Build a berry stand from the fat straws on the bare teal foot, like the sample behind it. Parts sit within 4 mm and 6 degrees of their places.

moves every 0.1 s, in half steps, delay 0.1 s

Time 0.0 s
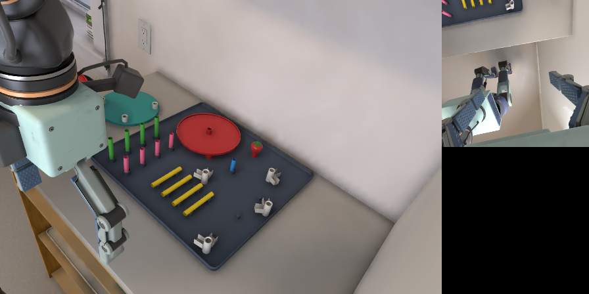C540 R468586315501600500581500441138e380510306

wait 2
Re501502484
Re503504473
Re504506472
Re503506476
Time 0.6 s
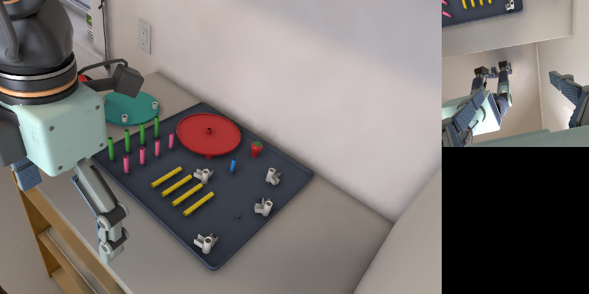C540 R468585315501600500581500441138e381510303

hold
hold
hold
B501502500
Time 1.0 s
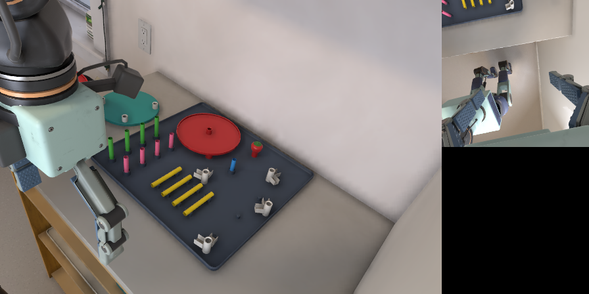C540 R468585315501600500581500441138e381511300

B506507500
B513515500
B518522500
B519524500
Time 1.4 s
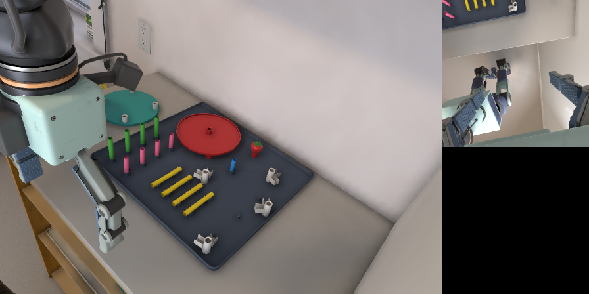C540 R467586320501600501581500441138e380511303

B515519500
B509511500
hold
hold
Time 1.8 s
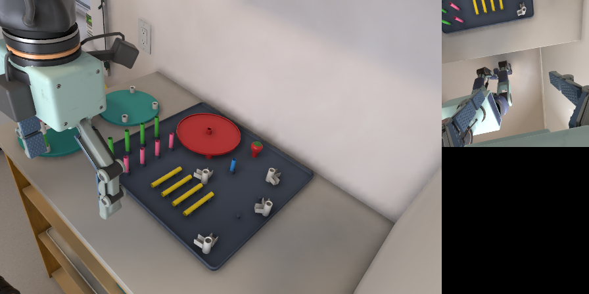C540 R464585329501600500581499441138e377511314

hold
hold
hold
hold
R500490500e500490500
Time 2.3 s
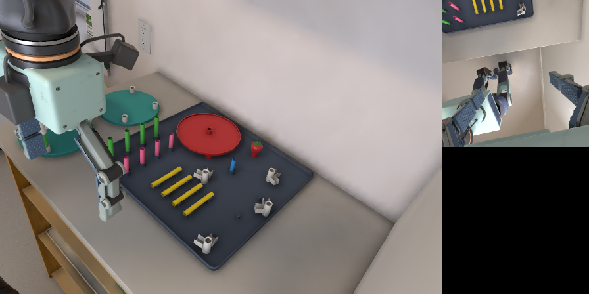C540 R464585328501600500581500441138e378511313

R500474500e500474500
R500458500e500462500
R500452500e500458500
R500450500e500458500
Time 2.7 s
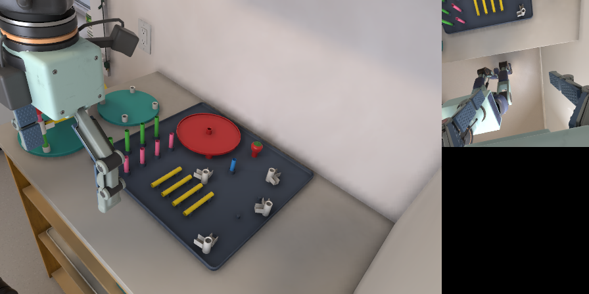C540 R464580329501600500581500441138e377506313

R500456500e500458500
R500470500e501458501
Re501474501
hold
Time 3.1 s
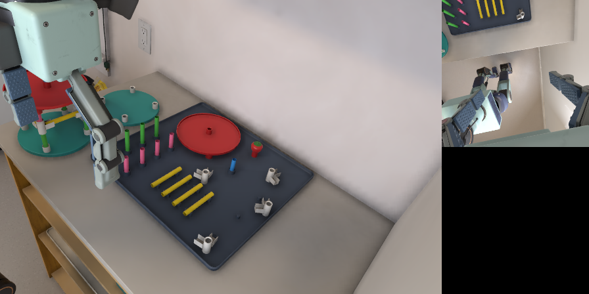C540 R464571329501600500581500441138e377497313

hold
hold
hold
R500488511500500500460
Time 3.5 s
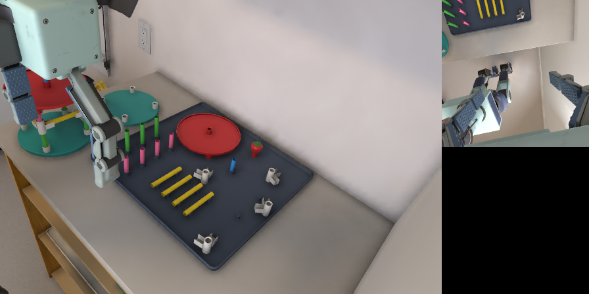C540 R464571329501600500581500441138e378496314

R503484527501500499460
R506508552503500497460
R507536575506502497460
R509550587507502495460
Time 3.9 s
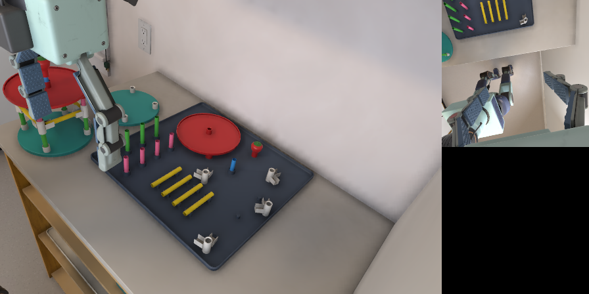C540 R465571337502600502581499441115e378496315

R511552589507502495460
R510552590507500495460
R509552590507500495460
R508550589507502495464
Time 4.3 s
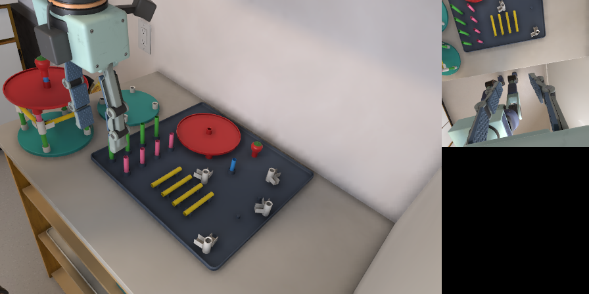C540 R467583357505600506580500440057e382494323

R508550589507502495500
R510550590507502493500
R510550590507500493500
R511550589507500495500
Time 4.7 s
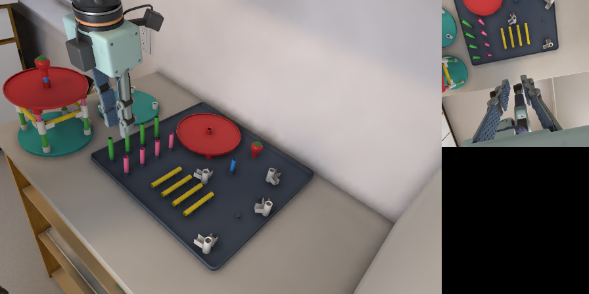C540 R469594376508599510579499439028e387494335

R511550589507502495500
R511550589508502494500
R511550589508500494500
R510550590508500494500
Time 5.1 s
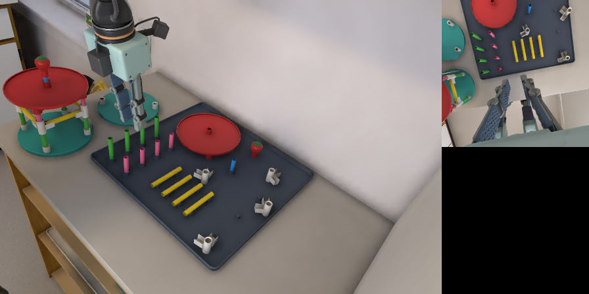C540 R471605395511598514579500439028e392496350

R510550590507502495500
R511550589507502495500e517526573
R512550590508500494500e516530572
R511550592507500493500e517532564
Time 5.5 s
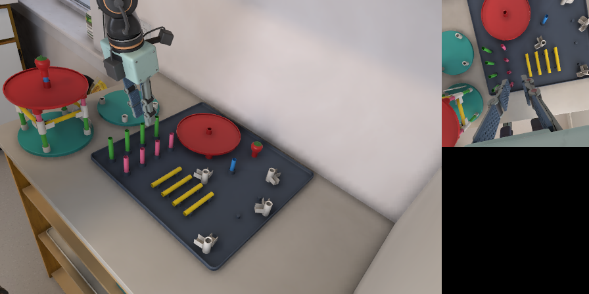C540 R473616415514597518578500438028e396501366

R511550592507502493500e520536561
R512550590508502494500e518540560
R512550590507500495500
R511548589507500495500
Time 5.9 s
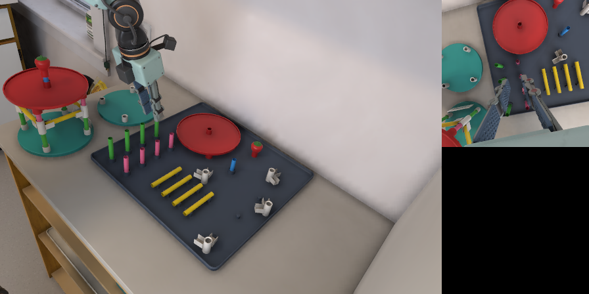C540 R475628434518596522578500437028e400509380

R509548585508500494500
R507536566507500495500
R505524545
R502510524504500498500
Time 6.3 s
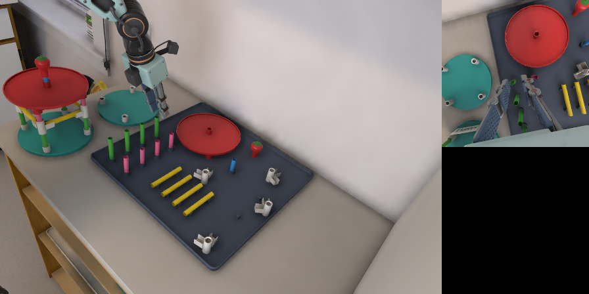C540 R477637451521594525577500437028e403519391

hold
R501498499501500499500
hold
R500504500
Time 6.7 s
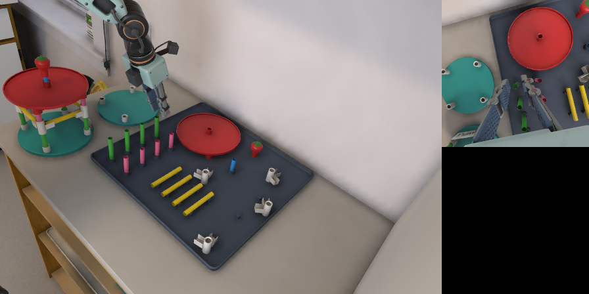C540 R477638452522594527577500437028e404520393

R496512499
R490524496
R489536498
R493542499501500501500
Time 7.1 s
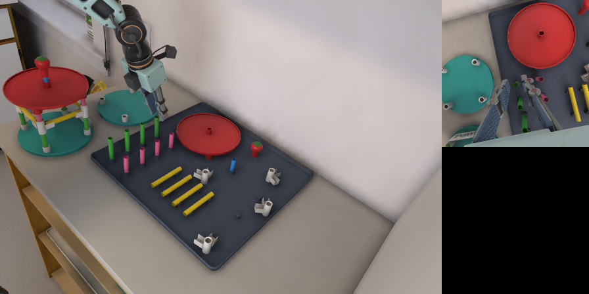C540 R476641452522594527577500437028e404521393

R499538499
R501528499
R500516500
hold
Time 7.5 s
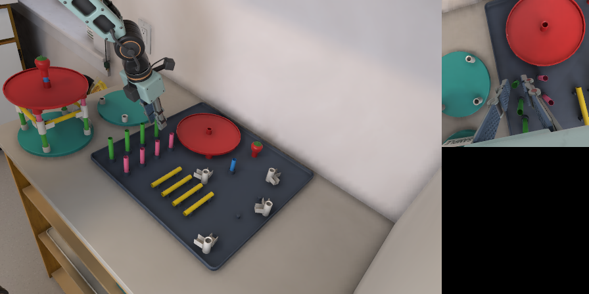C540 R475649452521594527577501437028e408524395

hold
R500498500501500499483
hold
R500500500500500500500
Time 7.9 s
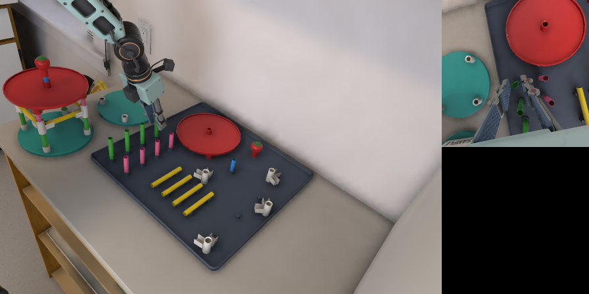C540 R475649452522594528577501437022e408524395

hold
hold
hold
R500480500
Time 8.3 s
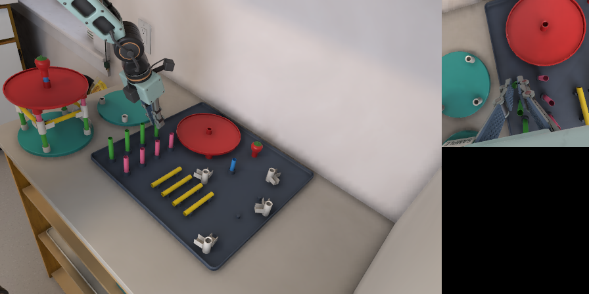C540 R475649452521594528577501437012e408524395

R499460504
R488450525500496500500
R477454549500492500500
R468470571499490499500
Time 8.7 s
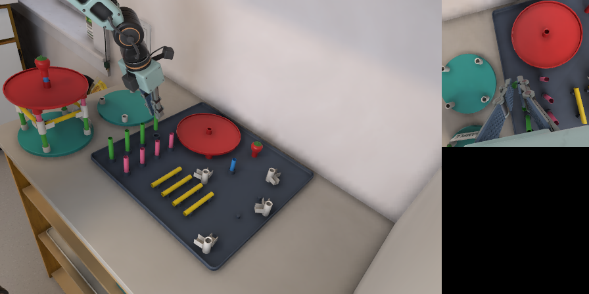C540 R474641455521594528579501438012e405521394

R463488585497488500500e472528537
R459496592499486501500e476534541
R457498594500484500500
R459496592501486499500
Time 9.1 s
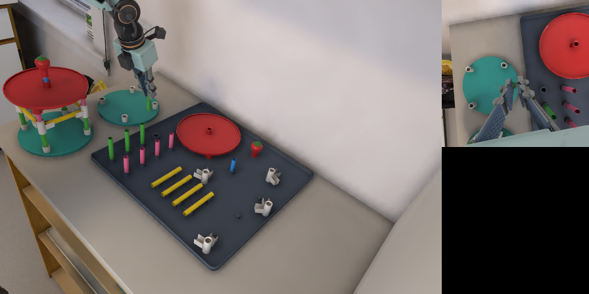C540 R465638474518594529584501446012e399526400

R459496592500486500500
R457494594500486500500
R460496591501486499500
R459498590503486500500
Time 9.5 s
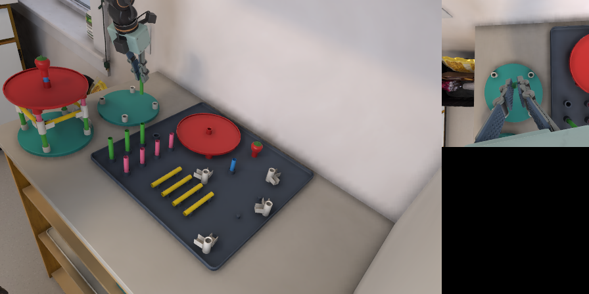C540 R456637494515594530589500455012e396535408

R461504584501486501500
R476518556500490500500
R488530527
R496520510503498500500
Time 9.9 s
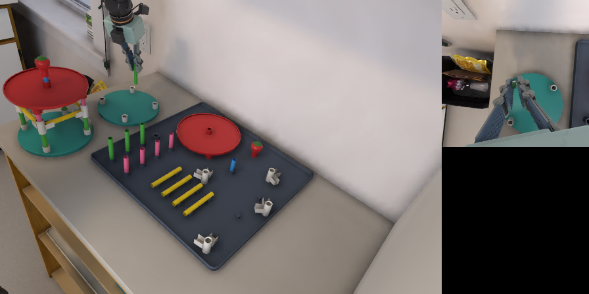C540 R449639509513595530593499463012e397547414

R500506503
hold
hold
R494502497
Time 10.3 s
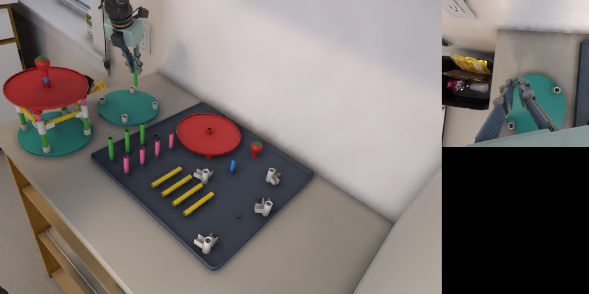C540 R449641509512594531593500463012e398549415

R487504496
R487506496
R493510499
R497514500
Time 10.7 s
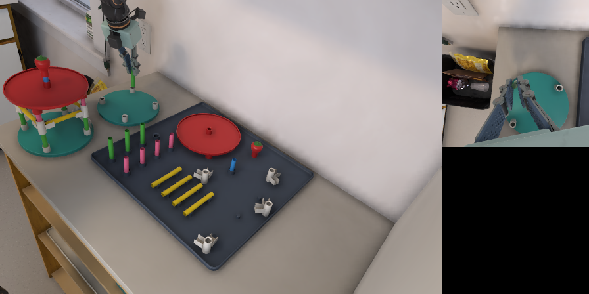C540 R447642509512594532593500463012e396548415

R499516499
R499516499
R500516500
R500516500
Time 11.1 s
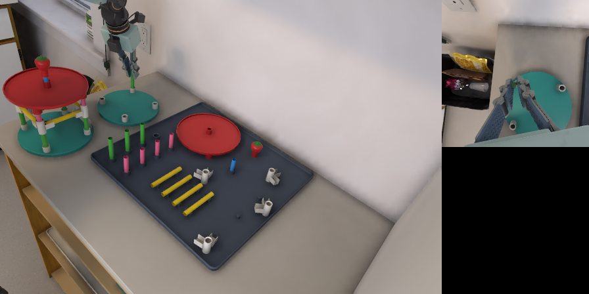C540 R446645509512594532593500463012e396549415

R500512500
R500506500
hold
hold
R500502500500500500516
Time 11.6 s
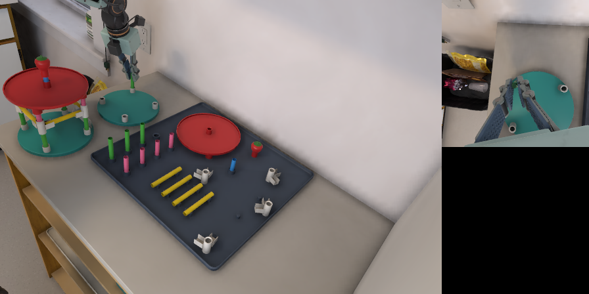C540 R446647509512594532593500463012e396550416

hold
hold
hold
hold
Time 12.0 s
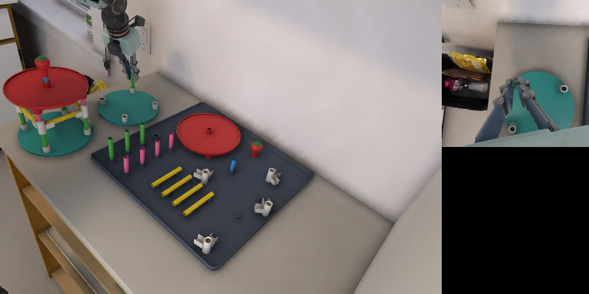C540 R446647509512594532593500463013e396550416

hold
hold
hold
hold
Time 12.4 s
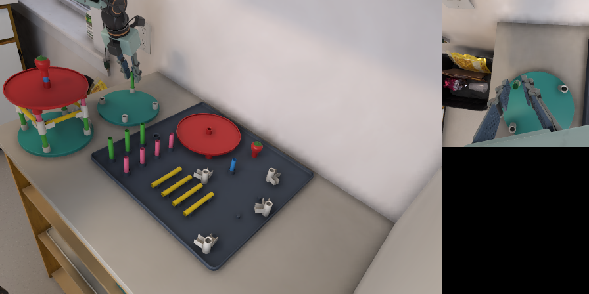C540 R446647509512594532593500463028e396550416

hold
hold
hold
hold
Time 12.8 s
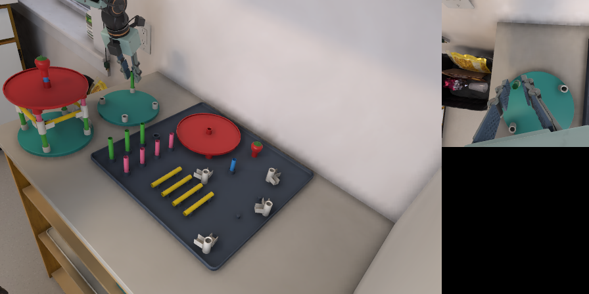C540 R446647509512594532593500463028e396550416

hold
hold
hold
R500478500
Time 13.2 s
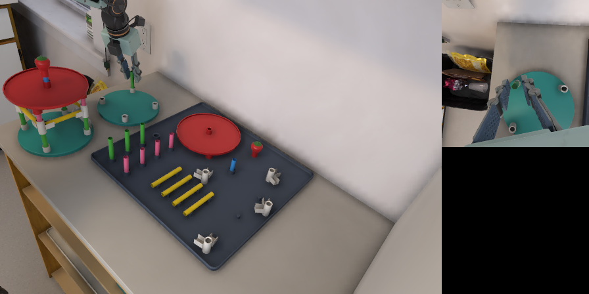C540 R446647509512594532593500463028e396550416

R501452499e493480493
R501420496e491466486
R502406489500502500500e492454479
R510404468500504500500e490438469
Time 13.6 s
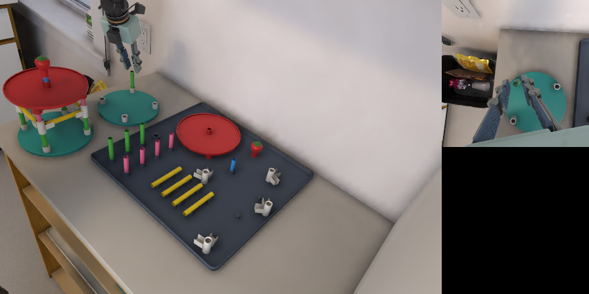C540 R447635508512594532593500463028e395546414

R517418443500508500500e486428460
R523452418499510501500e485428454
R526488404499512501500
R530514400500514500500
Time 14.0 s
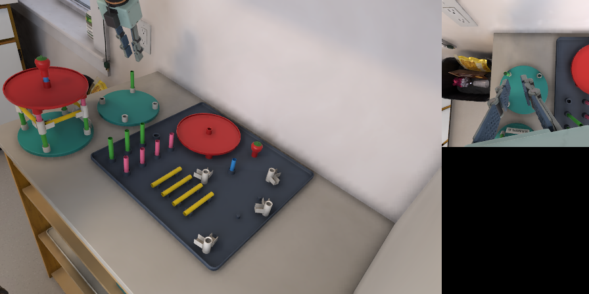C540 R451621494514594531591500458028e392531406

R528528398500514500500
R528532398497512500500
R528532398497512500500
R530532400497514500500
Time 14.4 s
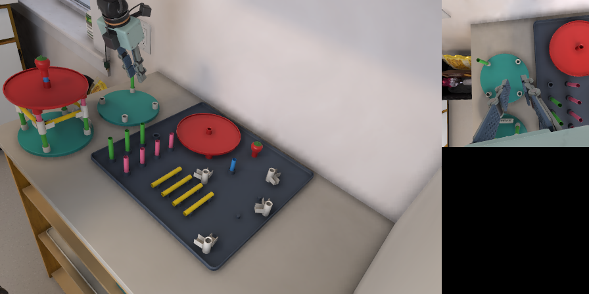C540 R457627472517594530586500449028e392519396

R528532398499514501500
R528532401500512500500
R527530405499512499500
R519522426497510500500e511490483
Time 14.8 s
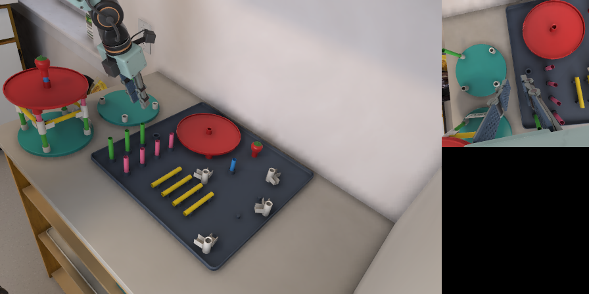C540 R463634450520594528581501441028e396513388

R515516448499506501500e508494488
R507508474500504500500e505498494
R502504491
hold
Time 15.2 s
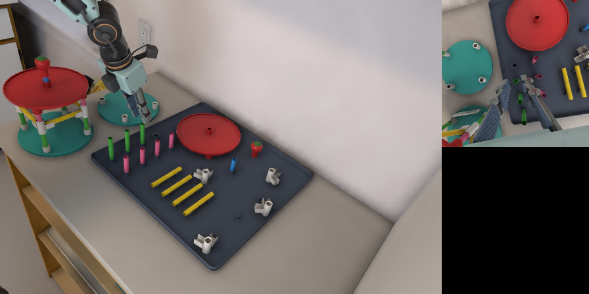C540 R466636441521594527578501437028e398511384

hold
R503514506
R503530508
R503542508
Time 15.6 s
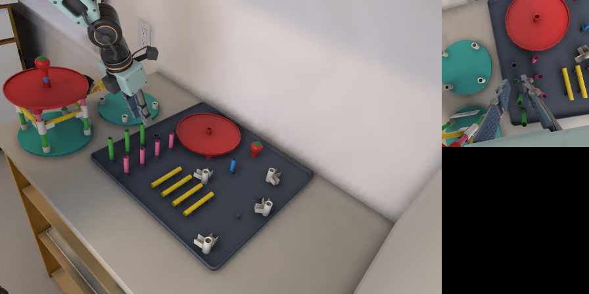C540 R466639441521594527578500437028e399512385

R502544504
R501538501
R500532500
R500518500
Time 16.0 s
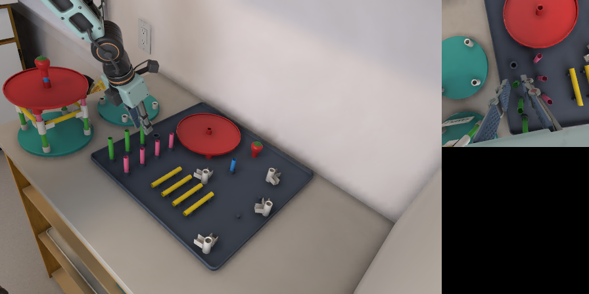C540 R467648442521594527578500437028e404516389

hold
hold
R499500499501500501483
hold
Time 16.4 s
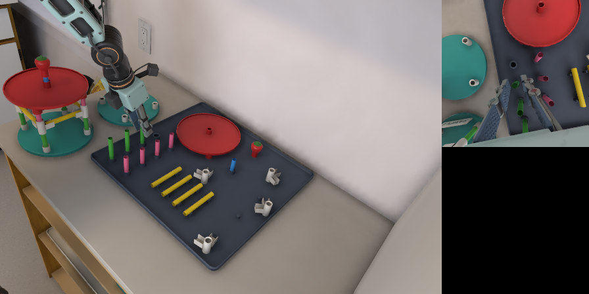C540 R467649442521594527578500437028e405517389

R500500500
hold
hold
hold
R500476500
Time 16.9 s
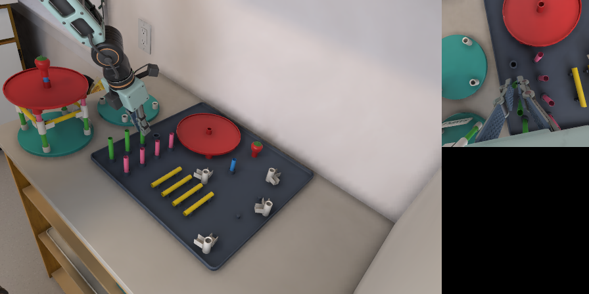C540 R467649442521594528578501437012e406517389

R500454506
R501446534500496500500
R504456566500494500500
R507474590499492499500
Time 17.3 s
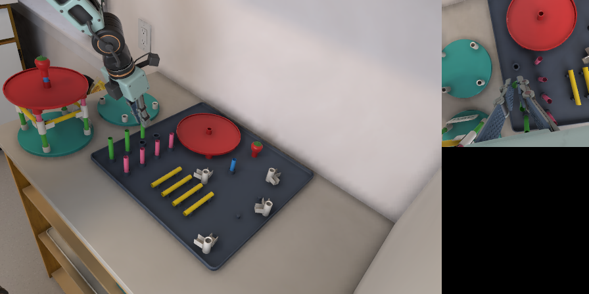C540 R467641445521594528579501438011e402515388

R504484605499490499500
R505490610500488500500
R506492609501488501500e505556551
R507494607503490500500
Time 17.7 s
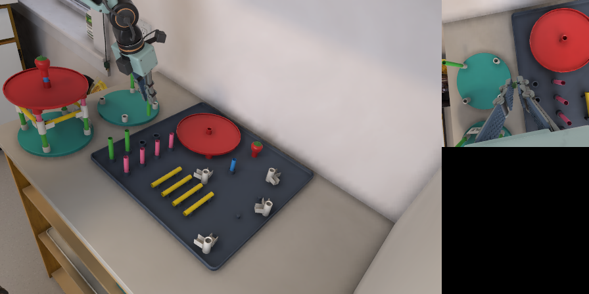C540 R468637467518594528583501444011e400523397

R504498602501490499500
R503514571501492499500
R503528538
R501522514
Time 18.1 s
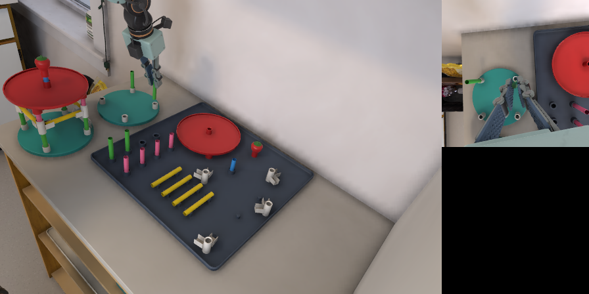C540 R469637487516594529587500450011e402536407

R502506504
hold
R501500499
hold
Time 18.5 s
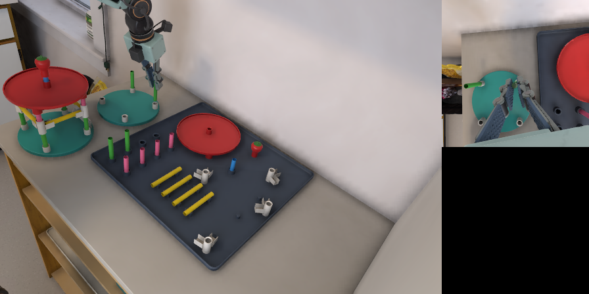C540 R469640489516594530587501450011e403539408

R500504500
R500512500
R500518500
R500518500
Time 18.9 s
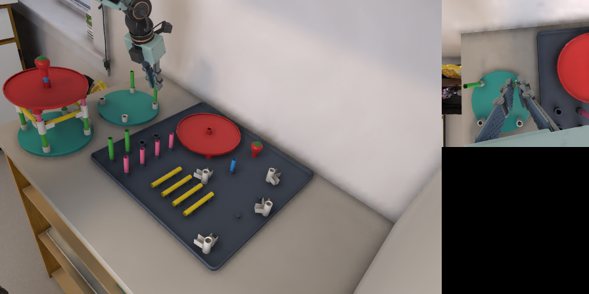C540 R469641489516594530587501450011e403539409

R500516500
R500516500
R500518500
R500518500
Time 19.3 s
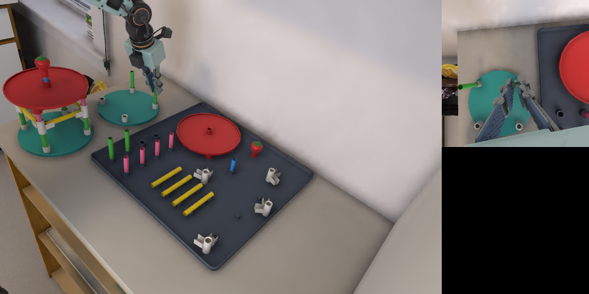C540 R469645489516594530587501450011e404541409

R500512500
hold
hold
R500502500499500499517
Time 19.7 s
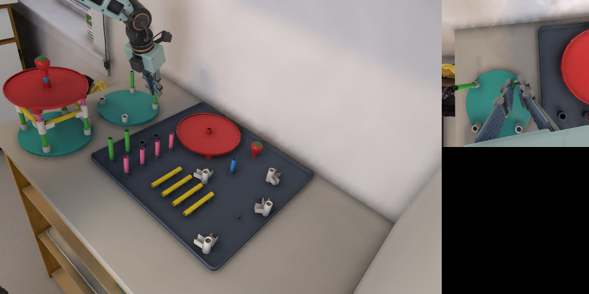C540 R469647489516594530587501450011e404542410

hold
R499500501
hold
hold
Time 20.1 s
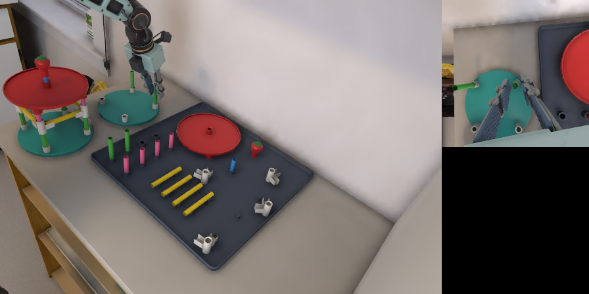C540 R469648489517594530587500450028e404542410

hold
hold
hold
hold
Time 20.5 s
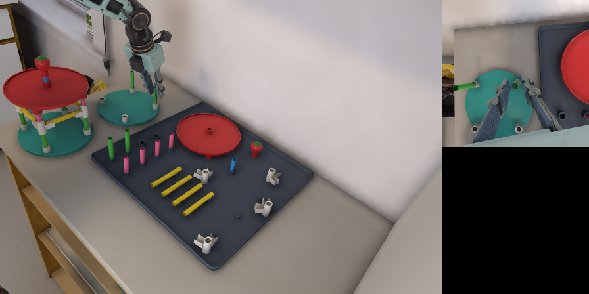C540 R469647489517594530587500450028e404542410

hold
hold
hold
hold
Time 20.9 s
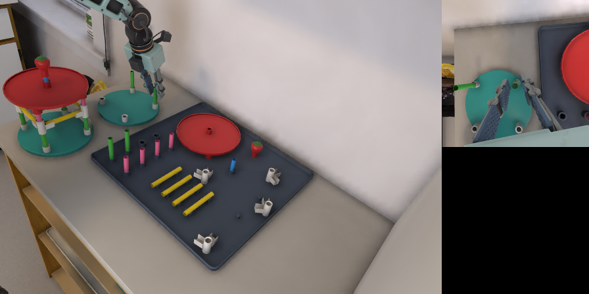C540 R469647489517594530587500450028e404542410

hold
R500482500
R500460500
R498432496
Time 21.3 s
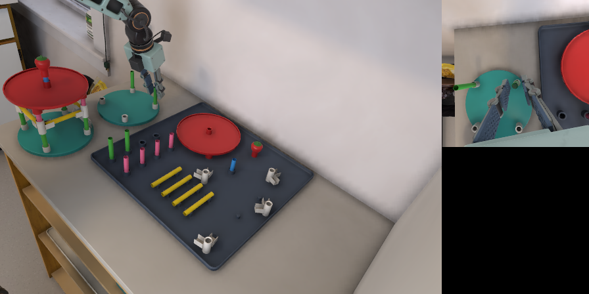C540 R469646489517594530587500450028e404541410

R498420487499502501500
R494424462497504503500
R490448434494506503500
R485480416493506505500e474448466
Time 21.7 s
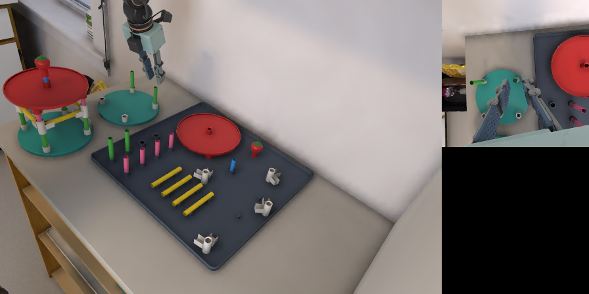C540 R468631485517594529586500449028e401532405

R482506407492506506500
R482520405492508506500
R483520406490508505500
R482520402490508505500
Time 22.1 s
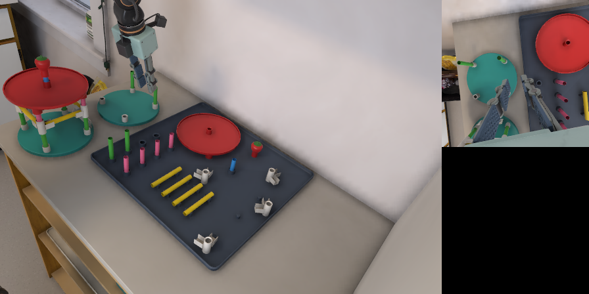C540 R465630466515596524584501445028e397521397

R482520405492508506500
R483520406492506506500
R483520412492506506500
R487516431493506505500
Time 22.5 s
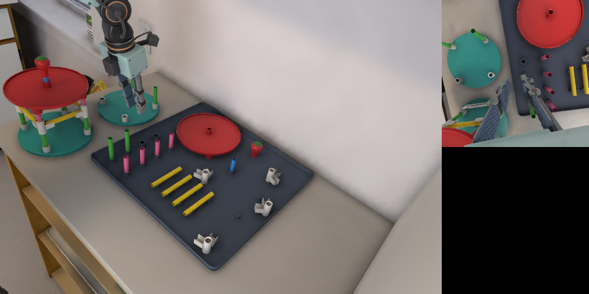C540 R461634445512598518580501441028e395514389

R491510457494504503500
R495506479
hold
R500500500
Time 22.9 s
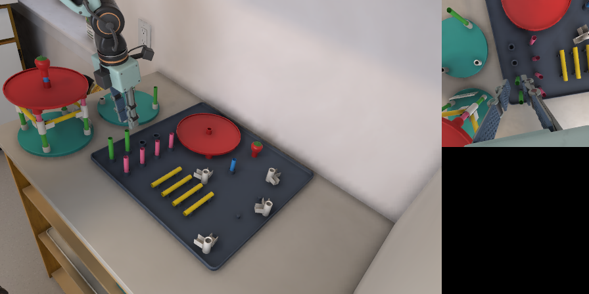C540 R459636434511598514579500438028e395512386

hold
R500502500
R498514496
R497530494e503510511
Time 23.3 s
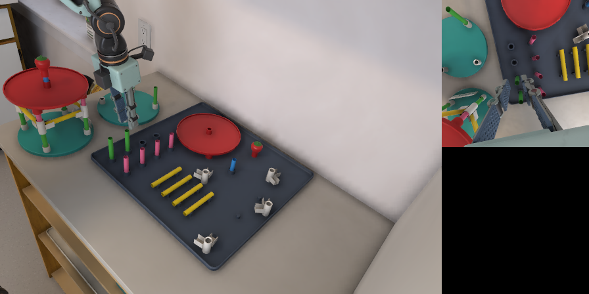C540 R459637434511598514579500438028e395512386

R497542494e509514517
R500544497e515516516
R501540499e516516515
R500532500e512514511
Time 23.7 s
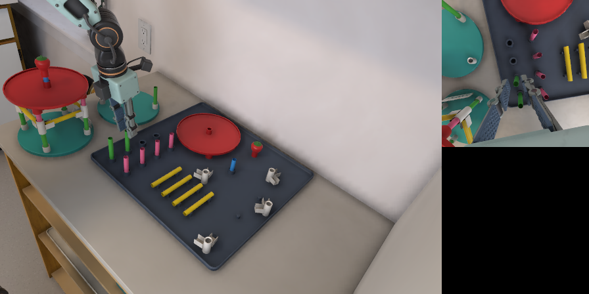C540 R458645433511599514578500438028e398515389

R500518500e506506505
Re501500501
hold
R499500499501500501483
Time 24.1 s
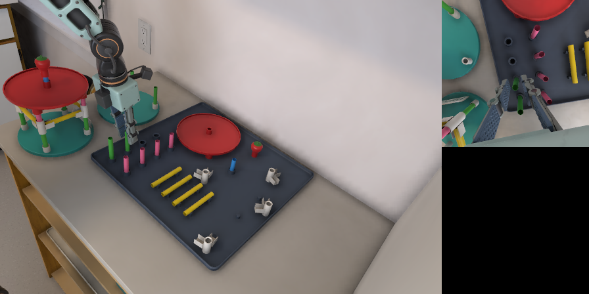C540 R458649433511598514578500438028e399517391

hold
hold
hold
hold
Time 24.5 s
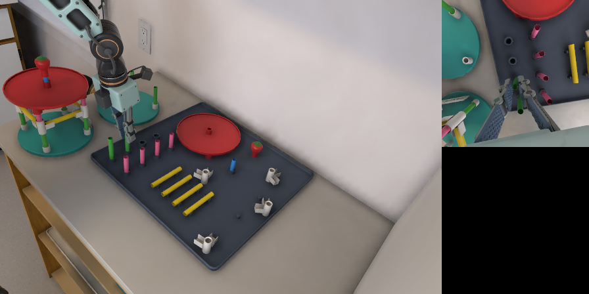C540 R458649433510598514579501438012e400516390

hold
R500478500
R500456503
R494434519
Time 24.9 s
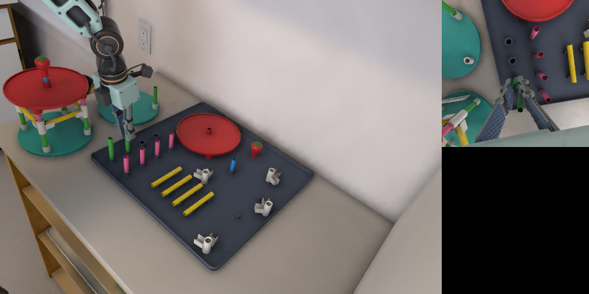C540 R458646433510598514578501438012e399516389

R487430537500498500500
R479450567500496500500e465502511
R470480589500494500500
R463498602500494500500
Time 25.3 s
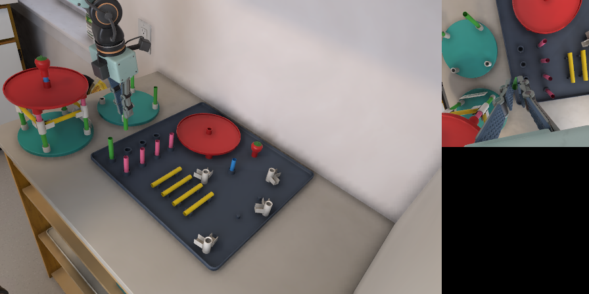C540 R455634443510598515580501440012e393513388

R463502599500494500500
R459502595
R453502593501496501500
R443500589501494501500
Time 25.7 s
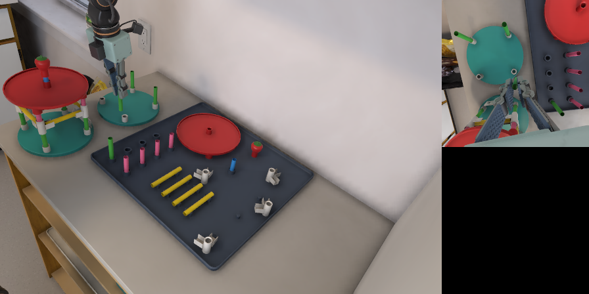C540 R446634465509599515582501442012e389520397

R438500582503494500500
R431504575503494500500e466530528
R432510568501494501500
R454522544
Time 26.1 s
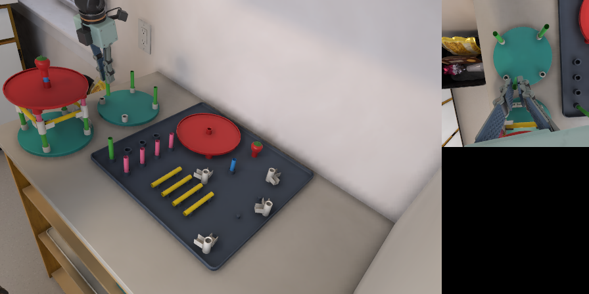C540 R432635482508599515584502446012e383527404

R478530521
R493520507
hold
R500500500
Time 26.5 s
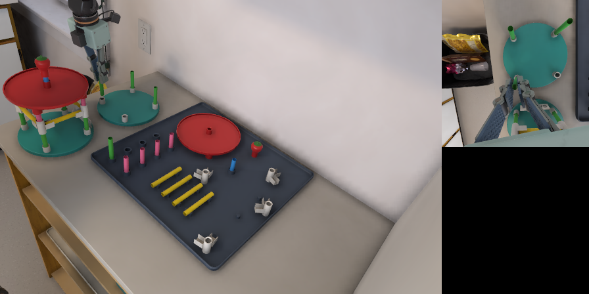C540 R427639487507599516585502447012e381532408

hold
hold
R501506499
R500512497
R499516499
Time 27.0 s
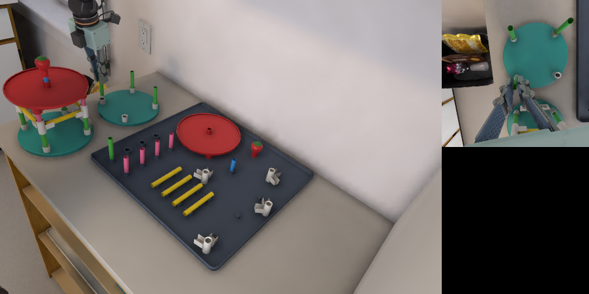C540 R427640486507598516585503447012e381532408

R500516500
R500516500
R500516500499500501500
R500514500
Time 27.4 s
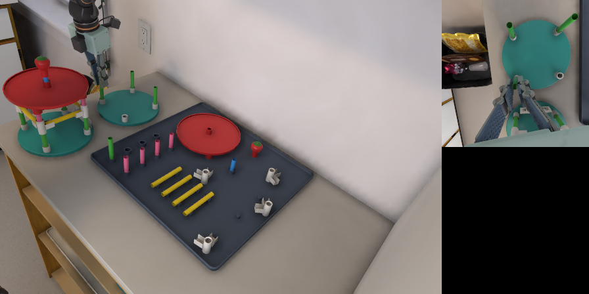C540 R427643486507599516585503447012e381534409

R500514500
R500514500
R500514500
hold
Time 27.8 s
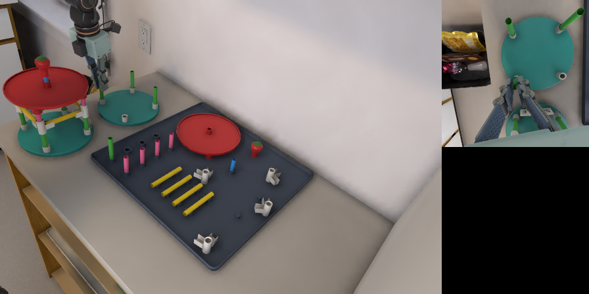C540 R427647486506599515585503447012e382535410

hold
R500502500
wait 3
R500500500500500500516
hold
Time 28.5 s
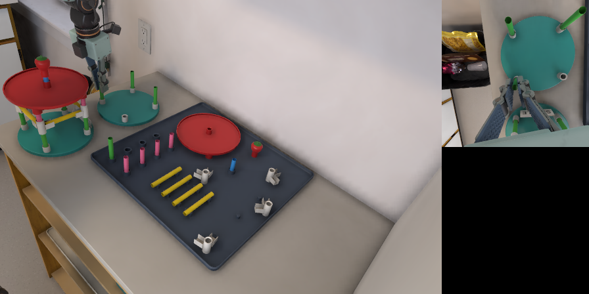C540 R427647486506599515585503447012e382536410

hold
hold
hold
hold
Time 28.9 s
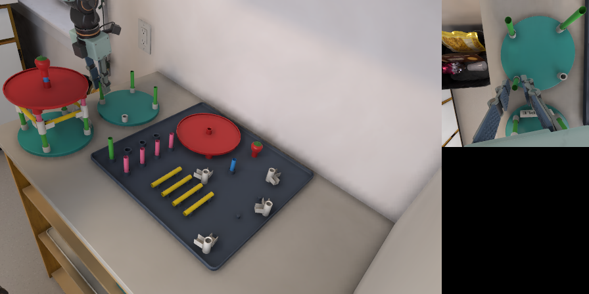C540 R427647486506599515585503447028e382536410

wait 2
R500496500
R500478500
R501456499
R504426496
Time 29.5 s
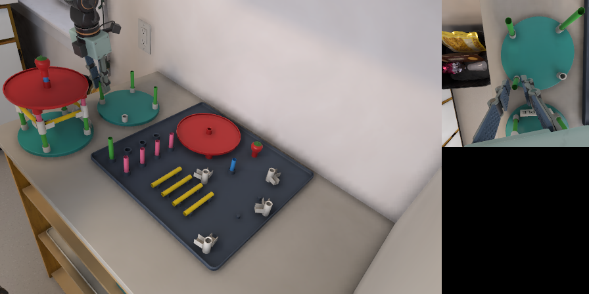C540 R427646486506599515585503447028e382535410

R509408490
R527412473501498499500
R548434454503496497500e507452460
R564470436504494496500e514458461
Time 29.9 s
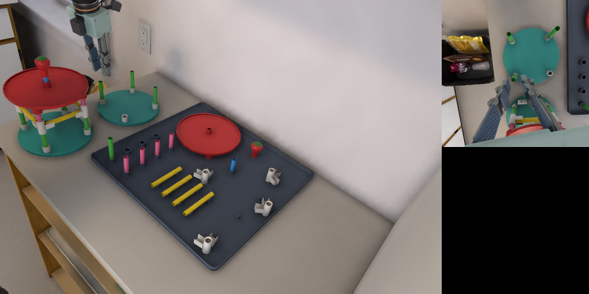C540 R429628484507598516585503448028e382526403

R568500426504494496500
R560518417506494497500
R549524412507494495500
R534526404505494494500
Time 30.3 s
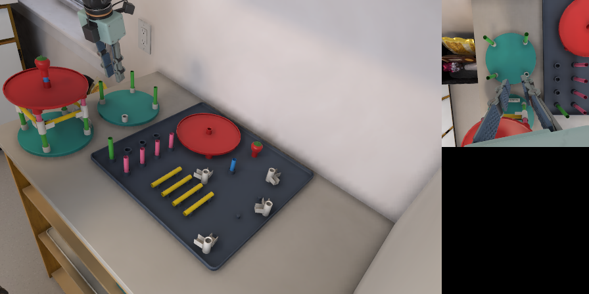C540 R443626468509597521587502452028e387517394

R524524400505492494500
R514524399506492497500
R508524396506494497500
R504524398506494497500
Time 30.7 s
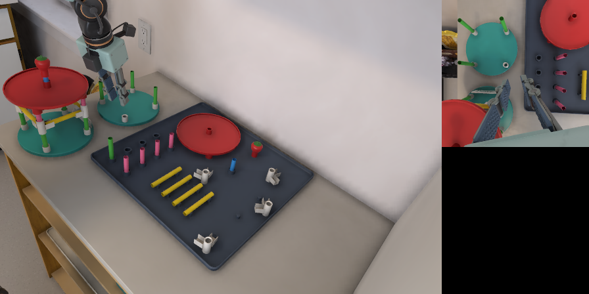C540 R449631447512596527590501457028e392508381

R500522402504494496500
R498518422503496497500
R498512449501496499500
R499508475500498500500
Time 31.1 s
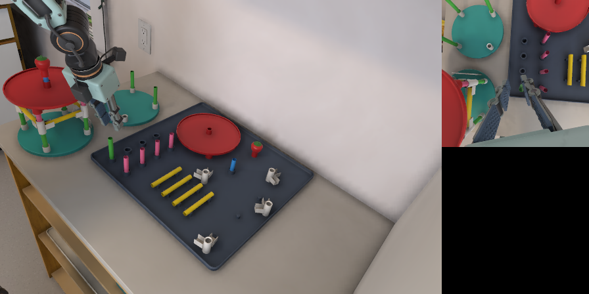C540 R450636426514594531592500460028e398502368

hold
hold
R500500500
R500502500
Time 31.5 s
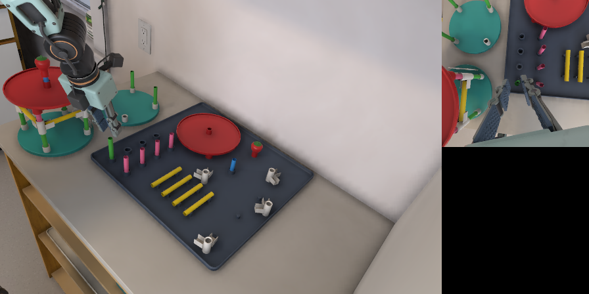C540 R450636423513594532592500461028e399502366

R500516500
R501532499501500501500e522512515
R501540499
R499542499
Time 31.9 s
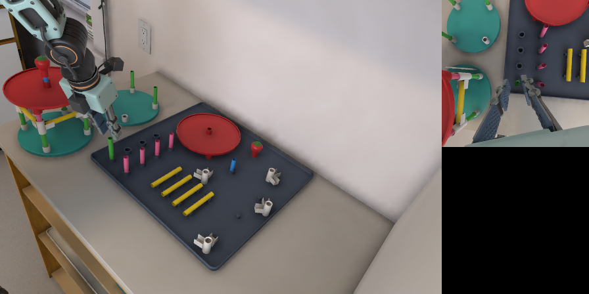C540 R450640423513594532592500461028e401503368

R500538500
R500532500
R500516500
R500504500
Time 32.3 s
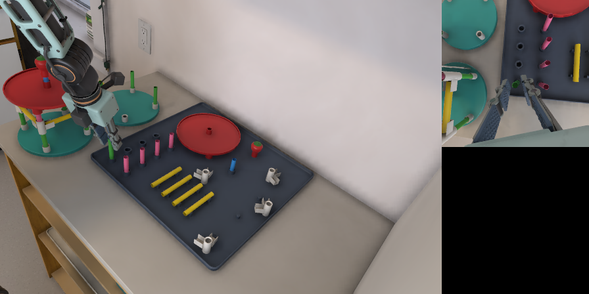C540 R450648423513594532592501461028e409506370

hold
R500500500501500499484
hold
R500500500500500500500
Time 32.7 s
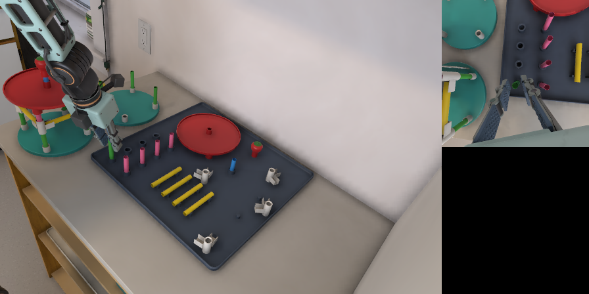C540 R450649423513594532592500461027e410507369

R500500500
hold
hold
R500478500
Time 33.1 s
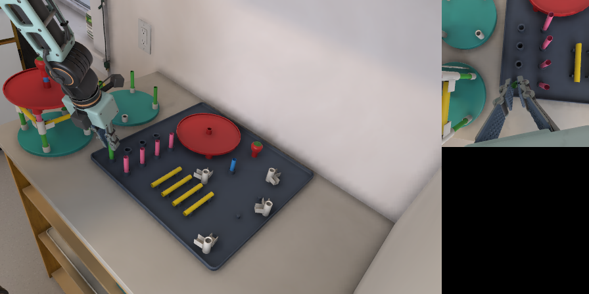C540 R450649423513594532592500461012e410507369

R500456506500498500500
R500448527500488500500
R499456551500476500500
R500472568500468500500
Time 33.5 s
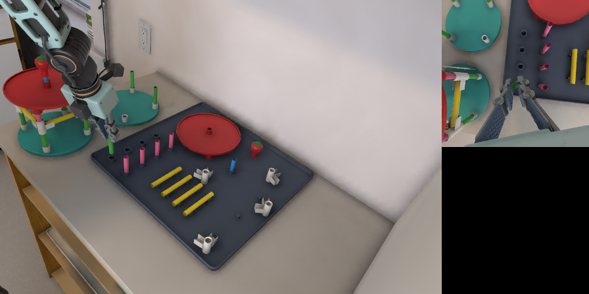C540 R450641425512594533594501465012e403504369

R500486576500464500500
R501494579500464500500
R499494581501462501500
R499494581501462501500
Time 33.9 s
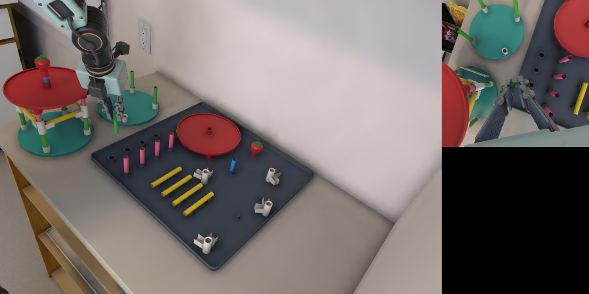C540 R450637441503594534599501489012e404507375

R502494581501462501500
R499496581503464500500e520536543
R500500574503466500500
R499514554501474499500
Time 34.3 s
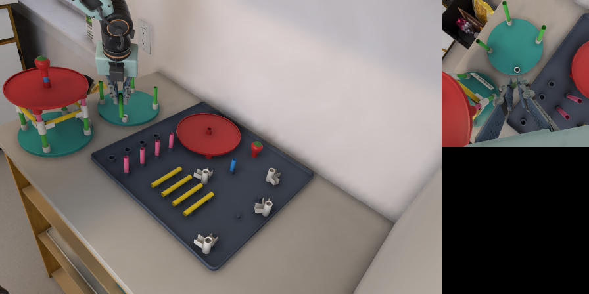C540 R450636458492594534598502518012e409515384

R501528531500486500500
R499522513501496501500
hold
hold
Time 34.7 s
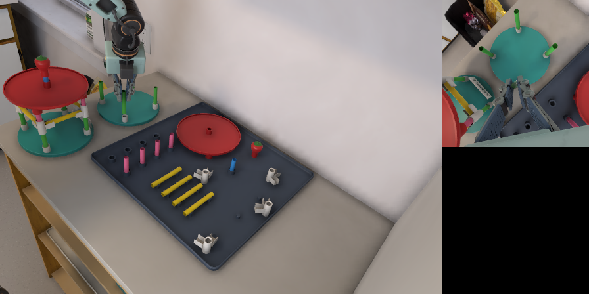C540 R449640466488594533595502531012e413521390

hold
hold
R500506500499500499500
R501514501
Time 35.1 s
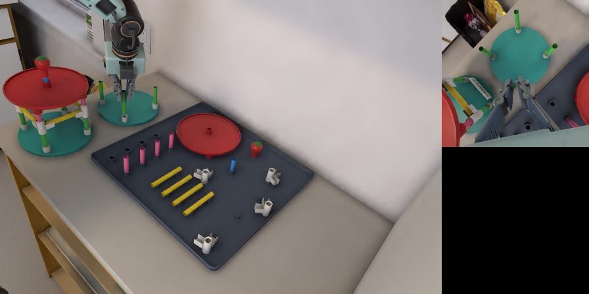C540 R449640466488594533595502530012e413521390

R501518501
R503516500
R500516500
R497518500
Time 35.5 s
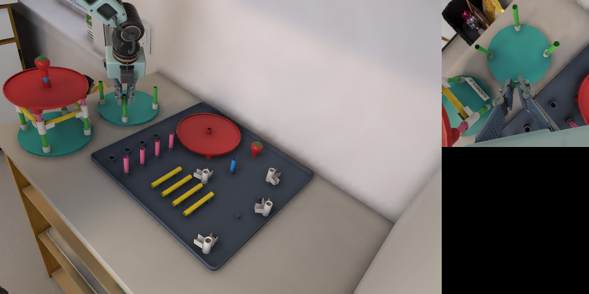C540 R450644466488594533595501530012e413523391

R500518500
R500514500
R500508500
hold
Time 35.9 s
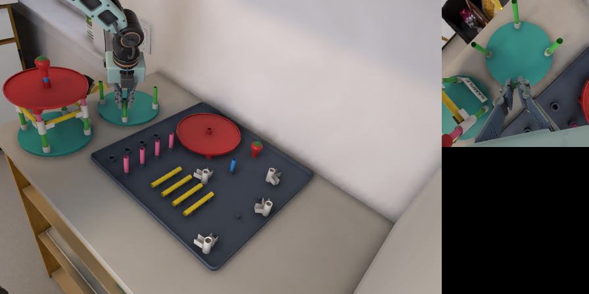C540 R450647467488594533595501530012e415524392

hold
hold
R500500500500500500516
hold
hold
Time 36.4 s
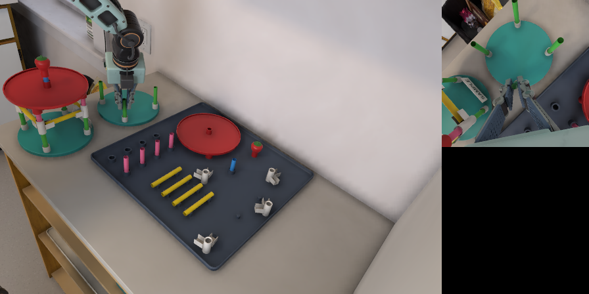C540 R449647466488594533595501530014e415524392

hold
hold
hold
hold
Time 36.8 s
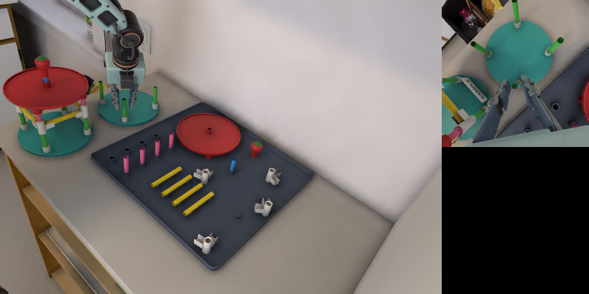C540 R450647466488594533595501530028e415524392

hold
R500480500500500500508
R500454500
R503426497499502499500
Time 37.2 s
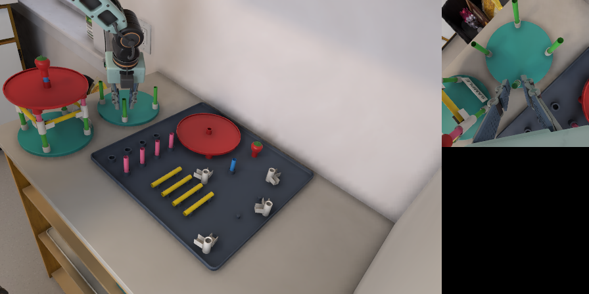C540 R450646466488594533595501530028e414524392

R507410490497504500500
R520414469497510500500
R535432448496516499500e476464464
R547464429493522499500
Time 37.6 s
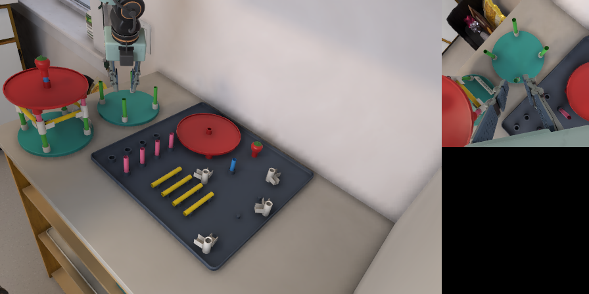C540 R452628463490594532596501527036e409516385

R550494419492526500500
R556514413490528499500
R557520411490528499500
R556522413490528499500
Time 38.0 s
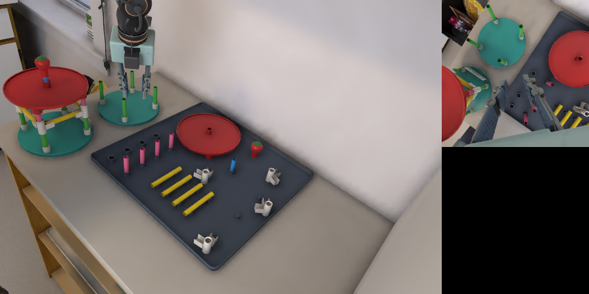C540 R462625446496596528600501508036e408511379

R554522414492526500500
R556522413492526500500
R554522414492526500500
R553522413492528500500e517508502
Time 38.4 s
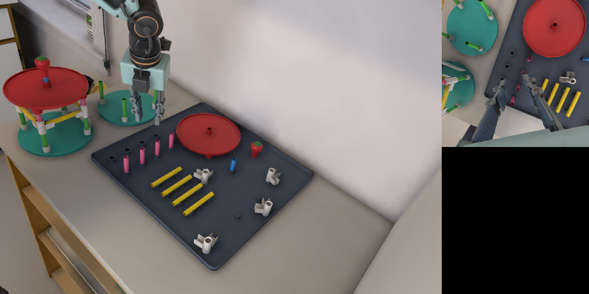C540 R475629427501597522599501488036e411511376

R556522413492528500500
R554522414490526502500
R556520413490528502500
R556520413490528502500
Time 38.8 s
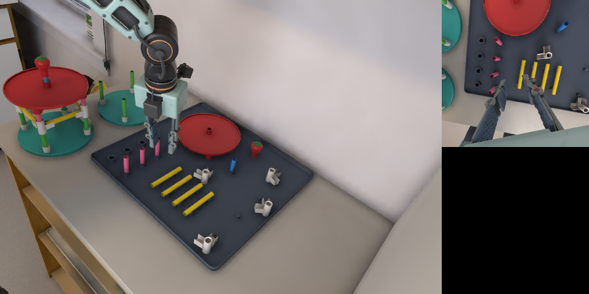C540 R487634408504599516595501467036e417513376

R553522413492526503500
R553522413492526503500
R556520416493528502500
R554522414492528503500e544534500
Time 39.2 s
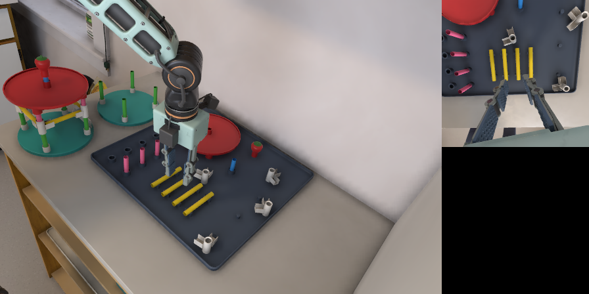C540 R499639389504600509586501449036e425517375

R554522411493528505500e548538498
R554522414493526505500
R552520417493524505500
R540516436494520503500
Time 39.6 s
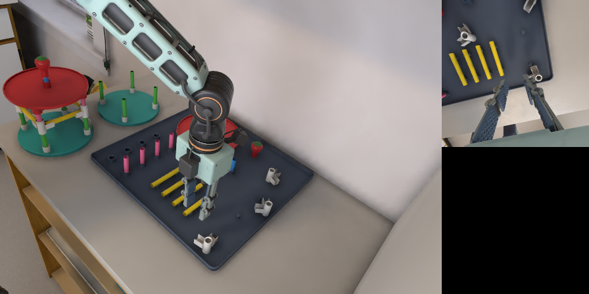C540 R511644370502600503573501432036e436525373

R528510455496514502500
R515504478497508500500
hold
R500500500
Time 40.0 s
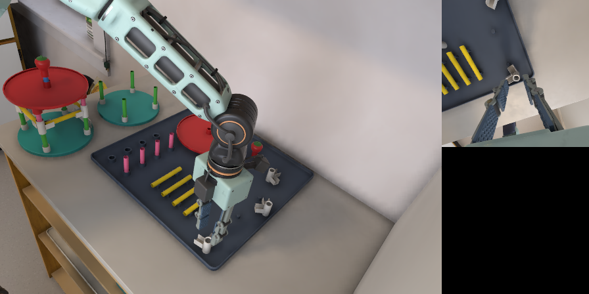C540 R517646360499600500565500424036e443531371

hold
R500502500
R501516501501500499500
R503530500
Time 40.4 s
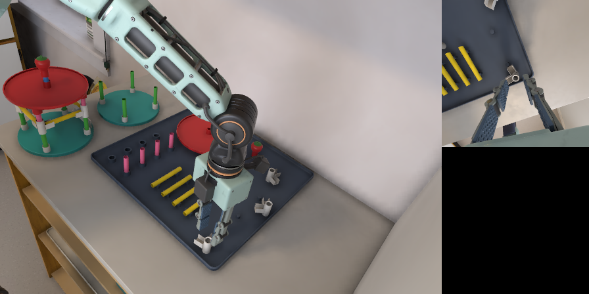C540 R517646360500600500565500424036e443531371

R501534499
R501532501
R499520501
R500506500500498500500
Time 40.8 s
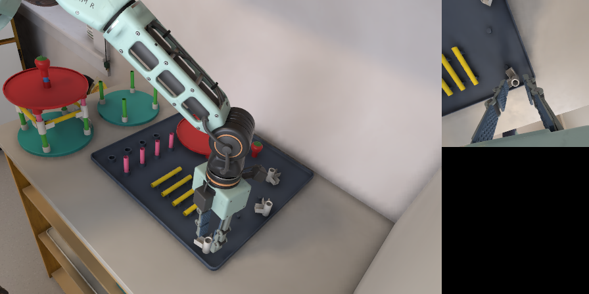C540 R518653360500600500565500424036e445534371

hold
R500498500500500500479
hold
hold
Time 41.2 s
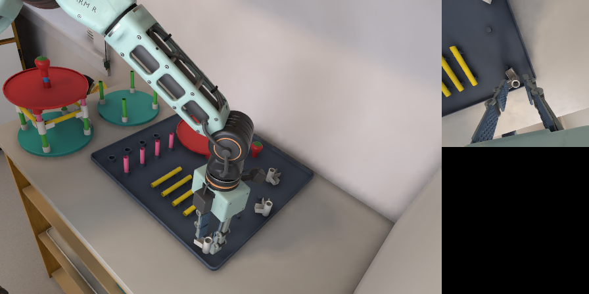C540 R518654360500600500566500424036e446534371

hold
hold
hold
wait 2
R500478500
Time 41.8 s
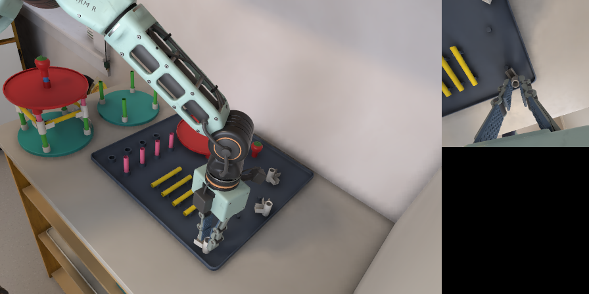C540 R518654360500600500565500424018e446534371

R497458506
R480450531500502500500
R461456560e450468530
R448466580500504500500e445472539
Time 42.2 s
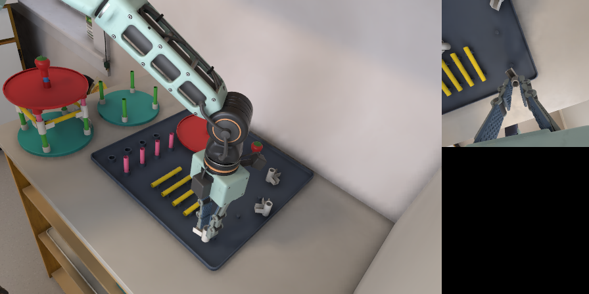C540 R515645364501600501565500424018e442530371

R444478587e446476538
R444482587500504503500e449478535
R444480587500504503500e449482532
R444480587501504501500
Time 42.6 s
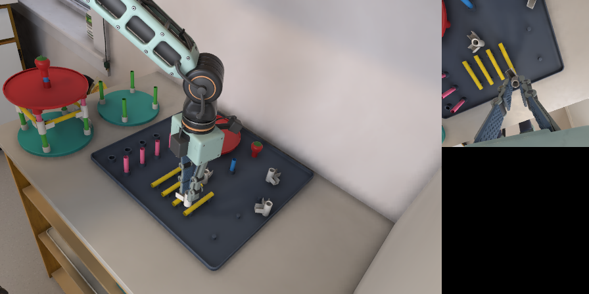C540 R503640383500600500563500422018e429524380

R443482592501504501500
R444482590501504501500
R446482589500504500500
R444480587500504500500
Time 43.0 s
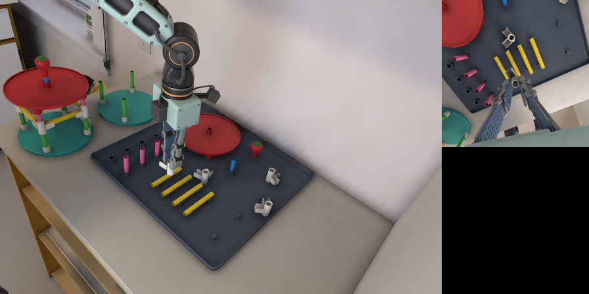C540 R490636403500600501560501420018e418521386

R443480589501504501500
R446480589501504501500e457502526
R444482587501504501500e456506527
R443482589501504501500
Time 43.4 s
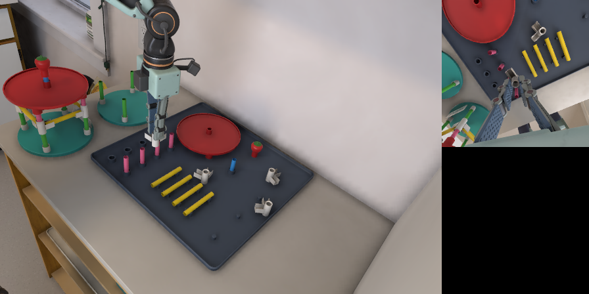C540 R478631422500600501558501418018e408520391

R443482589500504500500
R446480589500504500500
R446482589501504501500
R446482589501504501500
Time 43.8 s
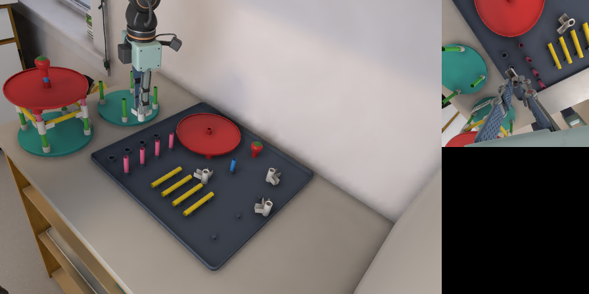C540 R465627442500600501555501416018e399521396

R443482589501504501500
R443482589501504501500
R448488583501504501500e476528529
R466508558e484528526
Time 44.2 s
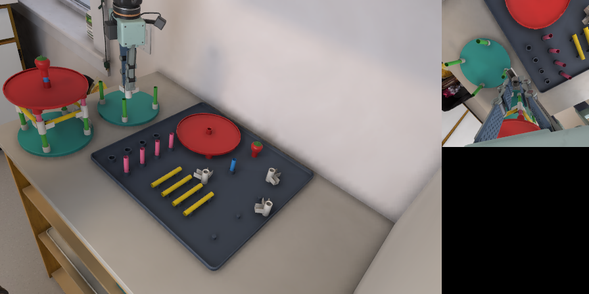C540 R453623461499600501552502415018e394525401

R481526529e494520516
R493522510e500508506
hold
hold
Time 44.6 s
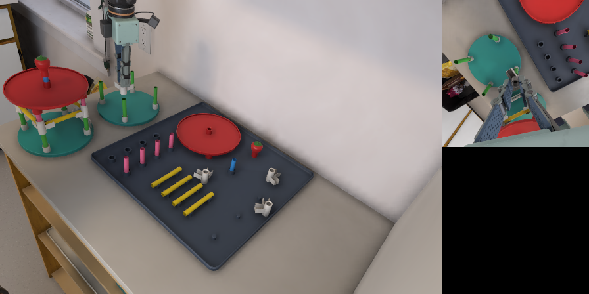C540 R449627467498600502552502414018e392530405

hold
hold
R503504500
R503508500
R501512499
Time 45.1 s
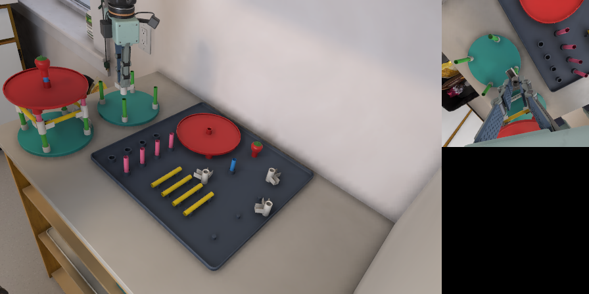C540 R449627467498600502552502414018e392530405

R500512497
R501510499
R500510500
R500512500
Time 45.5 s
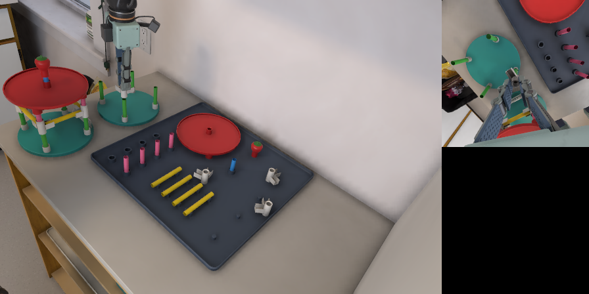C540 R450629466498600502552502414018e392531406

R500512500
R500510500
R500510500
R499510501
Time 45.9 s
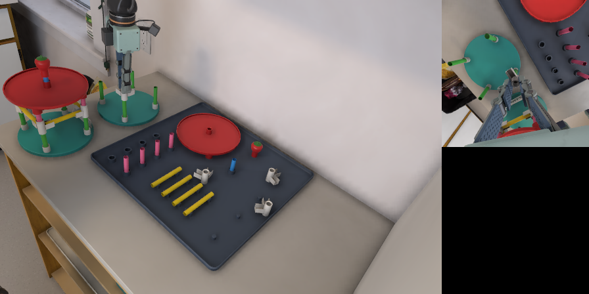C540 R450632466498600502552502414018e393532406

R499510501
R500510500
R500512500
R500512500
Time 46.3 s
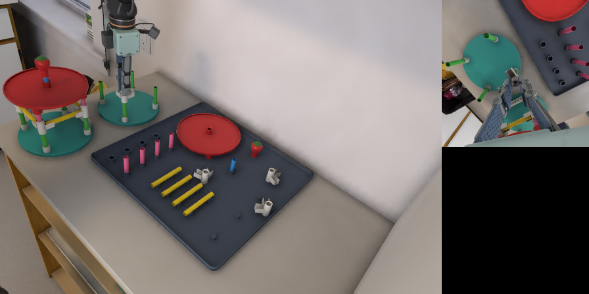C540 R450634467499600502552502414018e393533407

R500510500
R500506500
hold
hold
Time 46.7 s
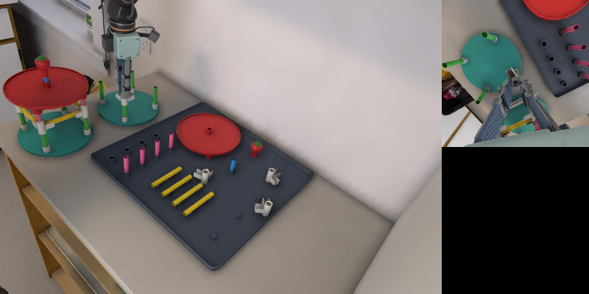C540 R450636467498600502552502414018e393533407

R500500500500500500518
hold
hold
hold
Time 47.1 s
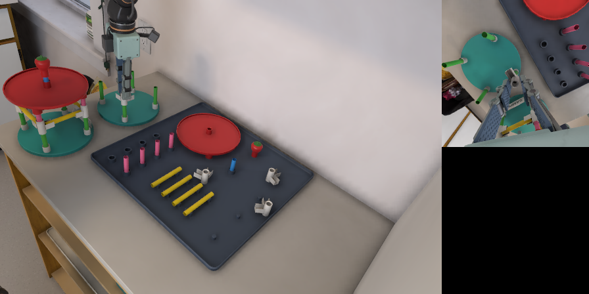C540 R450636467498600502552502414030e393533407

hold
hold
R501478499
R507456493501502499500
R530454473501504496500
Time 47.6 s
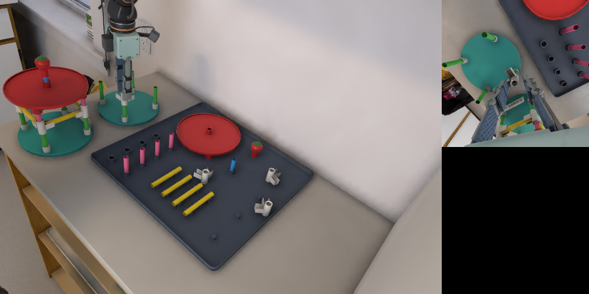C540 R450635467498600502552502414036e393533407

R556472451503506494500
R574496437504510493500
R581514433504510490500e521490486
R579524434504510490500e522496491
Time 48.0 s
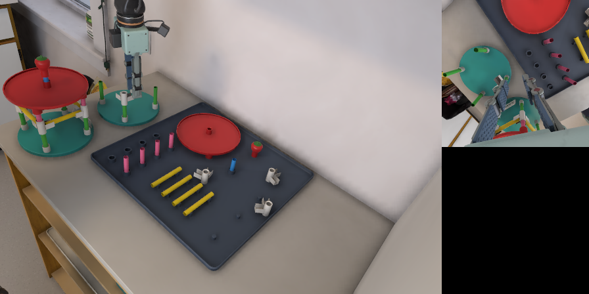C540 R460628457503600504547502412036e395527402

R579528432504510490500e528498490
R581526430504510490500e532498492
R581524430502510491500
R581524433501510490500
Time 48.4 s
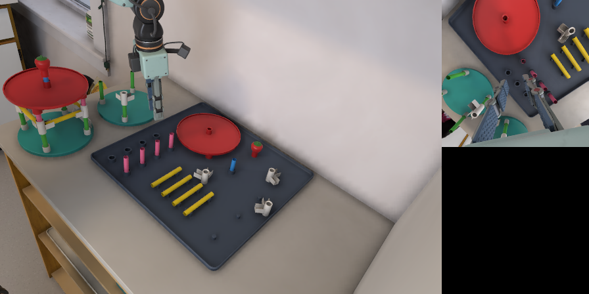C540 R478634443510599507541502409036e401526400

R581526433502510489500
R579526432502510489500
R579524432502510489500
R579524432502510489500
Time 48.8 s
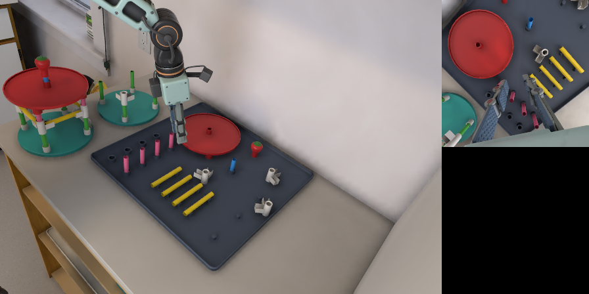C540 R495640428518598507534501406036e411527397

R575524436502510491500e543518488
R557520449501508493500
R542512466501504493500
R519504485501502496500
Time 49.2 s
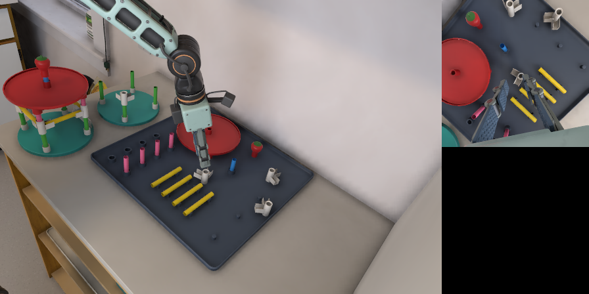C540 R511645414525597507527500404036e421531394

hold
R499500501
hold
R500502500
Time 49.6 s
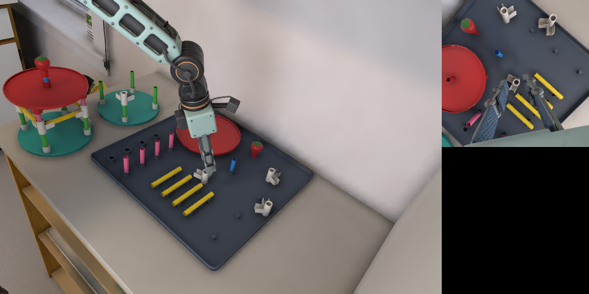C540 R514645412527596508526500404036e422531394

R500516500
R499530501
R500538500
R500534500
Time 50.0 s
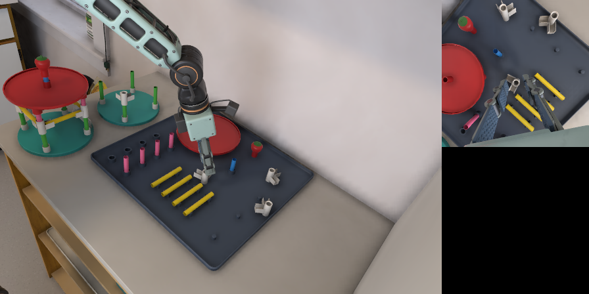C540 R514649412527596507526500403036e423533394

R499520499
R500504500
hold
R500500500501500501479
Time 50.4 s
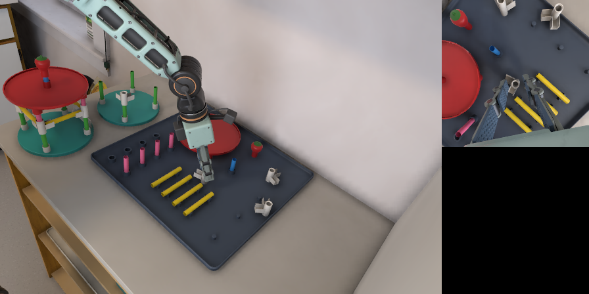C540 R514653412527596507526500403036e425535395

hold
hold
hold
hold
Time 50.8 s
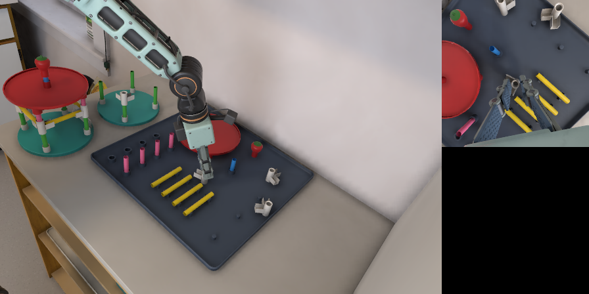C540 R514653412526596508526501403018e425534394

hold
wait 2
R499478501
R497456506500496500500
R484448529500486500500
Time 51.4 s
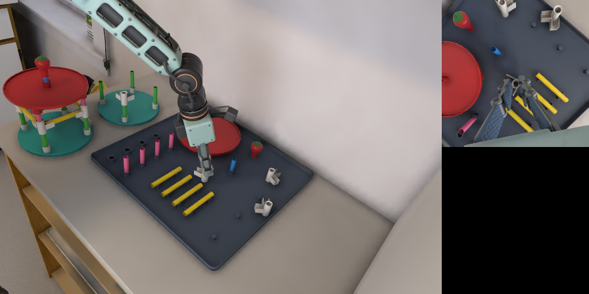C540 R514650412526596508527501404018e425533394

R470454554499474499500
R459464571499466499500
R455474576500464500500e473486505
R455478578500462500500
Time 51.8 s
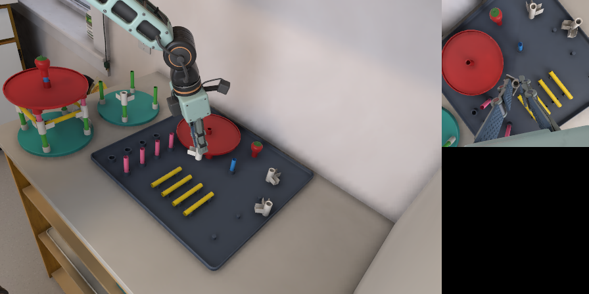C540 R507641424525596513545500411018e419528393

R457476577500462500500
R457476577499462501500
R457478577500462500500
R455480578500462500500
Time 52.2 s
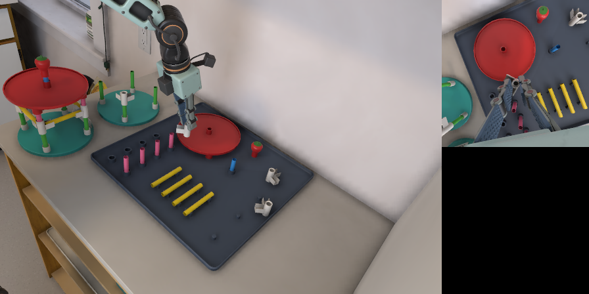C540 R497636441520596519569500428018e414526394

R455478576500462500500
R455476578500462500500
R458478575500464500500
R455478578501462501500e495514514
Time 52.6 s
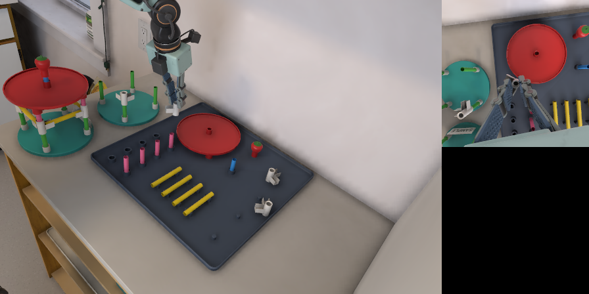C540 R487631458514596523587499450018e412526395

R455478576501462501500
R455478576500462500500
R457478577500464500500
R458482575500464500500
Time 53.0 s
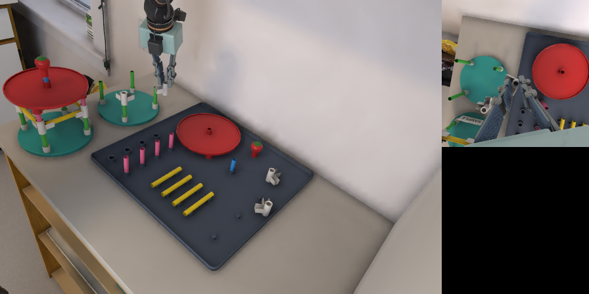C540 R477626475507596526597499477018e412530398

R459484571500464500500
R471504549503474500500
R483524530503486500500
R493522513
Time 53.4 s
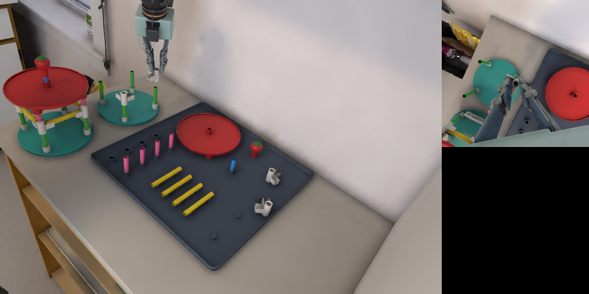C540 R470625487502596527600499499018e413536403

hold
hold
hold
hold
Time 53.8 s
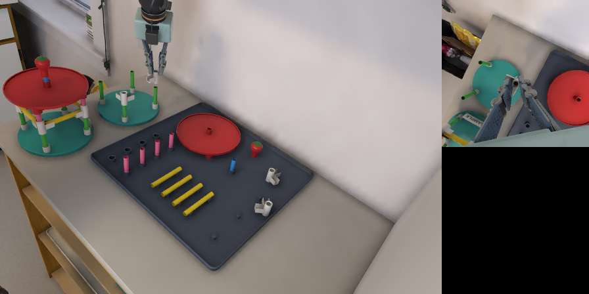C540 R469627488501596528600499500018e414538404

R500504500
R500508500
R500510500
R500510500
R500510500499500499500
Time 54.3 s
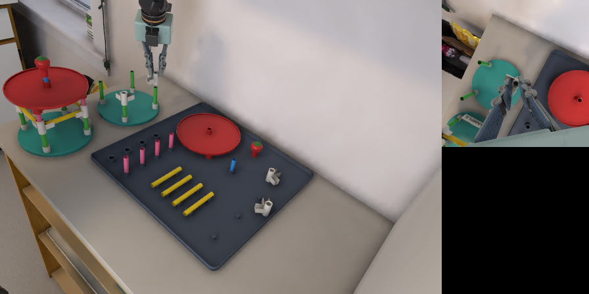C540 R469628489501596528600499500018e414538404

R500510500
R500510500
R500510500
R500510500
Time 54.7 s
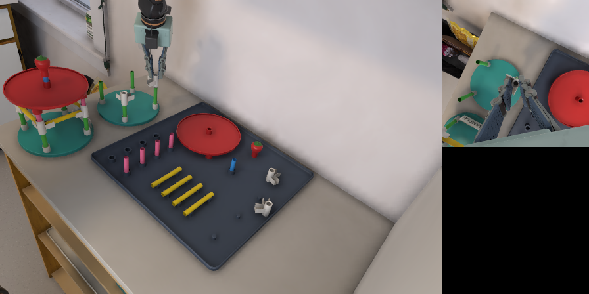C540 R469630489502596527600498500018e414539405

R500510500
R500510500
R500510500
R500510500
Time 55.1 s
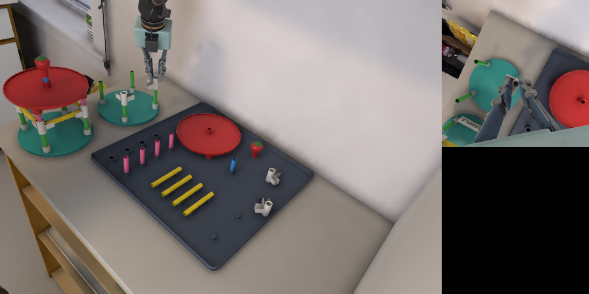C540 R469632489502596527600498500018e414540405

R500510500
R500510500
R500510500
hold
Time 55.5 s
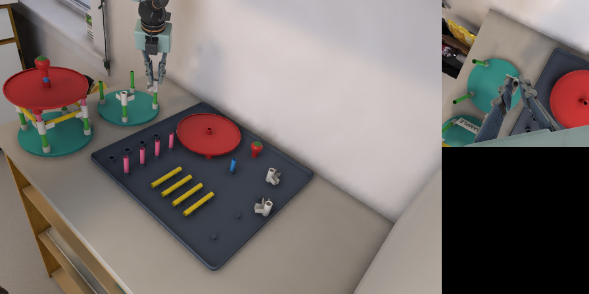C540 R469635489502596527600498500018e414541405

hold
hold
R500500500500500500518
hold
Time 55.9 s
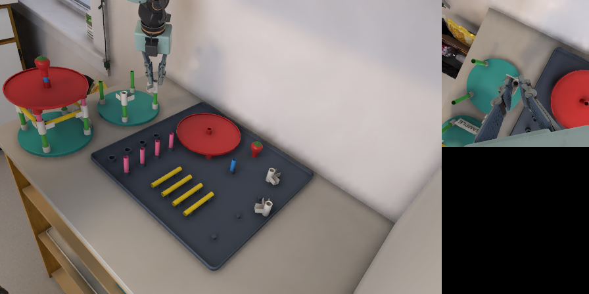C540 R469635489502596527600498500018e414541405

hold
hold
hold
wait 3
R500480500
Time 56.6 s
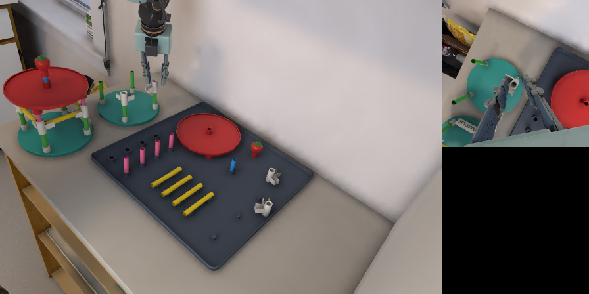C540 R469635489502596527600498500036e414541405

R507460495
R527452479501510501500
R552460461501520501500
R570484447503524500500e515482481
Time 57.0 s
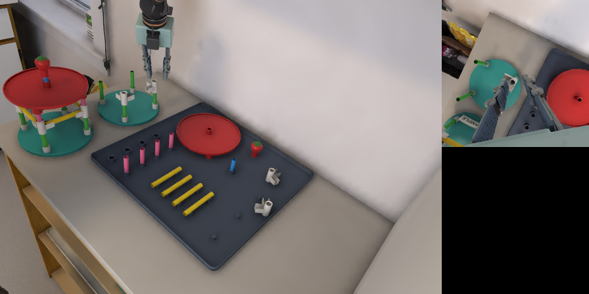C540 R472629487503596528600498497036e415538403

R577508440503526500500e519490482
R581520439503528500500e526498483
R582520440504530498500e528500482
R582520437504530498500e529502483
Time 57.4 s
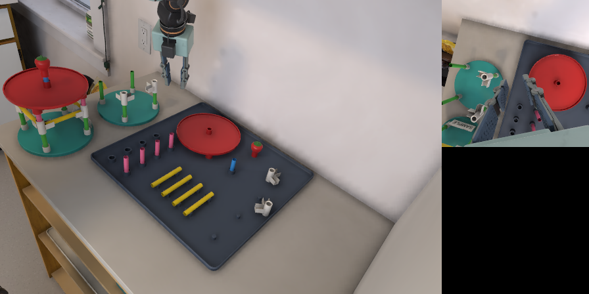C540 R488628475508596529597499477036e419536399

R580518440504528498500e529506486
R581520439504528498500e531510487
R582522437504530498500
R582520437503530497500
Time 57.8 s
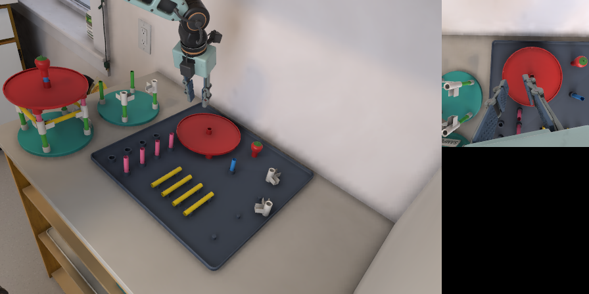C540 R506633461515594529590499456036e426537396

R580518440503528497500
R580518440503528497500
R582518437503530497500
R581520439503530497500
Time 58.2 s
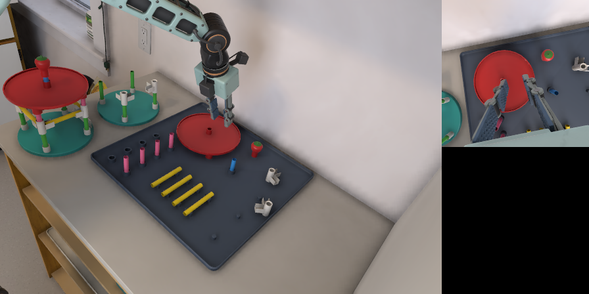C540 R524637448522594527578500438036e434541393

R581520439503528497500
R580520440503528497500
R581518439503528497500
R580518440503528494500
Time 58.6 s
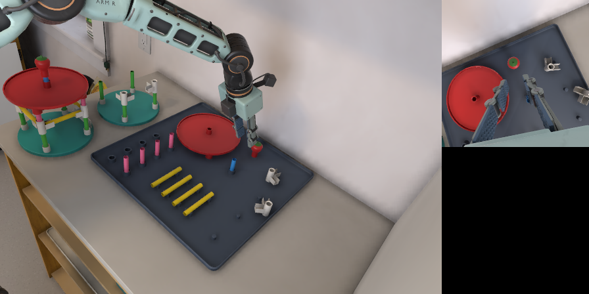C540 R541641434529593524563500422036e443549389

R577518443503528494500
R560514455501522496500
R541510470501514499500
R519504485501508499500
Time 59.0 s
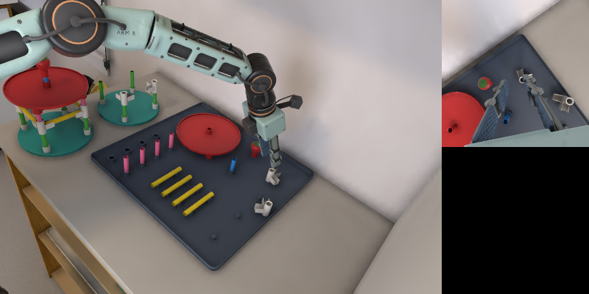C540 R557645422535592519546500411036e451559384

hold
hold
hold
hold
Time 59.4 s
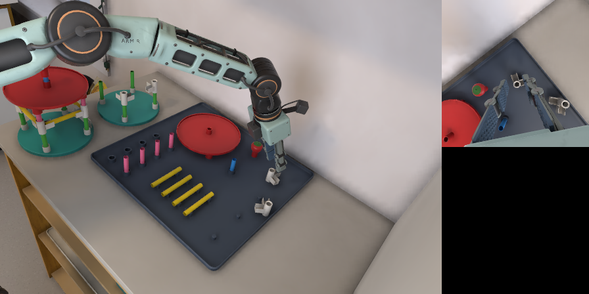C540 R560646420536591518543500410036e452561383

R500514500e499512507
R500530500
R499538501501498499500
R500530500
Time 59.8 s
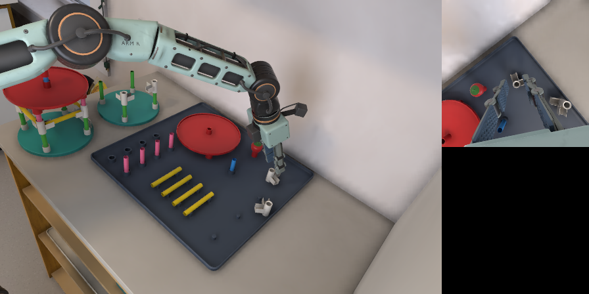C540 R559649420536591518543500410036e452563384

R499516499
R500506500
hold
R500500500500500500479
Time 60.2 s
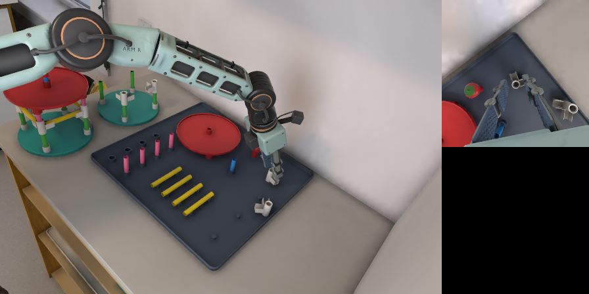C540 R559653420537591519544501410036e452564384

hold
hold
hold
hold
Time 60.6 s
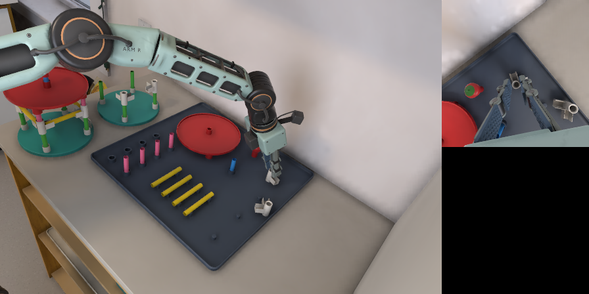C540 R559653420537591519544501410018e453564384

hold
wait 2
R500478500
R496454502
R478432512
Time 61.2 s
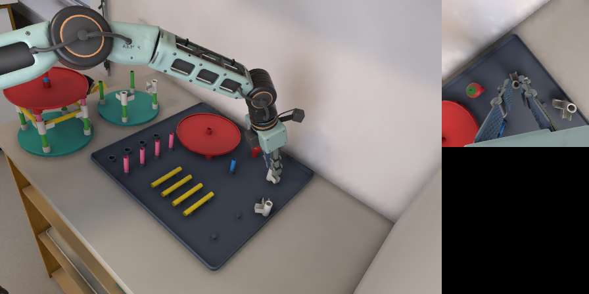C540 R559650420537591519544501410018e452563384

R456430525499498501500
R431448540499496501500
R414472549499494501500
R407486553500494500500
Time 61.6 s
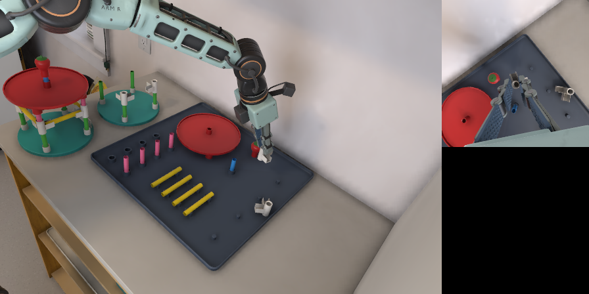C540 R548638427537591520546501411018e444550387

R409486555501494501500
R406486555500494503500e433458528
R407488553499494501500e433466528
R408488556499492501500e433466523
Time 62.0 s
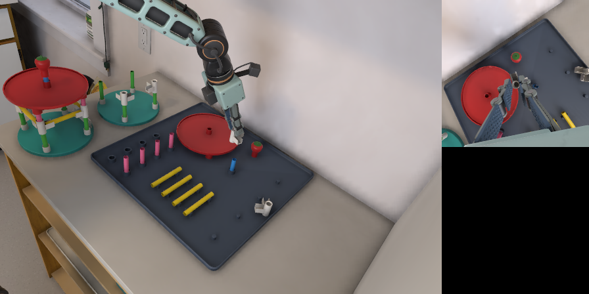C540 R528635439535591522550502413018e429538394

R410486553499492501500
R407486553501494501500
R410488553500494500500
R409488555499494501500
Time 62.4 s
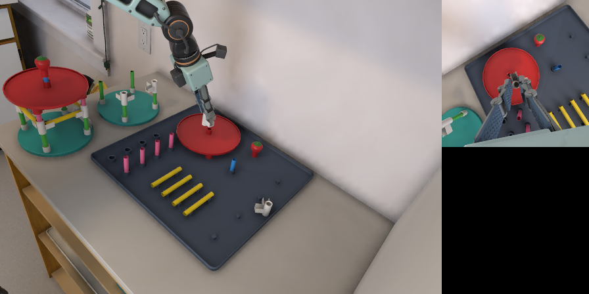C540 R507632451534591524554502416018e415530398

R410488553499494501500
R407488553501494501500
R406486552501494501500e435488508
R406486552500494500500
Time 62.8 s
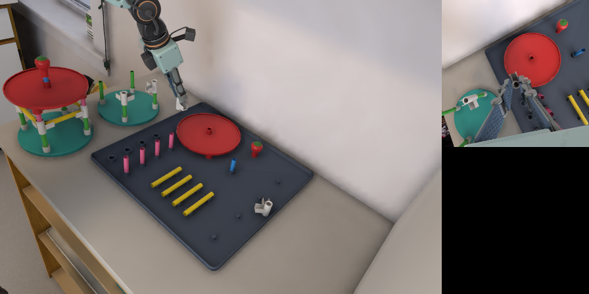C540 R487629462533591526558502419018e402526400

R406488552500492500500
R404488548500492500500
R404488545499494501500
R403486544499494501500
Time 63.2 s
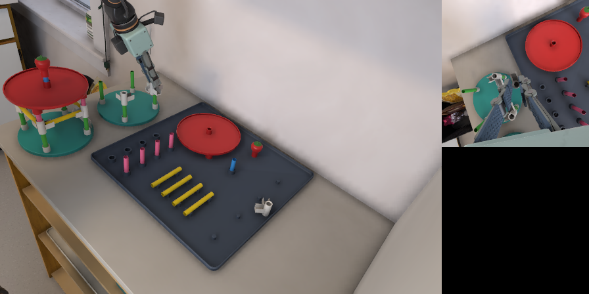C540 R466626473532591527563502422018e388524401

R403486541500494500500
R400488535501494501500
R398488531501494501500e440496491
R398490531500494500500
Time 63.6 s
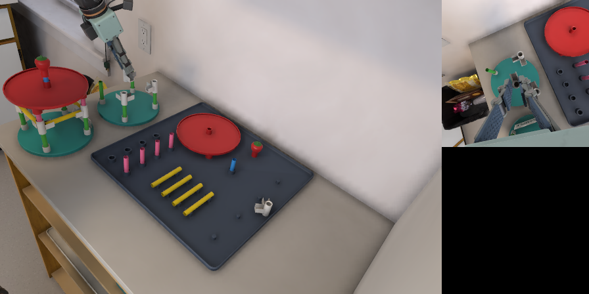C540 R445623481530591529566502425018e375522400

R404494528500494500500
R434512518500496500500
R468526508
R489524503
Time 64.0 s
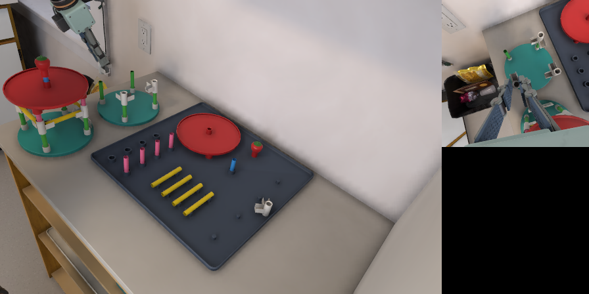C540 R427624486529591530568502427018e364523398

hold
R500500500500498500500
hold
hold
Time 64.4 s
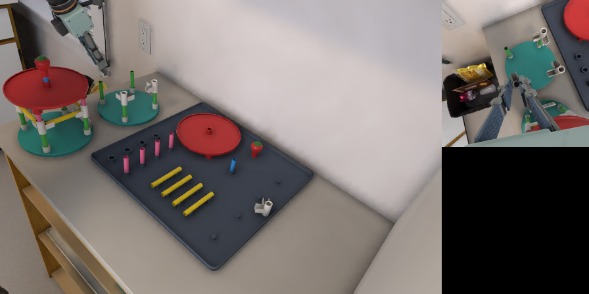C540 R426626486529591530569502428018e363524399

hold
R499504499
R499510499
R499512499
R501512499
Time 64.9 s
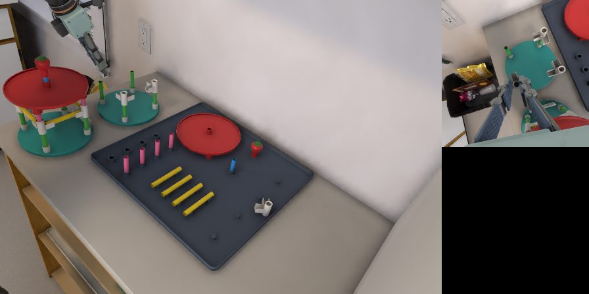C540 R426627486529591530569502428018e363524399

R501510499500500503500
R500510500
R500510500
R499512499
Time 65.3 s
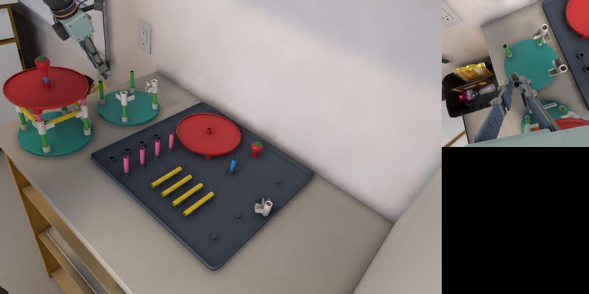C540 R426629486528591530569503428018e364525400

R500512500
R500510500
R500510500
R500512500
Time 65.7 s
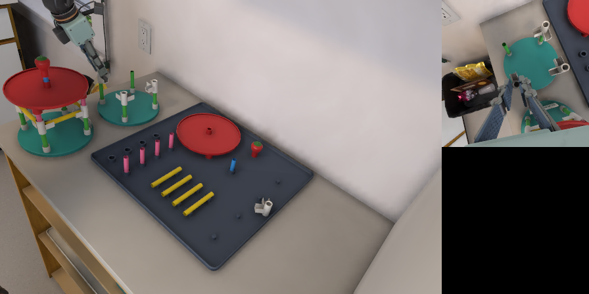C540 R426632486528591530569503428018e365525401

R500512500
R500510500
R500510500
R499510501
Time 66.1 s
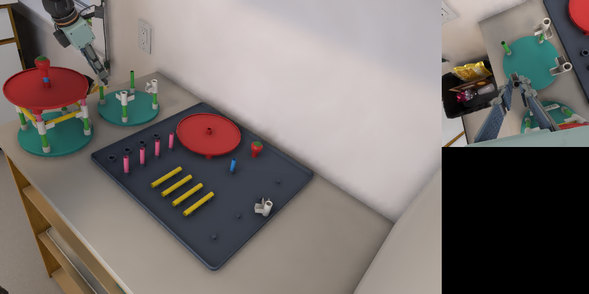C540 R426634486528591530569503428018e365526402

hold
R500502500
hold
hold
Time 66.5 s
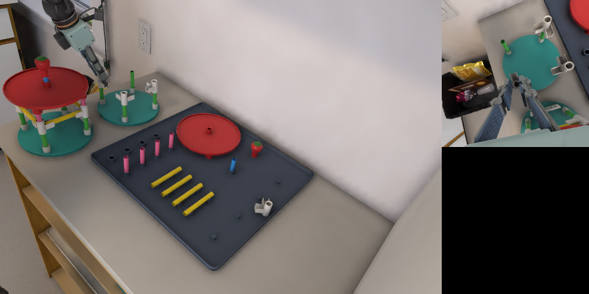C540 R426636486528591530569503428018e365527402

R500500500500500500518
hold
hold
hold
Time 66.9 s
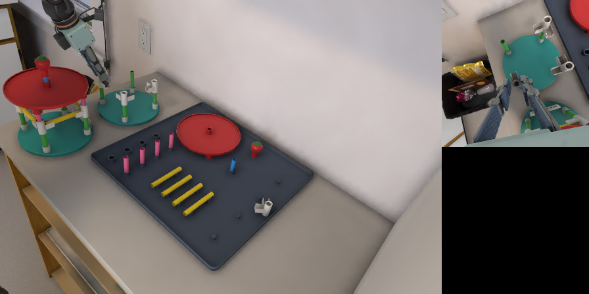C540 R426636486528591530569503428030e365527402

hold
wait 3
R500478500
R507458498
R534450490500506500500
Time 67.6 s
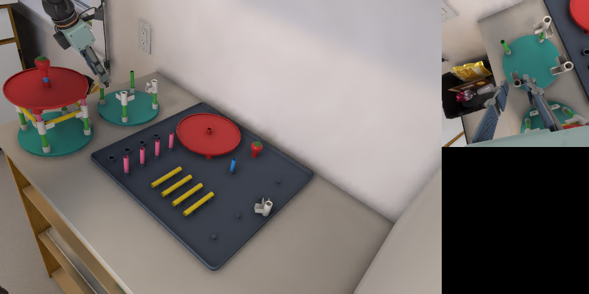C540 R426634486528591530569503428036e365526401

R563460482500514500500
R587480476500520500500e524504509
R598502470499522499500e531516520
R601514467499522499500e538520521
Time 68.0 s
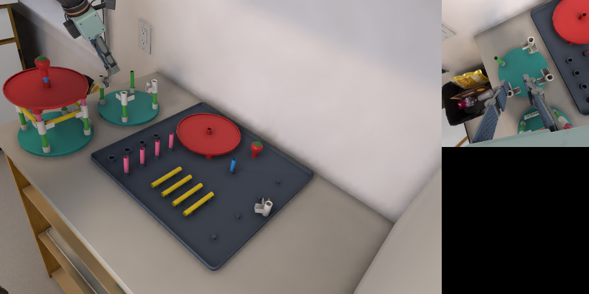C540 R438626483530591528562503422036e368524401

R596514463500522500500e540518518
R596512455500522500500
R591512451500522500500
R590514444499524499500
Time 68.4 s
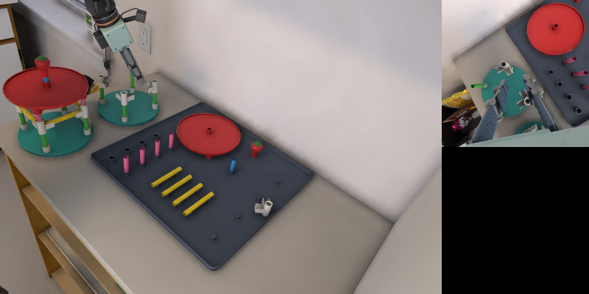C540 R460629475534591522548502413036e377528405

R585514440499524499500
R581514439501524499500
R581514433501524499500
R579514432499522499500e537516507
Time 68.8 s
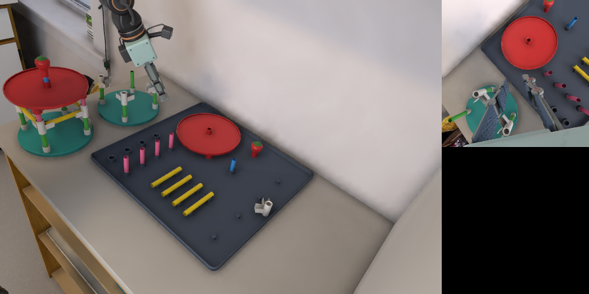C540 R479632462538591515532502405036e387530406

R576512432499522499500e537518507
R575512430500524500500e541518505
R575514427500524500500
R576514426499522499500
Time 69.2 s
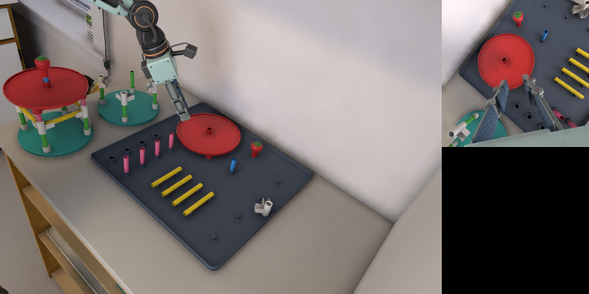C540 R496635447540591508515502401036e396534407

R575514427499522499500
R575512427500524500500
R575514427500524500500
R573514429499522499500
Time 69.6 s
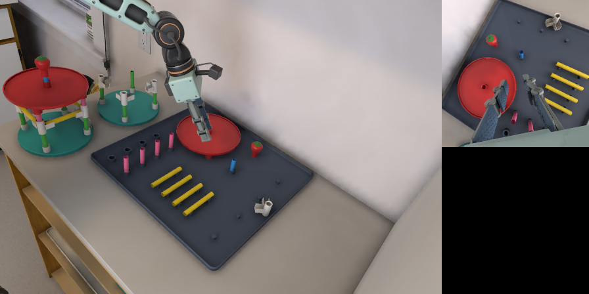C540 R512638431541591500497501400036e407538407

R576514426499524499500
R575512427500524500500
R575512427500522500500e560540488
R573512426499522499500
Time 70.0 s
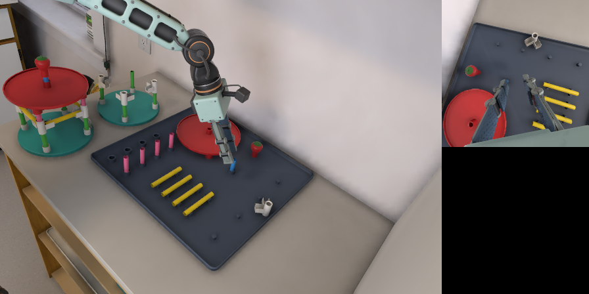C540 R529641415539592492479500402036e421545404

R573514429499522499500
R575514427501522499500
R571514432501522499500
R553510448500518500500
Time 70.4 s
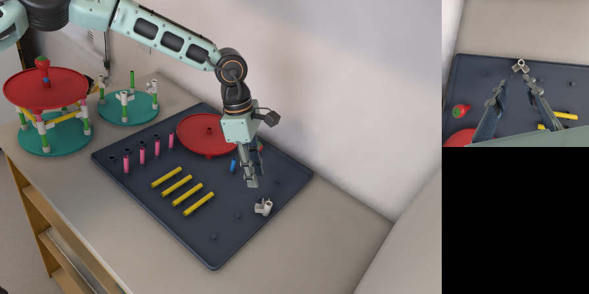C540 R545644399537592485463500407036e435555399

R537506466499512499500
R519502482
hold
hold
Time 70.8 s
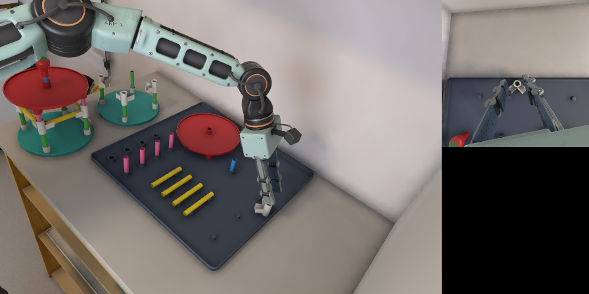C540 R554645390536591481454500411036e444561394

hold
R500516500
R500532500503498500500
R499540499
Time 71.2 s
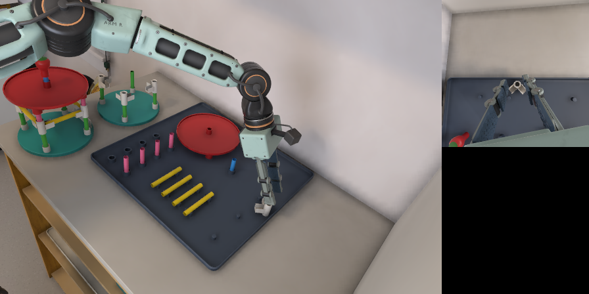C540 R554646390536591481455500411036e444561394

R499534499
R500520500
hold
hold
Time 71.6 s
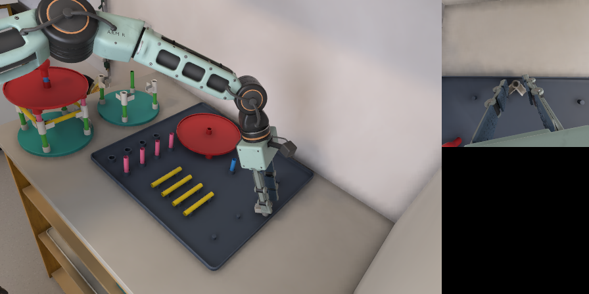C540 R554653390536592483455501411036e444564394

R500500500500500500479
hold
hold
hold
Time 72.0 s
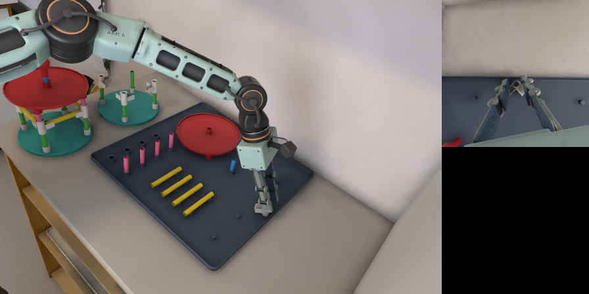C540 R554653390536591483455501411022e444564394

hold
hold
R500478500
R497452503500498500500
R482432519500490500500e475456510
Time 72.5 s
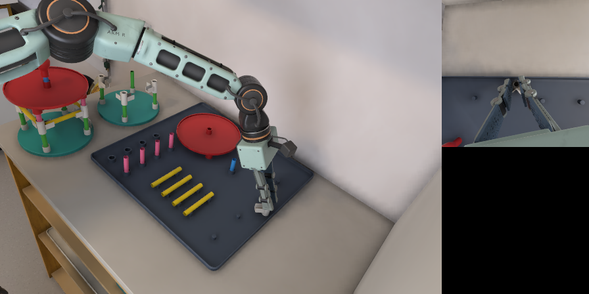C540 R554652390536591483455501411018e444563394

R466430537500480500500e457442517
R454448553500470500500e446438521
R445474560499466501500
R443488565499462501500
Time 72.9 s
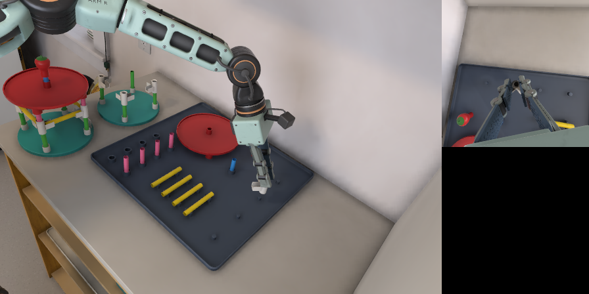C540 R547638397539591488468501405018e436551397

R442488566500462500500
R442486563500464500500
R442488566499462501500
R443490565500462503500
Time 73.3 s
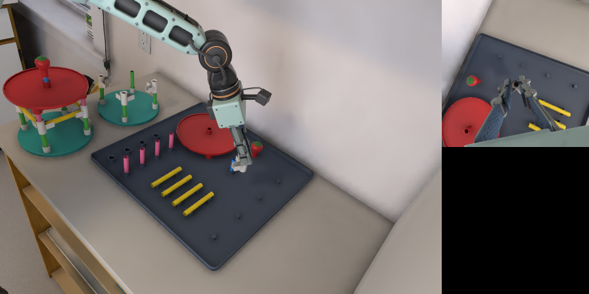C540 R535635412541591499496501400018e425540399

R443488565501464501500
R442486563501464501500
R440488565500462500500
R443488565500462500500e476474491
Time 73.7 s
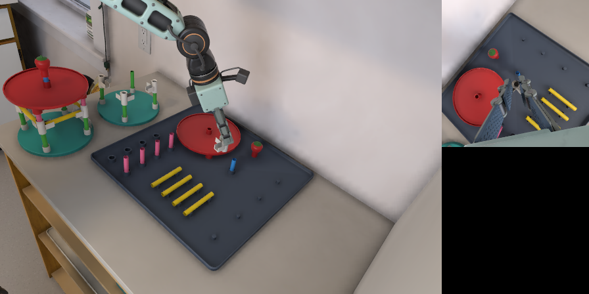C540 R522633426539591511524501403018e418531396

R443488565500462503500
R442488566500462503500
R443488565501462501500
R442488563501464501500
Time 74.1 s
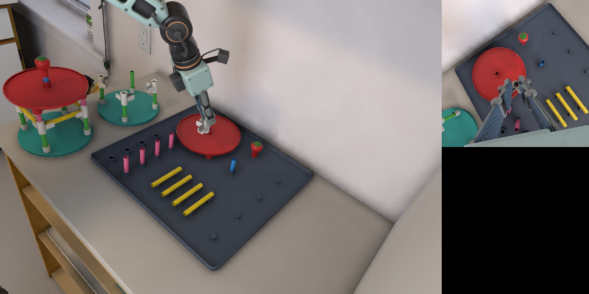C540 R509630440534591522551501414018e414525394

R442488563500464500500
R442488566500462500500
R443488565501462501500
R445488563501462501500
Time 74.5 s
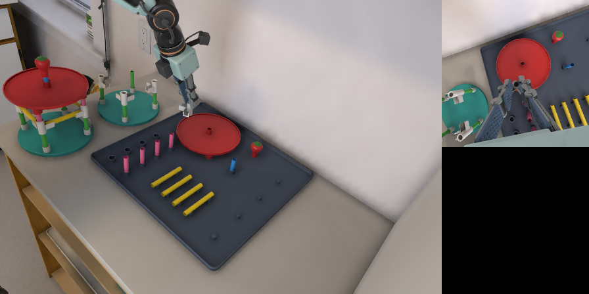C540 R496627454527591530573501432018e411522392

R443488562501464501500e493502505
R440488565501464501500e493504507
R440488565500462500500
R443488565500462500500
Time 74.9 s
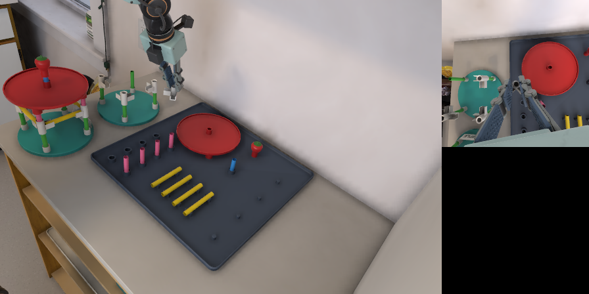C540 R483624468517591537589502455018e410522392

R440488565501462501500
R440488565501462501500
R442486563500462500500
R442488563500462500500
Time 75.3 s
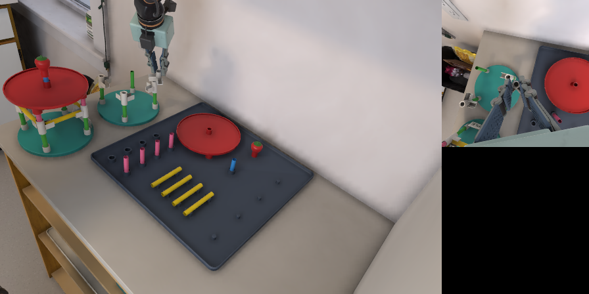C540 R471622482506591541598502482018e411525394

R440490565501462501500
R443488565501464501500
R445490563501464501500
R442506563501462501500
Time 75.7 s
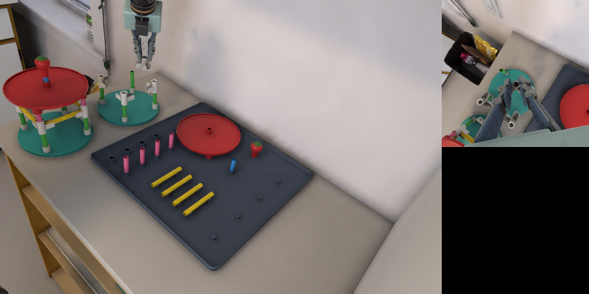C540 R458619496494591541599502510018e412531399

R449526556501466501500
R468538535500480500500
R485542516500492500500
R496526504
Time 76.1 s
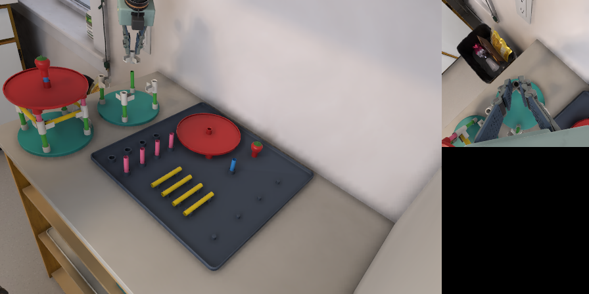C540 R448623508485591538594502533018e414543406

hold
hold
hold
R500502500
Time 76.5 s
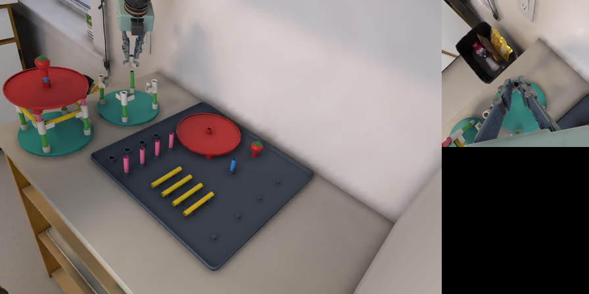C540 R447626508484591538594502534018e415544407

R500504500500498500500
R499508501
R501510501
R500510500
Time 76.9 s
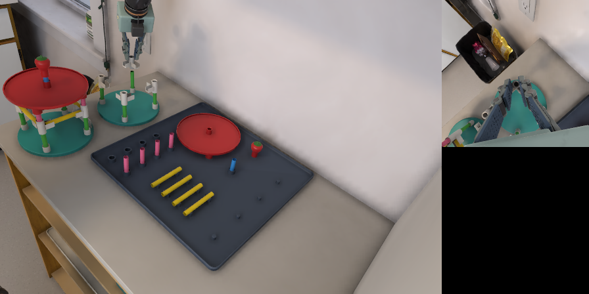C540 R447628508484591538594502535018e415545407

R500510500
R500510500
R500510500
R500510500
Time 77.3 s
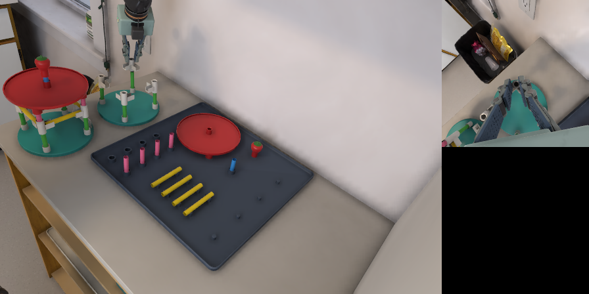C540 R447630508484591538594502535018e415546408

R500510500
R500510500e493504505
R500510500
R499510501
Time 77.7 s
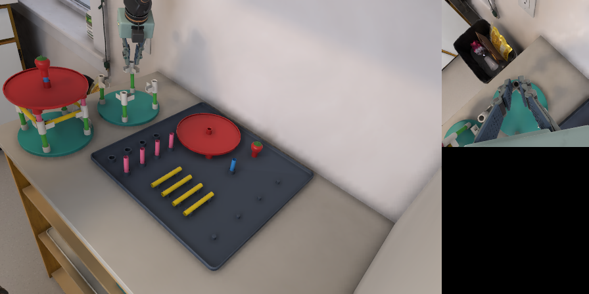C540 R447632508484591538594502535018e415547408

R500510500
R500510500
R500510500
R500510500
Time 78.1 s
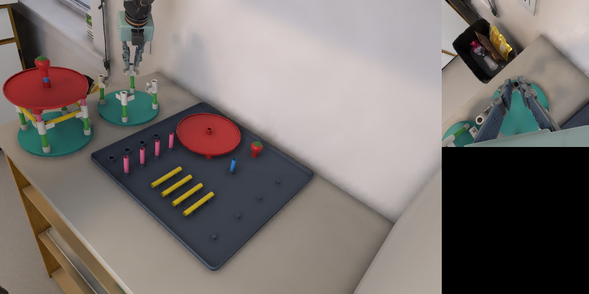C540 R447634508484591538594502535018e415548409

hold
hold
R500500500500500500518
hold
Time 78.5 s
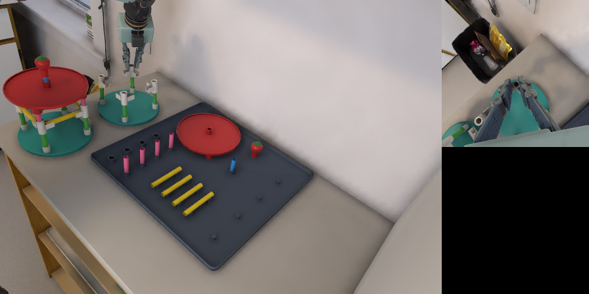C540 R447635508484591538594502535018e415548409

hold
hold
hold
hold
R500480500500500500492
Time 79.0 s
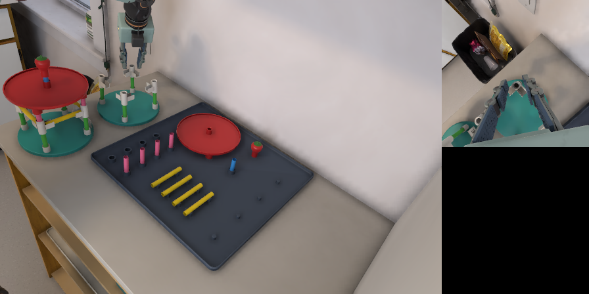C540 R447635508484591538594502535036e415548409

R503460494499502499500
R513450468497510497500
R524458441494518497500
R533478419491526498500
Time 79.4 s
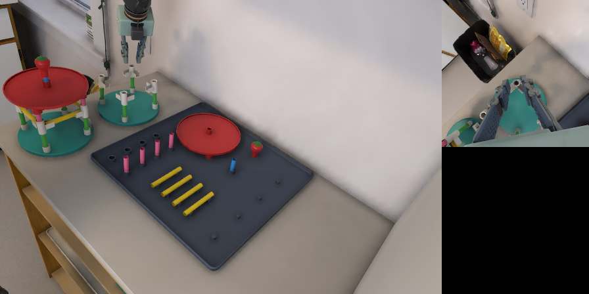C540 R448629506486592537595501532028e413542407

R540502409489530498500
R540514406487530499500
R541516405487528499500
R541516405487528499500
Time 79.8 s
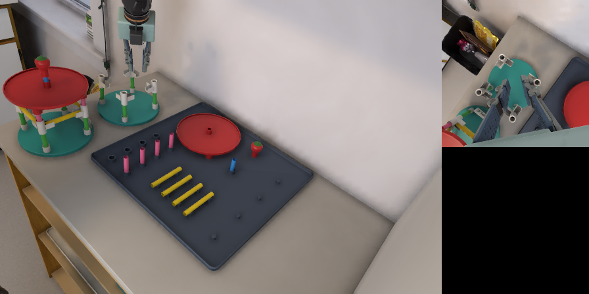C540 R456627487495594533599501511028e410529399

R540514406487530499500e485476484
R540514406486530501500
R538514405486530501500
R540514406486530501500
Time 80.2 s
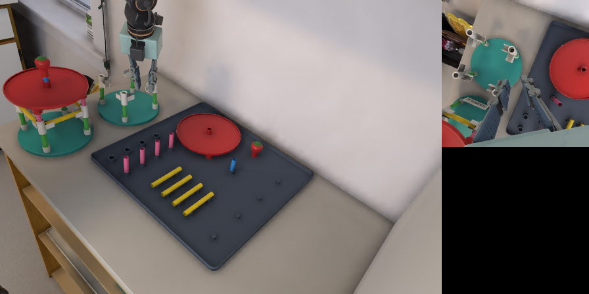C540 R465630466501597525599501489028e408523394

R540514406487530502500
R540516406487530502500
R540516406487528505500
R540514406487528505500
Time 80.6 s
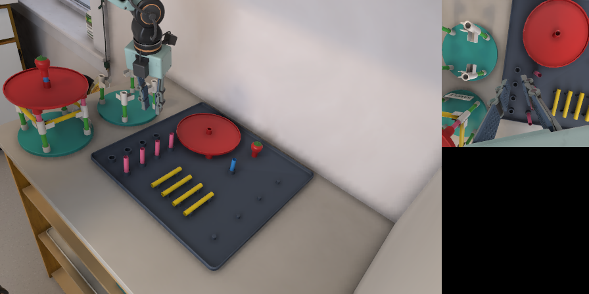C540 R474634446505599515594501466028e409520390

R540514406487530505500
R538514405489530506500e518506498
R539518408489530506500
R532534418490526505500
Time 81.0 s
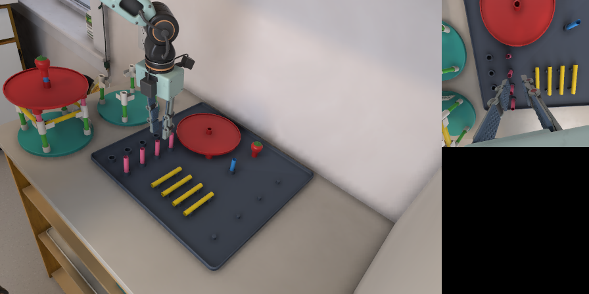C540 R483637425503600506584501446028e413520389

R527550432492520503500
R518552457494512503500
R508544483
R503524497
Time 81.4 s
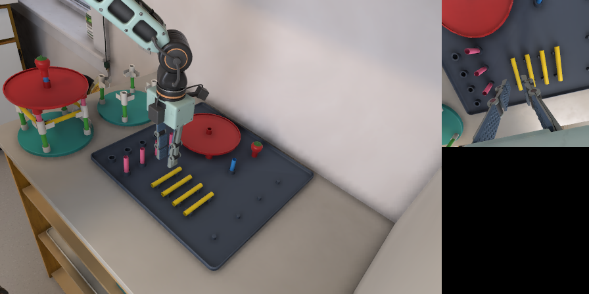C540 R488646410500600500575500434028e420525389

hold
R499500501
hold
R499500501500502500500
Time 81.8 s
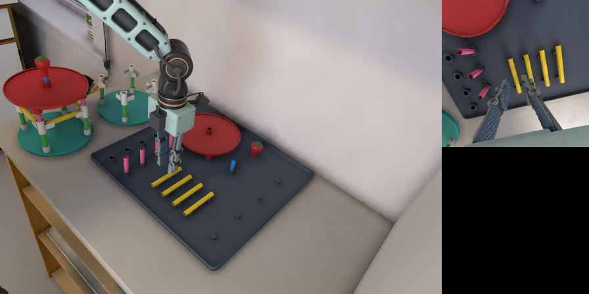C540 R489649410500600500575500434028e421527390

hold
R500506500
R501518501
R501530501
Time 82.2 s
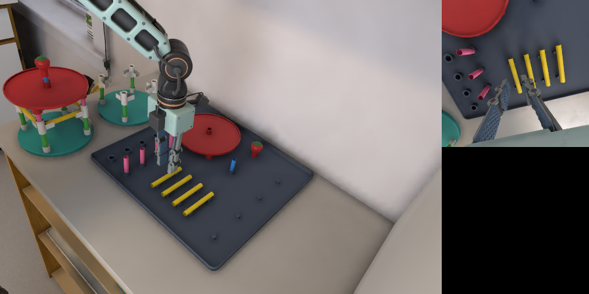C540 R489650410500600500574500433028e421527390

R501536501
R503536500
R501530499
R500520500
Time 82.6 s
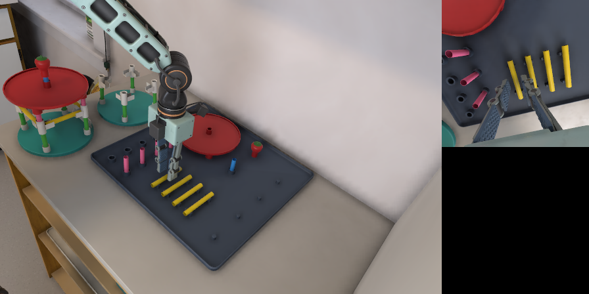C540 R489657410500600500574500433028e424531392

hold
R500502500
R500500500500500500483
hold
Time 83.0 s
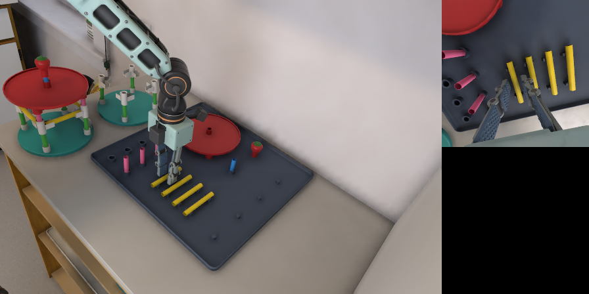C540 R489660410500600500574500433028e425532392

hold
hold
hold
hold
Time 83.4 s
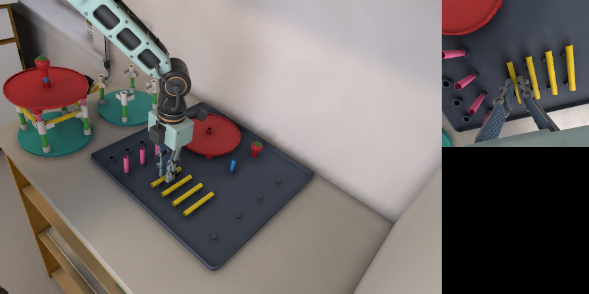C540 R489660410500600500574500433011e425532392

R500476500
R500450503500498500500
R492426514500490500500e467466491
R483414530500482500500
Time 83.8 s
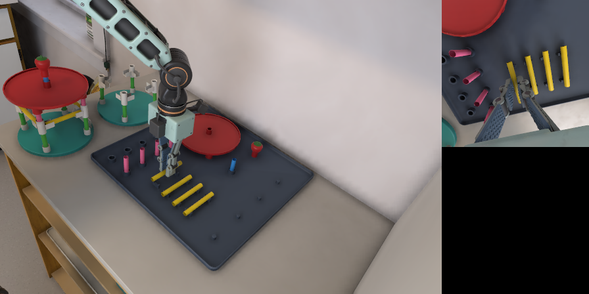C540 R489652411500600500575500434011e423529391

R472426548500472500500
R467452554499466501500
R464472560499462501500
R464484562500462500500
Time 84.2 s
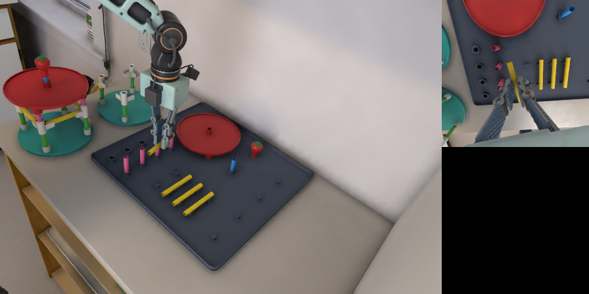C540 R483638421500600500588500452011e415522390

R463488561500462500500
R464488562500462500500
R464486562500462500500
R463486564501460501500
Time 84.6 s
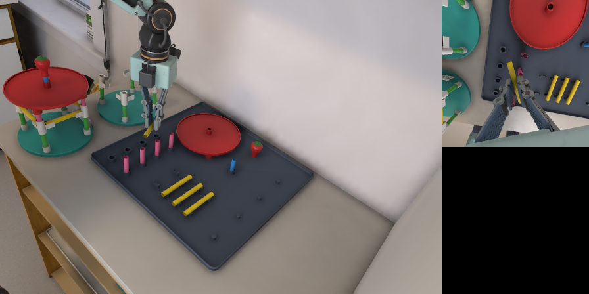C540 R475635435500600500598500480011e411522391

R464488560501462501500
R464488560501462501500
R460486561500462500500e484510518
R460486561500462500500e484510518
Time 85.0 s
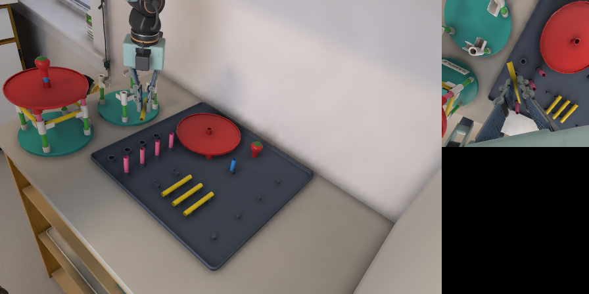C540 R467632448500600500600500509011e409523394

R460488558501462501500e486510515
R460488555501462501500e491510513
R457486556500462500500
R454486556500462500500
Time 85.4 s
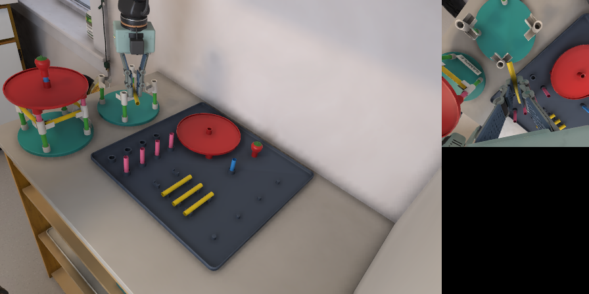C540 R457629461499600500593501537011e406526397

R451486550501462501500
R445488548501462501500
R441490544501462501500
R441494541501464501500
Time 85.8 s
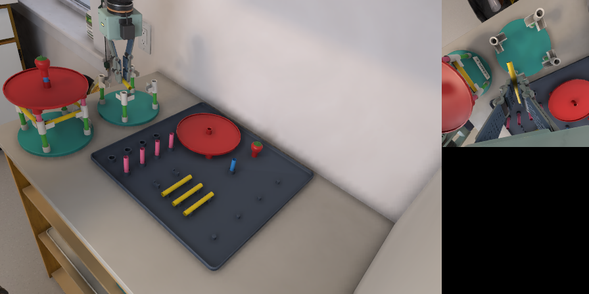C540 R446626472499600500578501562011e404528400

R459510527500476500500
R474526517500486500500
R490522507500494500500
hold
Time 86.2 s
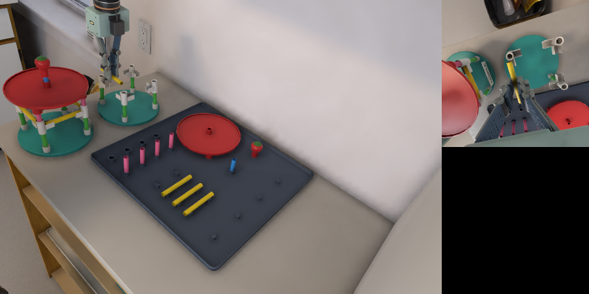C540 R438629477499600500567501574011e401530403

hold
hold
hold
R501504499497500494500
R504506498491500489500
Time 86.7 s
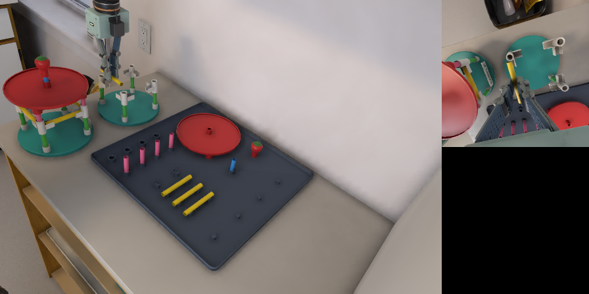C540 R438629477500600500567500574011e401530403

R503510500487502485500
R503514500487502485500
R500516500491500492500
R499516501497500497500
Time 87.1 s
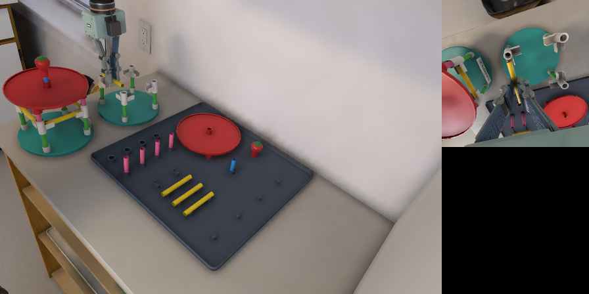C540 R439632477509599491567500574011e397534407

R496514504
R492512506
R492512506
R497516503501500501500
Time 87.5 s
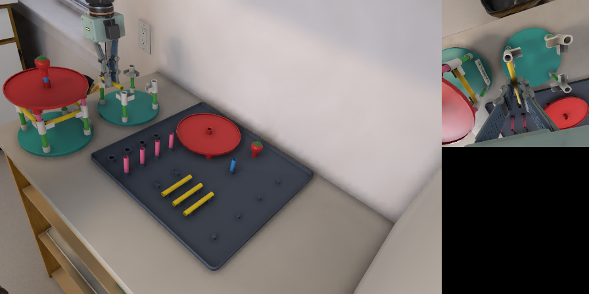C540 R437635478510599491567500574011e397536409

R500518500507500507500
R503518497512500514500
R504516493513498515500
R503514494510498512500
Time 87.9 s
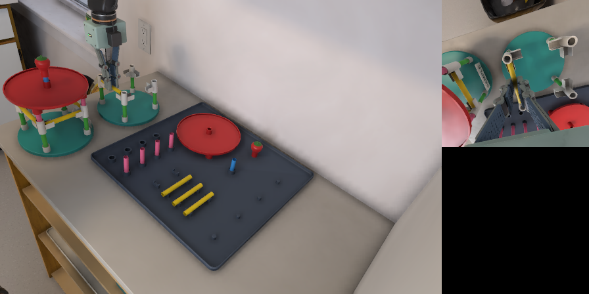C540 R438639477503600496567501574011e399535408

R500506497507498507500e507492493
hold
R500500500500500500500
hold
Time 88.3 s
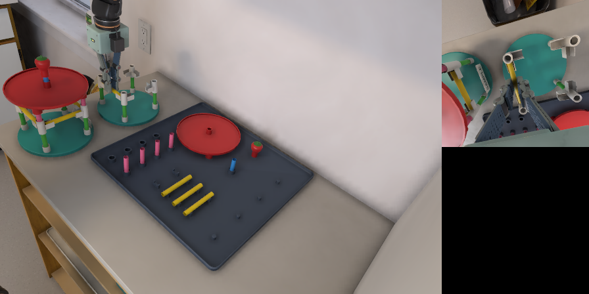C540 R437640477499600501566500575011e401533405

hold
R500500500500500500517
hold
hold
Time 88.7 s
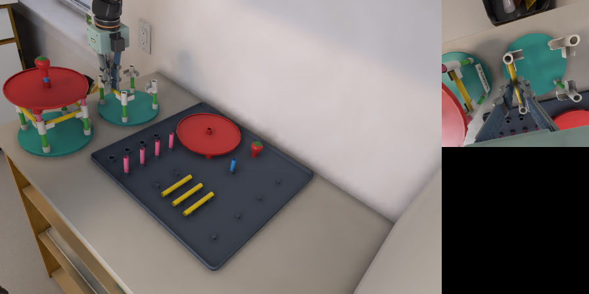C540 R438640477499600500566500575018e401534406

hold
hold
hold
R501478499
R504452496500502500500
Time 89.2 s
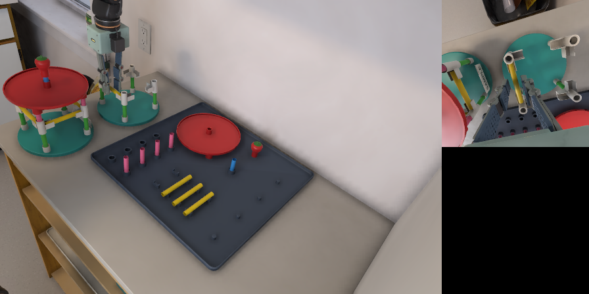C540 R438640477499600500566500575028e401534406

R521432486500512500500
R540432474501522501500
R556458462503530503500
R562492453502536504500
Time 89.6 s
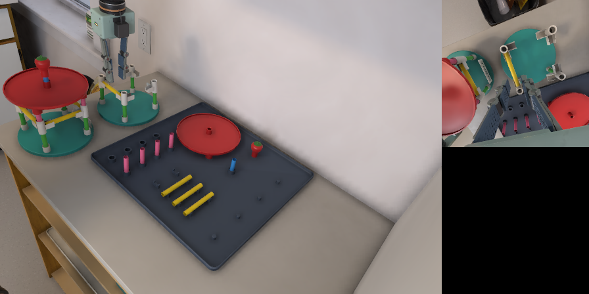C540 R444626473499600502574500567028e402528401

R561512448500538503500
R557516447501538501500
R553516443503538500500
R550518440503538500500
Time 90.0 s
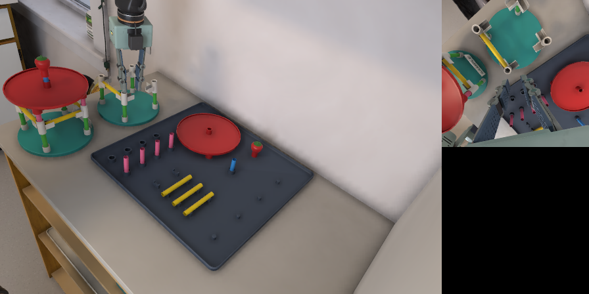C540 R457629462497600504590501543028e407525396

R548518438503538500500e508486483
R547518437503538500500
R544518437503536500500
R545516436503536500500
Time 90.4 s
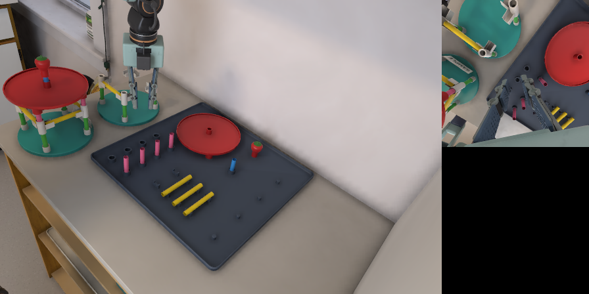C540 R467633448499600507599500515028e410522392

R544516434503538500500
R542518433503538500500
R541518435503538500500
R542516433503538500500
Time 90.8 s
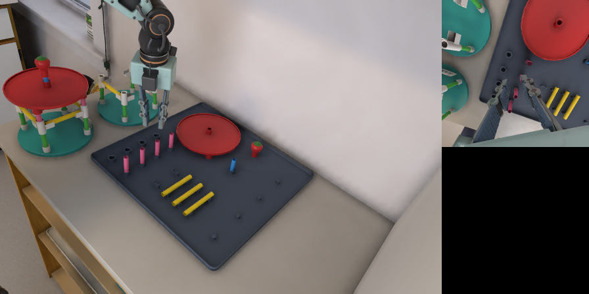C540 R477637434501600509599500487028e414520388

R542516433501538499500
R542518433501538499500e512502492
R542518433501538499500
R541518435503536497500
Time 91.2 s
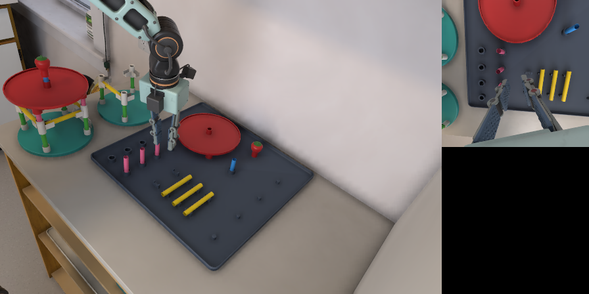C540 R486640419504599511591501459028e417519384

R542520433503536497500
R540522439503536497500
R528532455501526499500
R515536475500512500500
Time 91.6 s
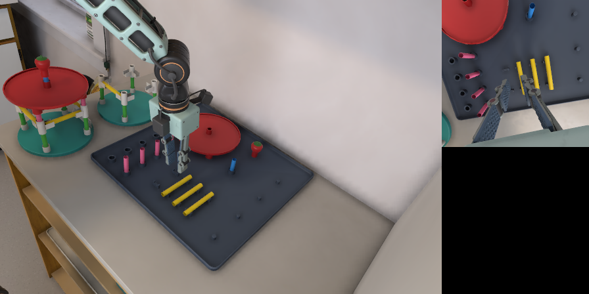C540 R495645405509599511577500436028e422520382

R505526491499504499500
R501508499499502499500
hold
R500500500
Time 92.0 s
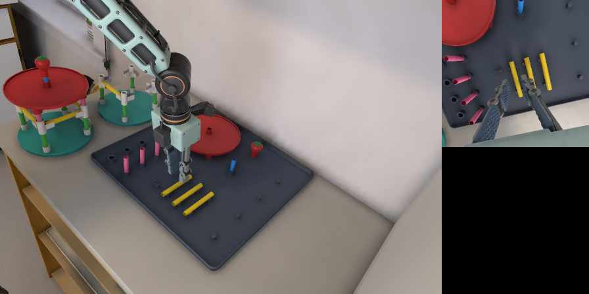C540 R496649403509599510574500433028e425522382

R500504500
R500522500
R500540500
R500546500
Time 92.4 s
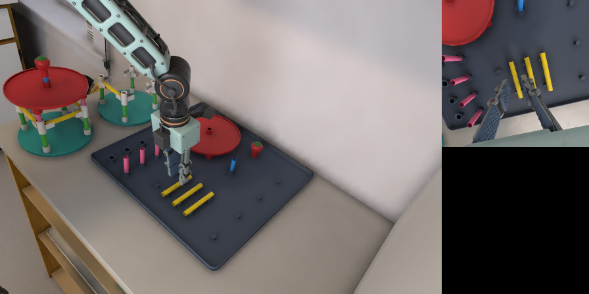C540 R496653403509599510574500433028e426523383

R500538500
R500522500
hold
hold
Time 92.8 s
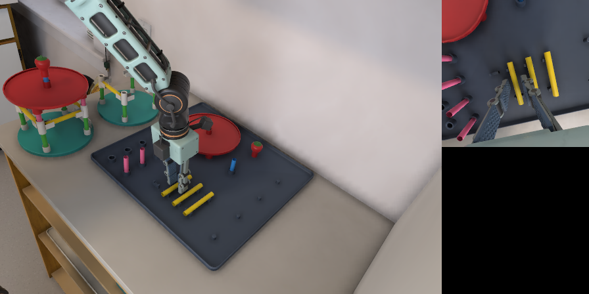C540 R496659403509599510574500433028e429527384

R500500500500500500483
hold
hold
hold
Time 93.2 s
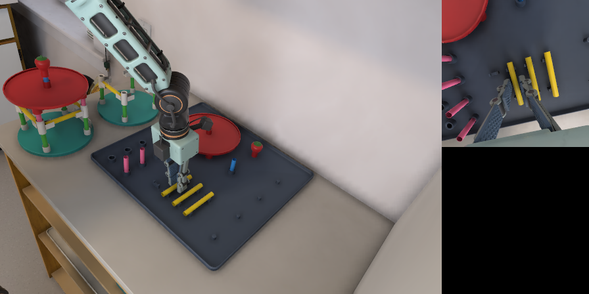C540 R496659403509599510574500433015e429528384

hold
hold
R500478500
R497456503e476480500
R489434517
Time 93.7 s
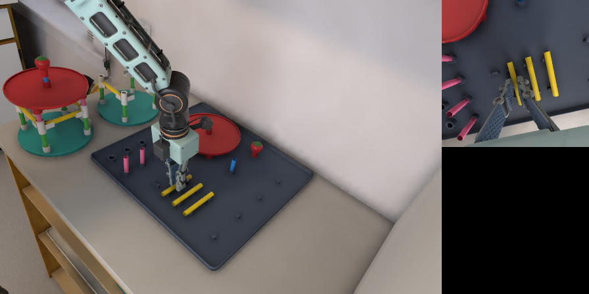C540 R497658403509599510574500433011e429527384

R480428539
R470440562
R461460578
R457472588
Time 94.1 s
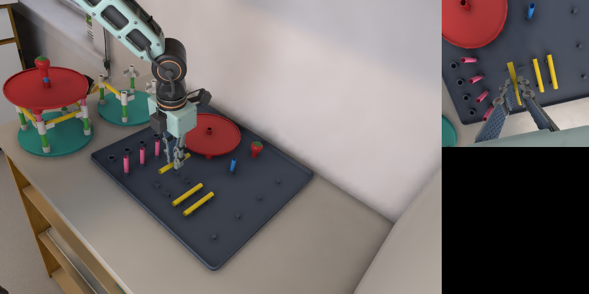C540 R492644411509599510574500433012e419521385

R454476591
R456476590
R456476590e460510531
R457476588e462512533
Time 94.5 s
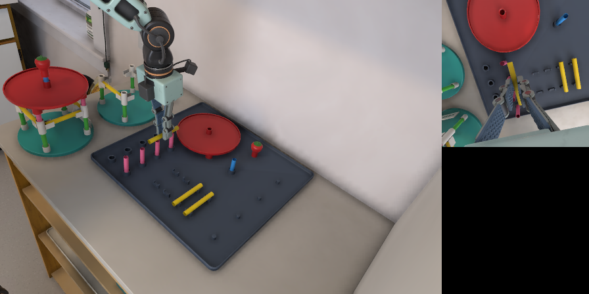C540 R483638431509599510575500433012e410521391

R454476591
R456476590
R456476590
R456476590501500499500
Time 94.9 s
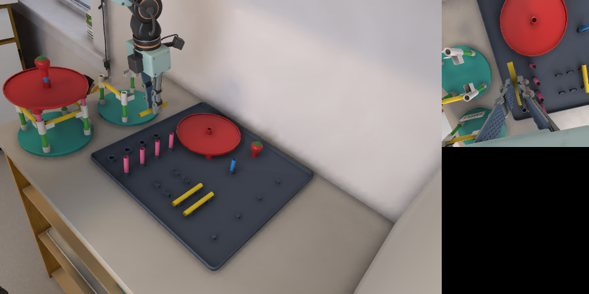C540 R473632450509599510574500433012e402524397

R454476591
R456478590
R460484582
R473506556
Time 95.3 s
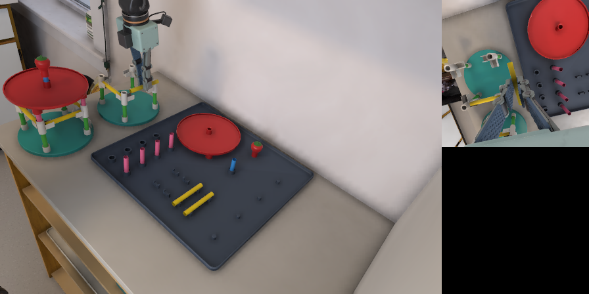C540 R463627470510599510574499433012e398529403

R486524530
R495520512
R500506503
hold
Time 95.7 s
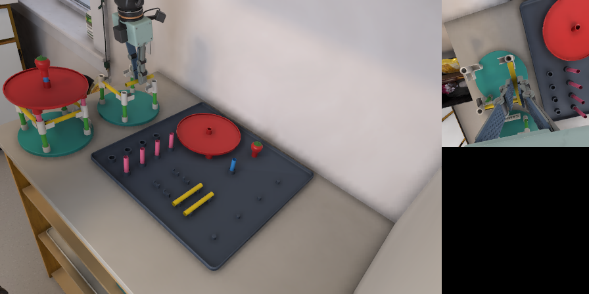C540 R459630478510599510574499433012e397534407

hold
R499504499495498506500
R497508497489498509500
R500512497486496512500
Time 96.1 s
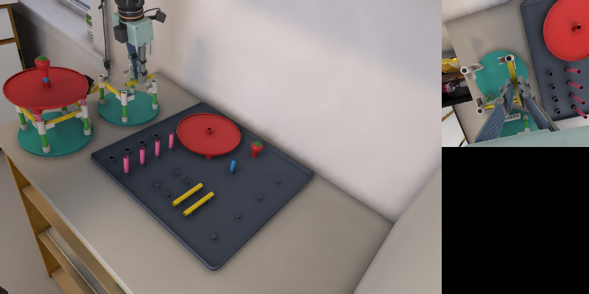C540 R458630478508599509575500434012e398535408

R499514499486496512500
R501516501
R502516504497500503500
R503512506
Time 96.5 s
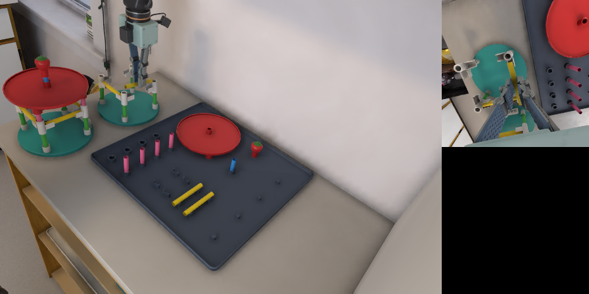C540 R459633478501600500576500435012e404543411

R506510508
R505514507501500499500
R503516503503500497500
R500518500510500493500
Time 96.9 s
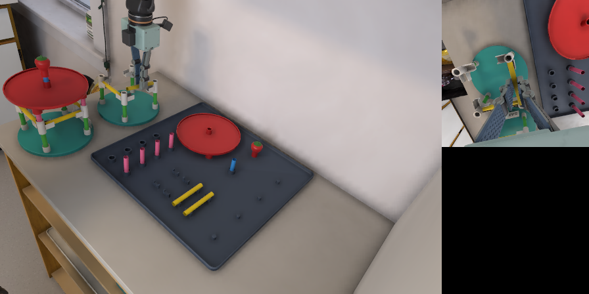C540 R459636479500600500576500435012e406546412

R497518497514500488500e459462492
R495514493514502488500e459466492
R498510493511506491500
R503506494
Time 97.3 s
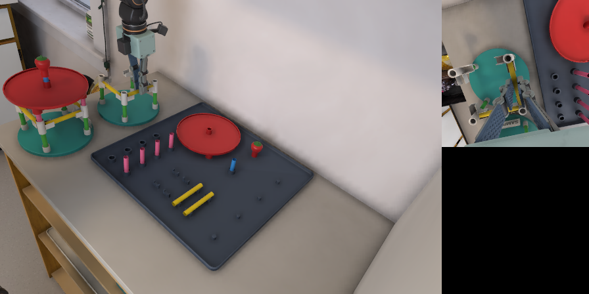C540 R459640479507599508576500435012e399541410

R501502499
hold
hold
hold
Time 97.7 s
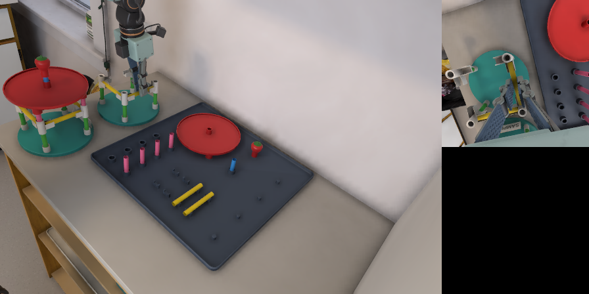C540 R459640478509599510574500433012e398539410

R500500500500500500517
hold
hold
hold
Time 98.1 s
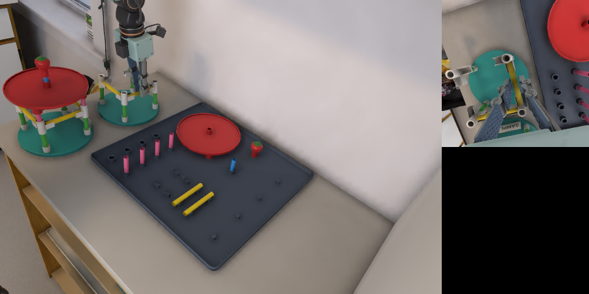C540 R459640478509599510574500433024e398539410

hold
hold
R500476500
R503452494
R513436477
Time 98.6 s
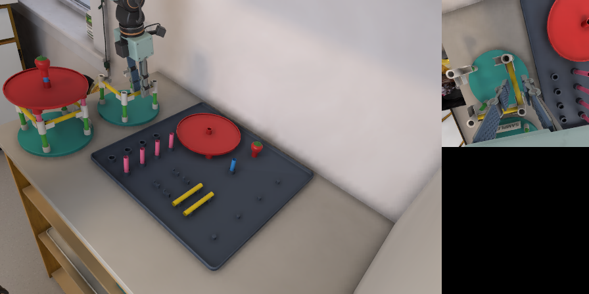C540 R459639478509599510574500433029e398538409

R526436454499500501500
R541464429497500503500
R549502412496500504500
R551526406496500504500
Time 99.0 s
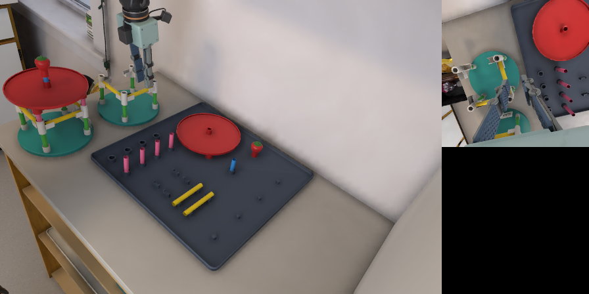C540 R464627469509599510574500433029e399530403

R550530407494500503500
R548528409494500503500e528492485
R548528409
R551530409497500503500
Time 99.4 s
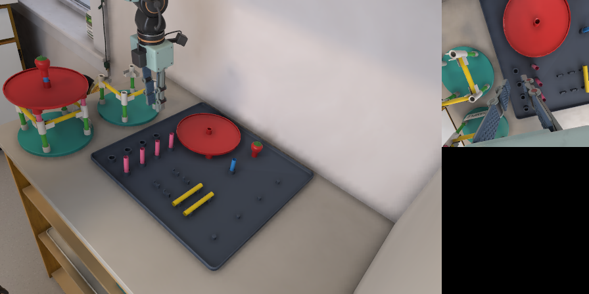C540 R475633448506600507575500433029e406526398

R553530407496500504500
R551530406494500503500
R548528409496500502500
R548528409496500502500
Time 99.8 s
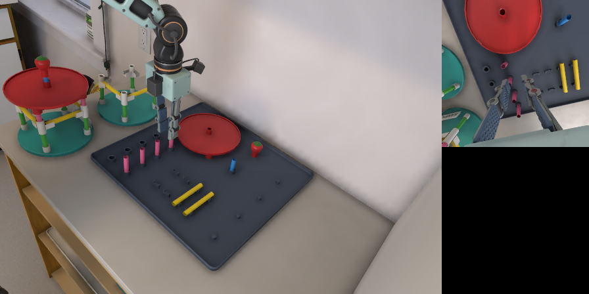C540 R487639428503600504575500433029e415526393

R553530407496500504500e546516482
R551530409496500504500
R546528415
R537520433497500500500
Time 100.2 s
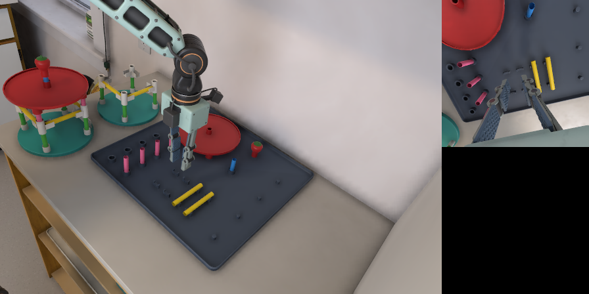C540 R498646408501600502575501433029e426528388

R525514452496500502500
R513508477
hold
hold
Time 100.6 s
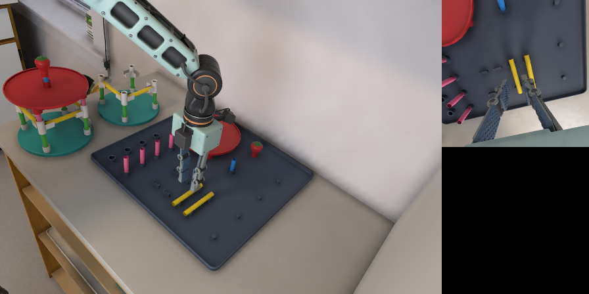C540 R504649397500600500575500434029e432531385

hold
hold
R500520500
R501542501
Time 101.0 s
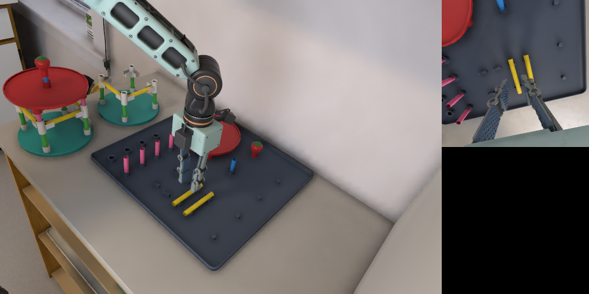C540 R504649397500600500575500434029e432531385

R501550501
R500542500
R499524499
hold
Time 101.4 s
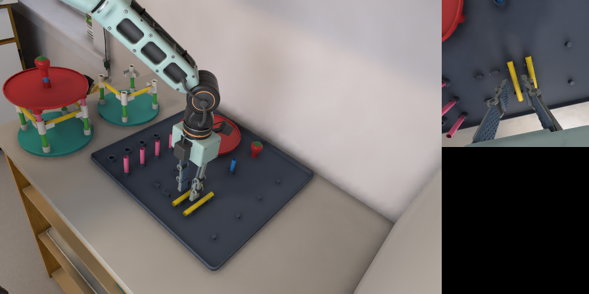C540 R504659397500600500575500434029e435535387

hold
R500500500500500500483
hold
hold
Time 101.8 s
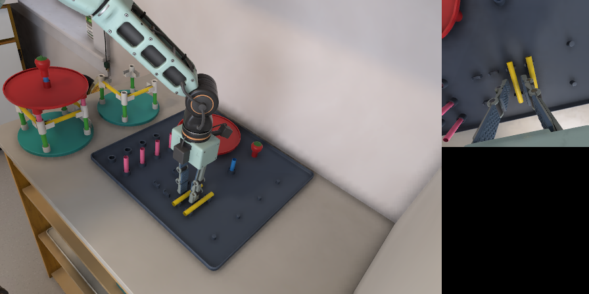C540 R504660397500600500575500434027e435536387

hold
hold
hold
R500476503
R497454506500498500500
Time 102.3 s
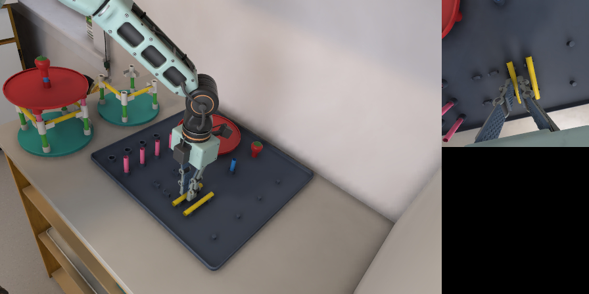C540 R504660397500600500575500434012e435536387

R486448530497486497500
R473454559497474494500e451478523
R464464581495466493500e448482531
R461476581494464492500e453488527
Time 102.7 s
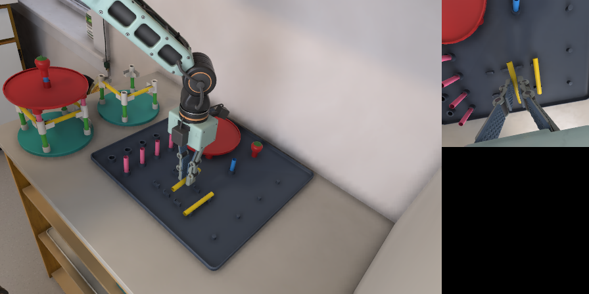C540 R501650404502600499581498441012e428531388

R464480581495462493500e456492525
R462480582497462492500
R462478582497464492500
R461478584497464492500
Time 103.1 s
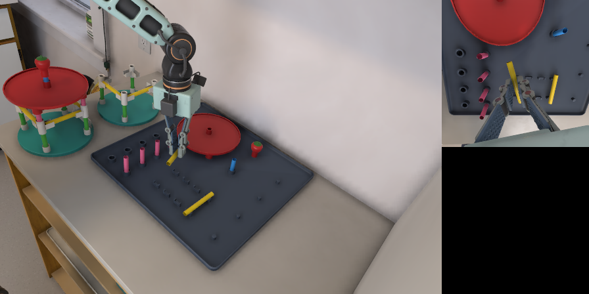C540 R493645421509600497594491466012e418528394

R464480584500462492500
R464480584500462492500
R462478582500464492500
R461480584501464490500
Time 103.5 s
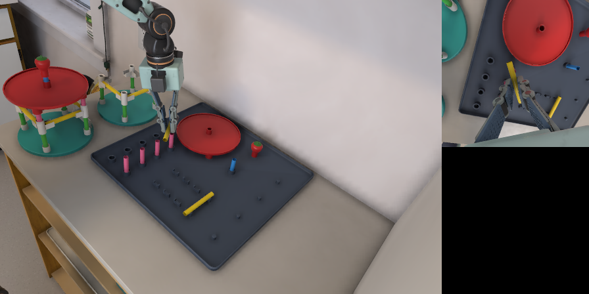C540 R484640440516599499599484494012e410527397

R463480585502462491500
R463478585502462491500
R462480582502462491500e474504514
R462480582504462493500
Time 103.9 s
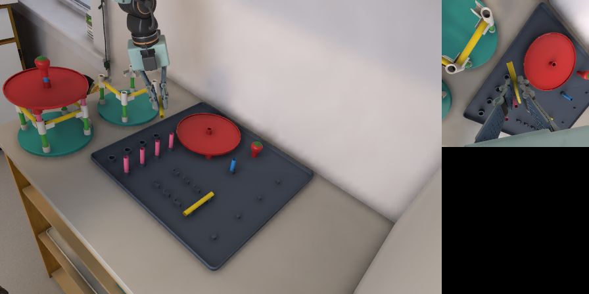C540 R476635458522597505595477521012e404527400

R461480584504464493500
R463478585505464491500
R461480584505462491500
R462480582507462493500
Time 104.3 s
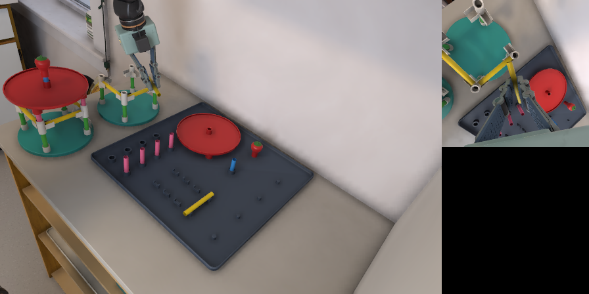C540 R468631476526596514584471546012e400529402

R462482582508464494500
R464486578507466495500
R474506555504476496500
R489524530503486497500
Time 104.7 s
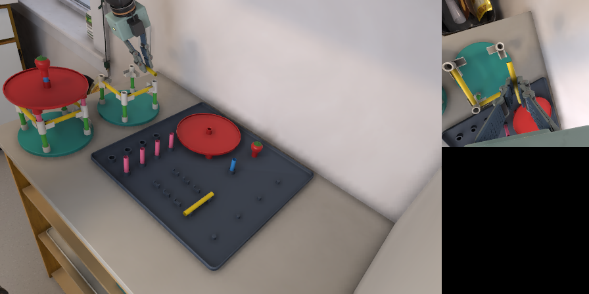C540 R459627494525593525567464565012e400532405

R493522513
R500506503503498500500
hold
R501500499
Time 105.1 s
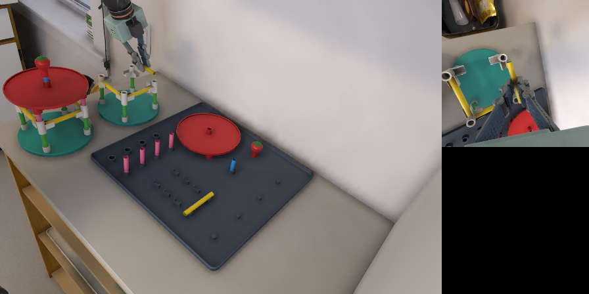C540 R457630498525593528562463569012e400534406

hold
hold
R500504497494500495500
R500508497491498489500
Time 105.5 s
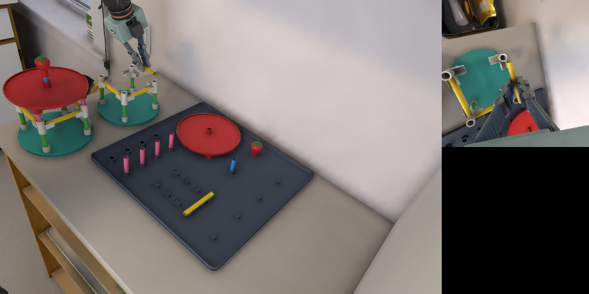C540 R457630498524593529562462569012e400534406

R496512499490498488500
R499512499490500488500
R497514500494500492500
R494514503
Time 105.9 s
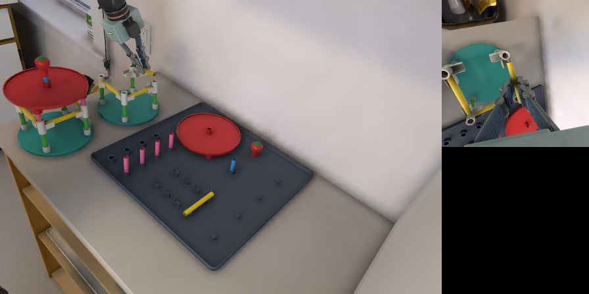C540 R457632498532592522558463572012e396537409

R493512505
R493512507
R496514504
R499516501501500501500
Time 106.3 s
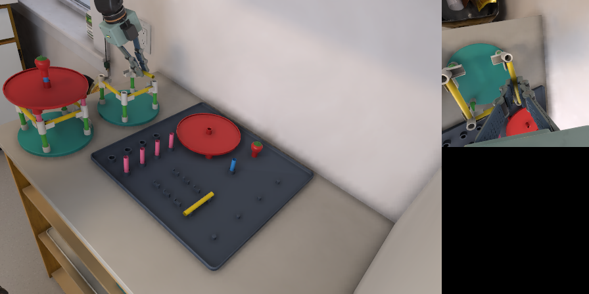C540 R456635499533592521558462573012e395539411

R501516499506500508500
R503518497512500514500
R506514497512500514500e522490488
R507512498509502508500e517496494
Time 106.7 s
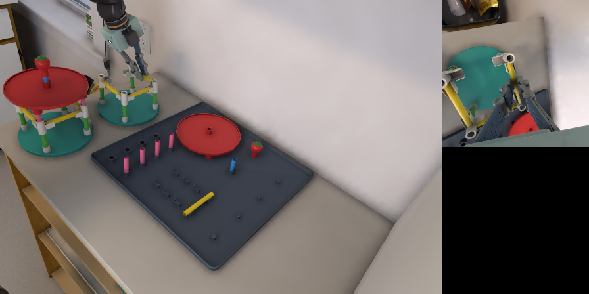C540 R456639499528592525560462571012e398539410

R504508501504502504500e510498495
hold
hold
hold
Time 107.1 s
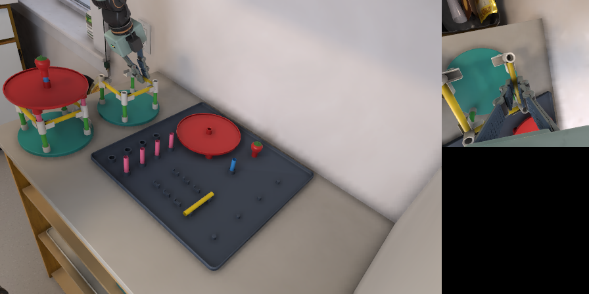C540 R457641498525592529562462569012e400538409

R500500500500500500516
hold
hold
hold
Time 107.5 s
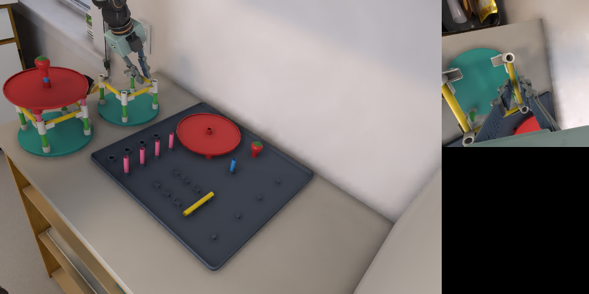C540 R457641498525592529562462569025e400538409

hold
hold
R499478499
R500454497
R505428491499502501500
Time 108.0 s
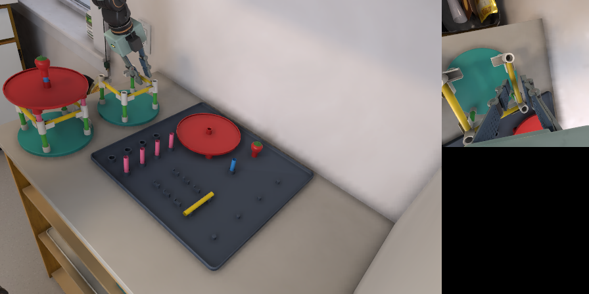C540 R457639498525592529562462569028e400537408

R510416480497508503500
R522428455499520504500
R532454432500528508500
R542488419499532510500
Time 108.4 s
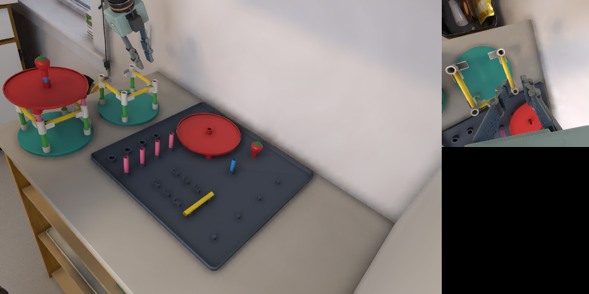C540 R459623493525593527567463564028e399529403

R545510416498534511500
R540522418500534511500
R542524416500536511500
R542526416500536511500e512490484
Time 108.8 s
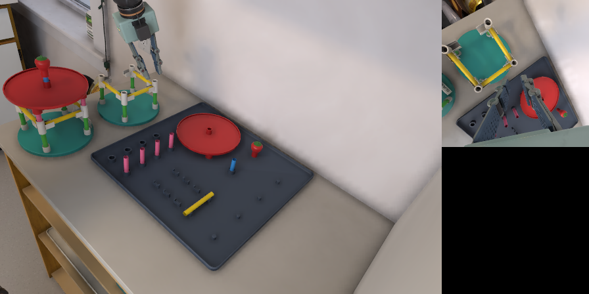C540 R468623475523595521584470545028e402523397

R542528416502534510500e514492485
R542526416502534510500
R542524413502534510500
R542526416505534510500
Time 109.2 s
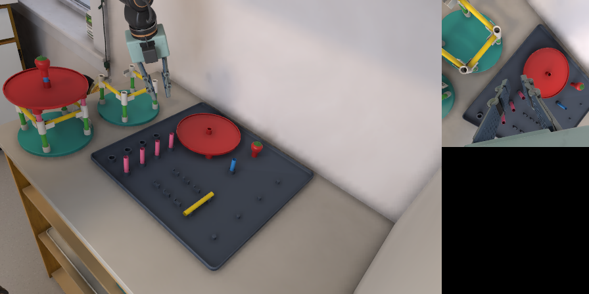C540 R477629457520596516595476521028e406521393

R542526416505534510500
R543524415506534508500
R542526413506534508500
R542526413506534508500
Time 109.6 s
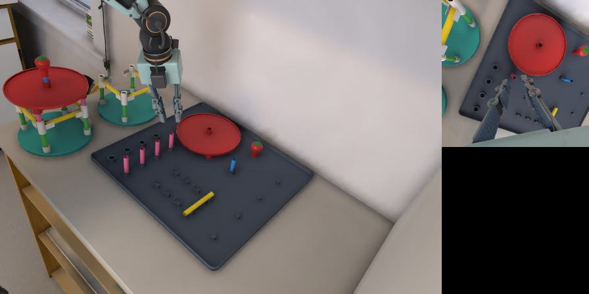C540 R487635438518597516598483495028e413519387

R543526415506534508500
R543526415507534507500
R542528413509534505500e536504476
R543528412509536505500
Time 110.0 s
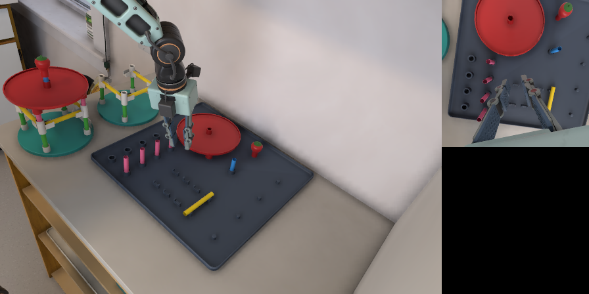C540 R496640419516597517594490469028e421519381

R543526415509534505500
R543524415510534504500
R540524418509532502500
R531520436506526503500
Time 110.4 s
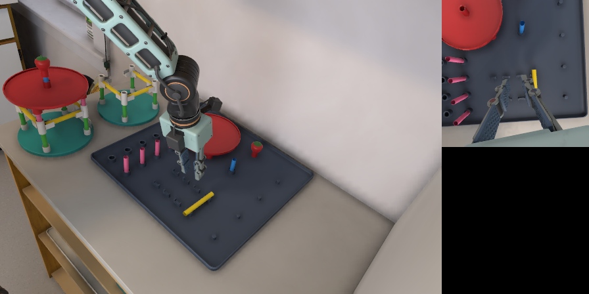C540 R506646400517597520583497445028e430520374

R522514458504516501500
R510506480503508500500
hold
hold
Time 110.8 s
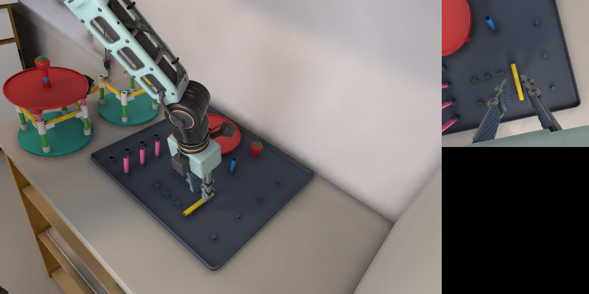C540 R511650390518596521575500434028e435521369

hold
R501520499
R501540499
R503548500499500501500
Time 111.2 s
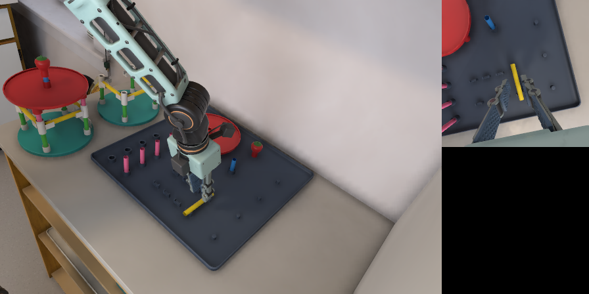C540 R511651390518596521575500433028e436522369

R500540500
R500522500
hold
R500500500
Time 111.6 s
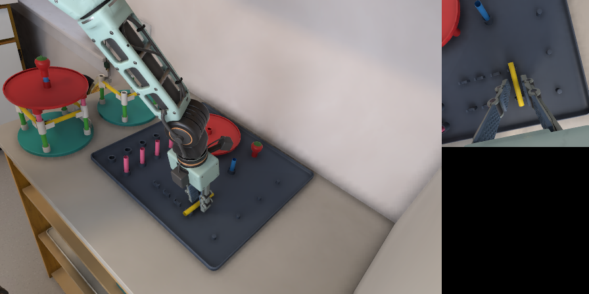C540 R511659390518596520575500434028e440527369

R499500501500500500483
hold
hold
hold
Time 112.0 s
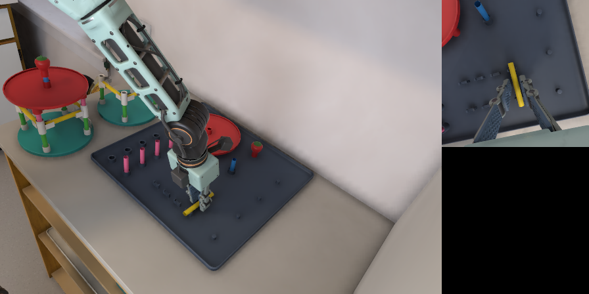C540 R511659390518596520575500434017e440527369

hold
hold
R500480500
R496458504
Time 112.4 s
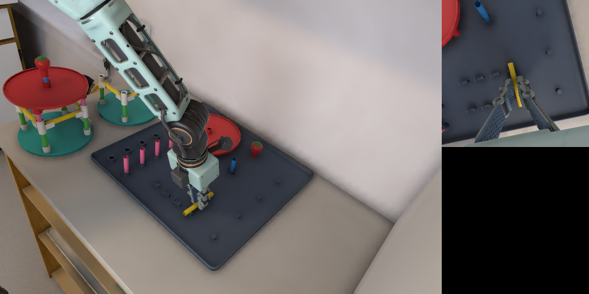C540 R511659390518596520575500433011e440527369

R480448528
R463452555e446470529
R451462574e441476538
R444472582e442482539
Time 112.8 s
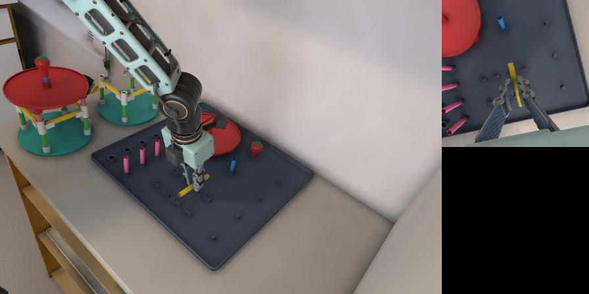C540 R506648398518596521575500433011e432521372

R441476585
R441476585
R443478583500500500500
R443476586
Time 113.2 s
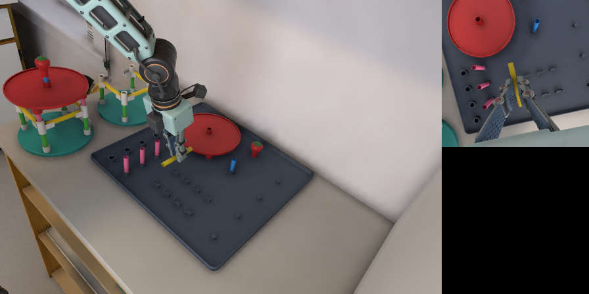C540 R493643416518596520575500433011e420517380

R441476587
R441476585
R441476585
R444476584e446506532
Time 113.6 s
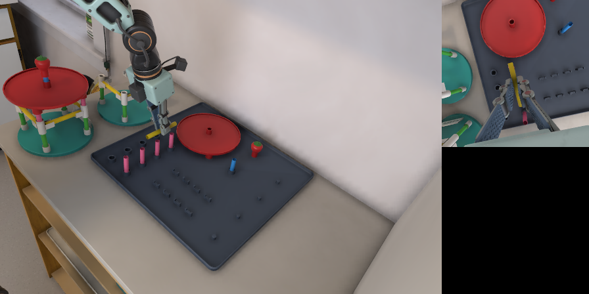C540 R480638435518596520575500433011e408516386

R443478583
R441476585
R443474583501500499500
R443476586
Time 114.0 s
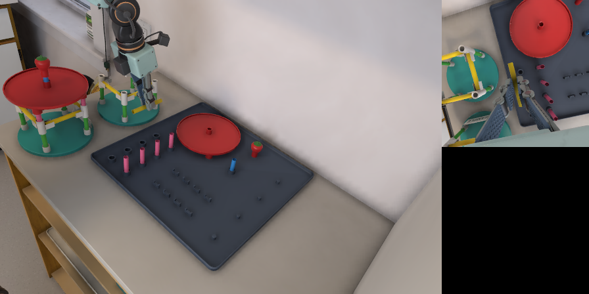C540 R467632453518596520575500433011e397518393

R443478586
R441476585
R443476583
R443476586
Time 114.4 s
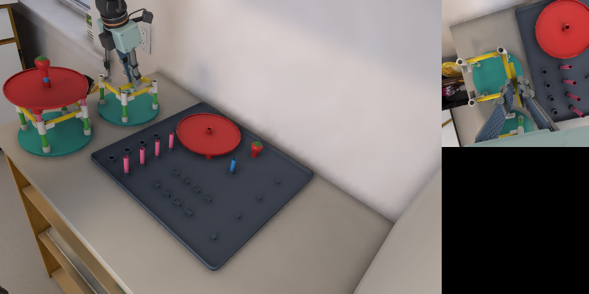C540 R455627471518596520575500433011e389521398

R443478586e470534532
R441480585e472538534
R445496580
R452516570
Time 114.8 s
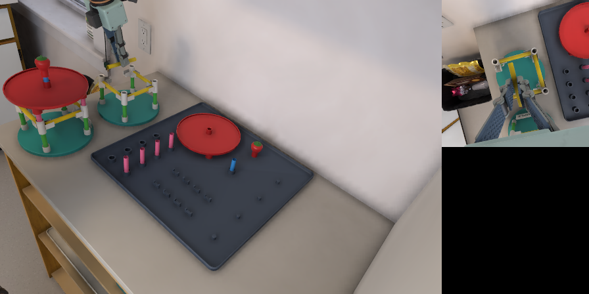C540 R442622490518596520575500433011e382529405

R469534545
R487538520
R499524504
hold
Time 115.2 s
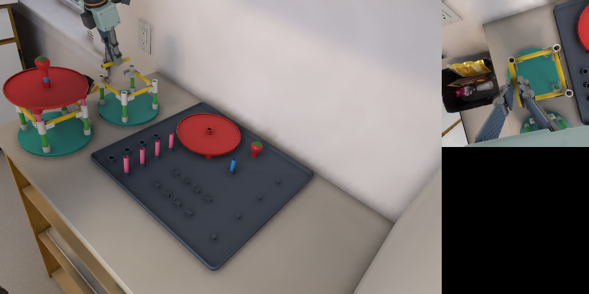C540 R436629498518596520575500433011e381537411

hold
R500500500
hold
R500504500497500503500
R500506497490498507500
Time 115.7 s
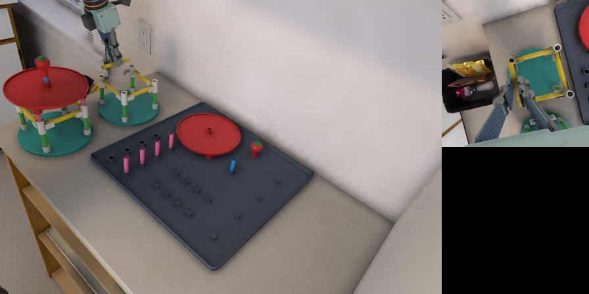C540 R436629498518596521575500433011e381537411

R501512496488498510500
R504514496486498512500
R503516497491500510500
R503516503496500504500
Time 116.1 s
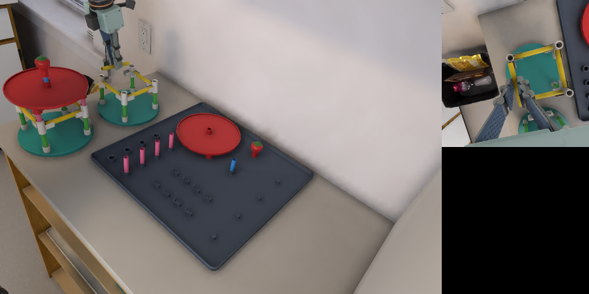C540 R436632497511599513575500434011e387542414

R503514506
R507510507
R506512505
R503516503501500499500
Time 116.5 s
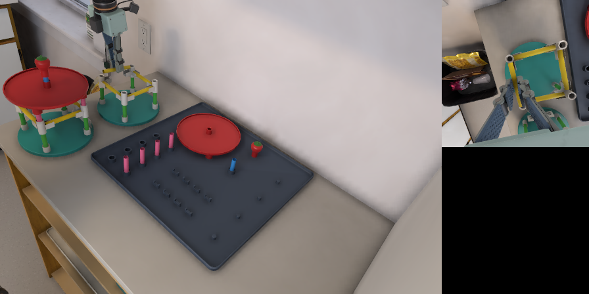C540 R437634498509599511576500434011e390546415

R499516501507500495500
R497518497512500490500
R496514496514500488500
R493514496512502490500
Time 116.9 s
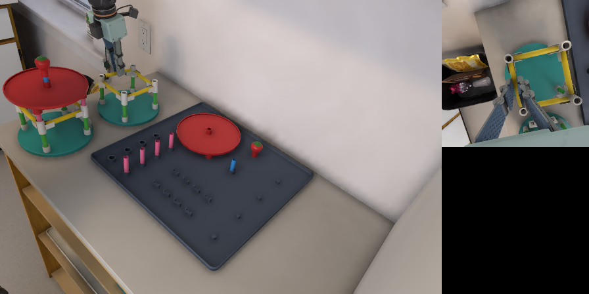C540 R438638498513598515575500434011e387544415

R494508497507502493500
R497504497
hold
hold
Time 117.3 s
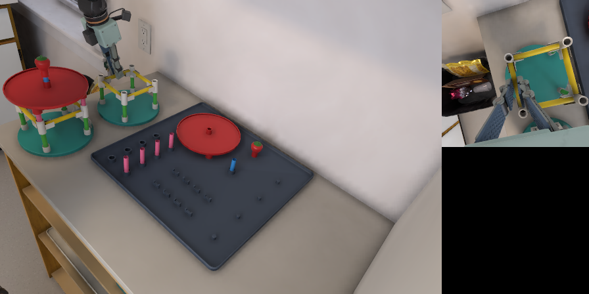C540 R436640498518596521575500434011e381541413

hold
hold
R500500500500500500517
hold
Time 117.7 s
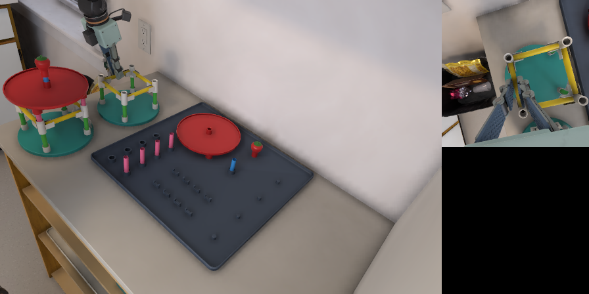C540 R436640498518596521575500434011e381541413

hold
hold
hold
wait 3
R500478500
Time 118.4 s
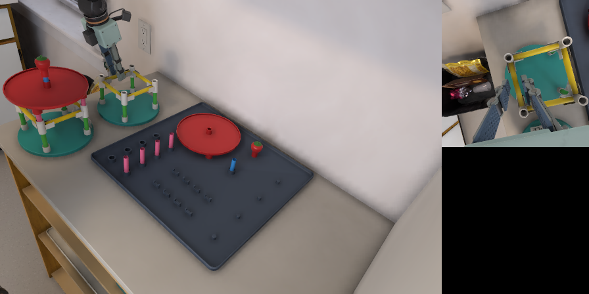C540 R436640498518596521575500434028e381541413

R503454497
R515434484
R531428466503502497500e499452469
R551454444506502497500e501448463
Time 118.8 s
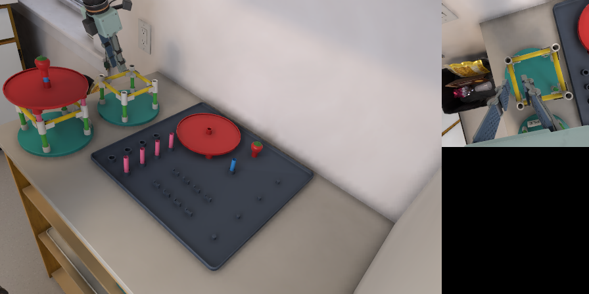C540 R439630495519596521575500434028e382536410

R562488429506502497500
R572508422505502494500
R572516422505502494500
R568516424505502494500
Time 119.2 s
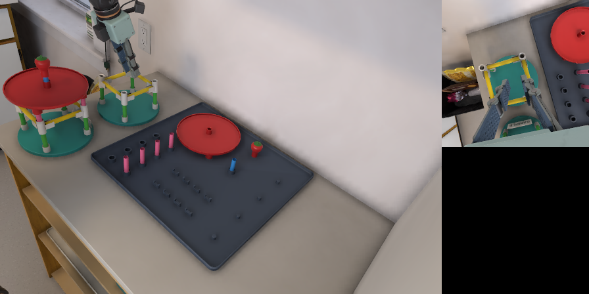C540 R453627480523594525574501433028e384526402

R570518423505504494500
R570518423505504494500
R569518422505502494500
R568518424505502494500
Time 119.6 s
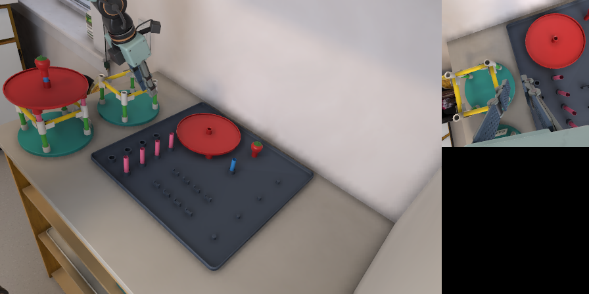C540 R468631463527592529572501431028e392519395

R569518422505502494500
R569520425504502496500e557488465
R564522431504502496500
R543530453504502496500
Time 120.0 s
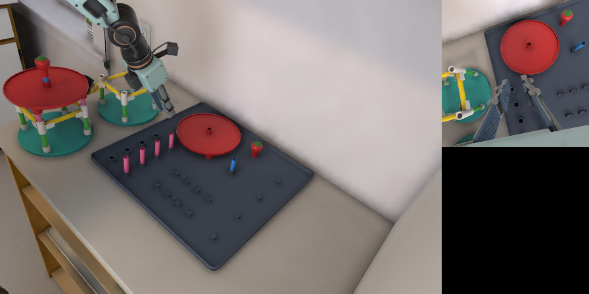C540 R483635447532589533571500430028e405515387

R520534475
R504526493
hold
hold
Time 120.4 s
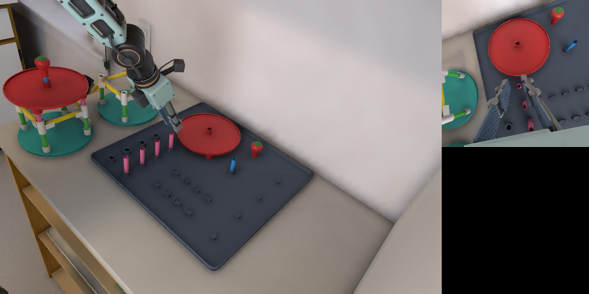C540 R487641442533588534571500430028e414516383

hold
R500514497
R500530494
R500540494
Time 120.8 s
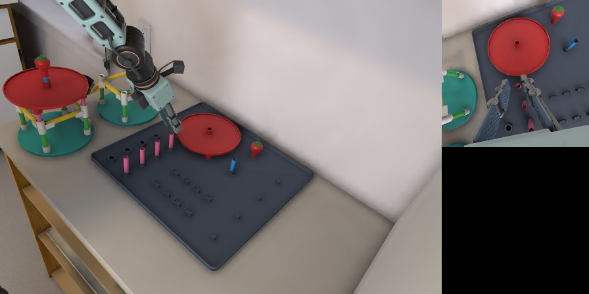C540 R487643441533588533571500429028e414517383

R498542496
R499538499
R500532500501500501500
R499516501
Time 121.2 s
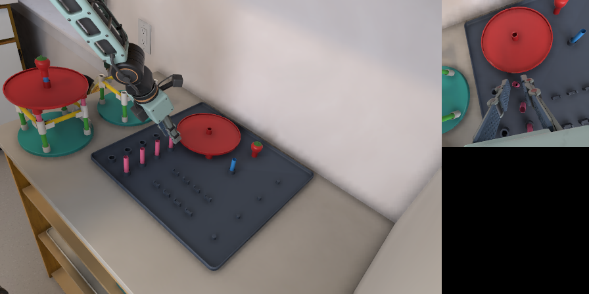C540 R487651441533588533571500429028e421520383

hold
hold
R501500499500500500483
hold
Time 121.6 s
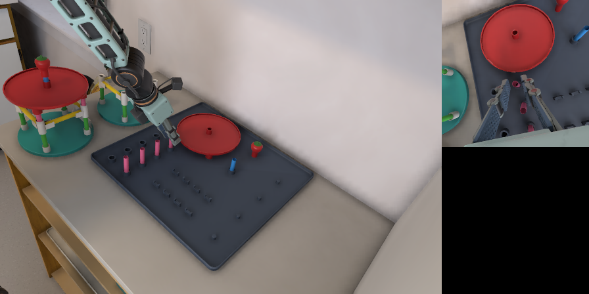C540 R487652441533588534571501429028e423521382

hold
hold
hold
hold
R500480500
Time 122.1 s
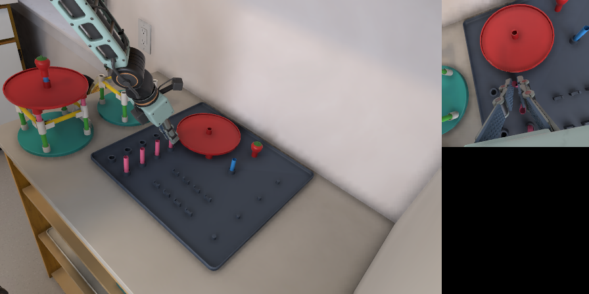C540 R487653441533588534571501429012e423521382

R499456501
R495430509
R489416517500498500500
R478418539500492500500
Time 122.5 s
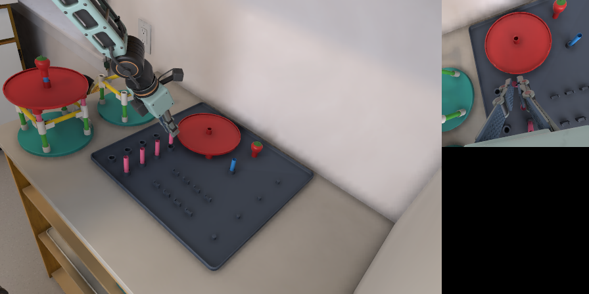C540 R487644441533588534571501429012e417517382

R464436560500488500500
R457460577500486500500
R451474586501486499500e459510533
R450482587501486499500e463514534
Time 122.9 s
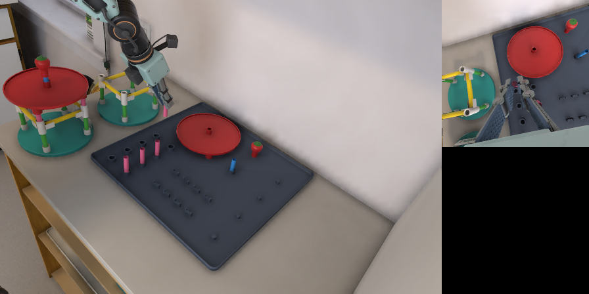C540 R480630453530588537576501435012e405513384

R448482586500484500500
R450482584500484500500
R449480589501484499500
R446480589501484499500
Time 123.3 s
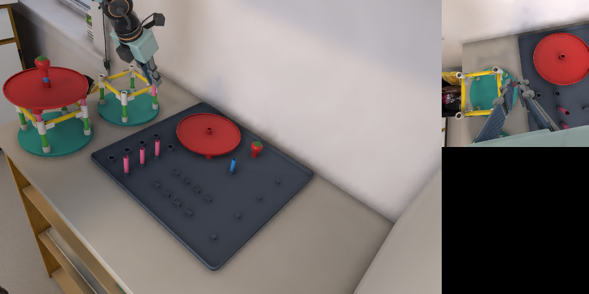C540 R469625472526588540583501444012e398517391

R447480587501484501500
R448482586501484501500
R451482586503484500500
R448484586503484500500
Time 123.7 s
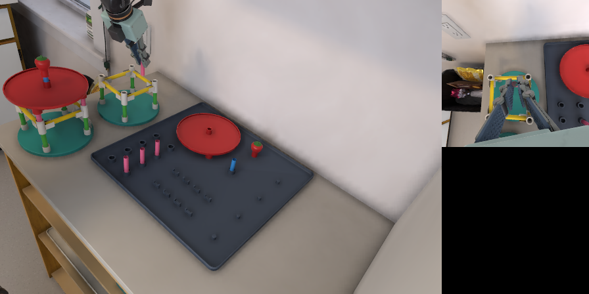C540 R457621491521588543589501455012e394522398

R451490580503484500500
R470508554501490499500
R486524528
R493520510501498501500
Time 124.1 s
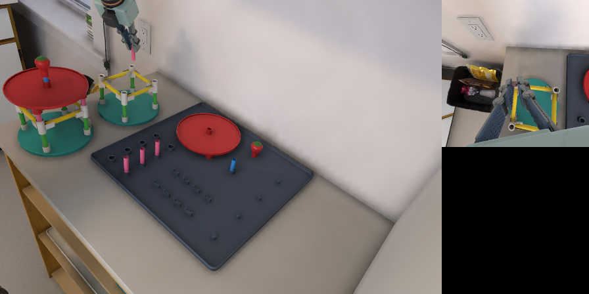C540 R447620507516588545593501464012e393529404

R497506503
hold
hold
R501502499
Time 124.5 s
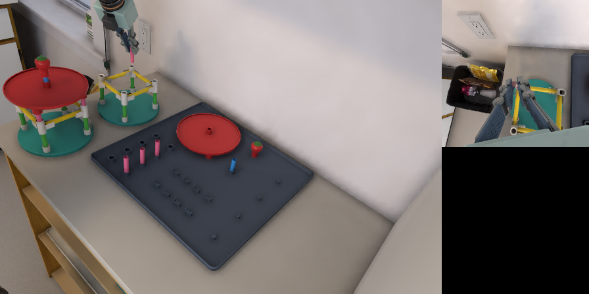C540 R446622508516587546594502465012e393530405

R501506496
R500510494501498501500
R500516494
R500518497499500501500
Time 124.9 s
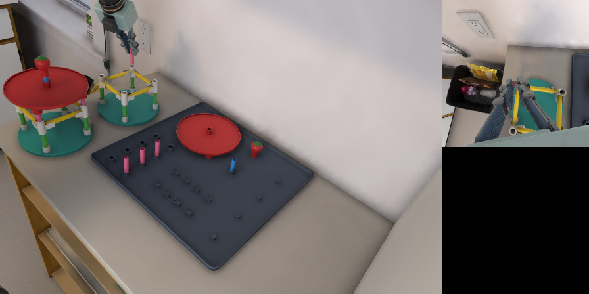C540 R446623508515587547594502466012e394530405

R500518503
R500516506494502500500e492520514
R500514508490502499500e488532525
R498512511487502499500
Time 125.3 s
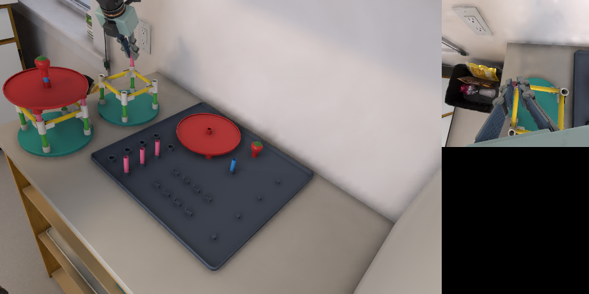C540 R447627508515588545594502465012e394532407

R499510513487502499500
R500508511487502499500
R500506506
R500502500497502500500
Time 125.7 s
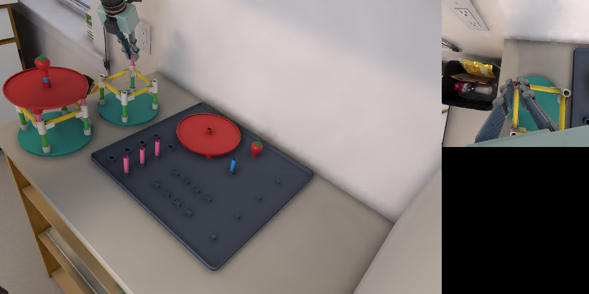C540 R446629510516592536593498464012e393541412

hold
hold
R501500501500500500516
hold
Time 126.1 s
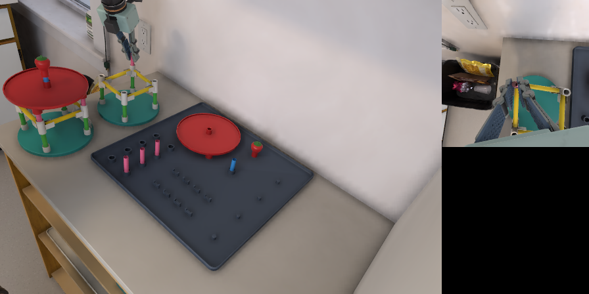C540 R446630510516593534593498463012e393542412

R500500500
hold
hold
hold
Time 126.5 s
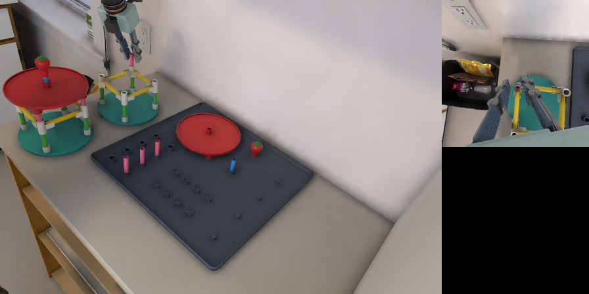C540 R446630510516593534593498463028e393542413

hold
hold
hold
hold
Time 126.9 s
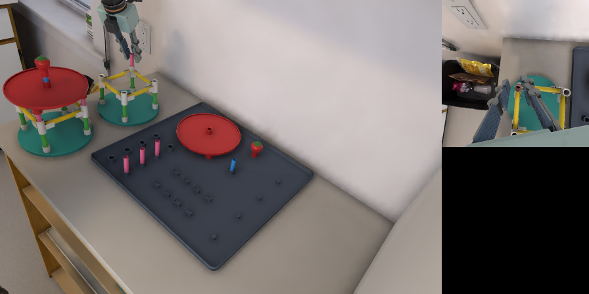C540 R446630510516593534593498463028e393542413

R500480500
R500458500
R501430496
R507416487500502500500
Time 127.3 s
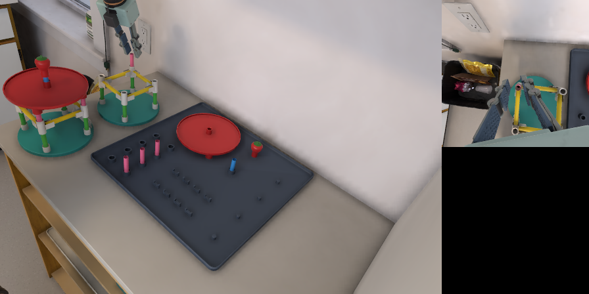C540 R446624510516593534593498463028e393540412

R517424461500506500500
R527448435500510500500
R532486418499512501500
R534520412499512501500
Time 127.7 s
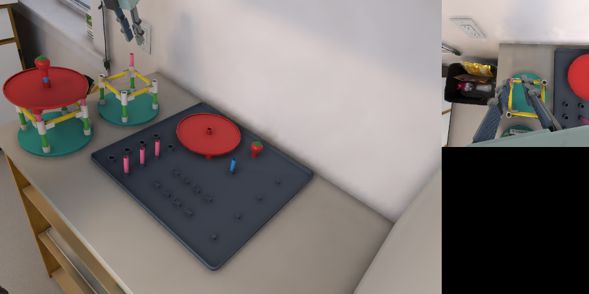C540 R451609500518592534591498458028e392530405

R537538412499514501500e494464471
R534540412499514501500e496472475
R533540414499512501500
R534540412497514503500
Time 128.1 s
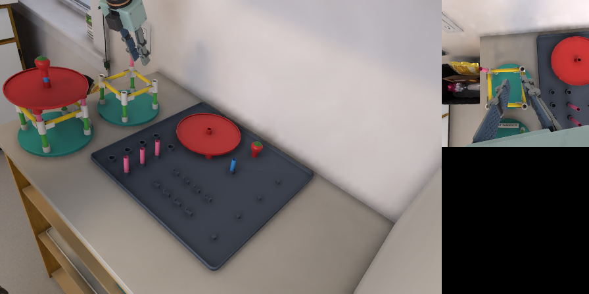C540 R458617481520593532586499450028e391521397

R536540414496514502500
R536542414497512500500
R534542412499514501500
R533540414499514501500
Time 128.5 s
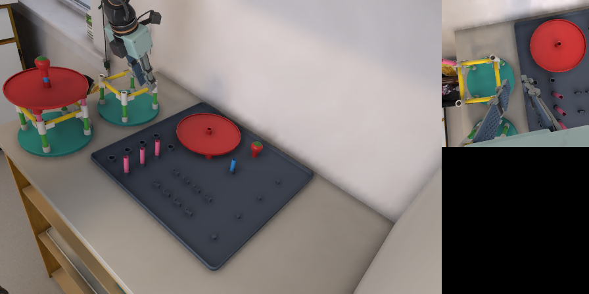C540 R466626462522593529581499441028e394516392

R535538415499512501500
R535540415499512501500
R533540416499514501500
R531536419499512501500
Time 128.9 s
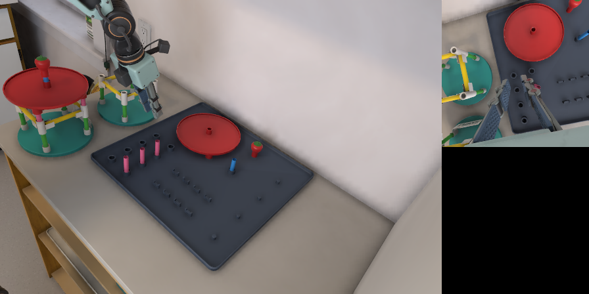C540 R474635443524594526575500433028e401514387

R524528435499510501500
R518520457499508501500
R508512480
R503504494
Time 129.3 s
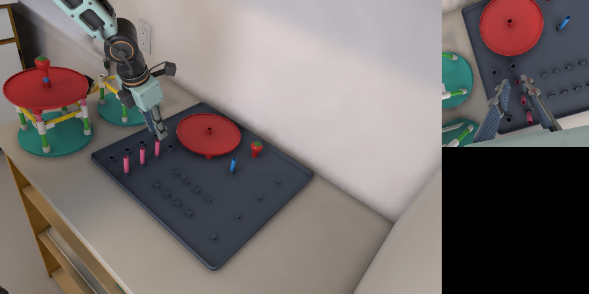C540 R479641431524594524570500428028e407513383

hold
hold
R500514503e502508510
R500528506e512514514
R502538504e520516510
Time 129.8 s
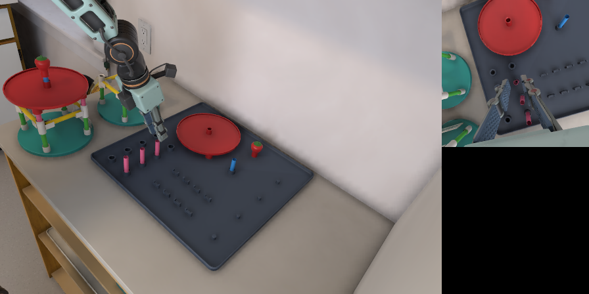C540 R479642431524594524570500428028e408514384

R501542501503500500500e526518507
R500538500e524516506
R497530500e520512505
R497516500e511506502
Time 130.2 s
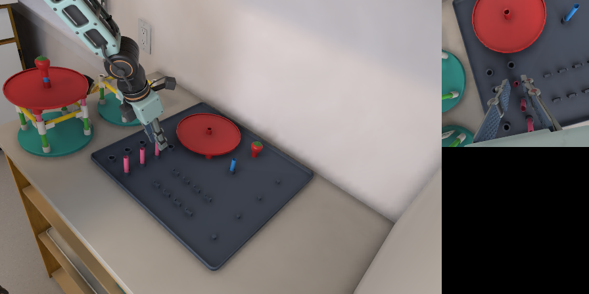C540 R479651431524594525570501428028e412518386

Re504502498
hold
R501500499500500500484
hold
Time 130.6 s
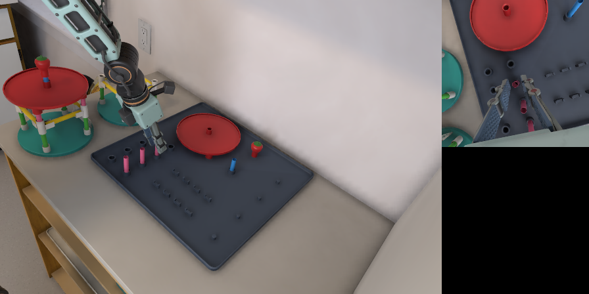C540 R479653431524594525570501428028e414519386

R500500500
hold
hold
hold
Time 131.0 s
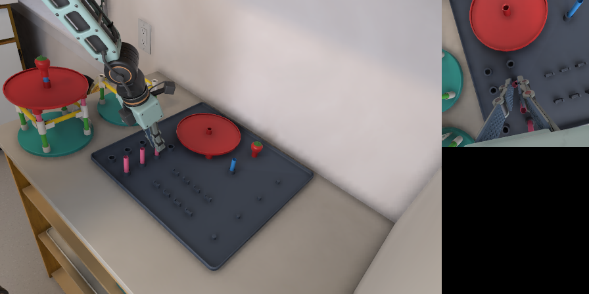C540 R479653431524594525570501428012e414519386

R500480500
R499460504
R495442523500496500500
R493436546499494501500
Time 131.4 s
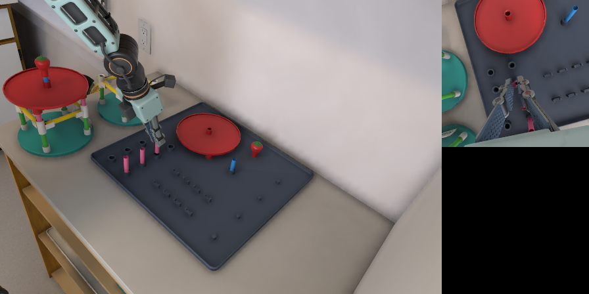C540 R478647432524594525570501429012e411517385

R490442570499490501500
R487456583499488499500
R485462590500488500500
R484462591500488500500
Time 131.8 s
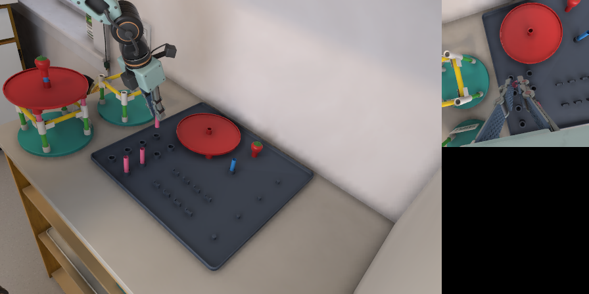C540 R476635448522594526576501434012e403516389

R486462593500488500500
R484462591501486499500
R485462590501486499500
R484460591501488501500
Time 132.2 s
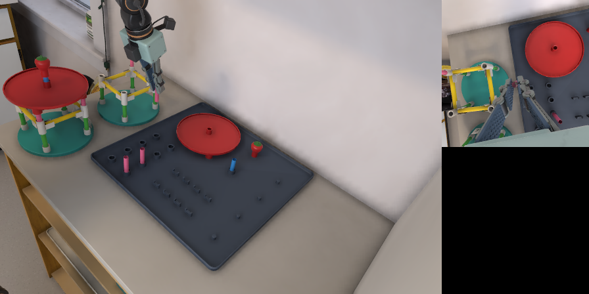C540 R472627467519594528582500442012e400521395

R486462593501488501500
R488472584503488500500
R490496558501492499500
R494518530500496500500
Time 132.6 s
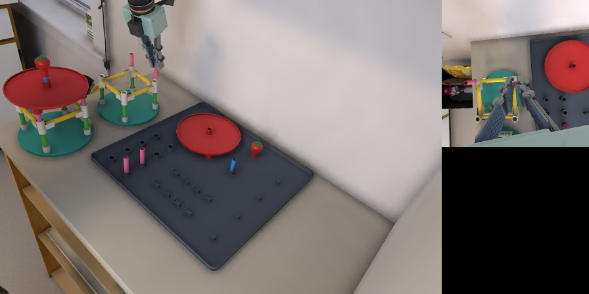C540 R469620486516594530586501449012e402528401

R498518511
hold
R500500500
hold
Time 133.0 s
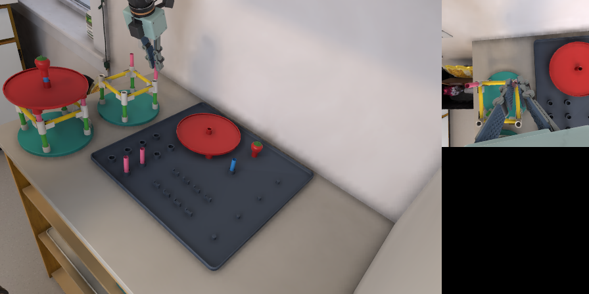C540 R469623488516594530587501450012e402532404

hold
hold
R496502502498502496500
R492506503495504490500
R490510505495504490500
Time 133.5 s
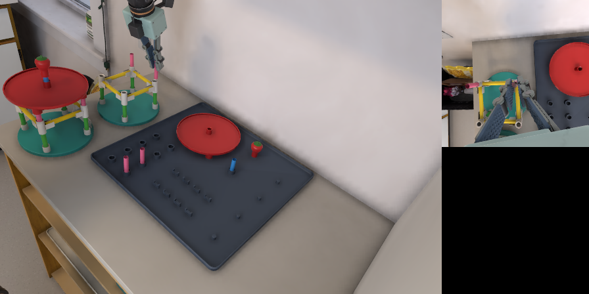C540 R469623489517594529586500450012e402532404

R493512505497504492500
R500516500498502496500
R500518500
R506518497500498506500
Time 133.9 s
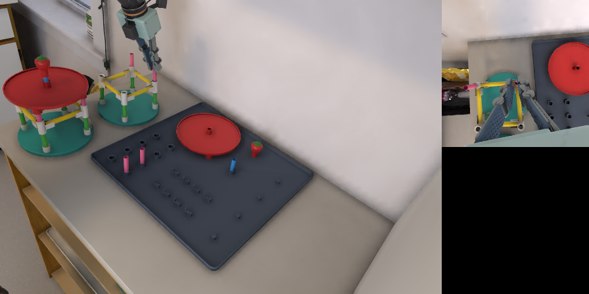C540 R467625489523594527585494448012e397533406

R510514498500496511500
R513512498502496515500
R513510498502496515500
R513508498502496515500
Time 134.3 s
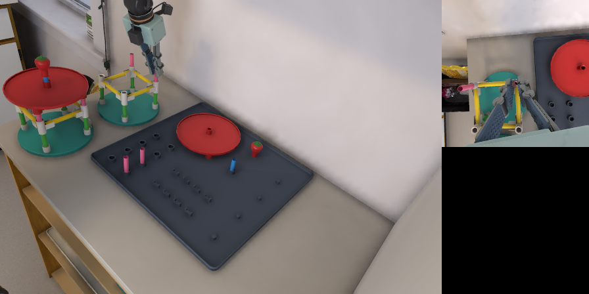C540 R469629489516595527586500450012e403535406

R510508498502496513500
R506504500500496508500
R503502500500498503500
hold
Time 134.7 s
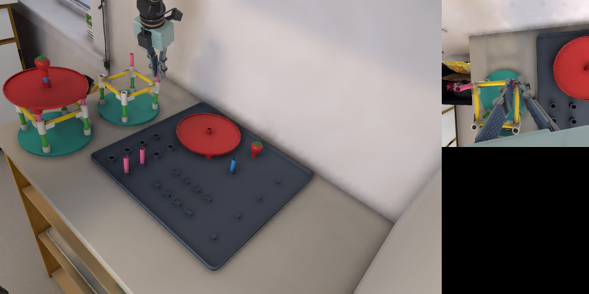C540 R471630489506596529587508452012e411538405

R500500500
R500500500500500500516
hold
R500500500
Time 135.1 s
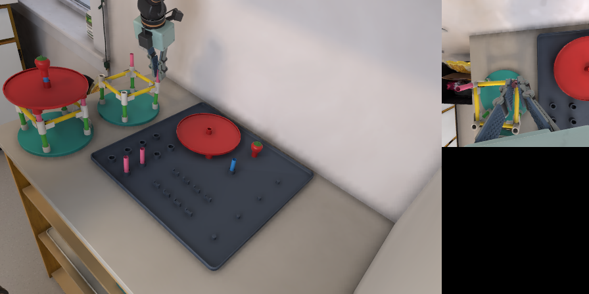C540 R471630489506596529587509452014e411539405

hold
hold
hold
R500478500e492494500
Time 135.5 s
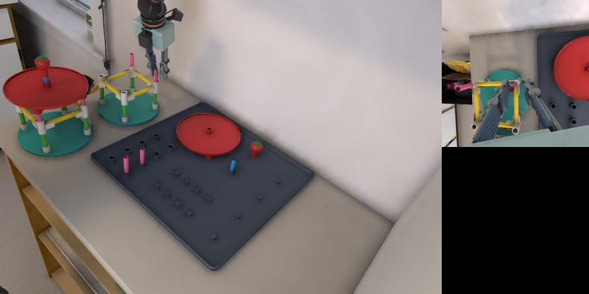C540 R471630489506596529587509452028e411539405

R499452499
R498422496500502500500
R499412483
R501430452501506499500
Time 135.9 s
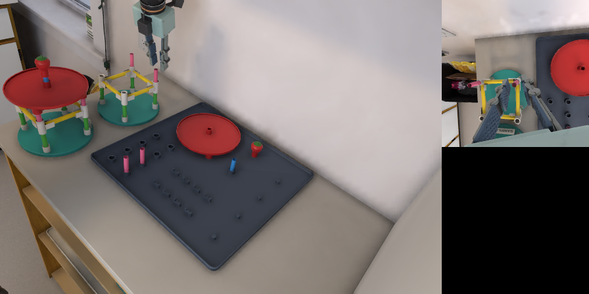C540 R471618488507596529587508452028e409535404

R499464421501510496500
R499504407501512496500
R497534405498512496500
R499552407497512497500
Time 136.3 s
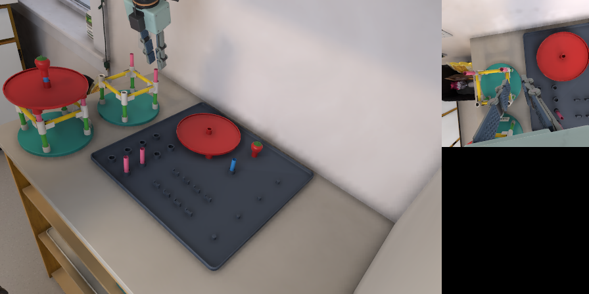C540 R471613471511595529584507446028e403521394

R497552405498512496500
R499552407498512496500e485474472
R497552408498512496500e489480476
R499554407497512497500
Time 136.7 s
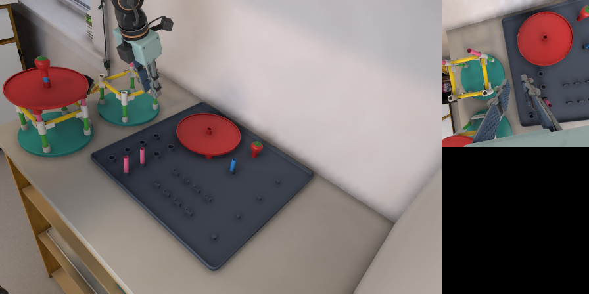C540 R471625451517595528578504438028e400513386

R500552405497512497500
R499550407498512496500
R498548414498512496500
R497540429499510499500
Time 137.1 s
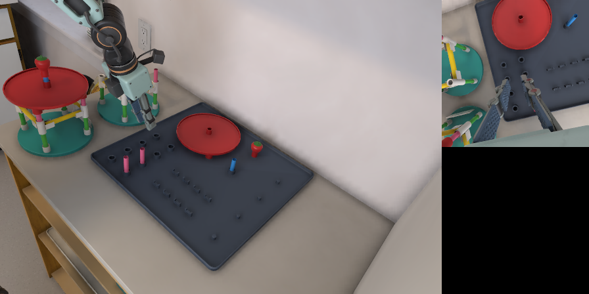C540 R470636430523594526573501431028e401509380

R499526453499506499500
R499514475
hold
hold
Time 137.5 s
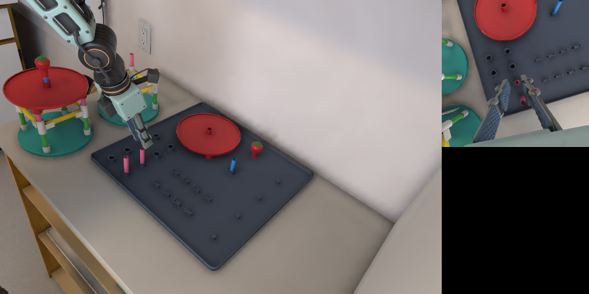C540 R470641421525594524570500428028e404508376

hold
R501514501
R501530501
R501540501501500501500
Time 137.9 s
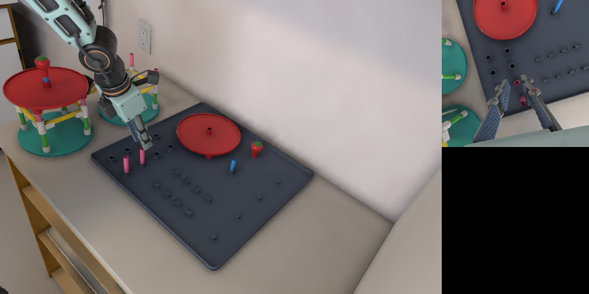C540 R470643422525594524570500429028e405508377

R499540501
R499538499
R499528501
R500516500
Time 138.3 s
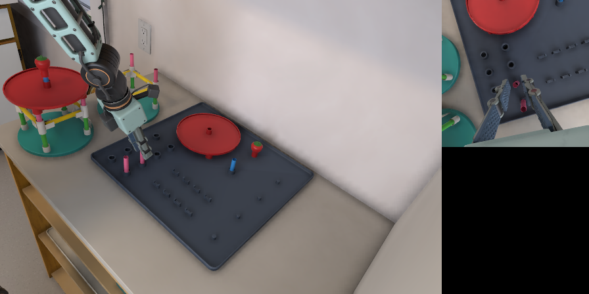C540 R470651422524594524570501428028e412512378

R500504500
hold
R500500500500500500483
R500500500
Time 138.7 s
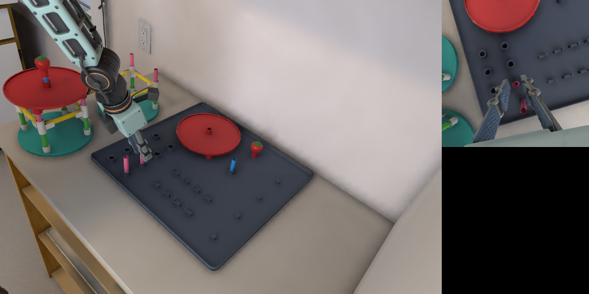C540 R470653422524594525570501429028e414513378

hold
hold
hold
hold
R500478500
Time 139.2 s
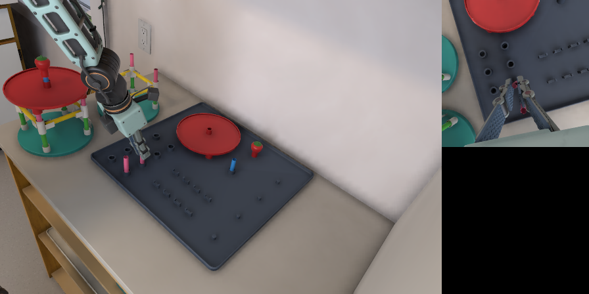C540 R470653422524594524570501429011e414513378

R499454501
R495428509
R491412522
R481416545500502500500
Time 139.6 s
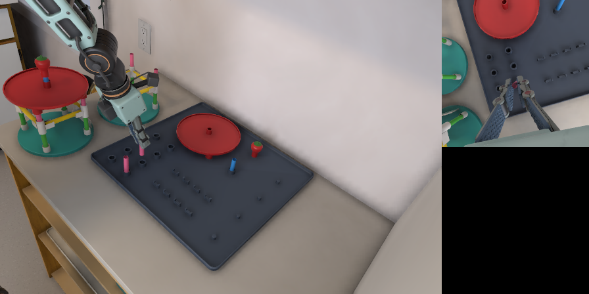C540 R470641423524594525570501429011e406509377

R467434565e430494514
R460454582e439506528
R456468592500500500500e452512535
R457474594e459516536
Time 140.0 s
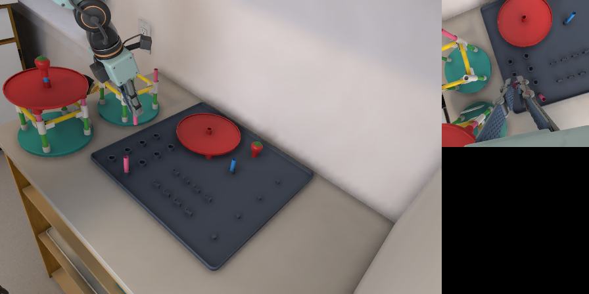C540 R462628438524594525569501428011e391507379

R454474594e460520534
R452474591501500501500e463520531
R451474588
R449472589
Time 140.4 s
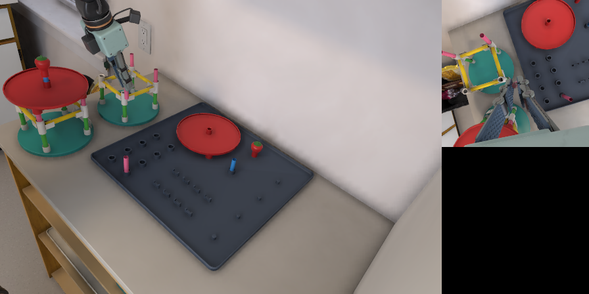C540 R452622458523594525569502428011e383511387

R444474587
R437474583503500500500
R432478576
R429492565501500501500
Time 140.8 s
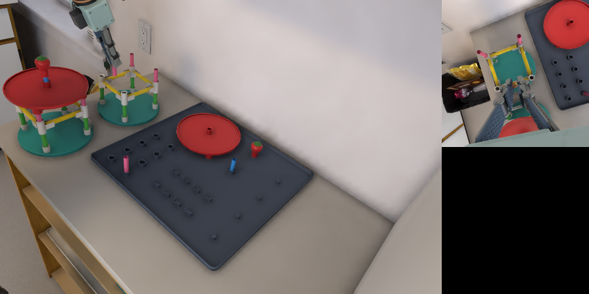C540 R439616476523594525569502428011e375516393

R433512555501500501500
R456532533e475526521
R482538513
R497526503
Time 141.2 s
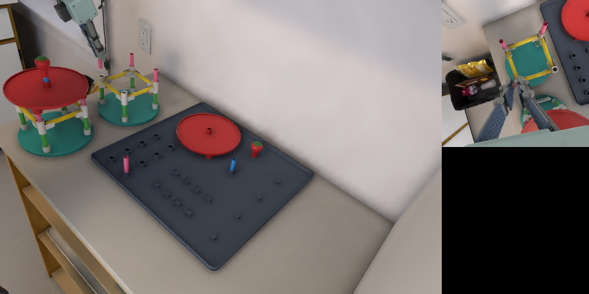C540 R427620486523594525569503428011e369522398

hold
hold
hold
hold
R504504501499500507500
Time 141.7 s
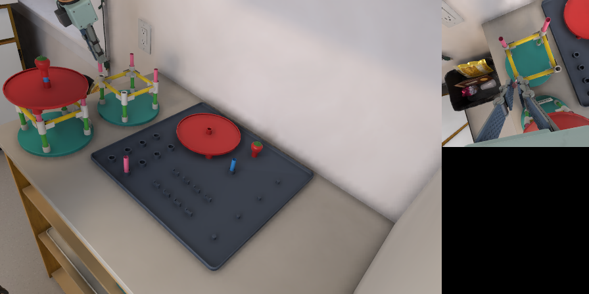C540 R427622486523594526569503428011e369523399

R508506500498498511500
R511510502498498511500
R507510501499498510500
R503514500
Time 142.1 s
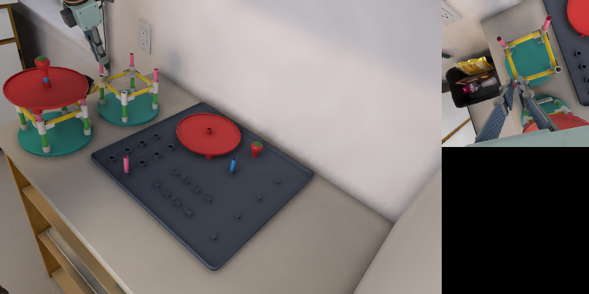C540 R429623487516595525569507428011e373523400

R500516500499500501500
R497518500
R496516502500500497500
R493512499501502490500
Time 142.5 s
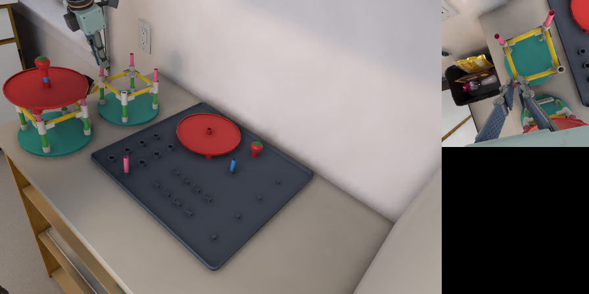C540 R429626487514596524569508428011e375525402

R489508498502502486500
R486508498502504486500
R489508498501504484500
R487508499501504484500
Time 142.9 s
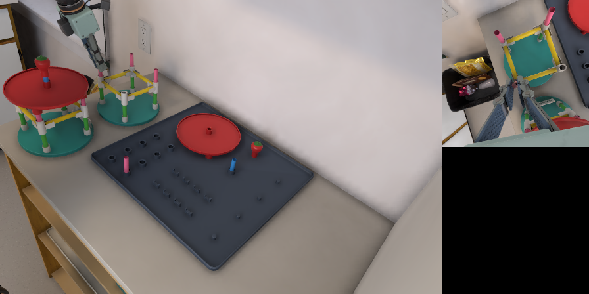C540 R427629486522594525569503427011e369525401

R489506500501502487500
R496504499501502493500
hold
hold
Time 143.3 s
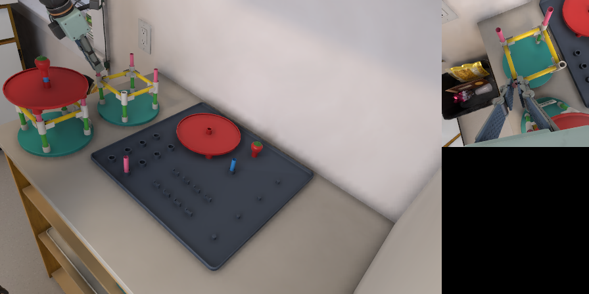C540 R424630486531592525567497426011e361527401

hold
hold
hold
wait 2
R500500500500500500517
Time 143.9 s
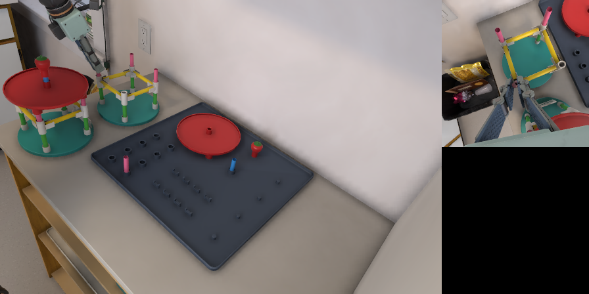C540 R424630486531592525567497426011e361527401

hold
hold
hold
hold
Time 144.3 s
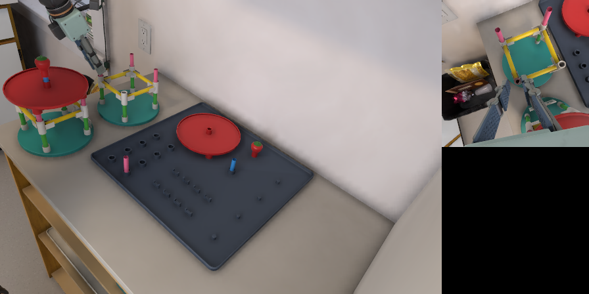C540 R424630486531592525567497426028e361527401

hold
hold
hold
hold
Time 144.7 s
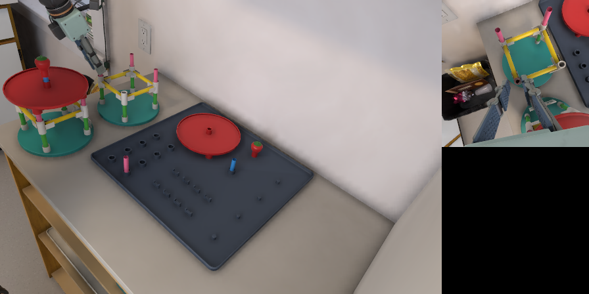C540 R424630486531592525567497426028e361527401

hold
R500480500
R500456500
R501428496
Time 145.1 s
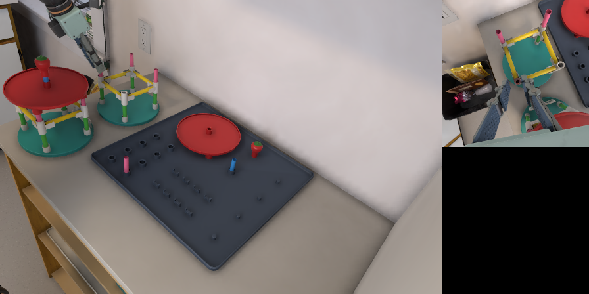C540 R425627486531592525567497426028e361527401

R505416488
R518424465
R530446441499500501500
R539482422497498503500
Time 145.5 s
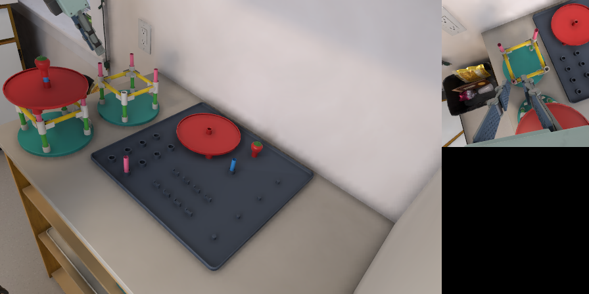C540 R427611481531592525567497426028e362519393

R542514416e520464461
R544532413499500501500e520470467
R542536413500500503500e527474471
R542536416e533476470
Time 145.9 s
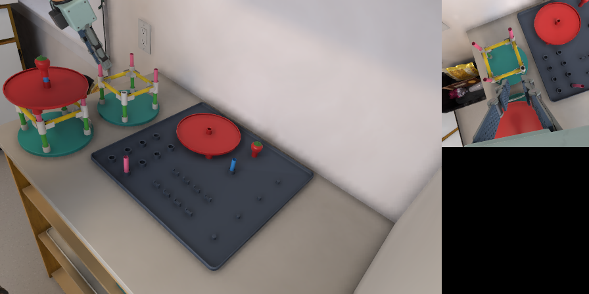C540 R436614462529592525568498427028e367510384

R542536416497500503500
R540538415
R540536418499498501500
R543536415499498501500
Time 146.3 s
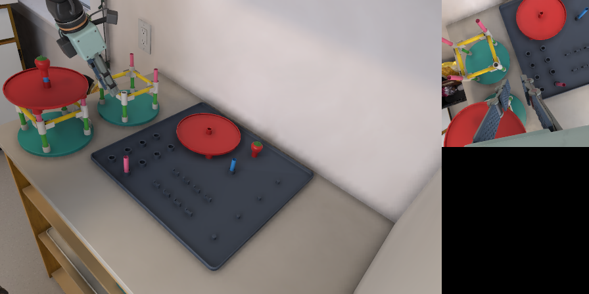C540 R446622444528593525568499427028e375505378

R543536415497500503500
R542538416
R540538418499500501500
R539538419500498503500
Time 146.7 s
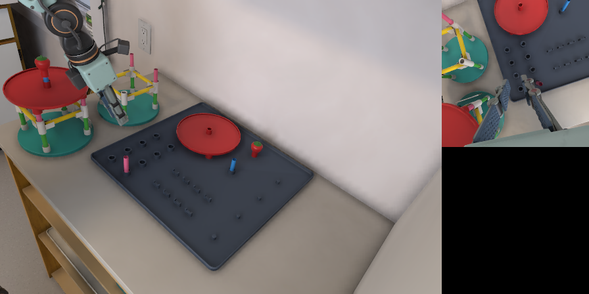C540 R455630425526593524569499427028e386502372

R535540426
R525542449499500501500
R512540475
R504524493
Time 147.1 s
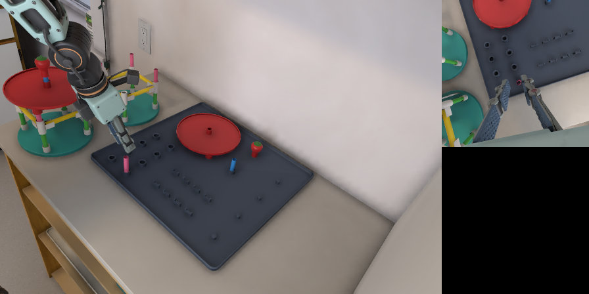C540 R461639412525594524569500428028e399502367

hold
hold
R500514500
R500528500
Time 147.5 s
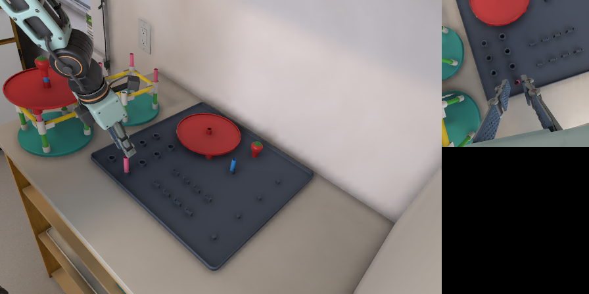C540 R462641412525594524569500428028e402503368

R500538500
R500540500501500501500
R500538500
R501528499
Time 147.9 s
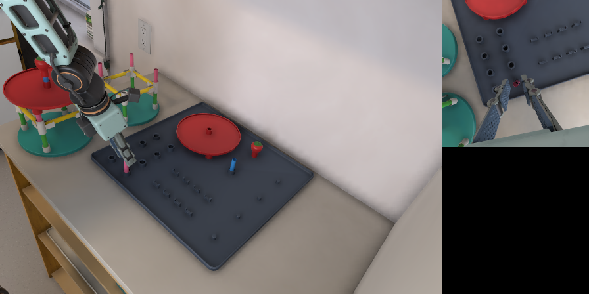C540 R462650412524594524569501428028e410506369

R500516500
hold
hold
R499500501500500500483
hold
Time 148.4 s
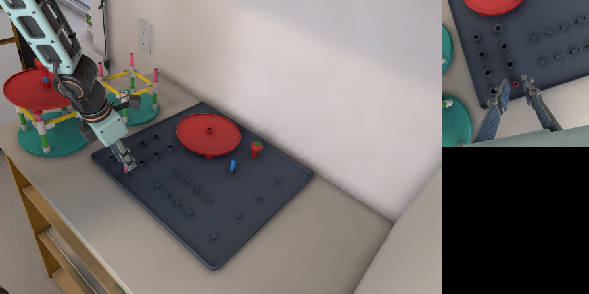C540 R462653412524594524569501428028e416508368

R500500500
hold
hold
hold
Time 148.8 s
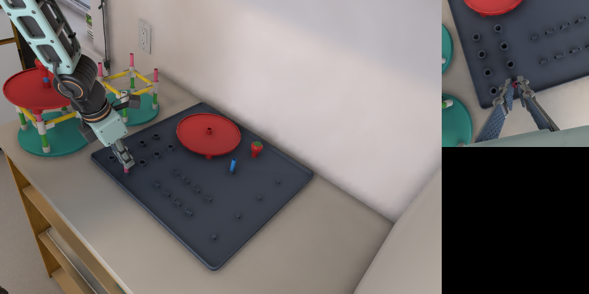C540 R462653412524594524569501428012e415508368

R500482500
R499460501
R495444520500496500500e421480518
R490436540500492500500
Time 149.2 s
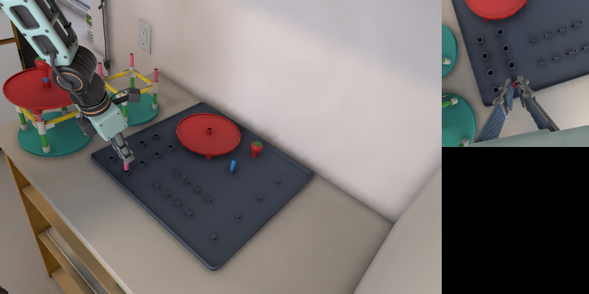C540 R461647412524594525569501428012e410506368

R486442566500490500500
R484454580500488500500
R481462586500484500500
R481462589500484500500
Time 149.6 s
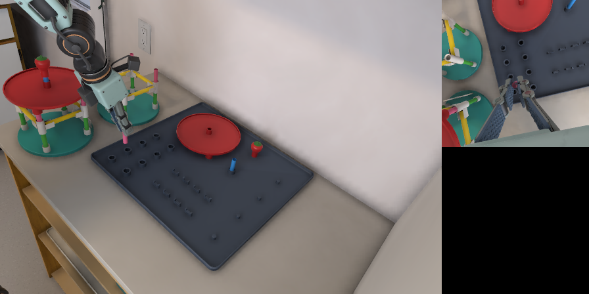C540 R458635427522594527575501434012e396504373

R481460589501484499500
R481460589501484499500
R480460590501484501500
R480462587501484501500
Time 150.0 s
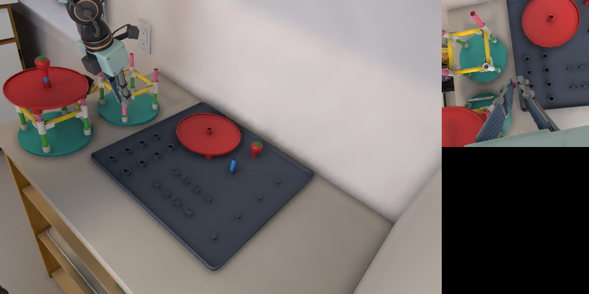C540 R454626446518594529583501444012e390506378

R480464587503484500500
R482472579503486500500e490518532
R488496554500490500500e494518530
R494518530
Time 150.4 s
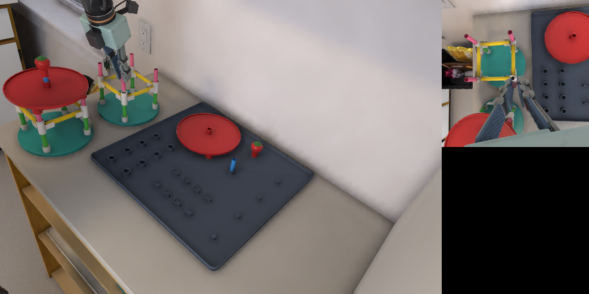C540 R450620464515594532588502453012e388510384

R499518510
R499506501503500500500
hold
hold
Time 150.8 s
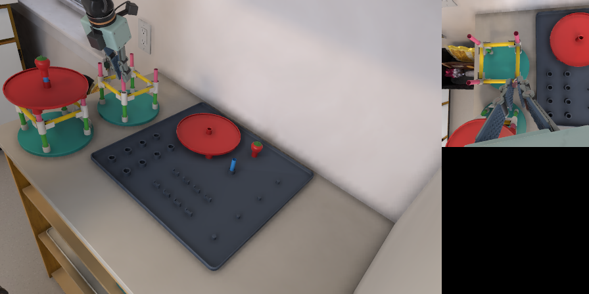C540 R449623466514594532589502454012e389512387

hold
hold
R500502506494500500500
R502506510490502502500
R500512511490502502500
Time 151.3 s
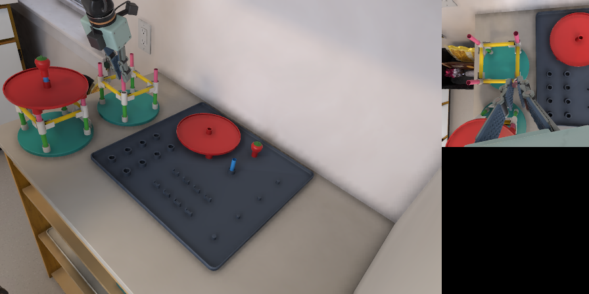C540 R449623466514594531589501454012e389512388

R502514507492502500500
R500514503
R500516500500500500500
R500516494506498500500
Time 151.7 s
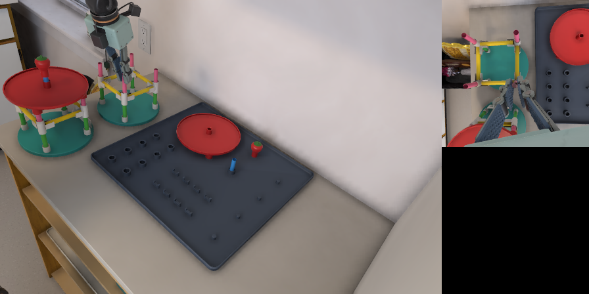C540 R449625468514596525588499453012e388516393

R501514490510498501500
R500510489514498502500
R502510489516496501500
R501510487516496501500
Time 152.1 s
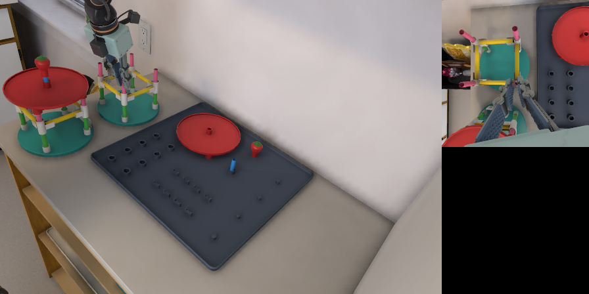C540 R449629467513594531589503454012e391514390

R501506490513498501500
R500502494
R499502499
R500502500500500500500
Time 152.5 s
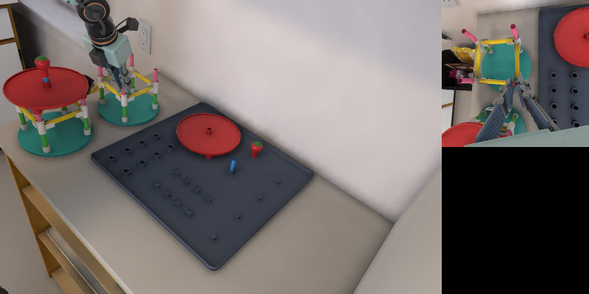C540 R450630464512591540590507456012e396511385

hold
hold
hold
hold
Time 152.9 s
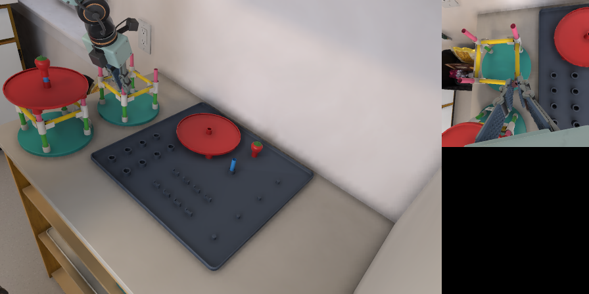C540 R450630464512591540590507456012e396511385

R500500500500500500516
hold
hold
hold
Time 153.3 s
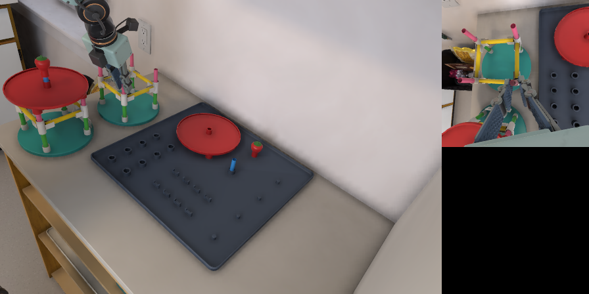C540 R449630464512591540590507456023e396511385

hold
hold
hold
hold
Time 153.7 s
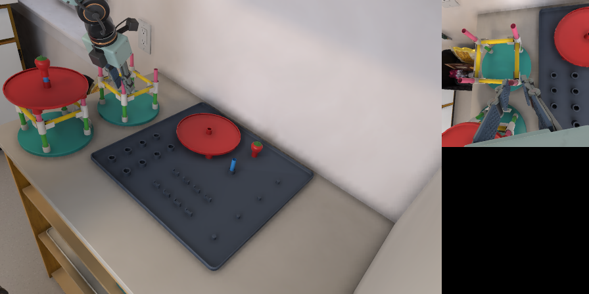C540 R449630464512591540590507456028e396511385

hold
hold
hold
hold
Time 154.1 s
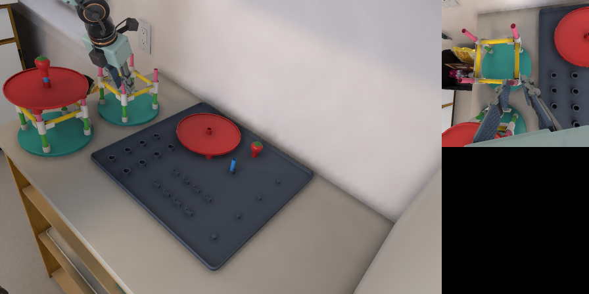C540 R449630464512591540590507456028e396511385

hold
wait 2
R500480500500500500508
R500458500
R504430501
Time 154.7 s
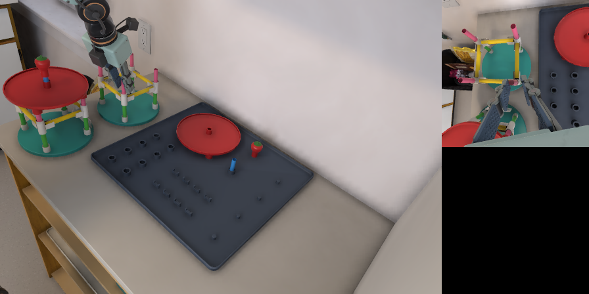C540 R450629464512591540590507456029e395511384

R513418507504502498500
R542438514508504494500
R567474521514508491500
R586512519516510488500
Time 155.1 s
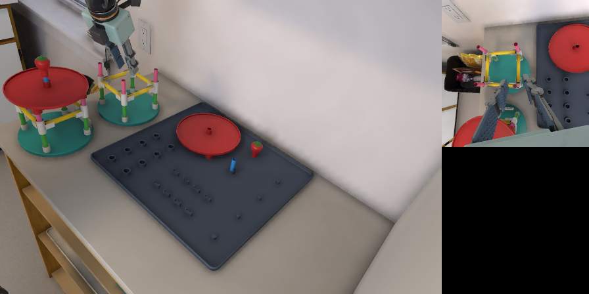C540 R453614466515589542589507455036e393507379

R591532510519510485500
R592542497519510485500
R590542490519510485500e584518482
R570534489515508487500e584516471
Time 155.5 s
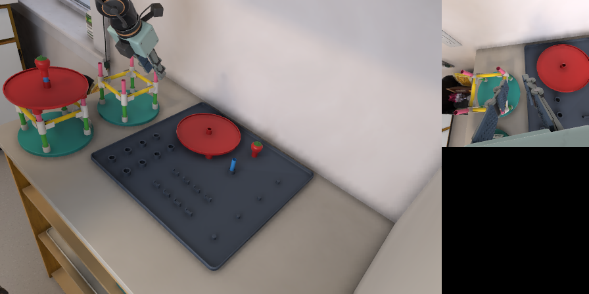C540 R473619468526581552586504449036e405511380

R550528487511508491500e586516457
R539522490510506493500
R539522490507504493500
R552524488511506491500e609548429
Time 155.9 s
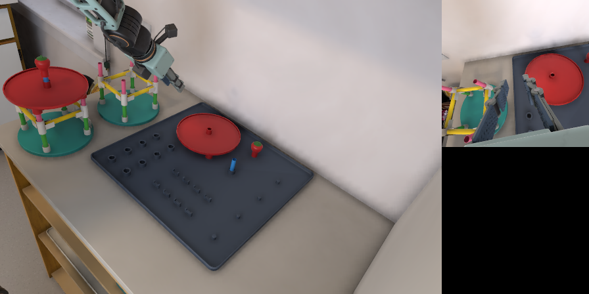C540 R485625466536574557583503445036e424515372

R566530487515508489500e619570424
R581534485518510486500
R590538482518510484500
R580548484518508484500
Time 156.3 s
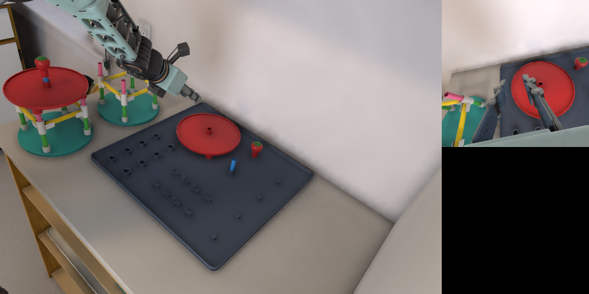C540 R500632462546565561579501439036e447528357

R566564484515508487500
R543568488511506491500
R518558498e533574484
R503538500e518546492
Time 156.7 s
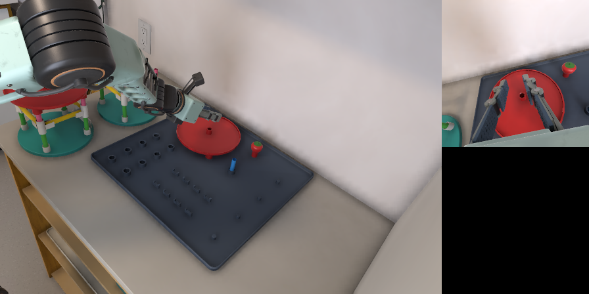C540 R515644459555554564576500434036e462550348

Re507520498
R497504500500500500500
hold
R500502500
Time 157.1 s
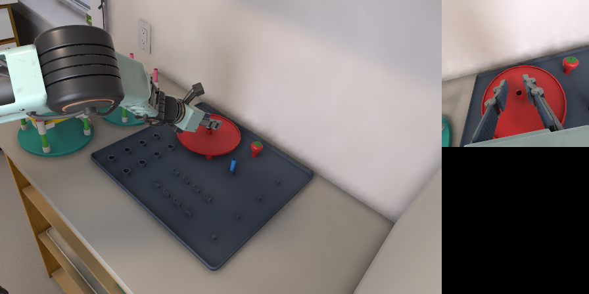C540 R515648459556553564575500434036e465556347

hold
hold
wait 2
R500514497
R498526493
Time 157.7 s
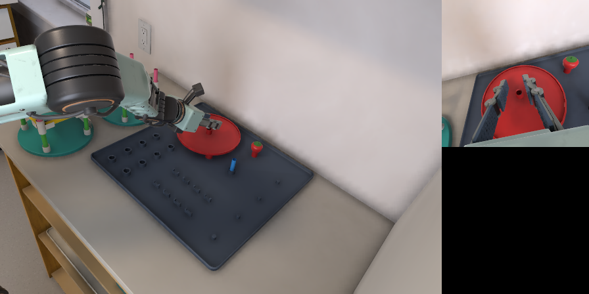C540 R515649459556553564575500434036e465556347

R498530493
R498526496
R500516500
hold
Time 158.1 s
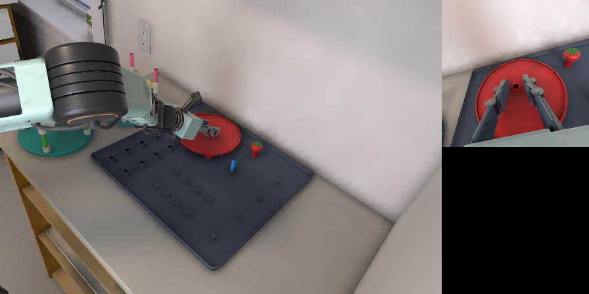C540 R515655458556553564575500434036e466560346

R500500500
R500500500500500500477
R500500500
hold
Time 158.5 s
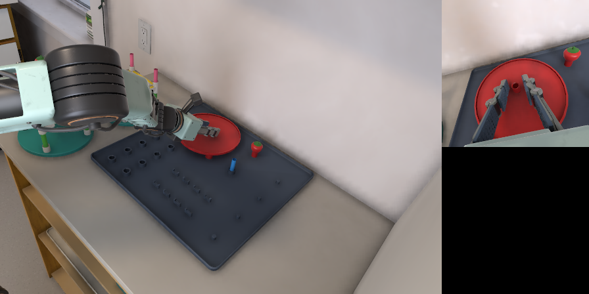C540 R515655458556553564575500434029e466561347

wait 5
R500498500
hold
hold
hold
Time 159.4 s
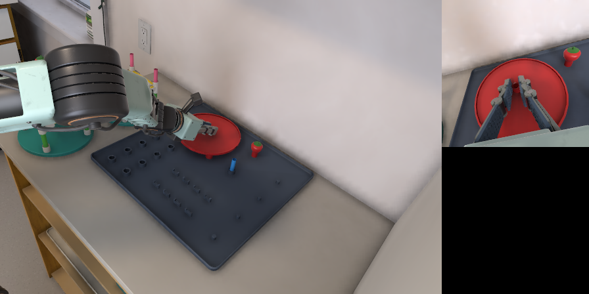C540 R515655458556553564575500434017e466561347

R500476500
R500450500
R496422502500498500500
R490406505500494500500
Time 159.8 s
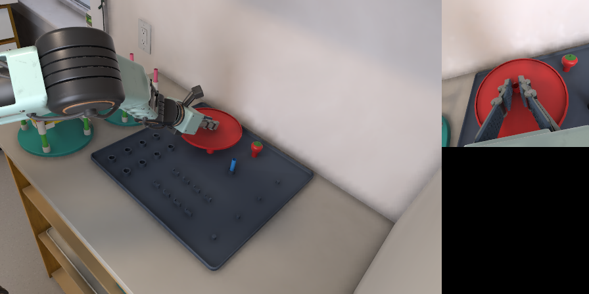C540 R515648458555553564576500434017e465556347

R482396511500486500500e467420483
R472398518500480500500
R463412526500472500500
R453428530500466500500
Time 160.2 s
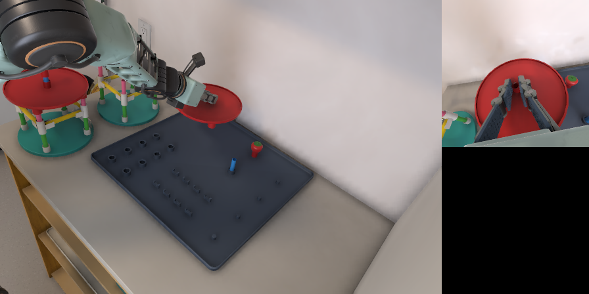C540 R510626461547553570583500444017e458539344

R452446532501464499500
R450460533503462500500
R450474533501462501500
R449482532500462500500
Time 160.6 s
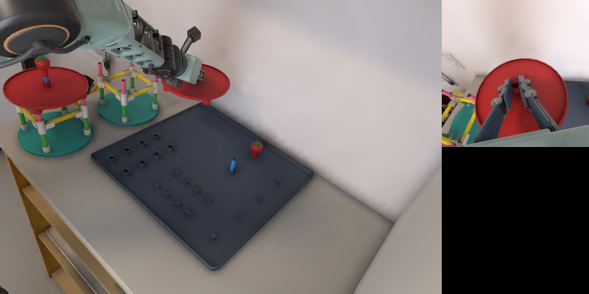C540 R499615468526553580595500469017e455534340

R449488532501462499500
R449490532503464500500
R450494530501464501500
R448494531500462500500
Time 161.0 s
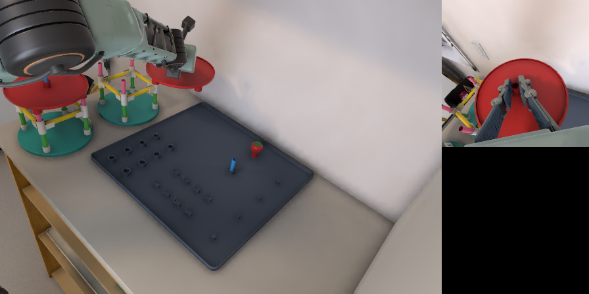C540 R488612475503553585600500497017e458539340

R448494531500462500500
R446492529500464500500e507524534
R446492526500464500500e506524538
R446492524501464499500e507528539
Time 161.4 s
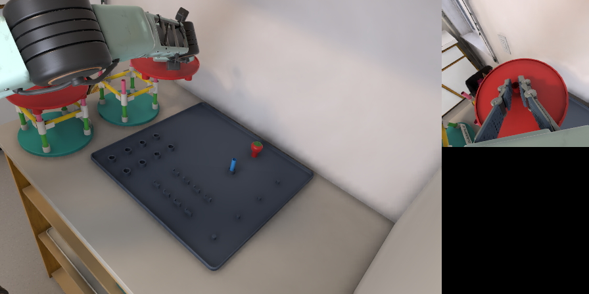C540 R476611481479553582597500525017e461545345

R447494522501464501500e505530542
R444494519501462501500
R441492517500462500500
R441492511500464500500
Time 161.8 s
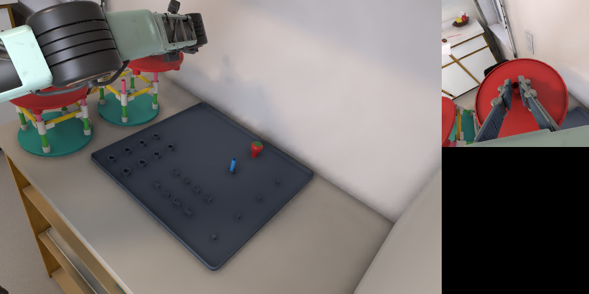C540 R464610486456553573586500552017e462551355

R438494505500464500500
R439502501501466501500
R456516500501476501500
R476528500500486500500
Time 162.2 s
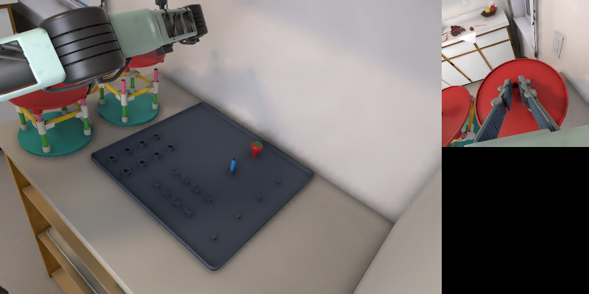C540 R451609487439553559570499572017e460556365

R490520499500494500500
hold
hold
hold
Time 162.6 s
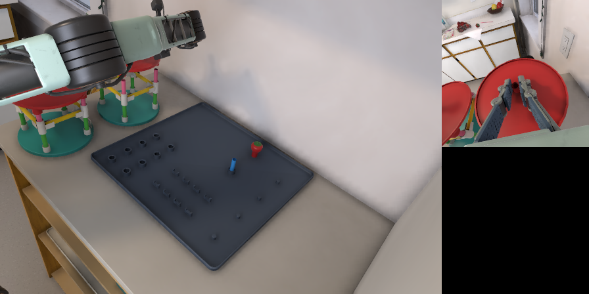C540 R449613487437552557566499575017e460560368

hold
R501504499497500500500
R503506500493500499500
R503508500491500498500
R501506499493500499500
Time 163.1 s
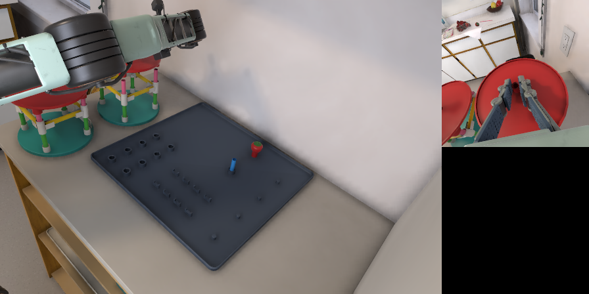C540 R450614487437554555566501575017e460559369

R501506499
R500508500499500501500
R500508500
R500506500
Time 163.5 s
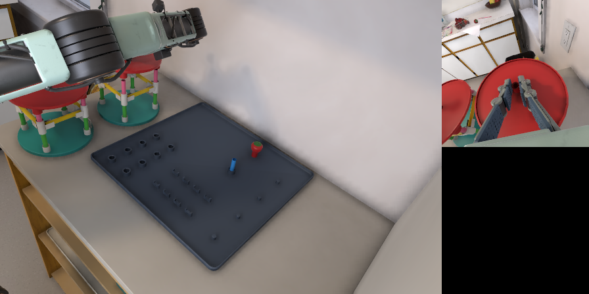C540 R450615487437556553566504575017e459560370

R504502501
R506500505
R504500504501500499500
R500502500503500497500
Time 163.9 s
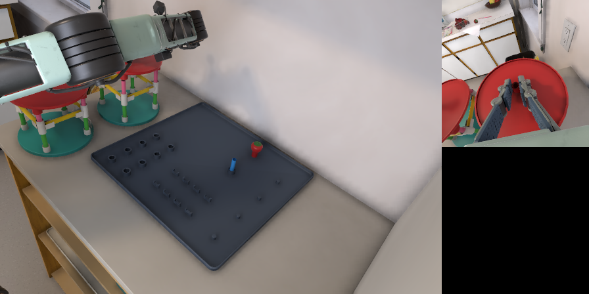C540 R450616487437556553566504575017e459561371

R497502497504500496500
R499500499504500496500
R497500497
R496500499
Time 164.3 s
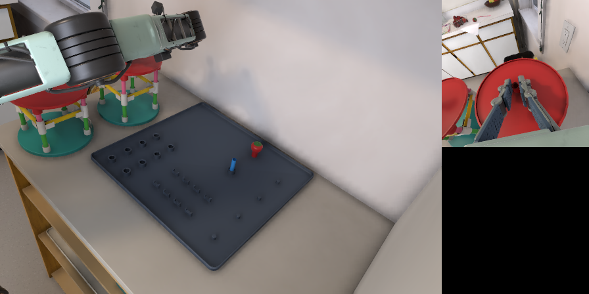C540 R450617487438556555566500575017e459560370

R494502497501500499500
R496502499503500497500
R499502499506500497500
R500502497506500497500
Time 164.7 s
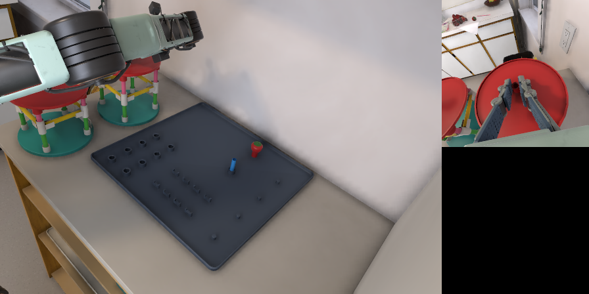C540 R449617487439557556566498575017e460559368

R500502497
hold
R500500500500500503500
R503502500499500507500
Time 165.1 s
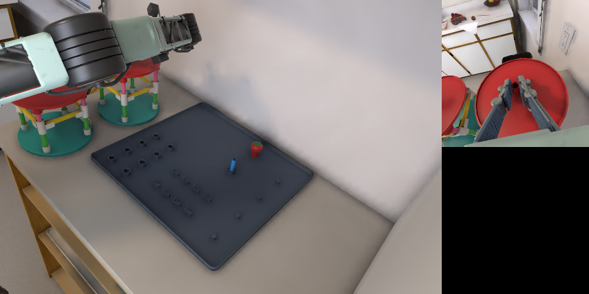C540 R449617486440556557566495575017e460559367

R503504500499500507500
R501504501499500507500
R501504501
R501506501
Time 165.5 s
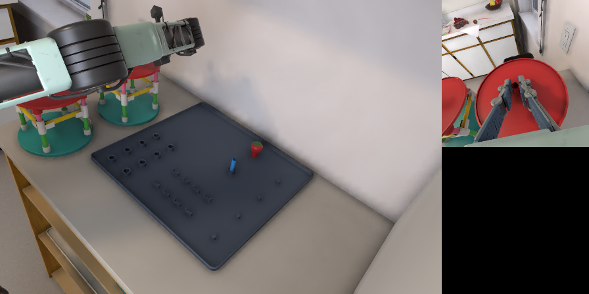C540 R450618486437553557567499575017e461561368

R501508501
R501510499
R501512499
R500510500
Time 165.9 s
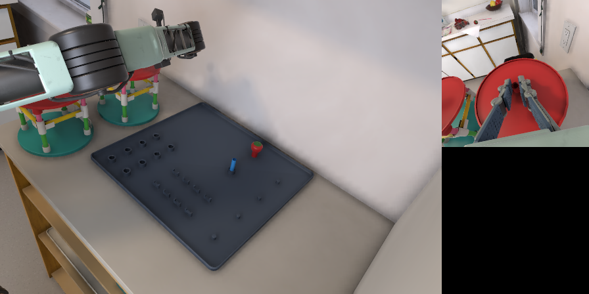C540 R450620487437553556567500575017e461563368

hold
hold
hold
R501500499500500500519
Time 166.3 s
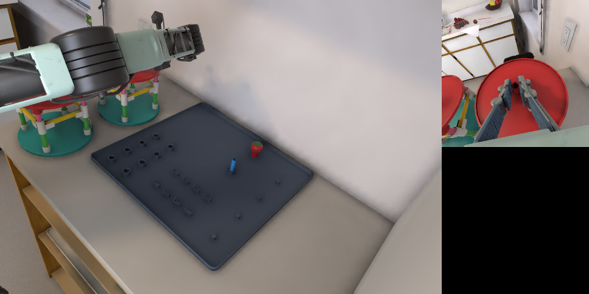C540 R450621487437553557567500575017e461564368

hold
hold
hold
hold
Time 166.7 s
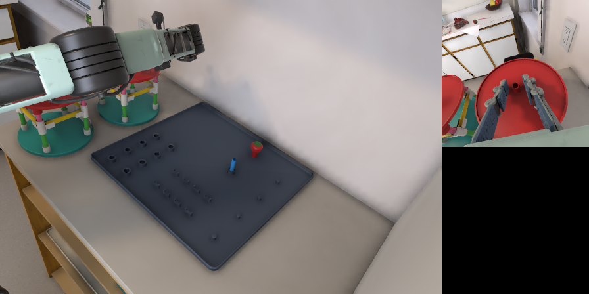C540 R450621487437553557567500575036e461564368

hold
R500480500500500500492
R501456499
R510430493499506499500
R522420485497512497500
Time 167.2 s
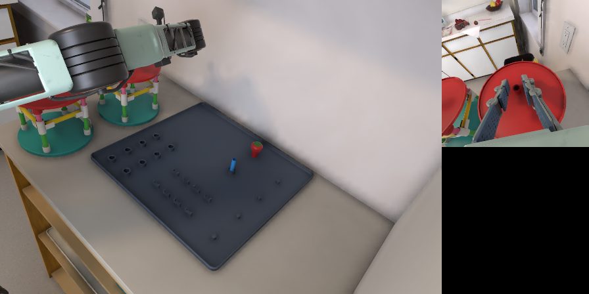C540 R450617486437553557567500575028e461561368

R540438471494522495500
R555472461491530492500
R560500455490532491500
R560518455488532492500
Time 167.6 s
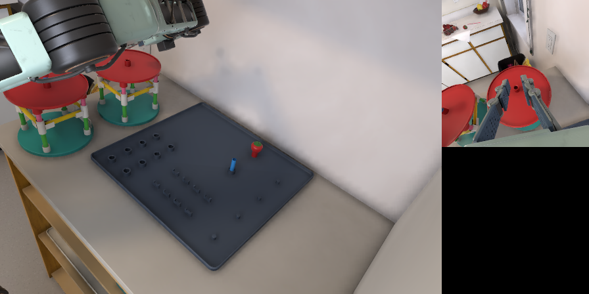C540 R458605481449558563577500563028e459547358

R562530456487534493500
R562532456487534493500
R560532455487532493500
R559530454487532493500
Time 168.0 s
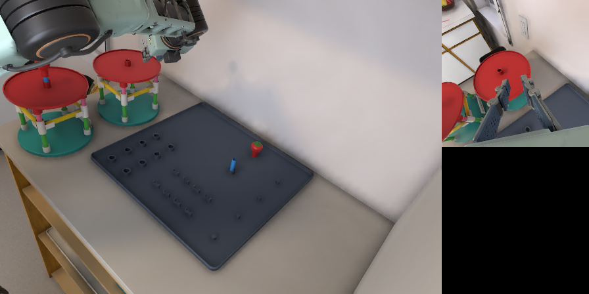C540 R471610471469566568591500541028e456538348

R559530456487532496500
R560530455487534496500
R560532455486534498500
R559532456486532498500
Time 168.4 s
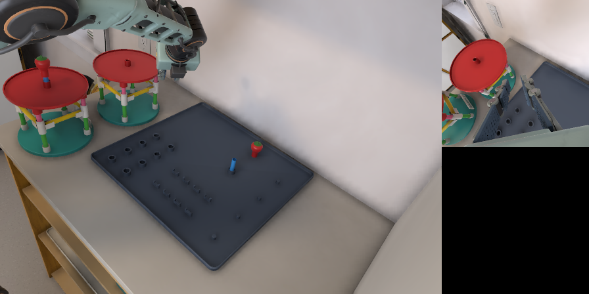C540 R485617461488573567598500518028e452531344

R559532456486532498500
R560530455484534499500
R559530454484534499500
R560530455486534501500
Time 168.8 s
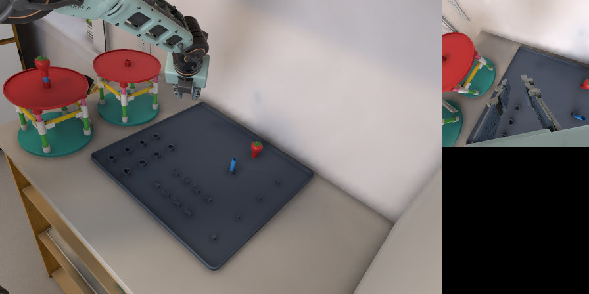C540 R498624451504580560600500493028e448527347

R559532454486534503500
R558530455486534503500
R559530454486534503500
R559530456486532503500
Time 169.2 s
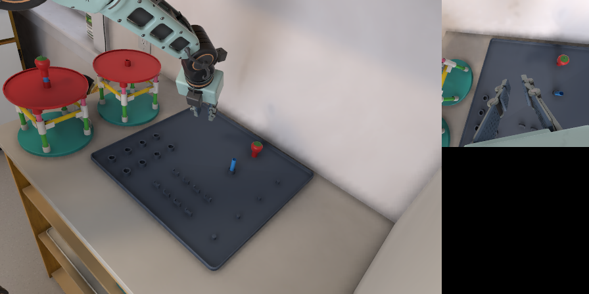C540 R511631441516586549595501468028e446526353

R559532454486534506500
R558532455486534506500
R558530455489534506500
R555530458489532506500
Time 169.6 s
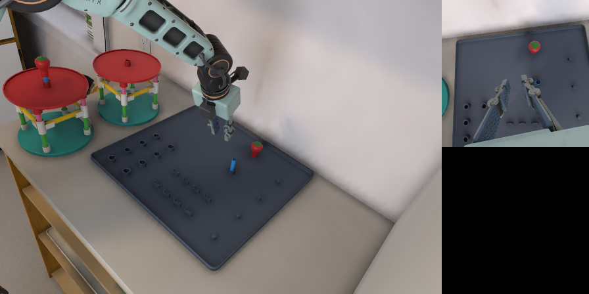C540 R523637431522591535584501445028e447530361

R544524467492524506500
R530516476494516503500
R515506487497508500500
hold
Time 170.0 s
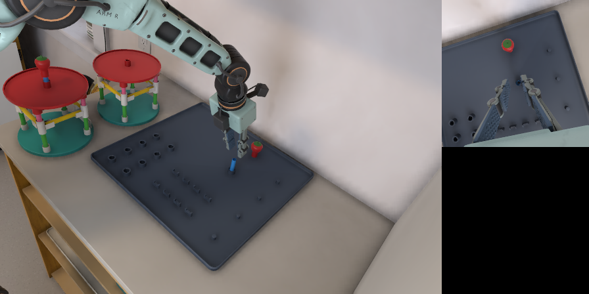C540 R533643424523594525572501431028e450536365

hold
hold
R497514500
R496528502
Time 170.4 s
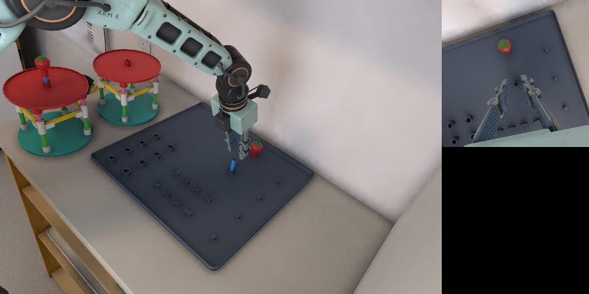C540 R534643424524594525572500430028e450537366

R496538502501502501500
R499540501
R500536500501500499500
R500528500
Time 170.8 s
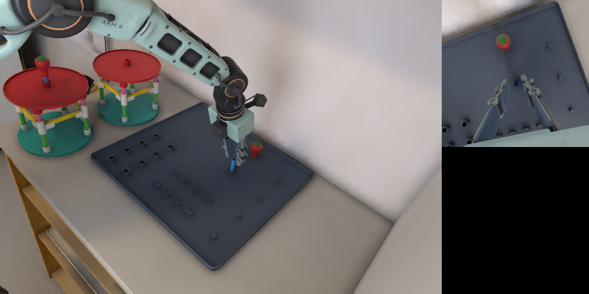C540 R533650424524594525571501429028e452540366

R500514500
hold
hold
R500500500500500500483
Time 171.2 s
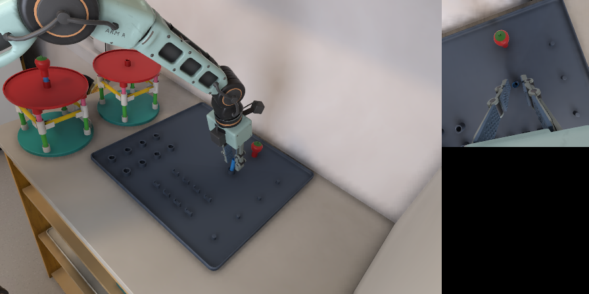C540 R533654424524594525571501430028e453542367

hold
hold
hold
hold
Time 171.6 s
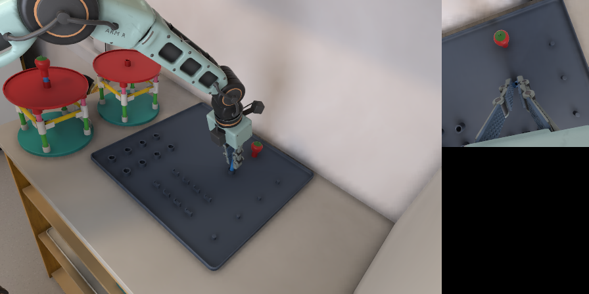C540 R533654424524594525571501430012e453542367

hold
R500478500
R496454504
R477438517500498500500
R455436532499494501500
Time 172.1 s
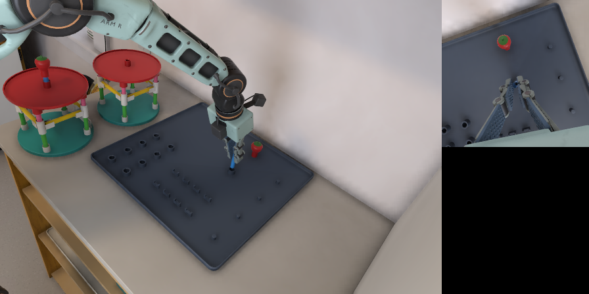C540 R532647425525593526571501430011e451539366

R437440548500492500500
R426450557500490500500
R420456560499490501500
R420458560499490501500
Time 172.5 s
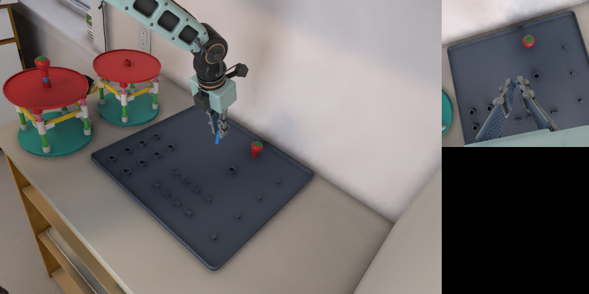C540 R518635435523594527576500435011e442528369

R422458559499490501500
R420456560500490500500
R422456559501490501500
R422458559500490503500
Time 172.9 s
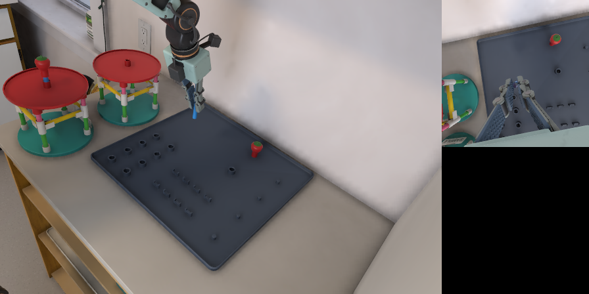C540 R500625448521594528580500440011e432521373

R423458560499490501500
R422456561500490500500
R420456560500490500500
R422456559500490500500
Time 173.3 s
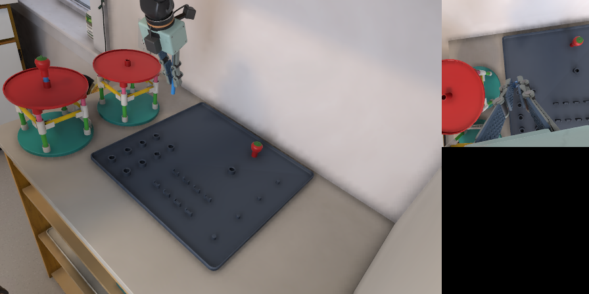C540 R483616461518594530585500447011e423516376

R423458560500490500500
R423458560500490503500
R422456561501490501500
R422460559500492500500
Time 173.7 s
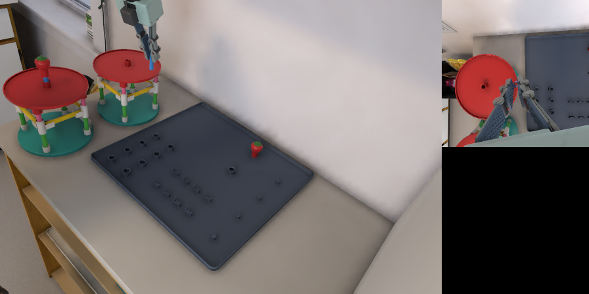C540 R466606474516594531588501453011e415514379

R422474559500492500500
R427494555500490500500
R453520536
R481536515
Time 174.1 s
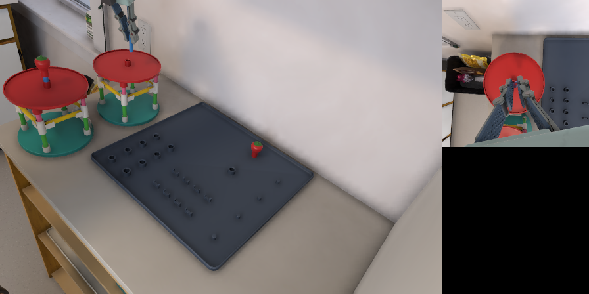C540 R450602486514594531591500459011e409515384

R497528503
hold
hold
hold
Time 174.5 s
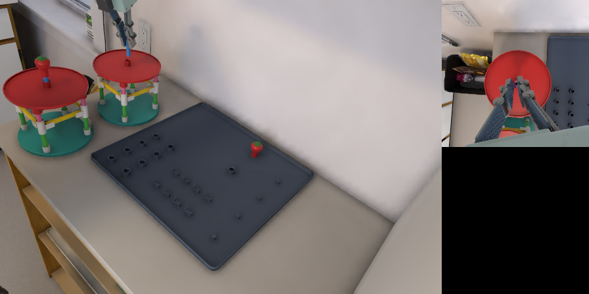C540 R448607487514594532591500459011e408516387

hold
R499506501
R496512502499500501500
R497516500
R499516501
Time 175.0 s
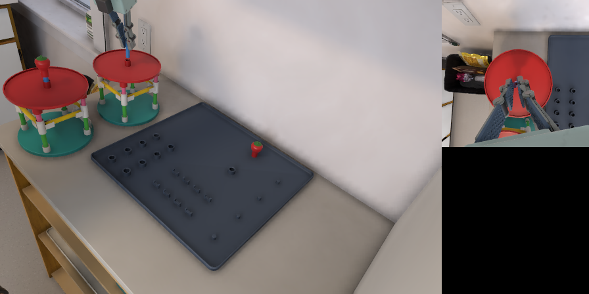C540 R448609487513594531591501459011e409517387

R500516500
R500516500
R500516500
R500516500
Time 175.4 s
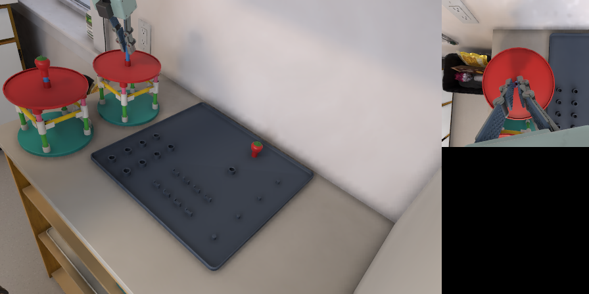C540 R448612487513594531591501459011e409518388

R500516500
R500514500
R500510500
hold
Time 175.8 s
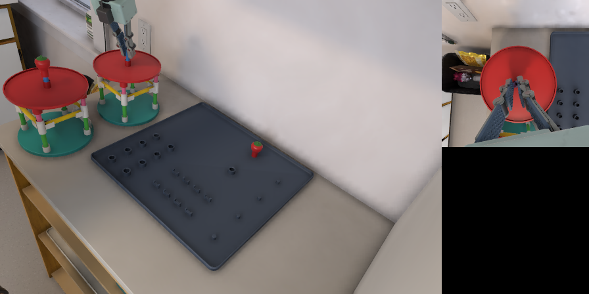C540 R448615488513594531591501459011e409519389

hold
hold
R500500500500500500517
hold
hold
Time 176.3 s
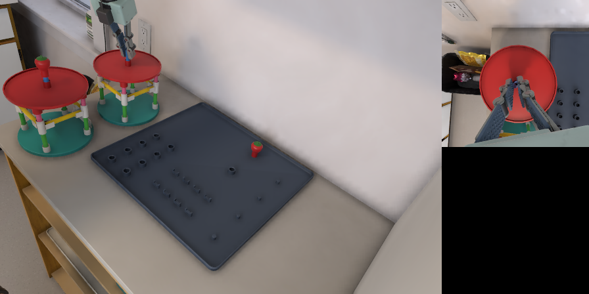C540 R448615487513594531591501459014e409519389

hold
hold
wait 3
R500480500500500500526
R501456499
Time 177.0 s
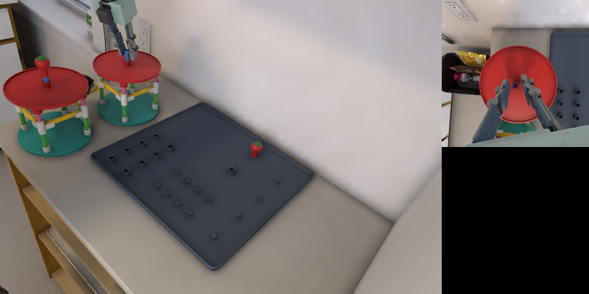C540 R448615487513594531591501459028e409519389

R511430494500502500500
R528424487501506499500
R557452476503510497500
R581492465504512498500
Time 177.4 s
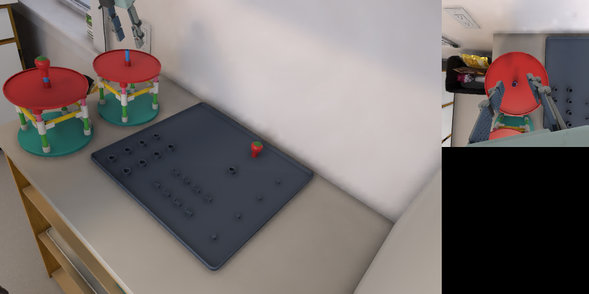C540 R451602486514594531590501457054e408515385

R592522462504514498500
R592534462504514498500
R590538461506514497500
R590538461504514496500e538510488
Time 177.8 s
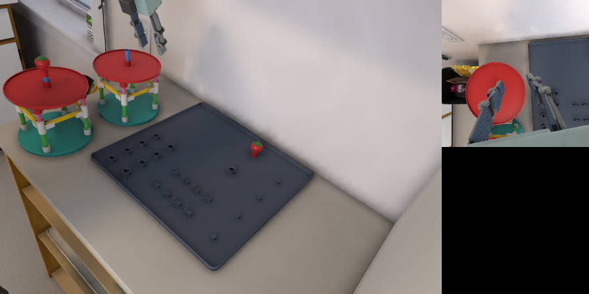C540 R469604479519593533586501448054e414516382

R588534461504516496500e536514490
R589536462504516496500
R590538461504514496500
R589536462504514496500
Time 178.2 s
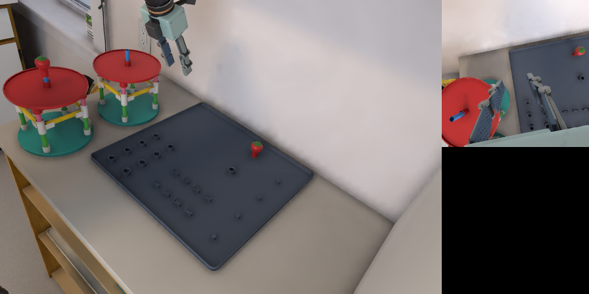C540 R489612470525591533579500439054e422519380

R588536461504514496500
R588536461504514496500
R590536461504514496500
R590536461504516496500
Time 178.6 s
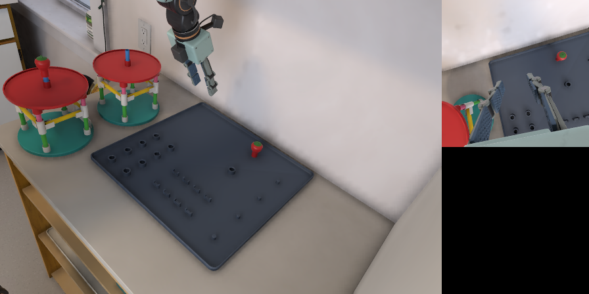C540 R508620462531589533572500431054e431525379

R589538462504516496500
R588536464505514494500
R590536461504514493500
R590536461503514494500
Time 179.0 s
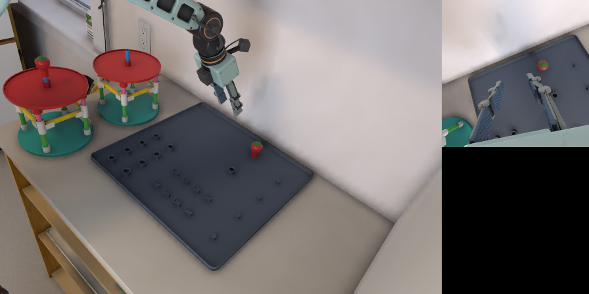C540 R528629453537587532564501423054e440534379

R586540462503514494500
R578542466503514494500
R551542479
R525538490501504499500
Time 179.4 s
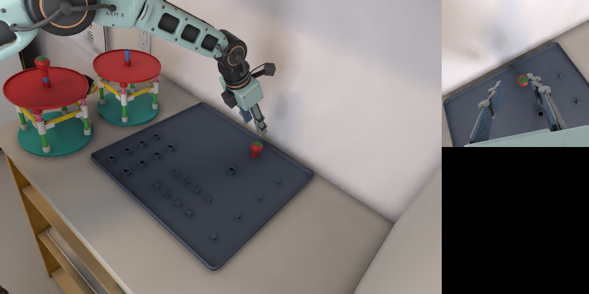C540 R547637445543585529556500417054e449546378

R508524497
hold
hold
hold
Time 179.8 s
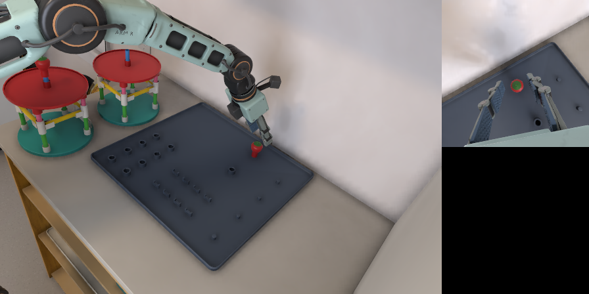C540 R550643444544585529554500416054e451551378

R499500501
hold
hold
R499500501
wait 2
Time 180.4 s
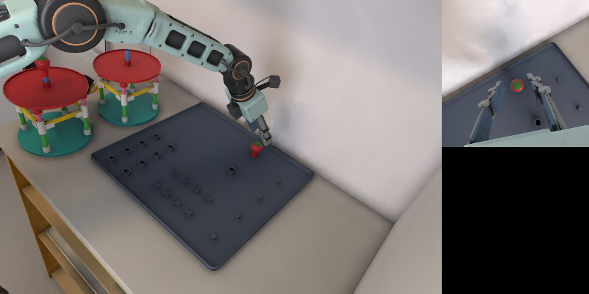C540 R550643444544585529554500416054e451551379

hold
R503516503
R507532504503500500500
R506546503
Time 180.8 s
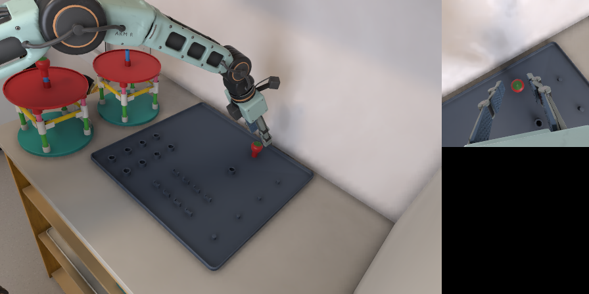C540 R550645444544585529554500416054e451552379

R503546500
R500542503
R499534501
R500520500
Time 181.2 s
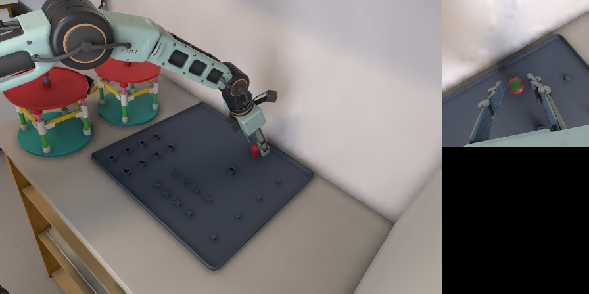C540 R551654445544585530554501416054e453558380

hold
hold
R500500500500500500478
hold
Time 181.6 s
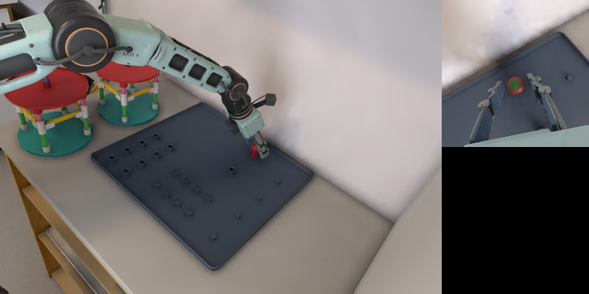C540 R551656445544585530554501416054e454559380

hold
hold
hold
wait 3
R499476499
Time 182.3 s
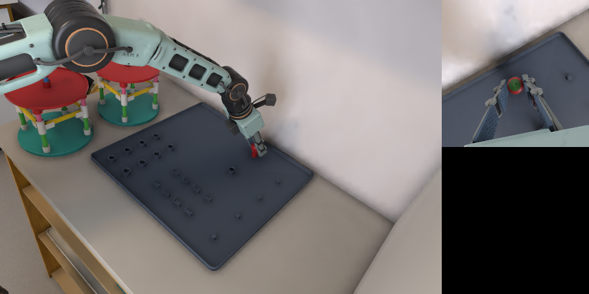C540 R551656445544585530554501416033e454559380

R493452502
R468436514500494500500
R437438527500490500500
R415442536500486500500
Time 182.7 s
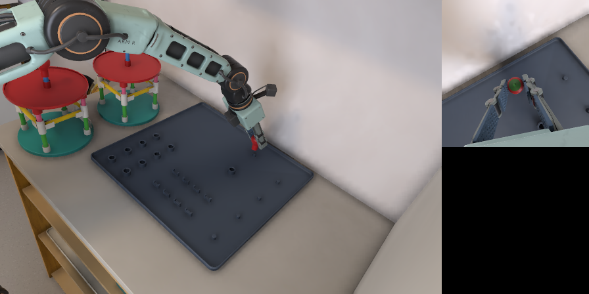C540 R548647446544585531556501417033e451552379

R408450538499484501500
R407454539499484501500
R407454539499486501500
R407452539501486501500
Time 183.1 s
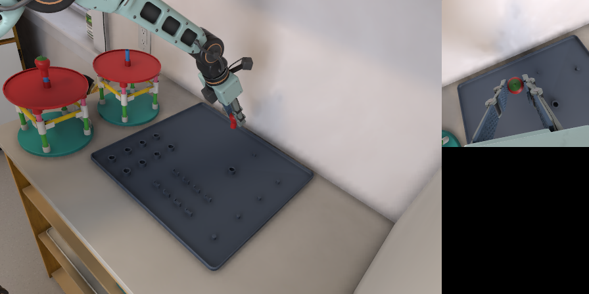C540 R529636454541584535565501424033e441535379

R408454538501484501500
R407454537499484501500
R407454539499484501500
R407454539499484501500
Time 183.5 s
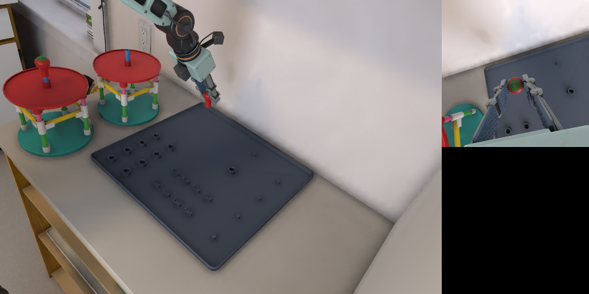C540 R508625462536584540573501431033e430524378

R408454538500484500500
R407452539501484501500
R407452539500484503500
R407452539499484501500
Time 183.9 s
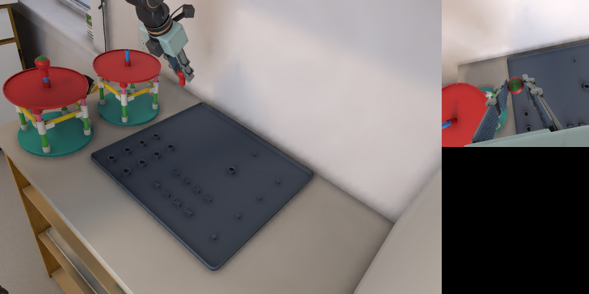C540 R488615471531584544580501441033e420515377

R405454541500484500500
R408454541500486500500
R408456538499486501500
R407454539501484501500
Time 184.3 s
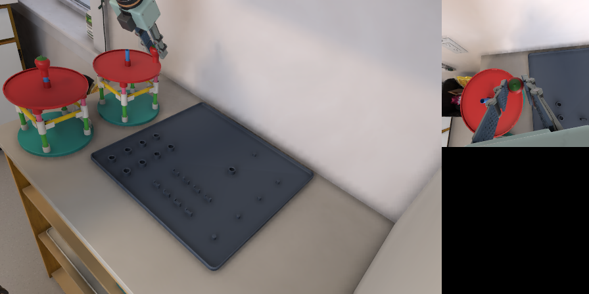C540 R467605479526584547587501450033e411510376

R412460536501484501500
R439488525500490500500
R465514517500494500500
R485520508
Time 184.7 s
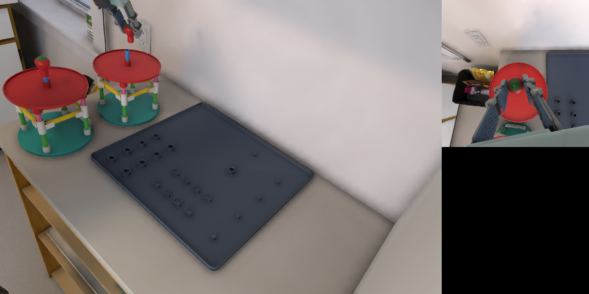C540 R449597486521584550591501459033e404508375

hold
hold
hold
hold
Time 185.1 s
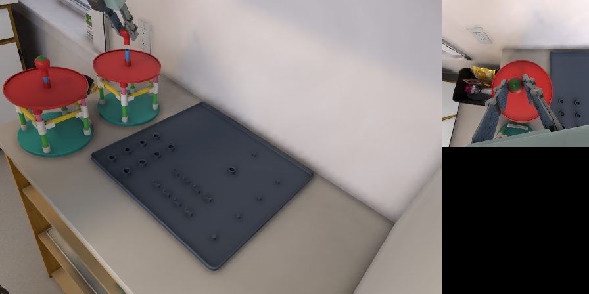C540 R447600487520584550592502460033e404508376

hold
hold
R503500500
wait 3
R499502499
R500506497503500500500
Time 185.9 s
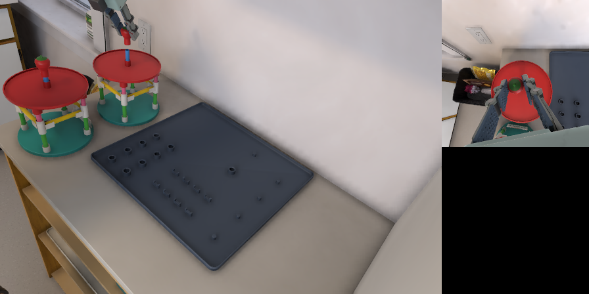C540 R448600487520584550592502460033e404508376

R500508497
R499510499503498500500
R499510499
R500510500501500501500
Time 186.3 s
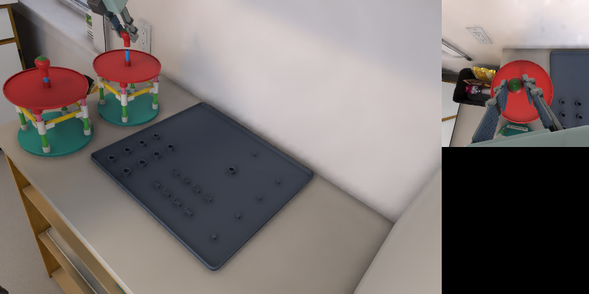C540 R448602487520583552592502461033e405508376

R500510500
R500512500
R500512500
R500510500
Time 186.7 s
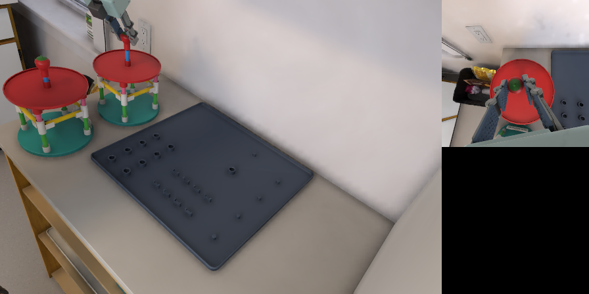C540 R448604487519583552592503461033e405508376

R500510500
R500510500
R499512501
R499510501
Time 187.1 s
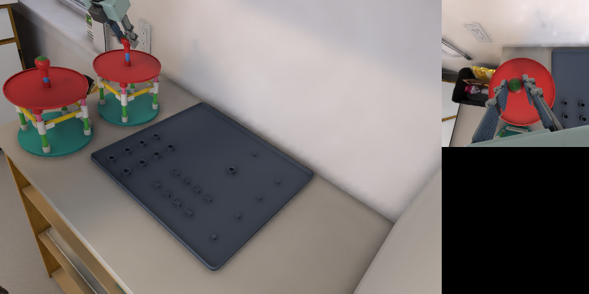C540 R448606487519583552592503461033e406509377

R500510500
R500510500
R500508500
hold
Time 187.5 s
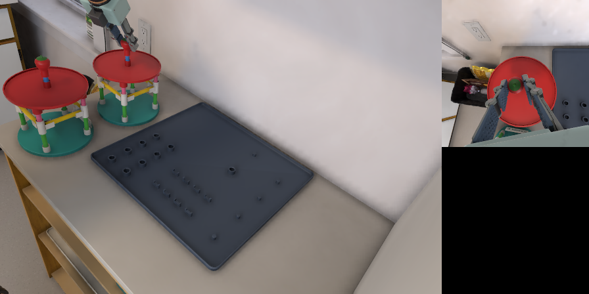C540 R448609487519583552592503461033e406510378

hold
R500500500500500500520
hold
hold
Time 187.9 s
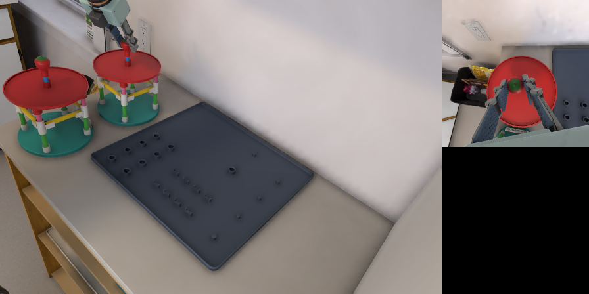C540 R448609487519583552592503461035e406510378

hold
hold
hold
R500482500500500500516
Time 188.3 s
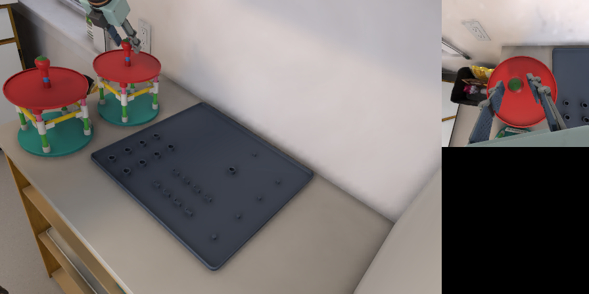C540 R447609487519583552592503461054e406510378

R504464498
R518448487
R533448473
R552462458
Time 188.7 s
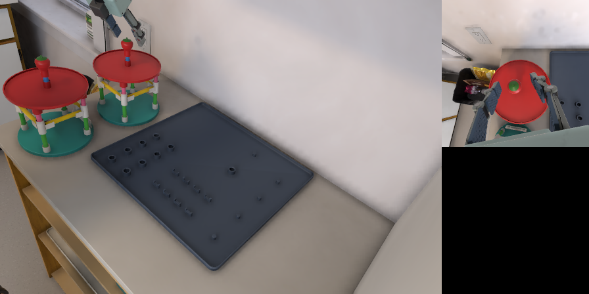C540 R450601485520583552592503461070e406508375

R564480448
R568492443
R563492449
R549494461
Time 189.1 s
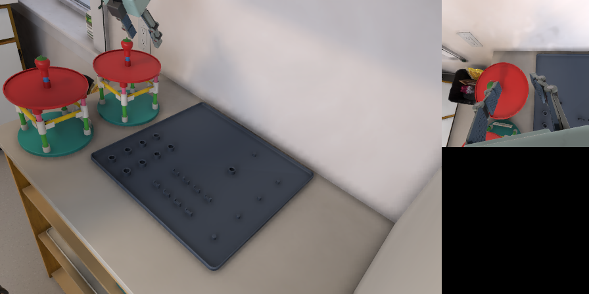C540 R464596474520583552592503461070e410506367

R533496473
R514498488
R504500496
hold
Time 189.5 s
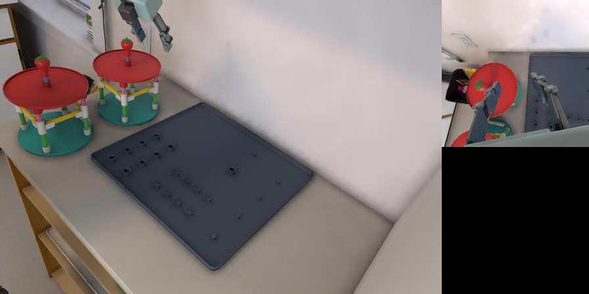C540 R470595469519583552592503461070e413505363

hold
hold
hold
hold
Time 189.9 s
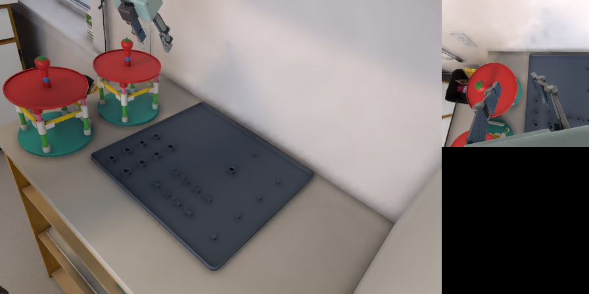C540 R470596469520583552592503461070e413505363

hold
hold
hold
hold
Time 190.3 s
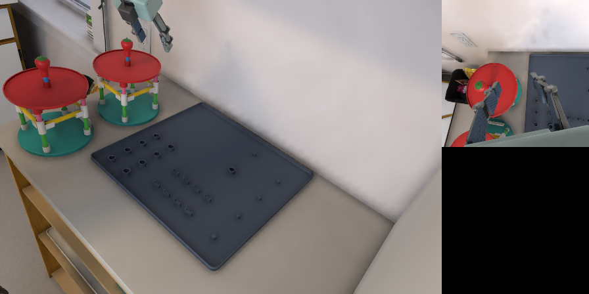C540 R470596469520583552592503461070e413505363

done
